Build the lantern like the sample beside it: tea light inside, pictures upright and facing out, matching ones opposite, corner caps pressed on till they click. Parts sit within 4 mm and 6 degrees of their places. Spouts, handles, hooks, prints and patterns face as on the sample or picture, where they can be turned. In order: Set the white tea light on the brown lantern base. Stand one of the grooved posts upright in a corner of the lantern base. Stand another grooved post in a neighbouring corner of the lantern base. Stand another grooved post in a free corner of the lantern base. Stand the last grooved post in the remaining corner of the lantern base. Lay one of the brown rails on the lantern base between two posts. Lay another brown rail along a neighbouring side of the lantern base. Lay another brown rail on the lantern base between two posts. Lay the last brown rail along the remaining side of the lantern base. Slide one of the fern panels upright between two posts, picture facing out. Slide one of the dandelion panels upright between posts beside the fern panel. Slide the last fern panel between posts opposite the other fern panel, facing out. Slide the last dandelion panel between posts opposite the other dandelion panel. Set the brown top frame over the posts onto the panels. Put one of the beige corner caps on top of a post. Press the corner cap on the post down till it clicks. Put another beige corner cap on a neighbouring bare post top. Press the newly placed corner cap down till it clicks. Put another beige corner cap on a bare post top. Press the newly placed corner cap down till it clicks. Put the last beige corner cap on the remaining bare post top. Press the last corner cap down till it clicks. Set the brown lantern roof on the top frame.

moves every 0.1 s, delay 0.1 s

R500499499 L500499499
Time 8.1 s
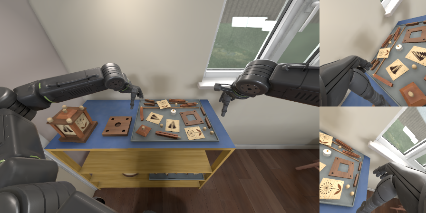C540 R567574340500600500535500594081t513490603i518589604m503590605r489590602l476588586e606522257 L470584361500600500464500407081t513510603i518411604m503410605r489410602l476412586e395547303

R500498499 L500497499
R501493499e500494501 L500493499e501493501
R501486498e500487501 L501486498e501486501
R501477498e500479500 L501478498e501478501
R500471498e499475500 L501471498e501474501
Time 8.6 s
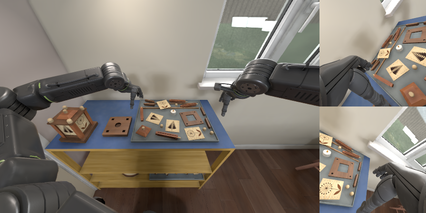C540 R568574340500600500535500594081t513490603i518589604m503590605r489590602l476588586e606522257 L470584361500600500464500407081t513510603i518411604m503410605r489410602l476412586e395547303

R500469498e499474500 L500469498e501473501
R500471499e499474501 L500470499e501474501
R500473499e500475501 L500472499e501474501
R501473499e500475501 L500473499e501474501
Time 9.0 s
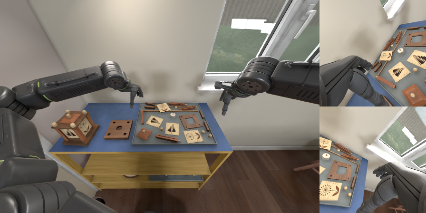C540 R567572339500600500536500593081t513490603i518589604m503590605r489590602l476588586e606520257 L470582361500600500464500407081t513510603i518411604m503410605r489410602l476412586e395545303

R501473498e500475501 L500472499e501474501
R501473498e500475501 L500473499e501474501
R500473498e500474501 L501473499e501474501
R500472499e499473501 L501472498e501473501
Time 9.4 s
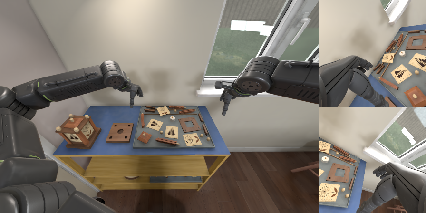C540 R568572339500600500535500593081t513490603i518589604m503590605r489590602l476588586e606522257 L470582361500600500464500407081t513510603i518411604m503410605r489410602l476412586e395546303

R500473499e499474501 L501472498e501473501
R500474499e500475501 L500474498e501474501
R500474498e500475501 L500474499e501474501
R501474498e500475501 L500474499e501474501
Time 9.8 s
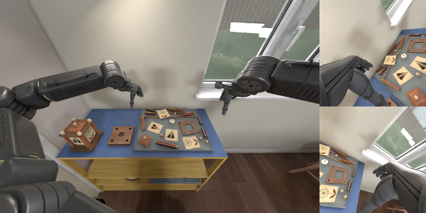C540 R567572340500600500535500594081t513490603i518589604m503590605r489590602l476588586e606521257 L470582361500600500464500407081t513510603i518411604m503410605r489410602l476412586e395546303

R501475498e500475501 L501474499e501474501
R501479498e500476502 L501478498e501475501
R500485499e500481502 L501484498e501480501
hold
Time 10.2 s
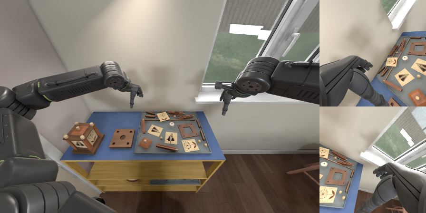C540 R568573339500600500535500594081t513490603i518589604m503590605r489590602l476588586e606522257 L470582361500600500464500407081t513510603i518411604m503410605r489410602l476412586e395546303

hold
L500499499
hold
hold
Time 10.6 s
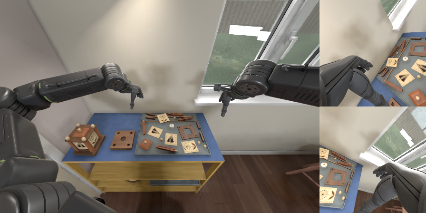C540 R567574340500600500535500594081t513490603i518589604m503590605r489590602l476588586e606522257 L470584361500600500464500407081t513510603i518411604m503410605r489410602l476412586e395547303

hold
B501500502
R501499498 B504499510
B509497523
B514495537
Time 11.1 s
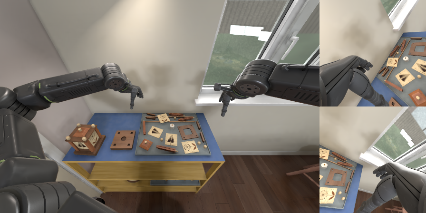C540 R567574340500600500535500594081t513490603i518589604m503590605r489590602l476588586e606522258 L470584361500600500464500407081t513510603i518411604m503410605r489410602l476412586e395547303

B519494549
B523494559
B526493567
B528492573
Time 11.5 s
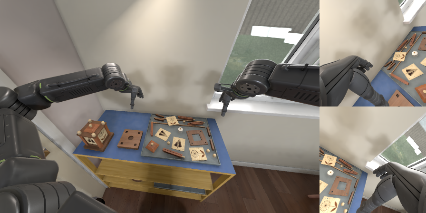C540 R568574340500600500535500593081t513490603i518589604m503590605r489590602l476588586e606522262 L470584362500600500464500407081t513510603i518411604m503410605r489410602l476412586e394547302

B529492576
B530493577
B529493575
B527493570
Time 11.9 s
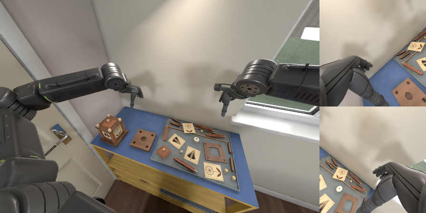C540 R567574340500600500535500594081t513490603i518589604m503590605r489590602l476588586e606522257 L470584361500600500464500407081t513510603i518411604m503410605r489410602l476412586e395547303

B524493563
B521494554
B516495543
B511497530
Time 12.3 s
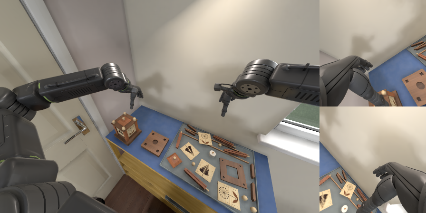C540 R567574339500600500535500594081t513490603i518589604m503590605r489590602l476588586e606522256 L470584361500600500464500407081t513510603i518411604m503410605r489410602l476412586e395547302

B506498516
hold
hold
hold
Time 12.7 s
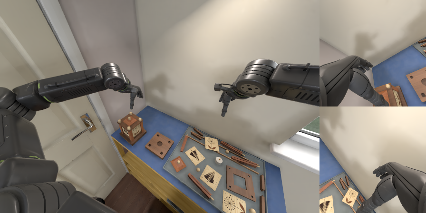C540 R567574339500600500535500594081t513490603i518589604m503590605r489590602l476588586e606522256 L470584361500600500464500407081t513510603i518411604m503410605r489410602l476412586e395547302

hold
hold
hold
hold
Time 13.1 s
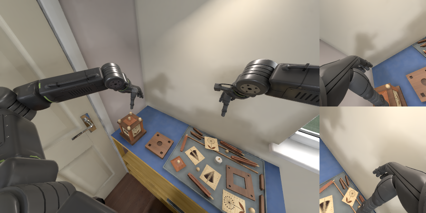C540 R568574340500600500535500593081t513490603i518589604m503590605r489590602l476588586e606522257 L470584361500600500464500407081t513510603i518411604m503410605r489410602l476412586e395547303

hold
hold
hold
Ri501500500r500493501l500499501
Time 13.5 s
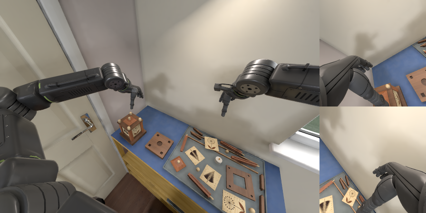C540 R567574339500600500535500594081t513490603i518589604m503590605r489590602l476588586e606522257 L470584361500600500464500407081t513510603i518411604m503410605r489410602l476412586e395547303

Rm501500500r500468497l501483506
Ri502500500m502500500r501447475l505456499
Rr502454458l506447476
Rr502476461l504464460
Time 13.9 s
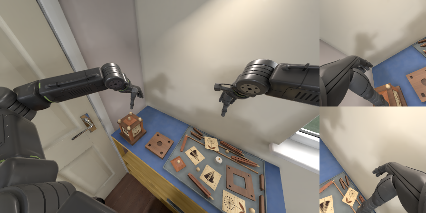C540 R568574339500600500535500594081t513490603i519589604m505590605r491545590l480556590e606522257 L470584361500600500464500407081t513510603i518411604m503410605r489410602l476412586e395547303

Rr501495479l502487468
Rr500500491l500500485
Rl500501495
R502505498500498500500t500505501i500492501m500494500r500501497l500501497
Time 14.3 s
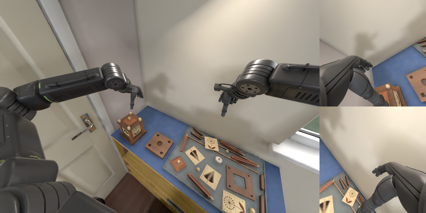C540 R568574339500600500535500594081t513489603i520589604m505590605r491533558l482532553e606522257 L470584361500600500464500407081t513510603i518411604m503410605r489410602l476412586e395547303

R504513496500495500500t500511501i500486501m500489500
R508527493500491500500t500511501i500486501m500488500
R513542490500486500500t500513500i500489500m500488500
R516555488500482500500t500511500i500496500m500489500e522530488
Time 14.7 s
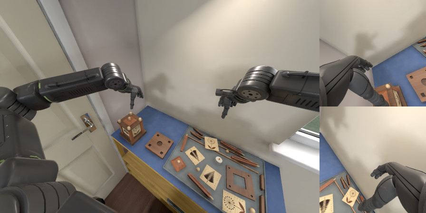C540 R569579339500600500529500596064t513500605i520575606m505578605r492534556l482533550e608524256 L470584361500600500464500407081t513510603i518411604m503410605r489410602l476412586e395547303

R518561487500479500500t500505500i500496500m500495500e522532486
R519564486500478500500i500500499m500499500e520533486
R518565485500477501500t500508500i500496500m500498500r500500499l500500499
R518565485501478501500t500502500i500499500m500498500
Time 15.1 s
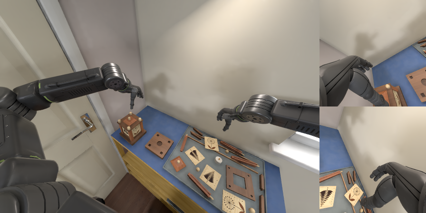C540 R575599335501600499506501600051t513507605i520570605m505571605r492534556l482533550e615534252 L470584361500600500464500407081t513510603i518411604m503410605r489410602l476412586e395547303

R518565486501478501500t500507499i500496500m500496499
R519565486501478500500t500498500i500501500m500499500e508530494
R519564486500478500500i500501500l500500501e505530497
R519564486500478500500e503532499
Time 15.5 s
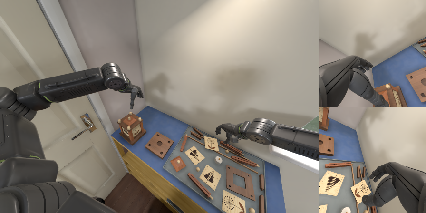C540 R581621331500600500480500598044t513512604i520568605m505568605r492534555l482533550e619546248 L470584361500600500464500407081t513510603i518411604m503410605r489410602l476412586e395547303

R518564486500478500500e502538498
R517562487501479500500e500541499
R517558488501480500500e499544496
R514549489501483500500e497543497
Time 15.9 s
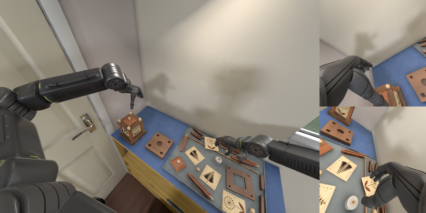C540 R586643327499600499457500590047t513510605i520569605m505569605r492534555l482533550e620558247 L470584361500600500464500407081t513510603i518411604m503410605r489410602l476412586e395547303

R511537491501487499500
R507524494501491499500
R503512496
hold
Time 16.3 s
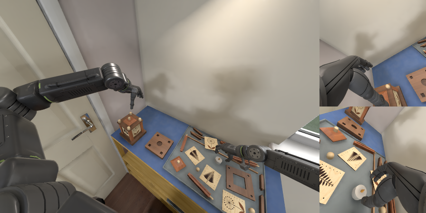C540 R590654324500600500445500584047t513510605i520569605m505569605r492534555l482533550e619569246 L470584361500600500464500407081t513510603i518411604m503410605r489410602l476412586e395547303

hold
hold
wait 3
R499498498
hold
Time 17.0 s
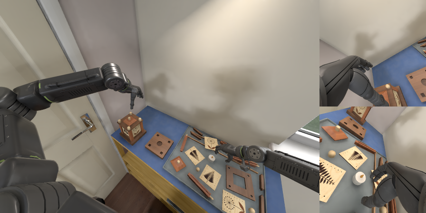C540 R590656324500600500443500582047t513510605i520569605m505569605r492534555l482533550e619571246 L470584361500600500464500407081t513510603i518411604m503410605r489410602l476412586e395547303

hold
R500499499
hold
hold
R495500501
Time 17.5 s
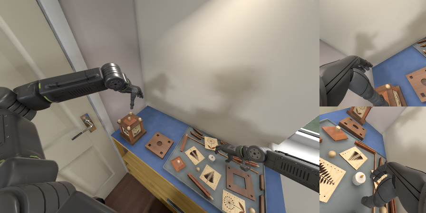C540 R590655324500600500443500583047t513510605i520569605m505569605r492534555l482533550e620570246 L470584361500600500464500407081t513510603i518411604m503410605r489410602l476412586e395547303

R489500502
R481500505
R477500507
R478499506
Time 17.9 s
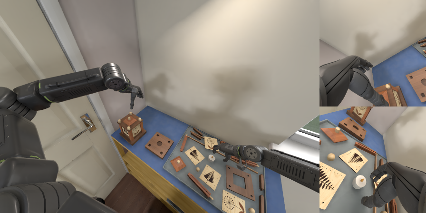C540 R586656325500600500443500583047t513510605i520569605m505569605r492534555l482533550e619570248 L470584361500600500464500407081t513510603i518411604m503410605r489410602l476412586e395547303

R482499505e493497515
R489499502e496498508
Re497499506
hold
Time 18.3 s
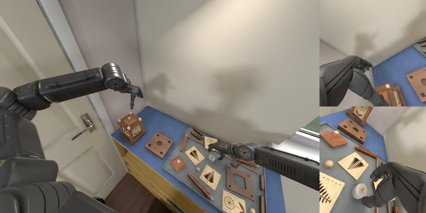C540 R581656327500600500443500582047t513510605i520569605m505569605r492534555l482533550e617569252 L470584361500600500464500407081t513510603i518411604m503410605r489410602l476412586e395547303

hold
hold
R500505499
R499512499
R499517499
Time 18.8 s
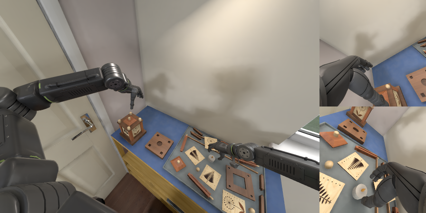C540 R581656327500600500443500582047t513510605i520569605m505569605r492534555l482533550e617569252 L470584361500600500464500407081t513510603i518411604m503410605r489410602l476412586e395547303

R499519499500500501500
R500518499
R500516498
R500513498
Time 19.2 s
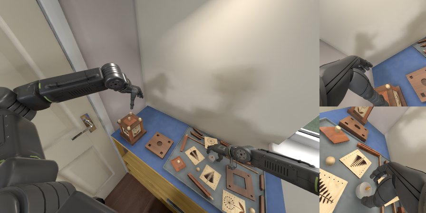C540 R581662327500600500443500582047t513510605i520569605m505569605r492534555l482533550e615574253 L470584361500600500464500407081t513510603i518411604m503410605r489410602l476412586e395547303

R500511499
R499507499
R500504499
hold
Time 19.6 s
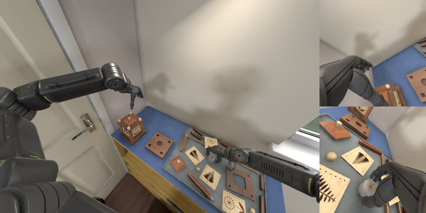C540 R581666327499600500443500582047t513510605i520569605m505569605r492534555l482533550e614577253 L470584361500600500464500407081t513510603i518411604m503410605r489410602l476412586e395547303

hold
hold
Rt500503500i500497500m500497500
Rt500505500i500495500m500495500
Rm500495500
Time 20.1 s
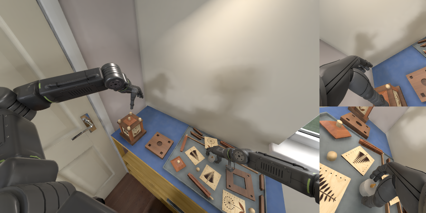C540 R581667327499600500444500583044t513511605i520568605m505568605r492534555l482533550e614578253 L470584361500600500464500407081t513510603i518411604m503410605r489410602l476412586e395547303

Rt500505500i500495500m500495500
Rt500504500i500495500m500495500
R499497499t500504500i500495500m500495500
R499490499t500499500i500495500m500499500e502489502
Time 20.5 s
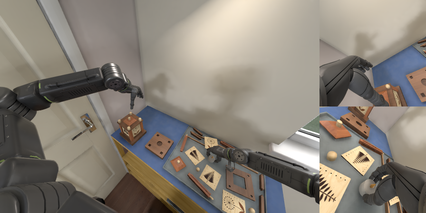C540 R581667327499600500443500583034t513515605i520562605m505562605r492534555l482533550e614578253 L470584361500600500464500407081t513510603i518411604m503410605r489410602l476412586e395547303

R497480499t500503499i500499499m500499499e504482503
R486471503500501500500t500509498i500498499m500497498r500500499l501500499e501472511
R471467507500503500500t501515497i499496499m500494498r500500497l501500498e497472516
R454475513500506500500t501515497i499494499m500493498e489484522
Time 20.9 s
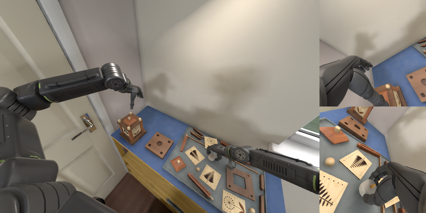C540 R578660328499600500444500583032t513516604i520561605m505561605r492534555l482533550e615572254 L470584361500600500464500407081t513510603i518411604m503410605r489410602l476412586e395547303

R443487516500508500500t501513498i499493499l501500498e483503523
R436495518500509500500r500500498l501500498e477519524
R434499519500509500500r500500498e472526525
R434500520501509500500r500500498l500500498e467528526
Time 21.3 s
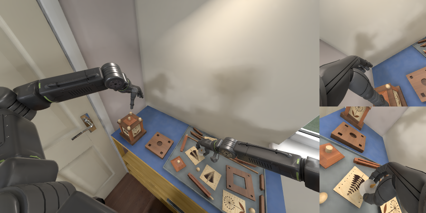C540 R563656332500600499450501586031t513517604i520561605m505560605r492534552l483533548e610570261 L470584361500600500464500407081t513510603i518411604m503410605r489410602l476412586e395547303

R434500519501509500500e463527527
R434500519501509500500t501513497r500500498l500500498e458525528
R434500519501509500500e454522528
R434500519501509500500e449519527
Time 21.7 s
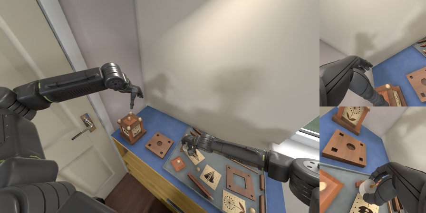C540 R538656340500600499460501592031t513517604i520560605m505560605r492534550l482533545e599579270 L470584361500600500464500407081t513510603i518411604m503410605r489410602l476412586e395546303

R434501518501509501500r500501498l500501498e445517526
R435501518501509501500
R436501518501509500500
R442502516501508500500
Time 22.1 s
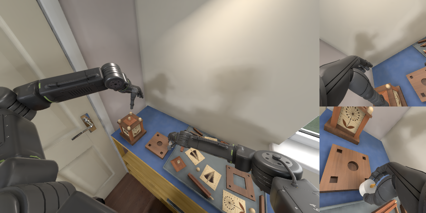C540 R517657347500600500470500595030t513517604i520561605m505560605r492535548l482534543e582585279 L470584361500600500464500407081t513510603i518411604m503410605r489410602l476412586e395546303

R450504514501507500500r499501499l500501500e444517507
R465509509e456521499
R479512505500503500500e468521494
R492511501e481515494
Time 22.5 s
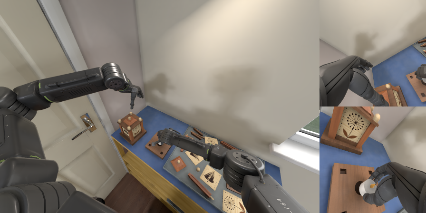C540 R501658351500600500477500597030t513517604i520561605m505560605r491535547l482535543e564590282 L470584361500600500464500407081t513510603i518411604m503410605r489410602l476412586e396546303

hold
hold
hold
hold
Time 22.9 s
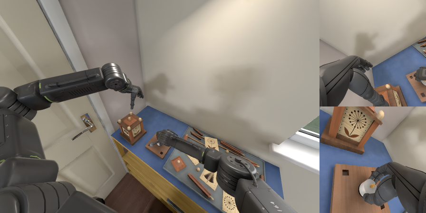C540 R499661352500600500478500597030t513517604i520561605m505560605r491535547l482535543e559594281 L470584361500600500464500407081t513510603i518411604m503410605r489410602l476412586e396546303

hold
hold
hold
R502499498
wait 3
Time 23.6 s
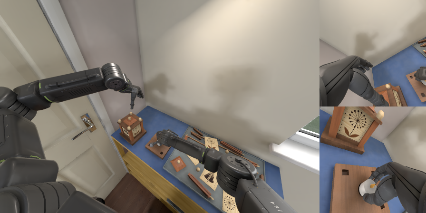C540 R500661352500600500478500597030t513517604i520561605m505560605r491535547l482535543e559594280 L470584361500600500464500407081t513510603i518411604m503410605r489410602l476412586e396547303

R501500499500500501500
R501501500500500502500
R501503500500500503500
R501505500
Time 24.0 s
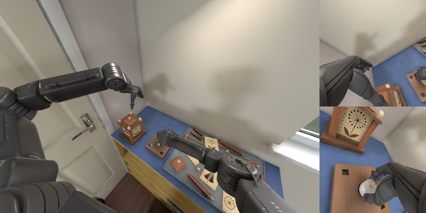C540 R500661352499600500478500597030t513517604i520561605m505560605r491535547l482535543e559595280 L470584361500600500464500407081t513510603i518411604m503410605r489410602l476412586e396547303

R501507499
R501509499e494508496
R500509499e492510495
R500509499e492509495
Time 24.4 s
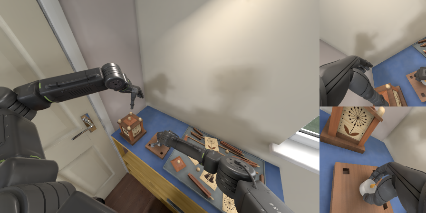C540 R500664352497600500478500597030t513517604i520561605m505560605r491535547l482535543e559596280 L470584361500600500464500407081t513510603i518411604m503410605r489410602l476412586e396546303

Re494506496
R501502498
R501500498
hold
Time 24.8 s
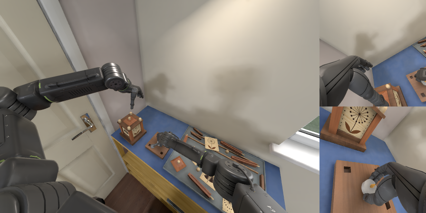C540 R500666352497600500478500597030t513517604i520561605m505560605r491535547l482535543e557598278 L470584361500600500464500407081t513510603i518411604m503410605r489410602l476412586e396546303

hold
Rt502510498i499495499m500495499r500501500
Rt500503500i500498500m500498500r500501500
Rt500499500i500501500m500501500r500499500
Rt500499500i500501500m500501500r500499500
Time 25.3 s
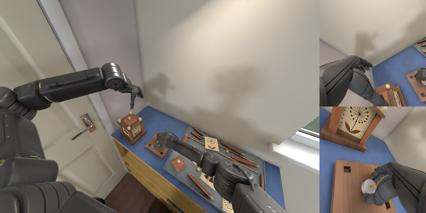C540 R500666352497600500478500597032t513516604i520561605m505561605r491536547l482535543e557599278 L470584361500600500464500407081t513510603i518411604m503410605r489410602l476412586e396546303

Rt500498500i500502500m500502500
R500498498t500498500i500502500m500502500
R501490498t500495500i500506500m500506500r500500501l500499501
R502482499500499500500m500506500r500498502l500499503
R509476499500495500500r500499505
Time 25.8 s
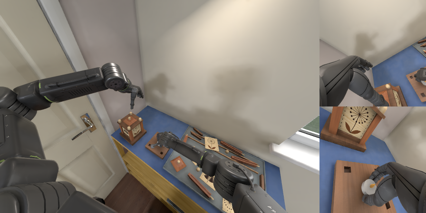C540 R500665352497600500478500597038t513513605i520564605m505564605r491535547l482535543e558598278 L470584361500600500464500407081t513510603i518411604m503410605r489410602l476412586e396546303

R518477498500490500500r500499503l501498503
R527485498500484500500r500500502l501498503
R533493498500480499500r500501503
R536500498500478499500r500501503
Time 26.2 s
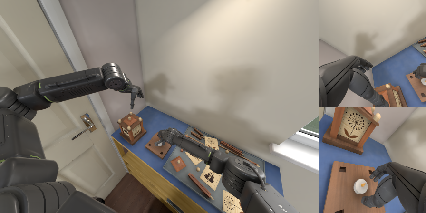C540 R504658352497600500469500595045t513510604i520568605m505569605r491533551l482532547e566595279 L470584361500600500464500407081t513510603i518411604m503410605r489410602l476412586e396546303

R537502498501477500500r500501503l500500501e528487498
R538502498501477500500r500500502
R538502498501477500500
R538502498500478499500l500501501
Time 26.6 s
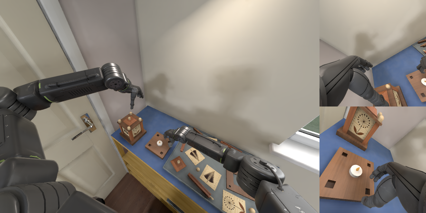C540 R516659352498600499445500584046t513510604i520568605m505569605r492534555l482532549e575592278 L470584361500600500464500407081t513510603i518411604m503410605r489410602l476412586e396547303

R538502498500478499500
R538502498500477499500
R537502497501477500500
R534502497501478500500
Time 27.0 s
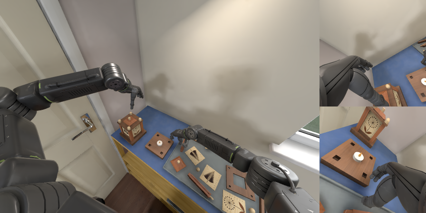C540 R529660352500600499426500567046t513510604i520568605m505569605r492534555l482533550e580591276 L470584361500600500464500407081t513510603i518411604m503410605r489410602l476412586e395547303

R531502497501481500500
R524502498501485500500
R517501498500489500500
R510500498500493500500
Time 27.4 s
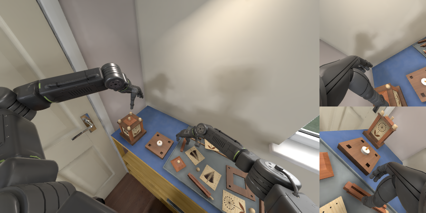C540 R539661352500600500413500549046t513510604i520568605m505569605r492534555l482533550e580592275 L470584361500600500464500407081t513510603i518411604m503410605r489410602l476412586e395547303

hold
hold
hold
hold
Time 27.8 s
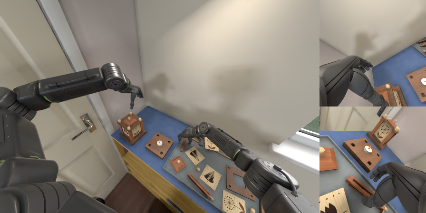C540 R542661351500600500410500544046t513510604i520568605m505569605r492534555l482533550e580592276 L470584361500600500464500407081t513510603i518411604m503410605r489410602l476412586e395547303

Rt500505500i500495500m500495500
hold
Rt500505500i500495500m500495500
R500500499t500504500i500496500m500495500
R500504499t500502500i500499500m500499500
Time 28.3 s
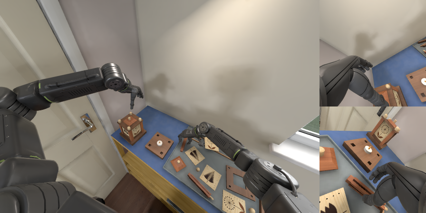C540 R542661351500600500410500544036t513515605i520563605m505564605r492534555l482533550e579592276 L470584361500600500464500407081t513510603i518411604m503410605r489410602l476412586e395547303

R501510499t500510498i500495499m500495499r500500499l501500499
R500513498t499500500i500499500m500499500r500500501l501500500
R501514498t500509498i499495499m500495499r500500499l500500499
R500513498t500497501i500501501m500501501r500500501l500500501
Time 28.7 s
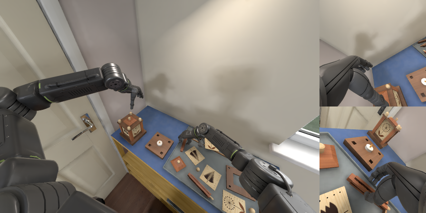C540 R542665352500600500410500544027t513520604i520560605m505560605r492534555l482533549e577594276 L470584361500600500464500407081t513510603i518411604m503410605r489410602l476412586e395547303

R501512498i500501500
R501508498t500496501
R500504498
hold
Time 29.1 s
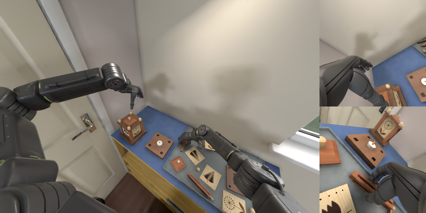C540 R542669352500600500410500544029t513519605i520560605m505560606r492534556l482533550e573595277 L470584361500600500464500407081t513510603i518411604m503410605r489410602l476412586e395547303

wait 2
Lm500501500
Li498500500m500513500r500507501l500501501
Li497500500m500540488r500532497l501517506
Li496500500m501547471r501553476l505544499
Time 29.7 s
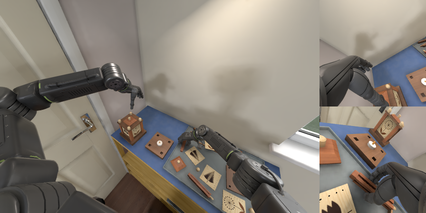C540 R542669352500600500410500544029t513519604i520560605m505561606r492534556l482533550e573595277 L470584361500600500464500407081t513510603i517411604m503418605r489414603l476413586e395547303

Li497500500m502536460r502547460l506553476
Lm502516469r501524458l504536460
Li499500500r501504475
Lm500501495r500500493
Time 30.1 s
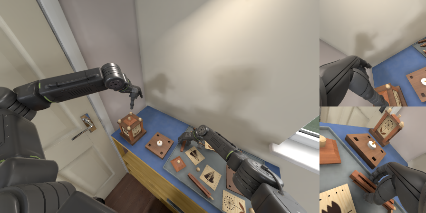C540 R542669352500600500410500544029t513519604i520560605m505561606r492534556l482533550e573595277 L470584361500600500464500407061t513510603i513411604m505463565r491467561l482469560e395547303

Lr500500498l501500498
Rt500506500i500496500m500494500 Lt500495501i500506501r500500498l501499498
Lt500489501i500511501
Ri500496500m500494499 Lt500488501i500511501
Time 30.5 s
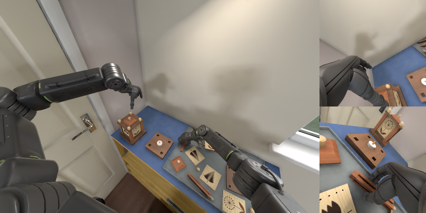C540 R542669352500600500410500544027t513519605i520560605m505560606r492534556l482533550e573595277 L470584361500600500464500407059t513510604i513413604m505463563r491467557l482468552e395547303

Rt500504500i500496500m500494499 Lt500487500i500512500l500500499
Rt500504500i500496500m500495500 L505502497499500500500t500488500i500513500
Rt500499500i500496500m501500500 L513507494496499500500t500488500i500512500
Ri500496500 L527514490492498500500t500497500i500502500
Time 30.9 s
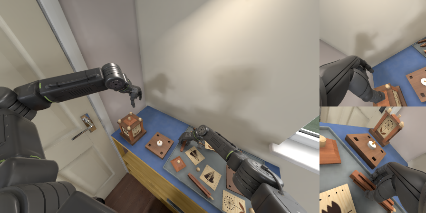C540 R542669352500600500410500544017t513524605i520554605m505553606r492534556l482533550e573595277 L471584361500600499464499407032t513492605i513431605m505463563r491466555l482467550e396547303

Rt501511497i500497499m500495498r500500499l500500499 L541522486488497500500t500489499i500509499m500500498r500500499l500500499
R501494498t502523493i499493498m499490496r500500497l500500498 L552528484486496501500t500498500i500504500m500500499r501500500l501500500
R501485498t503530488i498490496m499486494l501500498 L558532481484496501500t500497500i500504500r500500501l501500500
R500473495503499498500t503527489i498488496l501500498e530489494 L559533480483495501500t500497500i500504500r500500501e552499535
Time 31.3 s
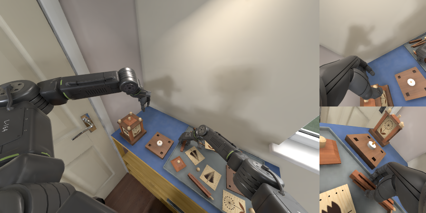C540 R542668352500600500410500544014t513526604i520553605m506553605r492534554l482533549e573595277 L484592357500599486468486406021t513484604i513438605m505463561r492466555l482467550e404545310

R497463489508498497500i498487495m499485494r500500498l501501498e546484488 L560533479483495500500t501486497i501514497m500500499r500500498l500500498e555502533
R495462480513497495500t502525489r500500498 L560533479483495500500t500499500i500501500m500500501r500500499l499500500e556505528
R493470472517497494500r500500498l500500498 L560534479483496500500i499496501r500500501e559511525
R491479467520496493500 L559534479483496500500t499506501r500500501l500500501e559516521
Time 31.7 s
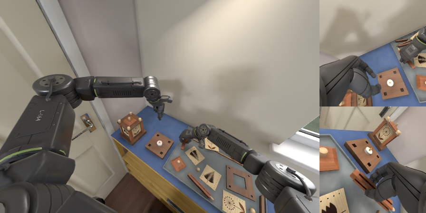C540 R541659350503600507409500542013t513527604i520553605m506553606r492534552l483534547e586591273 L501602351500595468472470409009t513477603i514446604m505464561r492466554l482467549e421545321

R490485466521495493500m498486493r500500498l500500498 L559534479483495500500e561519517
R489487466522495493500 L557533480483495500500i500499500e559522512
R489488466522495494500 L554531481484495500500e556523507
R489488467522495493500r500501498l500501498 L546527484487496500500e549521504
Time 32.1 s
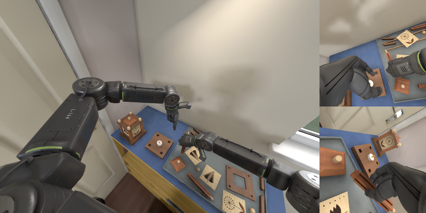C540 R538652339512593534407499537013t513527604i519553605m505552605r492534550l482534545e599587265 L522614343502585448478449417019t513483604i513439606m505464562r492466555l482467550e441551328

R490488468522495493500 L535520487490497499500
R490488469522495492500 L522513491494498499500
R490488470523495492500 L511506495
R491489471522495492500r500501499l500501500
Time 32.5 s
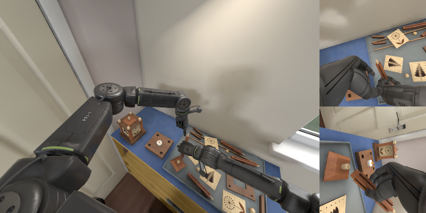C540 R535647329516581556405497531013t513527604i519553605m505552605r492535548l482534543e604594253 L534620339504579438480440422019t512483604i513439606m505464562r492466555l482467550e454556329

R492490473521496493500
R493492477517497494500
R495493482513498495500
R497495488509499496500
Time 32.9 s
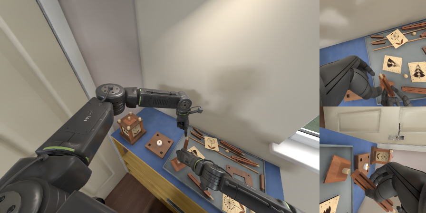C540 R533644322519567572404498527013t513527604i519553605m505552605r492536547l482535543e606602242 L535621339504578438480440423019t512483604i513439606m505464562r492466555l482467550e455557329

R498497493505499498500
hold
hold
hold
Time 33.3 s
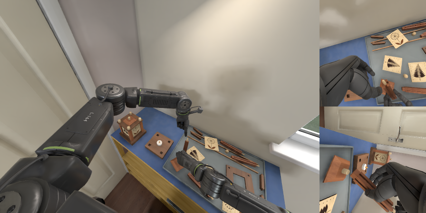C540 R532643320520560577403499526013t513527604i519553605m505552605r492536547l482535543e605604238 L535621339504579438480440422019t512483604i513439606m505464562r492466555l482467550e455557329

Rt501525489m500486493
hold
R499500500 L499499498
R498501500 L498498498
hold
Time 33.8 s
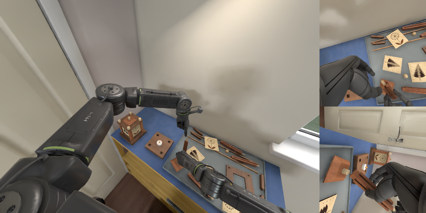C540 R532643320520560577403499525013t513527604i519553605m506552605r492536547l482535543e605604238 L535621339504579438480440422019t512483604i513439606m505464562r492466555l482467550e455557329

hold
hold
hold
L500502498499502499500
L501505497497504498500
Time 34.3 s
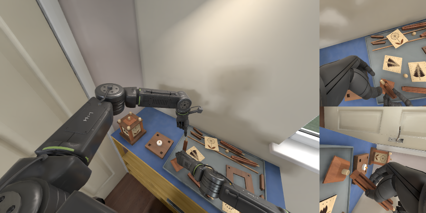C540 R531643320520560577403499525013t512527604i519553605m506552605r492536547l482535543e605604238 L534620339504579438480440422019t512483604i513439606m505464562r492466555l482467550e455557329

L501508496496506497500
L501510496496507497500
L501512493497505498500
L501513490498503498500
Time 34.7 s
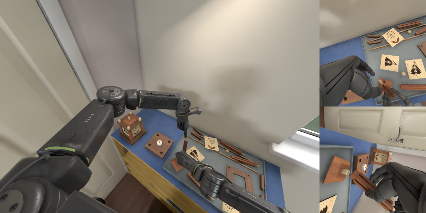C540 R531643320520560577403499525013t512527604i519553605m506552605r492536547l482535543e605604238 L535623338502576435474438427019t512483604i513439606m505464562r492466555l482467550e455559329

L500513488
L500513487
L499512488
L499511489
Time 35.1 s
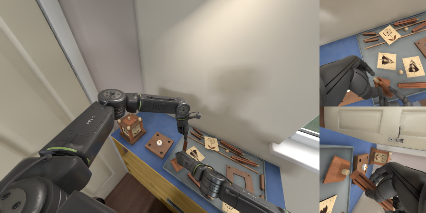C540 R531643320520560577403499525013t512527604i519553605m506552605r492536547l482535543e605604238 L535627334502575434471437428019t512483604i513439606m505464562r492466555l482467550e455562329

L499507492
hold
hold
hold
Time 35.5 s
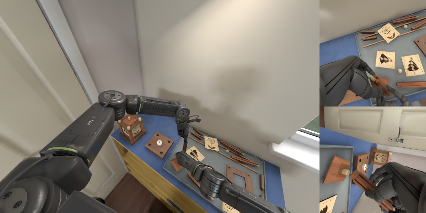C540 R532643320520560577403499525013t512527604i519553605m506552605r492536547l482535543e605604238 L535630332502575434471437428019t512483604i513439606m505464562r492466555l482467550e455564328

Lt500498501i500503500
Lt500495501i500506500
Lt500495500
Lt500494500i500506500
Lt500494500i500506500
Lt500495500i500506500
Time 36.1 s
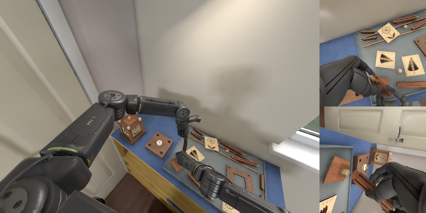C540 R531643320520560577403499525013t512527604i519553605m506552605r492536547l482535543e605604238 L535630332502575434472437428011t513478605i513445606m505464562r492466555l482467550e455564328

Lt500499499i500502499
Lt501489496i502511496m500500499r500500499l500500499
Lt502479492i504520491m500500497r500500497l500500498
Lt503473489i505526488l501500498
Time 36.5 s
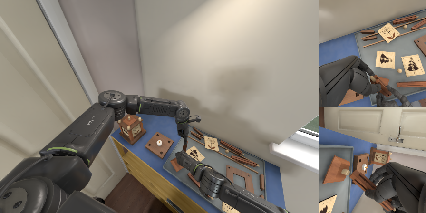C540 R531643320520560577403499525013t512527604i519553605m506552605r492536547l482535543e605604238 L535630332502575434472437428008t512476605i513448605m505463562r492466555l482467550e455564328

Lm500500497l501500498
L500499499m500500497r500500498l501500498
Rt501513496i499494498m499492497 L500499499500501500500r500500498
Rt501500500i500500501m500499500 Lm500500497r500500498l500500498
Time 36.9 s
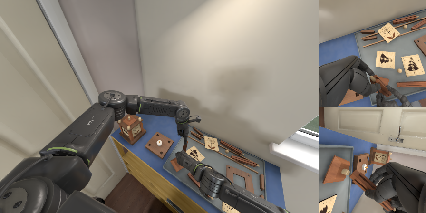C540 R532643320520560577403499526013t512527604i519553605m506552605r492536547l482535543e605604238 L535630332502575434472437428006t512474604i513449605m505463559r492466553l483467547e455564328

Rt500499500i500501500m500501500
Rt500499500i500502500m500502500 Lm500500497r500500498l500500498
Rt500499499i500502499m500502499 L499499500500501499500
Rt500498500i500503500m500503500 L498499501501504498500
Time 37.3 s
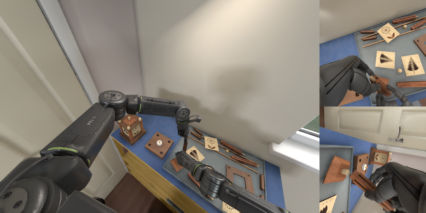C540 R531643320520560577403499525017t512524605i520554605m506554606r492536547l482535543e605604238 L535630332502575434471437428006t512474604i513449605m505463556r492467550l482467545e455564328

R498496495t500494500i500506500m500506500r500500501l500498502 L496500504502509496500m500499498r500499498l500499499
R497491488r500498505l500499502 L494500506503515494500
R497487479498498499500t500496500i500503500l500498504 L492500508503519492500
R498485471495495498500r500499503 L492499509503522491500
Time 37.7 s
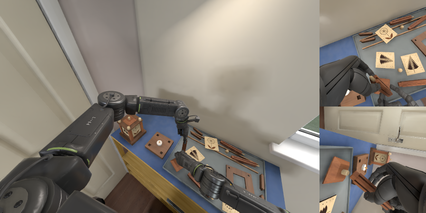C540 R531642319520560577403499525027t512520604i520560605m506560606r492535549l482534544e605604238 L534630333499576435463439430006t512474604i513449605m505462553r492466548l482466544e453565328

R502490471490490497500r500500502l500500502 L492499509503522491500t504474489r499499499l500499499e493504499
R507499476487487497500r500500502l501500501 L492500509504522491500
R511507483484485496500r500500503l501500503 L492500510504522490500
R514512488483484496500 L492500509504523490500
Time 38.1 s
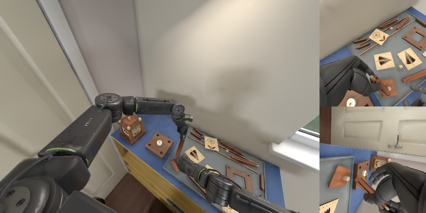C540 R531639310515566574401503517030t512518604i520561605m506561606r492534553l482533547e611598237 L532631337491579439440447440006t512474604i513449605m505462553r492465547l482465543e451567328

R514513490483484496500 L491500509503523490500
R515513490483484496500 L490499509503523491500
R514513490483484496500 L490500509504523491500
R514513490483484496500 L491499509504522490500
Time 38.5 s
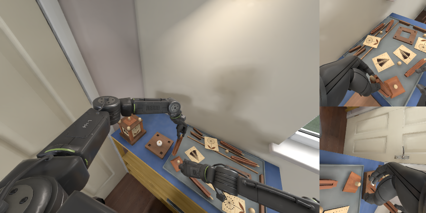C540 R535644306507577564400509500030t512518604i520561605m506561606r492534555l482533550e616584243 L529631340485582445423455454006t513474604i513449605m505462553r491465547l482465543e448570328

R515513491483484496500 L491500509504522490500
R516513492483485495500e493465529 L491499509503522490500
R516513493483485495500e492482521 L491499509504523491500
R514512492483484495500e492497514 L491500508504523491500
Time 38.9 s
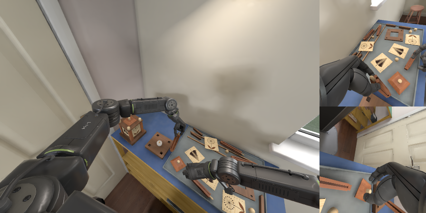C540 R539649302500587549403511479030t512518604i520561605m506561606r492534555l482533550e615570253 L526631344481586453410466474006t513474604i513449605m505462553r491465547l482465543e447572327

R512512491483484496500e491505512 L492499508504523491500
R512513490483484497500e490509512 L491499508504523490500
R512513490483484497500 L491499509503523490500
R512513490483484496500 L491500509503523490500e510502500
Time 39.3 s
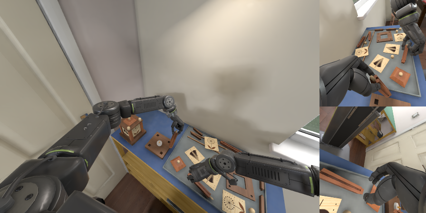C540 R545654299498596528410510458030t512518604i520561605m506561606r492534555l482533550e613570257 L523631348480591463402478501006t513474604i513449605m505462553r491465547l482465543e448574326

R511513491484484496500 L491500509503522491500e511496501
R511512491485485496500 L490500508504522491500e511491503
R509510492487488497500 L490499508504522491500e512489503
R506507493490491497500 L490499508504523491500e514489503
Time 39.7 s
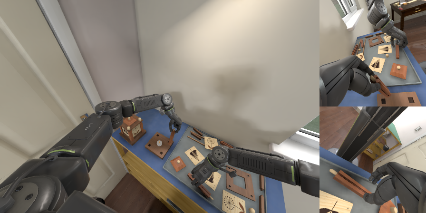C540 R549658296498599512418505443030t512518604i520561605m506561606r492534555l482533550e608573262 L520631351481594470403488522006t513474604i513449605m505462553r491465547l482465543e450574326

R504505496494494498500 L491499508504522491500e516489503
L492501508503520491500e515493500
L493505506503516493500e515497500
L495511504502511495500e516502499
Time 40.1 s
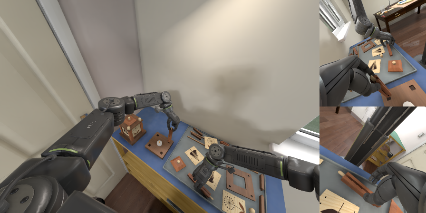C540 R551661293500600501425500434030t512518604i520561605m506561606r492534555l482533550e605575265 L517632354485597479413497548006t513474604i513449605m505462553r491465547l482465543e453570327

L497512502
L499508500501503499500
hold
hold
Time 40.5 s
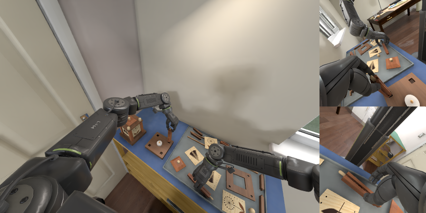C540 R551661293500600500425500434030t512518604i520561605m506561606r492534555l482533550e605575265 L516636356488598482418500557006t513474604i513449605m505462553r491465547l482465543e457571327

hold
R500505498 L499499498500501500500
R500511499 L499500498499501499500
R500515499 L499501498
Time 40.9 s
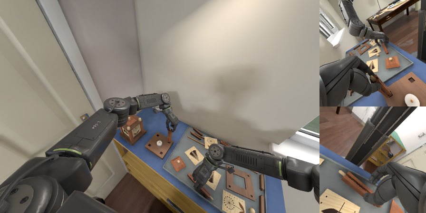C540 R551662293500600500425500434030t512518604i520561605m506561606r492534555l482533550e605575265 L516636356488598483418500558006t513474604i513449605m505462553r491465547l482465543e457571327

R500515499 L499502498
R500513499 L499504498
R500512499 L499505498
R500508499 L499506498
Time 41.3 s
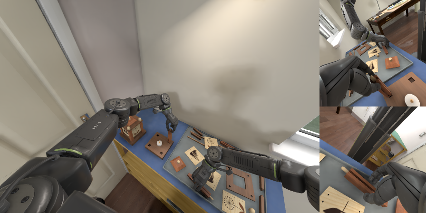C540 R551667293500600500425500434030t512518604i520561605m506561606r492534555l482533550e604579265 L516637356488598482418501558006t513474604i513449605m505462553r491465547l482465543e457572327

L500506498
hold
R499500499 L499503498
hold
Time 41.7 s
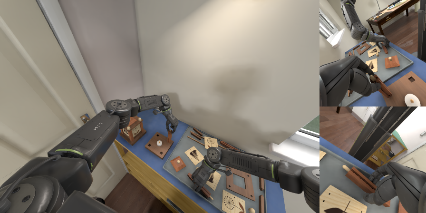C540 R551669293500600500425500434030t512518604i520561605m506561606r492534555l482533550e603580265 L516638356488598482418501558006t513474604i513449605m505462553r491465547l482465543e458573327

hold
L498507499500502501500t504471486i506528485r500499500
L498512499500503501500t505464480i508534479
L499514499i508535478
L499512499
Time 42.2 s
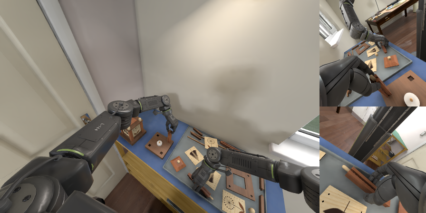C540 R551669294500600501425500434030t512518604i520561605m506561606r492534555l482533550e603580265 L516640356488598482419501559006t514473604i513449605m505462553r491464547l482465543e460574326

L498509499
hold
L498504498
L498501498
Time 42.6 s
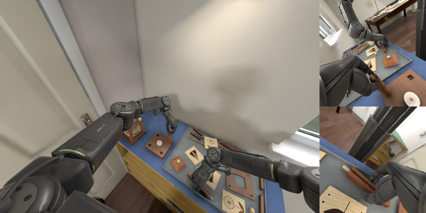C540 R551669294500600501425500434030t512518604i520561605m506561606r492534555l482533550e603580266 L516641357487598482420501560005t514473604i513448605m505462553r491464547l482465543e462575326

L498500498
hold
hold
hold
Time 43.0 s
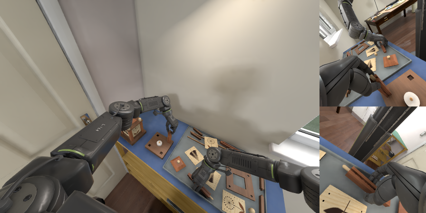C540 R551669294500600500425500434030t512518604i520561605m506561606r492534555l482533550e603580265 L516641356487598482420500560005t514473604i513448605m505462553r491464547l482465543e461575326

L499499498
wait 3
Rt500501500i500499500m500498500 L499500499t503469484i507532482
Rt500505500i500496500m500494500 L498501499t501486496i503515495
Lt500501500i500499500
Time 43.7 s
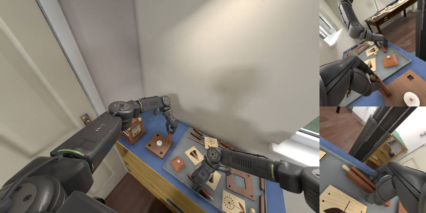C540 R551669293500600500425500434029t512518604i520560605m506560606r492534555l482533550e603580265 L516641356487598482420500560005t514473604i513448605m505462553r491464547l482465543e460575326

Rt500504500i500496500m500494499 Lt500501500
Rt500504500i500496500m500494499 Lt500501500i499499500
Rt500504500i500496500m500494500 L499499498t500502500i500499500
Rt500499500i500495500m499500500 L499491498t500505500i500496500
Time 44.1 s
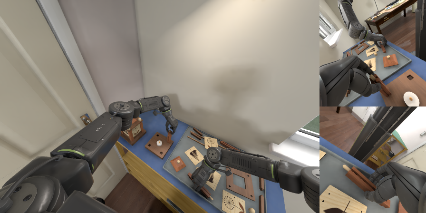C540 R551669293500600500425500434018t513523605i520555605m506553605r492534555l482533550e603580265 L516641356487598482420500560009t514475604i513446605m505462553r491464547l482465543e461575326

R500498499i500495500 L500481497501501500500t499507500i500493500m500500502r500502502l500501501
R500489499t500503499i501500500m500498499 L501470493502503500500m500502506r500502505l500502505
R499479499499501500500t501514497i500497499m500493498r500500499l500500499 L502465487504506499500t499502500i500498500m500501507r500501504l500501503e484472507
R498468500496505498500t503524493i499493497m500488496r500500497l500500498 L504471478507511498500m500501506r500500503l500501502e481471505
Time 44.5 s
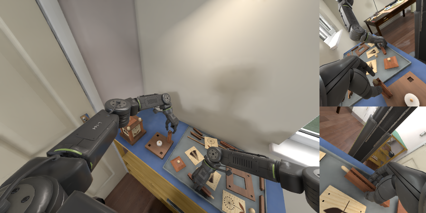C540 R551668293500600500425500434018t512522605i520552606m505553605r492534555l482533550e603580265 L516636355487598483421500561017t513481604i513440606m505463555r492466549l482466544e458572327

R498463502493510497500t503528489i498488495m499486494 L505481470510516497500m500500504r500500502l501501502e483474504
R497469504490515496500t503526489i498487495m499485493l501500498 L506490464511519497500m500500502
R496478506489518495500r500500498l501500498 L506494463512520497500m500500502r500500502l501501502
R496486506488519495500r500500498 L506495463512520497500r500500502
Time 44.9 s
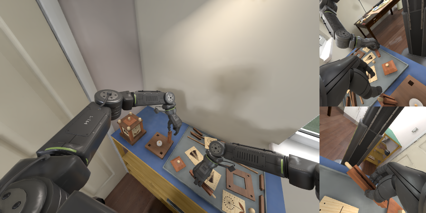C540 R551657294503600492418498443014t513526604i520552605m506552606r492534552l483533548e606574265 L518629346488599497433494574017t513481604i513440605m505464561r492466553l482468548e451563329

R496490506487520494500m499484492r500500498l500500498 L507494463512520496500l500500501
R496491506487520494500 L507494463511520496500m500499500r500500502
R496491506487520494500r500500498l500500498e494497507 L507494463511520496500
R496491506487520495500e495497506 L506495463511521497500l500499501
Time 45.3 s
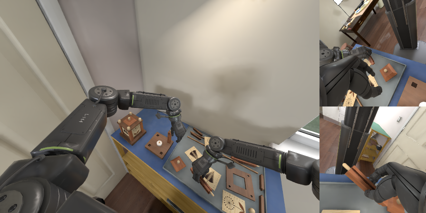C540 R549653296506597477407497463013t513525604i521551605m509551605r492534550l483533545e604573267 L521627335493599514451485586017t513481604i513440605m505464562r492466555l482468549e448559329

R496491506487520495500e495496506 L506496464512520497500
R497491506487520495500t503527489i497489496r499501499l500501499 L506496464512520496500
R497491505487520494500 L506495464512520496500
R497491505487520494500 L506495463512520496500
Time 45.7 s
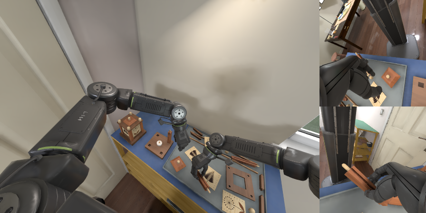C540 R548650298505592461401499486013t513525604i520551605m509551605r492534548l482534544e603571268 L523626324502596528471474592017t513481604i513440605m505463562r492466556l482467550e448556329

R497491505488520494500 L506495463512520497500
R497491506488520494500m495484492r500501499l500501499 L506496464512520497500
R497491506488520494500e499496502 L506496464512520497500
R497491506487520495500 L506496464511520496500
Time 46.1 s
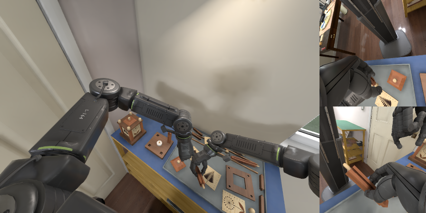C540 R547647299501586449400505506013t513525604i520551605m508551605r491535548l482534544e603571269 L525624314512592539489463592017t513481604i513440605m505463562r492466556l482467550e452552329

R497492505487520495500t503527489m500486493r500501499e500501500 L506495464511521496500
R497492505487520495500e501502498 L505495465512521497500
R497492505487521494500 L505496465512520497500
R497491505487521494500 L505496467511519497500
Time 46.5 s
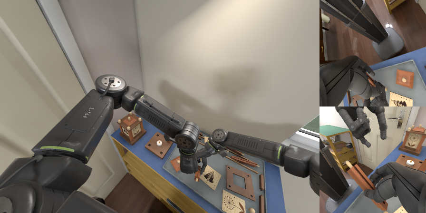C540 R546644301492576436406515530013t515525605i519551605m507550605r492536547l482535543e603570269 L528623301527584547511449585017t513481604i513440605m505463562r492466556l482467550e458549328

R497491505487520494500e503502496 L505497470510517497500
R498492504488519495500 L503497476508513497500
R498493504489517495500 L502498483506510498500
R498494503492514496500t500527489 L501498489
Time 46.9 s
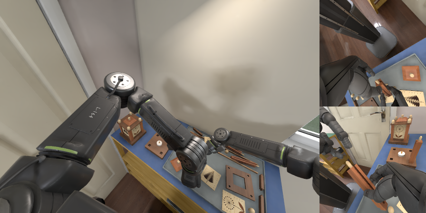C540 R545641303481567428416527547013t515525605i520551605m507550605r492536547l482535543e604570268 L530622292539577550524439576017t513481604i513440605m505463562r492466556l482467550e466547327

R498495502494510497500 L500499495
R498497501
hold
R499499499499501500500 L499500499
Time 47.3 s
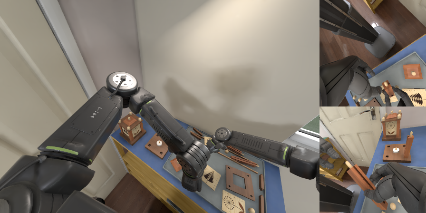C540 R544640304475563426423533554013t515525605i520551605m507550605r492536547l482535543e605569267 L531621291541576550527438573017t513481604i513440605m505463562r492466556l482467550e468546327

hold
hold
L499500502499502500500
L499501505497505499500
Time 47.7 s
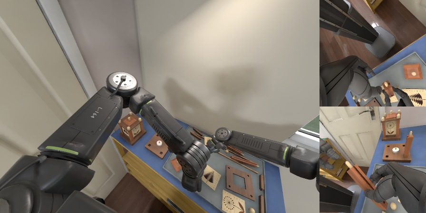C540 R544640304474562426423533555013t515525605i520551605m507550605r492536547l482535543e605569267 L531621290541576550527438574017t513481604i513440605m505463562r492466556l482467550e468546327

Rt499527489i499490496m497486493 L498502509495508499500
L498503511494509500500
L500505512495508500500
L503509510496506500500
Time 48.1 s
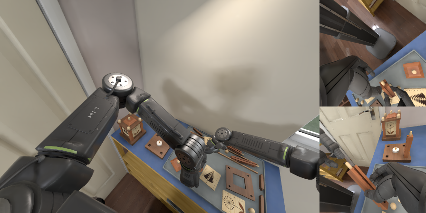C540 R544640304474562426423533555013t513525604i520552605m504550605r492536547l482535543e605569267 L531622293545579542533442574017t513481604i513440605m505463562r492466556l482467550e464547328

L506512509
L508514507
L508514507
L507513506
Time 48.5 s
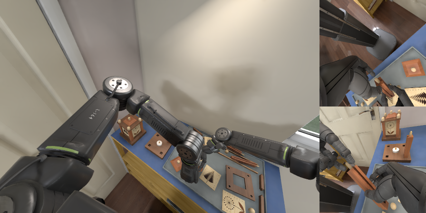C540 R544640304474562426423533555013t513525604i520552605m504550605r492536547l482535543e605569267 L533626296547580538536444575017t513481604i513440605m505463562r492466556l482467550e463550328

L504509504
L502505501
hold
hold
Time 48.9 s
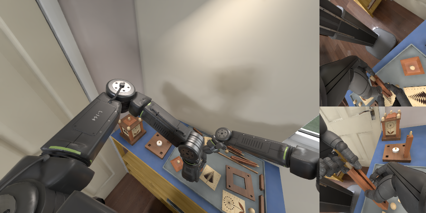C540 R544640304474562426423533555013t513525604i520552605m504550605r492536547l482535543e605569267 L535629298547580538536444575017t513481604i513440605m505463562r492466556l482467550e464553328

hold
Lt500498500i500503500
Lt500496500i500505500
Li500505500
Lt500496500i500506500
Lt500497500i500506500
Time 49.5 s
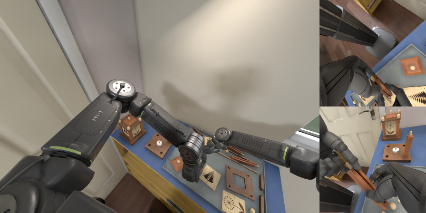C540 R544640304474562426423533555013t513525604i520552605m504550605r492536547l482535543e605569267 L535630298547580538536444575012t513478604i513444606m505463562r492466556l482467550e464553328

Lt500497500i500506500
Lt500501500i500502499
Lt501490497i502511496m500500499r500500499l500500499
Lt502480493i504520491m500500497r500500497l501500498
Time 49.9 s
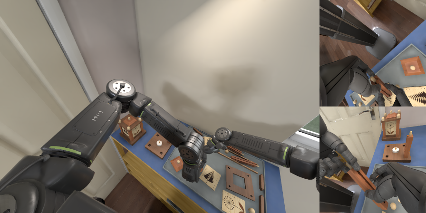C540 R544640304474562426423533555013t513525604i520551605m504550605r492536547l482535543e605569267 L535629298547580538536444575009t513477605i513448606m505463562r492466556l482467550e464553328

Lt503473489i505524488
Lt503475490i503524488m500500497l501500498
Rt499527489 L499499499i501524488m500500497r500500498l500500498
Rt499514496i499495499m501493497 Lr500500498
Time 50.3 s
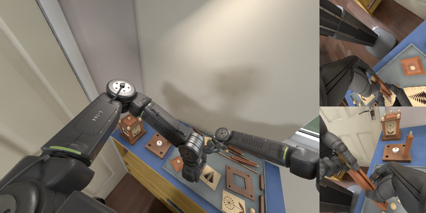C540 R544640304474562426423533555013t513525604i520552605m504550605r492536547l482535543e605569267 L535630298547580538535444575006t513475604i514450605m505463559r492466553l483467548e464553328

Rt501500500i499500500m500499500 Lm500500497r500500498l500500498
Rt501499500i500501500m500501500
Rt500499500i500502500m499501500 Lm500500498r500500498l501499498
Rt500499500i501502500m499502500 L498498500499498499500m500500498r500500498
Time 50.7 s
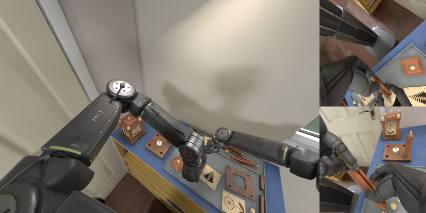C540 R544640304474562426423533555017t514523605i520553605m504551606r492536547l482535543e605569267 L535629298547580538536444575006t512475604i513450605m505463556r492466551l482467546e465553328

Rt500498500i500503500m499502500 L496497501498495499500e496497500
R500496503t499494499i500506500m500508499r500499503l500499503 L494495502496490498500i505524489m500499498r500499498l500499499
R503490511t499496499i500505500m501507499 L491493503494484498500
R512485519502502498500t499497500m502505500r500498506l501498505 L488491504493480497500
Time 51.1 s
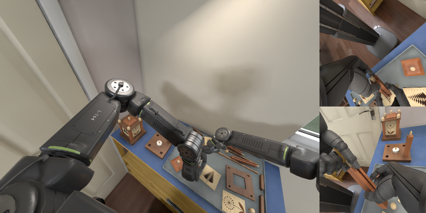C540 R545640304474562426423533554023t513520605i520556605m503555606r492536547l482535543e605569267 L534629298545580539531445577007t513475604i513450605m505463554r492466549l483466544e463552328

R525485525504507495500l500500503 L487490505492478497500
R537491523506512492500t500500501r500500503e509485494 L486490506492477496500
R545501516508516489500t500501500r500500502l500500501 L487491505492476496500r499499499l499500499
R549509509509518487500r500500502l500500501 L487491506492476497500
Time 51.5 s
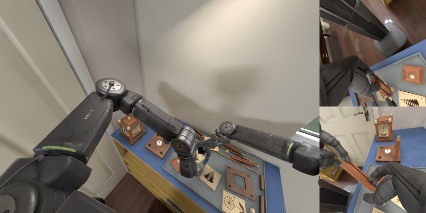C540 R551636311473566430428534560030t513517605i520560605m505560605r492534553l482534548e606566267 L530626300539582542510451587007t513475604i513450605m505462553r492465548l482465544e455552329

R549513505510518487500 L488491506491476497500
R549514504511519487500l500500501 L488491508491477497500
R549515504511519487500r500500501 L487492509491477496500
R548515504510519486500l501499501e514490480 L487493510492477496500
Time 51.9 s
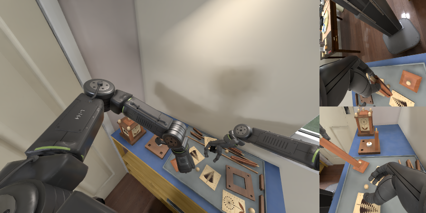C540 R567640315470577444447536577029t513518604i520560605m505560605r492534555l482534549e612562260 L526623303530585543483460590007t513475604i513450605m505462553r491465547l481465543e445553329

R548515504510519486500 L487494511492476496500
R548514504510519486500e511495482 L488494512492476497500e474500496
R548515504510519486500e510501482 L488494513491476497500e474500495
R547515504510519486500e509505482 L488495514491477497500e476501494
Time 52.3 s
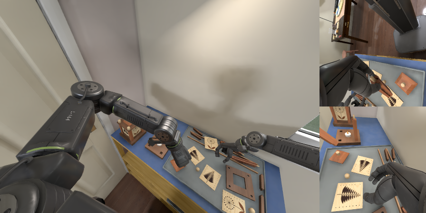C540 R584645317472587460471532590029t513518604i520560605m505560605r492534556l482533550e617560253 L521621306522588542458470586007t513475604i513450605m505462553r491465547l481465543e436554327

R547515504510518486500e508507482 L488496514492477496500e476503494
R547515504511518487500e507510483 L488497515492477496500
R547515504511519486500e505511487 L488497516492476496500
R547516505511519486500e503513489 L488497517492476497500
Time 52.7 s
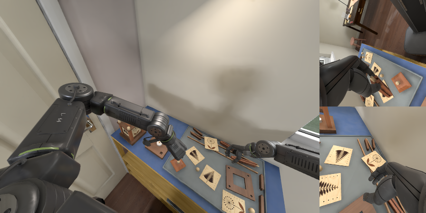C540 R600651319478594475496524597029t513518604i520560605m505560605r492534556l482533550e620562246 L517620311515592538435480574007t513475604i513450605m505462553r491465547l481465543e427554325

R547516505510519486500e501515493 L489497518492476497500
R546516504510519487500 L489498519492477497500
R544515504510518487500 L489499520492477496500
R537513503509515489500 L488500521491476496500
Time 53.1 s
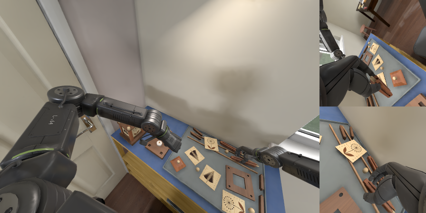C540 R614656322488599488517513598029t513518604i520560605m505560605r492534556l482533550e621566243 L514619317509594533419488557007t513475604i513450605m505462553r491465547l481465543e421556322

R528509503507512491500 L488500521492476496500
R518506502504508494500 L488500521492476496500
R509503501 L489501522492477497500
L489502524492477497500
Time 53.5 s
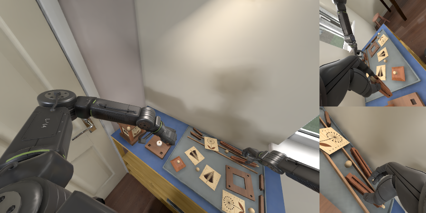C540 R627660323499600499535501594029t513518604i520560605m505560605r492534556l482533550e621571241 L510620324505597524405497531007t513475604i513450605m505462553r491465547l481465543e414558319

L489503524492477497500
L489503525492476496500
L489504525492476496500
L490504526492476496500
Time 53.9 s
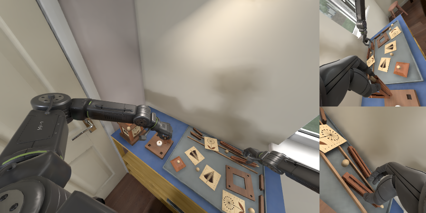C540 R628661324500600500536500593029t513518604i520560605m505560605r492534556l482533550e621572241 L507621332503599515400503504007t513475604i513450605m505462553r491465547l481465543e411559317

L489505528492476496500
L490506529492477497500
L490508530492477497500e500503500
L490508531492477496500e502503501
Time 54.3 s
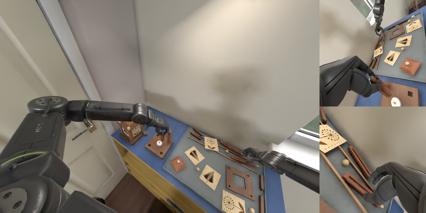C540 R628661324500600500536500593029t513518604i520560605m505560605r492534556l482533550e621572241 L503623341504600506403506476007t513475604i513450605m505462553r491465547l481465543e409561316

L490509532492476496500e503502502
L490510532492476496500e505504503
L490511533492476497500e507506504
L490511534492476497500
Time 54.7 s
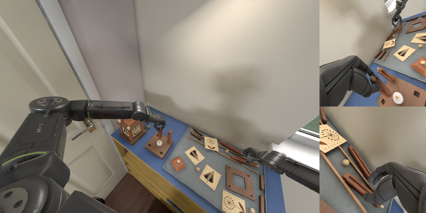C540 R628660323500600500536500593029t513518604i520560605m505560605r492534556l482533550e621572241 L500625352508600498413506451007t513475604i513450605m505462553r491465547l481465543e409562316

L490511534492476497500
L490511532492477497500
L491511529493479497500
L493514523495483497500
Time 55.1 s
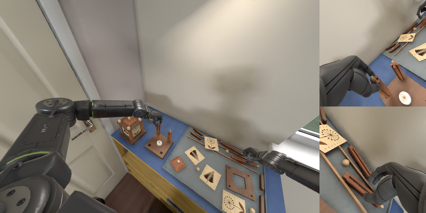C540 R628660323500600500536500593029t513518604i520560605m505560605r492534556l482533550e621572241 L498629362512599492428503431007t513475604i513450605m505462553r491465547l481465543e412564317

L495517516497488498500
L497515509
L499510503
L499504500500499500500
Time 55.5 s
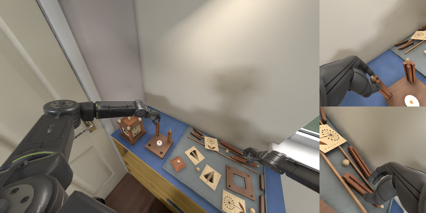C540 R628660323500600500536500593029t513518604i520560605m505560605r492534556l482533550e621572241 L496634370517598488442500418007t513475604i513450605m505462553r491465547l481465543e414567318

hold
hold
R499505499 L500499499500501500500
R499510499 L500499499500502499500
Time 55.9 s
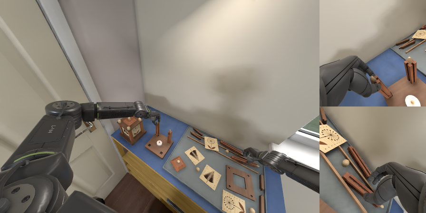C540 R628660323500600500536500593029t513518604i520560605m505560605r492534556l482533550e621572241 L496636370517598488443500418007t513475604i513450605m505462553r491465547l481465543e414567318

R499514499 L500500499500503499500
R499515499
R499514499 L500502499
R499512499 L500503499
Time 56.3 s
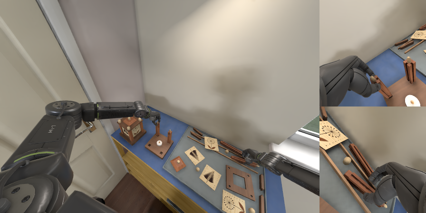C540 R628664323500600500536500593029t513518604i520560605m505560605r492534556l482533550e620574242 L496636370518598487441500419007t513475604i513450605m505462553r491465547l481465543e415568318

R499508499 L500504499
L499505499
L499506499
L500506499
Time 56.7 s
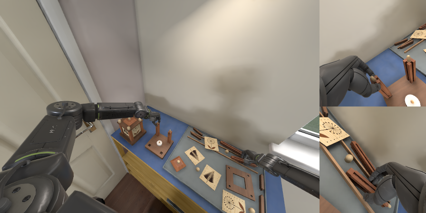C540 R628667324500600500536500593029t512519604i520560605m505560605r492534556l482533550e619576243 L496637370518598487441500419007t513475604i513450605m505462553r491465547l481465543e415568318

hold
hold
hold
Rt501499501 L500510500500501500500t504471487i506528486r500499500
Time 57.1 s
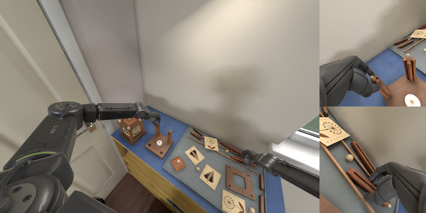C540 R628667324500600500536500593028t512519604i520560605m505560605r492534556l482533550e619577244 L496638371518598488441501419007t513475604i513449605m505462553r491465547l481465543e416569319

L500515500500502500500t505465481i508533479
Rt501498501 L500517500t505464480i508534478
L500516499t504465481i508535478
L499514499
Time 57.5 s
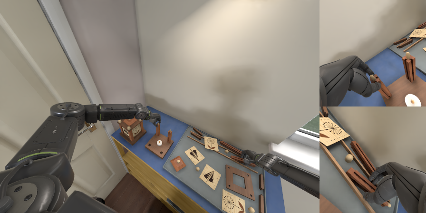C539 R628667324500600500536500593028t513520605i520560605m505560605r492534556l482533550e619577244 L496640371518598488439501421006t515474603i513449605m505462553r491464547l481465543e416570320

L499510499
Rt501497500 L498506499
L498504499
Rt501496500 L499503499
hold
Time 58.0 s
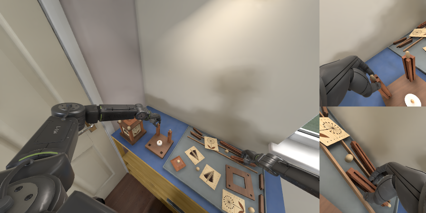C539 R629667324500600500536500593028t513519604i520560605m505560605r492534556l482533550e619577245 L497641371518598488439501421006t515474603i513449605m505462553r491464547l481465543e417570320

hold
Rt501497501
hold
hold
L500500500500500500500
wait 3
L500500499
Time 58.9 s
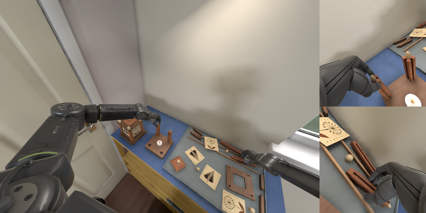C540 R628667324500600499536501593029t512518605i520560605m505560605r492534556l482533550e619576244 L497640371518597487439501421006t514474603i513449605m505462553r491464547l481465543e417570319

hold
hold
hold
L500499499
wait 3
L499502499t502471486i506530483
L499504499t501488497i502512496
Lt500501500i500499500
Rt502497500 L499504499499500501500t500501500
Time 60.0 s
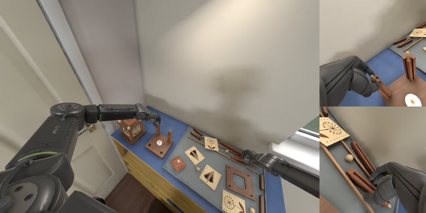C540 R628667324500600499536501593029t512518605i520560605m505560605r492534556l482533550e619576243 L496640371518598487439501421006t514474604i513449605m505462553r491464547l481465543e416570319

L499504499t500501500i500499500
Lt500502500i500499500
L499502499500500500500t500505500i500496500m500500501r500500501l500500501
Rt502497501 Lt498507500i499493499m500502503r500502503l501501503
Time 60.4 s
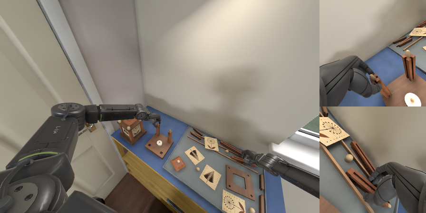C540 R628667324500600499536501593029t512518604i520560605m505560605r492534556l482533550e619576243 L496641371518598487439500421011t515477604i513446605m505462553r491464547l481465543e417570319

Lt498504501i499494500m500503505r500501503l501502503
Li500497500m500501506r500501505l501501503
L500495499m500500505
L500488499m500499504r500500503l500500502
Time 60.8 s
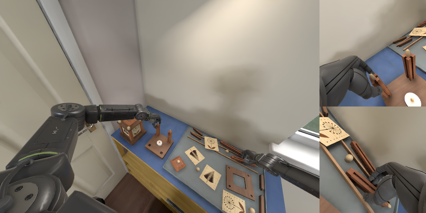C540 R628667324500600499536500593029t513518604i520560605m505560605r492534556l482533550e619576243 L496641370518598487439500421018t513482605i513440605m505464558r491465552l482467546e416570319

L500483498501499502500m500499503
L499483497503498505500m500500502r500500502
L497487495505496508500m500500501l501500501
L495493494508495512500l501500501
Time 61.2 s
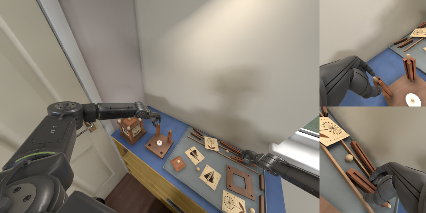C540 R628667324500600499536501593029t512518604i520560605m505560605r492534556l482533550e619576243 L496637370515598489440500420018t513482605i513440605m506464562r491465554l481467548e415569318

L495496494509494512500r500501501l501500501
L496498495508495511500l500500502
L497499496506496507500
L498499498503498504500
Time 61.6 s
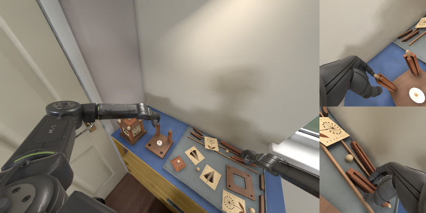C540 R628667324500600499536501593029t513518604i520560605m505560605r492534556l482533550e619576243 L494636369503600498445500416018t513482605i513440605m506464562r491466556l482467549e415568318

hold
hold
L500500499
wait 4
L501500499
Rt502498501
hold
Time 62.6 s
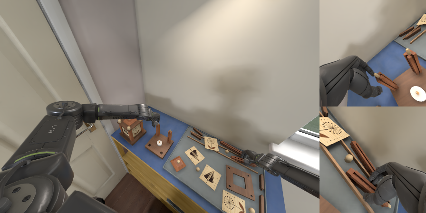C540 R628667324500600499536501593029t512518604i520560605m505560605r492534556l482533550e619576243 L493636369500600500446500416018t513482605i513440605m506464562r491466556l482467550e415568319

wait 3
L499503499
Rt502497501 L499506498
L498509498
L498509498
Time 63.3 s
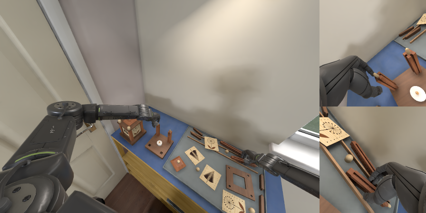C540 R628667324500600499536501593029t512519605i520560605m505560605r492534556l482533550e619576243 L493637368500600500446500416018t513482605i513440605m506464562r491466556l482467550e415568319

L498510498
Rt502497500 L497512498
Rt502496500
hold
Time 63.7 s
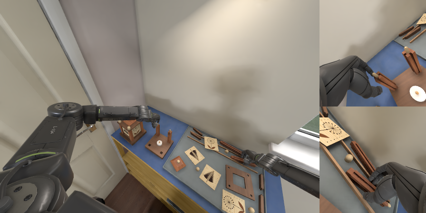C539 R628667324500600500536500593028t513519605i520560605m505560605r492534556l482533550e619577244 L493638369501600501446502416017t513482605i513441604m506464562r491466556l482467550e415569319

hold
Rt501495500 L498511498498500502500i500499502
hold
hold
hold
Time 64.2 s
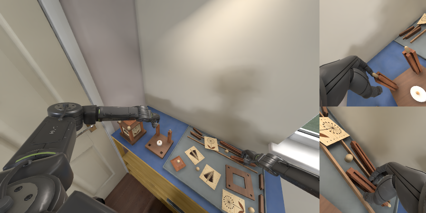C539 R629667324500600500536500593028t513519604i520560605m505560605r492534556l482533550e619577245 L493637369501600502446502416017t513482605i512441605m506464562r491466556l482467550e415570319

hold
Rt501495501 L498507498e503498502
L498503498i501498502
hold
L498503499i501498501
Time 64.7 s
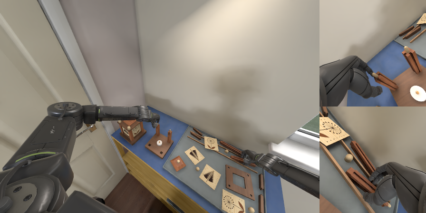C539 R629667324500600500536500593029t513519604i520560605m505560605r492534556l482533550e619577245 L493637369501600502446502416017t513482605i512440605m506464562r491466556l482467550e415569319

Rt501495501
Li500498500
hold
Li500499500
Rt500503500i500496500m500495499
R500502498501501500500t500504500m500495500 Li500499499
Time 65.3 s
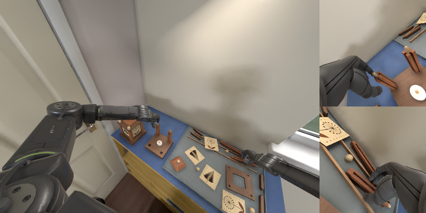C540 R628667324500600500536500593029t513518604i520560605m505560605r492534556l482533550e619577244 L493637369500600501446501416018t513482605i513440606m506464562r491466556l482467550e415568319

Rt500504500i500496500m500495500
R500502499t500505500i500496500m500495500
Rt500505500i500496500m500495500
Rt500506500i500496500m500495500
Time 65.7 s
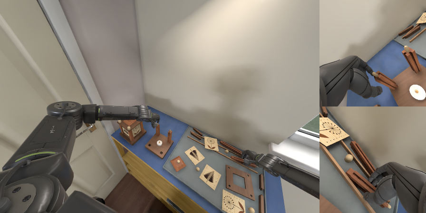C540 R629667324500600500537500593022t513520605i520555605m505554605r492534556l482533550e619577243 L493637368500600501446501416018t513482605i513439605m506464562r491466556l482467550e415568319

Rt500507500i500496500m500495500
Rt500507499i500496500m500495499 Li500501501
R501500500t500503499i500495500m500500499
R501494500t501510497i499498499m500497498
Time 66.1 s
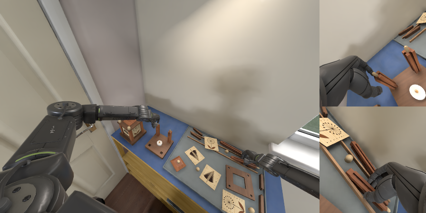C539 R628667324500600500537500593018t512520605i520551605m505550606r492534556l482533550e619577244 L493637369500600501446501416018t513482605i513439605m506464562r491466556l482467550e416568319

R500485500t502521494i498494497m500493496r500500498l500500498
R500475499t503529490i497489495m499487494 Li499500500
R498472499t503529489i498487495m499486494r500500497
R499475499m499486493l501500498
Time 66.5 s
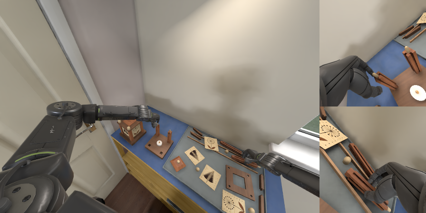C540 R628664324500600500537500593014t513524605i520551605m505550605r492534554l482533548e620575241 L493637368500600501446501416017t513482605i513441605m506464562r491466556l482467550e415568318

R498483499r500500498
R499490499r500500498l501500498
Rr500500498l500500498
hold
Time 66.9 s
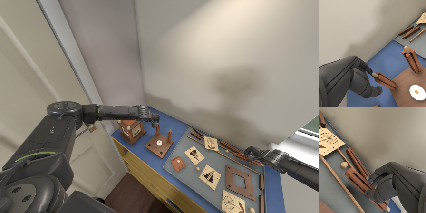C540 R628657324500600500537500593014t513524605i520551605m505550605r492534552l483533546e622571239 L493637368500600501446501416018t513482605i512440605m506464562r491466556l482467550e415568319

Rr500500498l500500498 Li501500500
hold
R498500500500499499500 L499502499
R493499500500498497500t502527489r500501498l500501499 L499497499
R486498500499496494500 L499491500
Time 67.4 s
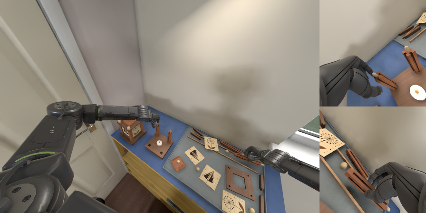C540 R628657324500600500537500593014t513524605i520551605m505550605r492533549l482533544e622571239 L493637368500600501446501416018t513482605i513440605m506464562r491466556l482467550e415568318

R476496500499493490500 L501480500
R467494500500490486500 L506472498499501500500
R460493500500488483500e497503507 L522474490495504501500
R457492500500487481500i497487495r499501499l500501500 L539482482492508503500
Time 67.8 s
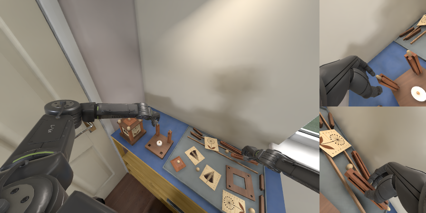C540 R622656323510600500530497595014t512524605i520551605m505550605r492534548l482534543e622572238 L493632368500600500446500416018t513482605i513440605m506464562r491466556l482467550e414566318

R456492501500486481500 L554490476489511504500e545494521
R457494500500486481500 L562493474489512504500e552495521
R457494500500486481500 L565494472488512504500e558496519
R456494499500486481500 L565494471488512504500e560499515
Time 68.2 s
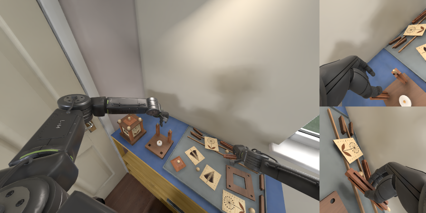C540 R609653324531595503514492599014t512524605i519551605m505550605r491535547l482535543e621573242 L508628362496599490438489422018t513482605i513440605m506464562r491466556l482467550e426564324

R455493499500487481500 L564494470488512504500e562500511
R456494499499487480500 L564494470488512503500e564501507
R456494500499487480500 L564494471488513503500
R457494500499486480500 L564494471488513503500
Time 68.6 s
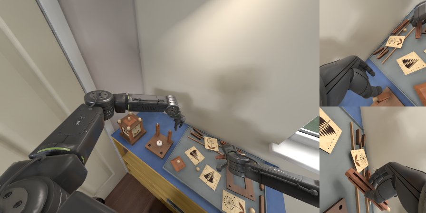C540 R595651324550586509497491600014t512524605i519551605m505550605r491535547l482535543e617575248 L530626352488597477429476434018t513482605i513440605m506464562r491466556l482467550e446563328

R457494499499486481500e479507529 L564495471488512504500
R458494499500487482500e478505529 L562494471489512503500
R463495499500489484500 L551496475491510503500
R468496499500490487500e485520509 L539496480493507502500
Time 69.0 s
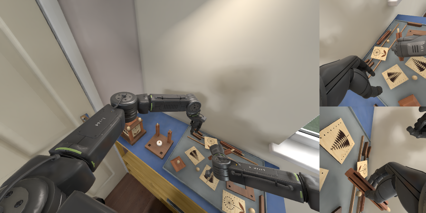C540 R583649324565575516481495598014t512524605i519551605m505550605r491535547l482535543e610577257 L548624344481592467422465447018t513482605i513440605m506464562r491466556l482467550e469565326

R468497500500491490500e488550483 L529497485494505501500
R473497500500492490500e485579456 L526497488495505501500
R475496499500492487500e476584450 L523498488496505501500
R475496497500491483500e467573458 L521498489497504501500
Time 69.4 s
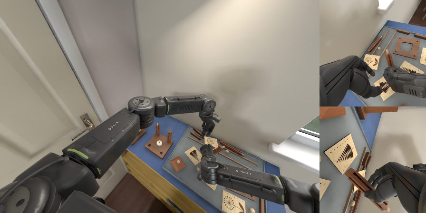C540 R570647325573564526468499595014t512524605i519551605m505550605r491535547l482535543e606590255 L563623337475588460419458459018t513482605i513440605m506464562r491466556l482467550e484566321

R471495497500489482500e465554472 L514498492
R469496498500489482500e467538484 L506499496499501500500
R473496499500491486500e475525492
R479498500501494490500e482515497
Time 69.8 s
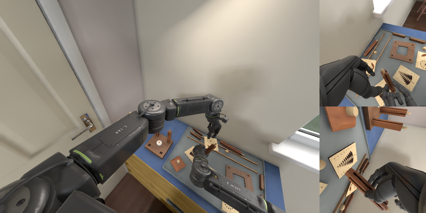C540 R561646325580550534458506591014t512524605i519551605m505550605r491535547l482535543e595610245 L569623335472587458418456463018t513482605i513440605m506464562r491466556l482467550e492566317

R487499499501496494500
R493499499
hold
hold
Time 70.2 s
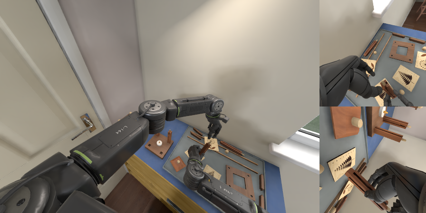C540 R557645325582542539454510588014t512524605i519551605m505550605r491535547l482535543e591614243 L569623335473587458418456463018t513482605i513440605m506464562r491466556l482467550e493566316

Rt501527490r500501500
hold
hold
hold
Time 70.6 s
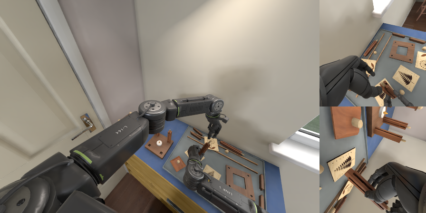C540 R556645325582542539453510588014t512524605i519551605m505550605r491536547l482535543e591614243 L569623335473587458418456463018t513482605i513440605m506464562r491466556l482467550e492566316

L498499499
L497498499
hold
L498499499
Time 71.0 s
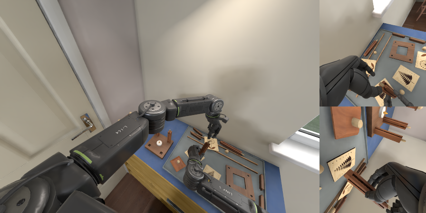C540 R556645325582542539453510588014t510523605i519550605m505550605r491536547l482535543e591614243 L569623335473587458418456463018t513482605i513440605m506464562r491466556l482467550e492566317

Rt504527489i499488495
hold
hold
L496502499498499499500
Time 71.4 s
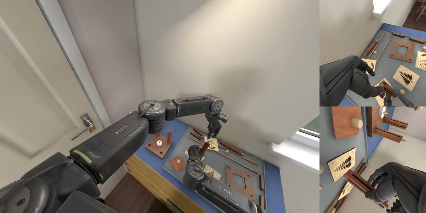C540 R556645325582542539453510588014t510523605i520550605m505550605r491536547l482535543e591614243 L569623335473587458418456463018t513482605i513440605m506464562r491466556l482467550e492566317

L494506499496497498500
L492511497495497498500
L492515495
Rt505528489m499485492 L492516493498499499500
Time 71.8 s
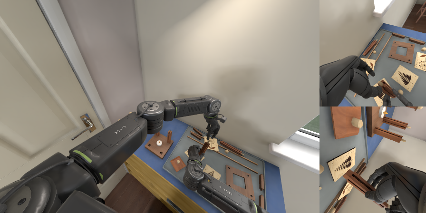C540 R556645325582542539453510588014t510523605i520549605m505550605r491536547l482535543e591614243 L568624335475586455418456463018t513482605i513440605m506464562r491466556l482467550e490568317

L493516491
L494515490
L494513491
L496509493
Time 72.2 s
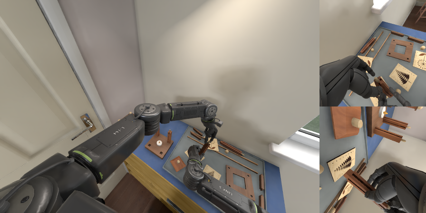C540 R556645325582542539453510588014t511523605i520550605m505550605r491536547l482535543e591614243 L566629333476585453418456463018t513482605i513440605m506464562r491466556l482467550e487571318

hold
hold
hold
hold
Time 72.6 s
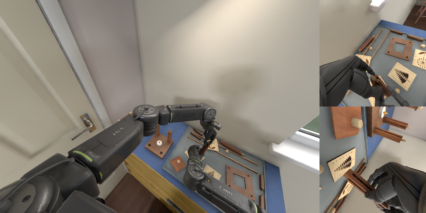C540 R556645325582542539453510588014t511523605i520550605m505550605r491536547l482535543e591614243 L565632331476585453418456463018t513482605i513440605m506464562r491466556l482467550e486573319

Lt500494500i500505500
hold
Lt500494500i500505500
Lt500495500i500505500
Rt505528489 Lt500495500i500505500
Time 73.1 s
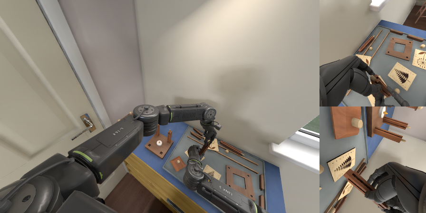C540 R556645325582542539453510588014t511523605i520550605m505550605r491536547l482535543e591614243 L565632331476585453418456463009t513476605i513445605m506464562r491466556l482467550e486573319

Lt500499500i500501500
Lt501489496i502510496m500500499r500500499l501500499
Lt502480492i503520492m500500497r500500497l501500498
Lt502473488i504525488
Lt502475489i504524489m500500497l501500498
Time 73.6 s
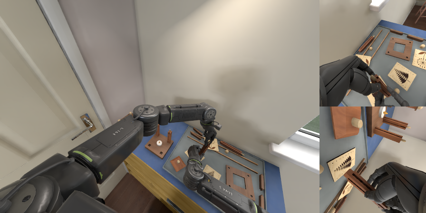C540 R556645325582542539453510588014t512523605i520550605m505549605r491536547l482535543e591614243 L565632331476585453418456463006t513474604i513447605m506464561r491466555l482467549e486573319

Li505525489m500500497r500500498l500500498
Lr500500498
Rt502515496i499494498m500493497 Lm500500497r500500498l500500498
Rt500501500i500500501m500499500e497503497
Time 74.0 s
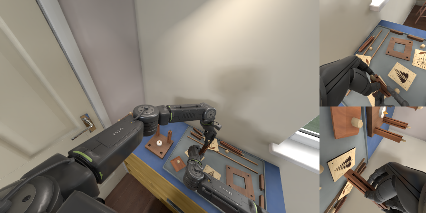C540 R556645325582542539453510588014t512523605i520550605m505550605r491536547l482535543e591614243 L565632331476585453418456463005t513473604i513447605m506463557r491466552l482467547e486573319

Rt500499500i500501500m500501500 Lm500500497r500500498l500499498
Rt500499500i500501500m500501500e495507493
Rt501499499i500502499m500502499
Rt501498500i500503500m500503500e494507493 Lm500499499r500499498l500499498
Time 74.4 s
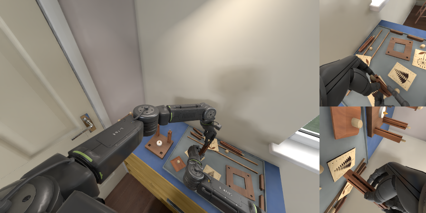C540 R556645325582542539453510588018t511521605i521551605m505551606r491536547l482535543e590615242 L565632331476585453418456463005t513473604i513447605m506463554r492467550l482466545e486573319

R497498498t501494500i500508500m500509500r500500501l500500501e492508492
R492496496t501496500m500508500r500497503l501498503e487512490
R485492493t501499500i499505500r500498505l500498504e482514490 L495499499500501499500
R478489490i499502500r500499503l500499502e477516490 L489499499500504498500
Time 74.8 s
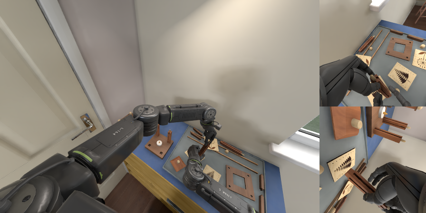C540 R556645325582542539453510588026t512518605i521556605m505557606r491536548l482535544e587618239 L565632331476585453418456463005t513473604i513447605m506463553r492466548l482465543e486573319

R477488489r500500502l500500501e475515490 L479499500501509495500m500500499r500499499
R479489490i500501500r500500502l500500501e476514490 L469499501501515493500
R486492493e482510492 L460498502502518491500
R492496495r500500502l500500501e489506495 L455498502502521491500
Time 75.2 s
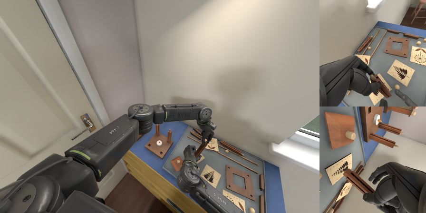C540 R549641322582542539453510588030t513518605i520560605m505561605r492534552l482533547e580623236 L560632331476586456413460470005t513473604i513447605m506462553r492465547l482465543e479574322

Rr500500502l501500501 L454498502502521490500
Rl501500501 L454499502501522490500e453504507
Rl501500501 L452500502501522491500
R505500501r500500501l500500501 L450500501501523492500t496478490r500499500
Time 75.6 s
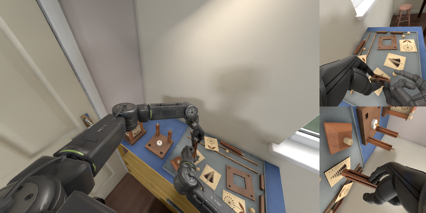C540 R546640321581542540452509587030t513518605i520560605m506560604r492534555l482533548e577625234 L546632333477591464404472490006t517471604i512444605m506462552r492465547l482465543e463576325

Rm499504503l500500501 L450500500501523492500t494486494i506530487
Rm499504502l500500501 L451501500501523491500t500489495i504518491
L453500501501523491500t500489495
L454499502501522491500t497510504i499495502m499501510r500502508l501502507
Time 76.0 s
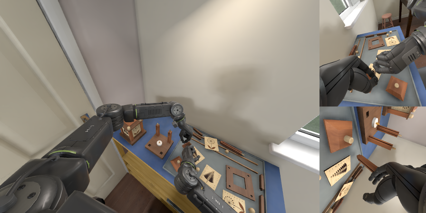C540 R547640321582542539453510588030t513518605i520560605m505560605r492534556l482533549e578625234 L530632334479594472403482514000t516460600i514455603m506463552r492464547l482465543e448577326

L467499501501516494500t496506504i500498502
Rm500500499 Lt496505504i500500502
Lt498500502i500502501
Lt499497501i500505500r500500501l500500501
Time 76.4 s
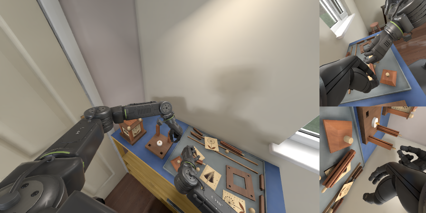C540 R548640321582542539453510588030t513518605i520560605m505561606r492534556l482533550e578625234 L519632335482596477406490533000t513466604i514452605m505464562r492466554l482467549e439579324

Lt500497499i500506499
Lt502486494i503515494m500500499r500500499l500500499
R500500499500500501500 Lt503478490i505522489m500500497r500500497l500500498
R500501499500502503500e495503497 Lt501487496i501512495l501500498
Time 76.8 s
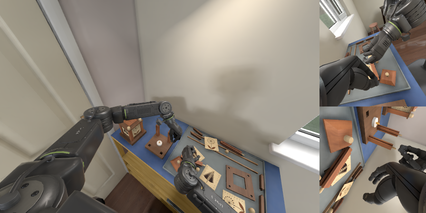C540 R547640321582542539453510588030t513518605i520560605m505561605r492534556l482533550e578625234 L518632335481596477406490534000t512464604i514456606m505464562r492466555l482467550e439579324

R500502500501504507500e490505494 Lt501496499i499503499m501500497r500500498l501500498
R501504501501507512500e482509490 Lm501500497r500500498l501500498
R501506501502509517500e477511487 Lt502497498r500500498l500500498
R501507501502511519500e474511486 Lr500499498l500499499
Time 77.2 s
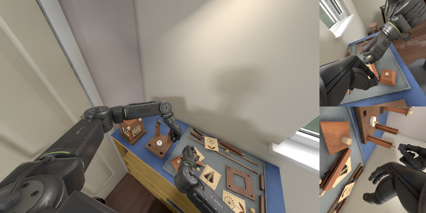C540 R547641321580547536456506590030t513518605i520560605m505561605r492534556l482533550e575626233 L518632335481596477406490534000t511464604i514456606m506463558r492466552l483467547e439579324

R501508501502512520500
R502508501502512520500 Li501504499l500499500
R503509501502512521500
R503509501502512521500
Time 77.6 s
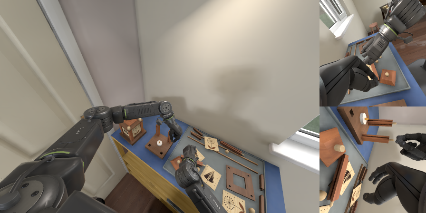C540 R548644322572564527468496595030t513518605i520560605m505561605r492534556l482533550e568629229 L518632335481596477406490533000t511465604i514456606m506464557r492465550l482466546e439579324

R502509501503512521500
R502508501503512521500
R502508501502511521500
R503508501502511520500e498500500
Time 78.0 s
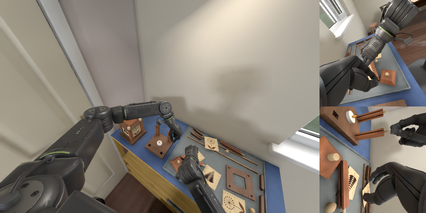C540 R548648322558579520484487598030t513518605i520560605m505561605r492534556l482533550e564630227 L518632335481596477406490533000t511465604i515456606m506464557r492465550l482466546e439579324

R503509502502511520500e499500500
R503509501502512520500
R503509501502512521500 Li500503499
R503509501502512521500
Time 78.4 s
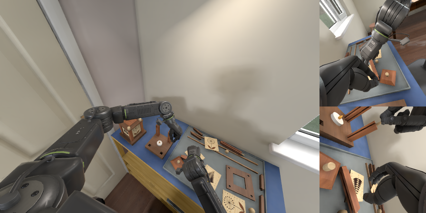C540 R548652323540590515500483599030t513518605i520560605m505561605r492534556l482533550e562631226 L518632335481596477406490533000t511465604i515456606m506464557r492465550l482466546e439579324

R503509501502512521500
R503510500502512521500
R503510500502512521500e495501496
R503510500503512521500e503500497 Lt501497499
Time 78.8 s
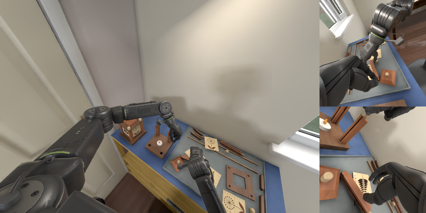C540 R549655324519597513518484597030t513518605i520560605m505561605r492534556l482533550e559631225 L518632335481596477406490533000t511465604i515456606m506464557r492465550l482466546e439579324

R504510500502511520500e510499498
R504509500502511519500e514498499
R503508500502510517500e515498500
R502506500502508513500e514498501
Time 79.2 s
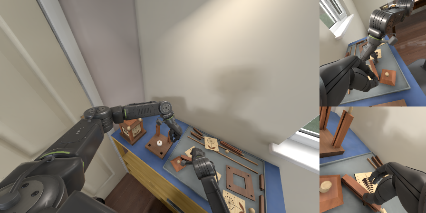C540 R549659324497599514534488593030t513518605i520560605m505561605r492534556l482533550e561631223 L518632335481596477406490533000t511465604i515456606m506464557r492465550l482466546e439579324

R501504500501505509500e511498501
Re507498501
hold
hold
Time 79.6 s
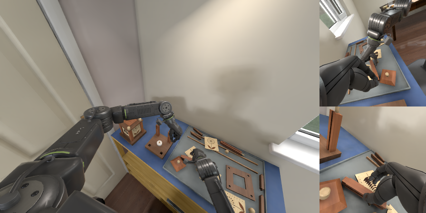C540 R549660324486598516542491590030t513518605i520560605m505561605r492534556l482533550e565631223 L518632335481596477406490533000t511465604i515456606m506464557r492465550l482466546e439579324

hold
R500505499500500501500e504500500
R500511498500499501500e508499500
R501515498e511498500
R501515498e510498500
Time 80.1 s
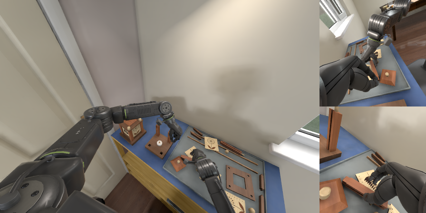C540 R549662324485598516542492590030t513518605i520560605m505561605r492534556l482533550e566630223 L518632335481596477406490533000t511465604i515456606m506464557r492465550l482466546e439579324

R500514499e506498501 Li501503499
R500512499
R500508499
R500504499
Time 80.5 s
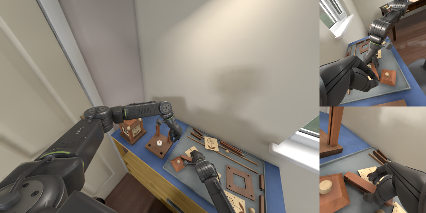C540 R549667324485598516541492591030t513518605i520560605m505561605r492534556l482533550e568630223 L518632335481596477406490533000t511465604i515456606m506464557r492465550l482466546e439579324

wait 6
R501499499
hold
hold
R500499499t500506500i500495500m500496500 L502497496500498501500t501499499i500501499m500500501r500500501
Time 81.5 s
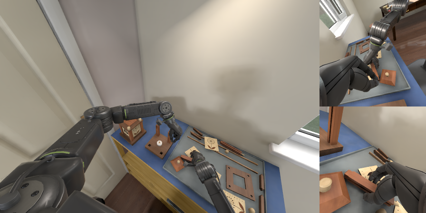C540 R549668324485598516541492591030t513518605i520560605m505561605r492534556l482533550e569630223 L518632335481596477406490533000t511465604i515456606m506464557r492465550l482466546e439579324

L505493493499495502500t501507501i500493501m499500503r500500502l500500501
Rt500506500i500495500m500496500 L510488488499490504500t501517501i499484501m499500505r499500503l500500502
Rt500505500i500495500m500496500 L514484484498486506500t500518500i498482500l500500502
Rt500505500i500495500m500496500 L516481481497483507500m500500503r500500502
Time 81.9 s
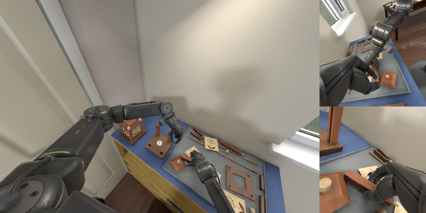C540 R549668324485598516541492591020t513524605i520555605m505557605r492534556l482533550e569630223 L520630332480595475405487527007t512475605i515447607m505464561r492465553l482466547e439578324

Rt500503500i500497500m500496500 L518479480497481507500i498494499r500500502l500500501
Rm501500500 L517480480497482507500t500502500
R500498499t501512496i499494498m500496498r500500499 L515482482497484506500i499500500
R500490499t502522491i498490496m500492496r500500497l500500498 L511486486498488505500r500501501l500501501
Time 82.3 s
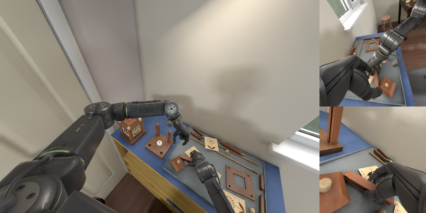C540 R549668324485598516541492591017t513524605i520554606m505555605r492534556l482533550e569630223 L526623326478592468402480508021t512484604i513438605m505464562r491465555l482466549e441575326

R499479499501499500500t503528488i498486495m499488495l501500498 L508490490498491503500t501499501i500501500
R497466498503496497500t503526489m499488495 L504494494499495502500
R494459497506492494500r500500498l501501498
R491463495508488490500r500500498 Lt500499500
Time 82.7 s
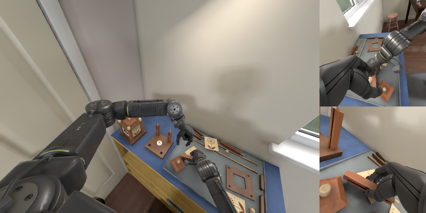C540 R549661324486597517539490591013t513527604i521553605m505554605r492534553l482533548e569630223 L528620323478591464403476499020t513483605i513438606m505464562r492466555l482467550e442573326

R489471495510485488500i497486495r500500498l500500498
R489479494510484487500
R488482494511483487500r500500498l500500498
R488484494511483487500
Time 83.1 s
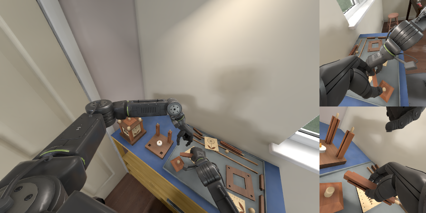C540 R546651323496596526521475595013t513527604i519553605m505554605r492534551l482533546e573629222 L528620323478590463403476498019t513483605i513438606m505464562r492466555l482467550e442572326

R488486494511483487500
R488488494511483487500r500501498l500501498
R489490493511483487500e519493495
R489492493511483487500e519493496
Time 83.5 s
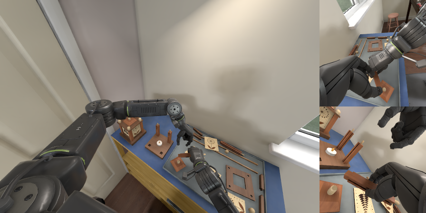C540 R542647322504592538498462592013t513527604i519553605m505554605r492534549l482534544e578627219 L528620323478590463403476498019t513483605i513438606m505464562r492466555l482467550e442572326

R489494493511483486500e518493496
R488496494511483486500r500501499e516493496
R488497494512483487500
R488498494511483487500
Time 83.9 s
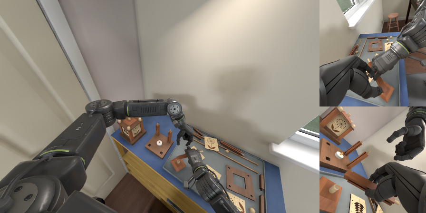C540 R538644320510586551474453584013t513527604i519553605m505554605r492535547l482535543e584625217 L528620323478590463403476498019t513483605i513438606m505464562r492466555l482467550e442572327

R489499493511483487500
R489500494511483487500
R490500494511483486500
R490501494511483486500
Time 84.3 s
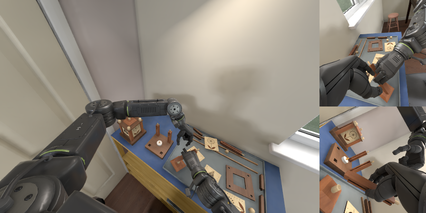C540 R535644319511577563451449570013t513527604i519553605m505554605r492535547l482535543e588623216 L528620323478590463403476498019t513483605i513438606m505464562r492466555l482467550e442572327

R490501494511483486500
R489501494511483487500
R489501494511483487500
R489501494511483487500
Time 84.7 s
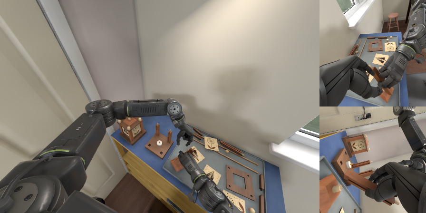C540 R531644318509566575431450552013t513527604i519553605m505554605r492535547l482535543e592620216 L528620323478590463403476498019t513483605i513438606m505464562r492466555l482467550e442572327

R490501494511483486500
R490501494511482487500
R490500494511483487500
R491501495511483487500
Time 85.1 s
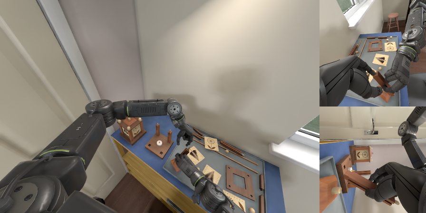C540 R528644316503555584415457531013t513527604i519553605m505554605r492535547l482535543e595618218 L528620323478590463403476498019t513483605i513438606m505464562r492466555l482467550e442572327

R490501495511483486500
R491501495510484487500
R492501495509485488500
R494501496507488491500
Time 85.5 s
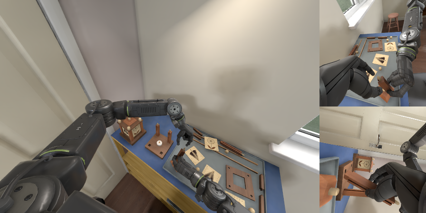C540 R524644315494544589406468509013t513527604i519553605m505554605r492535547l482535543e599615221 L528620323478590463403476498019t513483605i513438606m505464562r492466555l482467550e442572327

R495500497505491493500
hold
hold
hold
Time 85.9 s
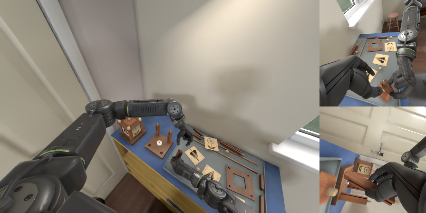C540 R523644314488540591403475499013t513527604i519553605m505554605r492535547l482535543e601613224 L528620323478590463403476498019t513483605i513438606m505464562r492466555l482467550e442572326

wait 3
R500499499501500500500 L501500499
hold
hold
L500499498
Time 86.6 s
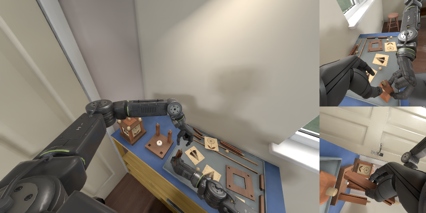C540 R523644314488540591403475498013t513527604i519553605m505554605r492535547l482535543e601613224 L528620323478590463403476498019t513483605i513438606m505464562r492466555l482467550e442572327

hold
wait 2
L498501498500502499500
L497503496500504498500
L496506494500506497500
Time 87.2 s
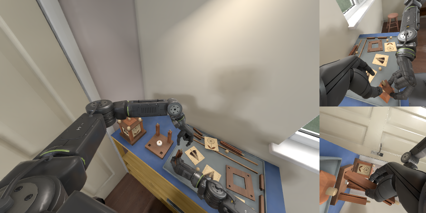C540 R523644314488539591403475498013t513527604i519553605m505554605r492535547l482535543e601613224 L528620323478591464403476499019t513483605i513438606m505464562r492466555l482467550e442573327

L496509493500506497500
L496511492500505497500
L496513493
L495514493e496505498
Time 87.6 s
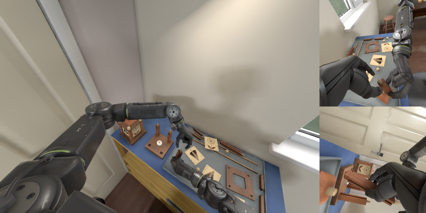C540 R523644314488539591403475498013t513527604i519553605m505554605r492535547l482535543e601613224 L527623321479591465402480506019t513483605i513438606m505464562r492466555l482467550e441575326

L495515493e498503499
L496514493e499503499
L497512494e499506498
Rt503524490r499501500 L498508496e499506498
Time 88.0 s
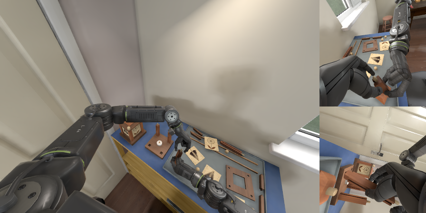C540 R523644314488539591403475498013t513527604i519553605m505554605r492535547l482535543e601613224 L526628319479591465402480506019t513483605i513438606m505464562r492466555l482467550e440576325

Le500503499
hold
hold
hold
Lt500495500i500506500
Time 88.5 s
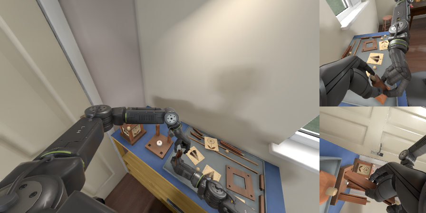C540 R523644314488539591403475498013t513527604i519553605m505554605r491536547l482535543e601613224 L526630318479591465402480506019t513483605i513438606m505464562r492466555l482467550e439577325

hold
Lt500495500i500506500
Lt500495500i500506500
Lt500495500i500506500
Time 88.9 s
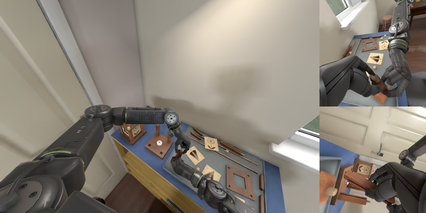C540 R523644314488539591403475498013t513527604i519553605m505554605r491536547l482535543e601613224 L526630318479591465402480506011t513478605i513444606m505464562r492466555l482467550e439577325

Li500506500
Lt500495498i500506498
Lt501485495i502515494m500500498r500500498l501500499
Lt503476490i505523489m500500497l501500498
Lt503473489i505525488r500500497
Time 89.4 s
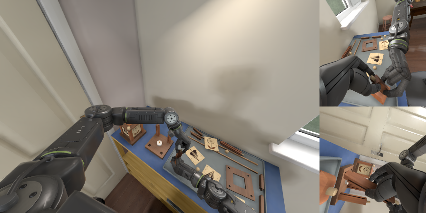C540 R523644314488539591403476498013t512527604i519553605m505554605r491536547l482535543e601613224 L526630318479591465402480506006t513475604i513448605m505464562r492466555l482467549e439577325

Lt503474489m500500497l501500498
Lm500500497r500500498l501500498
R499500499t501513496i499492498m500494498 Lr500500498
Rt499500500i500499500m500499500 Lm500500497r500500498l500500498
Rt500499500i500501500m500501500
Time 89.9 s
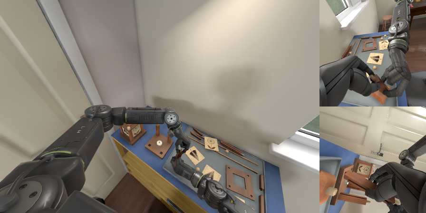C540 R523644314488539591403475498014t512527604i519554606m505554605r491536547l482535543e601613224 L526630318479591465402480506005t513474604i513449605m505463557r492466551l483467546e439577325

Rt500499500i500502500m500502500 Lm500500497r500500498l500500498
Rt500499500i500502500m500502500
Rt500498500i500503500m500503500
R500497494t501493500i500505500m500506500r500498502l500500502 Lm500499498r500499498l500499499
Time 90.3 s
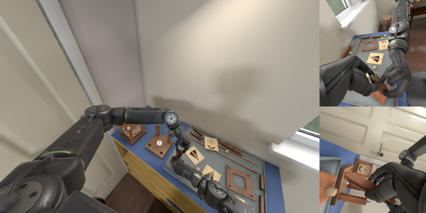C540 R523644314488539591403475498019t512524605i519556606m505556605r491536547l482535543e601613224 L526630318479591465402480506005t513474604i513449605m505463554r492467549l482467544e439577325

R502493485m500504500r500498503l500499502
R508490478499503502500t500496500r500499505l500498505 L498500500501498500500
R518490477497508505500t500499500l500499503 L495500501502495500500
R527493485496513509500r500500502 L490500504503490499500
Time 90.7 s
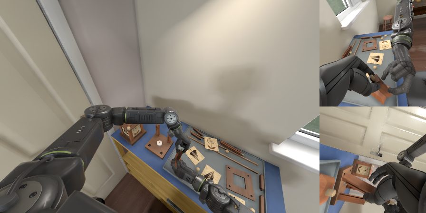C540 R524643311489540591403475499029t513518605i519560606m505560605r491534550l481534545e602612221 L526630318479591465402480506006t513474604i513449605m505462553r492466548l482466543e439577325

R533499498495517511500r500500502l501500501 L485500508504485498500
R536504508494520513500l501500501 L481500511505480497500
R537507514493521513500 L479500514505477497500
R537508516493521514500r500500502l500500501 L479500514506476497500
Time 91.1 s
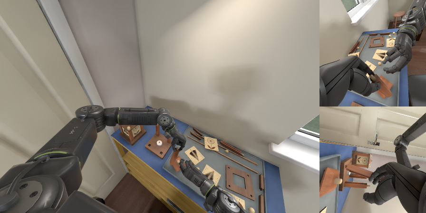C540 R535642310501545589409463519029t513518605i519561606m505560605r491534553l482533548e600614209 L521630322487593467402482487006t513474604i513449605m505462553r492466548l482466543e432577324

R537508516493521513500l500500501 L479500514506476497500
R537508516494521513500l500500501 L479501513506477497500
R537507517494522513500l500500501 L479501513506477497500
R537507517494522514500 L479501513506477497500
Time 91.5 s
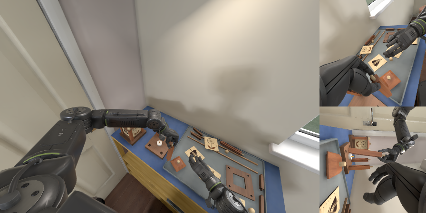C540 R547645314512552584421454540029t513518605i519561606m505560605r491534555l482533549e594618203 L516631326498595470408486463006t513474604i513449605m505462553r492466548l482466543e422576320

R537507517493521514500l501500501 L479500513506476497500
R538507517493521514500e491507508 L479500512506476497500
R538507517493521513500 L480500512506476497500
R538507517493521513500 L481501512505477497500
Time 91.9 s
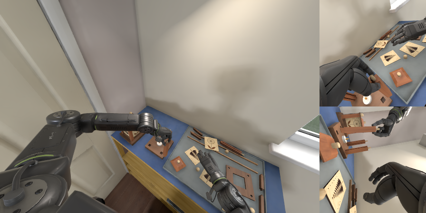C540 R561648320523563574444446563029t513518605i519561606m505560605r491534555l482533550e589621203 L508631331510597479423494436006t513474604i513449605m505462553r492466548l482466543e413576315

R538507517493521513500 L482503511505479497500
R537507517493521513500 L486506509504483497500
R537506517494521513500 L490512505503488499500e495504495
R538506517494521513500 L494513502
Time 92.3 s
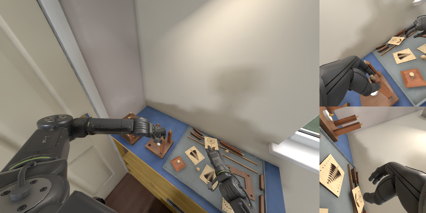C540 R572650325529571564466445576029t513518605i519561606m505560605r491534555l482533550e587623208 L503632335516598486438499421006t513474604i513449605m505462553r492466548l482466543e408577311

R538507517493521514500 L497509501501497500500
R539507517493521514500
R538506517493521513500
R538506517493521513500
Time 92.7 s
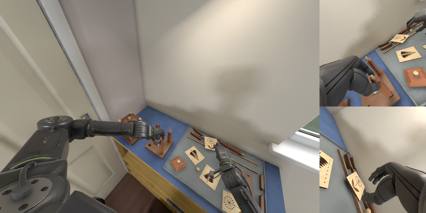C540 R585653331530580551494448585029t513518605i519561606m505560605r491534555l482533550e585624215 L502636336517598488443500418006t513474604i513449605m505462553r492466548l482466543e407578310

R538506517493520513500
R538506517493520513500
R539506517494520513500
R539507517494521513500
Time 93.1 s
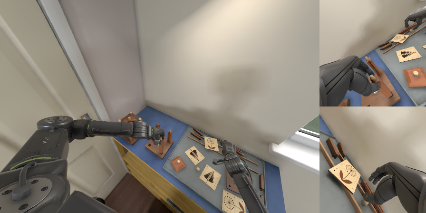C540 R600656337527589536525458587029t513518605i519561606m505560605r491534555l482533550e584624224 L502636336517598489443501418006t513474604i513449605m505462553r492466548l482466543e407578310

R539507516493521513500
R538506516493520513500
R536506515494519512500
R531505513495516510500
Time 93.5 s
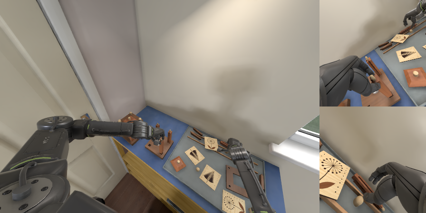C540 R612659343520595523550470581029t513518605i519561606m505560605r491534555l482533550e583622237 L502636336517598489443500418006t513474604i513449605m505462553r492466548l482466543e407578310

R523503510496513508500
R515501506497508505500
hold
hold
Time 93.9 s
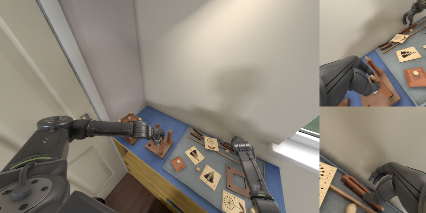C540 R620661346513598516563479574029t513518605i519561606m505560605r491534555l482533550e582618247 L502636336517598488443500418006t513474604i513449605m505462553r492466548l482466543e407578310

R501500498500501500500
hold
hold
R500506499 L500500498501500500500
R500512499 L500501498501501499500
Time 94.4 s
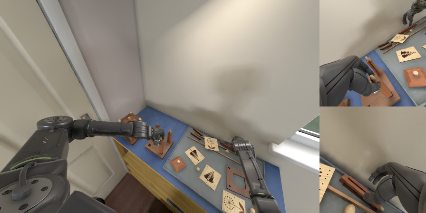C540 R620661346513598516564479574029t513518605i519561606m505560605r491534555l482533550e583617248 L502636336517598488443500418006t513474604i513449605m505462553r492466548l482466543e407578310

R500515499 L500503498
R499515499 L500504499
R499514499 L500505499501500500500
R499513499 L500505499
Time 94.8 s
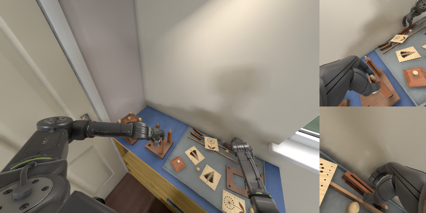C540 R620665346513598516564479574029t513518605i519561606m505560605r491534555l482533550e582617249 L502637336518598489443502418006t513474604i513449605m505462553r492466548l482466543e407579310

R500509499 L500506498
Rt500497500 L501506498
Rt500494500
hold
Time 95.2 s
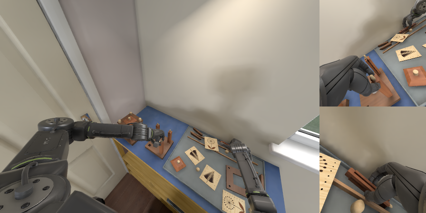C540 R620668346513598516564479574024t513524604i519561606m505560605r491534555l482533550e581617250 L502638336518598490443502418005t513473604i513449605m505462553r492466548l482466543e407580310

Rt499491501 L500502499
R500501498t499490501
Rt499489502
Rt499488502
L500505499t504467482i507533480r500499499l500499500
Rt498487501 L500510499t504465480i508535478
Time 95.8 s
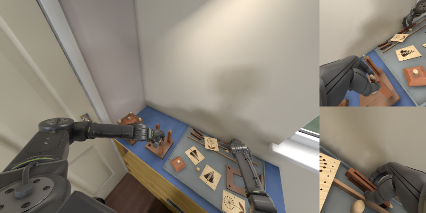C540 R620668346513598516564479574025t513523604i519561606m505560605r491534555l482533550e581617250 L502639336518598490443502418005t513473604i513449605m505462553r492466548l482466543e407580309

Rt498486501 L499514499t505465480
Rt498485501 L499513499r499499500
L499511499
Rt498484501 L499509498500500500500
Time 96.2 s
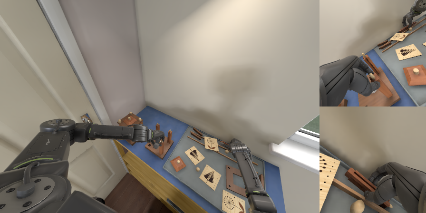C540 R620668347513598516564479574026t513522604i519561606m505560605r491534555l482533550e581617250 L502641336518598490442503418003t514471603i513449605m505462553r492464547l482465543e408581309

Rt498484501 L500507498
L500503499
L500501499
Rt499487500
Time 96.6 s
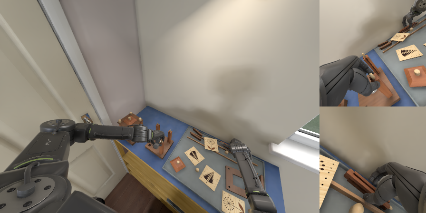C539 R620668347513598516564479574030t512517605i519561606m505560605r491534555l482533550e581617251 L502641337519598491442503418003t514471603i513449605m505462553r491464547l482465543e408581310

hold
Rt499488500
Rt500489500
hold
Rt500490500 L500499499500500500500
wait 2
Rt500490501 L500500499
Lt503471485i506531483
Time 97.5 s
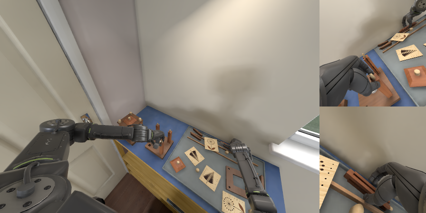C540 R620668346513598516564480574031t512517604i519561606m505560605r491534555l482533550e581617250 L502641336518598490442503418003t514471603i513449605m505462553r491464547l482465543e407581309

Rt501491501 L500501499t501487495i502514495
L500502498t500501500i500499500
Rt501492500 Lt500501500i500499500
Lt500501500i500500499
L500502499t500501500i500500499
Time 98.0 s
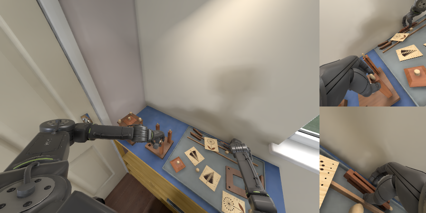C540 R620668346513598516564480574030t512517605i519561606m505560605r491534555l482533550e581617250 L502641336519598491442503418007t514474604i513446605m505462553r491464547l482465543e407581309

Lt500504500i500497500
Lt499508500i500493500m500501504r500501504l501502502
Lt499507501i500492501m500502506r500501503l501502503
Rt501492500 Lt499504501i500497501m500501507r500501506l500501505
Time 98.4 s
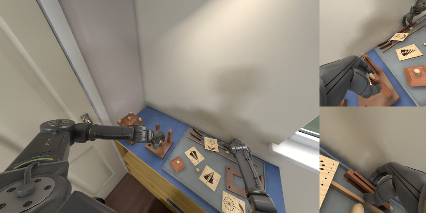C540 R620668346513598516564480574030t512517605i519561606m505560605r491534555l482533550e581617250 L502642336519598490442503418015t513479604i513441605m505463555r491465549l482466544e407581309

Lm500500505l500500504
Rt500502500i500494499m500496500 Li500502500m500499504r500501504l500500503
Rt500504500m500495500 Lm500500502r500500502
Ri500494500 Lm500500502
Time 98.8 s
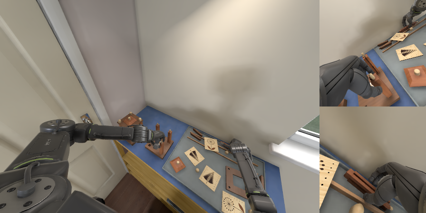C540 R620669346513598515564480574027t513519604i519558605m505559605r491534555l482533550e581617250 L502642336519598490442503418018t513482605i513440606m505464561r491466554l482467549e407581309

Rt500504500i500496500m500495500 Lr500500501l500500501
Rt500504500i500496500
Rt500504500i500494500m500495500
Rt500504500m500495500
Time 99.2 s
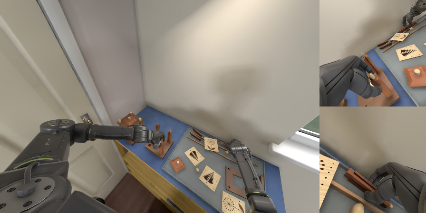C540 R620669346514598516564479574019t513523604i520553606m505555605r491534555l482533550e581617250 L502641336519598490442503418017t513482605i513440606m505464562r491466555l482467550e408581309

Rt500499500i500499500m500495500
R500499498t500504499i500496499m500498499
R500494498t501515496i499492497m500494497r500500499l500500499
R500486499t503525491i498488495m500490495r500500497l500500498
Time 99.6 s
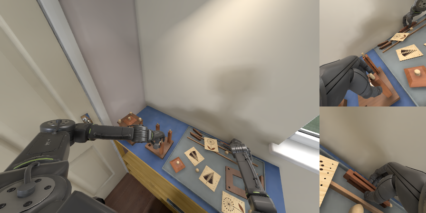C540 R620668346514598516564479574018t512522605i520552606m505553606r491534555l482533550e581617250 L502642336519598490442503418017t513482605i513440606m505464563r491466556l482467550e408581309

R500476499t503528489i498486494m500488494
R500471499l501500498
R500474498m499488495r500500498l501500498
R500481499r500500498
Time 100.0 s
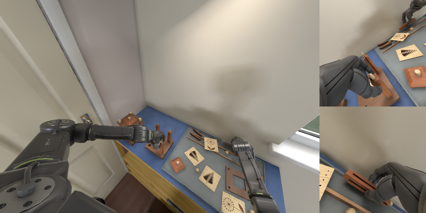C540 R620662346513598516564479574014t512525604i521550605m506552605r491534553l482533548e582617248 L502641336519598490442503418017t513482605i513440606m505464563r491466556l482467550e407581309

R500489499t504526489r500500498l500500498
hold
Rt505526489r500500498l500500498
hold
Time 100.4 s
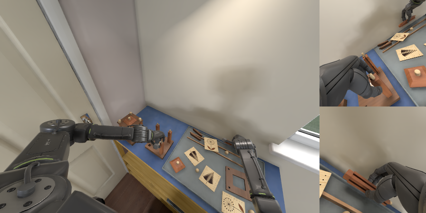C540 R620658346513598516564479574014t512525604i521550605m506552605r491534551l482533546e583617248 L502642336519598490442503418017t513482605i513440606m505464563r491466556l482467550e407581309

hold
R496498499501498497500r500501498l500501499 L499490499t500501500i500499500
R491496499502496493500 L500479499
R483493500503493488500 L504467500500504500500i500499500
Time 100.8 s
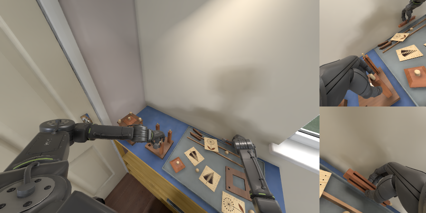C540 R620657346514598516564479574014t513525604i521550605m506552605r492534549l482533544e583617247 L502641336519598490442503418018t513482605i513440606m505464563r491466556l482467550e407581309

R477491500504490484500 L509460502501508500500
R473489500505488482500 L516463505503514500500
R472489501506487481500r500501499l500501499 L521470507504519501500
R472489501506487480500 L525476508504522501500
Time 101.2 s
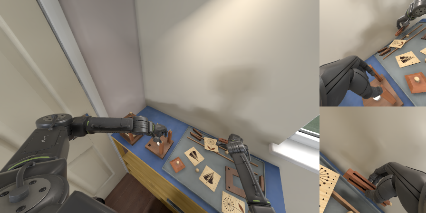C540 R613654347530593523550465579014t513525604i521550605m506552605r492535548l482534544e581620243 L505628337517598490434504425019t513483605i513439606m505464563r491466556l482467550e408576311

R471490500506486480500 L527479509504524501500
R471489500506486480500 L527479509505524500500
R471489500506486480500 L527479509505524500500
R471489500506487480500 L527479508505524500500e526486517
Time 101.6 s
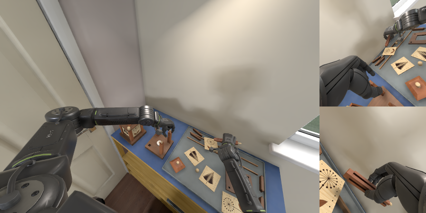C540 R604650347545582535527450582014t513525604i521550605m506552605r492536547l481535543e578624238 L514622340514599491417506445019t513483605i513439606m505464563r491466556l482467550e414573316

R472490500506487480500 L527479508505524500500
R472490500506487480500e496504491 L527479508505524500500
R472490500506487480500 L527479509505524500500
R472490501506487480500t505526489 L527479509505524501500
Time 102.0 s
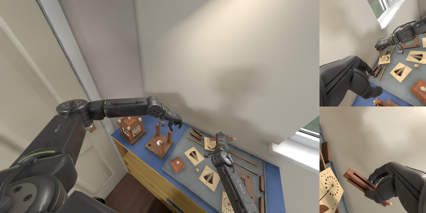C540 R595647348557567547502441581014t513525604i521550605m506552605r492536547l481535543e575626234 L522615344511599493405508470019t513483605i513439606m505464563r491466556l482467550e422569322

R473490500506487479500 L527479508505524501500
R473490500506486479500 L527479508505524500500
R473490500506486480500 L527479508505524500500
R473490500506486480500 L527480508505524500500
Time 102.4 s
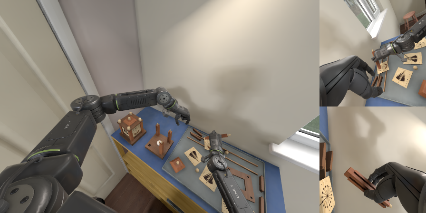C540 R587643349562552559479439576014t514525604i521551605m506552605r492536547l481535543e574627231 L530609347508600495400508494019t513483605i513439606m505464563r491466556l482467550e433567326

R474490500506487480500 L526480508505523500500
R474490500506487480500 L525481507505522500500
R474489501506487480500 L522482507505520500500
R474489501506487479500 L518485505504516501500
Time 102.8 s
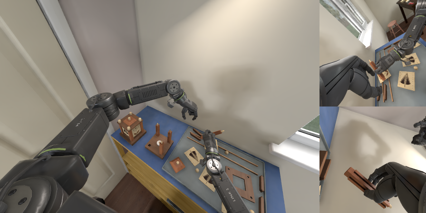C540 R577639350562530572451443566014t515525604i521551605m506551605r492536547l481535543e576627230 L540602350507600498403507524019t513483605i513439606m505464563r491466556l482467550e446566328

R474489501506486479500 L513489503503512500500
R474490500506486479500 L507494501501507500500
R474489501506486480500
R474489501505487480500
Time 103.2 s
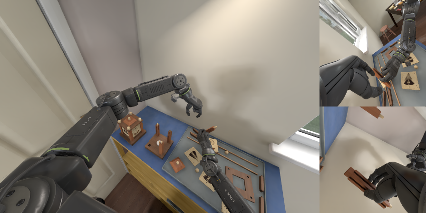C540 R568635351555511583429453553014t515525604i521551605m506551605r492536547l481535543e581624231 L544599352507600500407506537019t513483605i513439606m505464563r491466556l482467550e455564328

R474489501505487480500
R474489501506487480500 L499499498
R475489501506486480500
R475489501506486480500
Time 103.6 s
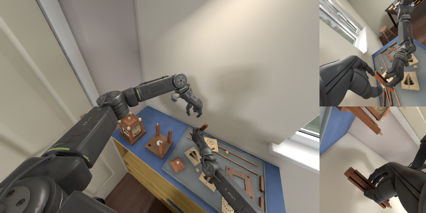C540 R559631352543494590413469539014t515525604i521551605m506551605r492536547l481535543e587620235 L544599352507600500408506538019t513483605i513439606m505464563r491466556l482467550e456564328

R476489502505487479500
R477489502505488480500
R479490501505489482500
R483492500504490486500
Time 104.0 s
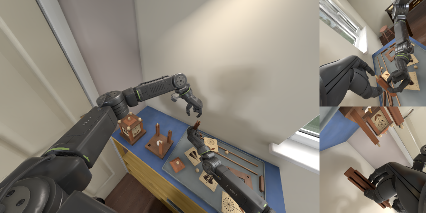C540 R550628353526480595404488524014t515525604i521551605m506551605r492536547l481535543e592615240 L544599352507600500408506538019t513483605i513439606m505464563r491466556l482467550e455564328

R488494500503493490500
R493496500t502526489i496486495
R496498500501498497500
R498498499500499499500
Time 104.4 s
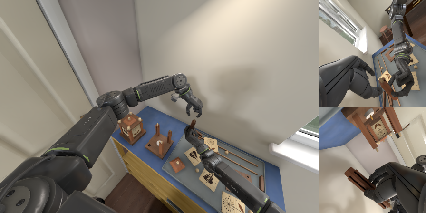C540 R546626353516475595401498517014t515525604i520551606m506551605r492536547l481535543e594611244 L544599352507600500408506538019t513483605i513439606m505464563r491466556l482467550e455564328

hold
hold
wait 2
Rt501526489m499489495
R499499499
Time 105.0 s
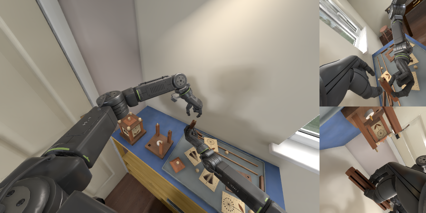C540 R546626353516475596401499516014t515525604i519552606m506551605r492536547l481535543e595611244 L544599352507600500408506538019t513483605i513439606m505464563r491466556l482467550e455564328

hold
hold
L502501498502500502500
L504502497503499505500
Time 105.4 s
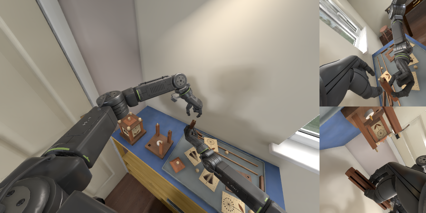C540 R546626353516475596401499516014t514525604i519552606m506551605r492536547l481535543e595611244 L544599352507600500408506538019t513483605i513439606m505464563r491466556l482467550e456564328

Rt500525489 L507504496504498508500
L508505495504498509500
L509506494504498509500
L509507495504498509500
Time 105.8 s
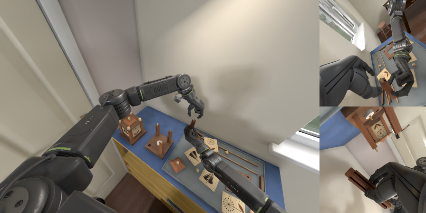C540 R546626353516475596401499516014t513525604i519551606m506552605r492536547l481535543e595611244 L545600351501600503407500536019t513483605i513439606m505464563r491466556l482467550e459562328

L506510496504498507500
L503513498e509499499
L500516499
L498517500501500501500
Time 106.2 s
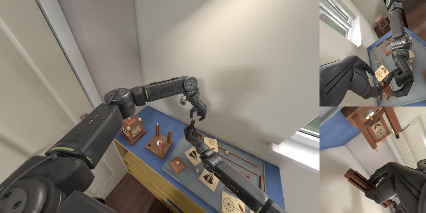C540 R546626353516475596401499516014t512525604i519551606m506552605r492536547l481535543e594611244 L548603350491599507407489534019t513483605i513439606m505464563r491466556l482467550e463561328

L497517500
L497515500
L498510499
hold
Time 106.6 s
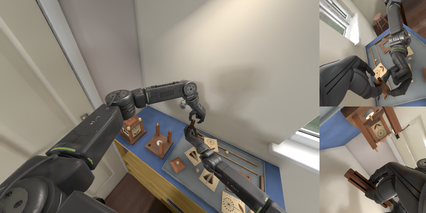C540 R546626353516475596401499516014t512525604i519551606m506552605r492536547l481535543e595611244 L547609351490599508407488534019t513483605i513439606m505464563r491466556l482467550e463563328

hold
hold
hold
Lt500494500i500506500
hold
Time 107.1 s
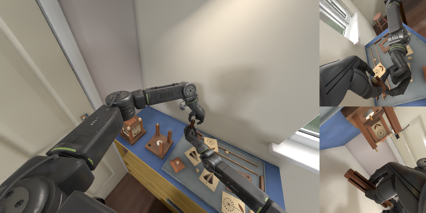C540 R546626353516475596401499516014t512525604i519551606m506552605r492536547l481535543e595611244 L547610351490599508407488534019t513483605i513439606m505464563r491466556l482467550e463564328

Rt503526490i499486495 L499499499i500506500
Lt500501500i500507500
Li500506500
Li501507500
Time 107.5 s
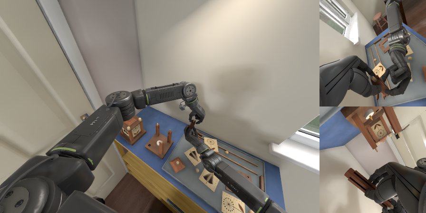C540 R546626353516475596401499516014t513525604i520551606m506552605r492536547l481535543e595611244 L547610351490599508407488534012t513479605i513446606m505464563r491466556l482467550e463564328

Li501507500
Li501507500
Lt501493499i501506498
Lt501482495i502514493m500500498r500500498l501500498
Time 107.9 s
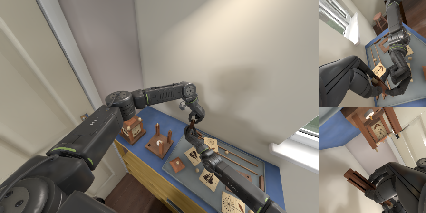C540 R546626353516475596401499516014t513525604i521551606m506552605r492536547l481535543e595611244 L547610351490599508407488534012t513482605i514453607m505464563r491466556l482467550e463564328

Lt502471490i504521488m500500497
Lt503469489i505524486r500500497
R499499499t501514496i499493498m499494498 Lm500500497l501500498
Rt499500500i500499500m500500501 Lt503472490m500500497r500500498
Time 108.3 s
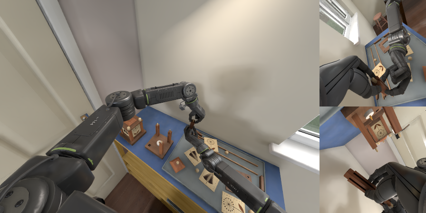C540 R546625353516475596401499516014t513525604i521551606m506552605r492536547l481535543e595611244 L547610351490599508407488534008t512479604i514454605m505464560r491466554l482467548e463564328

Rt500499500i500501500m500501500 Lr500500498l501500498
Rt500499500i500502500m500502500 Lm500500497r500500498l500500498
Rt500499499m500502499
Rt500498500i500503500m500503500 Lm500500497r500500498l500500498
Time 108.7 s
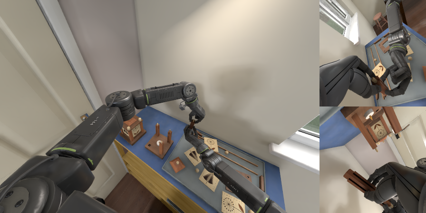C540 R546625353516475596401499516018t513523605i521553606m506553606r492536547l481535543e595611244 L547610351490599508407488534008t512479604i514454605m505464557r492466551l483467546e463564328

R499500495t500493500i499508500m500507500r500500502l500499503
R498502487t500493500i499507499m500506500r500499503
R496503474t500496500r500498506l501498505 L496498499499498500500t504473490m500499498r500499498l500499499
R494504459t500501500l500500503 L491495499499495499500
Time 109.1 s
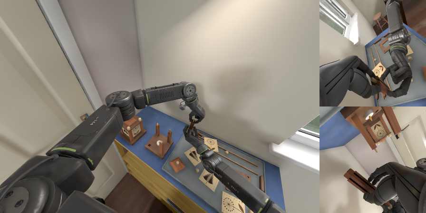C540 R546626352516475596401499516029t512517604i520559606m506559606r492535549l481534545e595611243 L547610351490599508407488534008t512479604i514454605m506463554r492466549l482467544e463564328

R492500447t500502500r500500503 L482491499498490498500
R492494440r500500502l500500501 L473486499498485497500
R492487438r500500502l500500501e508505446 L465483499497481497500
R493484437e507501445 L461482499496478497500
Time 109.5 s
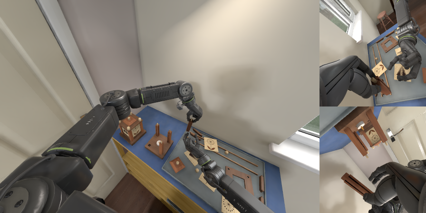C540 R544626337516476596401499516030t513518604i520561605m506561605r492534553l481534548e597614230 L543608351491599505404490525008t512479604i514454605m506462553r492466548l482466544e456563328

R493482438l500500501e507497445 L459484499496477497500
R493482438r500500501l501499502e507493447 L459486499496477497500
R494483440e507490451 L459489499496477497500
R494484445e507487456 L459491499496477496500
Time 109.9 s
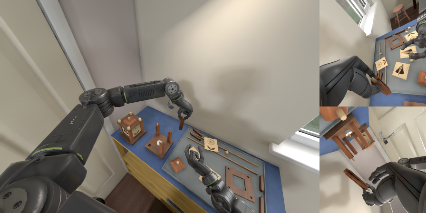C540 R542621317516476596401499516030t513518604i520561605m506561605r492534555l482533549e600614211 L530603351494600500400494500008t512479604i514454605m506462553r492466548l482466544e440561328

R495486454e506486465 L459494499496477496500
R496489465e505488475 L458496499496477497500t505473490r500499499l500499499
R498493477e504491485 L458501499496477497500
Re502496493 L459506499496477497500
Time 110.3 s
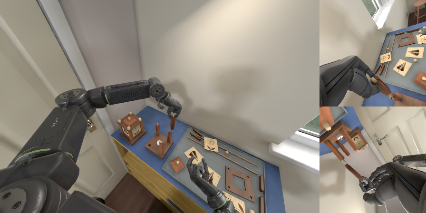C540 R540617302516476596401499516030t513518604i520561605m506561605r492534556l482533550e602610198 L518601351499600495403498477008t512479604i514454605m506462553r492466548l482466544e424559324

L459513499496477497500
L459520499496477497500
L459529499496477497500
L459538498496477497500e468507476
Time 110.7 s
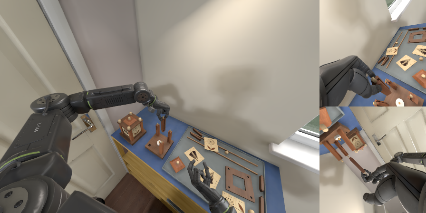C540 R540616298516475596401499516030t513518604i520561605m506561605r492534556l482533550e603609196 L503604351505599490414500449008t513479604i514454605m506462553r492465547l482465543e411560317

L460546498496477497500
L462552498497478497500
L466552498497480497500
L471547498498484498500
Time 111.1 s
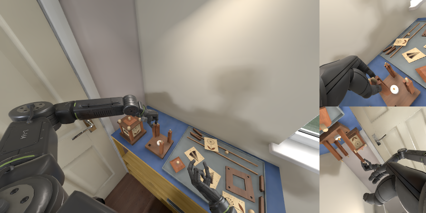C540 R540616298516475596401499516030t513518604i520561605m506561605r492534556l482533550e603609196 L491618350512599488430500428008t513479604i514454605m506462553r492465547l482465543e401563309

L479539498498488498500
L487531499499493499500
L493521499
L497512499
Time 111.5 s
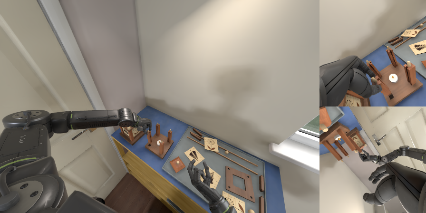C540 R540616298516475596401499516030t513518604i520561605m506561605r492534556l482533550e603609196 L483632350516598488442500418008t513479604i514454605m506462553r492465547l482465543e397567305

L499504499500499500500
hold
hold
hold
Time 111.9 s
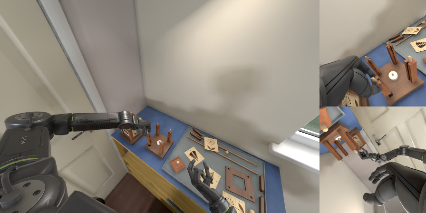C540 R540616298516475596401499516030t513518604i520561605m506561605r492534556l482533550e603609196 L482636350517598488443499418008t513479604i514454605m506462553r492465547l482465543e397568305

hold
hold
hold
R500500498
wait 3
L501500499499500501500
L501500500498500501500
L502500500497500502500
L502500501496500502500
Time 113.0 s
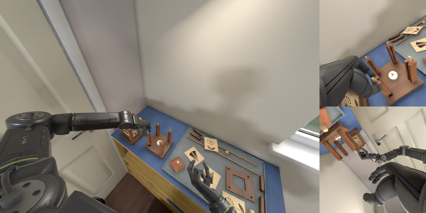C540 R540616298516475596401499516030t513518604i520561605m506561605r492534556l482533550e603609196 L482636350516598487443498418008t513479604i514454605m506462553r492465547l482465543e398568305

L502500501496500502500
L501500501496500501500
L500500501497499501500
R500500499 L500501500
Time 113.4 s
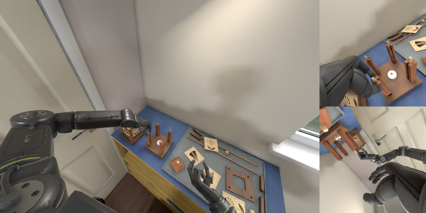C540 R540616298516475596401499516030t513518604i520561605m506561605r492534556l482533550e603609196 L482636351514597482444493418008t513479604i514454605m506462553r492465547l482465543e399568307

hold
L501501499
L501501499
L500501499
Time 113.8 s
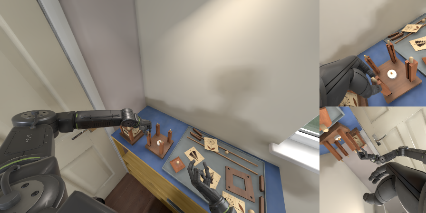C540 R540616298516475596401499516030t513518604i520561605m506561605r492534556l482533550e603609196 L482636351514597481444492417008t513479604i514454605m506462553r492465547l482465543e400568307

L500503499
L500505499
L500506499
L500506499
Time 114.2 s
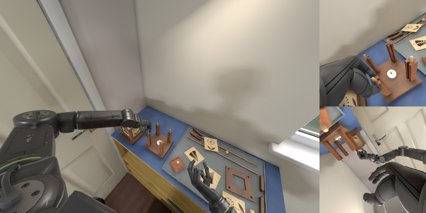C540 R540616298516475596401499516030t513518604i520561605m506561605r492534556l482533550e603609196 L483638351514597481444492417008t513479604i514454605m506462553r492465547l482465543e400569307

hold
hold
hold
L499509499500501500500t505469487i506528483r500499500
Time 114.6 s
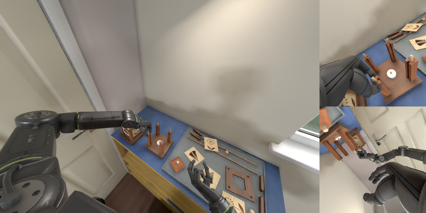C539 R540616298516475596401499516030t513518604i520561605m506561605r492534556l482533550e603609196 L483639352514597481444492417008t513479604i514454605m506462553r492465547l482465543e400569308

L498514498t506462481i508534476
L498516498t504462481i508535475
L499514498
hold
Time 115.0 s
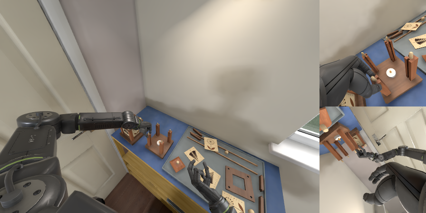C539 R540616298516475596401499516030t513518604i520561605m506561605r492534556l482533550e603609197 L482641352514597481443492418006t514477604i514455605m506462553r492464547l482465543e401570308

hold
L499505499
L499503499
L499502499
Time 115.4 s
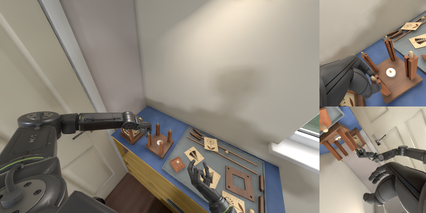C539 R540616298516475596401499516030t513518604i520561605m506561605r492534556l482533550e603609197 L482641352514597482443493418006t514477604i514455605m506462553r492464547l482465543e401571308

hold
hold
L500500499500500500500
hold
hold
hold
L500499499
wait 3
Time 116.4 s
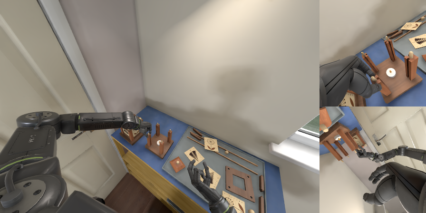C540 R540616298516475596401499516030t513518604i520561605m506561605r492534556l482533550e603609196 L482641351514597481443492418006t514477604i514455605m506462553r492464547l482465543e401570307

R501499499 L500500499t504463482i508533477
R504499499498501502500 L500501499t501481494i503518491
R509500499495502504500 L500503498t500501500i500499500
R516500500491505508500
R522500500487507511500 Lt499501500i499500500
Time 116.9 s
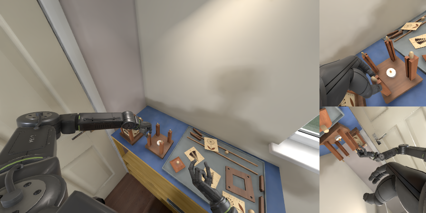C540 R542616298518479596402497517030t513518604i520561605m506561605r492534556l482533550e603608195 L482641351514597481443492418010t514479604i514452606m506462553r492464547l482465543e401570308

R526500500484508513500 Lt500501499i500499499
R528500500483509514500 L499501499t500502499i500498499
R528500500483509515500 L499493499t499506500i499487500m500500502r500500502l500501501
R528499500484509515500 L500482498i499485500m500501506r500501503l500502505
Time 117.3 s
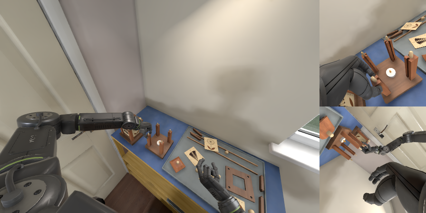C540 R551617299528499596405487528030t513518604i520561605m506561605r492534556l482533550e601607189 L482641351514597481443492418013t514482603i514451605m506462553r492464547l482465543e401571307

R528500500483509515500 L508469496501500501500t499502501i499489500m500501504r500503504l500501503
R529500500483509514500 L519462491503499502500t499497501i499498500m500500505r500502505l500501502
R530501501482509514500 L536467485505498504500i500502500m500500505r500500503l501501502
R530501501482509514500 L550474479507498505500t500496500r500500503l501501503
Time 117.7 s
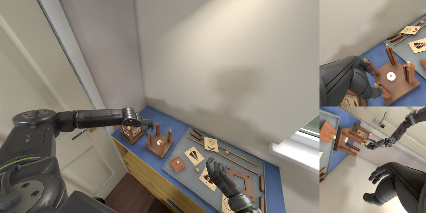C540 R561617299535523591411478540030t513518604i520561605m506561605r492534556l482533550e606602188 L486632350513598483444493418021t513484605i512439605m506463558r492466552l481467546e400568307

R530501501482509514500 L559481475508498506500m500500502e542509530
R530501501482509514500 L562484474509497507500m500500501r500500502e553510533
R530501501483509515500 L560486475509497506500l500500501e558510531
R530500501483510515500 L554487477509497506500e559508527
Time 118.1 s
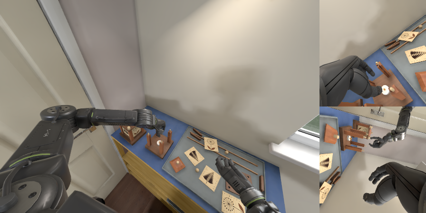C540 R571619299538546580420474554030t513518604i520561605m506561605r492534556l482533550e615591193 L504626343505600492447496415017t513481604i513440605m506464562r492466555l482468549e412571316

R529500501483510515500 L543490481507498504500e550501521
R529500502482509514500 L531492486505499503500e539493516
R529500502482509514500 L517496492e524490510
R530500502483509514500 L507498496501500501500e512494505
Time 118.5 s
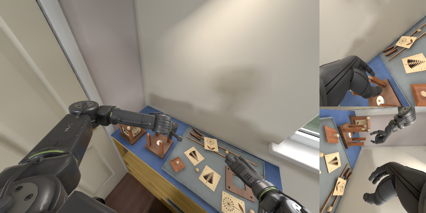C540 R580620300536567564431473567030t513518604i520561605m506561605r492534556l482533550e621580196 L518623337501600500449500414017t513481604i513440605m506464562r492466555l482468549e428572324

R530500502483509514500
R529500502483509514500
R530500502483509515500
R530500502483509515500
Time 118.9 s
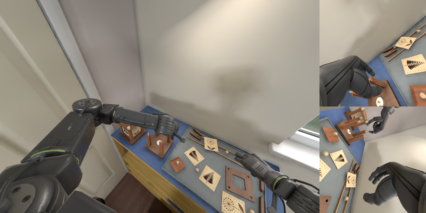C540 R591621300530584546442478579030t513518604i520561605m506561605r492534556l482533550e624571198 L519622337500600500449500414017t513481604i513440605m506464562r492466555l482468550e432570325

R530500503483509515500 L499499499
R530501503482509515500
R529501503482509515500
R529501502483509515500
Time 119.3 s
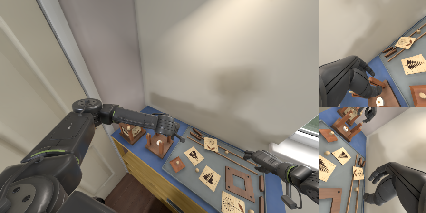C540 R601621301519595525454486588030t513518604i520561605m506561605r492534556l482533550e625568200 L519622337500600500449500414017t513481604i513440605m506464562r492466555l482468550e431570325

R527501502484508514500
R525501502486507512500
R519500502488506510500
R513500501491504507500
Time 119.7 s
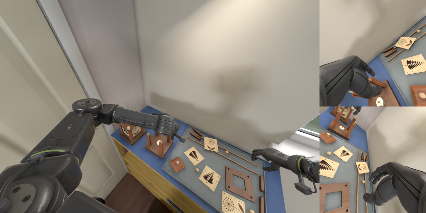C540 R609622301506599508463495593030t513518604i520561605m506561605r492534556l482533550e625570203 L519622337500600500449500414017t513481604i513440605m506464562r492466555l482468550e431570325

R507499500495503504500
hold
hold
hold
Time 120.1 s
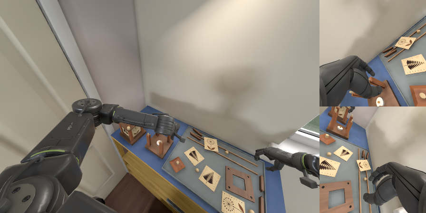C540 R613622301500600500467500594030t513518604i520561605m506561605r492534556l482533550e625572206 L519622336500600500449500414017t513481604i513440605m506464562r492466555l482468550e431570325

hold
hold
R498499500 L498500500
R497499500
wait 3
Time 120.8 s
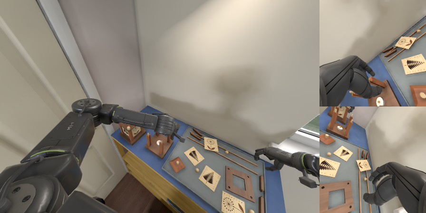C540 R612622301500600500467500594030t513518604i520561605m506561605r492534556l482533550e625572206 L519622337500600500449500414017t513481604i513440605m506464562r492466555l482468550e431570325

B500501501
B501507510
B503517527
B505529544
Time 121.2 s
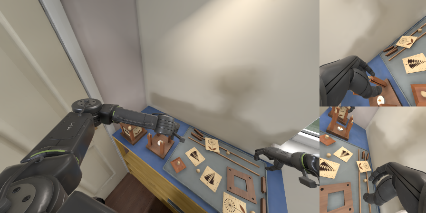C539 R612623302499600500467499594030t513518604i520561605m506561605r492534556l482533550e624572205 L518622337499600500449500414017t513481604i513440605m506464562r492466555l482468550e431570326

B506538556
B506542562
B505540560
B505533550
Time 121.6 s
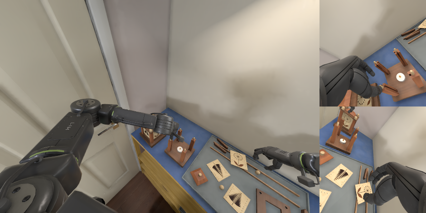C540 R611622302500600500467500594030t513518604i520561605m506561605r492534556l482533550e625572206 L518623337500600500449500414017t513481604i513440605m506464562r492466555l482468550e430570324

B504523535
B502510517
hold
hold
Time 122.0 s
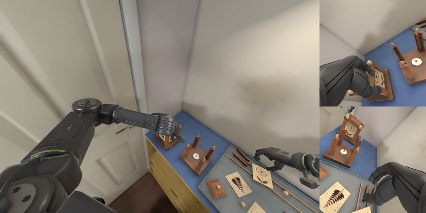C540 R613622301500600500467500594030t513518604i520561605m506561605r492534556l482533550e627572205 L520622336500600500449500414017t513481604i513440605m506464562r492466555l482468550e433570324

hold
L497500501
hold
hold
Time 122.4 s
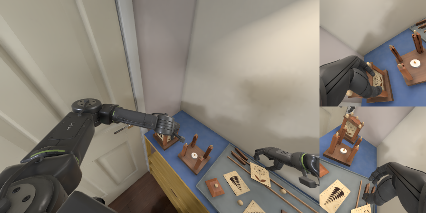C540 R612623302500600500467500594030t513518604i520561605m506561605r492534556l482533550e624572206 L518622337500600500449500414017t513481604i513440605m506464562r492466555l482468550e430570325

hold
hold
hold
hold
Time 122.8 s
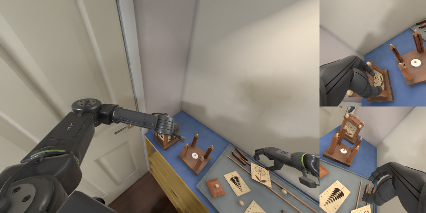C540 R612622301500600500467500594030t513518604i520561605m506561605r492534556l482533550e625572206 L519622337500600500449500414017t513481604i513440605m506464562r492466555l482468550e431570325

hold
R501500497500503500500t500502500i500499500m500497500 L498498503500503500500
R504502493500507500500m500499500 L499497506500507500500
R510506488500514500500t501510498i500495499m499495498r500500498l500500499 L499495512500513500500
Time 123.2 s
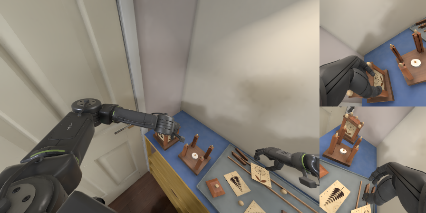C540 R612622301500600500468500595030t513518604i520561605m506560605r492534556l482533550e625572206 L519622337500600500448500415017t513481604i513440605m506464562r492466555l482468550e431570325

R514509484500519500500t500503500i500496500m500498500r499500500 L499494516500518500500
R516510482500523500500t500507499m500496499r500500499 L498492520500521500500
R516510481500524500500t499498501i500500501m500500501r500500501 L498491521500522499500
R517510481500524500500t500504500i500498500m500498500 L498491522500523499500
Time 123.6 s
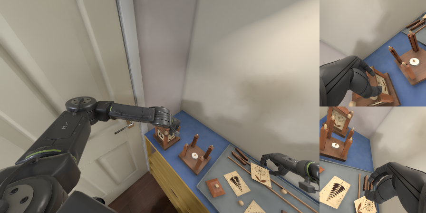C540 R617626296500600500490500599018t513525604i520556605m505556605r492534555l482533550e625568201 L519620343499600500431499427017t513481604i513440605m506464562r492466555l482468550e428567324

R518510481500524499500t500497501i500500501m500501501l500500501 L498491523500523499500
R518510480500524499500i500501500 L498491523500523500500
R517511480500525500500i500501500 L498490523500523500500
R517510480500525500500 L498491522500523499500e503491502
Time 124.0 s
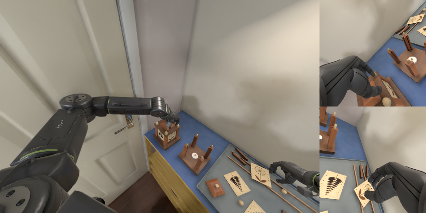C540 R624629290500600500517500598020t513523604i520557606m505556605r492534556l482533550e625562196 L519618350499600499415499448017t513481604i513440605m506464562r492466555l482468550e426564324

R517510481500525500500 L499491522501523499500e507494503
R518511481500525500500 L499491521501522499500e508496503
R518511481500525500500 L499492519501520499500
R518511480500525500500 L499493514500516499500
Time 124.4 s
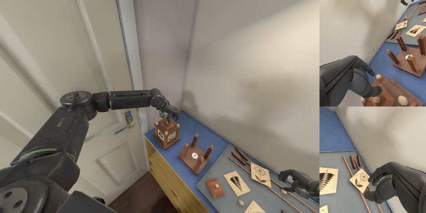C540 R630633284500600500544500590021t513523605i520557605m505557605r492534556l482533550e624559194 L518615358500600500404500471017t513481604i513440605m506464562r492466555l482468550e427562325

R518510480500525499500 L499495510500511499500
R518510480500525499500 L499497505500507500500
R517510480500525499500
R517510480500524500500
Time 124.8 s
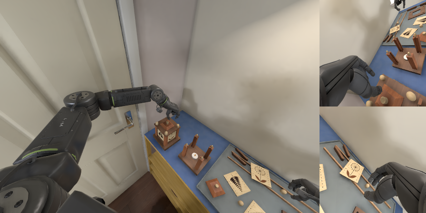C540 R636637278500600500568500573021t513522605i520557605m505557605r492534556l482533550e624557193 L519614361500600499401500484017t513481604i513440605m506464562r492466555l482468550e429562325

R518511481500524500500
R518511481500524500500
R517511481500525499500
R517510480500525499500
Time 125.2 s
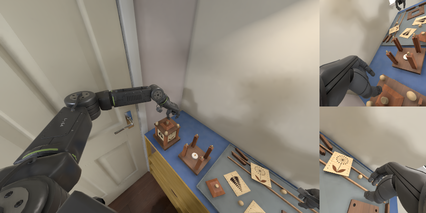C540 R642641272500600500586500552021t513522605i520557605m505557605r492534556l482533550e624558193 L519614361500600500401500484017t513481604i513440605m506464562r492466555l482468550e430562326

R518510480500525499500
R517510480500525500500
R518510481500525500500
R517510481500524500500
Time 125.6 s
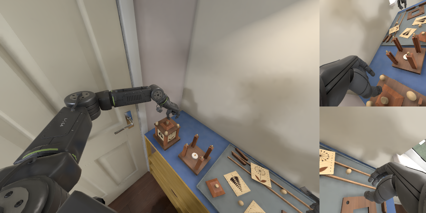C540 R649645265500600500597500525021t513522605i520557605m505557605r492534556l482533550e624560194 L519614361500600500401500484017t513481604i513440605m506464562r492466555l482468550e430562326

R518510481499524499500
R517511481499524500500
R517511481500525500500
R517510480500525500500
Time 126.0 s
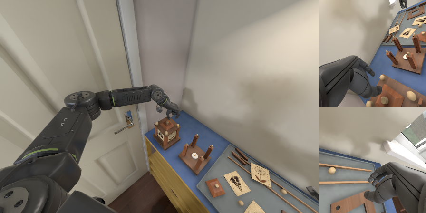C540 R655648259500600500600500497021t513522605i520557605m505557605r492534556l482533550e624564195 L519614361500600500401500484017t513481604i513440605m506464562r492466555l482468550e430562326

R518510480500525499500
R518510480499524499500
R517511481500524499500
R517511481500524500500
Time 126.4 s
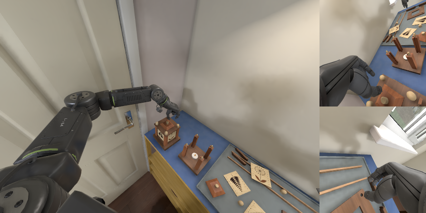C540 R661652253500600500595500469021t513522605i520557605m505557605r492534556l482533550e624568196 L519614361500600500401500484017t513481604i513440605m506464562r492466555l482468550e430562326

R517511481500525500500
R518510480500525500500
R517510481500524500500
R516509482500523499500
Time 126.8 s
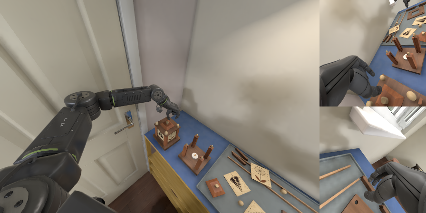C540 R667656246500600500583500444021t513522605i520557605m505557605r492534556l482533550e623573198 L519614361500600500401500484017t513481604i513440605m506464562r492466555l482468550e430562326

R514508483499521499500
R511507487499517499500
R508504490499512500500
R504502494500507500500
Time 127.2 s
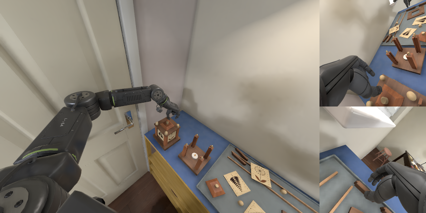C540 R672659241500600500568500426021t513522605i520557605m505557605r492534556l482533550e623577201 L518614361500600500401500484017t513481604i513440605m506464562r492466555l482468550e430562326

hold
hold
hold
hold
R499505499
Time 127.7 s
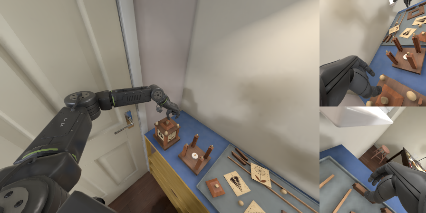C540 R673660240500600500564500423021t513522605i520557605m505557605r492534556l482533550e622579202 L518614361500600500401500484017t513481604i513440605m506464562r492466555l482468550e430562326

R499510499
R499514499
R499514499
R499514500
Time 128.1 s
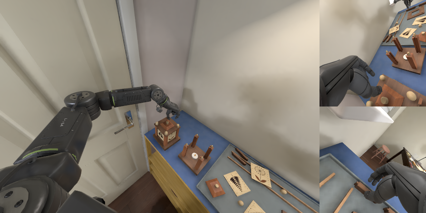C540 R673663240500600500564500423021t513522605i520557605m505557605r492534556l482533550e622581203 L519614361500600500401500484017t513481604i513440605m506464562r492466555l482468550e430562326

R499512500
R499508500
hold
R499500499
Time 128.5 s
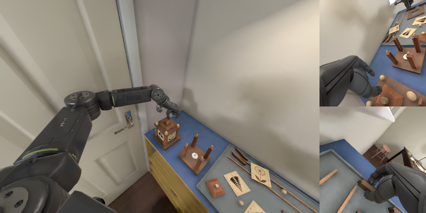C540 R673667240500600500564500423021t513522605i520557605m505557605r492534556l482533550e621584205 L519614361500600500401500484017t513481604i513440605m506464562r492466555l482468550e430562326

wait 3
Rt500503500i500497500m500497500
Rt500506500i500495500m500494500
Ri500495500
Rt500505500i500494500m500494500
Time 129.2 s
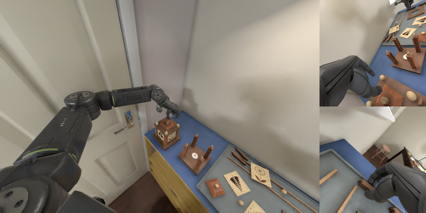C540 R674667240500600500564500423014t513526605i520553605m505553606r492534556l482533550e621584205 L518614361500600500401500484017t513481604i513440605m506464562r492466555l482468550e430562326

Rt500505500i500494500m500494500
R499499500500501500500t500501500i500494500m500494500
R497498501500503500500t500504499i500498499m500498499
R496498503500505500500t501510496i499498498m500497497r500500498l500500498e501499507
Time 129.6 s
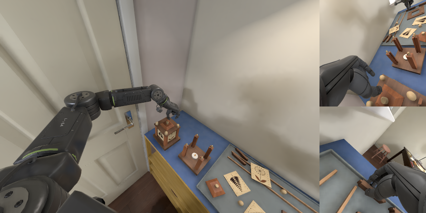C540 R674667240500600500564500423009t513527605i520548606m506548607r492534556l482533550e621584205 L519614361500600500401500484017t513481604i513440605m506464562r492466555l482468550e430562326

R494498504500507500500t501515495i499497498m499496497l501500498e502499509
R494498505500509499500i499495498m499495497r500500497e502498512
R494498505500509500500t501512496i499493498m499493497l501501498e502498513
R495498505500507500500r500500498l501500498e502496513
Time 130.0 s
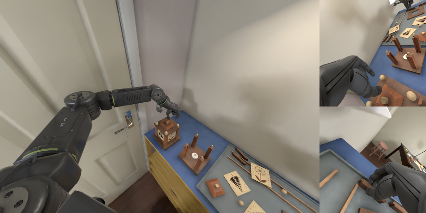C540 R672667242500600500558500418007t513530604i520550605m505549605r492534553l482533548e621584207 L519613361500600500401500484017t513481604i513440605m506464562r492466555l482468550e430562326

R496498503500505500500r500500498
Rr500500498l500500498
R498499500
Rm500494497r500500498l500500498
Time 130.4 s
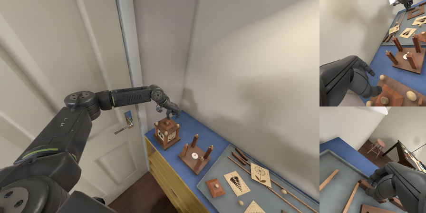C540 R671667243500600500553500415007t513529604i520549605m505549605r492534551l483533546e622583210 L518614361500600500401500484017t513481604i513440605m506464562r492466555l482468550e430562326

hold
Rr500500498l500500498
Rt501506498i499497499m500497499r500500499l500500499
Rt500499500i499500500m499500500r500500501l500500501
Ri500501500m500501500
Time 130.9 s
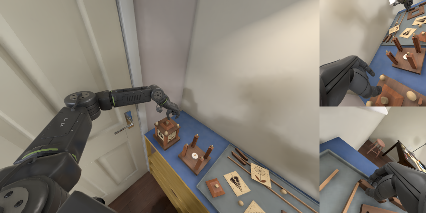C540 R671667243500600500553500415008t513529604i520549605m505549605r492533549l482533544e622583210 L518614361500600500401500484017t513481604i513440605m506464562r492466555l482468550e430562326

Rt500499500i500502500m500502500
R499500499t500499500i501503500m500502500e501498503
R499502499t500498500i500503500m500503500e501498504
R499502499t500497500i500503500m500504500e501499504
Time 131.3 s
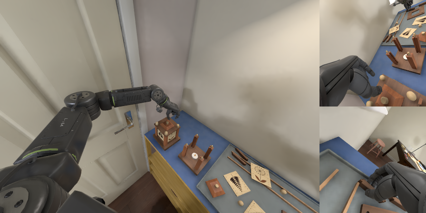C540 R671667243500600500553500415012t513527605i520552606m505551606r492533550l482533545e622583210 L519614361500600500401500484017t513481604i513440605m506464562r492466555l482468550e430562326

Rm500503500r500500502l500500501e500500503
Rl500500503
hold
Rr500500502
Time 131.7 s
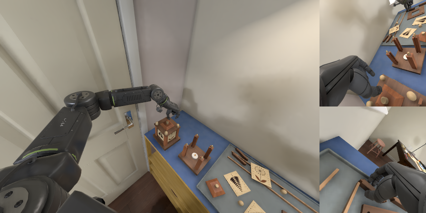C540 R671668243500600500553500415017t512524605i520554606m505555606r492533552l482533547e622582211 L519613361500600500401500484017t513481604i513440605m506464562r492466555l482468550e430562326

Rl500500501
Rt500503500i500496500m500496500r500500503l500500502
Rt500505500i500494500m500494500
Rt500505500i500494500
Rt500505500i500494500m500494500
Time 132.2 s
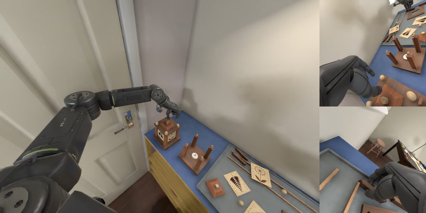C540 R671668243500600500553500415012t513527605i520551606m505552606r492533555l482533550e622582211 L518613361500600500401500484017t513481604i513440605m506464562r492466555l482468550e430562326

R498498499t500501499i500498499m500498499
R498489500t501507498i499496498m500497498r500501499
R497479502501499500500t501513496i498495498m500495497r500500498l501500498e505484495
R490468510501495500500t502517494i498493497m500493496r500500497e509469496
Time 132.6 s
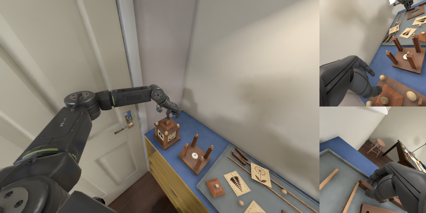C540 R671667243500600500553500415009t512527605i521548605m505549606r492534555l482533550e622581211 L518613361500600500401500484017t513481604i513440605m506464562r492466555l482468550e430562326

R479462518500491500500e511458501
R466465527500486500500i499491497r500500498l500500498e510459506
R456473534499482500500r500500498e507465513
R450480540500479501500m499492497r500500498l500500498e505471520
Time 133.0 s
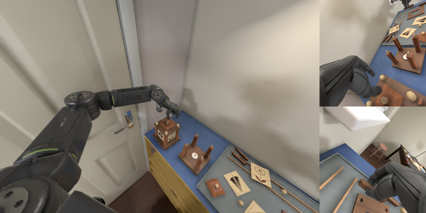C540 R664655250501600501562500422007t513529604i520549605m506549605r492533552l482533547e626570210 L518613361500600500401500484017t513481604i513440605m506464562r492466555l482468550e429562326

R447483544500477501500e503475527
R447483545500476500500i498492497r500500498l500501498e502476533
R447483545499476500500e500476537
R447483545499477500500e498478542
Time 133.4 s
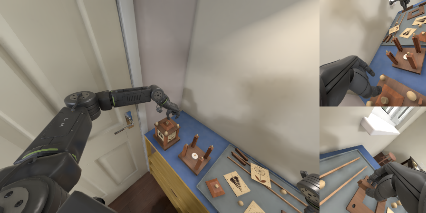C540 R649651263500600501578500438007t513529604i521548605m506549605r492533550l482533546e627561217 L519614361500600500401500484017t513481604i513440605m506464562r492466555l482468550e430563326

R447483546500477500500r499501498l500501498e494479544 Le501501500
R447483546500477500500e491481546 Le501500500
R447484546500476501500e489484545
R447484545500476501500e486484546
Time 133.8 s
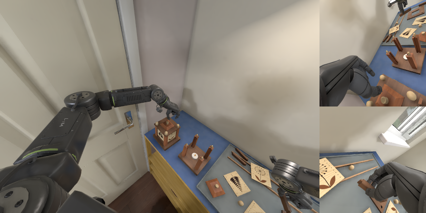C540 R630645280501600500593499464007t513529604i521548605m506549605r491534548l482535543e626554230 L519614361500600500401500484017t513481604i513440605m506464562r492466555l482468550e430562325

R446484545500476501500r500501499e483485546
R446484545500477500500e480488547
R447484546500477500500e478490545
R447484546500477500500e477493542
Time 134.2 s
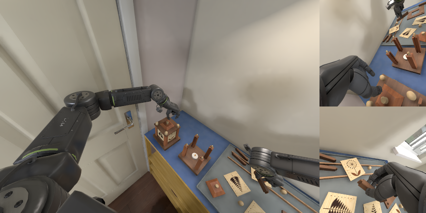C540 R615640293501600500599499487007t513529604i521548605m506549605r491535547l482535543e621549246 L518614361500600500401500484017t513481604i513440605m506464562r492466555l482468550e430562325

R447484546500476501500e474492541
R447484545500476501500e469484541
R447484545501476501500e465483541
R447484545501476500500e465485537
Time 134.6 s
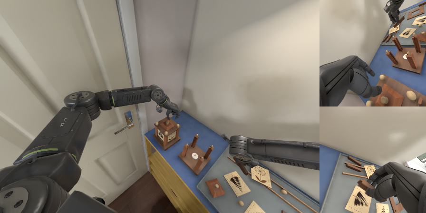C540 R595635310500600499598500517007t513529604i521548605m506549605r491535547l482535543e612545259 L518614361500600500401500484017t513481604i513440605m506464562r492466555l482468550e430562325

R448484545501476500500e467492533
R448484545500477500500e467495530
R448484545500477500500e468497527
R450486543500478501500e469498524
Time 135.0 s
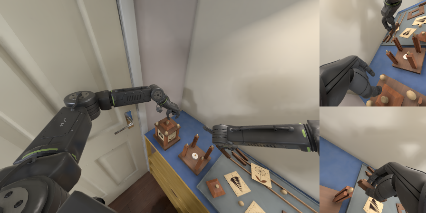C540 R578630326501600500590499543007t513529604i521548605m506549605r491535547l482535543e601541271 L519614361500600500401500484017t513481604i513440605m506464562r492466555l482468550e430562325

R455488539501479501500e471500521
R465495530501484501500
R477503520501489500500
R488506510
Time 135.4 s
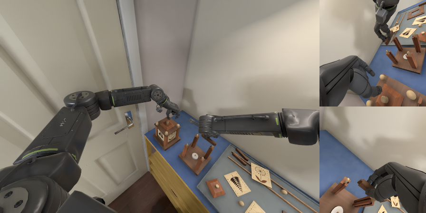C540 R565626337500600500580500561007t513529604i521548605m506549605r491535547l482535543e591541278 L519614361500600499401500484017t513481604i513440605m506464562r492466555l482468550e430562325

hold
hold
hold
hold
hold
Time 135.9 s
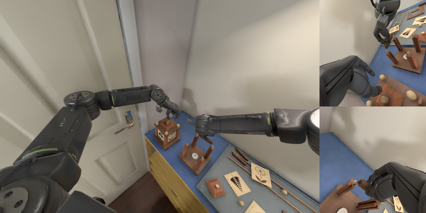C540 R562628340501600500577499564007t513529604i521548605m506549605r491535547l482535543e589542280 L519613361500600499401500484017t513481604i513440605m506464562r492466555l482468550e430562325

hold
R502499498t503515495r500501500
hold
hold
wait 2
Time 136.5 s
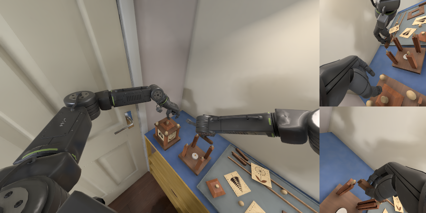C540 R562628340501600500577499564007t513529604i521548605m506548605r492536547l482535543e589542280 L519614361500600499401500484017t513481604i513440605m506464562r492466555l482468550e430562325

R501505499
R502510500
R502515500499501500500
R501516499
R500511499
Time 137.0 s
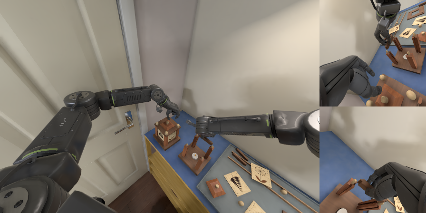C540 R563631340501600500577500564007t513529604i521548605m506548605r492536547l482535543e589544280 L519613361500600499401500484017t513481604i513440605m506464562r492466555l482468550e430562325

R500506498
hold
hold
hold
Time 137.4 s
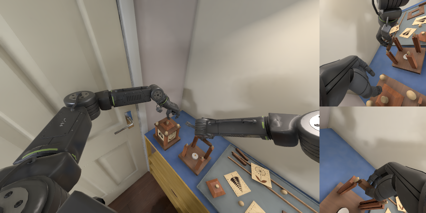C540 R563634340501600499577500564007t513529604i521548605m506548605r492536547l482535543e588547281 L519614361500600499401500484017t513481604i513440605m506464562r492466555l482468550e430562325

R500500499501500500500
hold
R500502499
R500503498
R500503498
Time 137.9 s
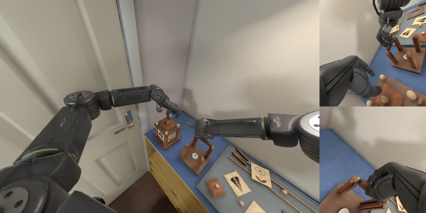C540 R562634340501600500577500564007t513529604i521548605m506548605r492536547l482535543e588547281 L519614361500600499401500484017t513481604i513440605m506464562r492466555l482468550e430562325

hold
hold
hold
R500509499
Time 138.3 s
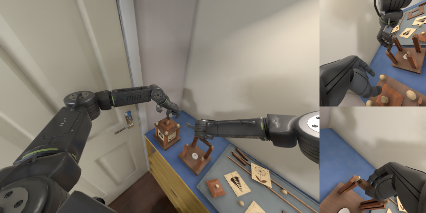C540 R562635340501600500577499564007t513529604i521548605m506548605r492536547l482535543e588547281 L519614361500600499401500484017t513481604i513440605m506464562r492466555l482468550e430562325

R500518499501500501500
R501529499e502529501
R501534499e501534500
R501538498e500540499
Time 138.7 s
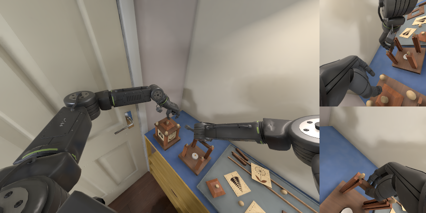C540 R562641340500600500577500564007t513529604i521548605m506548605r492536547l482535543e588551282 L519614361500600499401500484017t513481604i513440605m506464562r492466555l482468550e430562325

R501539498e499540498
R500540498e497540497
R500538499e495540496
R500531499e495532496
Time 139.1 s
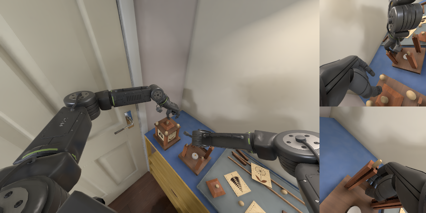C540 R563654340500600500577500564007t513529604i521548605m506548605r492536547l482535543e588564281 L519613361500600499401500484017t513481604i513440605m506464562r492466555l482468550e430562325

R500523498
R500516498
R500511499e498514497
R500507499
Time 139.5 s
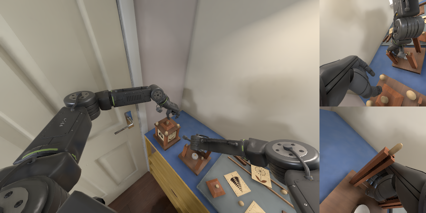C540 R562662340500600501577500564007t513529604i521548605m506548605r492536547l482535543e586573280 L519614361500600499401500484017t513481604i513440605m506464562r492466555l482468550e430562325

hold
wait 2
Rt501512496i498494498m499495498
Rt500504499i499498499m500498499
Rt500499500i500501500m500501500
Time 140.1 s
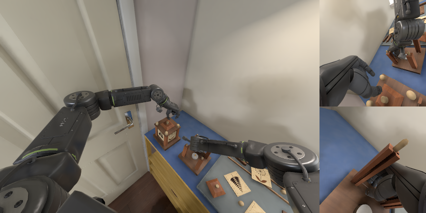C540 R562664341500600501577500564007t513529604i521548605m506548605r492536547l482535543e586576280 L519613361500600499401500484017t513481604i513440605m506464562r492466555l482468550e430562325

Rt500499500m500501500
Rt500498500i500502500m500502500
R501498499t500498500i500502500m500502500
R501491498t500495500i500507500m500506500r500499501l500500501
R501482498t500496500i500506500r500498503l500499503
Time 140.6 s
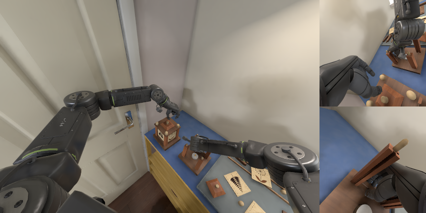C540 R562664340500600501577500564012t513526605i521551606m506551606r492536547l482535543e586576280 L519613361500600499401500484017t513481604i513440605m506464562r492466555l482468550e430562325

R500469498t500498500r500499505
R500458499r500499503l501498504
R500451499r500500502l500500503e512470499
R500448499r500500502e512465498
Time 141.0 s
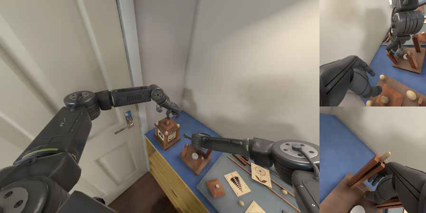C540 R563655340500600501577499564021t513523605i521556606m506556606r492534551l482534546e590571279 L519613361500600499401500484017t513481604i513440605m506464562r492466555l482468550e430562325

R500448499l500500501e506458501
R500448499r500500502l500500501e502451501 Le503500501
R501450499r500500502e500450500
R500453499e500459498
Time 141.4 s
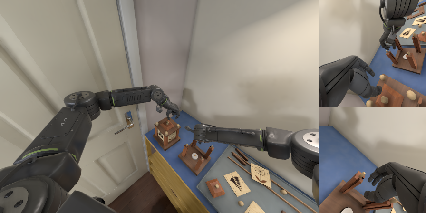C540 R562639340500600501577499564021t513523605i521556606m506556606r492534553l482534548e593558279 L519614361500600499401500484017t513481604i513440605m506464562r492466555l482468550e430562325

R500461498r500500502l501500501e500469497
R501471498e499475497
R501483499e498485499
Rl500499500e498492500
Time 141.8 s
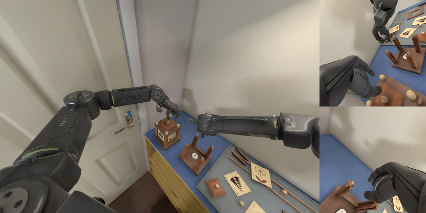C540 R563626340500600501577499564021t513523605i521556606m506556606r492534555l482534549e593545278 L519614361500600499401500484017t513481604i513440605m506464562r492466555l482468550e430562325

R500497499
Rl500499500
hold
hold
R500500497499496501500t500497500i499502500m500503500
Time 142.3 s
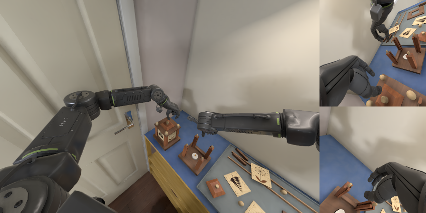C540 R563623340500600501577500564021t513523605i521556606m506556606r492534556l482533550e592543278 L519614361500600499401500484017t513481604i513440605m506464562r492466555l482468550e430562325

R499500494498492501500
R498501491496487501500
R497502488494482501500
R497502486493479502500
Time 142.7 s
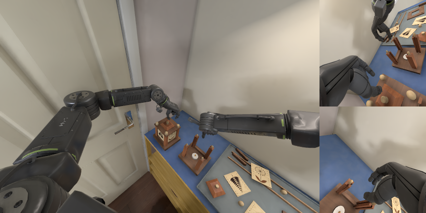C540 R562624339499600498571502571026t513520605i520558606m506559606r492534556l482533550e594543277 L519614361500600499401500484017t513481604i513440605m506464562r492466555l482468550e430562325

R497502486493477502500
R497503485493476502500e513497489
R497503485493476502500e511496490
R497503485494476502500e510495490
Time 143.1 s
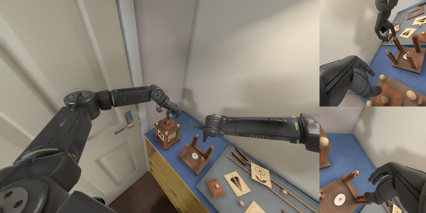C540 R561625335499600490553509585026t512520605i520558606m506559606r492534556l482533550e598542273 L519614361500600499401500484017t513481604i513440605m506464562r492466555l482468550e430562325

R496503484495476502500
R496502484496476503500
R496502484497475503500e515506487
R497502484498475503500e517510485
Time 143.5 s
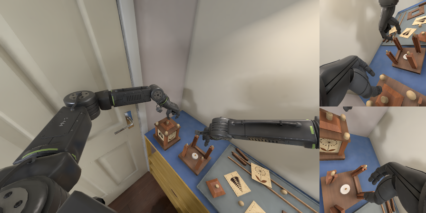C540 R560626330500599484527516595026t512520605i520558606m506559606r492534556l482533550e602540270 L519614361500600499401500484017t513481604i513440605m506464562r492466555l482468550e430562325

R497503483499475503500e517512485
R497503483500476503500
R496503483500476503500
R496503483502476503500
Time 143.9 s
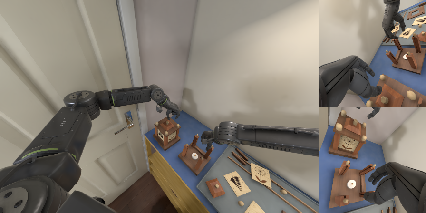C540 R559627324502598482495518598026t512520605i520558606m506559606r492534556l482533550e608543264 L519614361500600499401500484017t513481604i513440605m506464562r492466555l482468550e430562325

R496503483503475503500e515511483
R496503482504476503500e515512482
R496503482505476504500
R496503482506476504500
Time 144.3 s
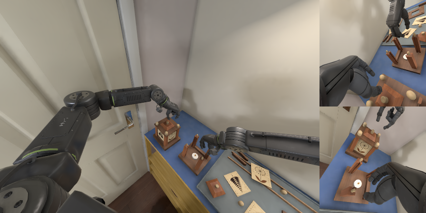C540 R558628319504599487467514594026t512520605i520558606m506559606r492534556l482533550e613545259 L519614361500600499401500484017t513481604i513440605m506464562r492466555l482468550e430562325

R496503482507477504500e514512480
R496503483507478504500e512512482
R497503484507480503500e510510484
R498502487506484503500
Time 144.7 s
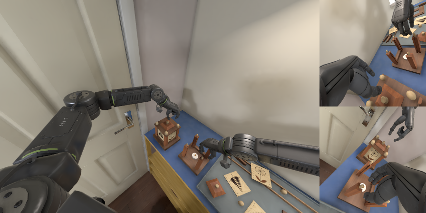C540 R556629314502600495443505582026t512520605i520558606m506559606r492534556l482533550e617549253 L519613361500600499401500484017t513481604i513440605m506464562r492466555l482468550e430562325

R498502490505489502500
hold
R498500496501497501500
hold
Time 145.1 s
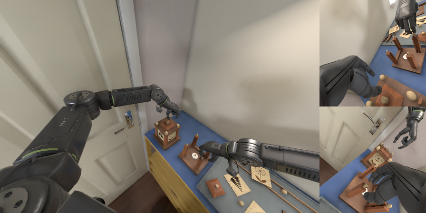C540 R556630311500600501434499575026t512520605i520558606m506559606r492534556l482533550e619550249 L519613361500600499401500484017t513481604i513440605m506464562r492466555l482468550e430562325

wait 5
R499500499
hold
hold
R498504499
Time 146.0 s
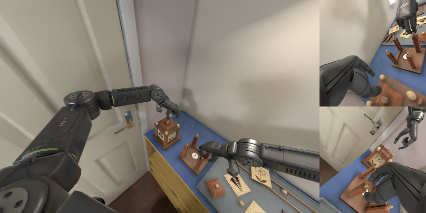C540 R556630311499600500433499574026t512520605i520558606m506559606r492534556l482533550e619550249 L519613361500600499401500484017t513481604i513440605m506464562r492466555l482468550e430562325

R498509499500500499500
R499514499
R499516499
R499516499500500500500
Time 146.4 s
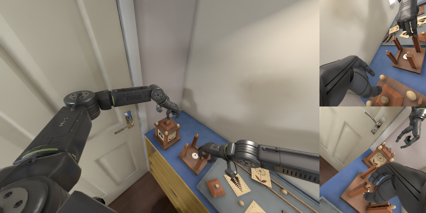C540 R555633311500600500433500574026t512520605i520558606m506559606r492534556l482533550e619552250 L519613361500600499401500484017t513481604i513440605m506464562r492466555l482468550e430562325

R498515498
R499510497
R499506498
hold
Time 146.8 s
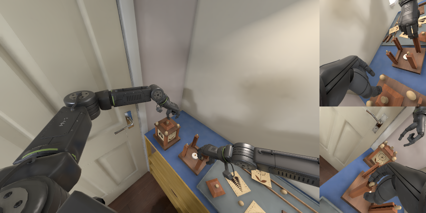C540 R555636311500600501433499574026t512520605i519558605m506558605r492534556l482533550e619555251 L519613361500600500401500484017t513481604i513440605m506464562r492466555l482468550e430562325

Ri501501500
hold
R501505498i501502501
Rm499502501
Ri501503501
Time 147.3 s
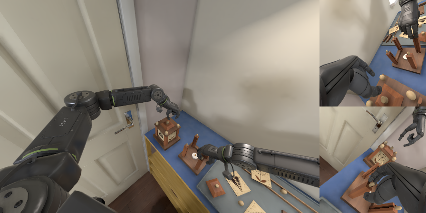C540 R555637311499600501433499574025t513520605i520557605m506557605r492534556l482533550e619555251 L519614361500600499401500484017t513481604i513440605m506464562r492466555l482468550e430562326

R501504498
R501502498i501503501m500502501
R501501498m500502501
Ri500503501
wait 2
R499496499
R499489500
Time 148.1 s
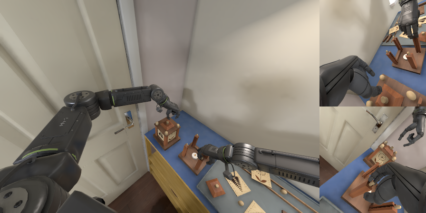C540 R555636311499600501433499574027t513520605i520559606m505559605r492534556l482533550e619555251 L519613361500600500401500484017t513481604i513440605m506464562r492466555l482468550e430562326

R500479501500501500500
R503472502500504500500i500499500m500499500
R513477504500511500500
R522487506500517500500
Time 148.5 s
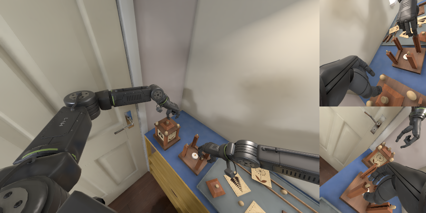C540 R555631311500600500434500575028t513520605i520560606m505560606r492534556l482533550e619552249 L519613361500600499401500484017t513481604i513440605m506464562r492466555l482468550e430562325

R530495508500522500500
R534499509500524500500
R535500510500525500500i500499500
R535500510500526500500
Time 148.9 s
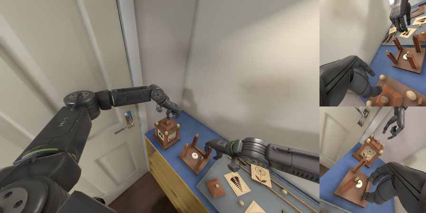C540 R564628314499600500452500588027t512520605i520559606m505559606r492534556l482533550e622553244 L519613361500600500401500484017t513481604i513440605m506464562r492466555l482468550e430562325

R534499510500526499500
R534499509500526499500
R534499509500525499500e502502496
R534500509500525500500
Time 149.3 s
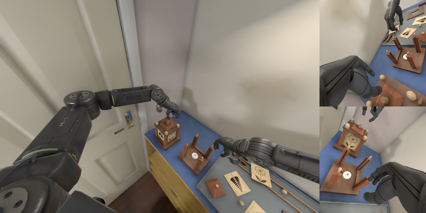C540 R575628318500600500480500598026t512520605i520559606m505559606r492534556l482533550e623555240 L519613361500600499401500484017t513481604i513440605m506464562r492466555l482468550e430562325

R535499510501525500500
R534499510501525500500
R534500510500526499500
R534501510500526499500
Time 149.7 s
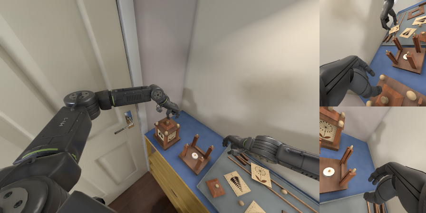C540 R587628321499600500508500600026t512520605i520558606m505559606r492534556l482533550e624556238 L519613361500600499401500484017t513481604i513440605m506464562r492466555l482468550e430562325

R534504510500526499500
R534506510500525499500
R534511509500525500500e495506513
R534515509500525500500e494507515
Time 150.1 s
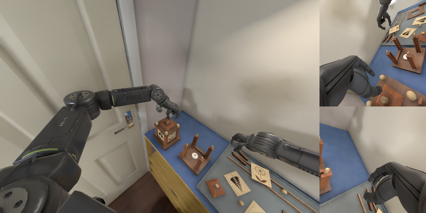C540 R597629325500600500534500594026t512520605i520558606m505559606r492534556l482533550e623558240 L519613361500600500401500484017t513481604i513440605m506464562r492466555l482468550e430562325

R534520509501525499500e493510516
R534524510501525499500e491514519
R534529509500525499500e489517521
R534532510500526499500e486519525
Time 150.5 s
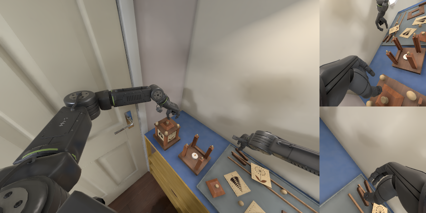C540 R610635329499600500562500578026t512520605i520558606m505559606r492534556l482533550e621561244 L518614361500600500401500484017t513481604i513440605m506464562r492466555l482468550e430562325

R534536510500526499500
R533538510501525499500
R532540509501524500500
R529539508501522500500
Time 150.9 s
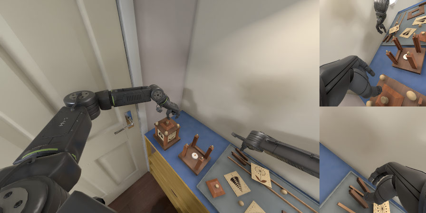C540 R622647332500600500582501557026t512520605i520558606m505559606r492534556l482533550e616568252 L518614361500600500401500484017t513481604i513440605m506464562r492466555l482468550e430562325

R523532505500518499500
R516523504500513499500
R509513502
R504506500
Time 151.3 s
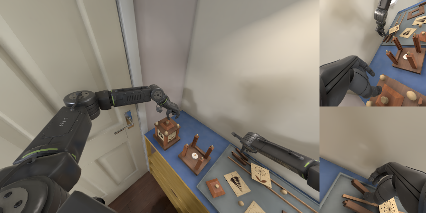C540 R630658335499600500593501537026t512520605i520558606m505559606r492534556l482533550e609576259 L518614361500600500401500484017t513481604i513440605m506464562r492466555l482468550e429562325

hold
hold
hold
R501504493t500503500i500497500m500497500
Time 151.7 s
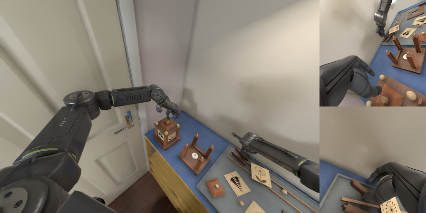C540 R632660335500600500594500535026t512520605i520558606m505559606r492534556l482533550e608578260 L518613361500600500401500484017t513481604i513440605m506464562r492466555l482468550e429562325

R503508488t501506499i500495499m500496499r500500499
R504512487t500502500i500498500m500497500r500500499
R503514490t500501500r500499500
R501514494i500501500r500500501
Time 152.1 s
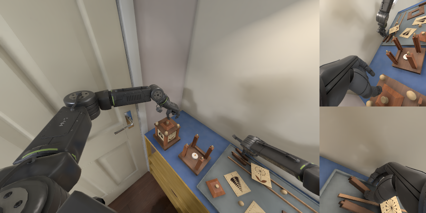C540 R633663332500600500594500535019t513523604i520555606m505556605r492534555l482532550e609579259 L518613361500600499401500484017t513481604i513440605m506464562r492466555l482468550e430562325

R499514497
R499509498
hold
Rr500500499
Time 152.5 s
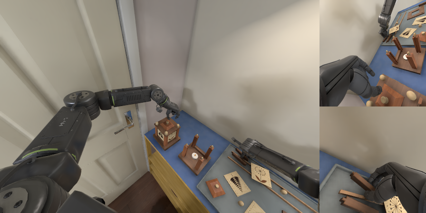C540 R633667331500600500594500535020t513523605i520556605m505556606r492534556l482532550e608581259 L518613361500600499401500484017t513481604i513440605m506464562r492466555l482468550e430562325

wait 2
R499500499t500504500i500495500m501494500
hold
Rt500504500i500494500m500494500
Rt500504500i500494500m500494499
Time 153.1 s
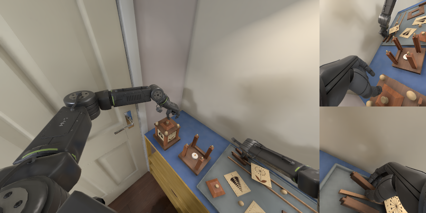C540 R633668331500600500594500535013t513526604i520552606m506551606r492534555l482532550e608582259 L518613361500600499401500484017t513481604i513440605m506464562r492466555l482468550e430562325

Rt499504500i500494500m500494499
Rt500501499i500498499m500498499
R498498498t500507498i499498499m499498499
R498497498t501512496i499497498m499496498r500500498l500500498e499497503
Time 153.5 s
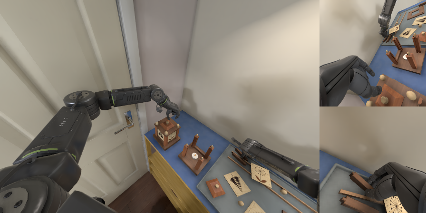C540 R633667331500600500594500535009t513526605i521548606m506548606r492534555l482532550e608582259 L518613361500600500401500484017t513481604i513440605m506464562r492466555l482468550e430562325

R498497498t501514496i499495498m499495497l501500498
Rt501512496m500494497r500500497
Rt501512496i499493498m500493497l501501498
Rr500500498
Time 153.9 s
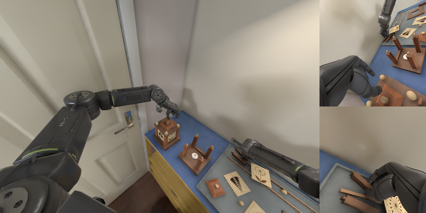C540 R632667331500600500594500535007t513528604i520549605m505548605r492534554l482532548e608581259 L518614361500600499401500484017t513481604i513440605m506464562r492466555l482468550e430562325

Rr500500498l500500498
hold
Rr500500498l500500498
hold
R499498499r500500498l500501498
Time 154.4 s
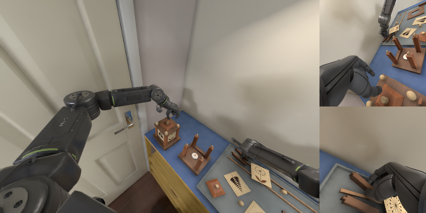C540 R632667331500600500594500535007t513528604i521548606m506548606r492534551l482533545e608581259 L518614361500600499401500484017t513481604i513440605m506464562r492466555l482468550e430562325

hold
hold
Rr500501499l500501499
R500499499
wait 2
Rt501506499i499497499m500497499
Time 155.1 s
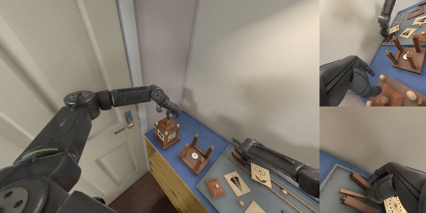C540 R632667331500600500594500535007t513528604i521548606m506548606r492534548l482535543e608581259 L518614361500600499401500484017t513481604i513440605m506464562r492466555l482468550e430562325

Rt499500500i500499500m500499500
Rt500499500i500501500m500501500
Rt500499500i500502500m500502500
R499499500498500499500t500499500i500503500m500503500
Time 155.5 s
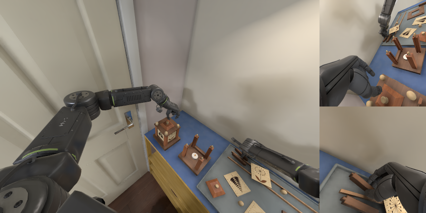C540 R632667331500600500594500535010t513526605i521549606m506549606r492534548l482535543e608581259 L518614361500600499401500484017t513481604i513440605m506464562r492466555l482468550e430562325

R498499501496500498500t500498500i500503500m500503500
R498499502493500497500t500497500i500504500m500504500
R498499503492500497500t500499500i500504500m500504500r500499502l500499501
R499499503491500496500r500499505l500498505
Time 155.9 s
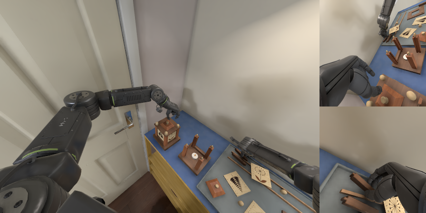C540 R632667332502600495594500535016t513524605i521553606m506553606r492534548l482535543e606581261 L518614361500600500401500484017t513481604i513440605m506464562r492466555l482468550e430562325

R498499503491500496500i499501500r500500504l500499504
R498499503490500496500r500500503
R498499503491500497500r500500502l500500501
R498501503492500497500r499500503l501500503
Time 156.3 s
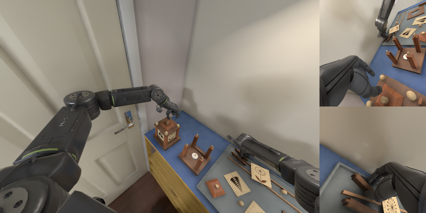C540 R632667333506599484594500535018t513524605i520555606m506555606r492534553l482533547e601583266 L518614361500600500401500484017t513481604i513440605m506464562r492466555l482468550e430562325

R498502502494500498500
R498502500
Rr500500501l500500501
R499500498m500499499
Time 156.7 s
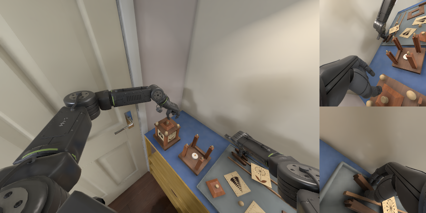C540 R632668334508597478594500535017t513524605i519554605m506555606r491534555l482533550e594585270 L519614361500600499401500484017t513481604i513440605m506464562r492466555l482468550e430562325

hold
Ri501501500
hold
Rt500506500i500495500m500495500
hold
Rt500506500i500495500m500495500
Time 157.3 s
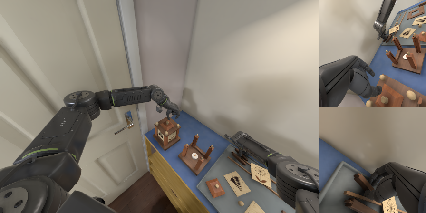C540 R632668334508597478594500535016t513524605i520553605m506554605r491534556l482533550e594586271 L519614361500600499401500484017t513481604i513440605m506464562r492466555l482468550e430562325

Rt500501500i500494500
R499493498t501507498i500497499m499498499r500500499
R499484498t501513496i499495498m499495498r500500498l500500498
R495473499500497499500t502518493i498494497m499494497r500500497
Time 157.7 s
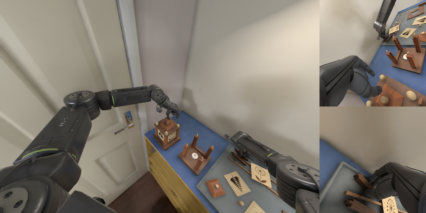C540 R632668334508597478594500535009t512527605i520549606m506550606r491534556l482533550e594585270 L519614361500600499401500484017t513481604i513440605m506464562r492466555l482468550e430562325

R486463499500492500500m500493497l501500498
R477461499500486500500i498491497m500492496r500500498l501500498e529466488
R469468499500481500500t502515495r500500498
R464477500500477500500r500500498l500500498
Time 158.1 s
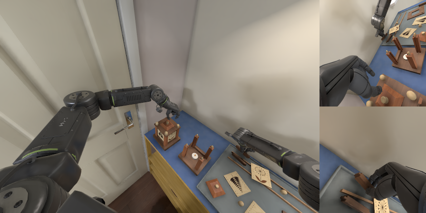C540 R630659334510597478592500539007t513530604i520550606m505550605r492534553l482533548e603577266 L518614361500600499401500484017t513481604i513440605m506464562r492466555l482468550e430562325

R462483500499476500500
R461485501499475501500r500500498l500500498
R461486501499476501500
R462486501500476501500
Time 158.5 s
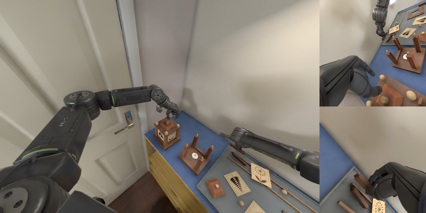C540 R617651335516597482577499564007t513530605i520549606m506549605r492533551l482533546e608570263 L518614361500600499401500484017t513481604i513440605m506464562r492466555l482468550e430562325

R462486501500476500500m499493497r500501498l500501498e505488496
R462486501500476500500e503489499
R462485501500476500500e502489500
R462486501500475500500e502489500
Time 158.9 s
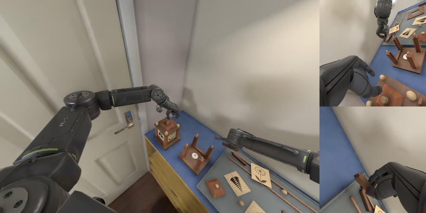C540 R605646336521597487556499583007t513530605i520549606m506549605r492534548l482534543e611566261 L518614361500600499401500484017t513481604i513440605m506464562r492466555l482468550e430562325

R462485501500475501500t501516494r500501499l500501499
R462486500500476501500
R463485500500476501500
R463486500500476500500
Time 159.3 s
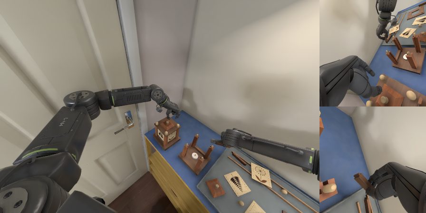C540 R592641336523597493531500595007t512530605i520549606m505550605r492535547l482535543e612562261 L519613361500600499401500484017t513481604i513440605m506464562r492466555l482468550e430562325

R463486501500476500500r499501499
R463486501500476500500e496489506
R462486501500476500500e496487506
R462485501500476500500
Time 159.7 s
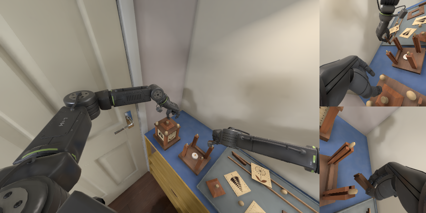C540 R580637337525597499504500600007t512530605i520549606m505550605r491536547l482535542e611559262 L519613361500600499401500484017t513481604i513440605m506464562r492466555l482468550e430562325

R462486501499475500500
R463485501500476501500
R463486501500476501500
R463485501500476501500
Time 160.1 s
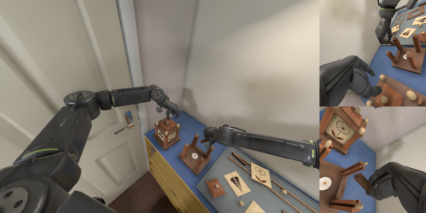C540 R568633338524597506476500597007t512530605i520549606m505550605r491536547l481535542e610556264 L519614361500600499401500484017t513481604i513440605m506464562r492466555l482468550e430562325

R463485501500475500500e487482513
R465487500500476500500
R467489500500478500500
R473494500500483500500
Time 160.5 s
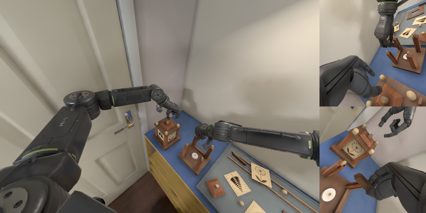C540 R555628339522597512450500586007t512530605i520549606m505550605r491536547l481535542e606550267 L519613361500600499401500484017t513481604i513440605m506464562r492466555l482468550e430562325

R481501500500488501500
R489505499500493501500
R495505499
hold
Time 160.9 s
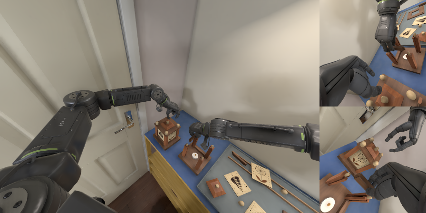C540 R548627340519597516436500577007t512530605i520549606m505550605r491536547l481535542e603548270 L519613361500600499401500484017t513481604i513440605m506464562r492466555l482468550e430562325

hold
hold
R500500499500500501500
R501500499500500502500
R501500499500501503500
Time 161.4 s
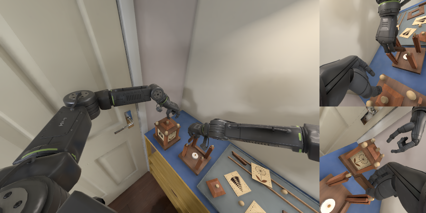C540 R547628340518597516435500576007t512530605i520549606m505550605r491536547l481535542e603548271 L519613361500600499401500484017t513481604i513440605m506464562r492466555l482468550e430562325

R501500499501501504500
hold
hold
hold
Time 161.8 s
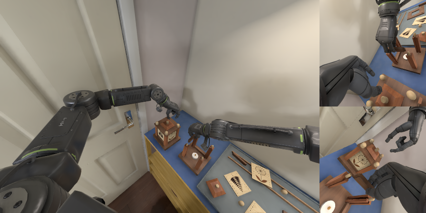C540 R547628340515598516436498577007t512530605i520549606m505550605r491536547l481535542e604549270 L519613361500600499401500484017t513481604i513440605m506464562r492466555l482468550e430562325

R500501498500501500500
R500503498500502500500
R500507498
R500511498
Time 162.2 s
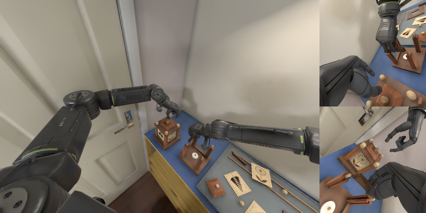C540 R547628340515598516436497577007t512530605i520549606m505550605r491536547l481535542e604550270 L519613361500600499401500484017t513481604i513440605m506464562r492466555l482468550e430562325

R500513499
R500513499
hold
R500504498
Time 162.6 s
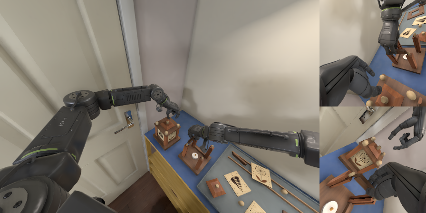C540 R547632340515598516437497578007t512530605i520549606m505550605r491536547l481535542e604554270 L519613361500600499401500484017t513481604i513440605m506464562r492466555l482468550e430562325

hold
hold
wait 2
R500500499500499500500
R500502499
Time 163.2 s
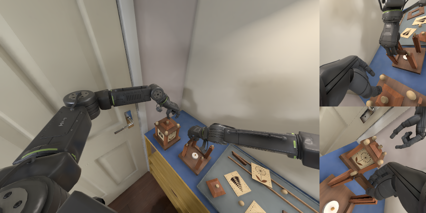C540 R547633339515598516437497578007t512530605i520549606m505550605r491536547l481535542e604555270 L519613361500600499401500484017t513481604i513440605m506464562r492466555l482468550e430562325

R500504499
hold
hold
hold
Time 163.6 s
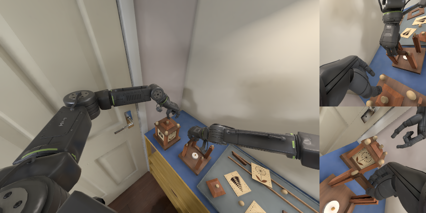C540 R547634340515598516437497577007t512530605i520549606m505550605r491536547l481535542e604555270 L519613361500600499401500484017t513481604i513440605m506464562r492466555l482468550e430562325

hold
R500508499
R500517499
R500528499500500499500
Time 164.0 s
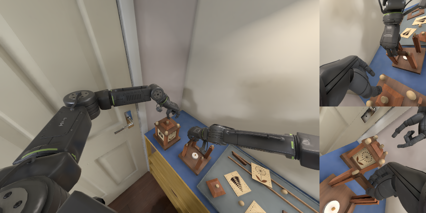C540 R547636340515598516437497577007t512530605i520549606m505550605r491536547l481535542e604556270 L519613361500600499401500484017t513481604i513440605m506464562r492466555l482468550e430562325

R500535499e492524505
R500539499
R499540498
R499539498t502515495i499490496
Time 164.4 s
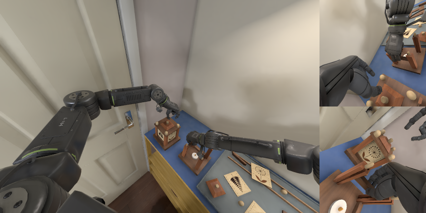C540 R548648340515598516437498577007t512530605i520549606m505550605r491536547l481535542e602564271 L519613361500600499401500484017t513481604i513440605m506464562r492466555l482468550e430562325

R499537498
R500531498
R500524498
R500516498
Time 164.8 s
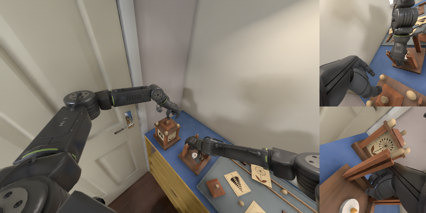C540 R547660340515598516437498577007t513529605i521548605m505549605r491536547l481535542e599574271 L519613361500600499401500484017t513481604i513440605m506464562r492466555l482468550e430562325

R500511498
R500506499
R500503499
hold
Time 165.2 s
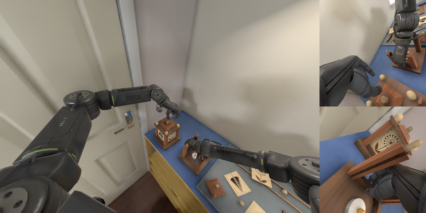C540 R547664340515598516437498577007t513529605i521548605m505549605r491536547l481535542e598578271 L519613361500600499401500484017t513481604i513440605m506464562r492466555l482468550e430562325

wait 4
R500500499
hold
hold
Rt501508498i499495499m500497499
Rt501500500i500500501m500499500
Rt500499500i500501500m500501500
Rt500499500i500502500m500502500
Rt500498500i500502499m500503500
R501499499t500498500i500503500m500503500
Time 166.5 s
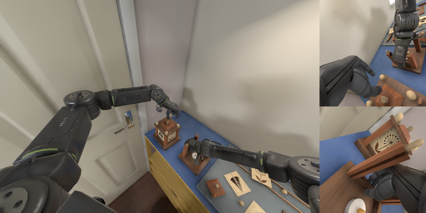C540 R547664340515598516437497577011t513527605i521550606m506551605r491536547l481535542e598578271 L519613361500600499401500484017t513481604i513440605m506464562r492466555l482468550e430562325

R501490498t500494500i500506500m500505500r500499503l501498502
R500479498t500496499l501498504
R500464498r500499506l500499503e508472502
R500453499i499501500r500499504l500501504e509462503
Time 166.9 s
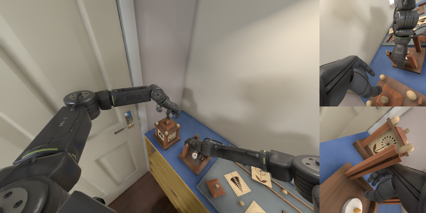C540 R547660340515597516437497577020t513523605i521556606m506556605r491535549l482533545e599576271 L519613361500600499401500484017t513481604i513440605m506464562r492466555l482468550e430562325

R500446499r500500502l500500504e509458502
R500444498r500500502e508454501
R500443498l501499503
R501443498500501500500r500500502l500500501
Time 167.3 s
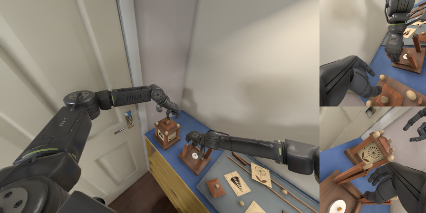C540 R548643340515597516437497577021t513522604i520556606m506556605r491534553l482533549e602563271 L519613361500600499401500484017t513481604i513440605m506464562r492466555l482468550e430562325

R504446498500503500500l501500501
R509452497500506501500r500500501
R519468497500512502500
R527483496500518503500
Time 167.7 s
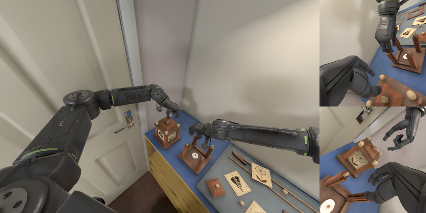C540 R549625339516597516440497580021t513522604i520556606m506556605r491534555l482533550e605550269 L519613361500600499401500484017t513481604i513440605m506464562r492466555l482468550e430561325

R532494496500522504500e514504485
R535498495500524504500
R535500495500524503500
R535500495500524503500
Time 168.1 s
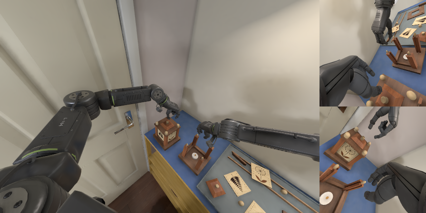C540 R560623338515598512461495592021t513522604i520556606m506556605r491534555l482533550e610550263 L519613361500600499401500484017t513481604i513440605m506464562r492466555l482468550e430562325

R535500495500524503500
R535499495501524503500
R535499495501524503500
R535500495500523503500e508503488
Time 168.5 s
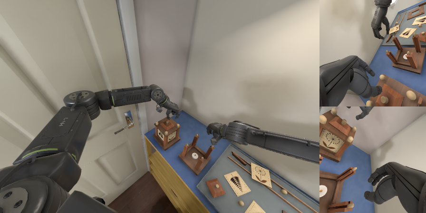C540 R571623337514599508488493599021t513522604i520556606m506556605r491534555l482533550e614553258 L519613361500600499401500484017t513481604i513440605m506464562r492466555l482468550e430562325

R536499496500524503500e505501492
R536500496500524503500
R535502496501524503500
R535505495501523503500
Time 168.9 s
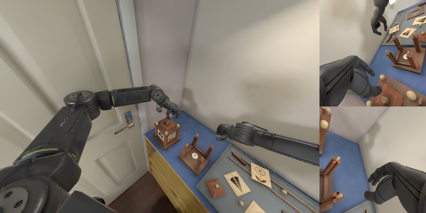C540 R583624336511599505516494599021t513522604i520556606m506556605r491534555l482533550e617554254 L519614361500600499401500484017t513481604i513440605m506464562r492466555l482468550e430562325

R535511495500524503500
R535516495500524503500
R535522495500524503500e499513501
R535527495501524503500e498512503
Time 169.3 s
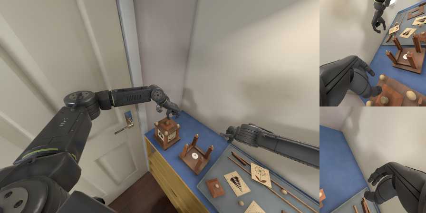C540 R593627335509600502539494592021t513522604i520556606m506556605r491534555l482533550e618557251 L519614361500600500401500484017t513481604i513440605m506464562r492466555l482468550e430562325

R535533495500524503500e497517503
R535537495501524503500e495521506
R535542495500523503500e493525507
R535546495501523503500e491526509
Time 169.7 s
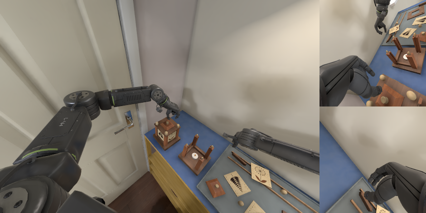C540 R605637333505600501563496578021t513522604i520556606m506556605r491534555l482533550e618562252 L519613361500600500401500484017t513481604i513440605m506464562r492466555l482468550e430562325

R533548495501522503500e489528510
R530546495501520503500e487528512
R523537496500516502500
R516527497500512501500
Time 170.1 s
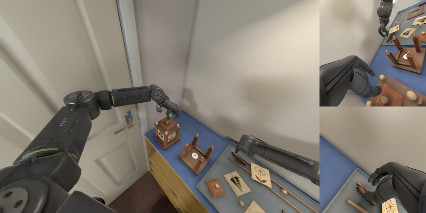C540 R618655332501600500582499557021t513522604i520556606m506556605r491534555l482533550e615570254 L518614361500600500401500484017t513481604i513440605m506464562r492466555l482468550e430562325

R509515498
hold
hold
hold
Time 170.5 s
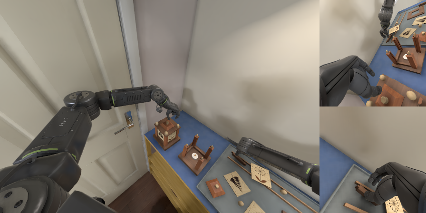C540 R621660332500600500586500550021t513522604i520556606m506556605r491534555l482533550e612575256 L518614361500600500401500484017t513481604i513440605m506464562r492466555l482468550e430562325

hold
R499505499
R499511499
R499514499
R499514499
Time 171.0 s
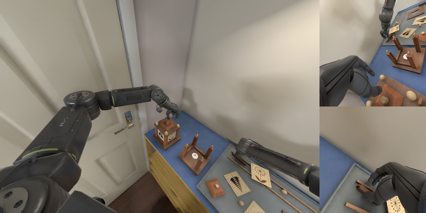C540 R621662332500600500586500550021t513522604i520556606m506556605r491534555l482533550e612576257 L518614361500600499401500484017t513481604i513440605m506464562r492466555l482468550e430562325

R499513500
R499512499
R500508499
hold
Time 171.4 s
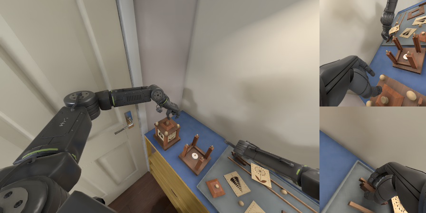C540 R621667332500600500586500550021t513522604i520556606m506556605r491534555l482533550e610579258 L519614361500600499401500484017t513481604i513440605m506464562r492466555l482468550e430562325

hold
hold
hold
Rt500504500i500494499m500496500
hold
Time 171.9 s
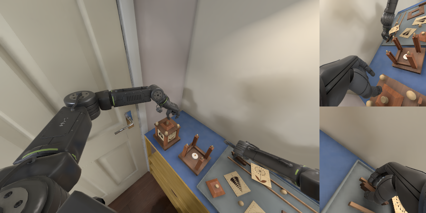C540 R621667332500600500586500550021t513522604i520556606m506556605r491534555l482533550e609580258 L519614361500600499401500484017t513481604i513440605m506464562r492466555l482468550e430562325

Rt500504500i500494499m500496500
Rt500504501i500499500m500496501
Rm500496501
R498501498500501500500t500504500m500495500
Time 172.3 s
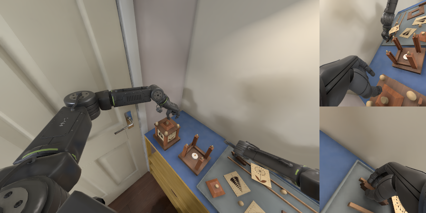C540 R621667332501600500586499550012t513527605i520554606m506551605r491534555l482533550e609580258 L518614361500600499401500484017t513481604i513440605m506464562r492466555l482468550e430562325

R496500497500503500500t500505500m500499500
R495499496500505501500t500506498i499495499m500498499l500500499
R493499495500507501500t500510497i499492498m499496498r500500498l500500498
R492499494500508501500t501512495i498489496m499493496
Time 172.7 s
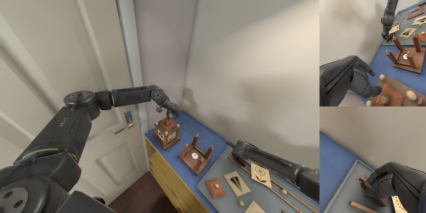C540 R620667332500600500588499547010t513530605i521556606m506550606r491534555l482533550e609580258 L518614361500600499401500484017t513481604i513440605m506464562r492466555l482468550e430562325

R491499494500509500500t500509496i498488496m499492496r500500498l501500498
R491499494500508500500t500508497i498489497r500500498l501500498
R493499495r500500498
Rm500493497r500500498l500500498
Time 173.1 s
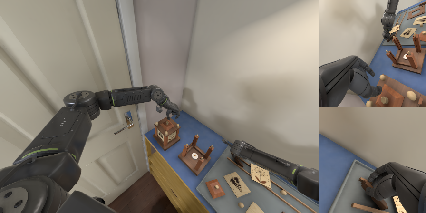C540 R618667330500600501592499539009t513531604i521557606m505550605r491534552l483533547e608580258 L518614361500600499401500484017t513481604i513440605m506464562r492466555l482468550e429562325

Rr500500498l500500498
Ri497488496r500500498
hold
Rr500501498l500501498
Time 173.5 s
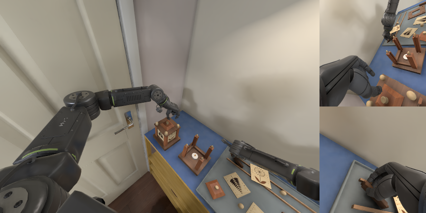C540 R618667330500600501593500538009t513530604i521555606m505550605r492534550l482533545e608581258 L518614361500600499401500484017t513481604i513440605m506464562r492466555l482468550e429562325

Rt501506498i499493498m500496498r500500499l500500499
Rt501501500i500499500m500499500r500500501l500500501
Rt501500500i500502500m500501500
Rt501499500i500503500m500502500r500500501l500500501
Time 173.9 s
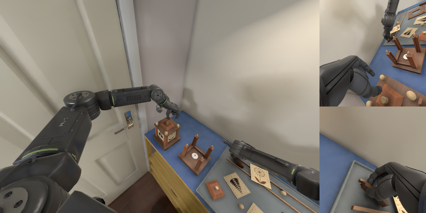C540 R618667330500600501593500538010t512529604i521554606m506550605r492534549l482534545e608581258 L518614361500600499401500484017t513481604i513440605m506464562r492466555l482468550e429562325

Rt500498499i500504500m500502499
R500499499503500501500i500504500m500502499
R500499498505500502500t500498500i500501500m500502500
R500500497508500503500t500497500i500498500m500502500r500500502l500500501e506498493
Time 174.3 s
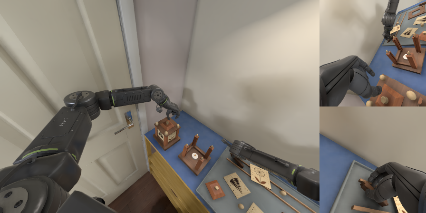C540 R618667330500600502593500538016t513527604i521559606m505553605r492534550l482533546e609581258 L519614361500600499401500484017t513481604i513440605m506464562r492466555l482468550e430562325

R500500497508500504500i500497500r500500503l501499502
R500502497508500504500t500498500i499497499m500501500
R499503498i499498500r500500503l501499502
hold
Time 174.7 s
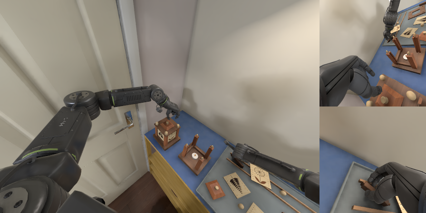C540 R618667330496599511593500538017t512525604i520555605m505554604r492534553l482533548e611580255 L518614361500600500401500484017t513481604i513440605m506464562r492466555l482468550e430562325

R499502499501500501500l500500501
Rm500502502
Rl500501501
Ri500499499m500503502
R499502499500500500500i500496499m500501501r500500501l500500501
Rt500503501i500498500m500497501
Ri500499500
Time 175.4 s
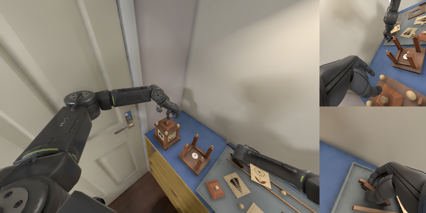C540 R618667330495599513593500538017t512525604i520555605m505553604r492534555l482533550e612580255 L519614361500600500401500484017t513481604i513440605m506464562r492466555l482468550e430562326

Rt500504500m500497501
Rt500506500m500496501
Rt500503499i500498499m501500500
Rt501508498i499495499m500498499r500500499l500500499
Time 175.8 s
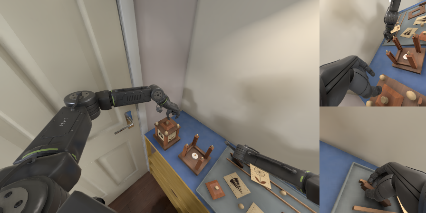C540 R618667330495599513593500537012t512527605i520555606m505549605r492534555l482533550e611580255 L519614361500600500401500484017t513481604i513440605m506464562r492466555l482468550e430562325

R499494499t501513495i499492498m500496497r500500497l501500498
R499484499t501515495i498490498m499494497
R495470498500496500500t501513495i498490497m499493496l501501498
R489460496500490500500i499494498m499490495r500500498l501500498
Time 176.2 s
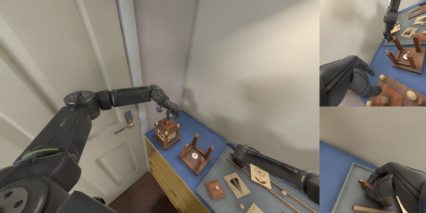C540 R618667330495599513593500538009t513530604i520554605m506550605r492534554l482533549e612579254 L519614361500600499401500484017t513481604i513440605m506464562r492466555l482468550e430562325

R483463494500484500500r500500498
R478471494500480500500m500492496r500500498l500500498e512481488
R475480494500477500500t501513496r500500498l500500498e510484488
R474484494500476500500e508487490
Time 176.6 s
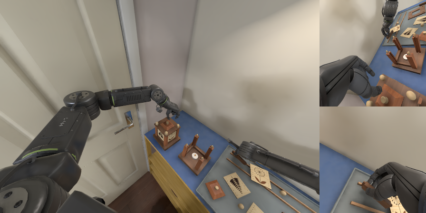C540 R613655329493599512586500551007t513530604i519551605m505548605r492534551l483533546e617573249 L518614361500600500401500484017t513481604i513440605m506464562r492466555l482468550e430562325

R474486494500476501500i500496499r500500498l500501498e507489490
R474486494500476501500
R473486493500476501500
R474485493500476500500t500514495r499501499l500501499
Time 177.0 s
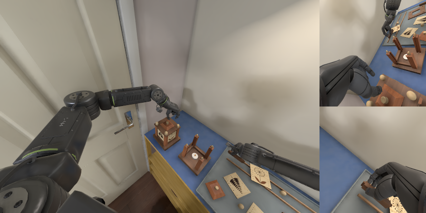C540 R604650327490599509569500572007t513530604i520551605m506549604r492534549l482534544e620569245 L519614361500600499401500484017t513481604i513440605m506464562r492466555l482468550e430562325

R474485494500476500500
R474485494500476500500
R473485494500476501500
R473485494500476501500t500513495r500501499e502487499
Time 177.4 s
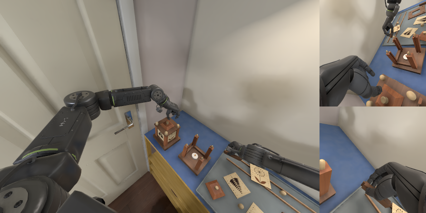C540 R596645325488599506547500588007t513530604i520551605m506549605r491534548l482535543e622565242 L518614361500600499401500484017t513481604i513440605m506464562r492466555l482468550e430562325

R474485494500476501500e501483502
R474486494500476500500
R474485494500476500500
R473485494500476500500
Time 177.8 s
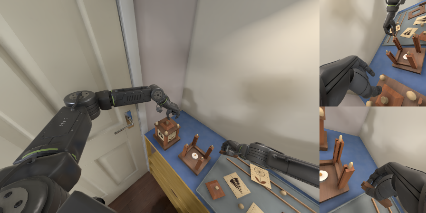C540 R587640323486599503521500598007t513530604i520551605m506549605r491535547l482535543e622560242 L519613361500600499401500484017t513481604i513440605m506464562r492466555l482468550e430562325

R473485494500477500500
R473486494500476500500
R473486494499476500500e496484510 Le501501500
R473485494499476501500e496486509
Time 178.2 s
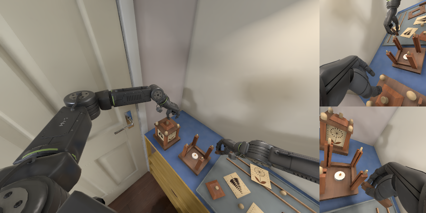C540 R578636321487599499494500600007t513530604i520551605m506549605r491535547l482535543e622555243 L519613361500600499401500484017t513481604i513440605m506464562r492466555l482468550e430562325

R473485494500476501500e496491508
R474485494500476501500e496493508
R473486494500476500500e497497507
R473485494500476500500e495498510
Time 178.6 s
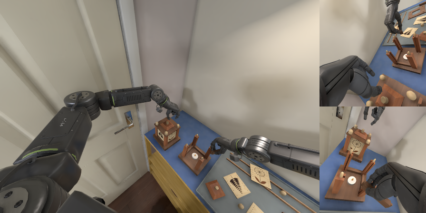C540 R570631320487599495467500594007t513530604i520551605m506549605r491535547l482535543e621551246 L519613361500600499401500484017t513481604i513440605m506464562r492466555l482468550e430562325

R474487493500477500500e495498510
R476489494500479500500
R481495495500484501500
R487504496500489501500
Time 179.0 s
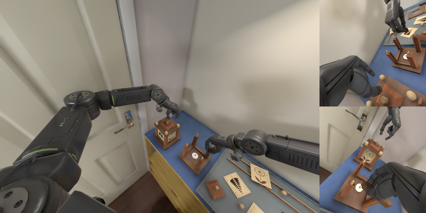C540 R563627318489599492446501584007t513530604i520551605m506549605r491535547l482535543e619550248 L519613361500600499401500484017t513481604i513440605m506464562r492466555l482468550e430562325

R493507497
R497505498500497500500t499513495m499492496r500501500
hold
hold
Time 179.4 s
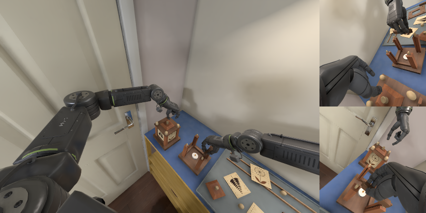C540 R558628317489599490435500576007t513530604i520551605m506549605r491535547l482535543e619552250 L519613361500600499401500484017t513481604i513440605m506464562r492466555l482468550e430562325

R499499499
hold
hold
R500499499501499501500
R500499499501498503500
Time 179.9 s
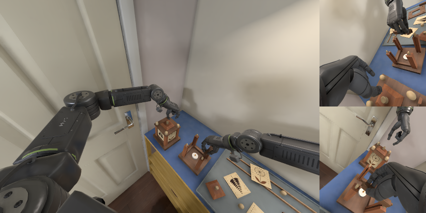C540 R558628317489599490435500576007t513530604i520551605m505549605r492536547l482535543e619552250 L519613361500600499401500484017t513481604i513440605m506464562r492466555l482468550e430562325

R501499499501496504500
R501499499501495505500
R501499498501495505500
R500499499501495505500
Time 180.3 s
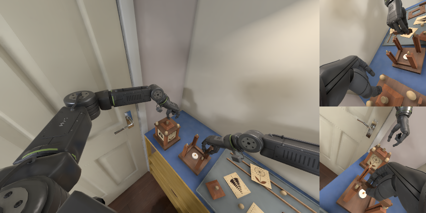C540 R559628317486599491432497574007t513530604i520551605m505549605r492536547l482535543e619555249 L519613361500600499401500484017t513481604i513440605m506464562r492466555l482468550e430562325

R500498499501495504500
R500499499500496504500
hold
hold
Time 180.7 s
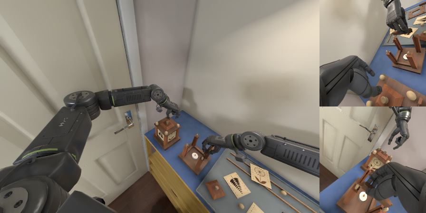C540 R559627317482598491429494570007t513530604i520551605m505549605r492536547l482535543e620559247 L519613361500600499401500484017t513481604i513440605m506464562r492466555l482468550e430562325

hold
hold
R499500499500500499500
R499502499500500498500
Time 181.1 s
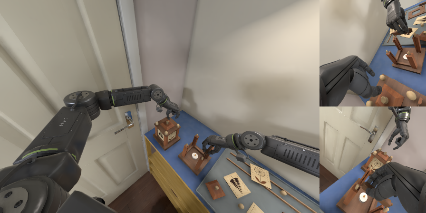C540 R559627317480598490428492569007t513530604i520551605m505549605r492536547l482535543e620559247 L519613361500600499401500484017t513481604i513440605m506464562r492466555l482468550e430562325

R499507499
R499512499500501498500
R499514499
R499514498
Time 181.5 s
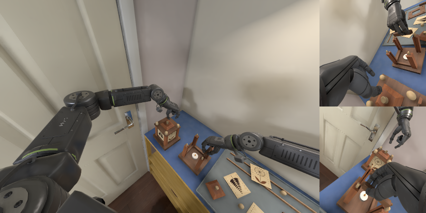C540 R559630317482598490428494570007t513530604i520551605m505549605r492536547l482535543e620560248 L519613361500600499401500484017t513481604i513440605m506464562r492466555l482468550e430562325

R500509499501500500500
hold
R500501499
hold
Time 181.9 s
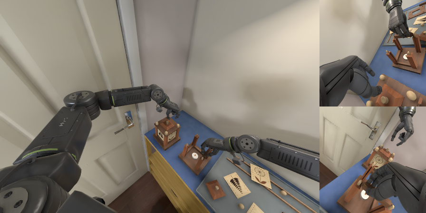C540 R559633317482598491428494570007t513530604i520551605m505549605r492536547l482535543e619562248 L519613361500600499401500484017t513481604i513440605m506464562r492466555l482468550e430562325

hold
R499499498500500501500
R499499498501499502500
hold
R500500499
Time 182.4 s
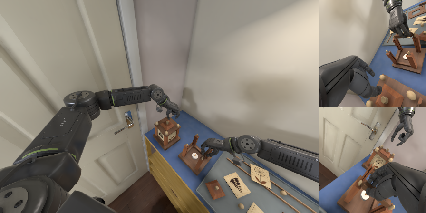C540 R559633317481598491428492569007t513530604i520551605m505549605r492536547l482535543e620562248 L519613361500600499401500484017t513481604i513440605m506464562r492466555l482468550e430562325

R500502499
R499504499
hold
hold
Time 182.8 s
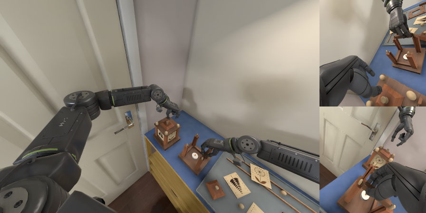C540 R559634317481598491428492569007t513530604i520551605m505549605r492536547l482535543e620563248 L519613361500600499401500484017t513481604i513440605m506464562r492466555l482468550e430562325

hold
hold
R500508499e498503503
R500517499e496507506
R500528499501501499500
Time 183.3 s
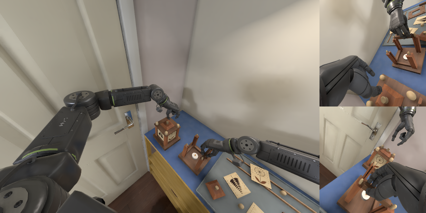C540 R559635317481598491428492569007t513530604i520551605m505549605r492536547l482535543e619564248 L519613361500600499401500484017t513481604i513440605m506464562r492466555l482468550e430562325

R499535499
R499539498502501498500
R499540498503500497500
R500539498t500512496m499491496
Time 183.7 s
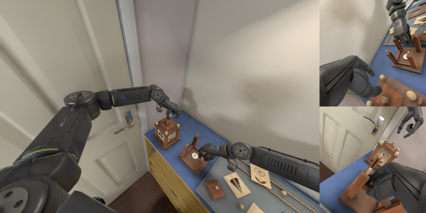C540 R559647317482598493428492569007t513530604i520551605m505549605r492536547l482535543e618569250 L519613361500600499401500484017t513481604i513440605m506464562r492466555l482468550e430562325

R499537499
R499531499
R499524499
R500516499
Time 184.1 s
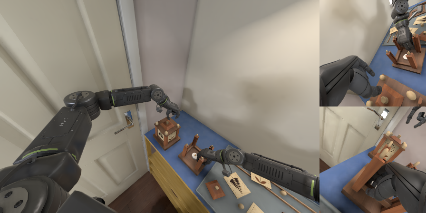C540 R559659317483598494428492569007t512530604i520551605m505548605r492536547l482535543e615577251 L519613361500600500401500484017t513481604i513440605m506464562r492466555l482468550e430562325

R500511499
R500506499
hold
R500501499
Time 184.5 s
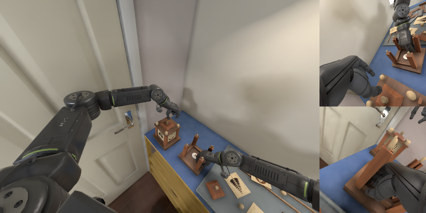C540 R559663317483598494428492569007t513530604i520551605m505548605r492536547l482535543e613581251 L519613361500600500401500484017t513481604i513440605m506464562r492466555l482468550e430562325

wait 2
R500501499
R500502499499500501500
hold
R500503499
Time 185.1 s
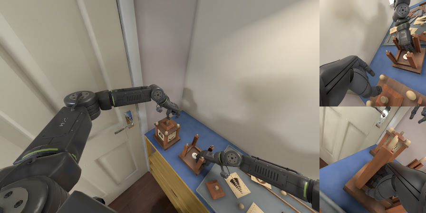C540 R559663317483598494428492569007t513530604i520551605m505548604r492536547l482535543e613581251 L519613361500600500401500484017t513481604i513440605m506464562r492466555l482468550e430562326

R500503499499500501500
hold
R500502499
hold
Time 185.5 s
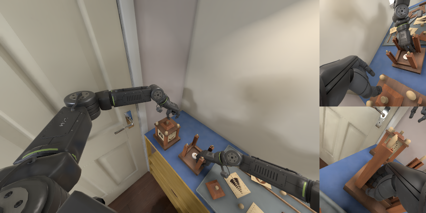C540 R559664318482598493428492569007t513530604i520551605m505548604r492536547l482535543e613582251 L519613361500600500401500484017t513481604i513440605m506464562r492466555l482468550e430562326

hold
R500499499
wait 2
R499500499
R500499499
hold
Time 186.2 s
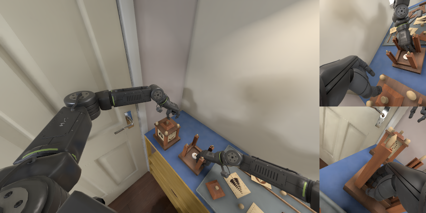C540 R559663317482598493428492569007t513530604i520551605m505548605r492536547l482535543e613582251 L519613361500600499401500484017t513481604i513440605m506464562r492466555l482468550e430562325

hold
Rt499512496
R499500499t499509497i499497499m500494497
R499501499t500503499i500499500m500498499
R499502498t500499500i500501500m500501500
Rt500499500i500502500m500502500
Rt500498500i500502500m500502500
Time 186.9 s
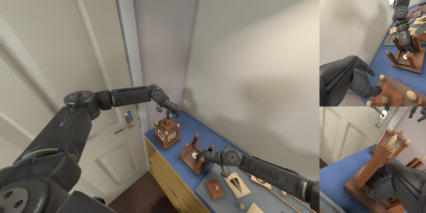C540 R559664317482598493428492569009t512528604i520551605m505550605r492536547l482535543e613582251 L519613361500600500401500484017t513481604i513440605m506464562r492466555l482468550e430562325

Rt500498500i500503500m500502500
R499497499t500496500i500504500m500504500
R499488499t500496500i500502500m500504500r500500501l500500501
R499476499r500499504l501498502
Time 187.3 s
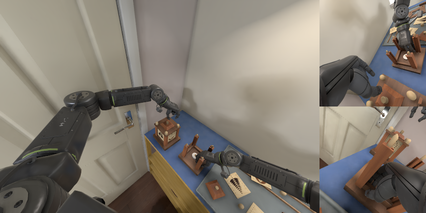C540 R559664317482598493428492569016t512525604i520555605m505553605r492536547l482535543e613582250 L519613361500600499401500484017t513481604i513440605m506464562r492466555l482468550e430562325

R500461499m500502500r500499503l500499504
R500450499r500498505l500499503e512467498
R499443499i500501500r500500503e512463497
R499441499500500500500r500500503l500500501e511463495
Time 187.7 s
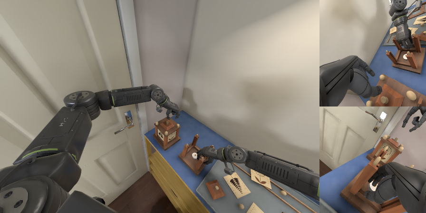C540 R559653317482598493428492569019t512523604i520555605m505555605r492535551l482533546e616575250 L519613361500600499401500484017t513481604i513440605m506464562r492466555l482468550e430562325

R499440499r500500502l500500501e509466494
R500443498501501501500r500499502l500500501
R504454493503503503500r500500501l500500501
R509470486505507506500r500500501l500500501
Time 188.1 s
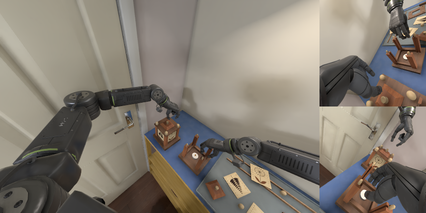C540 R559634317482598494429491569020t512523604i520556605m505556605r492534554l482533548e620563247 L519613361500600499401500484017t513481604i513440605m506464562r492466555l482468550e430562325

R516491479509511509500l500500501
R520510474511513511500l501500501
R522521470513515513500l501500502
R524526469513516512500
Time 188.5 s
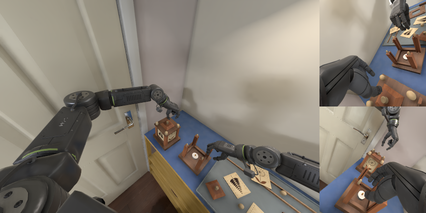C540 R564629311472596507439477576020t512523604i520556605m505556605r492534555l482533549e624562235 L519613361500600499401500484017t513481604i513440605m506464562r492466555l482468550e430562325

R525524469511516510500
R526523470509515507500
R526521471507514504500
R528520469506513502500
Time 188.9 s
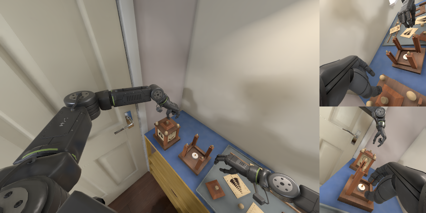C540 R570636303464591523455462581020t512523604i520556605m505556605r492534555l482533550e625572215 L518613361500600499401500484017t513481604i513440605m506464562r492466555l482468550e430562325

R530518468505512499500
R533517466503512498500
R536516464501512495500
R538516462500512493500
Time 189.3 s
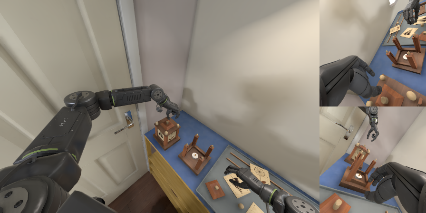C540 R581642294467588533467457584020t512523604i520556605m505556605r492534555l482533550e622577199 L519613361500600499401500484017t513481604i513440605m506464562r492466555l482468550e430562326

R541516459498510491500
R544517456496509490500
R546516452493507489500e489485467
R547516450491505488500e490482470
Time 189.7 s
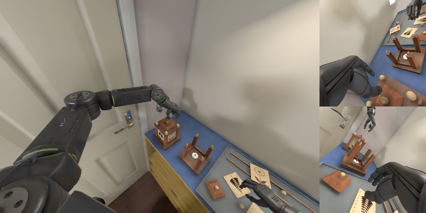C540 R596648280480592534475461589020t512523604i520556605m505556605r492534555l482533550e619575186 L519613361500600499401500484017t513481604i513440605m506464562r492466555l482468550e430562326

R547516448488502488500e491483475
R546515448487499488500e490487477
R546515447486496488500e485498475
R546514446486493489500e481507474
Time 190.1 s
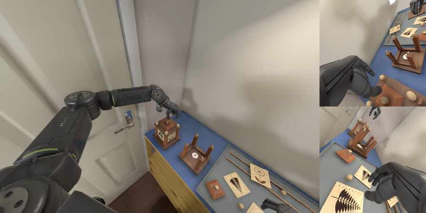C540 R610653265492596525473474593020t512523604i520556605m505556605r492534555l482533550e615570176 L519613362500600499401500484017t513481604i513440605m506464562r492466555l482468550e430562326

R546512444487491491500e478517476
R546511443488488493500e477524480
R545509442490486495500e480528488
R544508442491484497500e489522497
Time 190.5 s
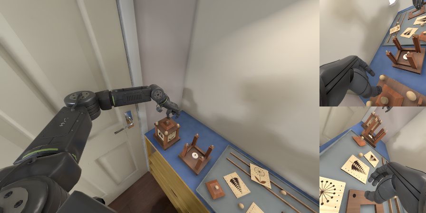C540 R628657245502599510460491591020t512523604i520556605m505556605r492534555l482533550e608574168 L519613362500600499401500484017t513481604i513440605m506464562r492466555l482468550e430562326

R542507443492483499500e501512507
R540505446493482501500
R534503454495484502500
R526502465496487502500
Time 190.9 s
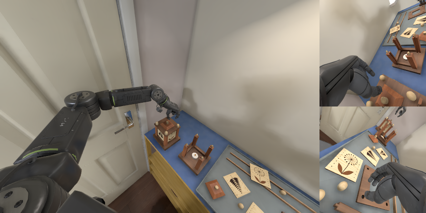C540 R643659227501600503443498582020t512523604i520556605m505556605r492534555l482533550e606580168 L519614362500600500401500484017t513481604i513440605m506464562r492466555l482468550e430562326

R516501477497491501500
R507500487
hold
hold
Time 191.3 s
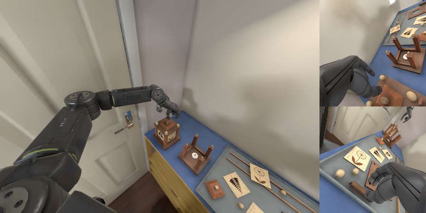C540 R648660220500600501435499576020t512523604i520556605m505556605r492534555l482533550e609580173 L518614362500600500401500484017t513481604i513440605m506464562r492466555l482468550e430562326

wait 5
R498499500
hold
hold
hold
R499505499
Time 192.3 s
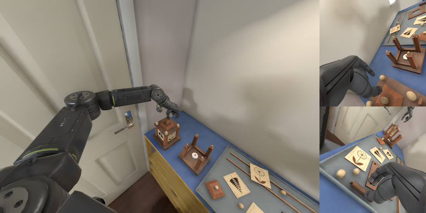C540 R648660219500600500435500576020t512523604i520556605m505556605r492534555l482533550e609580173 L519614362500600500401500484017t513481604i513440605m506464562r492466555l482468550e430562326

R499510499
R499514499
R499514500
R499513500
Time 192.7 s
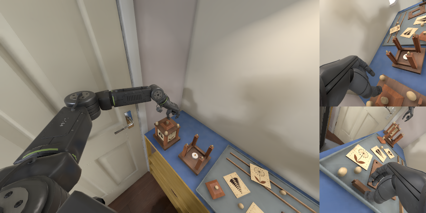C540 R648663219500600500435500576020t512523604i520556605m505556605r492534555l482533550e609582174 L519614362500600500401500484017t513481604i513440605m506464562r492466555l482468550e430562326

R498512500e502505506
R498508499
hold
hold
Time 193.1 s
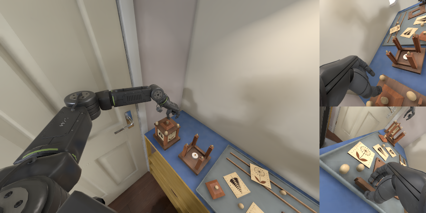C540 R648667219500600500435500576020t512523604i520556605m505556605r492534555l482533550e610584176 L519613362500600500401500484017t513481604i513440605m506464562r492466555l482468550e430562326

hold
Rt500502500i500498500m501498500
Rt501504500i500496500m501496500
hold
Rt500504500i500496500m500496500
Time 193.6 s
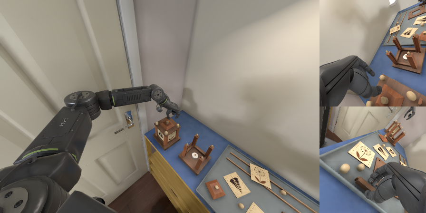C540 R648667219500600500435500576016t512525604i520554605m506553605r492534555l482533550e610584176 L519613362500600500401500484017t513481604i513440605m506464562r492466555l482468550e430562326

Rt500504500i500496500m500496500
Rt500504500i500496500m500496500
R495498499t500501500i500496500m500496500
R490498498t500502499i500499500m499500500
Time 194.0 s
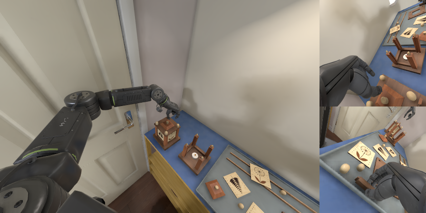C540 R648667219500600500435500576010t513528605i520550605m506550605r492534555l482533550e610584176 L519613362500600500401500484017t513481604i513440605m506464562r492466555l482468550e430562326

R487498497t501507498i499498499m499498499r500500499l500500499
R486498498t501513496i499497498m499497498r500500497l500500498
R490498499i499496498m500495497
Ri499494498m500494497l501500498
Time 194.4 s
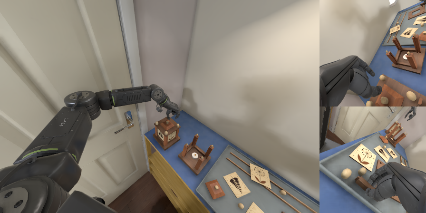C540 R644667219500600500435500576008t513529604i520550605m505550605r492534554l482533549e608583173 L519613362500600500401500484017t513481604i513440605m506464562r492466555l482468550e430562326

Rr500500498l501500498
Rr500500498
Rr500500498l500500498
hold
R498499499t500506498i500497499m500497499
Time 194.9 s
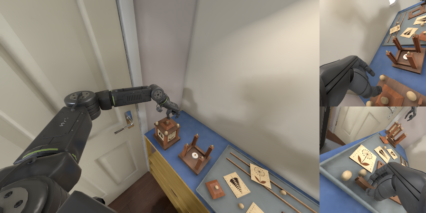C540 R644667219500600500435500576007t513529604i520549605m505549605r492534551l483533547e608583172 L519613362500600500401500484017t513481604i513440605m506464562r492466555l482468550e430562326

Rt500501500i500501500m500499500r500500501l500500501
Rt500499500m500501500
Rt500498500i500502500m500502500
R499499500501500499500t500498500i500502500m500503500
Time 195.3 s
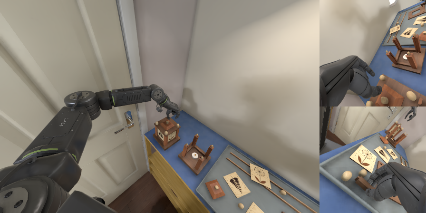C540 R644667219500600500435500576010t512528605i520551605m505550605r492534551l482533547e608583172 L519613362500600500401500484017t513481604i513440605m506464562r492466555l482468550e430562326

R498499499502500497500t500498500i500503500
R498499499504500495500t500498500i500502500m500502500r500500501l500500501
R497499498506500493500t500498500m500502500r500500502
R498500498506500492500i500501500l500500501
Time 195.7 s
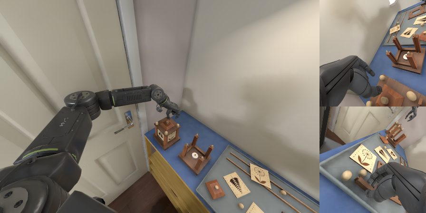C540 R643667219502600502435500576015t512526604i520553605m505553605r492534552l482533547e607583171 L519613362500600500401500484017t513481604i513440605m506464562r492466555l482468550e430562326

R498502498505500493500r500500502l500500501
R498503499504499495500l500500501
R499502499r500500502l500500501
R499501499501500499500l500500501
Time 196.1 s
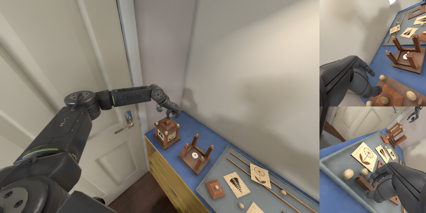C540 R644667219510599508435500576017t512525604i520554605m505554605r492534554l482533548e603584167 L519613362500600500401500484017t513481604i513440605m506464562r492466555l482468550e430562326

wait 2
Rl501500501
Rt500503500i500498500m500497500
Rt500505500i500496500m500495500
Ri500496500m500495500
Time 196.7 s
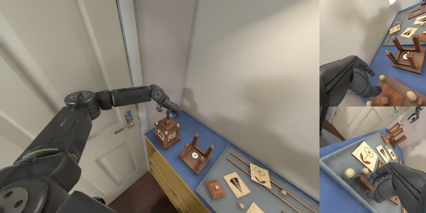C540 R644668219511599509435500576017t512525604i520554605m505554605r492534555l482533550e603585167 L519613362500600500401500484017t513481604i513440605m506464562r492466555l482468550e430562326

Rt500505500i500496500m500495500
Rt501500500i500495500m500499500
Rt501503499i500499500m500498499
R499498500t501509497i499497499m500496498r500500499l500500499
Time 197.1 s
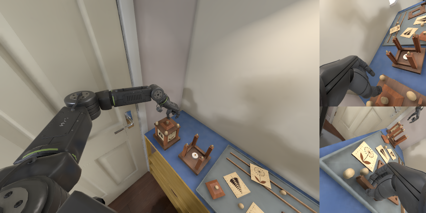C540 R644668219511599509435500576009t512528605i520550606m505550606r492534556l483533550e603585167 L519613362500600500401500484017t513481604i513440605m506464562r492466555l482468550e430562326

R499490500t501515495i499496498m500494497r500500497l500500498
R497479502501499501500t501516494i499494497m499493496e495496493
R490467509503498503500t501515495i499493497m499492497l500500498
R481461518505495507500r500500498l500500498
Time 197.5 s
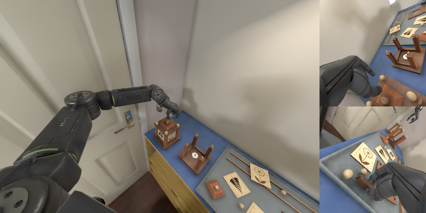C540 R643665219510599509434500576007t513530604i520550605m506549605r492534553l482533548e602584166 L519613362500600500401500484017t513481604i513440605m506464562r492466555l482468550e430562326

R471465529508493511500r500500498
R463473538511490515500r500500498l500500498e505501506
R459481543512489517500e510503512
R457484545512487517500r500500498l500501498e512507517
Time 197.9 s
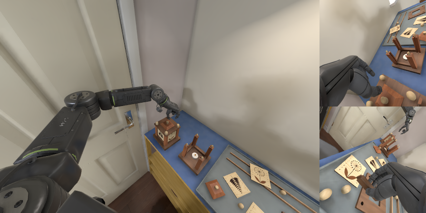C540 R636654227500599517430488570007t513530604i520550605m505549606r492534551l482533546e602583165 L519613362500600500401500484017t513481604i513440605m506464562r492466555l482468550e430562326

R456485546512486516500e512509519
R456485547512484515500r500500498l500501498e515507523
R456485547512483513500e521501528
R457485546512481512500e523499532
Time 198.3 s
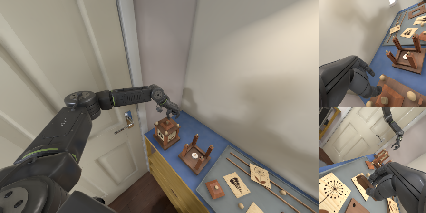C540 R621649243478594528425466556007t513530604i520550605m505549606r492534549l482534544e605585170 L519613362500600500401500484017t513481604i513440605m506464562r492466555l482468550e430562326

R458485545511481510500m500492496r499501499l500501499e520504534
R458486544510480508500e516511537
R458486544509479506500e515511540
R458486544509478504500e515510544
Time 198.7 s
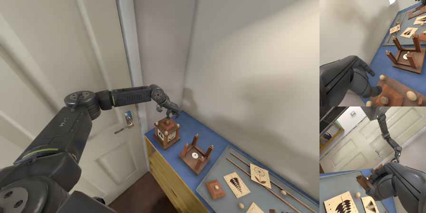C540 R608645256462587532420452537007t513530604i520550605m506549605r492534548l482535543e612586181 L519613362500600500401500484017t513481604i513440605m506464562r492466555l482468550e430562326

R459485544509477501500r500501499e514509548
R460485544508477499500e511510550
R460485543507477497500e508510552
R460485542506477496500e506509555
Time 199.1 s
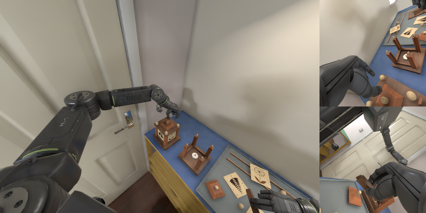C540 R592640273450582528416446508007t513530604i520550605m506549605r491535547l482536543e617589195 L519613361500600500401500484017t513481604i513440605m506464562r492466555l482468550e430562326

R460486542506477493500e504506557
R460486541506478491500e503501560
R460485541505479490500e501495562
R460485541504480488500e499490564
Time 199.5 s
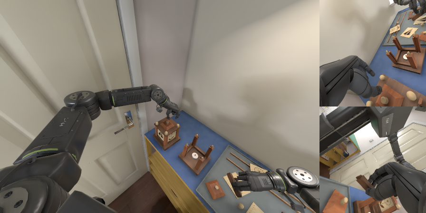C540 R581636285448583521414451485007t513530604i520550605m506549605r491535547l482536543e618592214 L519613361500600500401500484017t513481604i513440605m506464562r492466555l482468550e430562326

R461485540504481486500e496486565
R461485540504482484500e492483566
R462485539504483483500e487479566
R462486538503485482500e482477566
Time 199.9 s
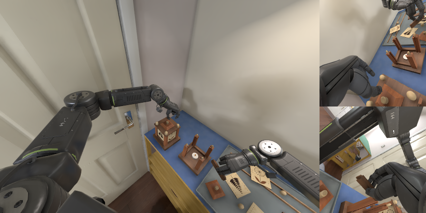C540 R567632300458590513415466460007t513530604i520550605m506549605r491535547l482536543e617588234 L519613361500600500401500484017t513481604i513440605m506464562r492466555l482468550e430562325

R462486537503486481500e478472565
R463487535503486481500e473468564
R465488533503487482500e470465559
R469491529503489484500e469468550
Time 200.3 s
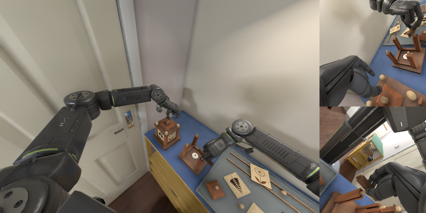C540 R555628312475596510418485445007t513530604i520550605m506549605r491535547l482536543e611579256 L519613361500600500401500484017t513481604i513440605m506464562r492466555l482468550e430562325

R477498521502492488500e472476539
R485504513501494492500e479487524
R493506506501497496500e487495514
hold
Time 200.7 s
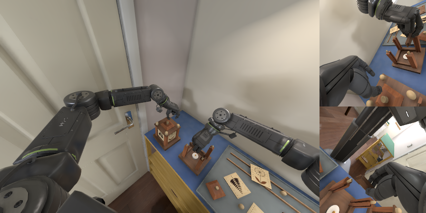C540 R547627320489599510423498436007t513530604i520550605m506549605r491535547l482536543e602570270 L519613361500600499401500484017t513481604i513440605m506464562r492466555l482468550e430562325

hold
hold
hold
hold
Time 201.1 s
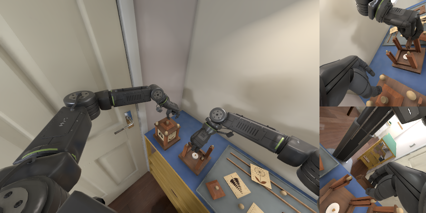C540 R546628321491599510424500435007t513530604i520550605m506549605r491535547l482536543e601570271 L519613361500600499401500484017t513481604i513440605m506464562r492466555l482468550e430562325

hold
hold
R501499498
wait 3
R501500498500499500500
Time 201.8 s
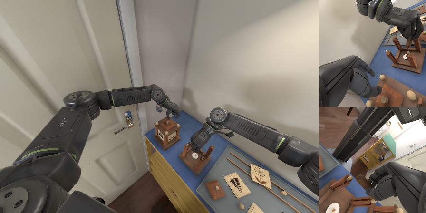C540 R546628321491599510424500435007t513530604i520550605m506549605r491535547l482536543e601570271 L519613361500600499401500484017t513481604i513440605m506464562r492466555l482468550e430562325

R501500498501497501500e498496503
R501500498501497502500e499495502
R501500499501497502500
R501500498
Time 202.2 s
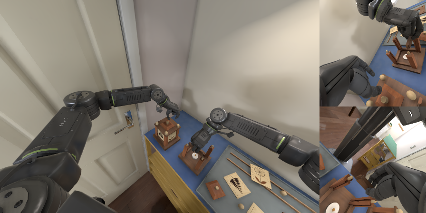C540 R546628321489599511426499433007t513530604i520550605m506549605r491535547l482536543e601569271 L519613361500600499401500484017t513481604i513440605m506464562r492466555l482468550e430562325

hold
hold
hold
R500505499500499501500e496499504
R500511499e496500503
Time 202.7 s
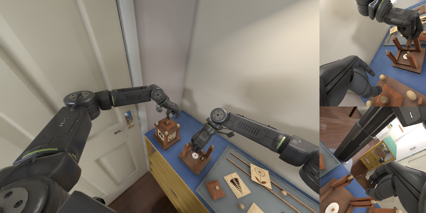C540 R547628321488599511427499432007t513530604i520550605m506549605r491535547l482536543e601569271 L519613361500600499401500484017t513481604i513440605m506464562r492466555l482468550e430562325

R500515499e495501504
R500515499e495502504
R500511499
hold
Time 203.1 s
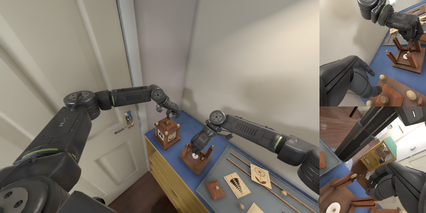C540 R547632321487599511427498431007t513530604i520550605m506549605r491535547l482536543e600569272 L519613361500600499401500484017t513481604i513440605m506464562r492466555l482468550e430562325

hold
hold
hold
R500501499
R500503499e497498503
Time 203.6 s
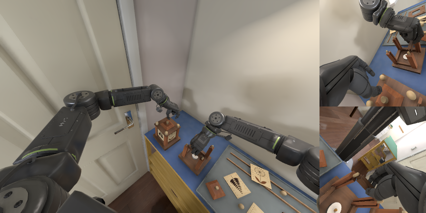C540 R547634321487599511427498431007t513530604i520550605m506549605r491535547l482536543e600569272 L519613361500600499401500484017t513481604i513440605m506464562r492466555l482468550e430562325

R500503499
R500502499
hold
hold
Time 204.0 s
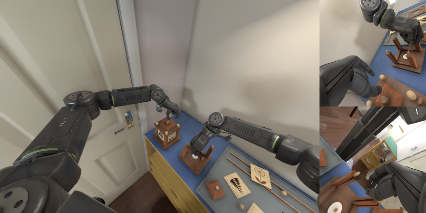C540 R547635321487599511427498431007t513530604i520550605m506549605r491535547l482536543e599568273 L519613361500600499401500484017t513481604i513440605m506464562r492466555l482468550e430562325

hold
R500508498e496501503
R500517498e494502504
R500528499e490508506
R500534499
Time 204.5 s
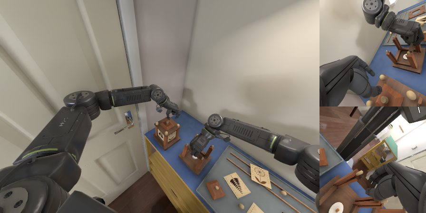C540 R547637321487599511427498431007t513530604i520550605m506549605r491535547l482536543e599568273 L519613361500600500401500484017t513481604i513440605m506464562r492466555l482468550e430562325

R500538499
R500539499
R500539498
R500538498
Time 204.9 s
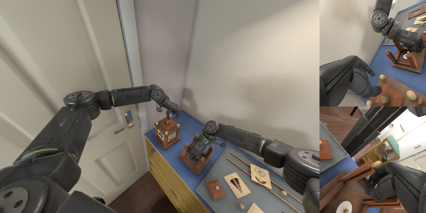C540 R547649321487599510427498431007t513530604i520550605m506549605r491535547l482536543e595574274 L519613361500600499401500484017t513481604i513440605m506464562r492466555l482468550e430562325

R500531498e485518503
R500524498i499494498m499491495r500501500
R500516499
R500511499
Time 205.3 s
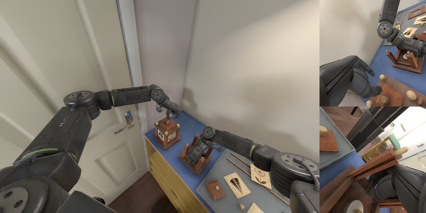C540 R546662321487599510427498431007t513530604i520550605m506549605r492536547l482536543e591581275 L519613361500600499401500484017t513481604i513440605m506464562r492466555l482468550e430562325

R500506499
R500503498
hold
hold
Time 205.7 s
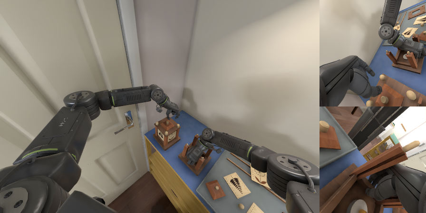C540 R547664321487599511427498431007t513530604i520550605m506549605r492536547l482536543e589583275 L519613361500600499401500484017t513481604i513440605m506464562r492466555l482468550e430562325

hold
Rt501507498i499497499m499496498
R500499499t501500500i500500501m500499500
Rt500499500i500501500m500501500
Rt500499500i500502500m500502500
Rt500498499i500502499m500502499
R500498499t500498500i500503500m500503500
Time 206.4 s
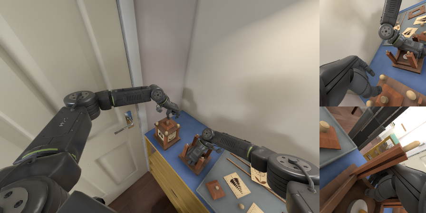C540 R547664321487599511427498431011t513527605i520551605m506551605r492536547l482536543e589583275 L519613361500600499401500484017t513481604i513440605m506464562r492466555l482468550e430562325

R500491498t500495500i500504500m500505500r500499503l500498502
R500482498l500499502
R500469498r500498506l501498505
R500458499l500499503e515474499
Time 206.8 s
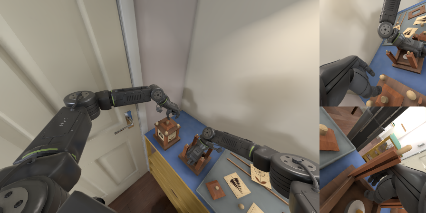C540 R547662321487599511427498431019t513524604i520555605m506555605r492535549l482534544e590582275 L519613361500600499401500484017t513481604i513440605m506464562r492466555l482468550e430562325

R500451499r500500503e516470499
R500448499r500500502l500500501e515469498
R500448498r500500502l501500501e513471498
R500448498e511472498
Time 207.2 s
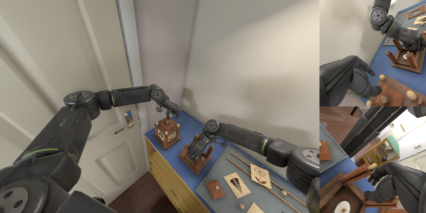C540 R547645321488599511427499431021t513523604i520556605m506556605r492534554l482533548e596573274 L519613361500600499401500484017t513481604i513440605m506464562r492466555l482468550e430562325

R500450498l500500501
R500453499l500500502
R500462499
R500472499e501482501
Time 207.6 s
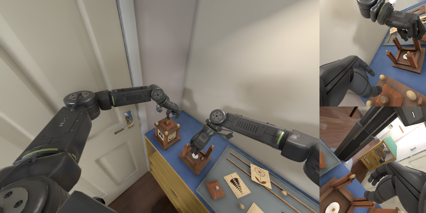C540 R547629321488599511427499431021t513523604i520556605m506556605r492534555l482533549e600563273 L519613361500600499401500484017t513481604i513440605m506464562r492466555l482468550e430562325

R500483499
hold
hold
hold
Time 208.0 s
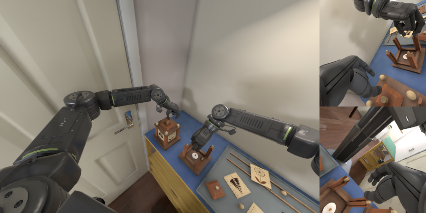C540 R547623321487599511427498431021t513523604i520556605m506556605r492534555l482533550e601559273 L519613361500600499401500484017t513481604i513440605m506464562r492466555l482468550e430562325

hold
Rt500499500i500502501
Rt500492501i499510502m499494497
Rt499481502i497522502m498484481
Rt500472500i495527499m499483468
Rt500475497i495523496m501490466
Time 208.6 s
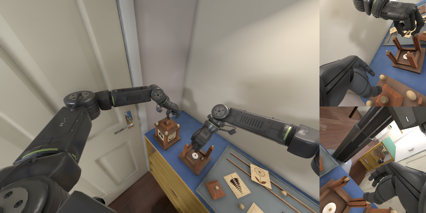C540 R547623321487599511427498431030t513515606i519566608m504548600r492534555l482533550e601559273 L519614361500600499401500484017t513481604i513440605m506464562r492466555l482468550e430562325

Ri495512496m501496476
Rt500492498m500499490
Rm500499495
hold
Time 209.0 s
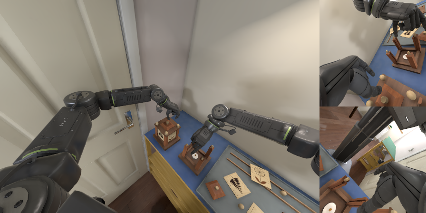C540 R547623321487599511427498431059t513491603i513588604m505537564r492534555l482533550e601559273 L519614361500600499401500484017t513481604i513440605m506464562r492466555l482468550e430562325

Rt500509501i500492500
Rt500512497i500489497
Rt500512494i500490496
Rt500506494i500494494
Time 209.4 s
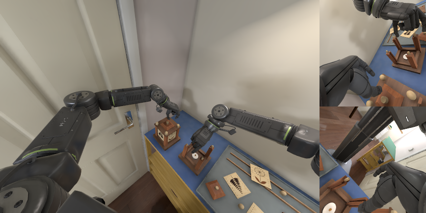C540 R547623321487599511427498431046t513499603i513579602m505537562r492534555l482533550e601559273 L519614361500600499401500484017t513481604i513440605m506464562r492466555l482468550e430562325

Rt500504494i500496495
Rt500505499i500495499
Rt500501498i500500499
Rt500500498i500500498
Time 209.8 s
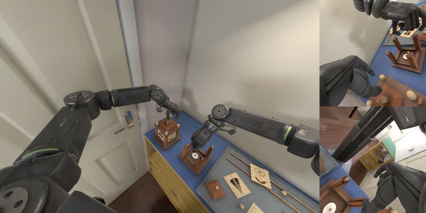C540 R547623321487599511427498431036t513506597i513573598m505537562r492534555l482533550e601559273 L519614361500600499401500484017t513481604i513440605m506464562r492466555l482468550e430562325

Ri500501498
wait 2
Rt509499500i504496503m500497501
Rm500501505
Rt509499500i504493501m500502506
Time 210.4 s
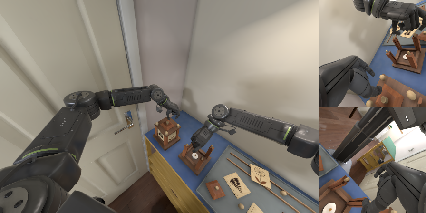C540 R547623321487599511427498431037t514505595i514573597m505536562r492534555l482533550e601559273 L519614361500600499401500484017t513481604i513440605m506464562r492466555l482468550e430562325

Rt508499500i503490499m500502506
Rt508499499i503490498m499503506
Rt507500499i502490498m499503506
Rt507500499i501491497m500504506
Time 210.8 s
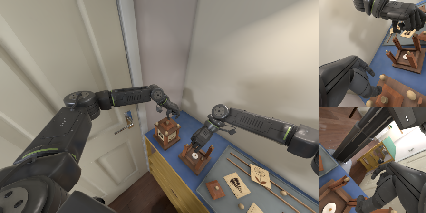C540 R547623321487599511427498431034t525504595i518564598m505538569r492534555l482533550e601559273 L519614361500600499401500484017t513481604i513440605m506464562r492466555l482468550e430562325

Rt507500499i500491497m500504506
Rt507500498i499491496m500504506
Rt507500498i499492496m500505506
Rt507500498i499492495m500505506
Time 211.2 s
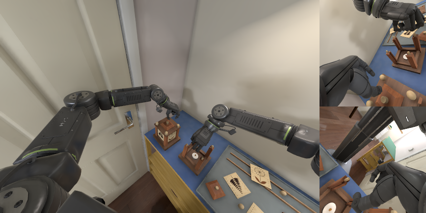C540 R547623321487599511427498431031t535503593i520551594m504543578r492534555l482533550e601559273 L519614361500600499401500484017t513481604i513440605m506464562r492466555l482468550e430562325

Ri499493495m500506506
Ri499493494m500506505
Ri499493494m500507505
R503502497500502501500i499494494m500507505
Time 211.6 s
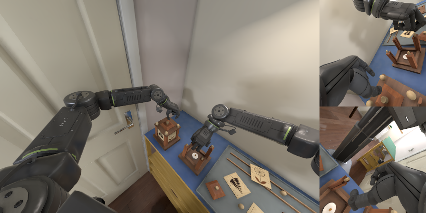C540 R547623321487599511427498431029t542504591i518542588m504549584r492534555l482533550e601559273 L519614361500600499401500484017t513481604i513440605m506464562r492466555l482468550e430562325

R508506494501504502500i499494494m500507504
R516513489501509505500i499495494m500508504
R525521484502514508500i499495493m500508504
R532527480502518510500i500495493m500508503e531520463
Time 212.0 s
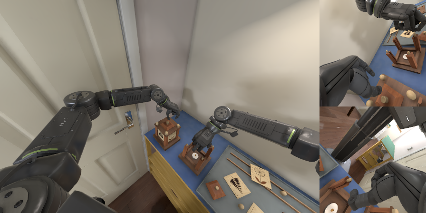C540 R549625320486598512425497434030t542504591i517534580m504558591r492534555l482533550e604560270 L519614361500600499401500484017t513481604i513440605m506464562r492466555l482468550e430562325

R537530477502520511500i500496493m500509503e532521456
R539530475503522511500i500496493m500509502e530521453
R539530473503523510500i499497494m500508502e528519448
R540530472503523508500i500499495m500506502e524517448
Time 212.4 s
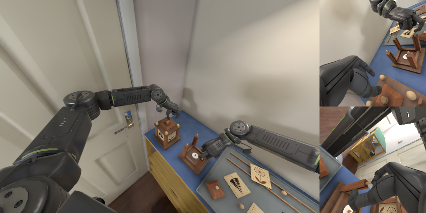C540 R559634314477596518413488452033t542503591i517528571m504569595r492534555l482533550e614566256 L518613361500600499401500484017t513481604i513440605m506464562r492466555l482468550e429562325

R541529469502523506500i500500496m500504502e520514448
R542528467502524504500i500501497m500503502e517511448
R542527464501524502500i500501497m499503502e515506445
R542527460501524500500i500501497m499503502e512503446
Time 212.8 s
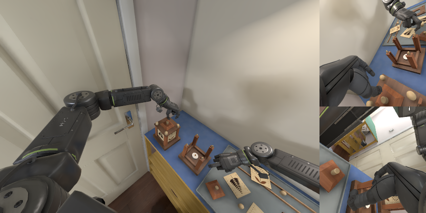C540 R573644305476593527405482477035t542503591i516527565m504576597r492534555l482533550e622571238 L518613361500600499401500484017t513481604i513440605m506464562r492466555l482468550e430562325

R543525457501524499500i500501497m500503502e509500446
R543523454500524497500i500501498m500503502
R543521452499524495500i500501498m500504501
R542519449498524494500m500504501
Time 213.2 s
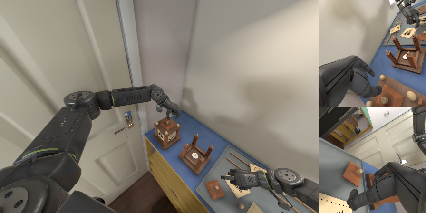C540 R588653292484593534402482504038t542503591i516529561m504580600r492534555l482533550e625571220 L518613361500600499401500484017t513481604i513440605m506464562r492466555l482468550e430562325

R541517447498523493500m500504501
R540515448498522493500
R537514450497520493500m500503501
R531511457497517493500m500503501
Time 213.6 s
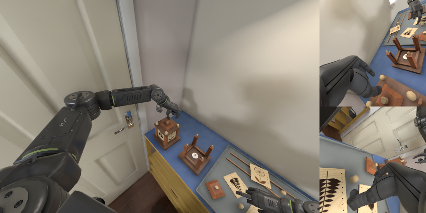C540 R602659275500594534405489530041t542503591i516530560m504584601r492534555l482533550e625568203 L519613361500600499401500484017t513481604i513440605m506464562r492466555l482468550e430562326

R523508466498513494500m500503501
R515505478498509496500m500503501
Rm500503501
Rm500503501
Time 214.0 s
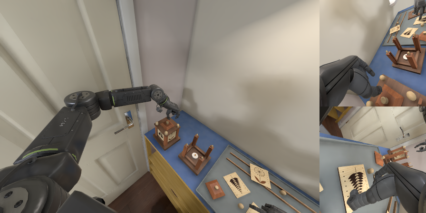C540 R612663263512594531411496546043t542503591i516530560m503588603r492534555l482533550e624564195 L519613362500600500401500484017t513481604i513440605m506464562r492466555l482468550e430562326

Rm500503501
R499499499m500503501
Rm500504500
Rm500504500
Rm500504500
Rm500503500
R498499500m500502500
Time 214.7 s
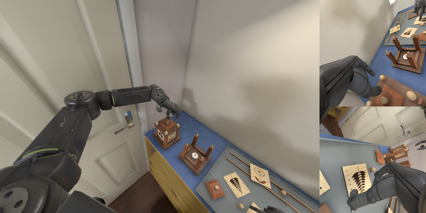C540 R613663262513595530412497548046t542504591i516529560m503595604r492534555l482533550e624563194 L519613361500600500401500484017t513481604i513440605m506464562r492466555l482468550e430562326

hold
hold
hold
R499505500
R499511500
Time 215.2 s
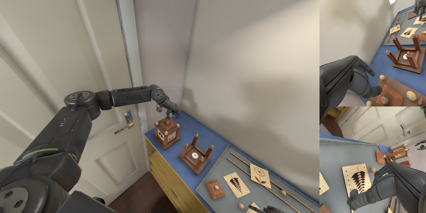C540 R612663262513595530412497548048t542504591i516530560m503598604r492534555l482533550e624563194 L519613361500600500401500484017t513481604i513440605m506464562r492466555l482468550e430562326

R499515500
R498515499501500500500
R499514499
R498512499
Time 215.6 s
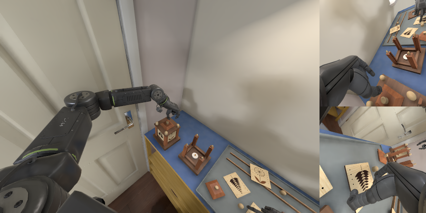C540 R612666262513595530412497548048t542504591i516530560m503598604r492534555l482533550e624566197 L519613361500600500401500484017t513481604i513440605m506464562r492466555l482468550e430562326

R499508499
R499504499
hold
Rt498500501
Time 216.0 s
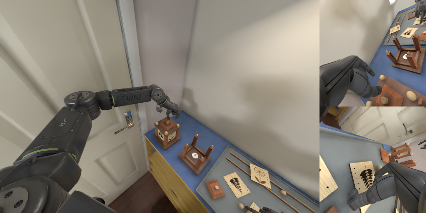C540 R612670262513594531412497548048t542504591i516530560m503598604r492534555l482533550e624568198 L519613361500600500401500484017t513481604i513440605m506464562r492466555l482468550e430562326

hold
hold
Rm500489502
Rm500488503
Rm499488502
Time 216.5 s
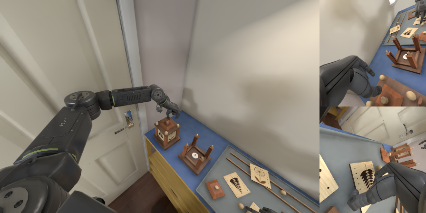C540 R612670262513594530412497548046t541504591i516529560m503596604r492534555l482533550e625568198 L519613362500600500401500484017t513481604i513440605m506464562r492466555l482468550e430562326

Rm499488501
Rm499488501
Rm500488500
Rm501488500
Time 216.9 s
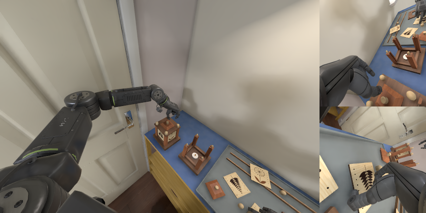C540 R612670262513594530412497548040t541503591i516530560m502583606r492534555l482533550e625568198 L519614362500600500401500484017t513481604i513440605m506464562r492466555l482468550e430562326

Rm502489500
Rm502489500
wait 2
Lt500501500i500499501m500500501
Lt500507501i501491502m499499510
Lt500517501i502484501m498489528
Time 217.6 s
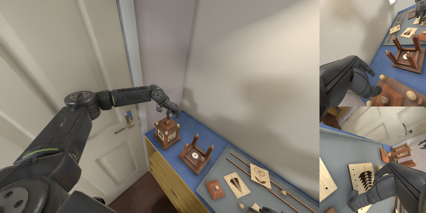C540 R612670262513594531412497548040t541502592i516530560m502580607r492534555l482533550e625568198 L519614362500600500401500484017t513481604i513440605m506464562r492466555l482468550e430562326

Lt500525500i504479500m498467540
Lt500523498i505481498m500451532
Li505486498m501461515
Lm502476502
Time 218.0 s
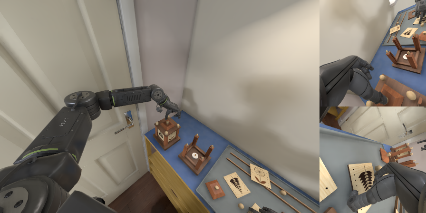C540 R612670262513594531412497548040t541502592i516530560m502580607r492534555l482533550e625568198 L519613362500600500401500484055t513500605i516420607m503445598r492466555l482468550e430562326

Lm501490499
hold
L503500497500498500500t500495501i500508501m500507500
R500500499 L509502492498496501500t500490501i500514501m500512500
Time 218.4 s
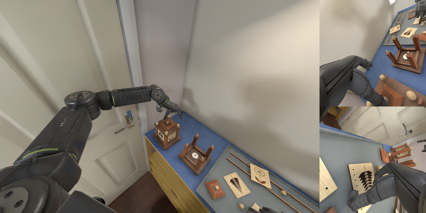C540 R612670262513594531412497548040t541502592i516530560m502580607r492534555l482533550e625568198 L519613362500600500401500484081t513510603i520411604m505411605r492466555l482468550e430562326

R500499499 L520504485495492502500t500486501i500515501m500512500
R500498499 L531507477491488503500t500488500i500512500m500512500
R500494499 L540509471489485504500t500489500i500512500m500512500
R500488499 L545510467488483504500t500488500i500512500m500512500
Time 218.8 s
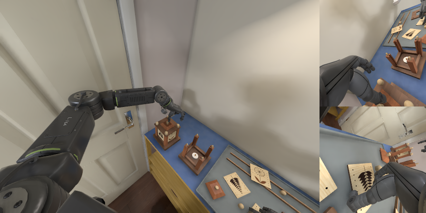C540 R612670262513594530412497548040t542502592i516530560m502579607r492534555l482533550e625568198 L523614359499600496402498479062t513499605i520426605m505423605r492466555l482468550e434562327

R498477501501499499500 L547510466487482505500t500487500i500512500m500512500e546498506
R495464504502497497500 L547510465487481504500t500489500i500512500m500512500e548499504
R491461509504494493500 L546511466487481504500t500490500i500505500m500508500e548501501
R486469515507490489500 L546511465487481504500t500495500i500505500m500505500e548505498
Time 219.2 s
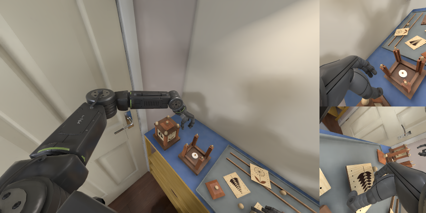C540 R612665262513594531412497547040t542501592i516530560m502578607r492534555l482533550e624564195 L537618348495598481408488461033t513485605i520440605m505438605r492466555l482468550e447562329

R483479519509488486500 L546511466487482504500t500496500m500503500e549507495
R482486522510487484500 L546512466487482504500t500498499e552507493
R482488523511486484500 L546511466487482505500t501490497i500505498m500506498r500500499l500499499
R481489523511486484500 L546511465487481505500t500499500i500501500m500501500r500501500l500500501
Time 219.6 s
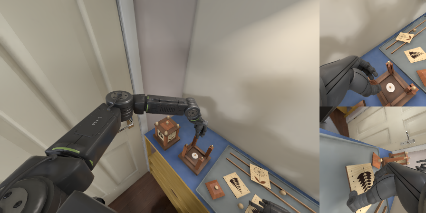C540 R608656268523588541407507536040t542501592i516530560m502578607r492534555l482533550e624561193 L555623335496593464421475444019t513477605i520447606m505446605r492466555l482468550e464564328

R481489523511486484500 L546511465487481504500t500493499i500503499m500503499r500500499l500499500
R481489523511486484500 L546511464487481504500t499503502i500497501m500498501r500500501l500500501
R481489524511486483500 L543511466487482504500t500502501
R481489523511486483500 L540510468488483504500e544516474
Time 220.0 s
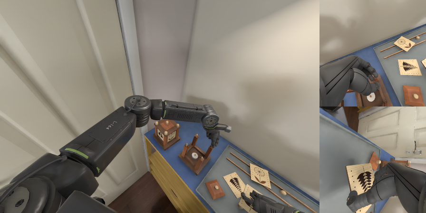C540 R602652277530578555405521522040t542501592i516529560m502578607r492534555l482533550e624562195 L571626323501586449436461433010t513472604i520449605m505449605r492466555l482467550e480567323

R482489523511486483500 L533508473490486503500e537514476
R482490523511486483500 L525506479493489502500e529510480
R482490523511486483500 L516504487496493501500e519507485
R481489523511486483500
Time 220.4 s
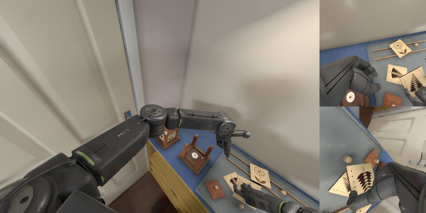C540 R597648285533564569408537511040t542501592i516530560m502578607r492534555l482533550e624565199 L583629314506579439450450429016t513475605i520446605m505447605r492466556l482467550e493571315

R482489523511487484500 L502500497
R482490523511487484500
R484490522510487484500
R486491520509488485500
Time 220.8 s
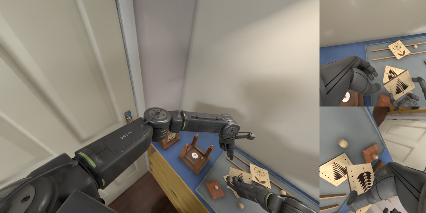C540 R592645292533551580414551503040t542501592i516529560m502578607r492534555l482533550e625569203 L586630312508578438452449429016t513475605i520446605m505447605r492466556l482467550e496572313

R488492517508490488500
R490494512506492491500
R493496507504495494500
hold
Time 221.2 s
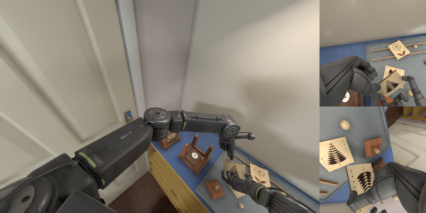C540 R587642299528537588423564498040t542501592i516530560m502578607r492534555l482533550e625573207 L586629312508578438452449429016t513475605i520446605m505447605r492466556l482467550e496572313

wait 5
L498499499
hold
hold
L503502497500500502500
L507504494500499503500
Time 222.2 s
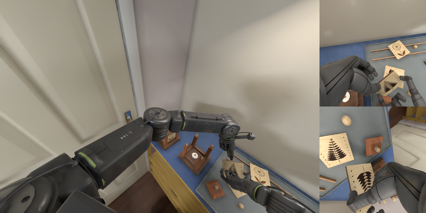C540 R586641301527534590425567497040t542501592i516530560m502578607r492534555l482533550e624573208 L586629312508578438452449429016t513475605i520446605m505447605r492466556l482467550e495572313

L508508490500499503500
L505510488
L502512488501500501500
L499511490
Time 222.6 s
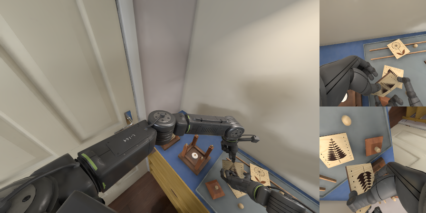C540 R586641301527534590425567497040t542501592i516530560m502578607r492534555l482533550e624573208 L588632310506578438455447428016t513475605i520446605m505447605r492466556l482467550e499573310

L498508493
hold
hold
L499499499
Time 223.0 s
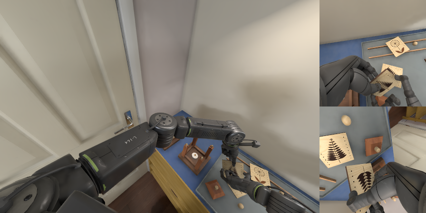C540 R586641301527534590426567497040t542501592i516530560m502578607r492534555l482533550e625573208 L588635307505579439455447428016t513475605i520446605m505447605r492466556l482467550e500574309

hold
hold
Lt500494500i500505500m500505500
hold
Lt500494500i500506500m500505500
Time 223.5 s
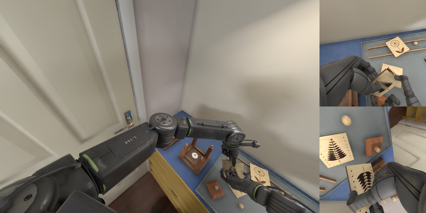C540 R586641301527534590425567497040t542501592i516530560m502578607r492534555l482533550e624573208 L588635307506579439455447428012t513473605i520448606m505449606r492466556l482467550e500574309

Lt500494500i500506500m500506500
Lt500495500i500506500m500505500
Lt500495500i500506500m500506500
Lt500495498i500502499m500502499r500500499
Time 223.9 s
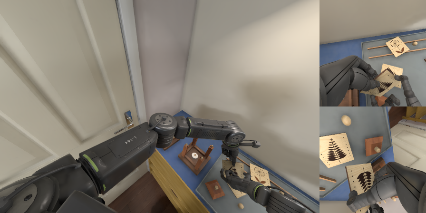C540 R586641301527534590425567497040t542501592i516530560m502578607r492534555l482533550e624573208 L588635307506579439455447428002t513468605i520454606m505454606r492466556l482467550e500574309

Lt501490496i499503498m500503497r500500497l501500498
hold
Lt501489496i499506498m500506497
Lt500490497r500500498l500500498
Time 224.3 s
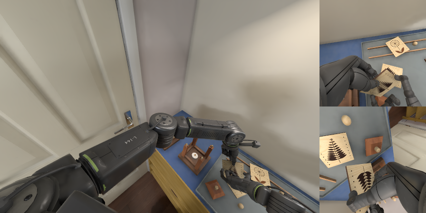C540 R586641301527534590425567497040t542501592i516530560m502578607r492534555l482533550e624573208 L588635307506579439455447428000t513467605i520454606m505454605r492466553l483467548e500574309

hold
Rt495500501m500511499
Rt493500502m500512499 Lt501489497m499505498r500500498l500500498
Rt491500502
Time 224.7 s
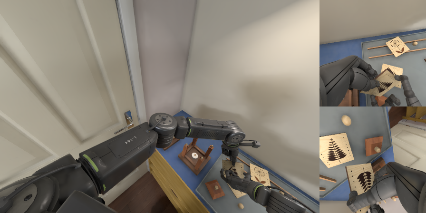C540 R586641301527534590425567497042t540501592i516530560m502582607r492534555l482533550e624573208 L588635307506579439455447428000t513467605i521455606m506455605r492466551l482467547e500574309

Rt494500502m500511498
Rm500507499 Lr499499498l500499499
Rt501501500
Rt505501498m500503500
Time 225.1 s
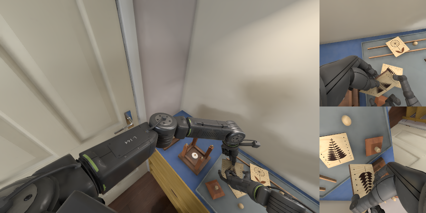C540 R586641301527534590425567497050t534500594i516530560m502595605r492534555l482533550e624573208 L588635307505579439455447428000t513467605i521455606m505455606r492466549l482467545e500574309

Rt509502497
Rt509502497m500501500
Rt507501498
Rt499500500
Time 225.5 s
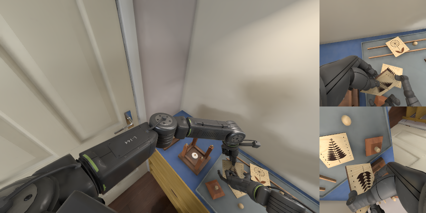C540 R586641301527534590425567497050t544501591i516530560m502598605r492534555l482533550e624573208 L588635307505579439455447428000t513467605i521455606m505455606r491465549l482466545e500574309

Rt495500502m501500499
hold
Rm501501499
R498499499t497500501 Lt502489496r500499499l500499499
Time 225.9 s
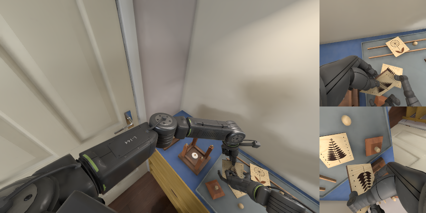C540 R586641301527534590425567497050t541501592i516530560m503597605r492534555l482533550e624573208 L588635307506579439455447428000t513467605i521455606m505455606r491465549l482466545e500574309

R495496495t495500501
R492492489t495500501
R487487482
R485484478t501500500 L498498499
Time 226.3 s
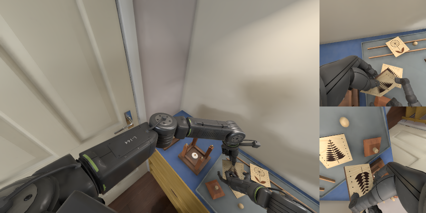C540 R585640299527534590425567497051t536501593i516530560m503598604r492534555l482533550e624573207 L588635307505579439455447428000t513467605i521455606m505455606r491464548l482465544e500574309

R486484479t503500499 L494490500502501500500
R489487483 L490480502504502499500
R492492490t502501499 L483465505507504499500
L476453507510506499500
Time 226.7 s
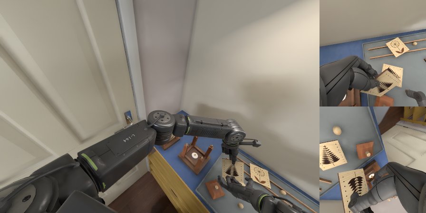C540 R581635293527534590426567497051t538501593i516530560m503598604r492534555l482533550e624570203 L587633308505580440454449428000t513467605i521455606m505455606r491464548l481465544e499573311

L469445509513508499500
L464444509515509498500
L459451510517511498500
L456460511518512498500
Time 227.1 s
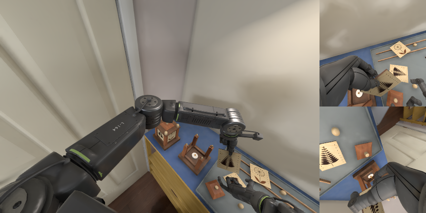C540 R581634292527534590425567497050t539501592i516530560m503598604r492534555l482533550e624569202 L577615311502588453446462425000t513467605i521455606m505455606r491464548l481465544e489563319

L454474512519512498500
L453486513520512498500
L453495513520512498500e458485512
L453498513520512499500
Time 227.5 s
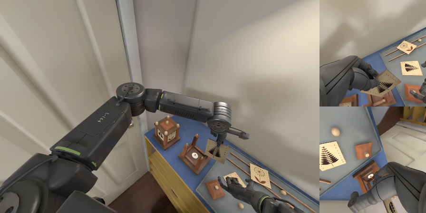C540 R581634292527534590425567497050t539501592i516530560m503598604r492534555l482533550e625569202 L565607315500596471437478426000t513467605i521455606m505455606r491464548l481465544e475554326

L456500512519512499500
L461502510517510499500
L471507507512508499500
L481510504507505499500
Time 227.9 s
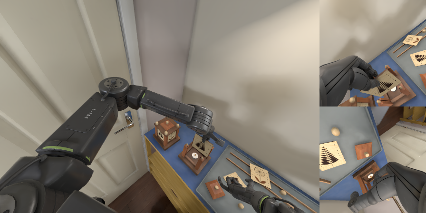C540 R581634292527534590425567497050t539501592i516530560m503598604r492534555l482533550e625569202 L549607321500600495426497432000t513467605i521455606m505455606r491464548l481465544e461551329

L490509501
Lt503489496i498506498m499506497
L498502500501500501500
hold
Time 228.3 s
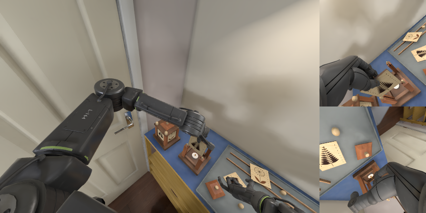C540 R581634292527534590425567497050t539501592i516530560m503598604r492534555l482533550e625569202 L546610322500600499424500435000t514467605i521455606m505455606r491464548l481465544e456552329

hold
L498499499
Rt479514500i501513522m500458493 L498499499500500499500
Rt476512499i499533530m502439465 L498499500500501498500
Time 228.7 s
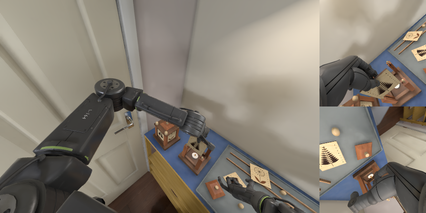C540 R581634292527534590425567497050t539501592i516530560m503598604r492534555l482533550e625569202 L546610322500600500424500435000t514467605i520455606m505455606r491464548l481465544e457552329

Rt483505499i497535528m502448458 L498499500500502497500
Rt491494502i495530515 L497499500500503496500
Rt496493503i497518506
Rt496496502i498510503m500499496 L498499499500502498500
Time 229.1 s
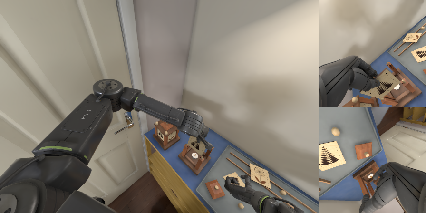C540 R581634292527534590425567497031t516508594i514566594m505537565r492534555l482533550e625569202 L546610322503600500423502436000t514467605i520455606m505455606r491464548l481465544e455553329

hold
Rm500500499 Lt501489497m500505498
hold
hold
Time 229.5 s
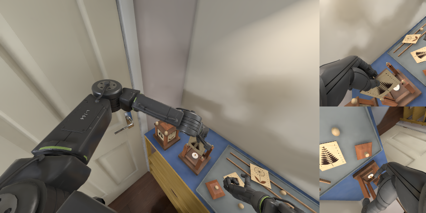C540 R581634292527534590425567497037t513505595i513573596m505536562r492534555l482533550e625569202 L546610322504600500422503437000t514467605i520455606m505455606r491464548l481465544e454553329

Rt510499500i504496503m500498503
Rm500502506
Rt509499500i504490499m499502506
Rt508499500i503490499m499503506
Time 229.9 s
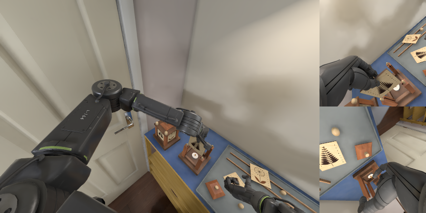C540 R581634292527534590425567497036t520505595i516571598m505535565r492534555l482533550e625569202 L546610322504600500422503437000t514467605i520455606m505455606r491464548l481465544e454553329

Rt508499499i503490498m499503506
Rt507499499i502491497m500503506
Rt507500499i501491497m500504506
Rt507500499i500491497m500504506
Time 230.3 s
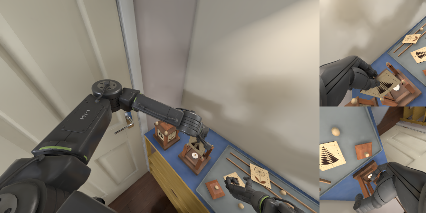C540 R581634292527534590425567497033t530503594i519557595m504540574r492534555l482533550e625569202 L546610322504600500422503437000t514467605i520455606m505455606r491464548l481465544e454553329

Rt507500499i499492496m500505506
Rt507500498i499492495m500505506
Rt507500498i499492495m500506506
Ri499493495m500506505
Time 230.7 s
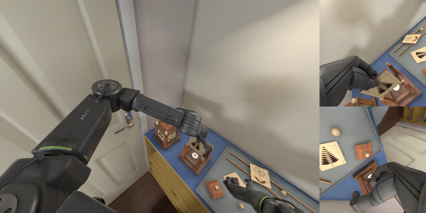C540 R581634292527534590425567497030t538504593i519548591m504545581r492534555l482533550e625569202 L546610322504600500422503437000t514467605i520455606m505455606r491464548l481465544e454553329

Rt502500499i499493494m500506505
Ri499494494m500507505
Ri499494494m500507505 L499502500
Ri499495494m500508504 L499506500500499500500
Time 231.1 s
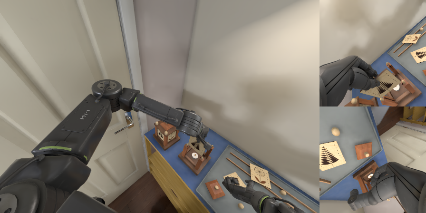C540 R581634292527534590425567497030t542504591i518538583m504554588r492534555l482533550e625569202 L546610322504600500422503437000t514467605i520455606m505455606r491464548l481465544e454553329

Ri499495493m500508504 L499510499e503505500
Ri500495493m500508503 L499514499e504506500
Ri500496493m500509503 L499513499501499500500
Ri500496493m500509503 L498509499
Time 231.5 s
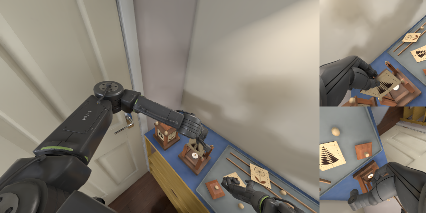C540 R581634292527534590425567497032t542504591i517532575m504564593r492534555l482533550e625569202 L546614322504600500423503437000t514467605i520455606m505455606r491464548l481465544e454555329

Ri499497493m499509502
Ri499497493m499507502 L498501499500500500500
Ri500499494m500505502
Rm500504502
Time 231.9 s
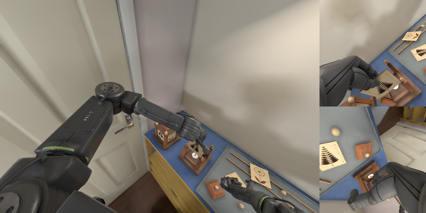C540 R581634292527534590425567497035t542504591i516528567m504573596r492534555l482533550e625569202 L546615322503600501423503436000t514467605i520455606m505455606r491464548l481465544e455556329

Ri500501497m500503502
Ri500501497m500503502 L499499499
Rm500503502
Rm500503502 L499501499
Rm500503502 L499503499
Rm500503501 L499504499
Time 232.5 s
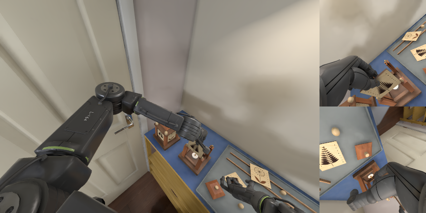C540 R581634292527534590425567497038t542504591i516529561m504580600r492534555l482533550e625569202 L546616322503600501423503436000t514467605i520455606m505455606r491464548l481465544e455556329

Rm500504501
Rm500504501
hold
Rm500503501
Rm500503501 Lt500488496
Rm500503501 L498504500
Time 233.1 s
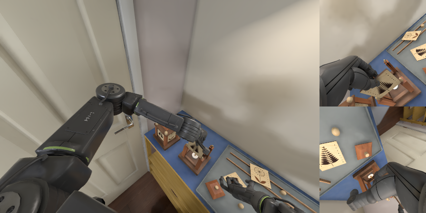C540 R581634292527534590425567497041t542504591i516529561m504586602r492534555l482533550e625569202 L546617322503600501423503436000t514467605i520455606m505455606r491464548l481465544e455557329

Rm500503501 L498513500
Rm500503501 L498524500
Rm500503501 L499533500500501500500
Rm500504500 L499539499e504522498
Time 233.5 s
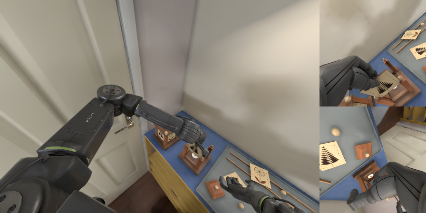C540 R581634292527534590425567497043t542504591i516529561m503590603r492534555l482533550e625569202 L546620322503600501423503436000t513467605i520455606m505455606r491464548l481465544e455559329

Rm500504500 L499541499
Rm500504500 L498537499
Rm500503500 L498530499
Rm500503500 L498522499
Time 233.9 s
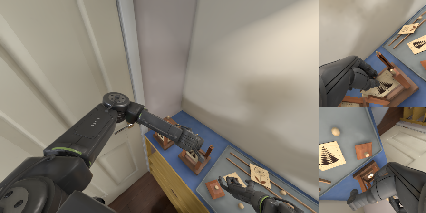C540 R581634292527534590425567497046t542504591i516529561m503595604r492534555l482533550e625569202 L546633322503600500422503437000t513467605i520455606m505455606r491464548l481465544e457567328

L498516500
L499510500
hold
L499502499
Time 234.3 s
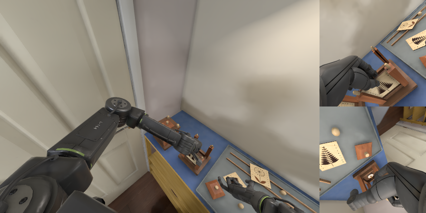C540 R581634292527534590425567497047t542504591i516529561m503598604r492534555l482533550e625569202 L546640322503600500422503437000t513467605i520455606m505455606r491464548l481465544e457571328

hold
hold
hold
R501501494500503501500 Lt502488496
R503502489500506503500
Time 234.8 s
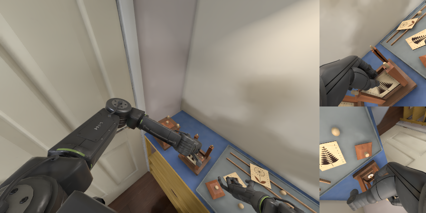C540 R581634292527534590425567497047t542504591i516529561m503598604r492534555l482533550e625569202 L546641322503600500422503437000t513467605i520455606m505455606r491464548l481465544e457572327

R506505481500511506500
R508506475500516509500
R510508470500519511500
R511508468499520512500
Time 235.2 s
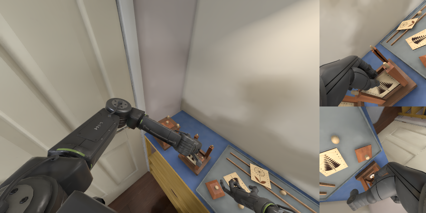C540 R583636288532535588423563503047t542504591i516529561m503598604r492534555l482533550e624567198 L546641322503600500422503437000t513467605i520455606m505455606r491464548l481465544e457572327

R511508468500520512500
R511509468500521513500
R511509467500521513500
R512509468499521513500
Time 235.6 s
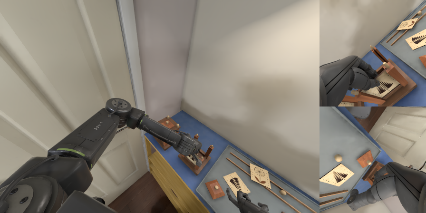C540 R588639276548542577417551524047t542504591i516529561m503598604r492534555l482533550e623563193 L546641322503600500422503437000t513467605i520455606m505455606r491464548l481465544e457572327

R512508467499521512500
R512508468500521512500
R512508468500521512500
R512508468500521512500
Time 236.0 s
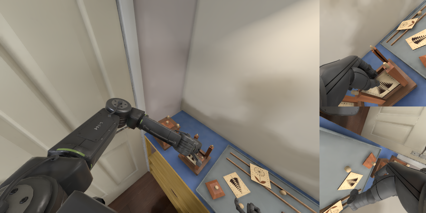C540 R592642265558550564419539543047t542504591i516529561m503598604r492534555l482533550e623558189 L546641322503600500422503437000t513467605i520455606m505455606r491464548l481465544e457572327

R513508468500521512500
R513509468499521512500
R513509468499521512500
R513508469499521512500
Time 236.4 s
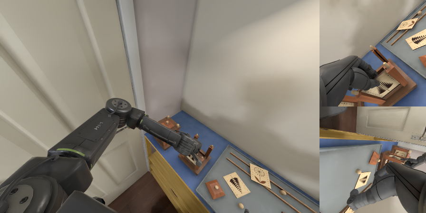C540 R597645256564558551425530560047t542504591i516529561m503598604r492534555l482533550e622555187 L546641322503600500422503437000t513467605i520455606m505455606r491464548l481465544e457572327

R513508468500521512500
R513508468500521512500
R514508468500521512500
R513508468499521512500
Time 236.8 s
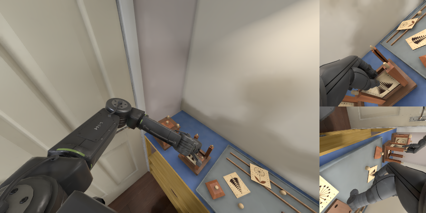C540 R602649244565568533440519578047t542504591i516529561m503598604r492534555l482533550e621552185 L546641322503600500422503437000t513467605i520455606m505455606r491464548l481465544e457572328

R514508468499521512500
R514508468499521512500
R514508468500521512500
R514509468500521512500
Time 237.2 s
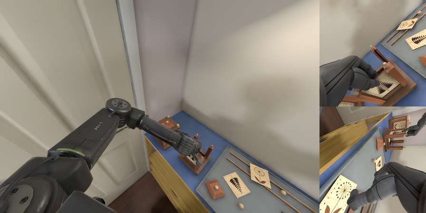C540 R607652233561577517458513590047t542504591i516529561m503598604r492534555l482533550e620548184 L546641322503600500422503437000t513467605i520455606m505455606r491464548l481465544e457572328

R514509468500521512500
R515509468499521512500
R515508468499521512500
R515508468499521512500
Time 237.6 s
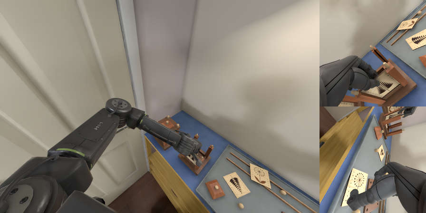C540 R612656222552586504479508598047t542504591i516529561m503598604r492534555l482533550e620546183 L546641322503600500422503437000t513467605i520455606m505455606r491464548l481465544e457572328

R515508468500521512500
R515508468500520512500
R514508470500519511500
R512507472499517510500
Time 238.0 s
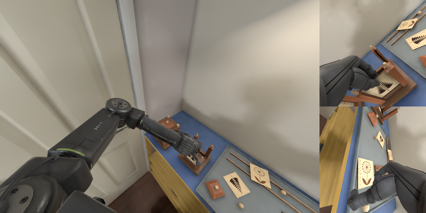C540 R616658212540591494499507600047t542504591i516529561m503598604r492534555l482533550e619545183 L546641322503600500422503437000t513467605i520455606m505455606r491464548l481465544e457572328

R509506478499514508500
R507504483499511506500
hold
R501500495
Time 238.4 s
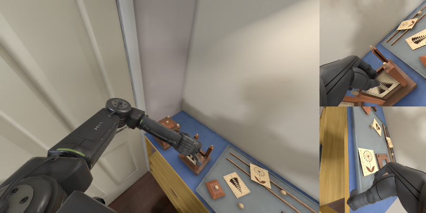C540 R620661203527595486518509598047t542504591i516529561m503598604r492534555l482533550e619544182 L546641322503600500422503437000t513467605i520455606m505455606r491464548l481465544e457572328

hold
R499499499500500500500
hold
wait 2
R498505499
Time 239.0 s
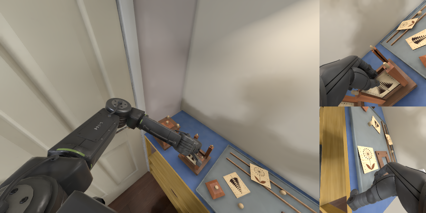C540 R621662202525596485521510597047t542504591i516529561m503598604r492534555l482533550e619544182 L546641322503600500422503437000t513467605i520455606m505455606r491464548l481465544e457572328

R498511499
R497515499
R498515499
R498514499
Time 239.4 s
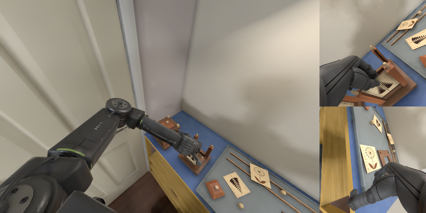C540 R620665202525596485521510597047t542504591i516529561m503598604r492534555l482533550e619547183 L546641322503600500422503437000t513467605i520455606m505455606r491464548l481465544e457572328

R499512499
hold
R499504500
hold
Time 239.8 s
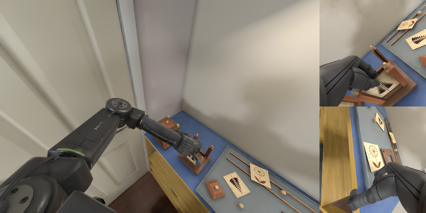C540 R620669201525596485521510597047t542504591i516529561m503598604r492534555l482533550e620551184 L546641322503600500422503437000t513467605i520455606m505455606r491464548l481465544e457572328

hold
R499499499
hold
R496499501
R492499506
R487499511
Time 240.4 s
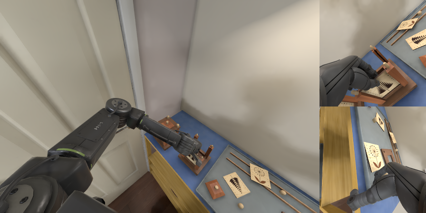C540 R620669202525596485521510597047t542504591i516529561m503598604r492534555l482533550e620552184 L546641322503600500422503437000t513467605i520455606m505455606r491464548l481465544e457572328

R484499514
R482499516
R481499516
R481499516
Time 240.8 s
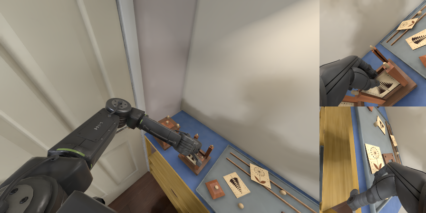C540 R615669206525596485521510597047t542504591i516529561m503598604r492534555l482533550e621553185 L546641322503600500422503437000t513467605i520455606m505455606r491464548l481465544e457572328

R481499516
R481500516
R481500516
R482500516
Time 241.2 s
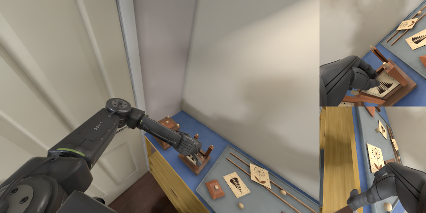C540 R609669212525596485521510597047t542504591i516529561m503598604r492534555l482533550e621555185 L546641322503600500422503437000t513467605i520455606m505455606r491464548l481465544e457572328

R483499514
R487499511
R491499506500500501500
hold
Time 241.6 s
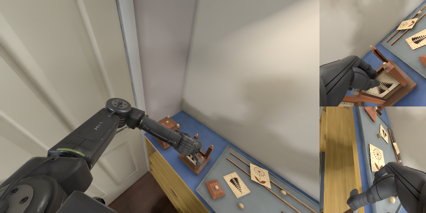C540 R605669216525596485521510597047t542504591i516529561m503598604r492534555l482533550e622558187 L546641322503600500422503437000t513467605i520455606m505455606r491464548l481465544e457572328

hold
hold
R499499505
R499499511
R499499516
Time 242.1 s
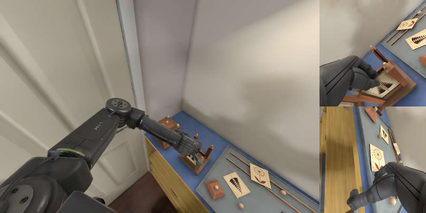C540 R604669217524596485521510597047t542504591i516529561m503598604r492534555l482533550e622559187 L546641322503600500422503437000t513467605i520455606m505455606r491464548l481465544e457572328

R498499518
R498500518
R498500517
R499499512
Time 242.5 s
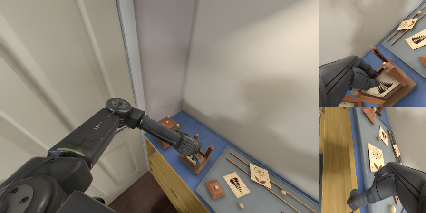C540 R604669223524596485521510597047t542504591i516529561m503598604r492534555l482533550e622560188 L546641322503600500422503437000t513467605i520455606m505455606r491464548l482465544e457572328

R499498506
R499493502
R499487499
R499482499
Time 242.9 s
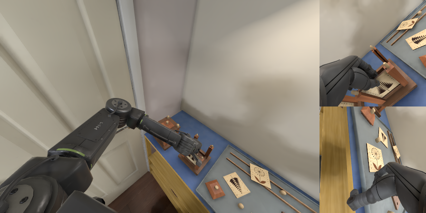C540 R604669226524596485521510597047t542504591i516529561m503598604r492534555l482533550e622560188 L546641322503600500422503437000t513467605i520455606m505455606r491464548l481465544e457572328

R499482499
R498487500
hold
hold
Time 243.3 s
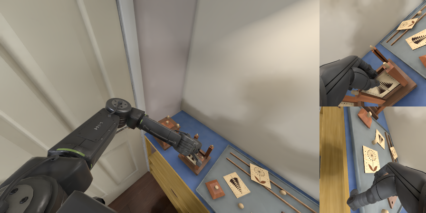C540 R604663226524596485521510597047t542504591i516529561m503598604r492534555l482533550e622555186 L546641322503600500422503437000t513467605i520455606m505455606r491464548l481465544e457572328

hold
hold
R499499506501503499500
R499499516502505497500
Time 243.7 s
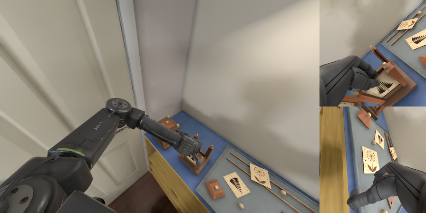C540 R603663226524596485521510597047t542504591i516529561m503598604r492534555l482533550e621555186 L546641322503600500422503437000t513467605i520455606m505455606r491464548l481465544e457572328

R498500531504509496500
R497500543506512495500
R497500548506514494500
R497499546506514494500
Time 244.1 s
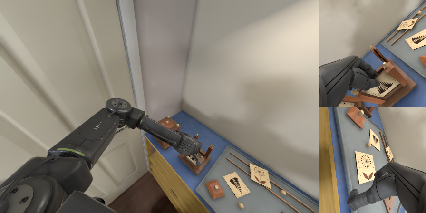C540 R603663234526596487529505595047t542504591i516529561m503598604r492534555l482533550e622561189 L546641322503600500422503437000t513467605i520455606m505455606r491464548l481465544e457572328

R497499537505511495500
R497499526504508496500
R497499515
R498499507
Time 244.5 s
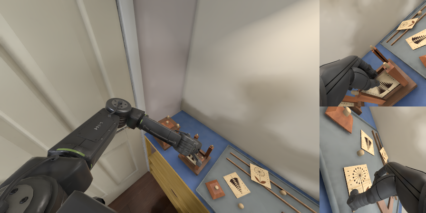C540 R603663248530595488543497590047t542504591i516529561m503598604r492534555l482533550e623571195 L546641322503600500422503437000t513467605i520455606m505455606r491464548l481465544e457572327

hold
hold
hold
R495504504
R492509508
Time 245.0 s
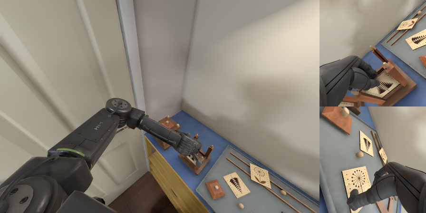C540 R603663250531594489544497590047t542504591i516529561m503598604r492534555l482533550e623572196 L546641322503600500422503437000t513467605i520455606m505455606r491464548l481465544e457572327

R492513509
R494514507
R496515503
R498514501e499509509
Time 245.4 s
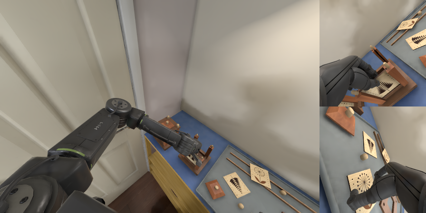C540 R601667252531594489544497590047t542504591i516529561m503598604r492534555l482533550e622577199 L546641322503600500422503437000t513467605i520455606m505455606r491464548l481465544e457572327

hold
R499504500
hold
Rt498500501
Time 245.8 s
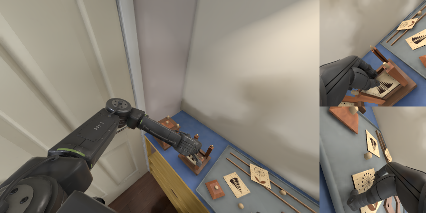C540 R601670253531594489544497590047t541503591i516529561m503598604r492534555l482533550e622580201 L546641322503600500422503437000t513467605i520455606m505455606r491464548l481465544e457572327

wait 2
Rm500489502
Rm500488503
Rm499488502
Rm499488501
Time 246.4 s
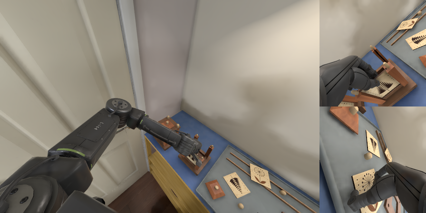C540 R601670253531595489544497590043t540503591i516529561m503589606r492534555l482533550e622580201 L546641322503600500422503437000t513467605i520455606m505455606r491464548l481465544e457572327

Rm499488501
Rm500488500
Rm500488500
Rm501489500
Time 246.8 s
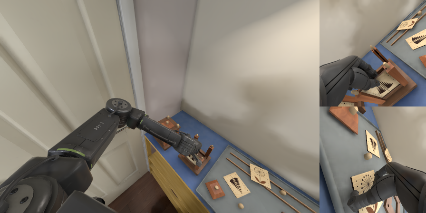C540 R601670253531594489544496590040t540502592i516529561m501581606r492534555l482533550e622579201 L546641322503600500422503437000t513467605i520455606m505455606r491464548l481465544e457572327

Rm503489500
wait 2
R499500499t498502501 Lt500494498i499503499m500503499
R498499499 Lt500499500i500501500m500501500
R498498499 Lt500501500i500499500m500499500
R499497499 Lt500502500i500498500m500498500
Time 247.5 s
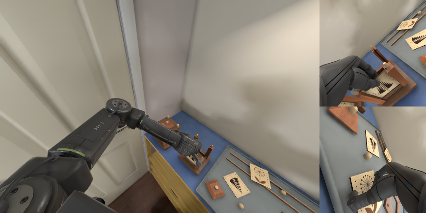C540 R601670253531594489544497590040t541502592i516529561m502580607r492534555l482533550e622579201 L546641322503600500422503437001t513468605i520454606m505454606r491464548l481465544e457572327

R499491499 Lt500502500i500497500m500497500
R499483501 L498498500t500503500i500497500m500497500
R498468506503500502500 L498490500t500506499i500494499m500494499r500500501l500500501
R498457512506500504500 L498479499t500504499m500496499r500500503l501502503
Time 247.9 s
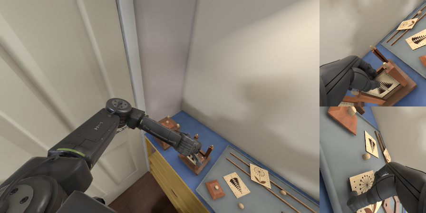C540 R601669253531595489544497590040t541501592i516529561m503579607r492534555l482533550e622578200 L546641322503600500422503437005t513470606i520452606m505452606r491464548l481465544e457572327

R498456523511499508500 L499464499i500497499r500501503e499477504
R497462532515498511500 L501456498501502499500r500503504l500501502e497470505
R497469540518498513500 L506461497503507496500r500502503l500500501
R497472542519498514500 L512473495506513494500t500499500r500501503l500500501
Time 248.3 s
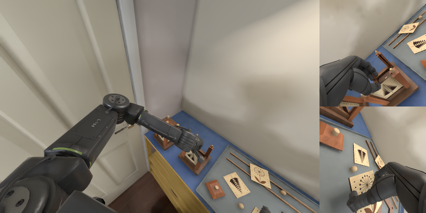C540 R600656258525597496544492590040t541501592i516529561m503579607r492534555l482533550e624569196 L546633322504600501422503437014t513474605i520447605m505448605r491465551l482467546e456566329

R497474543520498514500 L516485494508518492500l500500501
R497474543520498514500 L518491494509520491500l500500501
R497474543520498514500 L519494494509520491500r500500501l500500501
R497475542520498514500 L519494494509520491500l501500501
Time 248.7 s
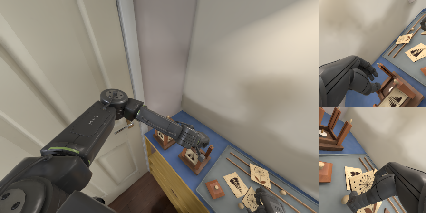C540 R599646275507598520544479587040t541501592i516529561m503579607r492534555l482533550e624566195 L551624321512599507413514452013t513473605i520448605m505448605r492467554l481467548e456563329

R497475542520498514500 L519494493509520490500r500499501l501500501
R497475543520498514500 L518494493509520490500l501500501
R497475543519498514500 L518495494509520490500l500500501
R496476543519498514500 L518495494509520490500l500500501
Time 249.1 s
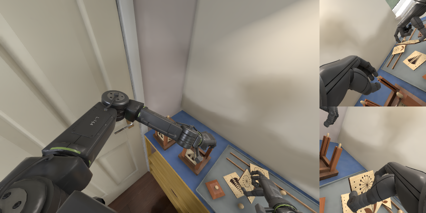C540 R598638290491591541547467582040t541501592i516529561m503579607r492534555l482533550e624566197 L558622319525596513407527476013t513473605i520448605m505448605r492466555l482467549e456564329

R497477540518498513500 L518494494509521490500
R497480535517498512500 L518494494509521491500
R498484527513499509500 L518494494509520491500
R498489518509499506500 L519494494509520491500
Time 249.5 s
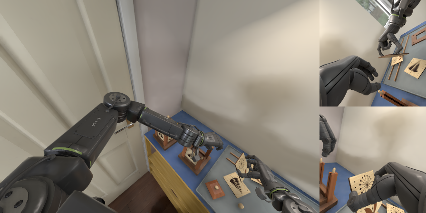C540 R597630304477578558551459576040t541501592i516529561m503579607r492534555l482533550e624570201 L565620317538591516408538501013t513473605i520448605m505448605r492466555l482467550e458566328

R498493510 L519495494509520490500
L518495494509520490500
R498498501502500501500 L518495495509520490500
R498499500501500500500 L518494495509520491500
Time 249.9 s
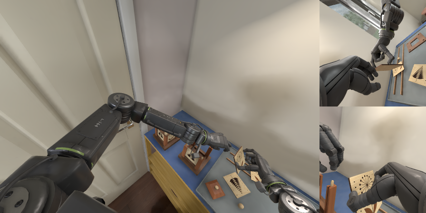C540 R596627309472572564552456573040t541501592i516529561m503579607r492534555l482533550e624572203 L573618316551585515415546526013t513473605i520448605m505448605r492466555l482467550e461567328

L519494495509520491500
L519494495509520491500
R499499499 L517495495508519491500
L515495496507517492500
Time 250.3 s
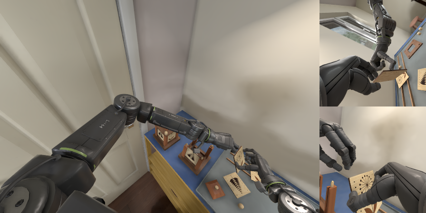C540 R596627309472571564552455573040t541501592i516529561m503579607r492534555l482533550e624573203 L580616314562578510429550550013t513473605i520448605m505448605r492466555l482467550e467567327

L512496497506514493500
L508497498504510495500
L504498498
L501498498501502499500
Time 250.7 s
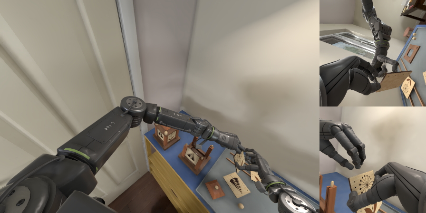C540 R596627309472571564552455573040t541501592i516529561m503579607r492534555l482533550e624573203 L585615313570572504444551565013t513473605i520448605m505448605r492466555l482467550e473569325

hold
L499499499
hold
hold
L501506498499501500500
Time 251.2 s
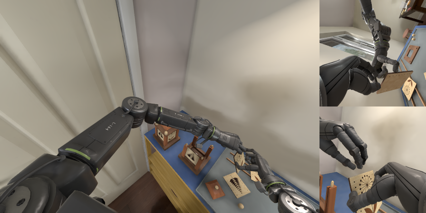C540 R596627309472571564552455573040t541501592i516529561m503579607r492534555l482533550e624573203 L585615313570571503445551566013t513473605i520448605m505448605r492466555l482467550e474569325

L503511497499502500500
L507515497499503500500
L509514499499502500500
L510513499
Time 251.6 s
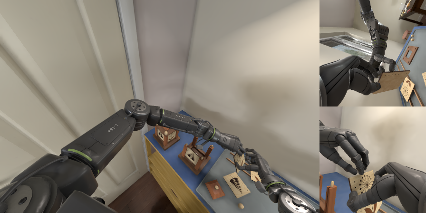C540 R596627309472571564552455573040t541501592i516529561m503579607r492534555l482533550e624573203 L587618312570571501447552567013t513473605i520448605m505448605r492466555l482467550e476571324

L509511499
L506507499
hold
hold
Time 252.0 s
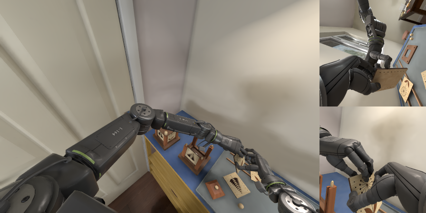C540 R596627309472571564552455573040t541501592i516529561m503579607r492534555l482533550e624573203 L590622312570571500447552567013t513473605i520448605m505448605r492466555l482467550e480574321

hold
Lt499497500i500502500m500503500
Lt499495500i500504500m500505500
Lt500495500m500506500
Lt500495500i499504500m500506500
Lt500495500i499504500m500506500
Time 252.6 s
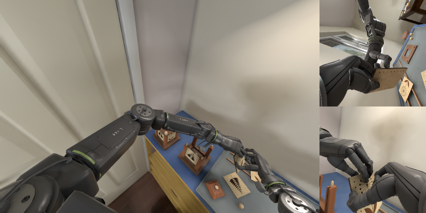C540 R596627309472571564552455573040t541501592i516529561m503579607r492534555l482533550e624573203 L591622312570571500447552567006t512469605i520451605m505452606r492466555l482467550e481574321

Lt500499499i500504500m500501499
Lt500500499i500505500
Lt500496499i500503500m500503499
Lt500491498i499501499m500506498
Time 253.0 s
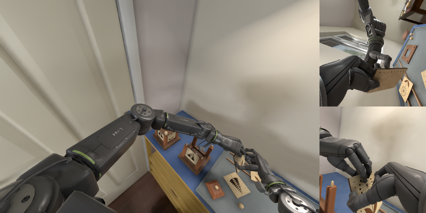C540 R596627309472571564552455573040t541501592i516529561m503579607r492534555l482533550e624573203 L590622312570571500447552567002t513469605i520454606m505454606r492466555l482467550e481574321

Lt501488497i499501498r500500497l500500498
Rm501493499 Lm499506498l501500498
Rm502493499 Lt500490497i499503499
Rt499500500m502492499 Lt500491497m499507497r500500498l501500498
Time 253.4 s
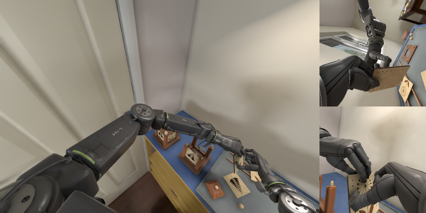C540 R596627309472571564552455572036t539504592i516529561m503574607r492534555l482533550e624573203 L590622312570571500447552567000t513467605i520454605m506454606r492466553l482467548e480574321

Rt497500501m502491499
R499499499 L498499499
Lr500500498l500500498
R498499499
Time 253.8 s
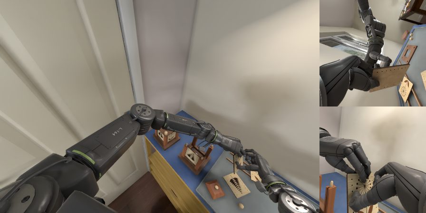C540 R596627309472571564553455572035t537503593i516529561m504573607r492534555l482533550e624573203 L590622312570571500447552567000t513467605i519455605m506455606r492466551l483467546e480574321

Rm501492499
hold
Rt502500499m501499500 Lr500499499l500499499
Rm500512500
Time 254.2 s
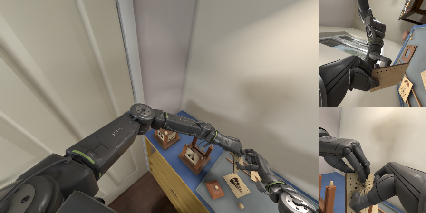C540 R596627309472571564552455572034t536503593i516529561m504571607r492534555l482533550e624573203 L590622312570571500447552567000t513467605i519455605m506455606r492466550l482467545e480574321

hold
Rm501512500
Rt501500500m500512499 L499499499r500499499
Rm500512498
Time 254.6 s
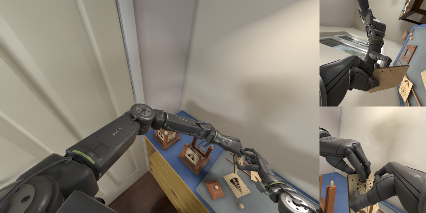C540 R596627309472571564552455573040t538503592i516529561m505583607r492534555l482533550e624573203 L590622312570571500447552567000t513467605i519454605m506455606r492465549l482466544e480574321

Rt501501500m500510498
Rt501501500m500507499
Rt501500500
Rm500502500
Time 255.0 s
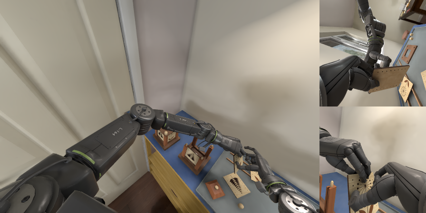C540 R596627309472571564552455573046t539504592i516529561m505597605r492534555l482533550e624573203 L590622312570571500447552567000t513467605i519455605m506455606r492465548l482466544e480574321

Rt500499500
Rt499500500
Rt498500501
hold
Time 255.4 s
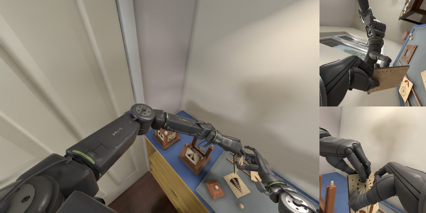C540 R596627309472571564552455573047t539504592i516529561m505598605r492534555l482533550e624573203 L590622312570571500447552567000t513467605i519455605m506455606r492465548l482466544e480574321

hold
R504494493t499500500
R510489486499501499500t500500499
R515489477496502498500t501500500
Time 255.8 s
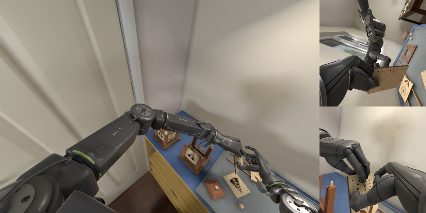C540 R597626308472571564552455573047t537504593i516529561m505598605r492534555l482533550e624572203 L590622312570571500447552567000t513467605i519454605m506455606r492465548l482466544e480574321

R517494472491504495500t501500500m499500499 L498498499
R512506477486506493500t501500500 L493496500502500502500
R505517484483507491500 L487493502505500504500
R499526491480508490500 L477488505509499507500
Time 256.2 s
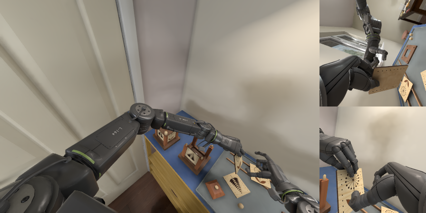C540 R602625301479579558554460574047t538504593i516529561m504598604r492534555l482533550e624565197 L589622312569572501446551567000t513467605i519454605m506455606r492465548l482466544e480574322

R497530494479508489500 L469483508513499510500
R495531494478508489500 L462479509515499513500
R495531493479508489500 L459478508517499514500
R495531493479508490500 L458478508517499514500
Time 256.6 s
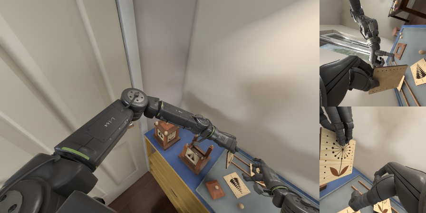C540 R603636298494592539557471577047t538504593i516529561m504598604r492534555l482533550e624569201 L580617315561579512441535573000t513467605i519454605m506455606r492465548l482466544e474560325

R496531494479509489500 L459479508517499514500
R496531495479509489500 L461481509516498514500
R497531495479509489500e493526535 L466485508514498512500
R496532495479508489500 L474494506510499509500
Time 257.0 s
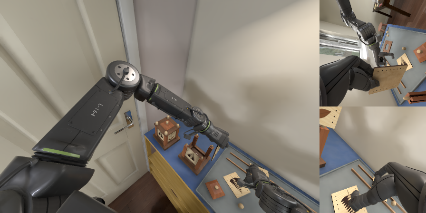C540 R602647295508598516562482577047t538504593i516529561m504598604r492534555l482533550e624578210 L566610318548583529436511576000t513467605i519454605m506455606r492465548l482466544e470537325

R494532496480508490500e490523539 L483502503507500506500
R488528499483505494500e494503552 L490504502503500504500
R494520498487505494500e499476562
R500513497490504494500e500461563
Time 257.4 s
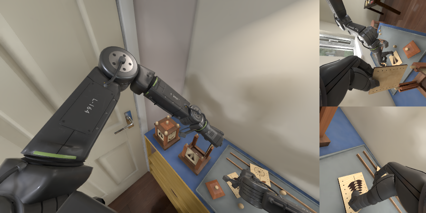C540 R601657294517598496566492575047t538504593i516529561m504598604r492534555l482533550e621585223 L561610320543583535435501576000t513467605i519454605m506455606r492465548l482466544e470528322

R506510496491504493500e496463556 L498500499
R505509496492504495500e492473546
R503508497493504496500e490484536 Lt499491497i500503499
R500506498495503497500e492492524
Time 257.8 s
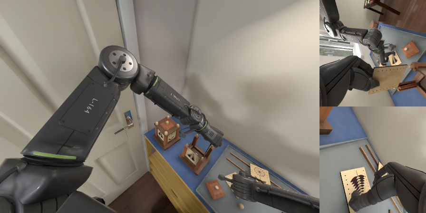C540 R602662292524596483569496572047t538504593i516529561m504598604r492534555l482533550e620574241 L561611320542584535435500576000t513467605i519454605m506455606r492465548l482466544e470527321

hold
hold
R499499499
R499499499
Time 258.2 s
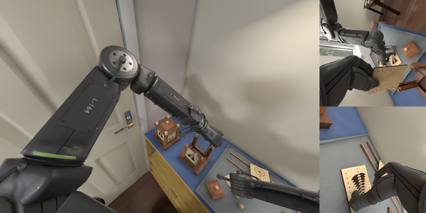C540 R602663292525595480570496571047t538504593i516529561m504598604r492534555l482533550e618572247 L561611320542584535435500576000t513467605i520454605m506455606r492465548l482466544e470528321

hold
R498502499
R498507499499499500500
R497512499
R498514499
R498514499
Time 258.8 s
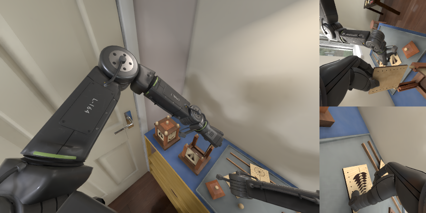C540 R602665291525594479570497571047t538504593i516529561m504598604r492534555l482533550e618573247 L561611320542584535435500576000t513467605i520454605m506455606r492465548l482466544e470528322

R498513499
R498511500
hold
hold
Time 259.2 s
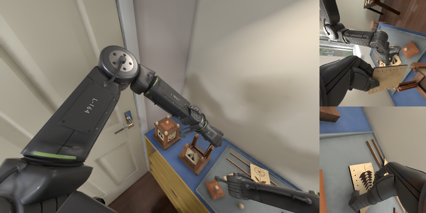C540 R601670291525594479570497572047t538504593i516529561m504598604r492534555l482533550e616576249 L561611320542584535435500576000t513467605i520454605m506455606r492465548l482466544e470528322

hold
Rt501500500m500494501
R500500499t502500500m499488503
Rm499488502
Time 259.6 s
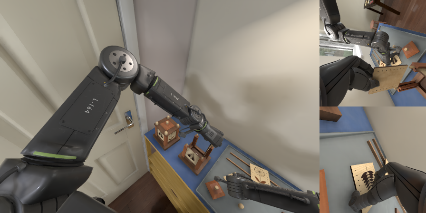C540 R601670292525594479570498572046t538504592i516529561m504597604r492534555l482533550e616577249 L561611320542584535435500576000t513467605i520454605m506455606r492465548l482466544e470528322

Rt503500500m499488502
R499500499m499488501
Rm499488501
Rm500488500
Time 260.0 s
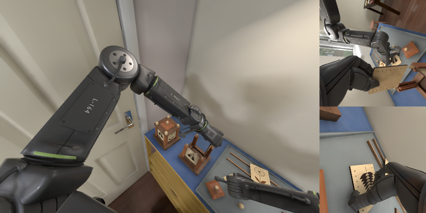C540 R602670292525594479570497572041t540503592i516529561m502585607r492534555l482533550e616576249 L561611320542584535435500576000t513467605i520454605m506455606r492465548l482466544e470528322

Rt500501500m501488500
Rt498501500m503489500
Rt497501501m504489500
Rt496501501
Rt494502502m504489500
hold
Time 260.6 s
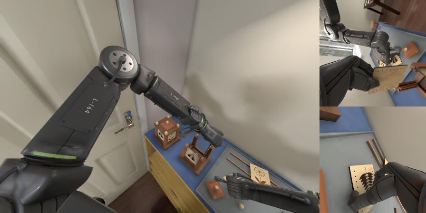C540 R602670292525594479570497571040t540502592i516529561m502581607r492534555l482533550e616576249 L561611320542584535435501576000t513467605i520454605m506455606r492465548l482466544e470528322

hold
L499499500501501499500
L500500500502502498500
L500500500502503497500
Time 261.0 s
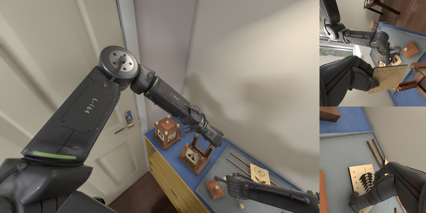C540 R602670292525594479570497571041t538502593i516529561m502582607r492534555l482533550e616576249 L561611320542584535435500576000t513467605i520454605m506455606r492465548l482466544e470528322

L500500500502503496500
L499500501503504495500
L499500500503504495500
L499500501503504496500
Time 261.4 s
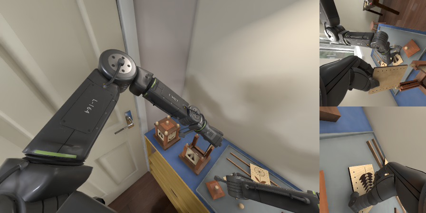C540 R602670292525594479570497571041t538502593i516529561m502582607r492534555l482533550e616576249 L561611320546582536437501578000t513467605i520454605m506455606r492465548l482466544e468530323

L500500500502503496500
hold
hold
hold
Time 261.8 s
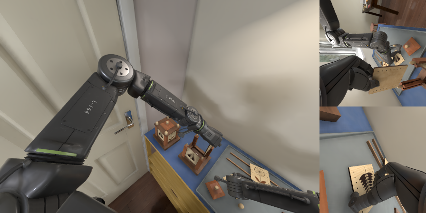C540 R602670292525594479570497571041t538502593i516529561m502582607r492534555l482533550e616576249 L561611320551578536441501581000t513467605i520454605m506455606r492465548l482466544e466533325

hold
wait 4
L500505499
L500510499
L500514499
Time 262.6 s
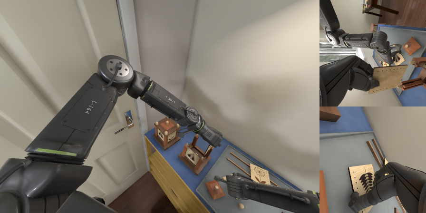C540 R602670292525594479570497571041t538502593i516529561m503582607r492534555l482533550e616576249 L562611320552578536441502581000t513467605i520454605m506455606r492465548l482466544e466534325

L499514499
L499510499
hold
hold
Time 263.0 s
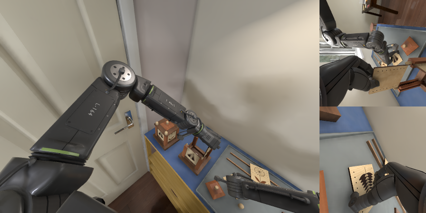C540 R602670292525594479570497571041t538502593i516529561m503582607r492534555l482533550e616576249 L562616320552578536441502581000t513467605i520454605m506455606r492465548l482466544e466538326

hold
hold
L499502500
L499504500
hold
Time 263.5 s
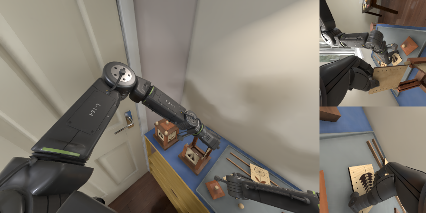C540 R602670292525594479570497571041t538502593i516529561m503582607r492534555l482533550e616576249 L562617320552578536441502581000t513467605i520454605m506455606r492465548l482466544e466538326

hold
L499500499
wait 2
L499509499
L499519499
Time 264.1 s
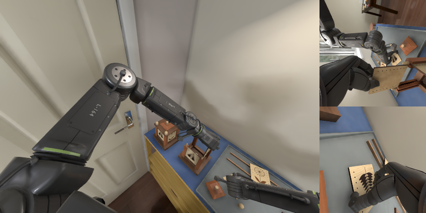C540 R602670292525594479570497571041t538502593i516529561m503582607r492534555l482533550e616576249 L562618320552578536441502581000t513467605i520454605m506455606r492465548l482466544e467539326

L499530499
L499537500
L499541500t500492497
L499541499
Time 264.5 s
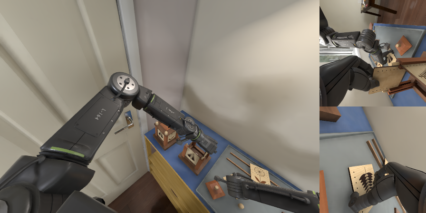C540 R602670292525594479570497571041t538502593i516529561m503582607r492534555l482533550e616576249 L562626320552578536441502581000t513467605i520454605m506455606r492465548l482466544e467547327

L499534499
L499526499
L499518499
L499513499
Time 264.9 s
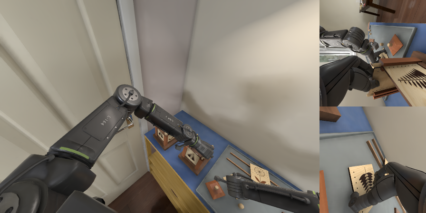C540 R602670292525594479570497571041t538502593i516529561m503582607r492534555l482533550e616576249 L562639320552578536441502581000t513467605i520454605m506455606r492465548l482466544e468558327

L499508499
hold
hold
hold
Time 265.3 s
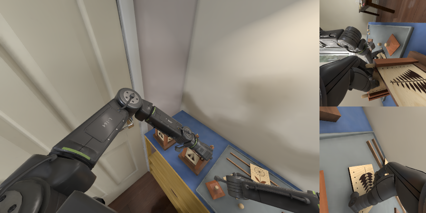C540 R602670292525594479570497571041t538502593i516529561m503582607r492534555l482533550e616576249 L562641320552578536441502581000t513467605i520454605m506455606r492465548l482466544e468561327

R499500499
hold
R500499499
R500497499
R500490499e502492501
R499481499500500500500
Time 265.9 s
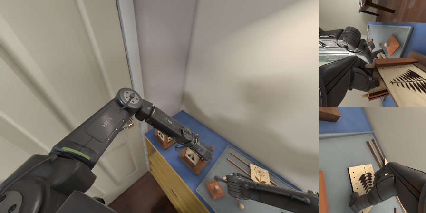C540 R602670292525594479570497571041t538501594i516529561m504582607r492534555l482533550e616576248 L562641320552578536441502581000t513467605i520454605m506455606r492465548l482466544e468561327

R498469499500503502500
R496461500499508505500e508473496
R496466500498513509500e506475498
R494477501496517511500
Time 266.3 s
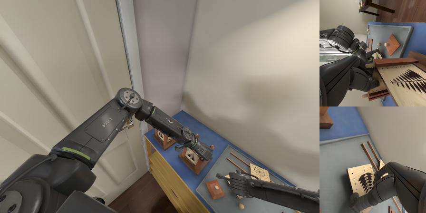C540 R601661291522595478572499569042t537501594i516529561m504582607r492534555l482533550e618571247 L562641320552578536441502581000t513467605i520454605m506455606r492465548l482466544e468561327

R494487501496519513500
R494490501496520514500
R494491501496520514500e500489503
R494492501496520514500e499488505
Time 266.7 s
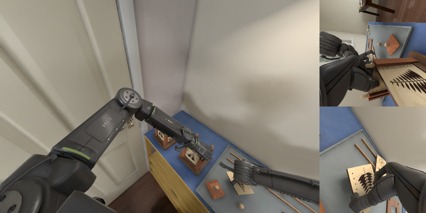C540 R599655292504596471584512553042t537501594i516529561m504582607r492534555l482533550e620566246 L562641320552578536441502581000t513467605i520454605m506455606r492465548l482466544e468561327

R494492501496520514500e500489503
R494492501496520513500
R494492500496520513500
R494492500496520514500e500493501
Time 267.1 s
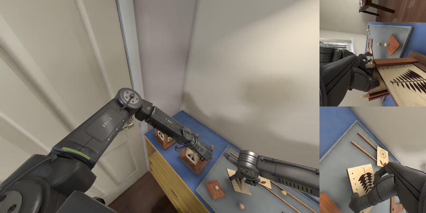C540 R597653292482593469590528532042t537501594i516529561m504582607r492534555l482533550e620562246 L562641320552578536441502581000t513467605i520454605m506455606r492465548l482466544e468561327

R494492499496520514500e501493499
R494492500496520514500e501494499
R494493500496520514500e502498496
R494493500496520514500
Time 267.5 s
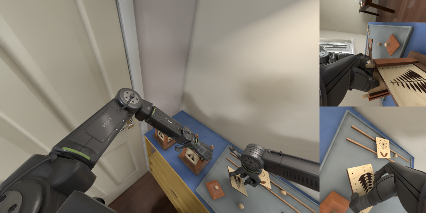C540 R594651292460587471590544509042t537501594i516529561m504582607r492534555l482533550e620561246 L561642320552578536441502581000t513467605i520454605m506455606r492465548l482466544e468561327

R494493499496520514500
R494492499496520513500
R493493498496520513500
R493493499496520513500
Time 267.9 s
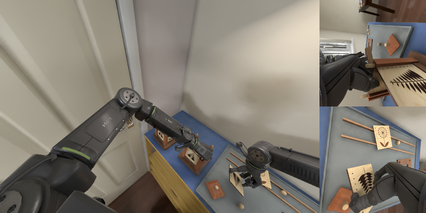C540 R592648292441578479581557487042t537501594i516529561m504582607r492534555l482533550e622561243 L561641320552578536441502581000t513467605i520454605m506455606r492465548l482466544e468561327

R493493498496520514500
R493493498496520514500
R493493498497520514500
R493493499497520514500
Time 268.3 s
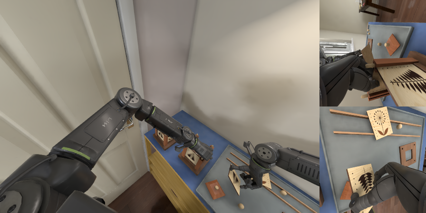C540 R589645292426567491566568466042t537501594i516529561m504582607r492534555l482533550e623562240 L561641320552578536441502581000t513467605i520454605m506455606r492465548l482466544e468561327

R493493498496520514500
R493493498496520514500
R492493498496520514500
R492493498496520514500
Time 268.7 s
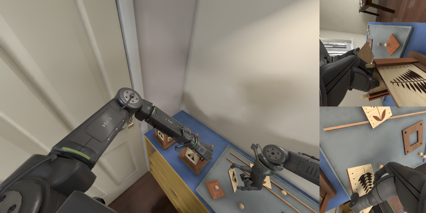C540 R587643293416554507544575451042t537501594i516529561m504582607r492534555l482533550e624564235 L561641320552578536441502581000t513467605i520454605m506455606r492465548l482466544e468561327

R492493498496520514500
R492494498496519513500
R492494498497518512500
R492494498497516511500
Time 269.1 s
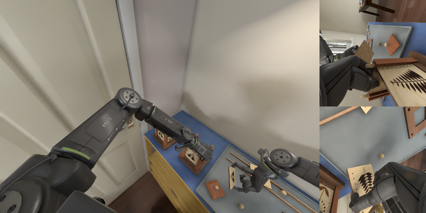C540 R585641293412541524520577439042t537501594i516529561m504582607r492534555l482533550e625566230 L561641320552578536441502581000t513467605i520454605m506455606r492465548l482466544e468561327

R494495498498513509500
R495496498498509507500
R497498499499506504500
hold
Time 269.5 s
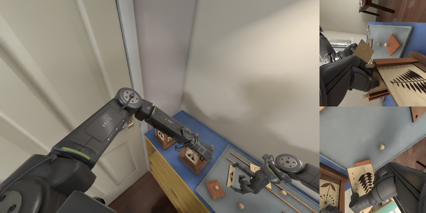C540 R583639293413533538501577436042t537501594i516529561m504582607r492534555l482533550e625567227 L561641320552578536441502581000t513467605i520454605m506455606r492465548l482466544e468561327

hold
hold
Lt500494498m499504498
Lt500498499i500501499m500501499
Lt500501500i500499500m500499500
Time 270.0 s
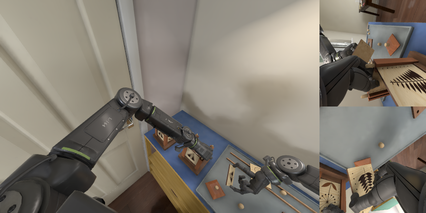C540 R583639293414531540498576435042t537501594i516529561m504582607r492534555l482533550e625567226 L561641320552578536441502581000t513468605i520454605m506455606r492465548l482466544e468561327

Lt500501500i500498500
Lt500502500i500498500m500498500
L498498499t500502500i500497500m500497500
L498491499t500505499i500494500m500493499r500500501l500500501
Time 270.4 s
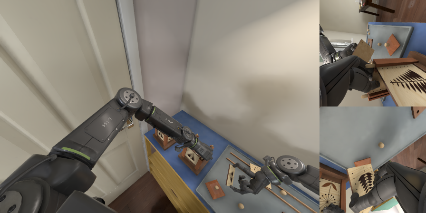C540 R583639293414531540498576435042t537501594i516529561m504582607r492534555l482533550e625567226 L561641320552578536441502581004t513469605i520453605m506454606r492465548l482466544e468561327

L499482499i500496500l500502502
L499469499t500503500r500503503l501502503
L500460497499500500500m499499500r500501505l500501504
L502463487494498498500l500500503
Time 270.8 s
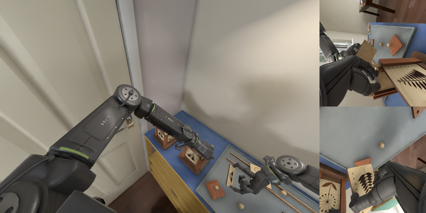C540 R583639293414531540498576435042t537501594i516529561m504582607r492534555l482533550e625567226 L561636320552578536441502581014t513474604i520448605m506447605r492465550l482467546e467556327

L505473476489496495500t500499500l500500502
L508486466484495493500r500500502l500500501
L509493461482494492500l500500501
L510498458481494492500
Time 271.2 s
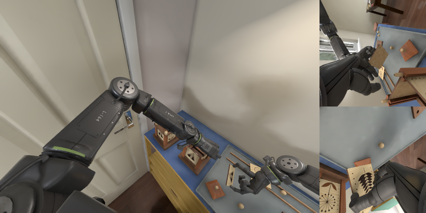C540 R583639293414531540498576435042t537501594i516529561m504582607r492534555l482533550e625567226 L563627314554579530438512578014t513474605i520448605m505447605r492466554l482468549e466552328

L510499459481493492500
L509499461482494492500
L508499465484495492500
L505499473488496494500
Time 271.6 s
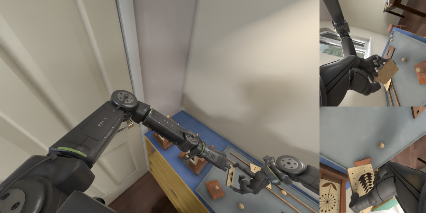C540 R583639293414531540498576435042t537501594i516529561m504582607r492534555l482533550e625567226 L567626300558579517435533568013t513473605i520448605m505447605r492466555l482468550e463565328

L503500481492497496500
L501500489495498497500
hold
hold
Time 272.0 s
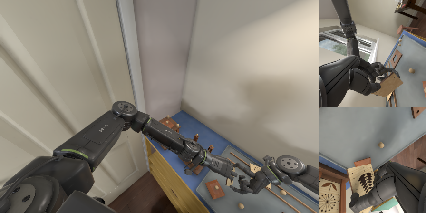C540 R583639293414531540498576435042t537501594i516529561m504582607r492534555l482533550e625567226 L569626292562578511434544561013t513473605i520448605m505447605r492466555l482468550e462575326

L499499499
hold
hold
L501504498501498499500
L504510498502497498500
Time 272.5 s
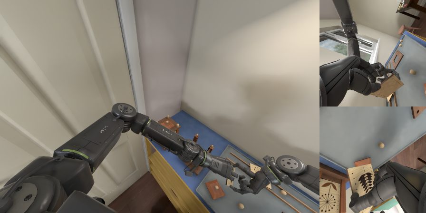C540 R583639293414531540498576435042t537501594i516529561m504582607r492534555l482533550e625567226 L569626292563577510435545561013t513473605i520448605m505447605r492466555l482468550e461577326

L507514499502497497500
L509515500
L510514501
L509512501
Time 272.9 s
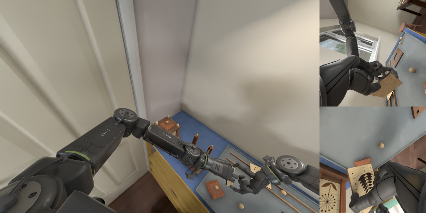C540 R583639293414531540498576435042t537501594i516529561m504582607r492534555l482533550e625567226 L572630292564575513434546560013t513473605i520448605m505447605r492466555l482468550e462583323

L506508500
hold
hold
hold
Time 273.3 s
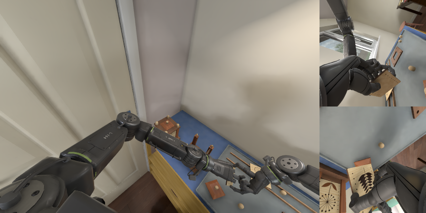C540 R583639293414531540498576435042t537501594i516529561m504582607r492534555l482533550e625567226 L574633292565575513434546559013t513473605i520448605m505447605r492466555l482468550e464586322

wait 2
Lt500495500i500504500m500505500
hold
Lt500495500i500505500m500505500
Lt500495500i500505500m500505500
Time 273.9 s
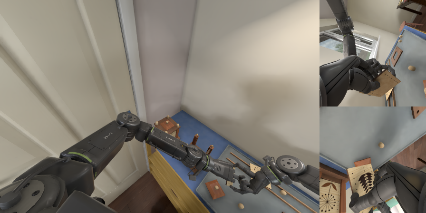C540 R583639293414531540498576435042t537501594i516529561m504582607r492534555l482533550e625567226 L575633292565575514434546559006t513470605i520451605m505452605r492466555l482468550e464586322

Lt500495500i500505500m500505500
Lt499500500i500505500m500505500
Lt500495498i499502499m500502498
Lt501490496i499503498m500503497r500500498l501499498
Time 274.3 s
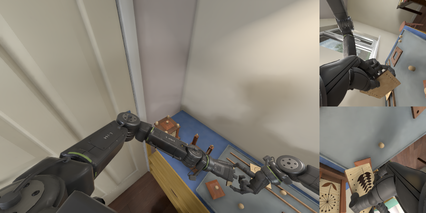C540 R583639293414531540498576435041t537501594i516529561m504581607r492534555l482533550e625567226 L575633292565575514434546559002t513469605i521455606m505455606r492466555l482468550e464586322

Li499501499
Lt500490497i499504499m500504498r500500498
Lr500500498l500500498
L498499500i499505498m499505498r500500498
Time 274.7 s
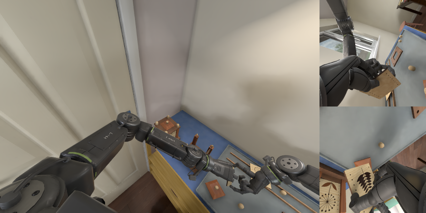C540 R583639293414531540498576435042t537501594i516529561m504581607r492534555l482533550e625567226 L575633292565575514434546559000t513467604i520454606m506454605r492466553l482467548e465586322

Rt505500499m500511499
Rt508501498m500512498 Lt501491497r500500498l500500498
Rt510501497m501512498
Rt502500499m500512497
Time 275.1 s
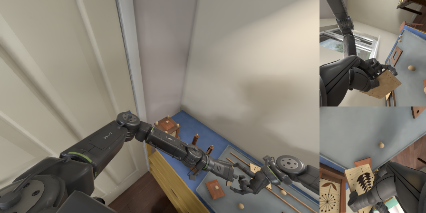C540 R583639293414531540498576435046t542501593i516529561m504590606r492534555l482533550e625567226 L574633293565575514434546559000t513467605i520455605m505454605r492466551l482467545e464586322

Rt497500501m499508498 Lr499499498l500499499
Rt495499502m499504499
Rm499500500
hold
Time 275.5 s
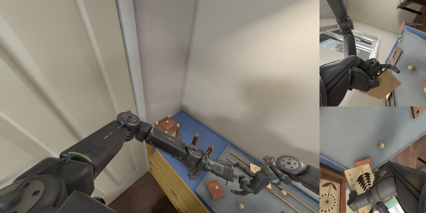C540 R583639293414531540498576435050t541501593i516529561m504599604r492534555l482533550e625567226 L574633293565575514434546559000t513467605i520455605m505454605r491465549l482466544e464586322

Rt499500500
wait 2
R503496495
R508492491
R514487485 L499499499
R518485481 L499498499500499500500
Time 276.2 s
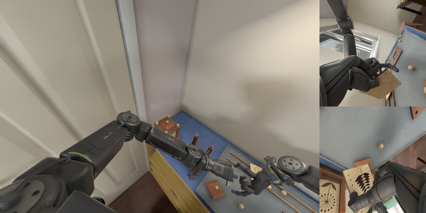C540 R584638292414531540498576435050t540501594i516529561m504598604r492534555l482533550e626567225 L574633293565575514434546559000t513467605i520455605m505454605r491465549l482466544e464586322

R517486482 L498492502499497501500
R514489485 L497483507498494502500
R508493491 L496471514495489504500
L495462519493484506500
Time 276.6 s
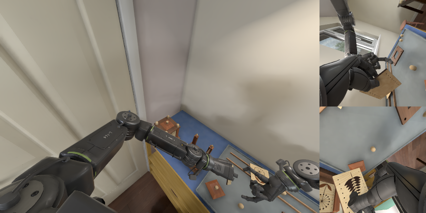C540 R589634287414531540498576435050t540501593i516529561m504598604r492534555l482533550e626564218 L574632293564576514433546558000t513467605i520455605m505454605r491465549l482466544e464584323

L495458523491481508500
L494458524490480508500e502449511
L494461524490479508500e503451508
L494465524490479508500e503455505
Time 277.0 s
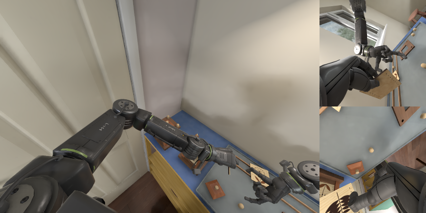C540 R591633286414531540498576435050t540501594i516529561m504598604r492534555l482533550e627564217 L573619301554582519419544538000t513467605i520455605m505454605r491465549l482466544e464570327

L494471525490479508500
L494477525490479508500
L495484525491479508500
L495489525491479509500
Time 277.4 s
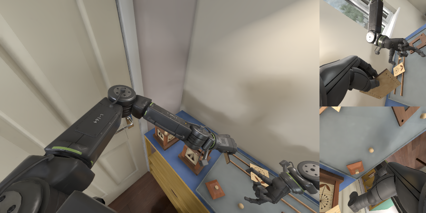C540 R591633286414531540498576435050t540501594i516529561m504598604r492534555l482533550e626564217 L571610308543588520410540516000t513467605i520455605m505454605r491465548l482466544e464557328

L495494526491480509500
L494496526490479509500
L494498526490479508500
L494498526490479508500
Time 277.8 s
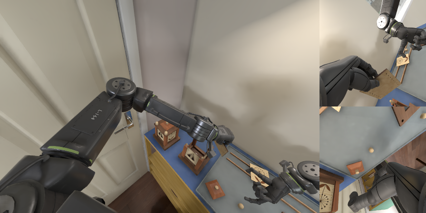C540 R591633286414531540498576435050t540501593i516529561m504598604r492534555l482533550e626564217 L569607318527595518405529486000t513467605i520455605m505454605r491465548l482466544e466550328

L494499526491479508500e509488497
L494498526491479508500e511487496
L494498526491479508500
L494499525491480508500
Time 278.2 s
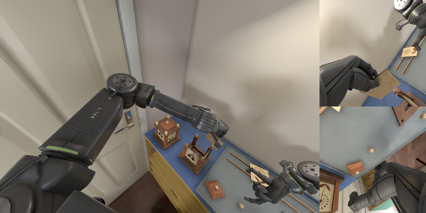C540 R591633286414531540498576435050t540501593i516529561m504598604r492534555l482533550e627564217 L567607327514598512410518461000t513467605i520455605m505454605r491465548l482466544e468547327

L495500524491481508500
L495501521492483507500
L496506516494487505500
L496510510496491504500
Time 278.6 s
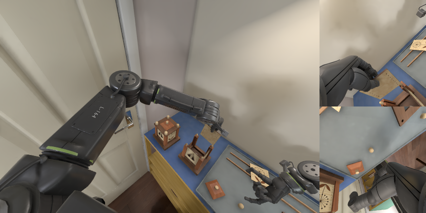C540 R591633286414531540498576435050t540501594i516529561m504598604r492534555l482533550e626564217 L565607335503600503420505440000t513467605i520455605m505454605r491465548l482466544e472545326

L497509505
hold
hold
hold
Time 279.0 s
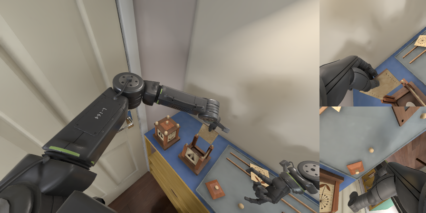C540 R591633286414531540498576435050t540501593i516529561m504598604r492534555l482533550e626564217 L565610338500600500425499434000t513467605i520455605m505454605r491465548l482466544e473546325

hold
Rt486506506
hold
Rt486505506
Rt487500504
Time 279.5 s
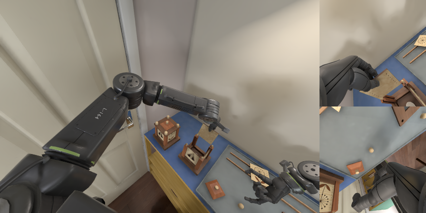C540 R591633286414531540498576435046t530505598i516529561m504598604r492534555l482533550e626564217 L565610338500600500425500434000t513467605i520455605m505454605r491465548l482466544e473546325

Rt488497504 Li498505498m500504499r500499500
Rt491496503
Rt495496502
Rt498495502
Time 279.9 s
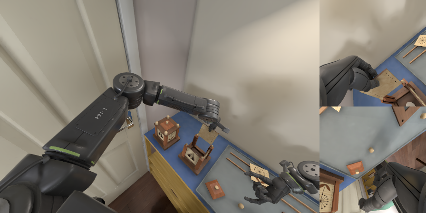C540 R591633286414531540498576435048t516503603i516529561m504598604r492534555l482533550e626564217 L565610338500600500425500434000t513467605i520455605m505454606r491465549l482466544e473546325

Rt499495501
Rt499494500
Rt499492499
hold
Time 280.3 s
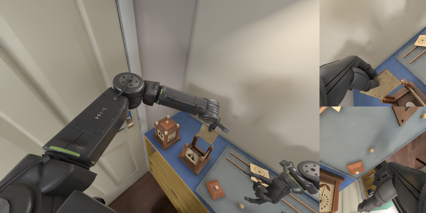C540 R591633286414531540498576435055t513496605i516529561m504598604r492534555l482533550e626564217 L565610338500600500425500434000t513467605i519455605m505455606r491464549l482466544e473546325

Rt500496499
hold
L498499500501500499500
L497499500501501497500
L496499500502501495500
L496499500502501494500
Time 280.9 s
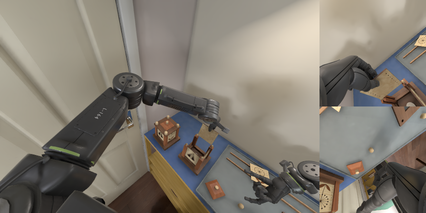C540 R591633286414531540498576435060t513491604i516529561m504598604r492534555l482533550e626564217 L565610338500600500425500434000t513467605i519455605m505455606r491464549l482466544e473546326

L496499500502501494500
hold
hold
hold
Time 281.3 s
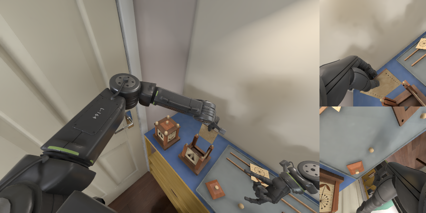C540 R591633286414531540498576435060t513491604i516529561m504598604r492534555l482533550e627564217 L564610338507600502424507435000t513467605i519455605m505455606r491464549l482466544e470547327

hold
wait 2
L497499500t500491497i500504499m500504498
hold
hold
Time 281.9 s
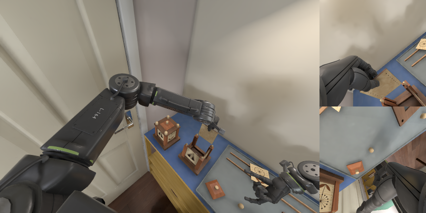C540 R591633286414531540498576435060t513491604i516529561m504598604r492534555l482533550e626564217 L564610338507600502424507436000t513467605i520454605m505455606r491464549l482466544e470547327

hold
L498501499
L498502499500500499500e500500500
L498507499e501503500
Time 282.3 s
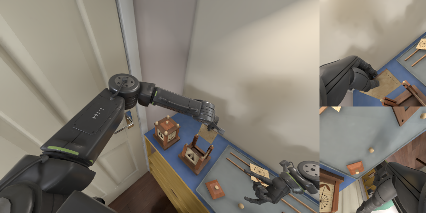C540 R591633286414531540498576435060t513491604i516529561m504598604r492534555l482533550e626564217 L564610338507600502424507436000t513467605i520454606m505455606r491464549l482466544e469547327

L498510500e502505500
L499513499
L499512499
hold
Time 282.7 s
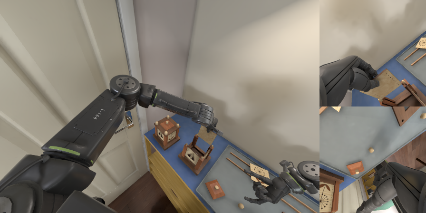C540 R591633286414531540498576435060t513491604i516529561m504598604r492534555l482533550e627564217 L564613338508600502424508436000t513467605i520454606m505455606r491464549l482466544e470549327

hold
L498501499500500499500
hold
hold
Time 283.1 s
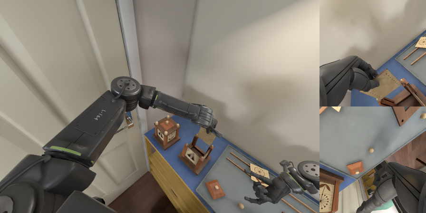C540 R591633286414531540498576435060t513491604i516529561m504598604r492534555l482533550e626564217 L564615338508600502424508436000t513467605i520454606m505455606r491464549l482466544e470550327

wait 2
L499499499499499499500
hold
L498500500
L498502500
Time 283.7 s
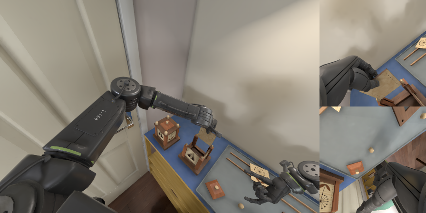C540 R591633286414531540498576435060t513491604i516529561m504598604r492534555l482533550e626564217 L564615338509600502424508435000t513467605i520454606m505455606r491464549l482466544e469550327

L498503499
L499503499t501491497m500505497
L499501499
hold
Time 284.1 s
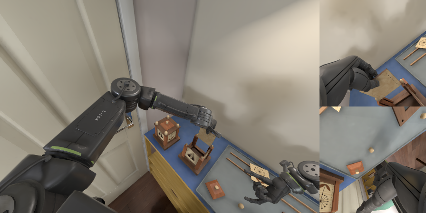C540 R591633286414531540498576435060t513491604i516529561m504598604r492534555l482533550e626564217 L564616338509600501425508435000t513467605i520454606m505455606r491464549l482466544e469551327

hold
L498508499
L498519500500501500500
L499530500
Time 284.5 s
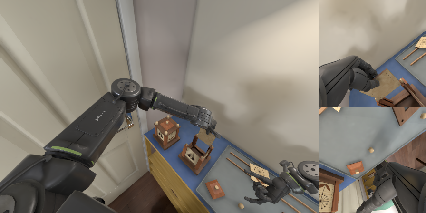C540 R591633286414531540498576435060t513491604i516529561m504598604r492534555l482533550e626564217 L564618338509600501425508435000t513467605i520454606m506455605r491464549l482466544e469552327

L499537500e507523498
L499540499e508525497
L498540499e507525496
L498534499
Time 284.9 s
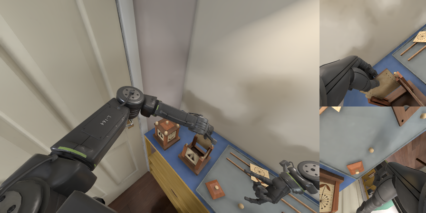C540 R591633286414531540498576435060t513491604i516529561m504598604r492534555l482533550e626564217 L564630338509600501424508436000t513467605i520454606m506455605r491464549l482466544e471559327

L498527499
L498519499
L498513499
L498507499
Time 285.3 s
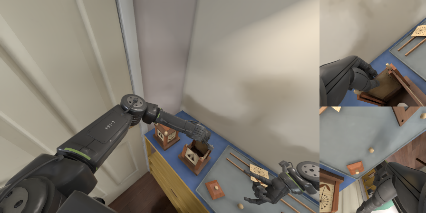C540 R591634286414531540498576435060t513491604i516529561m504598604r492534555l482533550e626564217 L564640338509600501424508436000t513467605i520454606m506455605r491464549l482466544e472567325

hold
hold
L499499500
hold
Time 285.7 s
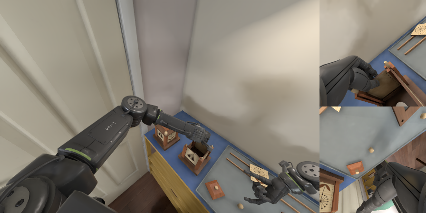C540 R591634286414531540498576435060t513491604i516529561m504598604r492534555l482533550e626564217 L564641338509600501424508436000t513467605i520454606m506455605r491464549l482466544e472568325

hold
R503501501500498497500
R507503504499497493500
R514507507498495487500
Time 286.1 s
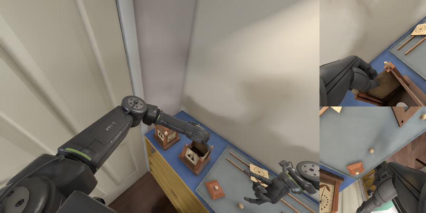C540 R591634286414533539500576435060t513491604i516529561m504598604r492534555l482533550e626564217 L564641338509600501424508436000t513467605i520454606m506455605r491464549l482466544e473568325

R520510509498493483500 Lt502491497i499505498m499504498
R525512510497492479500
R526513511497492478500
R527514512497492477500
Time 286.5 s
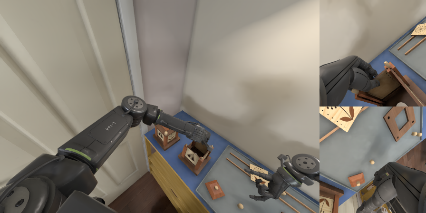C540 R599638289419549531519573434060t513491604i516529561m504598604r492534555l482533550e626564222 L564641338509600501424508436000t514467605i521455605m505455605r491464549l482466544e473568325

R527514512497492477500
R526514512497491476500e495493530
R526514512497491476500e494492531
R526514512497491476500e493493531
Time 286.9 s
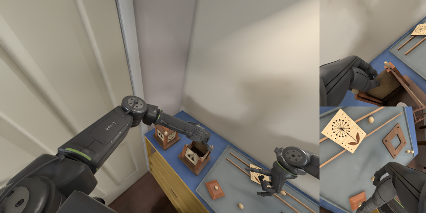C540 R608644292431570521543562435060t513491604i516529561m504598604r492534555l482533550e625563230 L564641338509600501424508436000t514467605i521455605m505455605r491464549l482466544e473568325

R526514512497491477500
R526514512497491477500
R526514512498491477500
R525515511498491476500
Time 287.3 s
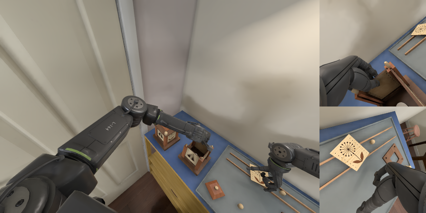C540 R617649296447584514561549438060t513491604i516529561m504598604r492534555l482533550e623562239 L564641338509600501424508436000t514467605i521455605m505455605r491464549l482466544e473568325

R525515511497492476500
R525515511497492476500
R525515511497492477500
R523515510498491478500
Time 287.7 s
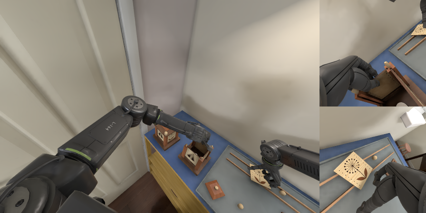C540 R628655300473596506579525444060t513491604i516529561m504598604r492534555l482533550e620563247 L564641338509600501424508436000t514467605i521455605m505455605r491464549l482466544e473568325

R521514509498492480500
R517511507498494484500
R512508505499496488500
R506504502499497492500
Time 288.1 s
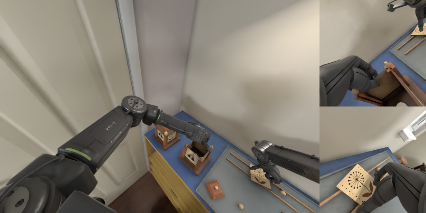C540 R636660303493600502587507451060t513491604i516529561m504598604r492534555l482533550e615567254 L564641338509600501424508436000t514467605i521455605m505455605r491464549l482466544e473568325

hold
hold
Lt500491497
hold
hold
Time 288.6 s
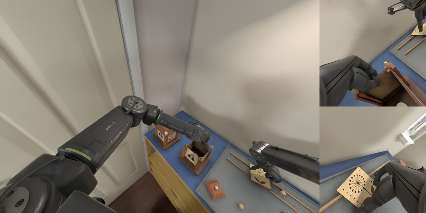C540 R637661304499600501588502453060t513491604i516529561m504598604r492534555l482533550e614568256 L564641338509600501424508436000t513467605i521455605m505455605r491464549l482466544e473568325

R498507499
R498514499500501500500
R498518499
R498518499
R499516499
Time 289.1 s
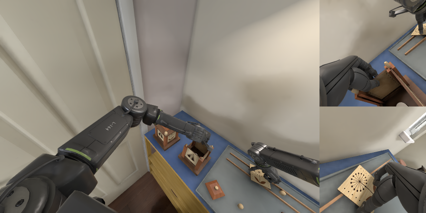C540 R637664303498600501588502452060t513491604i516529561m504598604r492534555l482533550e613571257 L564641338509600501424508436000t513467605i521455605m505455605r491464549l482466544e473568325

R499514498
hold
R498504499
hold
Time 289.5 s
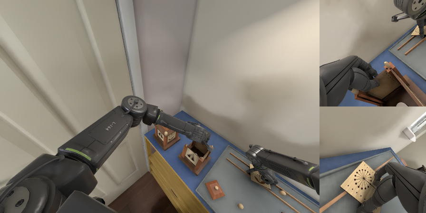C540 R637670303498600501588502452060t513491604i516529561m504598604r492534555l482533550e611575258 L564641338509600501424508436000t513467605i521455605m505455605r491464549l482466544e473568325

hold
hold
Rt499505501m500495501
Rm500492502
Rt499505501m499492502
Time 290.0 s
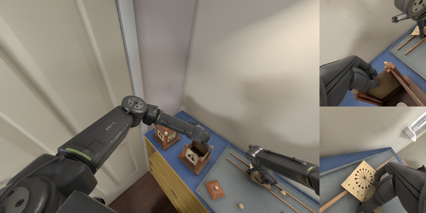C540 R637670303498600501588502452059t513492604i516529561m504597604r492534555l482533550e611575258 L564641338509600501424508436000t513467605i521455605m505455605r491464549l482466544e473568325

Rt500505500m499492502
Rm500492501
Rm500492501
Rt500506500m500492501
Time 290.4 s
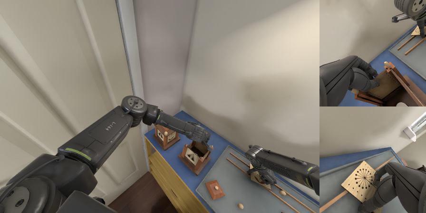C540 R637670303498600501588502452051t512496604i516529561m503590606r492534555l482533550e611575258 L564641338509600501424508436000t513467605i521455605m505455605r491464549l482466544e473568325

Rt499509500
Rt499510500
Rt498512500
hold
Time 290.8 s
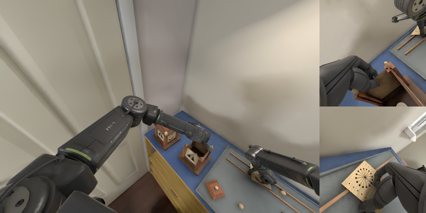C540 R637670303498600501588502452048t513498604i516529561m502590606r492534555l482533550e611575258 L564641338509600501424508436000t513467605i521455605m505455605r491464549l482466544e473568325

hold
R499488499 Lt500496499i499502499m500502499
R498477500501499500500 Lt501500500i500501500m500501500
R491465500502494499500e514473490 Lt500501500i500499500m500499500
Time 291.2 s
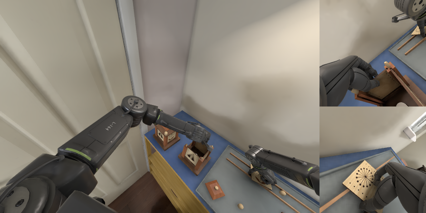C540 R637670303498600501588502452047t512501604i516529561m502592605r492534555l482533550e611575257 L564641338509600501424508436000t513467605i521455605m505455606r491464549l482466544e473568325

R483461501503488498500e515468488 Lt500501500i500498500m500498500
R475467501504483497500e513470487 Lt500502500i500497500m500497500
R470475501505479497500 L498498499t500503500i500497500m500497500
R467483501507478497500 L498490499t500505500i500495500m500495500r500501502l500501502
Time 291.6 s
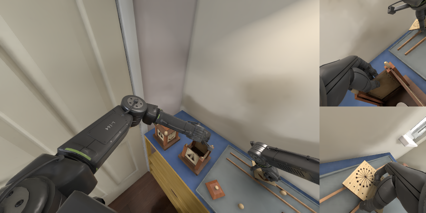C540 R633658304500600504592501462047t512501604i516529561m502592605r492534555l482533550e616564253 L564640338509600501424508436004t513469605i521452606m505453606r491464549l482466544e472567325

R466487501509478496500 L499479499r500501504l501502502e500485502
R467488500512479496500e509498483 L500464499499500500500r500500503l501502503e499475503
R467488500514480496500e509504479 L501455497498498500500t499500500r500500503e499470504
R468489500516481497500e510511475 L504461492494493499500i499500500e503477501
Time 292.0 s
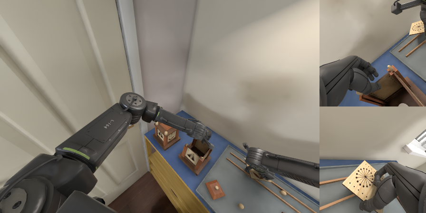C540 R624653305502599512599500483047t512501604i516529561m502592605r492534555l482533550e619560249 L564637338509600501424508435013t513474605i521448606m505448606r491465551l482467546e472564326

R469488500517483496500e509517473 L509474487491487499500l500500501
R470489500519484496500e508520472 L512486484488483499500r500500502l500500501
R471489500520486496500e506524472 L514492483486481499500l500500501
R471490499522487496500e504525473 L514494482486480499500l500500501
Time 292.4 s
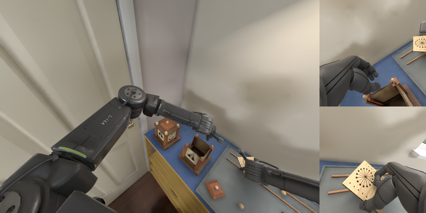C540 R613649306502595532600496506047t512501604i516529561m502592605r492534555l482533550e622565240 L567625335511599494432503426013t512473605i520448606m505448606r491465554l482468548e474558326

R472491499522488495500e501528476 L514494482486480498500r500501501
R472491499523489495500e499529477 L514494482486480498500
R472492499523490494500e496530482 L513495482486480498500l500499501
R473492499523491494500e493534480 L513495482486480499500
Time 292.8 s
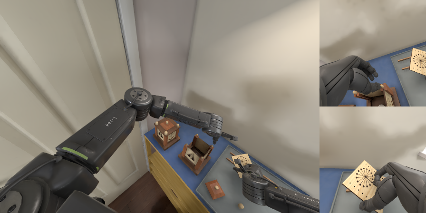C540 R603645306501584554597487519047t512501604i516529561m502592605r492534555l482533550e623573232 L572623329515597481451490414013t512473605i520448606m505448606r492466555l482468549e480559324

R474493500524492494500e490540476 L513495482486480499500
R475493500524492493500e487543473 L514495482486481499500
R476493499524493493500e484542475 L514495482487481499500e516517490
R476494499522494493500e483537480 L513495483487482499500
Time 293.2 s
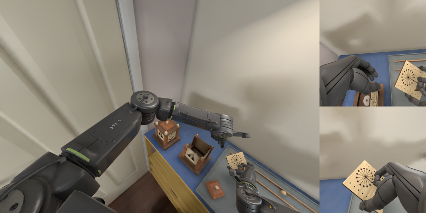C540 R595642307499567574594475523047t512501604i516529561m502592605r492534555l482533550e620585224 L577621323522593469471476407013t512473605i520448606m505448606r492466555l482467550e486560321

R478495499520495493500e484532485 L511496484488483499500
R482497499516496494500e486525490 L508497488491486499500
R487497499512496496500e490517493 L505497491493490499500
R492498499508498498500 L502498494
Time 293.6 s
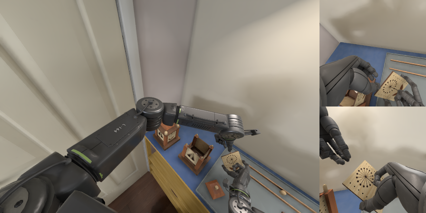C540 R588640308499550587591464522047t512501604i516529561m502592605r492534555l482533550e615596219 L581620318529588462488464407013t512473605i520448606m505448606r492466555l482467550e490565318

hold
hold
hold
hold
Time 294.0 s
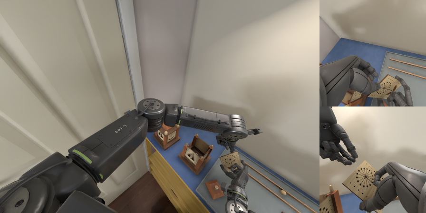C540 R586639308498542591589460521047t512501604i516529561m502592605r492534555l482533550e614598218 L583620316532586460494460409013t512473605i520448606m505448606r492466555l482467550e491565318

L497502499499498498500t500502500i500499500m500499500
L495504498498496496500
L494508498496494495500
L494509497495493495500
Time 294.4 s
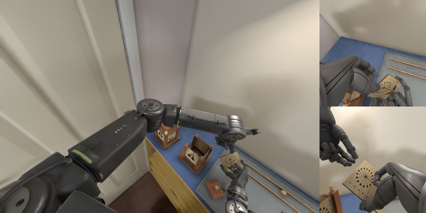C540 R586639308498542591589460521047t512501604i516529561m502592605r492534555l482533550e614598218 L582620316535585460495459409015t512475605i520447606m505447606r492466555l482467550e490566318

L497512495496494496500
L501514494
L504514493
L505513492
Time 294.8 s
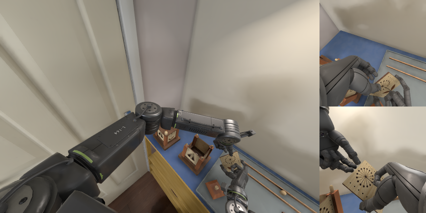C540 R586639308498542591589460521047t512501604i516529561m502592605r492534555l482533550e614598218 L582625315541581459499455410016t512475605i520447606m505447606r492466555l482467550e488570318

L503509494
hold
hold
hold
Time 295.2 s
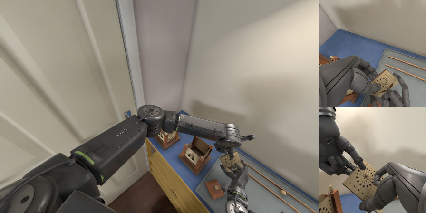C540 R586639308498542591589460521047t512501604i516529561m502592605r492534555l482533550e614598218 L584628313541581459499455410016t512475605i520447606m505447606r492466555l482467550e490572317

hold
Lt500492500i500506500m500506500
hold
Lt500492499i500506499m500506499
Lt500493499i500506499m500506499
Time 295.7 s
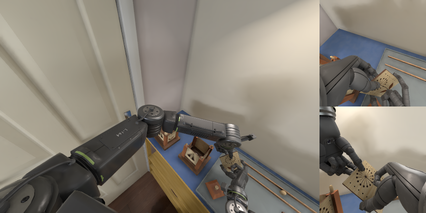C540 R586639308498542591589460521047t512501604i516529561m502592605r492534555l482533550e614598218 L584628313541581459499455410005t512469605i520452606m505452606r492466555l482467550e490572317

Li500505500m500506500
Lt500497499i500501500m500501500
Lt501492497i499501499m500502498r500500499l501500499
Lt501490496i499502498r500500497l501500498
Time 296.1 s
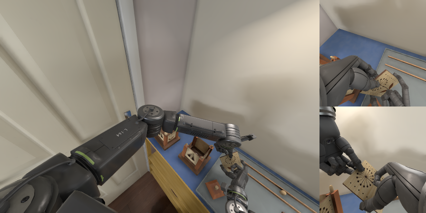C540 R586639308498542591589460521047t512501604i516529561m502592605r492534555l482533550e614598218 L584628313541581459499455410001t512468605i520454606m506454606r492466555l482467550e490572317

Lt501490497i499504499m499505498
Li499505499l500500498
Lm499506498r500500498l500500498
hold
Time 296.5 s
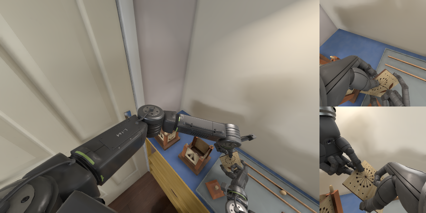C540 R586639308498542591589460521047t512501604i516529561m502592605r492534555l482533550e614598218 L584628313541581459499455410000t512466605i520454606m505454606r492466553l482467547e490572317

Rt504496501m500507498
Rt507501502m500508498 Lm500504498r500500498l500499498
Rt506501502m500508498
Rt505502501
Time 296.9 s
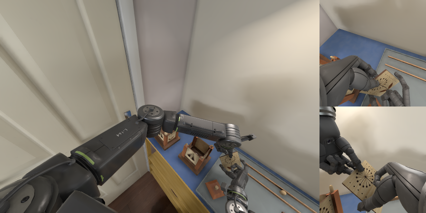C540 R586639308498542591589460521053t515498605i516529561m502599604r492534555l482533550e614598218 L584628313541581459499455410000t512467605i520454606m505454606r492466551l482466545e490572317

Rt502497500m500499500
Rt499492498m500498501 Lr500499499l500499499
Rt497488496m500498501
Rt498486495
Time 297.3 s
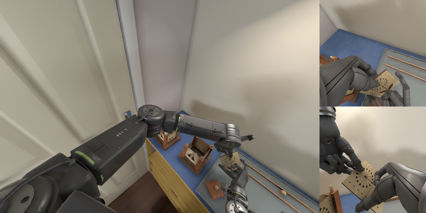C540 R586639308498542591589460521058t517493605i516529561m502599604r492534555l482533550e614598218 L584628313541581459499455410000t512467605i520454606m505454606r492466549l482465544e490572317

Rt501495498m501499500 L499499499500500499500
Rt503501501 Li499504498r500499499
Rt503505502
hold
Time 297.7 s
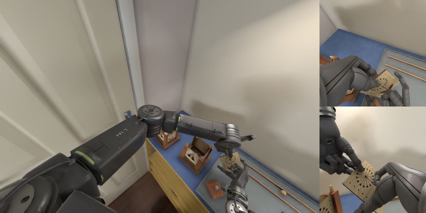C540 R586639308498542591589460521065t517486602i516529561m503598604r492534555l482533550e614598218 L584628313542581459498455410000t512467605i519454606m505454606r492465548l482465544e490572317

hold
R499496494
R499493487t500501500e502497487
R498488478e503495477
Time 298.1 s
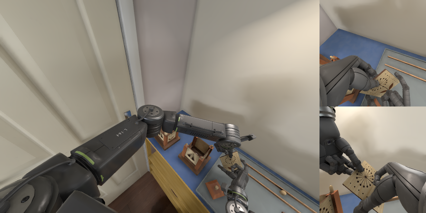C540 R586639307498542591589460521062t518489603i516529561m503598604r492534555l482533550e614598217 L584628313542581459498455411000t512466605i519454605m505454606r492465548l482465544e490572317

R498486472e503494471 L498498500
R498486473e503493473 L496495501501503500500
R498489479e502494479 L494491502503507499500
R498493488e501496488 L492486505504514498500
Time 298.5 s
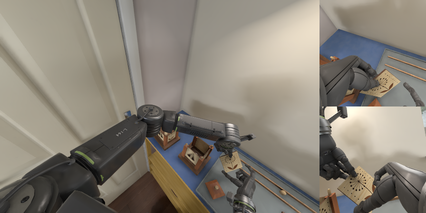C540 R586635299498542591589460521061t518490603i516529561m503598604r492534555l482533550e615596209 L583627313541581459497456410000t512466605i519454605m505454606r492465548l482465544e489572318

Re500499494 L489481507506519497500
L487478509506522496500
L487477508507523496500
L487477508507524496500
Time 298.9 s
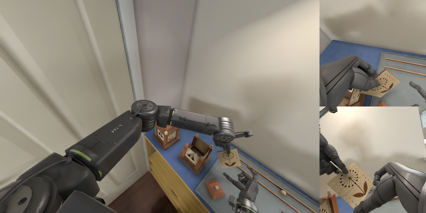C540 R586634297498542591589460521061t518490603i516529561m503598604r492534555l482533550e615596206 L580622316535583456477462410000t512466605i519454605m505454606r492465548l482465544e484569321

L487478508508524496500
L486480509507524496500
L486482509507524497500e481489508
L486483509507524497500
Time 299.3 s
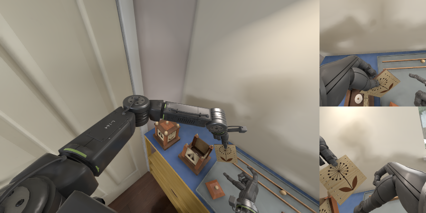C540 R586634297498542591589460521061t518490603i516529561m503598604r492534555l482533550e615596206 L576615318527585455455470416000t512466605i519454605m505454606r492465548l482465544e478566324

L486484508507524496500
L486486508507524496500
L486488508507524496500
L487490508507524496500
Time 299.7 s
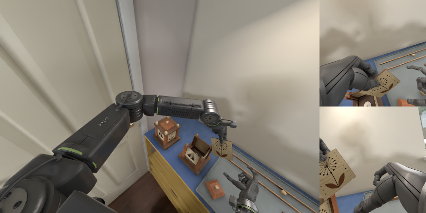C540 R586633297498542591589460521061t518490603i516529561m503598604r492534555l482533550e615596206 L572610321518588456432479430000t512466605i519454605m505454606r492465548l482465544e472563326

L487491508508524496500
L487493508508524496500
L486494508507524496500
L486496508507524497500
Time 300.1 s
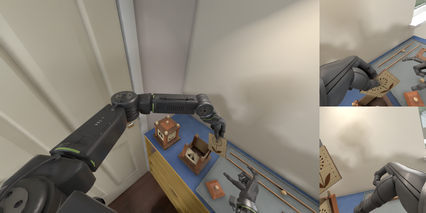C540 R586633297498542591589460521061t518490603i516529561m503598604r492534555l482533550e615596206 L568607324510591460415487450000t512466605i519454605m505454606r492465548l482465544e468563327

L486498507507524497500
L486499507508524496500
L486499508507524496500e496504500
L486499507507524496500
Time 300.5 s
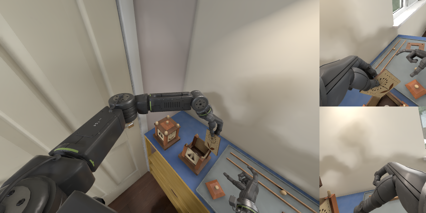C540 R586633297498542591589460521061t518490603i516529561m503598604r492534555l482533550e615596206 L563606327503594466403495477000t512466605i519454605m505454606r492465548l482465544e465566327

L485499507507524497500
L486499507508524496500
L485499508508524496500
L486499508507524496500
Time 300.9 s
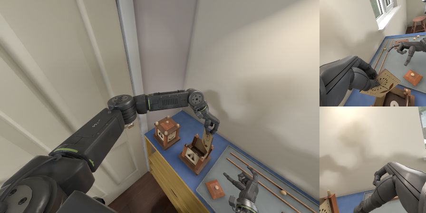C540 R586634297498542591589460521061t518490603i516529561m503598604r492534555l482533550e615596206 L559607330499597474400500504000t512466605i519454605m505454606r492465548l482465544e464567327

L485500507507524497500
L486499507507524497500
L486499507508524497500t500492497m500505497
L486499507508524496500e503497500
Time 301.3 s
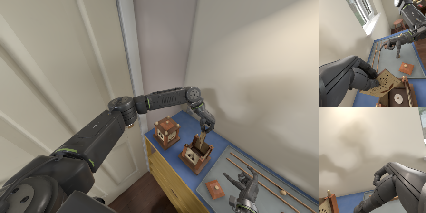C540 R586634297498542591589460521061t518490603i516529561m503598604r492534555l482533550e615596206 L554607333497598483405502531000t512466605i519454605m505454606r492465548l482465544e464569327

L485499507507524496500e502491501
L485499507507524496500e502484502
L485499507507524497500e504480502
L486500507507523497500e504482501
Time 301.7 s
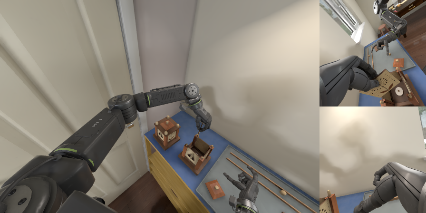C540 R586634297498542591589460521061t518490603i516529561m503598604r492534555l482533550e615596206 L550607336498600491416503553000t512467605i519454605m506454605r492465548l482465544e464567327

L487501506506521497500e505484501
L490506504505516498500e504491500
L493509503503510498500e504497500
L496509501502505499500e504500500
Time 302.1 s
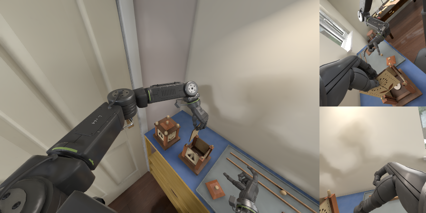C540 R586634297498542591589460521061t518490603i516529561m503598604r492534555l482533550e615596206 L547607338500600499431501572000t512467605i519454605m506454605r492465548l482465544e465561328

hold
hold
hold
hold
hold
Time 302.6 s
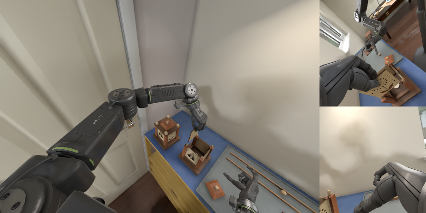C540 R586634297498542591589460521061t518490603i516529561m503598604r492534555l482533550e615596206 L546610339500600500434500575000t512467605i519454605m506454605r492465548l482465544e466561328

L498499499499501501500
L498499499497502501500
Le507497499
hold
hold
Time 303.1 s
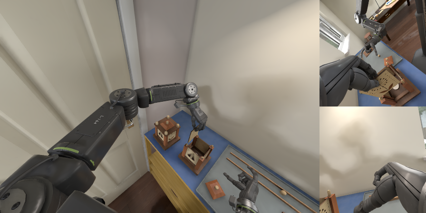C540 R586634297498542591589460521061t518490603i516529561m503598604r492534555l482533550e615596206 L546610339499600498436501576000t512467605i519454605m506454605r492465548l482465544e467561328

hold
hold
L499505499
L499510500
L499514500e505503499
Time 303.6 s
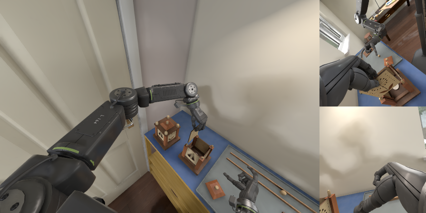C540 R586634297498542591589460521061t518490603i516529561m503598604r492534555l482533550e615596206 L546610339499600498436502577000t512467605i519454605m506454605r492465548l482465544e467560328

L499514500e505501499
L498510499
hold
hold
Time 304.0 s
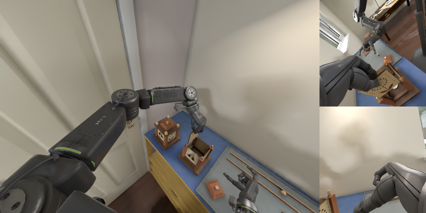C540 R586634297498542591589460521061t518490603i516529561m503598604r492534555l482533550e615596206 L546615339499600497436502577000t512467605i519454605m506454605r492465548l482465544e468561327

hold
hold
L499501499
L499503499
hold
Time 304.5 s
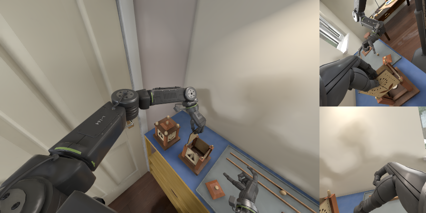C540 R586634297498542591589460521061t518490603i516529561m503598604r492534555l482533550e615596206 L546616339499600498436502577000t512467605i519454605m506454605r492465548l482465544e468562327

hold
L498500499
hold
hold
L498509500
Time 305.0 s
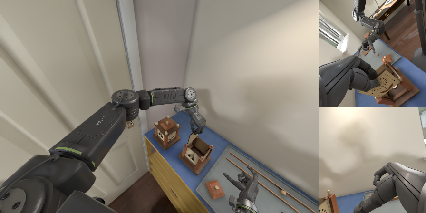C540 R586634297498542591589460521061t518490603i516529561m503598604r492534555l482533550e615596206 L546617339499600498436502577000t512467605i519454605m506454605r492465548l482465544e468562327

L499519500
L499530499
L499537499
L499540499
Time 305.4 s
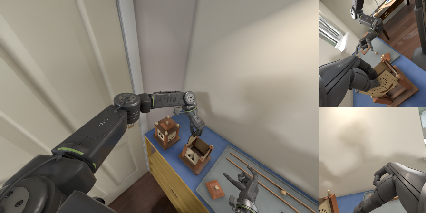C540 R586634297498542591589460521061t518490603i516529561m503598604r492534555l482533550e615596206 L546622339499600497436502577000t512467605i519454605m506454605r492465548l482465544e469565327

L498540499e510520494
L498534499t501491497m499504498
L498526499
L499518499
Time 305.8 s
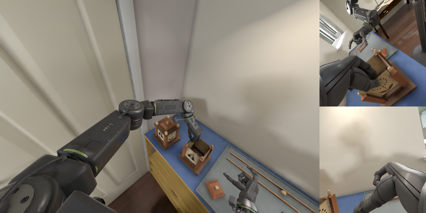C540 R586634297498542591589460521061t518490603i516529561m503598604r492534555l482533550e615596206 L546636339499600497436502577000t512467605i519454605m505454605r492465548l482465544e471572325

L499513499
hold
hold
hold
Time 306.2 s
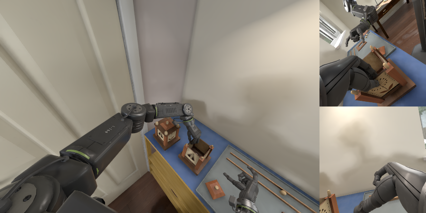C540 R586634297498542591589460521061t518490603i516529561m503598604r492534555l482533550e615596206 L546640339499600497436502577000t512467605i519454605m505454605r492465548l482465544e473575324

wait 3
R505502495497499499500t499510501i502514521m500458493 Lt501496499i500502499m500502499
R513505490493497498500t497518496i497536531m502439465e505487486 Lt501500500i500501500m500501500
R525509483487496497500t495520488i498532526m502448458e510475476 Lt500501500i500499500m500499500
R534512478483494496500i497525510e513464474 Lt500502500i500498500m500498500
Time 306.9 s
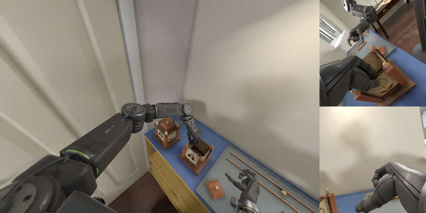C540 R588635296497545589589460523037t517499604i518541580m503557597r492534555l482533550e616594204 L546640339499600498436502577001t512467605i520454605m505454605r492465548l482465544e473575324

R540515474480493495500i497511502 Lt500502500i500497500m500497500
R543516472478493495500t499501496m500500496 L498498499t500503500i500497500m500497500
R544516472477493494500 L498491499t500505500i500496500m500496500r500501502l500500501
R544517472477493494500 L498480500r500501504l501502503
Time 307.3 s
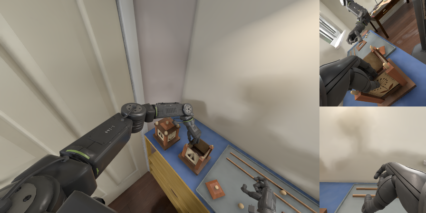C540 R598639289494560580585461535026t513512592i514566591m505536564r492534555l482533550e620581197 L546640339499600498436501577006t512469605i520451605m505451606r492465548l482465544e473575324

R544517472477493494500 L498466500r500501503
R544517472477493495500 L497457502500498499500l500501502e490476508
R544517472477493495500 L493459511500492500500r500500502l500500501
R544517472477492495500 L488467523500486500500l500500501
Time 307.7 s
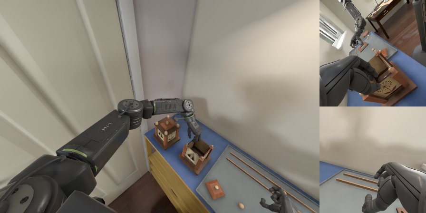C540 R613646279493579561579467552027t513512591i513567592m505537562r492534555l482533550e623567193 L546633339500600498436501576013t512474605i520448605m505448605r492466551l482467546e470570326

R544517472477492494500 L484476532500481500500l500500501
R544517472477493494500 L482481537501478500500r500500502l500500501
R543517473477493494500 L481484538501477500500l500500501
R543517473478493495500 L481485538501476500500r500500502l500500501
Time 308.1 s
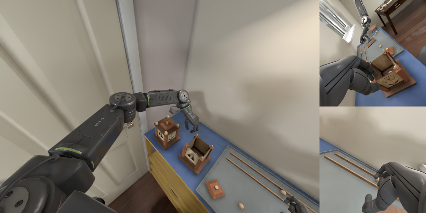C540 R630654268494594535571480567027t513512591i513567592m505537562r492534555l482533550e623559191 L542622349500600498422501563013t512474605i520448605m505448605r492466553l482467548e464565328

R540517474479493495500 L482485537501476500500l500500501
R537515476481494495500 L482485537501477500500l500500501e486489501
R528512481485495496500 L483486535501479500500l501500501e490490501
R520508486489496497500 L484487532501481500500e492489500
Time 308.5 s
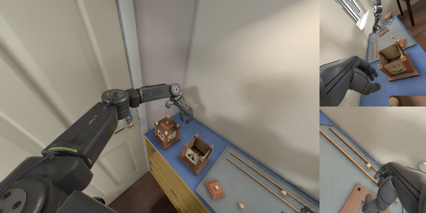C540 R644660259497599510565494576027t513512591i513567592m505537562r492534555l482533550e623559191 L536617361500600499408500539013t512474605i520448605m505448605r492466555l482467549e458562329

R511505491493498498500 L487490525501485500500
L490492518501489500500
L494496509501493500500
L496497504
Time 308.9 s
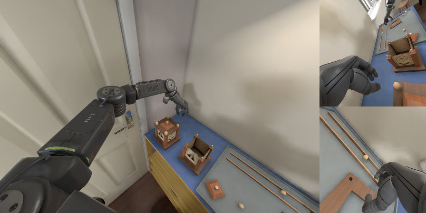C540 R650663255500600500562500578027t513512591i513567592m505537562r492534555l482533550e623560192 L532614371500600500402500521013t512474605i520448605m505448605r492466555l483467550e455559329

hold
hold
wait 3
L499500498
hold
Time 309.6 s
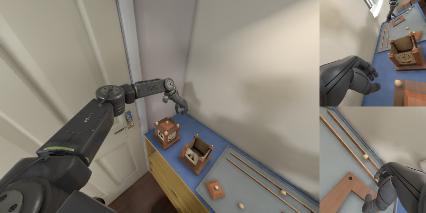C540 R650663255500600500562500578027t513512591i513567592m505537562r492534555l482533550e623560192 L531614372500600500402500518013t512474605i520448605m505448605r492466555l483467550e455559329

hold
hold
R499505499
R499511499
R498517499
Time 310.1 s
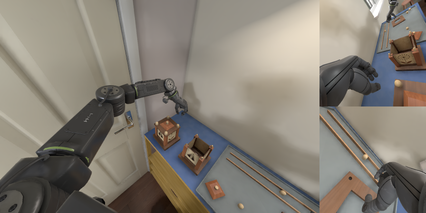C540 R650663255500600500562500578027t513512591i513567592m505537562r492534555l482533550e623561192 L531614372500600500402500518013t512474605i520448605m505448605r492466555l483467550e455559329

R498519499
R498518498
R499516498
R498513499
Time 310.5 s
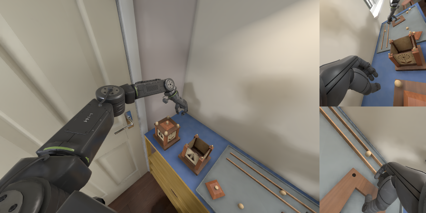C540 R650669255500600500562500578027t513512591i513567592m505537562r492534555l482533550e623566193 L531614372500600500402500518013t512474605i520448605m505448605r492466555l483467550e455559329

R499511499
R498507499
R499504499
hold
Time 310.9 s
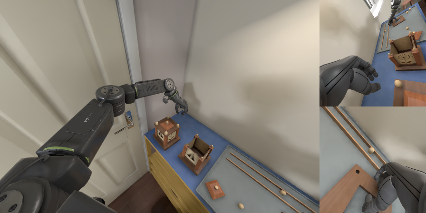C540 R650673255500600500562500578027t513512591i513567592m505537562r492534555l482533550e623570194 L531614372500600500402500518013t512474605i520448605m505448605r492466555l483467550e455559329

hold
hold
Rt501505500i501495500
hold
Ri500495500
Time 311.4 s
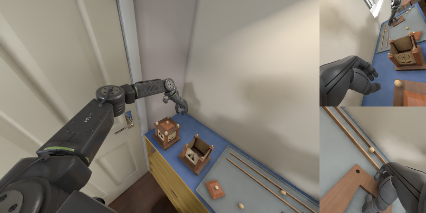C540 R650674255500600500562500578026t513513591i513566591m505537562r492534555l482533550e623570194 L531614372500600500402500518013t512474605i520448605m505448605r492466555l483467550e455559329

Ri500495500
hold
Rt500499500i500500501
Rt499501499i500497499m500500499l500500499
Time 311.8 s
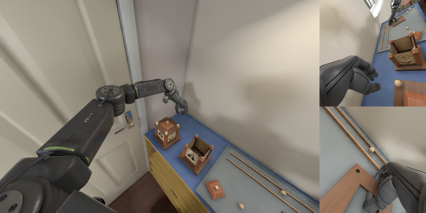C540 R650674255500600500562500578020t514516591i514561591m505537562r492534555l482533550e623570194 L531614372500600500402500518013t512474605i520448605m505448605r492466555l483467550e455559329

Rt500506499i501493498m500500497r500500498l500500498
Rt501510498i502490497l501500498
Rm500500497r500500498l501500498
Rt501511497i502489497m500500497r500500498l501500498
R498498499r500500498
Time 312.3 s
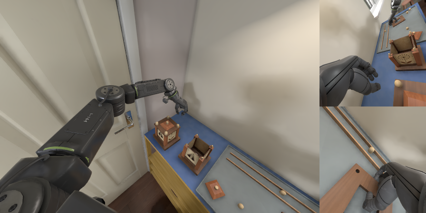C540 R650674255500600500562500578018t514517590i515559591m505537559r492534553l483533548e623570194 L531614372500600500402500518013t512474605i520448605m505448605r492466555l483467550e455559329

R498490499t501511497m501500497r500500498l500500498
R497479500r500500498l500500498
R492463505500497500500
R484452511500494500500m500500498r500500498l500500498
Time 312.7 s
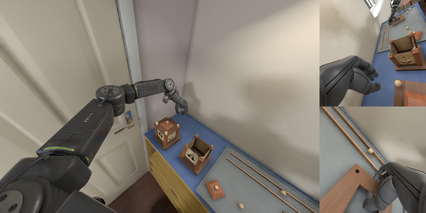C540 R650670255500600500562500578018t514517591i515559591m506537556r492534551l482533545e623568193 L531614372500600500402500518013t512474605i520448605m505448605r492466555l483467550e454559329

R473448519500490500500
R465450526500487500500
R459453531500485500500t501511496m500501498r500501499l500501499
R457455533500483500500
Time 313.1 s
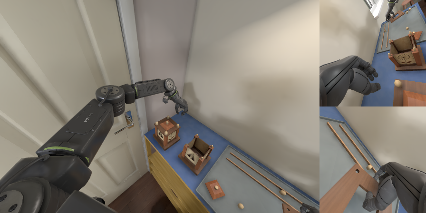C540 R642654262501600500554500584018t514518591i515559592m506537554r492534549l482533544e623556191 L531614372500600500402500518013t512474605i520448605m505448605r492466555l483467550e455559329

R455457534500483501500
R453460535500482501500
R452465537500481501500i501488495r499501499l500501499
R450469538500481500500
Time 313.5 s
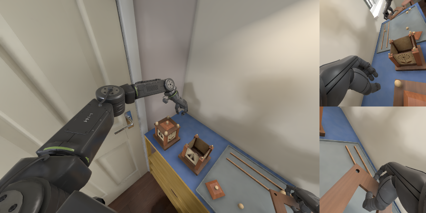C540 R627640274500600500536500593018t514518591i515559592m506538552r492534548l482534543e623552191 L531614372500600500402500518013t512474605i520448605m505448605r492466555l483467550e455559329

R448475540501480500500
R447479541501480500500
R446485542501479501500
R445490542500479501500
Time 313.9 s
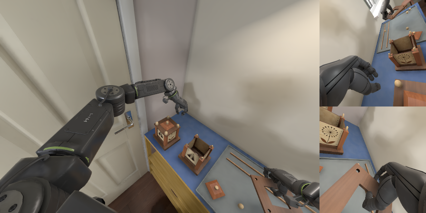C540 R611632287501600500515500599019t514518591i514559591m506538552r491535547l482535543e624561194 L531614372500600500402500518013t512474605i520448605m505448605r492466555l483467550e455559329

R445494543500479500500e494560542
R444496543500479500500e491555550
R444498544500479500500e488548555
R444498544500479500500
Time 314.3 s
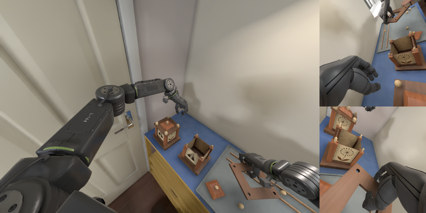C540 R593630302500600500491500600019t514518591i514559591m506538552r491535547l482535543e623580206 L531613372500600500402500518013t512474605i520448605m505448605r492466555l483467550e455558329

R444499543501479500500
R445499543501479500500
R445499543501479500500
R445498543500479500500
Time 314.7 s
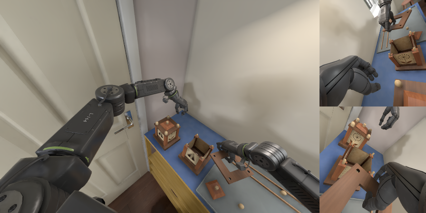C540 R577630314500600500470500595019t514518591i514559591m506538552r491535547l482535543e617592225 L531613371500600500402500518013t512474605i520448605m505448605r492466555l483467550e455558329

R445498543500479500500
R446499542500479500500
R450501538501481500500
R457504532501484500500
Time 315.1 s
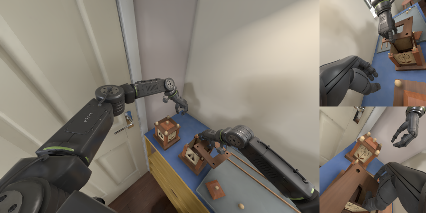C540 R559630329500600499447501585019t514518591i514559591m506538552r491535547l482535543e607597245 L531613371500600500402500518013t512474605i520448605m505448605r492466555l483467550e455558329

R470508523501489500500
R482512513
R493510506501497500500
R498506501
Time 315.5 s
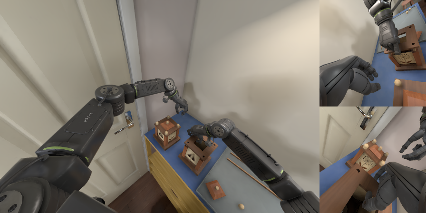C540 R548632338501600499435501576019t514518591i514559591m506538552r491535547l482535543e599598256 L531613371500600500402500518013t512474605i520448605m505448605r492466555l483467550e455558328

hold
hold
hold
hold
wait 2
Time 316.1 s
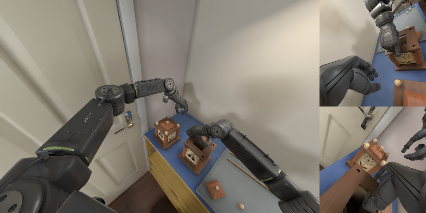C540 R547634339500600500434500575019t514518591i514559591m506538552r491535547l482535543e598599257 L531613371500600500402500518013t512474605i520448605m505448605r492466555l483467550e455558329

R501499498
hold
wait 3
R500498500500499500500
R500498500500497500500
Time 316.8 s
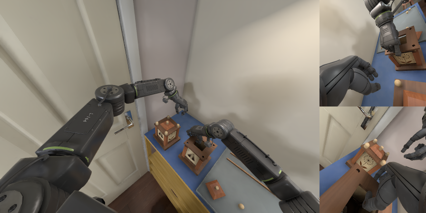C540 R547634339500600500434500575019t514518591i514559591m506538552r491535547l482535543e598599257 L531613371500600500402500518013t512474605i520448605m505448605r492466555l483467550e455558329

hold
R499498499
hold
hold
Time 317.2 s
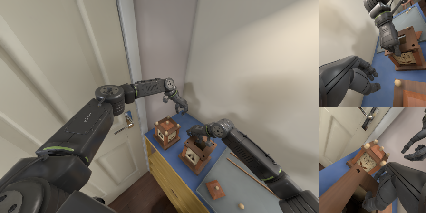C540 R547633339500600500432500574019t514518591i514559591m506538552r491535547l482535543e598598257 L531613371500600500402500518013t512474605i520448605m505448605r492466555l483467550e455558329

hold
R500502499
R500505500499500500500
R500508499
R499509499
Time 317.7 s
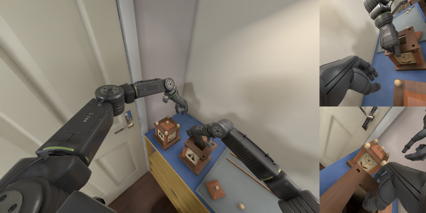C540 R547634339500600500432500574019t514518591i514559591m506538552r491535547l482535543e598598257 L531613371500600500402500518013t512474605i520448605m505448605r492466555l483467550e455558329

R499509499
R500509499
R500508499
R500507499
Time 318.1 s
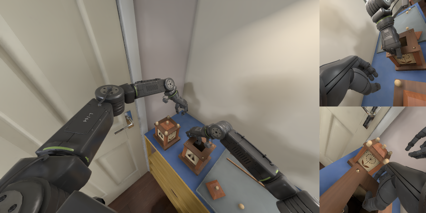C540 R547638339500600499432501574019t514518591i514559591m506538552r491535547l482535543e597599257 L531613371500600500402500518013t512474605i520448605m505448605r492466555l483467550e455558329

hold
R500502498
hold
hold
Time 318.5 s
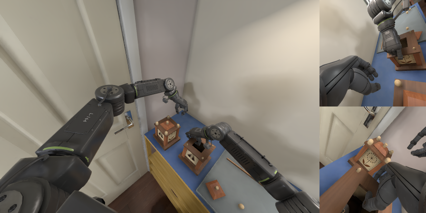C540 R547639339500600499432501573019t514518591i514559591m506538552r491535547l482535543e597600257 L531613371500600500402500518013t512474605i520448605m505448605r492466555l483467550e455558329

hold
Rt500508498i502491497
Rt500503499i501497499
Rt500499500i500501500
Rt500498500
Rt499497500i499502500
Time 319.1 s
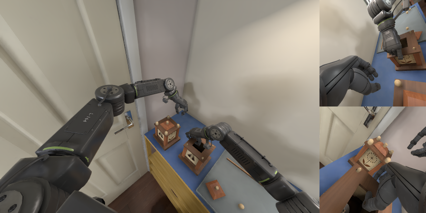C540 R547639339500600499432501574019t514517591i514560592m506538552r491535547l482535543e597600256 L531613371500600500402500518013t512474605i520448605m505448605r492466555l483467550e455558329

Rt500497500i500502500
Rt499495500i499505500m500500502r500500501l500499501
R499498499t499497500m500499505r500500503
R499490499r500499503l500499503
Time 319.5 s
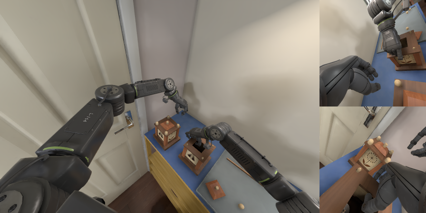C540 R547639339500600499432501574026t514512591i513564592m506538553r491535548l482535543e597600256 L531613371500600500402500518013t512474605i520448605m505448605r492466555l483467550e455558329

R499481499t500501500m500500505r500499506
R500475499m500500505l501499505
R500476499
R500483499m500499503r500500502l500500502
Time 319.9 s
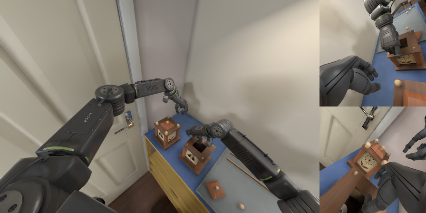C540 R547634339500600499432501574027t514512591i513566592m506537560r491534554l482533547e598599257 L531613371500600500402500518013t512474605i520448605m505448605r492466555l483467550e455558329

Rl500500501
Rl500500501
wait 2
Rt500499500i500501501m500500501
Rt500496506i501506508m499501510
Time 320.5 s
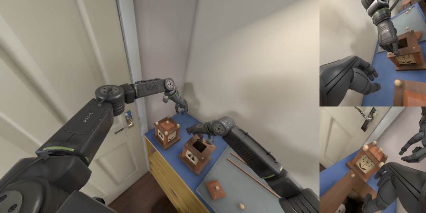C540 R547631339500600499432501574026t514513591i513566592m506536562r491534555l482533549e598597258 L531613371500600500402500518013t512474605i520448605m505448605r492466555l483467550e455558329

Rt501489512i502514513m498508527
Rt500482511i505519510m499532539
Rt501482507i505513505m500550532l501500501
Rt500488501i505505501m501540516
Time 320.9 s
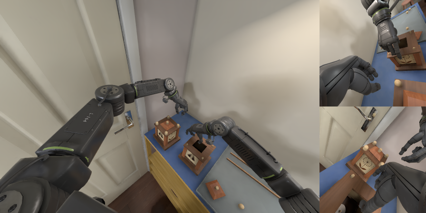C540 R547631339500600499432501574048t514502602i515581604m504544590r491534555l482533549e598597258 L531613371500600500402500518013t512474605i520448605m505448605r492466555l483467550e455558329

Rt499495500i503503500m502525502
Rt498498499m501510499
hold
R502499496500499500500t499509501i500492501m500493500
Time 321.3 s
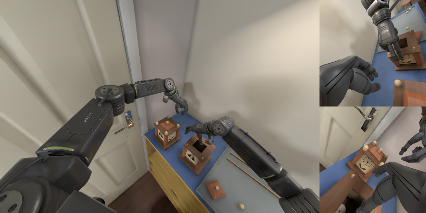C540 R547631339500600499432501574081t513490603i520589604m505588605r491534555l482533550e598597258 L531613371500600500402500518013t512474605i520448605m505448605r492466555l483467550e455558329

R507499489500498500500t500514501i500486501m500488500
R515499478500496501500t500512501i500487500m500488500
R524499465501494501500i500489500m500488500
R532499454501493500500t500503499i500488500m500488500
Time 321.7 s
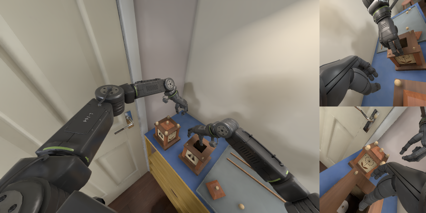C540 R550631335500600499430500572060t513503607i520575605m505577605r491534555l482533550e600597255 L531613371500600500402500518013t512474605i520448605m505448605r492466555l483467550e455558328

R536500448500492500500t500503498i500488500m500488500
R538500445500492500500t500508500i500490500m500490500
R538500445499491500500t500511500m500495500
R539501445499491500500t500511500m500497500e528479447
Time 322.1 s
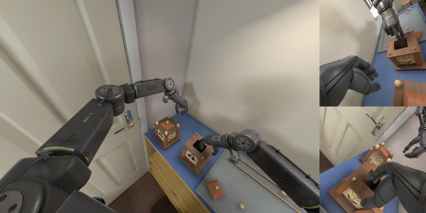C540 R562631319500600501424499565041t513508605i520562605m505563605r491534555l482533550e610596240 L531613371500600500402500518013t512474605i520448605m505448605r492466555l483467550e454558329

R538502445499491500500t500504499i500496499m500497499
R538507445500491500500i500500499m500499500
R536516447500491500500t500501500i500501500
R535525449499492500500t501510499i500497500m500496499r500500499l500500499
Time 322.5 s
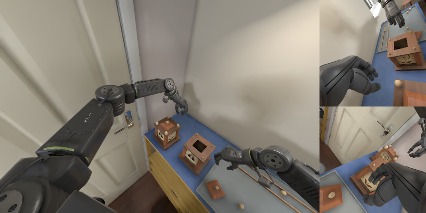C540 R575632301500600501418499557032t513515604i520559605m505560605r491534555l482533550e619589222 L531613371500600500402500518013t512474605i520448605m505448605r492466555l483467550e455558329

R533533453499492500500t500501500i500501500m500500501r501500500l500499500
R531538456499493500500t500504500i500499500m500498500l500499500
R528542459500493500500t499498501i500502501m500502501r500500501
R526544462500494500500
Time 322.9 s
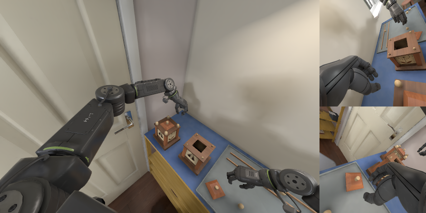C540 R586643286499600500413499550027t513519604i520559605m505559605r492534555l482532550e622582208 L531613372500600500402500518013t512474605i520448605m505448605r492466555l483467550e455558329

R523543466500495499500i500501500l500501500
R519538471500496499500m500501500
R513529478500497499500
R508519485
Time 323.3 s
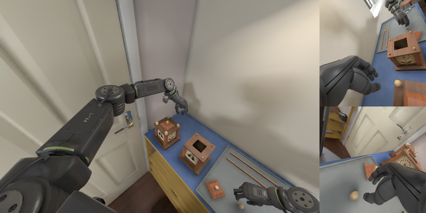C540 R593656276499600500411499545029t512518605i520560605m505560606r492534556l482533550e622581201 L531613372500600500402500518013t512474605i520448605m505448605r492466555l483467550e455558329

R504510492
R501503496499499500500
hold
R499499500
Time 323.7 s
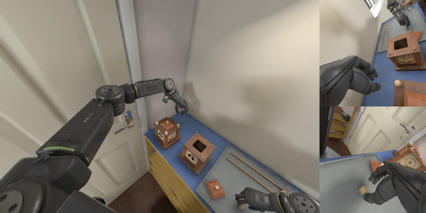C540 R595661272499600500410499543029t512518605i520560605m505561606r492534556l482533550e621581200 L531613372500600500402500518013t512474605i520448605m505448605r492466555l483467550e455558329

hold
R499500500
R498505499
R498511500
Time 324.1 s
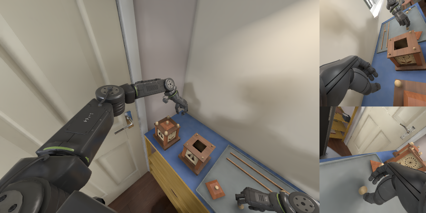C540 R595661273499600500410500543029t512518605i520560605m505561605r492534556l482533550e621581201 L531613372500600500402500518013t512474605i520448605m505448605r492466555l483467550e455558329

R498516500
R498517500
R499515499501500499500
R499513499
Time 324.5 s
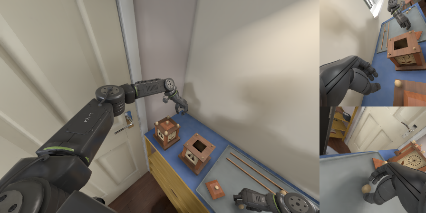C540 R595666273499600500410499543029t512518605i520560605m505561606r492534556l482533550e620585201 L531613372500600500402500518013t512474605i520448605m505448605r492466555l483467550e455558329

R499509499
hold
hold
hold
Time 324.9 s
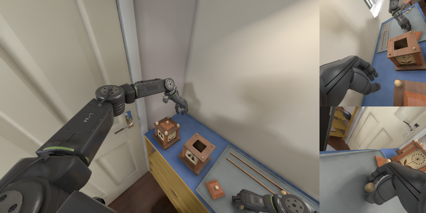C540 R595669273500600500410500543029t512518605i520560605m505561605r492534556l482533550e619587202 L531613372500600500402500518013t512474605i520448605m505448605r492466555l483467550e455558329

hold
hold
R499499500
hold
Rt501500499
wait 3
Rt499501501i500498500m500497500
R499500500t499504501i500495500m500494500
hold
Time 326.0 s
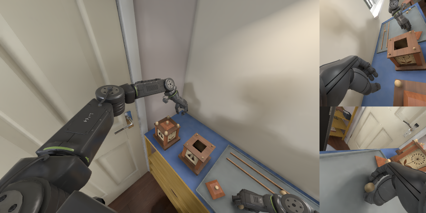C540 R595669273500600500410500543028t513519604i520559605m505559606r492534556l482533550e619587202 L531613372500600500402500518013t512474605i520448605m505448605r492466555l483467550e455558329

Rt500505500i500495500m500494500
Rt500506500i500495500m500494500
Rt500506500i500495500m500494500
Rt500507500i500495500m500494500
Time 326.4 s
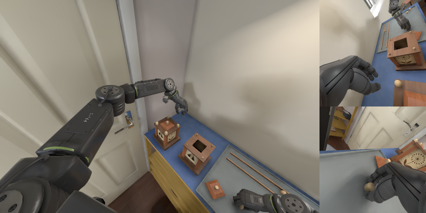C540 R595669273500600500410500543017t513523605i520553605m505551606r492534556l482533550e619587202 L531613372500600500402500518013t512474605i520448605m505448605r492466555l483467550e455558329

R498498499t500508499i500495500m500494499
R498490499t500505499i500499500m500498499
R498479500t501509497i499497499m500497498r500500498l500500499
R496462506500501500500t501510497l500500498
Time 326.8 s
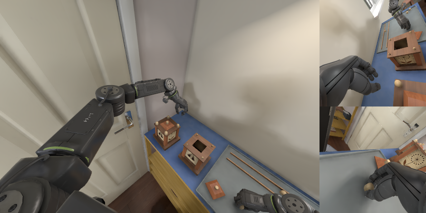C540 R595668273500600500410500543013t512524606i520551606m505549606r492534556l482533550e619586202 L531613372500600500402500518013t512474605i520448605m505448605r492466555l483467550e455558329

R492448512500503500500t501508497r500500497
R487442522500504500500t500507498l501500498
R483441530500506501500i499496498r500500498l501500498
R480444536500507501500t501508498m499496498r500500498e504497519
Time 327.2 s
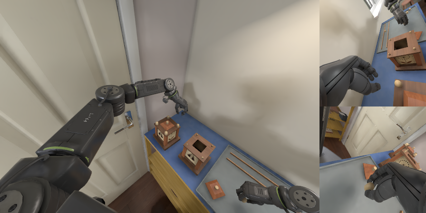C540 R593654277500600501411500545012t513525605i520551606m506549606r492534553l482533548e622580201 L531613372500600500402500518013t512474605i520448605m505448605r492466555l483467550e455558329

R478446540500507501500t501509498i499495498m499495498r500500498l500500498
R476450544500508500500r500500498
R474456547500509500500m500496498r500500498l500501498
R471464552500510500500t501507498i500497499m500497498r500501498
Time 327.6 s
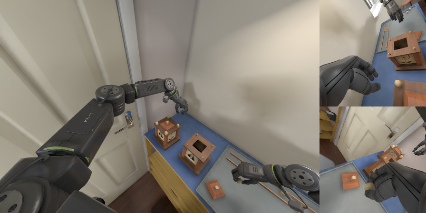C540 R586636289500600500415500552012t513525605i520551605m505549605r492534551l482533546e623580208 L531613372500600500402500518013t512474605i520448605m505448605r492466555l483467550e455558329

R469473556500511500500r500501499
R467483559500511500500m500497499
R466491561501511500500t500507498i499496499l500500501
R466497561501511500500t500508498
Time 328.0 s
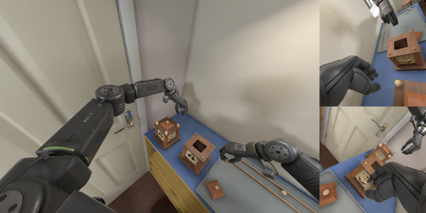C540 R577626307500600499422500562012t513525605i520551605m505549605r492535549l482534544e620587225 L531613372500600500402500518013t512474605i520448605m505448605r492466555l483467550e455558329

R466499562501512500500t500509498i499495499m500496498l500501500
R466500561501512500500r500501499l500500499
R466500561501512500500
R469502555501510499500l500500499
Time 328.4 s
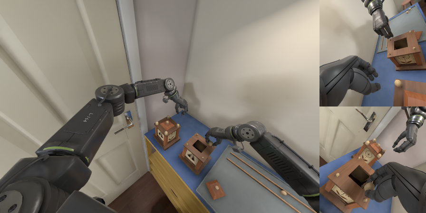C540 R565625330499600499431500573012t512525605i520551605m505549605r492535549l482535544e611592245 L531613371500600500402500518013t512474605i520448605m505448605r492466555l483467550e455558329

R473504548501509499500
R481509534501507499500
R488512520
R495512508
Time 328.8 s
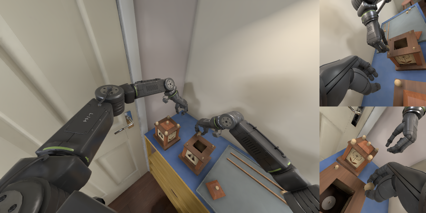C540 R557627346500600499439501579012t512525605i520551605m505549605r492536548l482535544e600593259 L531613371500600500402500518013t512474605i520448605m505448605r492466555l483467550e455558328

R498507502
Rt501506499i499496499m500497499
Rr500500501l501500501
hold
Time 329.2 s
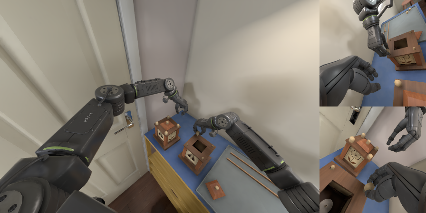C540 R556629347500600500440500580012t512525605i520551606m505549605r492536548l482535544e598594261 L531613371500600500402500518013t512474605i520448605m505448605r492466555l483467550e454558329

Rt501507498
hold
hold
R500500498
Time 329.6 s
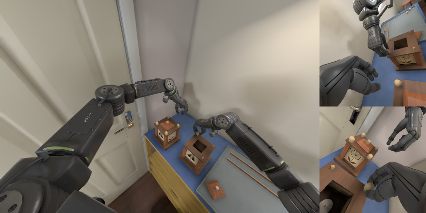C540 R556629347500600500440500580012t512525605i520551606m505549605r492536549l482535545e598594261 L531613371500600500402500518013t512474605i520448605m505448605r492466555l483467550e455558329

hold
R500499498
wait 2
R501503499501500501500
R501507500
R501510500
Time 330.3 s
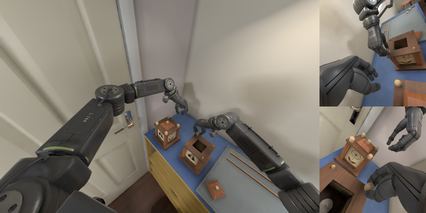C540 R556630347500600500440500580012t512525605i520551606m505549605r492536549l482535545e598594261 L531613371500600500402500518013t512474605i520448605m505448605r492466555l483467550e455558329

R500510500
hold
hold
hold
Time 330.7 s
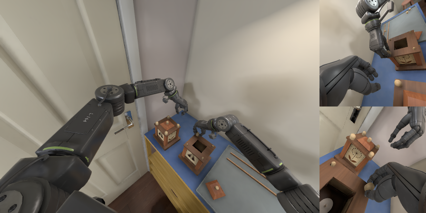C540 R556633348499600500440499580012t512525605i520551606m505549605r492536549l482535545e597596260 L531613371500600500402500518013t512474605i520448605m505448605r492466555l483467550e455558329

hold
Rt500505499i500497499m500498499
Rt500502500i500499500m500499500
Rt500499500i500501500m500501500
Rt500499500i500502500
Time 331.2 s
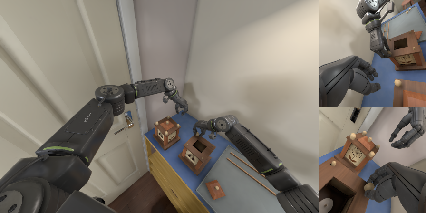C540 R556633348499600501440499580013t512524605i520551606m505549605r492536549l482535545e597596260 L531613371500600500402500518013t512474605i520448605m505448605r492466555l483467550e455558329

Rt500498500i500502500m500502500
Rt500498500i500503500m500503500
R500494499t500495500i500506500m500507500r500500501l500500501
R500488498t500497500i500506500m500508500r500498503l500499502
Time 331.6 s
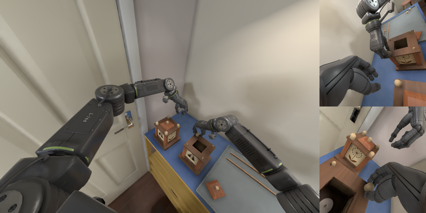C540 R556633348499600501440499580017t512522605i520553606m505551606r492536549l482535545e597596260 L531613371500600500402500518013t512474605i520448605m505448605r492466555l483467550e455558329

R500485497l500499503
R499485496500500499500r500498503l500499503
R499489497r500500502l500499502
Rr500500502l500499502
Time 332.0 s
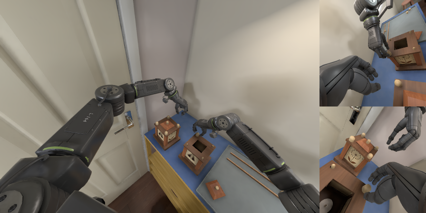C540 R556629347499600501440499580027t512519605i520559606m505559606r492534552l482533548e598595260 L531613371500600500402500518013t512474605i520448605m505448605r492466555l483467550e455558329

hold
Rr500500502
Rl500500501
hold
Rt501507500i500493500m500494500
Rm500489500
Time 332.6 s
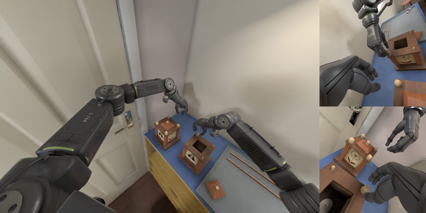C540 R556628347500600500440500580027t512519605i520559606m505559606r492534556l482533550e598594260 L531613371500600500402500518013t512474605i520448605m505448605r492466555l483467550e455558329

Rt500507499i500493499m500494499
Rt500507499i500494499m500494499
Rt501511497i499494498m500496498r500500499l500500499
Rt500501500i500498500m500498500r499500500l501500500
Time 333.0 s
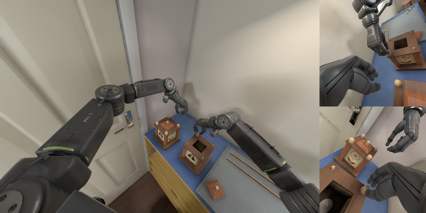C540 R556628347500600500440500580011t513527604i520551605m505551605r492534556l482533550e598594260 L531613371500600500402500518013t512474605i520448605m505448605r492466555l483467550e455558329

R500501499t500504498i499498499m500498499
R500504498t501514494i499493498m499493497r500501498l500501498
R500506498t500501500i500501500m500499500r500501500l500501500
R500508498t501508497i500497499m500496498r500500499l500500499
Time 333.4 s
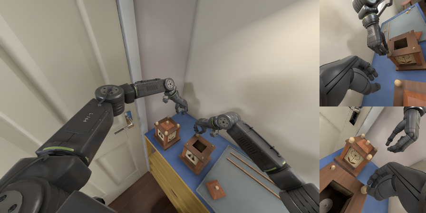C540 R556629347500600500440500580000t513535602i519546604m505546604r491534555l482533550e598594260 L531613371500600500402500518013t512474605i520448605m505448605r492466555l483467550e455558329

R500508499t499493503i501502501m500503502r500500501l500499501
R500510499t500500501i500499500m500501501
R500510499499500500500r500500499l500500499
Rr500500498
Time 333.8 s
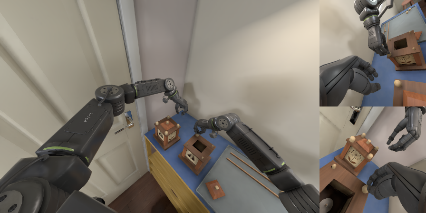C540 R556630347500600501440499580000t513536602i520547604m505544602r492534555l482532550e598595261 L531613372500600500402500518013t512474605i520448605m505448605r492466555l483467550e455558329

R500506499t500499500l501500498
R500500499r500500498l501501498
R500497499r500500498
hold
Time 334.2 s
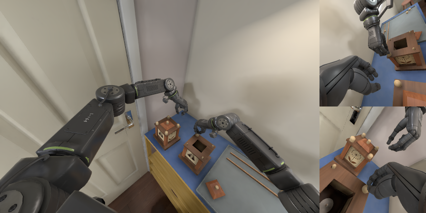C540 R556630347500600500440500580000t513537602i520546604m505544602r492534553l482533548e598595261 L531613372500600500402500518013t512474605i520448605m505448605r492466555l483467550e455559329

Rm500501501r500501498l500500499
Rt500502500i500499500m500500501l500500499
Rt500503499i500498499m500499500r500501498l500500498
Rt499494502i500502501m500503502r500500502l500500502
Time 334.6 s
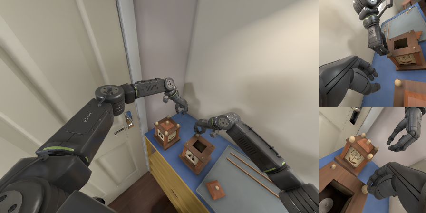C540 R556629347500600500440500580000t513536602i520546604m505545603r492535551l482534546e598595260 L531613371500600500402500518013t512474605i520448605m505448605r492466555l483467550e455558328

hold
Ri500502501l500499503
Rt500496501i500502500m500504501r500500502l500500501
R500493499t500492500i500507500m500511501l500500501
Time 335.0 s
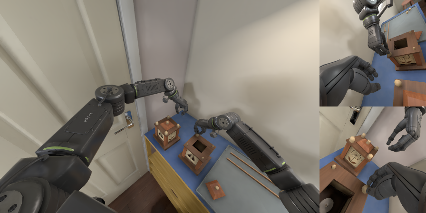C540 R556629347500600500440500580003t512531604i520548605m505546604r492535553l482533548e598595260 L531613371500600500402500518013t512474605i520448605m505448605r492466555l483467550e455558329

R500483498t500488500i500512500m500518500r500500502l500500501
R506481488500501500500m500512500
R514487474500503500500m500505500l500500501
R524498458500505500500r500499501
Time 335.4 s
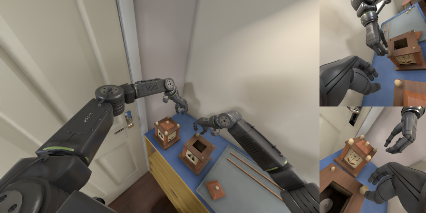C540 R557625346500600500440500580026t512521604i520558605m505561605r492535554l482533549e599593260 L531613371500600500402500518013t512474605i520448605m505448605r492466555l483467550e455558328

R531508447500507500500
R534514441500507500500
R535517438500508500500
R535518438499507500500
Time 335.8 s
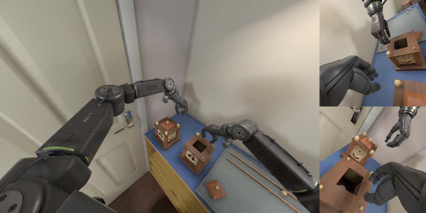C540 R566626331500600501446499584029t512519604i520560605m505561605r492534555l482533550e609595245 L531613371500600500402500518013t512474605i520448605m505448605r492466555l483467550e454558329

R535518438499508500500
R535518438499507500500
R535518438499508500500
R535518438499507500500
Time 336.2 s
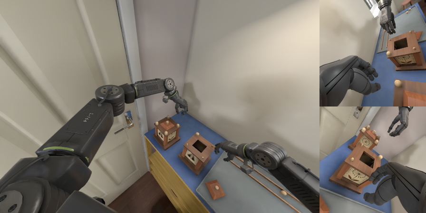C540 R577632311500600501453499588029t512519604i520560605m505561605r492534555l482533550e618591222 L531613371500600500402500518013t512474605i520448605m505448605r492466555l483467550e455558329

R535518439499507500500
R535517439499507500500
R535517439499508500500
R534517439500508500500
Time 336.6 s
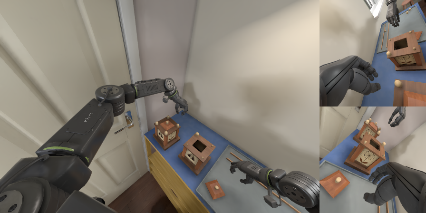C540 R590639291500600500461500592029t512519604i520560605m505561605r492534555l482533550e623577202 L531613372500600500402500518013t512474605i520448605m505448605r492466555l483467550e455558329

R534517439500508500500
R534517439500507500500
R534517439499507500500
R535517439499507500500
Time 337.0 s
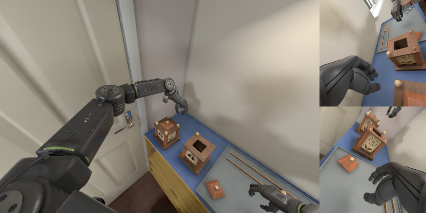C540 R600644274500600501469499595029t512519604i520560605m505561605r492534555l482533550e624556192 L531613372500600500402500518013t512474605i520448605m505448605r492466555l483467550e455558329

R535517440499508500500
R534517439500508500500
R534517440500508499500
R534517439500507499500
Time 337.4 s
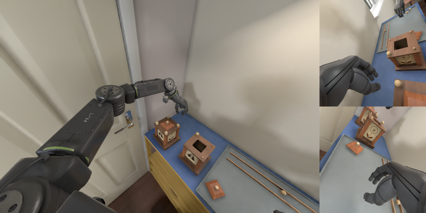C540 R614651252499600500478500598029t512519604i520560605m505561605r492534555l482533550e623543192 L531613372500600500402500518013t512474605i520448605m505448605r492466555l483467550e455558329

R534517439499507499500
R533517441499507500500
R530516445499507500500
R525513454500506500500
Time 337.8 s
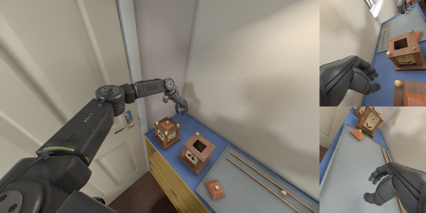C540 R624656234500600500485500599029t512519604i520560605m505561605r492534555l482533550e623541193 L531613372500600500402500518013t512474605i520448605m505448605r492466555l483467550e455558329

R518509465500504499500
R511505478
hold
R501500496499501500500
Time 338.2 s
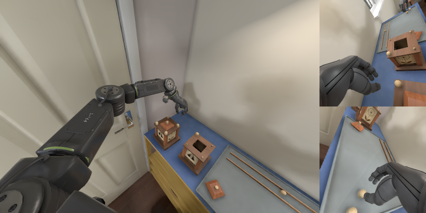C540 R633660219500600501492499600029t512519604i520560605m505561605r492534555l482533550e623545192 L531613372500600500402500518013t512474605i520448605m505448605r492466555l483467550e455559329

hold
hold
hold
R499506500
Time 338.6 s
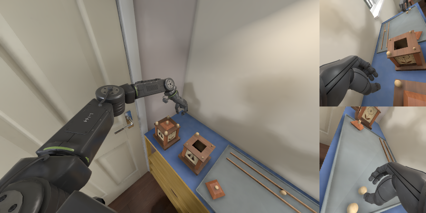C540 R633661218500600500493500600029t512519604i520560605m505561605r492534555l482533550e623545192 L531613372500600500402500518013t512474605i520448605m505448605r492466555l483467550e455559329

R499513500500500499500
R499517499
R498517499
R499515499
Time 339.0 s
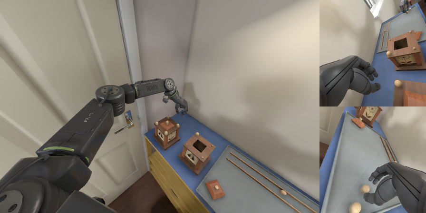C540 R634665218500600500493500600029t512519604i520560605m505561605r492534555l482533550e623548191 L531613372500600500402500518013t512474605i520448605m505448605r492466555l483467550e455558329

R498513500
R499509500
R499504500
hold
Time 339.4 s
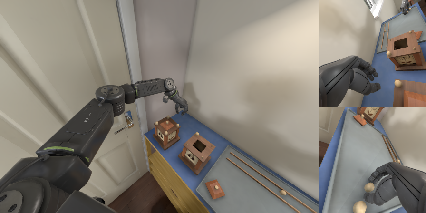C540 R633669218500600500493500600029t512519604i520560605m505561605r492534555l482533550e623553191 L531613372500600500402500518013t512474605i520448605m505448605r492466555l483467550e455558329

hold
hold
hold
hold
R498499500
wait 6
Rt501501500i500499500m500499500
Rt501505500i500496500m500495500
hold
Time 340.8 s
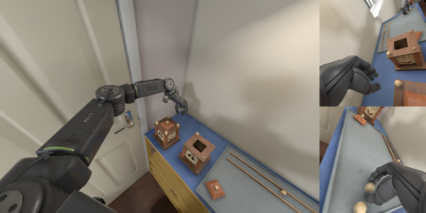C540 R633669218500600500493500600029t512519604i520560605m505561605r492534555l482533550e623553190 L531613372500600500402500518013t512474605i520448605m505448605r492466555l483467550e455558329

Rt500504500i500496500m500495500
Rt500503500i500496500m500495500
R498497500t500503500i500496500m500495500
R498489500t500503500i500496500m500495500e499490499
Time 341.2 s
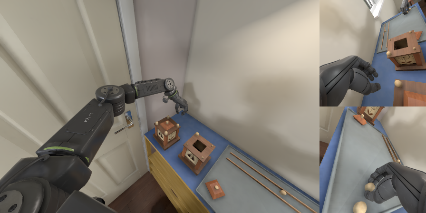C540 R633669218500600500493500600019t513524604i520556605m505555605r492534555l482533550e623553190 L531613372500600500402500518013t512474605i520448605m505448605r492466555l483467550e455558329

R497477501t500503500i500496500m500495500e498479498
R493462506t500499500i500495500m500500499e497464502
R486450514500500501500t500502500i500499500m500498499
R477446525t500507498i500499499m500497498r500500499
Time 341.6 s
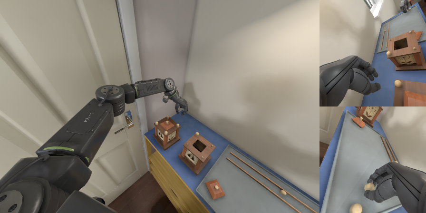C540 R633663219501600500493500600014t513524605i520551606m505551606r492534555l482533550e622547190 L531613372500600500402500518013t512474605i520448605m505448605r492466555l483467550e454558329

R470448533500499502500t501510498m500496499r500500497l501500498
R466451538i499497499m500495499
R464453540501499503500
R462455542501499503500t500507498m500494498r500500498l500500498
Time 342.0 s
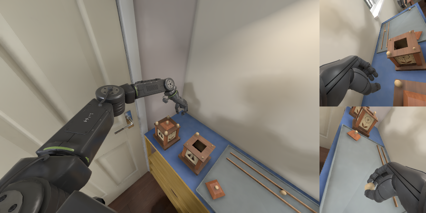C540 R625646229499600499492501600013t513526604i520552605m505551606r492534553l482533548e619531192 L531613372500600500402500518013t512474605i520448605m505448605r492466555l483467550e455559329

R461458544501498503500r500500498
R459463546500497503500
R457469548500496503500i500497499r500500498l500500498
R455477550500494504500
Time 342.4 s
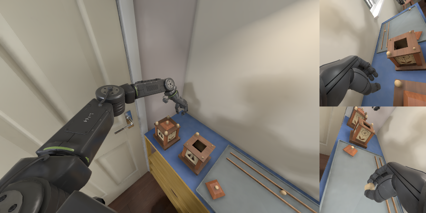C540 R613632243497600499491500600013t513525605i519551605m505551606r492534551l482533546e615521190 L531613372500600500402500518013t512474605i520448605m505448605r492466555l483467550e455558329

R453483552501492504500
R453490553501491504500t500507498i500498499m500496498r500501499l500501499
R454495554501490503500t500506498
R454498555501489503500i500499500l500501500
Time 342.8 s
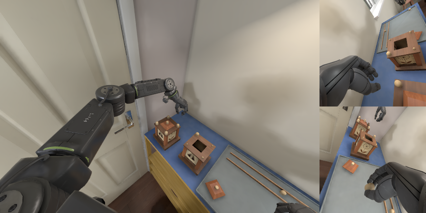C540 R598626260492600499483500599013t513525605i520551605m505551606r492534550l482534545e617534183 L531613372500600500402500518013t512474605i520448605m505448605r492466555l483467550e455558329

R453498555501488503500t500506499
R453498554501487502500
R453498554501486501500t500507498i499497499r499501500
R452499553501485501500t500508498m499495498e500574562
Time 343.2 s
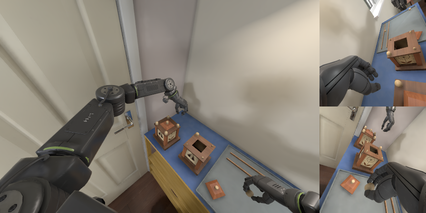C540 R583626278489599498470499595013t513525605i520551605m506551606r492534549l482534545e624558193 L531613372500600500402500518013t512474605i520448605m505448605r492466555l483467550e455558329

R452499554502483500500e493565568
R452499554502482499500r500501499l500500499
R452499554502481498500
R451499554503480497500
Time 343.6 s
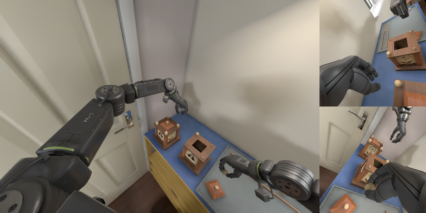C540 R567626296489599497453498588013t513525604i520551605m505551605r491535549l482535545e623581214 L531613372500600500402500518013t512474605i520448605m505448605r492466555l483467550e455558329

R451499553503479497500
R451498553503479496500
R452499552503478495500
R456501548504480495500
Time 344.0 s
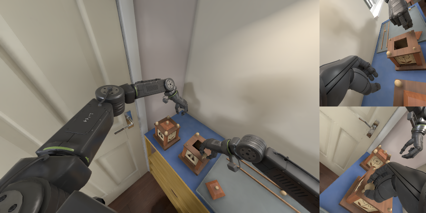C540 R554626312493600497436498577013t513525604i520551605m505551605r491536548l482535544e614591239 L531614371500600500402500518013t512474605i520448605m505448605r492466555l483467550e455558329

R462503542504482495500
R473508529503487497500
R483512517502492498500
R493511507
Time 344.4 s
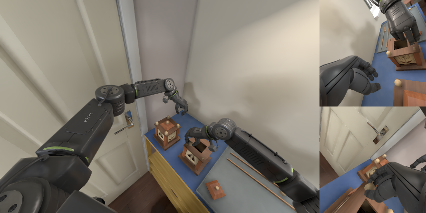C540 R539627329499600499419500558013t513525604i520551605m505551605r491536548l482535544e602593257 L531614371500600500402500518013t512474605i520448605m505448605r492466555l483467550e455558328

hold
R500502500t499505499i500499500m500496498
Rr500499501l501500501
hold
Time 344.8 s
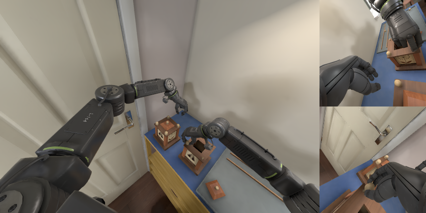C540 R537629331500600500417500556013t513525604i520551605m505551605r491536548l482535544e600594259 L531613371500600500402500518013t512474605i520448605m505448605r492466555l483467550e455558329

hold
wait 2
R501500498t500507498
hold
R501500498
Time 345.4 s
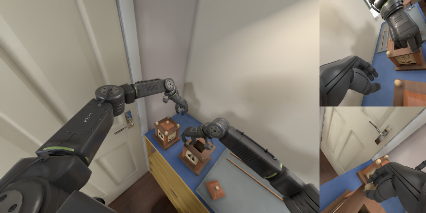C540 R537630331500600500417500556013t513525605i520551605m505551605r492535549l482534545e600594259 L531614371500600500402500518013t512474605i520448605m505448605r492466555l483467550e455558329

Ri499498499m500495498
hold
hold
R500503498
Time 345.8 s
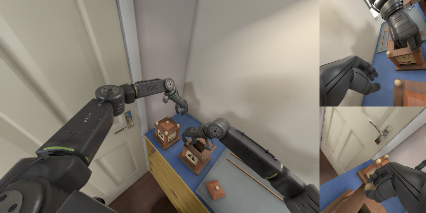C540 R538630331500600500417500556013t513525604i520551605m505551605r492535549l482534545e600594259 L531614371500600500402500518013t512474605i520448605m505448605r492466555l483467550e455558329

R500507498
R499509499
R499509500t500506499
hold
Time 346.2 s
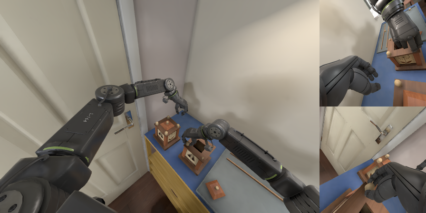C540 R538632331500600500417500556013t513525604i519551605m505551605r492535549l482534545e600594259 L531614371500600500402500518013t512474605i520448605m505448605r492466555l483467550e455558329

R500503499i500499500
hold
hold
hold
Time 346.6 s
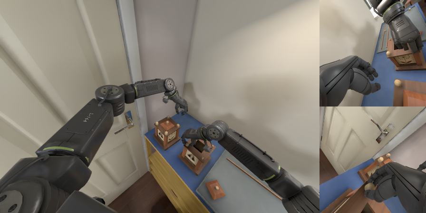C540 R538633331500600500417500556013t513525605i519551605m505551605r492535549l482534545e599595259 L531614371500600500402500518013t512474605i520448605m505448605r492466555l483467550e455558329

Rt500504499m500497499
Rt500501500i500499500m500499500
Rt500499500i500501500m500501500
Rt500499500i500502500m500501500
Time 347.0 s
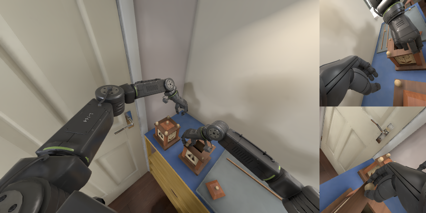C540 R538633331500600500417500556014t513524605i520552605m505551606r492535549l482534545e599595258 L531614371500600500402500518013t512474605i520448605m505448605r492466555l483467550e455558329

Rt500498500i500503500m500502500
R499498499t500498500i500503500m500503500
R499494499t500495500i500506500m500506500r500500501l500500501
R500488499t500497500r500500502l500499502
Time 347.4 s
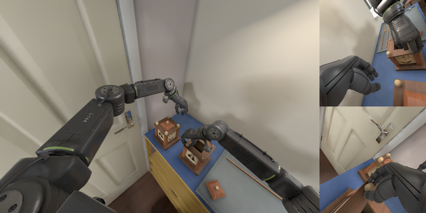C540 R538633331500600500417500556019t513522605i520555605m505554606r492535549l482534545e599595259 L531614371500600500402500518013t512474605i520448605m505448605r492466555l483467550e455558329

R500485498i500503500r500500503l500499503
R500485498r500500503l500499503
R500490497l501499502
Rr500500502l501499502
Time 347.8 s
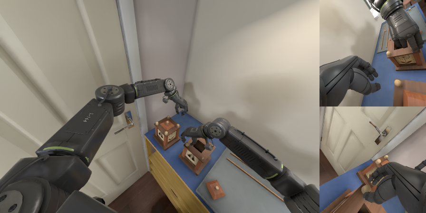C540 R538629331500600500417500556026t513520605i520559605m505558606r492535553l482533548e600594259 L531614371500600500402500518013t512474605i520448605m505448605r492466555l483467550e455558329

Rl500500501
Rl500500501
Rr500499501l500500501
hold
Rt500507500i500494500m500494500r500499501
Ri500489500
Ri500494500m500494500
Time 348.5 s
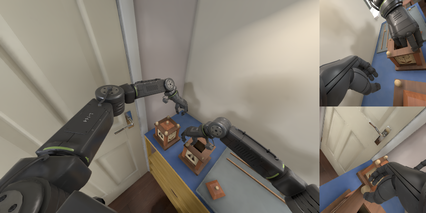C540 R538628331500600500417500556026t513520605i520559605m505558606r492534555l482533550e600593259 L531614371500600500402500518013t512474605i520448605m505448605r492466555l483467550e455558329

Rt500506499i500494499m500494499
Rt501510497i499496498m500494498l500500499
Rt500502500i500498500m500497500l500501500
R500501499t500505499i500498500m500498499
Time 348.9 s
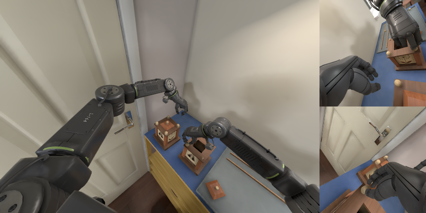C540 R538628331500600500417500556006t513530604i520548605m505549605r492534555l482533550e600593259 L531614371500600500402500518013t512474605i520448605m505448605r492466555l483467550e455558329

R500503500t501514495i499493498m500493497r500500498l500500498
R500506500t500501500i500499500m500499500r500500501l501500500
R499508499t499495502i501502501m500502502r500500501
R499509499m500504502r500500501l500500501
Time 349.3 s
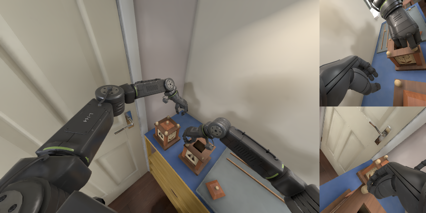C540 R538629331500600500417500556000t513537602i519545604m505545603r492534554l482533549e600594259 L531614371500600500402500518013t512474605i520448605m505448605r492466555l483467550e455558329

R500510498
R500511498t500494502
Rt500493502m500501500
R500507499t500492502
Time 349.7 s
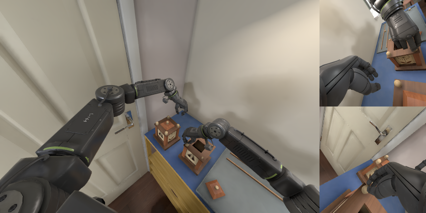C540 R538630332500600500417500556000t512535603i520548605m505548605r492534556l482533550e600594260 L531613372500600500402500518013t512474605i520448605m505448605r492466555l483467550e455559329

R500500499t501491502
R500497499t501490503m501500500
Rt501489503
Rm500499500
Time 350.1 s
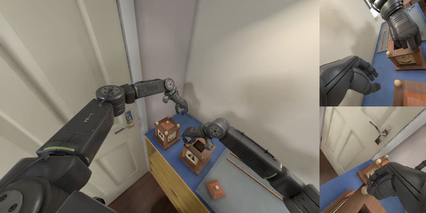C540 R538630332500600500417500556003t513533604i520548605m505549605r492534555l482533550e600594260 L531614372500600500402500518013t512474605i520448605m505448605r492466555l483467550e455559329

hold
Rt500502500
Rt500505499
R500498499t500503499i500503500m500503500
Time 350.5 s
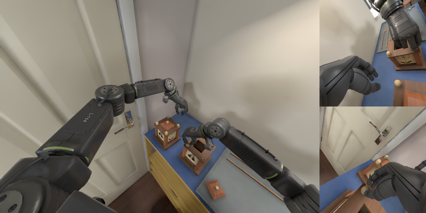C540 R538629331500600500417500556011t513525606i520548605m505548605r492534555l482533550e600594259 L531613371500600500402500518013t512474605i520448605m505448605r492466555l483467550e455558329

R500490499t500496499i500509500m500508500
R502482497501501500500t500490499i500512500m500512500e506490503
R510482486501505500500
R520488473500510500500
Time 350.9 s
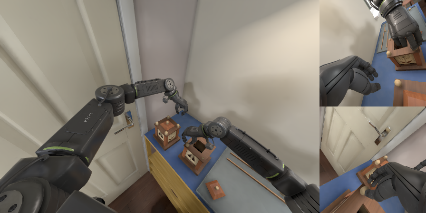C540 R538627331500600500417500556018t513524605i520555605m505555605r492534555l482533550e601593259 L531614371500600500402500518013t512474605i520448605m505448605r492466555l483467550e455558328

R530500459500515500500
R537509451500518500500
R540514446500520500500
R541516445499521500500
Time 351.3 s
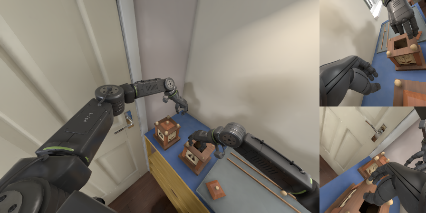C540 R546625320500600501426500568029t513519604i520560605m505560605r492534555l482533550e610591247 L531613371500600500402500518013t512474605i520448605m505448605r492466555l483467550e455558329

R541516444499521500500
R541517445499521500500
R540517445500521500500
R540517445500521499500
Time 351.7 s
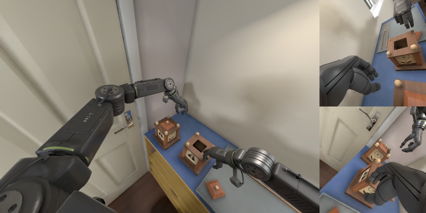C540 R560630302500600501445499583029t513518604i520560605m505560605r492534555l482533550e619588224 L531613371500600500402500518013t512474605i520448605m505448605r492466555l483467550e455558329

R540516445499520499500
R541516445499521500500
R541516445499521500500
R540517445500521500500
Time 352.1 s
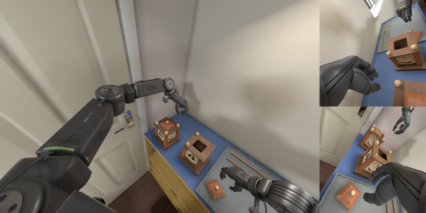C540 R574636285500600501467499594029t513518604i520560605m505560605r492534555l482533550e624575203 L531613372500600500402500518013t512474605i520448605m505448605r492466555l483467550e455558329

R540516445500520500500
R539516445500520500500
R539516445499520500500
R539516445499521500500
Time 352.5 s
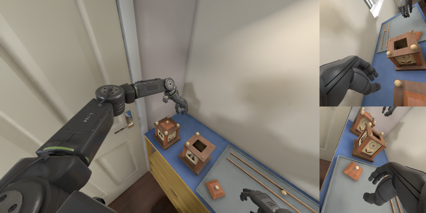C540 R586641269500600501487499599029t513518604i520560605m505560605r492534555l482533550e623555191 L531613372500600500402500518013t512474605i520448605m505448605r492466555l483467550e455558329

R540516445500521500500
R541516445500521500500
R541516444500521500500
R540516444500521500500
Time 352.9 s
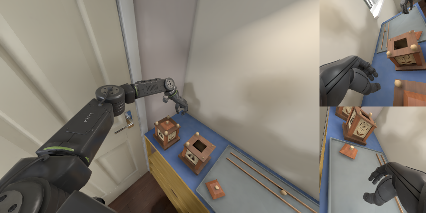C540 R600647251500600501511499599029t513518604i520560605m505560605r492534555l482533550e621544185 L531613372500600500402500518013t512474605i520448605m505448605r492466555l483467550e455558329

R540516444500521500500
R540516445500521500500
R540516445499522500500
R540516446499521500500
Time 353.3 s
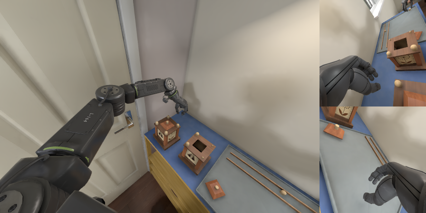C540 R614652233500600501534499594029t513518604i520560605m505560605r492534555l482533550e617542180 L531613372500600500402500518013t512474605i520448605m505448605r492466555l483467550e455558329

R537515449499520499500
R534513453500518499500
R527510463500515499500
R520507473500511500500
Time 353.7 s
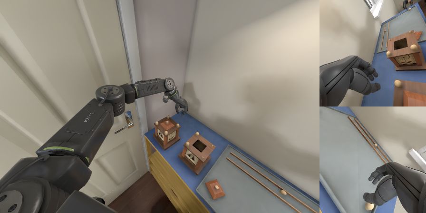C540 R628658214500600500558500582029t513518604i520560605m505560605r492534555l482533550e616543178 L531613372500600500402500518013t512474605i520448605m505448605r492466555l483467550e455558329

R511504484
hold
hold
hold
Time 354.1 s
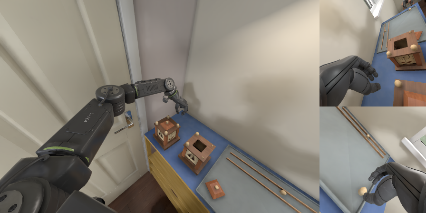C540 R634660208500600501565500576029t513518604i520560605m505560605r492534555l482533550e616544177 L531613372500600500402500518013t512474605i520448605m505448605r492466555l483467550e455558329

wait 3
R498499500
hold
R498499500
hold
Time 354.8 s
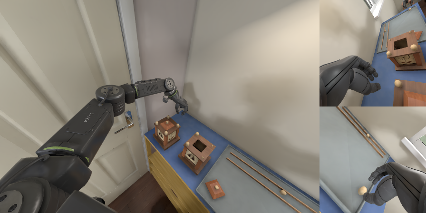C540 R634660207500600500565500576029t513518604i520560605m505560605r492534555l482533550e616544177 L531613372500600500402500518013t512474605i520448605m505448605r492466555l483467550e455558329

hold
R499506500
R499512500
R499517500
R499517500
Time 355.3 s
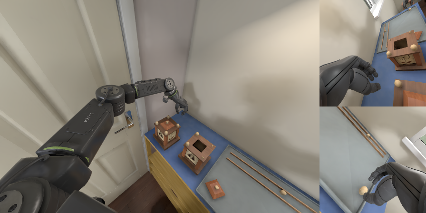C540 R634662207500600500565500576029t513518604i520560605m505560605r492534555l482533550e617545178 L531613372500600500402500518013t512474605i520448605m505448605r492466555l483467550e455558329

R499515499
R499513499
R499508499
R499504500
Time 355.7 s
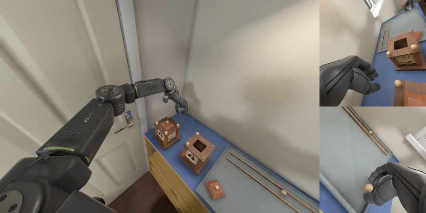C540 R634668207500600500565500576029t513518604i520560605m505560605r492534555l482533550e619551181 L531613372500600500402500518013t512474605i520448605m505448605r492466555l483467550e455558329

hold
hold
hold
Rt500505500i500495500m500495500
hold
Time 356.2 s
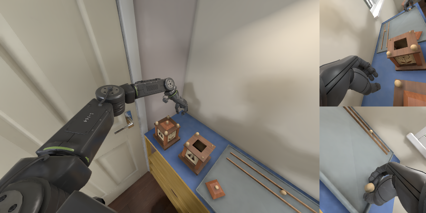C540 R634669207500600500565500576029t513518604i520560605m505560605r492534555l482533550e619552182 L531613372500600500402500518013t512474605i520448605m505448605r492466555l483467550e455558329

Ri500494500m500495500
Rt500504500i500494500m500495500
Ri500494500m500495500
R499498499t500503500i500494500m500495500
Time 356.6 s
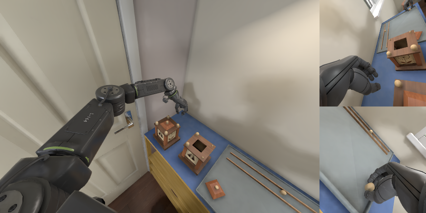C540 R634669207500600500565500576016t513524604i520553606m505554605r492534555l482533550e619552182 L531613372500600500402500518013t512474605i520448605m505448605r492466555l483467550e455558329

R498489499t500499500i500499500m500495500
R497478502t500501500i499498500m500499500
R492466513500498499500t500507499i499496499m500498499r500500499e487472482
R485460527500494499500t500509498i499495498r500500497l501500498e486469483
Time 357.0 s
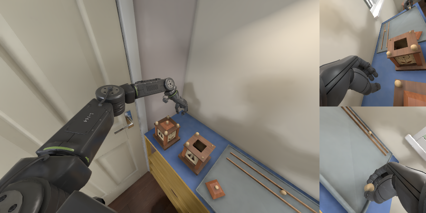C540 R633665208500600500565500576015t513523605i520550606m505551606r492534555l482533550e618549180 L531613372500600500402500518013t512474605i520448605m505448605r492466555l483467550e455558329

R477464543500491500500m500497498
R471472554500488500500t501508498m500496498
R468479561500487500500t502508498i499495499r500500498l500500498
R467482563501486501500t502509498r500500498
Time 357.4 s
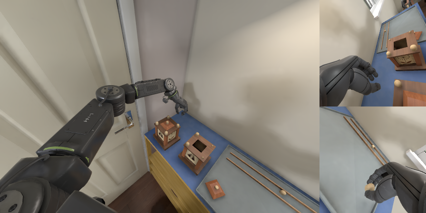C540 R627654222501600499557500582013t512525604i520549605m506551605r492533553l482533548e616541177 L531613372500600500402500518013t512474605i520448605m505448605r492466555l483467550e455559330

R467483563501486501500r500500498l500500498
R466482562501486500500r500500498l500500498
R466482562500487500500
R466482562500487500500t501506499i499496499r500501499l500501499
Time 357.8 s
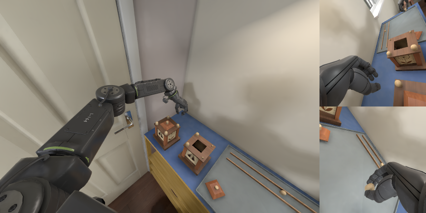C540 R616649243500600500544500590013t513525605i520549606m506551605r492533550l482533545e618542182 L531613372500600500402500518013t512474605i520448605m505448605r492466555l483467550e455559329

R466483563500487500500
R467483563501486500500r500502500
R467483562501486500500t501507498m500497499
R467482562500486500500
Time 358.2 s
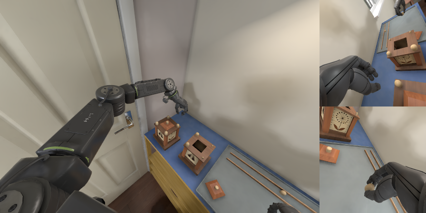C540 R605643264501600500530500595013t513524605i520549606m506550605r492535550l482534545e622549188 L531613372500600500402500518013t512474605i520448605m505448605r492466555l483467550e455559329

R466482562500487500500t501509498
R466482562500486500500m499496499
R467482562501486500500r500500499
R467482563501486500500t501507499m499497499
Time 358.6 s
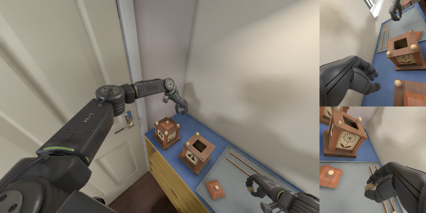C540 R595638285501600499515500599013t513525605i520549606m505551606r492535550l482534545e624566197 L531613372500600500402500518013t512474605i520448605m505448605r492466555l483467550e455558329

R467482563501487500500t501507498
R466482563500487500500
R466482562500487500500t502509497m500496498
R466482561500486500500i499495498
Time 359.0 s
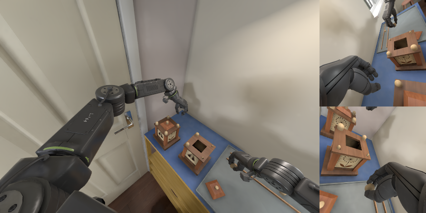C540 R584632306500600499500501600013t513525605i520549606m505551606r492535549l482534545e622583214 L531613372500600500402500518013t512474605i520448605m505448605r492466555l483467550e455558329

R469485557501487500500
R473489551501489500500t501509498l500501499
R480498537501492500500
R487506523e489504525
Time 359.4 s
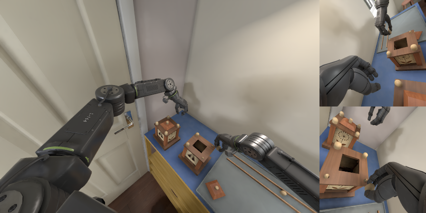C540 R574628324500600499485501599012t513525604i520549606m505550605r492535549l482535544e616590234 L531613371500600500402500518013t512474605i520448605m505448605r492466555l483467550e455558329

R494508511
Rt500506498i500497499m500498499
Rl500499501
Rt500507498r500500501
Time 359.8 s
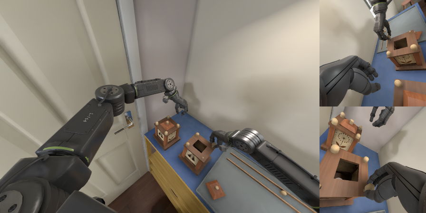C540 R572630329500600499483501598013t513525604i520549606m505551605r492535549l482535544e614591241 L531613371500600500402500518013t512474605i520448605m505448605r492466555l483467550e454558329

Rm500497499
hold
R499500499
R498501499501500501500
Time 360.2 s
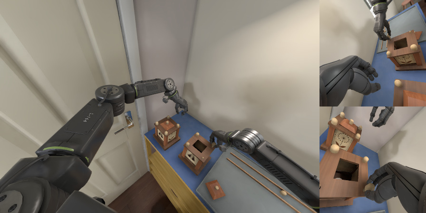C540 R572630329500600500483500598013t512525604i520549606m505551605r492535550l482534545e614591241 L531613371500600500402500518013t512474605i520448605m505448605r492466555l483467550e455558329

R498504499
R499506499
R499508499
R499507499
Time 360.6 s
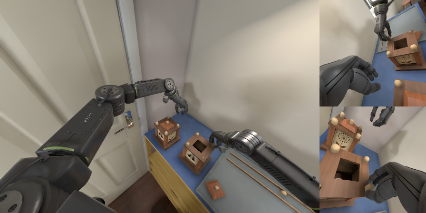C540 R572631329499600500483499598013t512525604i520549606m505551605r492535550l482534545e613591240 L531613371500600500402500518013t512474605i520448605m505448605r492466555l483467550e455558329

R498505499
hold
R499501499
Rt502506499l501500501
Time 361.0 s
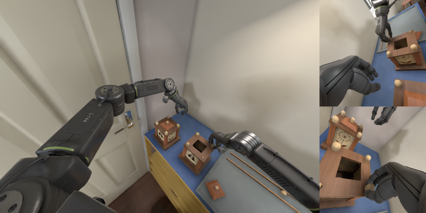C540 R572633329499600501483499598013t512525604i520549606m505551605r492535550l482534545e613592240 L531613371500600500402500518013t512474605i520448605m505448605r492466555l483467550e455558329

hold
hold
Rt501505499
Rt500502500i500499500m500499500
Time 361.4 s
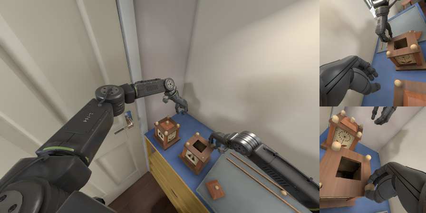C540 R572633329499600501483499598013t513524604i520549606m505551605r492535550l482534546e613592240 L531613371500600500402500518013t512474605i520448605m505448605r492466555l483467550e455558329

Rt500499500i500501500m500501500
Rt500499500i500502500m500502500
Rt500498500i500502500m500502500
R499498499t500498500i500503500m500503500
R499494499t500495500i500507500m500507500r500500501
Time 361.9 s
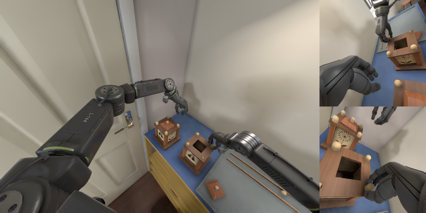C540 R572633329499600501483499598017t512522605i521551606m505553606r492535550l482534546e613592240 L531613371500600500402500518013t512474605i520448605m505448605r492466555l483467550e455558329

R499488499t500497500i500508500l500499502
R500485498500500499500t500499500i499506500r499500503
R500485497m500501500r500500502l500499502
Rr500500502l500499502
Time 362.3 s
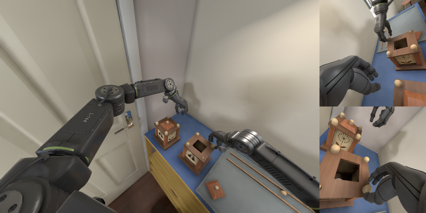C540 R572630329500600501483499598027t512519605i520559606m505559606r492535552l482533547e613591240 L531613371500600500402500518013t512474605i520448605m505448605r492466555l483467550e455558329

Rr500500502l500500501
R499498499i500499500l500500502
hold
Rr500499501
hold
Rt500506500i500493500m500494500r500499501
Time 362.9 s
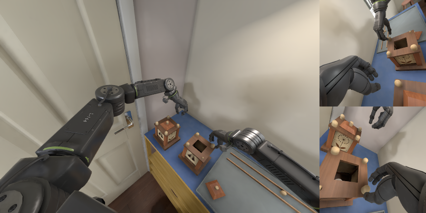C540 R572628329500600500483500598026t512520605i520559606m505559606r492535554l482533550e614590240 L531613371500600500402500518013t512474605i520448605m505448605r492466555l483467550e455558329

Rm500489500
R500499499t500506500i500493500m500494500
Rt500505499i500494499m500494499
Rt500505500
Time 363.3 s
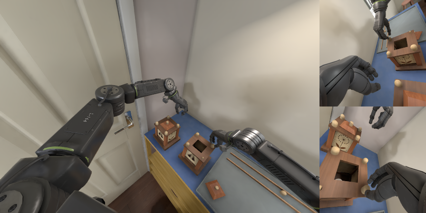C540 R572628329500600500483500598014t512525605i520552606m505551606r492534555l482533550e614590240 L531613371500600500402500518013t512474605i520448605m505448605r492466555l483467550e455558329

Rt501507498i500495498m500495498
R499501499t500501500i500499500m500499500
R499504499t500504499i500499500m500499500
R499507499t501511496i499495498m500495498r500500498l500501498
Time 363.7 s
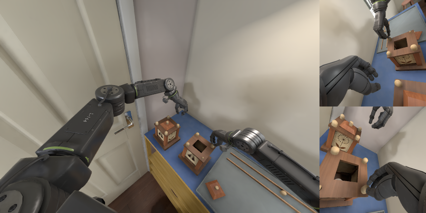C540 R572628329500600500483500598004t513531604i520547605m505547605r492534555l482533550e614590240 L531613371500600500402500518013t512474605i520448605m505448605r492466555l483467550e455558329

R499508499t500501500i499500500m500499500r500499500l501500500
R499508499t500497501i500502501m500502501r500500501
R499510498499500500500t499494503m500504502r500500501l500500501
R500511499t499493503
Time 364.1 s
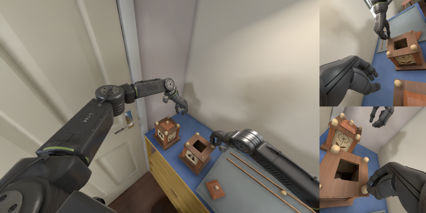C540 R572630329500600501483499598000t513535603i519547605m505546604r492534555l482533550e614591241 L531613372500600500402500518013t512474605i520448605m505448605r492466555l483467550e455558329

Rt499493502m501504502
R499506499t499491503
R499500499t499490503m501504502
R499497499t500492502
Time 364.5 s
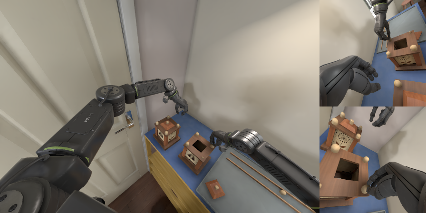C540 R572630329500600500483500598003t512533604i520548605m506549606r492534555l482533550e614591241 L532613372500600500402500518013t512474605i520448605m505448605r492466555l483467550e455559329

R499496498t500492502m500499500
Rt500493501
Rt500494501m499498499
Rt501501499
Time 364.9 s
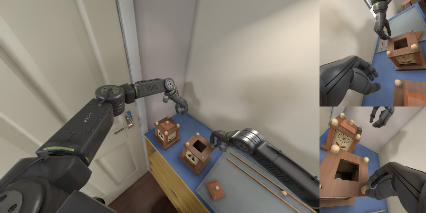C540 R572629328500600500483500598010t512526606i520548605m506549606r492534555l482533550e613591240 L531613371500600500402500518013t512474605i520448605m505448605r492466555l483467550e455558329

Rt501505499
R500498500t500503499i500503500m500502500
R500491500t500495499i500509500m500508500
R502483498t500490500i500512500m500512500
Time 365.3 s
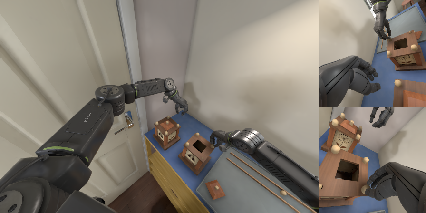C540 R572629329500600500483500598008t513528605i520549605m505550605r492534555l482533550e614591240 L531613371500600500402500518013t512474605i520448605m505448605r492466555l483467550e455558329

R513485492501497499500
R526493484502493498500
R541506477502490496500
R550516472502488496500
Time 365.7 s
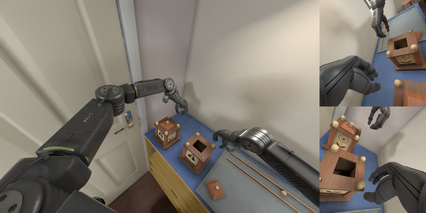C540 R577625326501600501478499598029t513519605i520560605m505560605r492534555l482533550e616588238 L531613371500600500402500518013t512474605i520448605m505448605r492466555l483467550e455558329

R554523470502487495500
R556525469503487495500
R556526469503487495500
R556525469503487496500
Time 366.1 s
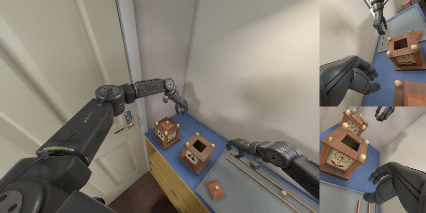C540 R592632318506600504466498594029t513519605i520560605m505561605r492534555l482533550e621583224 L531613371500600500402500518013t512474605i520448605m505448605r492466555l483467550e454558329

R556525469502487495500
R556525469502487495500
R555526468503487495500
R555526468503487495500
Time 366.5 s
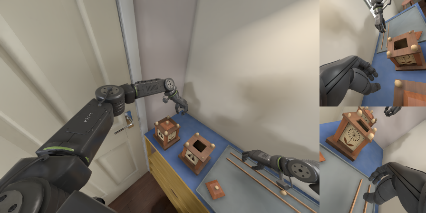C540 R612640308510599508452498588029t513519605i520560605m505561605r492534555l482533550e623579213 L531613372500600500402500518013t512474605i520448605m505448605r492466555l483467550e454558329

R556525469503487495500
R555525469503486495500
R555525469502486495500
R554525469502486495500e496513508
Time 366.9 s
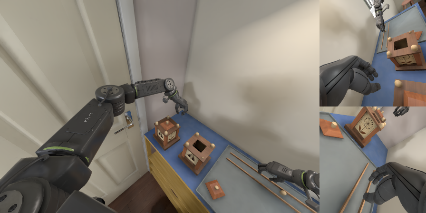C540 R633650297513598513438498578029t513519605i520560605m505561605r492534555l482533550e623579209 L531613372500600500402500518013t512474605i520448605m505448605r492466555l483467550e454558329

R551524471502487495500
R547521474503489495500
R536516479502491496500
R525512484501493497500
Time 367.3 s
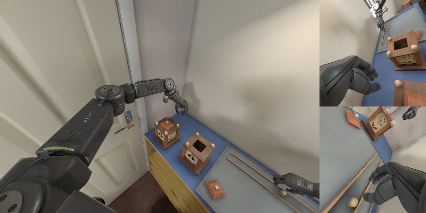C540 R650658288515597518427499569029t513519605i520560605m505561605r492534555l482533550e621584212 L531613372500600500402500518013t512474605i520448605m505448605r492466555l483467550e454558329

R513506491
R505502496500498498500
hold
R499499499
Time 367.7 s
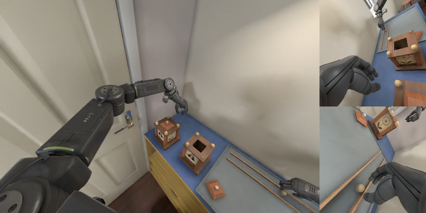C540 R655661285516597520424500565029t513519605i520560605m505561605r492534555l482533550e620587216 L531613372500600500402500518013t512474605i520448605m505448605r492466555l483467550e454558329

hold
hold
R498506499
R498512499
R498516499
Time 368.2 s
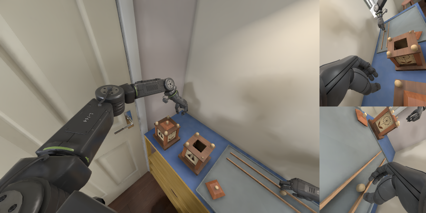C540 R656662285517597520424500565029t513519605i520560605m505561605r492534555l482533550e620587216 L531613372500600500402500518013t512474605i520448605m505448605r492466555l483467550e454558329

R498516499
R498515500
R498513500
R498508499
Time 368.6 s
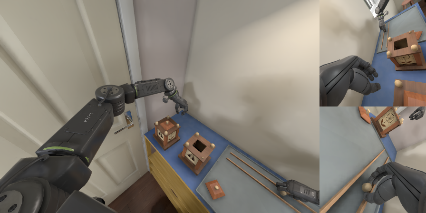C540 R655667285517597520424500565029t513519605i520560605m505561605r492534555l482533550e618591219 L531613372500600500402500518013t512474605i520448605m505448605r492466555l483467550e454558329

R498504499
hold
hold
Ri501500500
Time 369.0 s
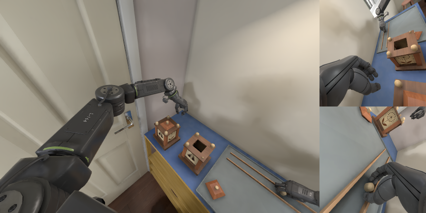C540 R656669285517597520424500565029t513519605i519560605m505561605r492534555l482533550e618592221 L531613372500600500402500518013t512474605i520448605m505448605r492466555l483467550e455558329

hold
Rt500507500i501495500m500495500
hold
Ri500495500m500495500
Rt500506500i500494500m500495500
Rt500506500i500494500m500495500
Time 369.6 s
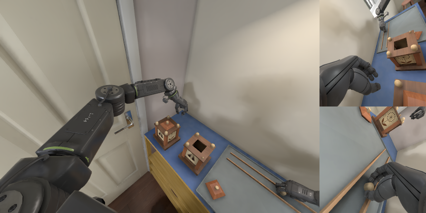C540 R656669285517597520424500565019t513525605i520557606m505556605r492534555l482533550e618592221 L531613372500600500402500518013t512474605i520448605m505448605r492466555l483467550e455558329

Ri500494500m500495500
R500495498t500501499i500493499m500499499
R500486498t500506498i499496499m500498499
R493473501500499500500t501511496i499496498m500496498r500500498l501500498
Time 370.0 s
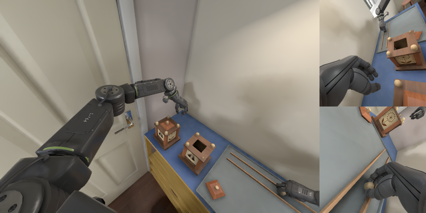C540 R656669285517597520424500565014t513527605i520554606m505553606r492534555l482533550e618592221 L531613372500600500402500518013t512474605i520448605m505448605r492466555l483467550e455558329

R481461504499497500500t501509498i499498499m500497499
R464458509498494500500r500500497e512472474
R449464512498491501500i499496499l500500498e510474480
R439472515497490502500t502508498i499495499m500496499r500500498
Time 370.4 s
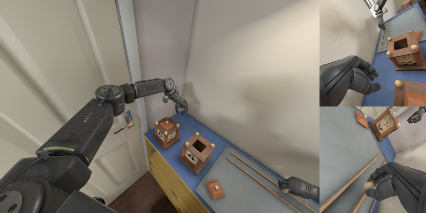C540 R652660286517597519423501564012t512528605i520554606m505552605r492534554l482533548e621585213 L531613372500600500402500518013t512474605i520448605m505448605r492466555l483467550e454558329

R435477517497489502500r500500498l500500498
R434478518497488502500r500500498l500500498
R434478518497488502500t501509497r500500498
R434478518497488503500r500501498l500501498
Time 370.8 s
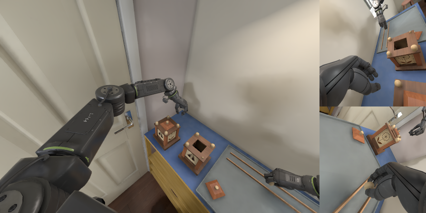C540 R634651291514597517416502555012t513528605i520554606m505552605r492534551l482533546e623579209 L531613372500600500402500518013t512474605i520448605m505448605r492466555l483467550e455558329

R433478517497488503500
R433478518497488502500
R434478518497489502500
R434479518497489502500t501508498m500496498r500501499e497508529
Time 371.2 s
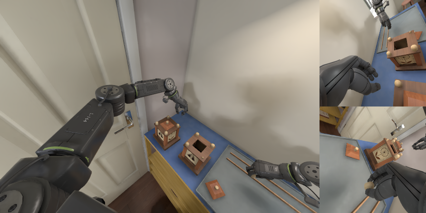C540 R609643298509598515409502541012t513529604i520554606m505552606r492535549l482534544e623580212 L531613372500600500402500518013t512474605i520448605m505448605r492466555l483467550e455558329

R435479517496489502500
R435479517496488502500
R435479517497488502500
R435479518497488502500
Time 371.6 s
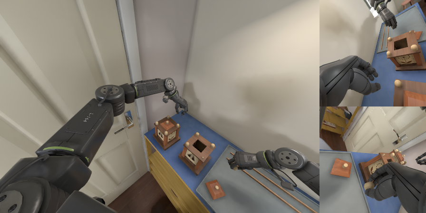C540 R588636303505599512404502529012t513528605i520554606m505552605r492535548l482534544e622583222 L531613372500600500402500518013t512474605i520448605m505448605r492466555l483467550e455558329

R435478518497489501500
R437480517497489501500
R442483515497490501500e483501546
R453491512498492502500e486497537
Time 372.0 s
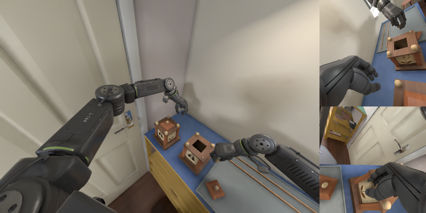C540 R569630309503600509402501518012t513528605i520554606m505552605r492535548l482534544e617587236 L531613371500600500402500518013t512474605i520448605m505448605r492466555l483467550e455558329

R468501507499495501500e489498526
R482507503499497501500e493502513
hold
hold
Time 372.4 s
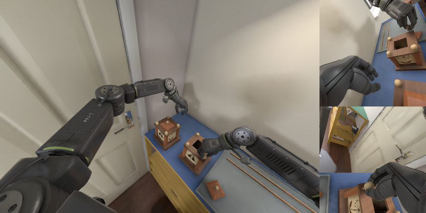C540 R554629313501600507400501509012t513528605i520554606m505552605r492535548l482534544e614586246 L531613371500600500402500518013t512474605i520448605m505448605r492466555l483467550e455558329

hold
hold
R501501501
R502503501
R502506501
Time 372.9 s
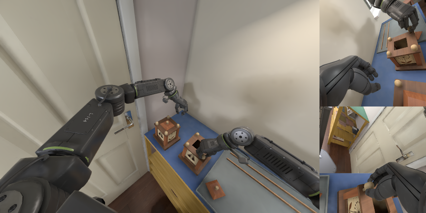C540 R554630313501600506400500508012t513528605i520554606m505552605r492535548l482534544e613587246 L531613371500600500402500518013t512474605i520448605m505448605r492466555l483467550e455558329

R500507500
R499508500
R498506499
R499504499
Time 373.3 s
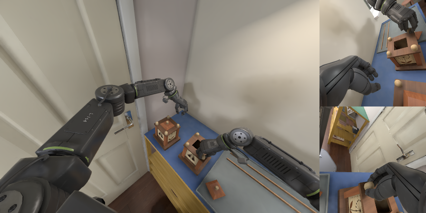C540 R554632313501600506400500508012t513528605i520554606m505552605r492535548l482534544e612588246 L531613371500600500402500518013t512474605i520448605m505448605r492466555l483467550e455558329

hold
hold
hold
hold
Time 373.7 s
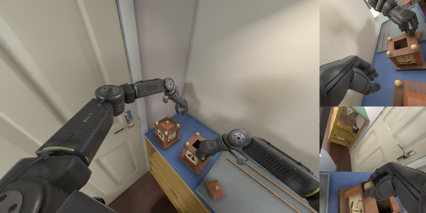C540 R554633313501600506400500508012t513528605i520554606m505552605r492535548l482534544e612588246 L531613371500600500402500518013t512474605i520448605m505448605r492466555l483467550e455558329

hold
R500500499
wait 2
Rt501504499i500497499m500499499
Rt500499500i500499500m500500501
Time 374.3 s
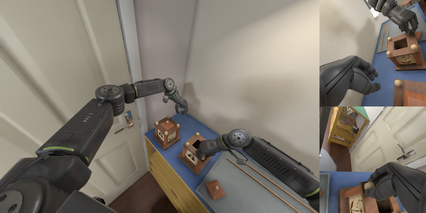C540 R554633313501600506400500508012t513528605i520554606m505552605r492535548l482534544e612588246 L531613371500600500402500518013t512474605i520448605m505448605r492466555l483467550e455558329

Ri500501500m500501500
Rt500499500i500502500m500502500
Rt500498500i500503500m500503500
R499498499t500497500i500503500m500503500
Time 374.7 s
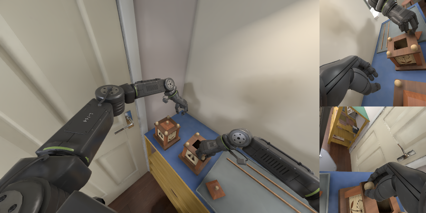C540 R554633313501600506400500508015t513527605i520555606m505553605r492535548l482534544e612588246 L531613371500600500402500518013t512474605i520448605m505448605r492466555l483467550e455558329

R499492499499500500500t500493500i500505500m500505500r500499502l500500501
R499485498498500500500i500502500r500499504l500500503
R499484498496500501500i500501499r500499503l500499502
R498487497495500501500l501498503e500490509
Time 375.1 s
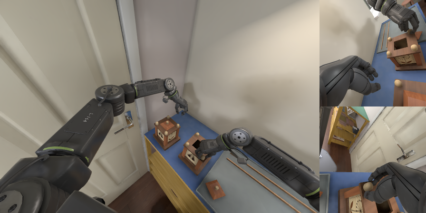C540 R554631313501600505400500508025t512521605i520560606m505558605r492534550l482534545e612587247 L531613371500600500402500518013t512474605i520448605m505448605r492466555l483467550e455558329

Rr500500502l501499503
R499496499497500500500l501499502
hold
Rr500500502l500500501
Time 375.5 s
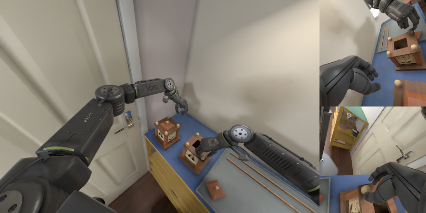C540 R554628313500600501400500508027t512519605i520559605m505559605r492534553l483533548e613585248 L531613371500600500402500518013t512474605i520448605m505448605r492466555l483467550e455558329

hold
hold
Rt500507499i500495500m500495500r500500501l500500501
Ri500490500m500489500
Rt500506500i500490500m500492500
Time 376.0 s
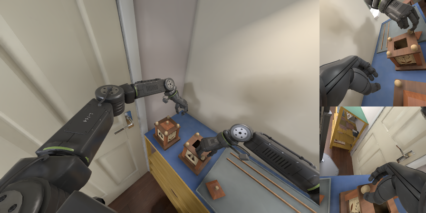C540 R554628313500600500400500508027t512520605i520559605m505559605r492534555l482532549e613585249 L531613371500600500402500518013t512474605i520448605m505448605r492466555l483467550e455558329

Rt500503500i500495500m500495500
Rt500503500i500497500m500498500
Rt500504500
Rt500504499i499498499m500498499
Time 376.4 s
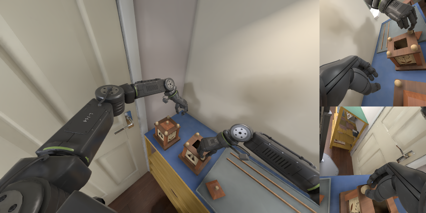C540 R554628313500600500400500508009t513527604i520549605m505549605r492534555l482532550e613585249 L531613371500600500402500518013t512474605i520448605m505448605r492466555l483467550e455558329

Rt501513496i498493498m500493497r500500498l500501498
R499502498t500502500i500499500m500499500r499500500l500501500
R499505498t501507498i500497499m500497499r500500499l500500499
R499508498t500495502i501503501m500503502r500500501l500500501
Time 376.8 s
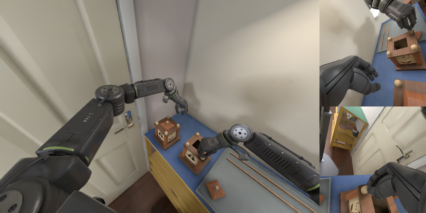C540 R554629313500600500400500508000t513534603i519546604m505545604r492534554l482533549e613585249 L531613371500600500402500518013t512474605i520448605m505448605r492466555l483467550e455558329

R500509499
R500510499m500505502
R500511499t499495502m500506503
R500511499t500494502m500507504
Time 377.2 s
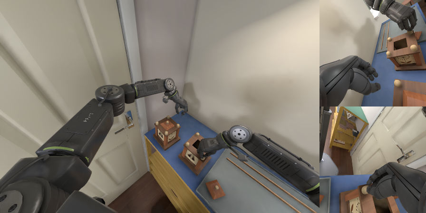C540 R554630313500600501400500508000t513534603i520548605m505544603r492534555l482533550e613586249 L531613372500600500402500518013t512474605i520448605m505448605r492466555l483467550e455558329

R501509500m500507504
R501504500t500492502m501508504
R501499500t500491502m501509505
R500498499m501510505
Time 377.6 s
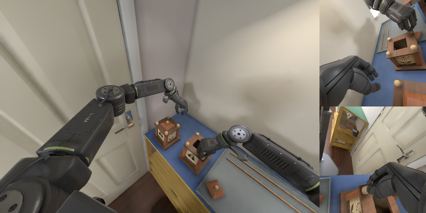C540 R554630313500600501400500508000t513534603i520548605m505544603r492534555l482533550e613586250 L532613372500600500402500518013t512474605i520448605m505448605r492466555l483467550e455559329

Rm501510505
Rt500501500m500509504
R499500498t500504499m500508504
hold
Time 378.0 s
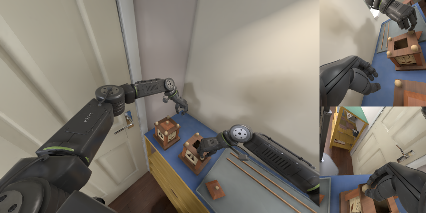C540 R554629313500600500400500508009t513527605i520548605m505549605r492534555l482533550e612585249 L531613371500600500402500518013t512474605i520448605m505448605r492466555l483467550e455558329

hold
R499493499t500499500i500503500m500509503e502492503
R500485497t500493500i500508500m500515502e506484502
R507479488500501500500t500490500i500510500m500510499e512481492
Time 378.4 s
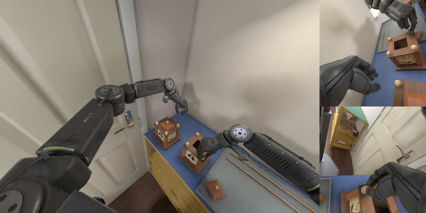C540 R554628313500600500400500508010t513529604i520549605m505556608r492534555l482533550e613585249 L531613371500600500402500518013t512474605i520448605m505448605r492466555l483467550e455558329

R516480476500503500500m500502497e518483477
R525489463500505500500m500497497
R530500455500506500500
R529521457500505500500
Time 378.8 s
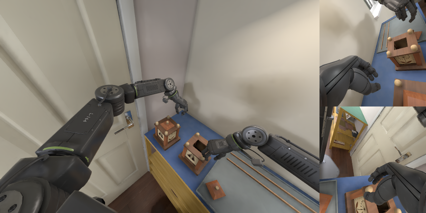C540 R558623307500600500401500511026t513521604i520558605m505560606r492534555l482533550e618579242 L531613371500600500402500518013t512474605i520448605m505448605r492466555l483467550e455558328

R524539464500504500500m500499500
R518553473499503500500
R514559479
R511558483500502500500
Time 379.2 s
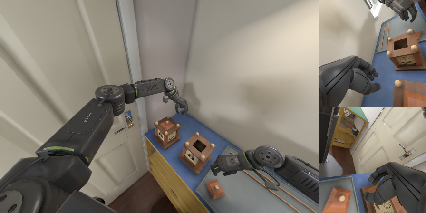C540 R567635294500600500401500517026t513520604i520558605m505558605r492534555l482533550e622579228 L531613372500600500402500518013t512474605i520448605m505448605r492466555l483467550e454558329

R509553485
R506541488
R504529492500501499500
R502517495
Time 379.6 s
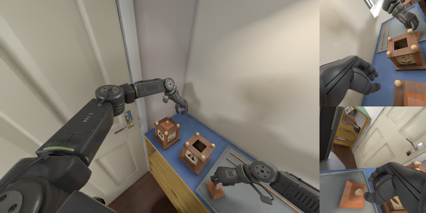C540 R570652289499600501402499518026t513520604i520558605m505558605r492534555l482533550e621584223 L531613372500600500402500518013t512474605i520448605m505448605r492466555l483467550e454558329

hold
R499502499
hold
hold
hold
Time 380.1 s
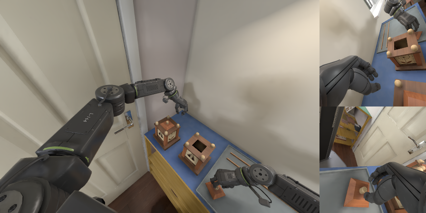C540 R571655289500600500402500519026t513520604i520558605m505558605r492534555l482533550e620586222 L531613372500600500402500518013t512474605i520448605m505448605r492466555l483467550e455558329

hold
hold
R499499500
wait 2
R499504499
R499510499
R499514499
R499515499
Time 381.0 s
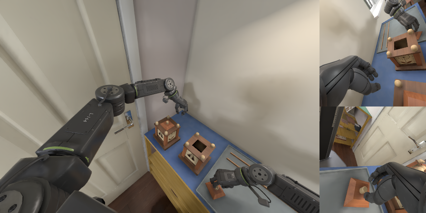C540 R571656289500600500402500519026t513520604i520558605m505558605r492534555l482533550e620587223 L531613372500600500402500518013t512474605i520448605m505448605r492466555l483467550e455558329

R499514499
R499512499
R499508499
hold
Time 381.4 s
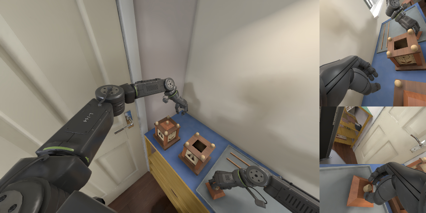C540 R571661289500600500402500519026t513520604i520558605m505558605r492534555l482533550e619589223 L531613372500600500402500518013t512474605i520448605m505448605r492466555l483467550e455558329

hold
hold
hold
Rt500504500i500496500m500495500
hold
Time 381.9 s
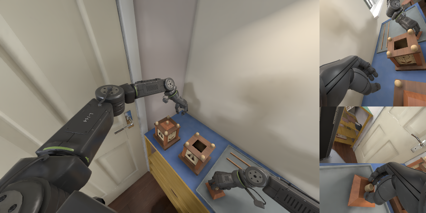C540 R571662289500600500402500519025t513520604i520558605m505558605r492534555l482533550e619589224 L531613372500600500402500518013t512474605i520448605m505448605r492466555l483467550e455558329

Rt500504500i500495500m500495500
Rt500504500i500495500m500495500
Ri500495500m500495500
Rt500503500i500495500m500495500
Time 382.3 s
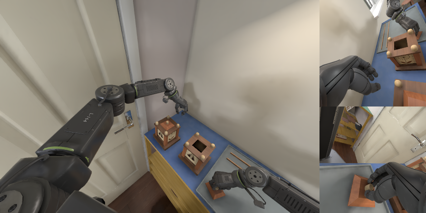C540 R571662289500600500402500519014t513525604i520552605m505552605r492534555l482533550e619589224 L531613372500600500402500518013t512474605i520448605m505448605r492466555l483467550e455558329

Rt500504500i500495500m500495500
R499498500t500499500i500495500m500500499
R499490500t500502499i499499499m500499499
R499478500t500508498i499498499m500497499r500500499l500500499
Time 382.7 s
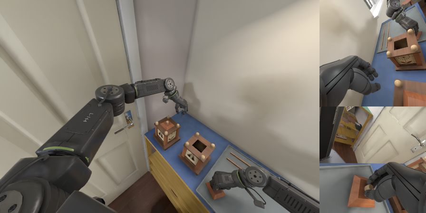C540 R571662289500600500402500519010t513525605i520548606m505549606r492534555l482533550e619589224 L531613372500600500402500518013t512474605i520448605m505448605r492466555l483467550e455558329

R498461503500503500500t501510498m500496499r500500497l501500498
R497447507500506500500t501507498m500497499
R494437513500511500500i499496499m500496498l501500498
R492434518500514500500t500507498m500495498r500500498l500500498
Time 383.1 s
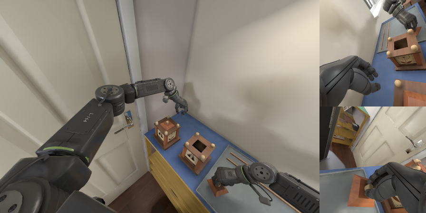C540 R570652290500600500402500521009t513527604i520549606m505549606r492534553l482533548e621585222 L531613371500600500402500518013t512474605i520448605m505448605r492466555l483467550e454558329

R490434522500518501500t500508498r500500498l500500498
R489437525500520501500i499496498m499495498r500500498l500500498e504482514
R488444528500522500500r500500498l500500498
R487454529500523500500r500500498
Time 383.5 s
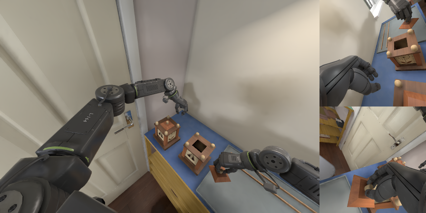C540 R567628298500600500409500542009t513527604i520548605m505548605r492534550l482533546e623579224 L531613372500600500402500518013t512474605i520448605m505448605r492466555l483467550e455558329

R487468530500524500500r500500498l500501498
R486479531500524501500
R486489531500524501500
R486495531501525500500r499501499l500501499
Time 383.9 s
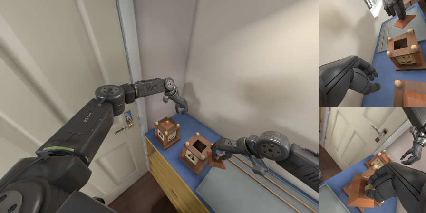C540 R563617308500600500424500565009t513527604i519548605m505548605r492534548l482534544e622576231 L531613371500600500402500518013t512474605i520448605m505448605r492466555l483467550e455558329

R487498531501525500500
R487499531501525500500
R487499531501524500500
R487500530501524500500i500497499r500501499
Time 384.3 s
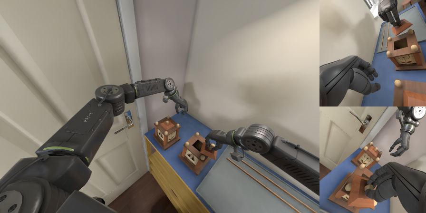C540 R559617319500600500445500583009t513527604i519548605m505548605r491535548l482535543e619579240 L531613371500600500402500518013t512474605i520448605m505448605r492466555l483467550e455558329

R488502527500522500500
R489505524500520500500
R492510517500514500500
R495514510501509500500
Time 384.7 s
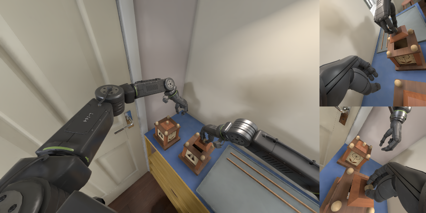C540 R556617328499600500467500594009t513527604i520548605m505548605r491536547l482535543e614582249 L531613371500600500402500518013t512474605i520448605m505448605r492466555l483467550e455558329

R497512503
R499507500
hold
hold
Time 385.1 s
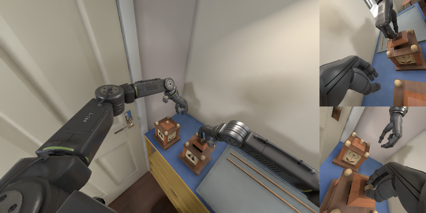C540 R555621330499600500472500596009t513527604i520548605m505548605r491536547l482535543e611585251 L531613371500600500402500518013t512474605i520448605m505448605r492466555l483467550e455558329

hold
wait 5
R499501499500500498500
R499502499500500496500
R498504499501500494500
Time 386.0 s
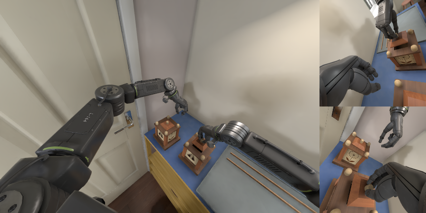C540 R555621330500600500472500596009t513527604i520548605m505548605r491536547l482535543e611585251 L531613371500600500402500518013t512474605i520448605m505448605r492466555l483467550e455558329

R498504499501500493500
R497505499502500493500
R498505499502500493500m500495497r500501500
R498506498501500494500
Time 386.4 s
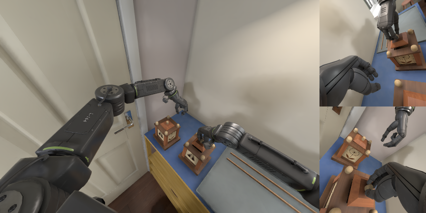C540 R555623330507600501472501596009t513527604i520548605m505548605r491536547l482535543e610585252 L531613371500600500402500518013t512474605i520448605m505448605r492466555l483467550e455558329

R499506498501500495500
R499506498
R499506499
hold
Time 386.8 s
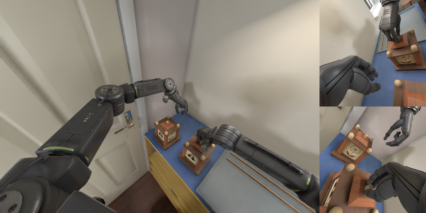C540 R555625330513599503472501596009t513527604i520548605m505548605r492536547l482535543e609586253 L531613371500600500402500518013t512474605i520448605m505448605r492466555l483467550e455558329

R499502499
R498500499
R496500499
R497500499500500501500
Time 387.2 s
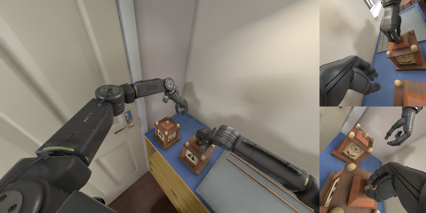C540 R554627330513599503472501596009t513527604i520548605m505548605r492536547l482535543e609587253 L531613371500600500402500518013t512474605i520448605m505448605r492466555l483467550e455558329

R498500499500500502500
R501501499500500505500e504498495
R503502499501500508500
R504503499501500507500
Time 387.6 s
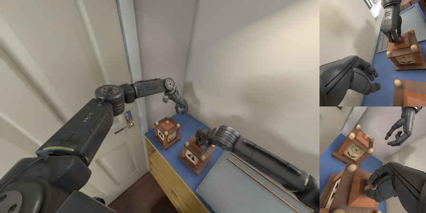C540 R554627330510599503472500596009t513527604i520548605m505548605r492536547l482535543e609587253 L531613371500600500402500518013t512474605i520448605m505448605r492466555l483467550e455558329

R504503498
R502502499
hold
hold
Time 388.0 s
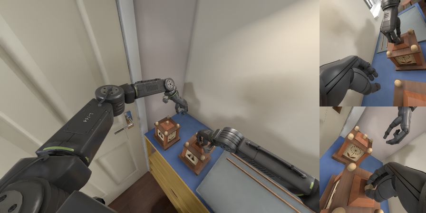C540 R555628330505600503472498596009t513527604i520548605m505548605r492536547l482535543e610587250 L531613371500600500402500518013t512474605i520448605m505448605r492466555l483467550e455558329

hold
hold
Rt499507498i500498499m500496498
Rt500502500i500499500m500499500
Rt500499500i500501500m500501500
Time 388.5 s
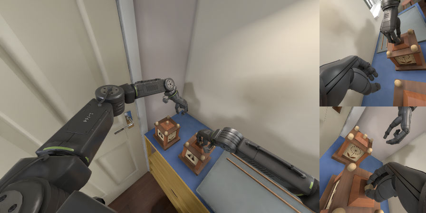C540 R555629330505600503472498596009t513527604i520548605m505548605r492536547l482535543e610587250 L531613371500600500402500518013t512474605i520448605m505448605r492466555l483467550e455558329

Rt500499500i500501500m500501500
Rt500498500i500502500m500502500
R500498499t500498500i500503500m500502500
R500490498t500495500i500507500m500507500r500499501l500500501
R502480497500499500500t500496500i500507500r500500503l501498502
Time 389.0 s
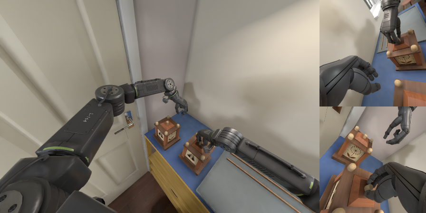C540 R555629330505600503472498596013t513525605i520550605m505550605r492536547l482535543e610587250 L531613371500600500402500518013t512474605i520448605m505448605r492466555l483467550e455558329

R514473491500496501500m500505500r500499504l500498505
R529472483499492501500r500497504l500499503
R545478474499489501500m500501500r500498504l500500502
R556484469498486501500m500501500r500499504l500500501
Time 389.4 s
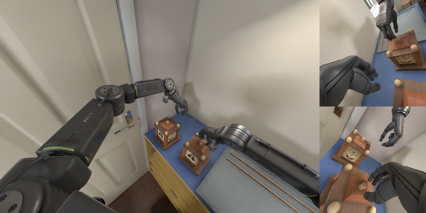C540 R559621328504600504468498595024t512521605i520557605m505557605r492535551l482533547e614583247 L531613371500600500402500518013t512474605i520448605m505448605r492466555l483467550e455558328

R561488466498485501500
R563490465498485502500l500500501
R562491465498485502500r500500501l501500501
R562491466498484502500l501500501
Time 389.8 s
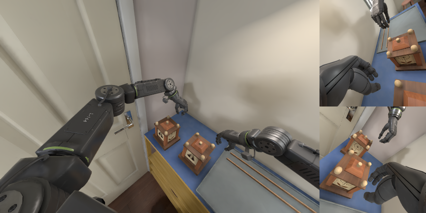C540 R577617318503600502453499589025t512520605i520558605m505558605r492534555l482533548e623575231 L531613371500600500402500518013t512474605i520448605m505448605r492466555l483467550e454558329

R559492468499485501500l500500501
R553492470499486501500l500500502
R542494476499489501500
R530495482499492501500
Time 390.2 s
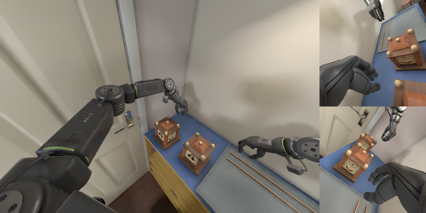C540 R597614307501600501439499579025t512520605i520558605m505558605r492534555l482533549e626569217 L531613372500600500402500518013t512474605i520448605m505448605r492466555l483467550e454558329

R517497490
hold
hold
R499499499
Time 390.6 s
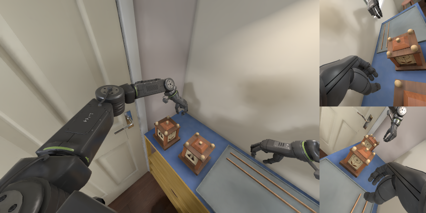C540 R605613303499600500434499575025t512520605i520558605m505558605r492534555l482533550e626567213 L531613372500600500402500518013t512474605i520448605m505448605r492466555l483467550e454558329

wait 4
R498499500
hold
hold
hold
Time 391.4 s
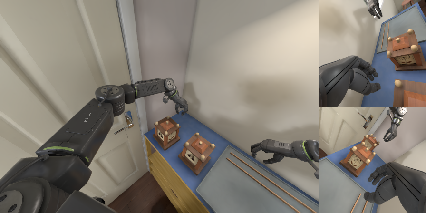C540 R605613303500600500434500575025t512520605i520558605m505558605r492534555l482533550e626567213 L531613372500600500402500518013t512474605i520448605m505448605r492466555l483467550e454558329

hold
hold
hold
hold
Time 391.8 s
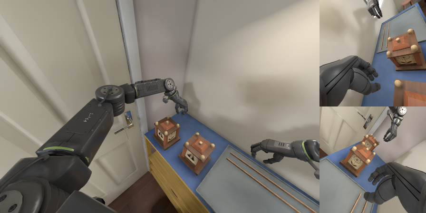C540 R605613303500600500434500575025t512520605i520558605m505558605r492534555l482533550e626567213 L531613372500600500402500518013t512474605i520448605m505448605r492466555l483467550e454558329

hold
hold
hold
hold
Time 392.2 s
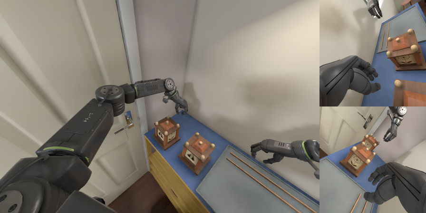C540 R605613303500600500434500575025t512520605i520558605m505558605r492534555l482533550e626567213 L531613372500600500402500518013t512474605i520448605m505448605r492466555l483467550e454558329

done
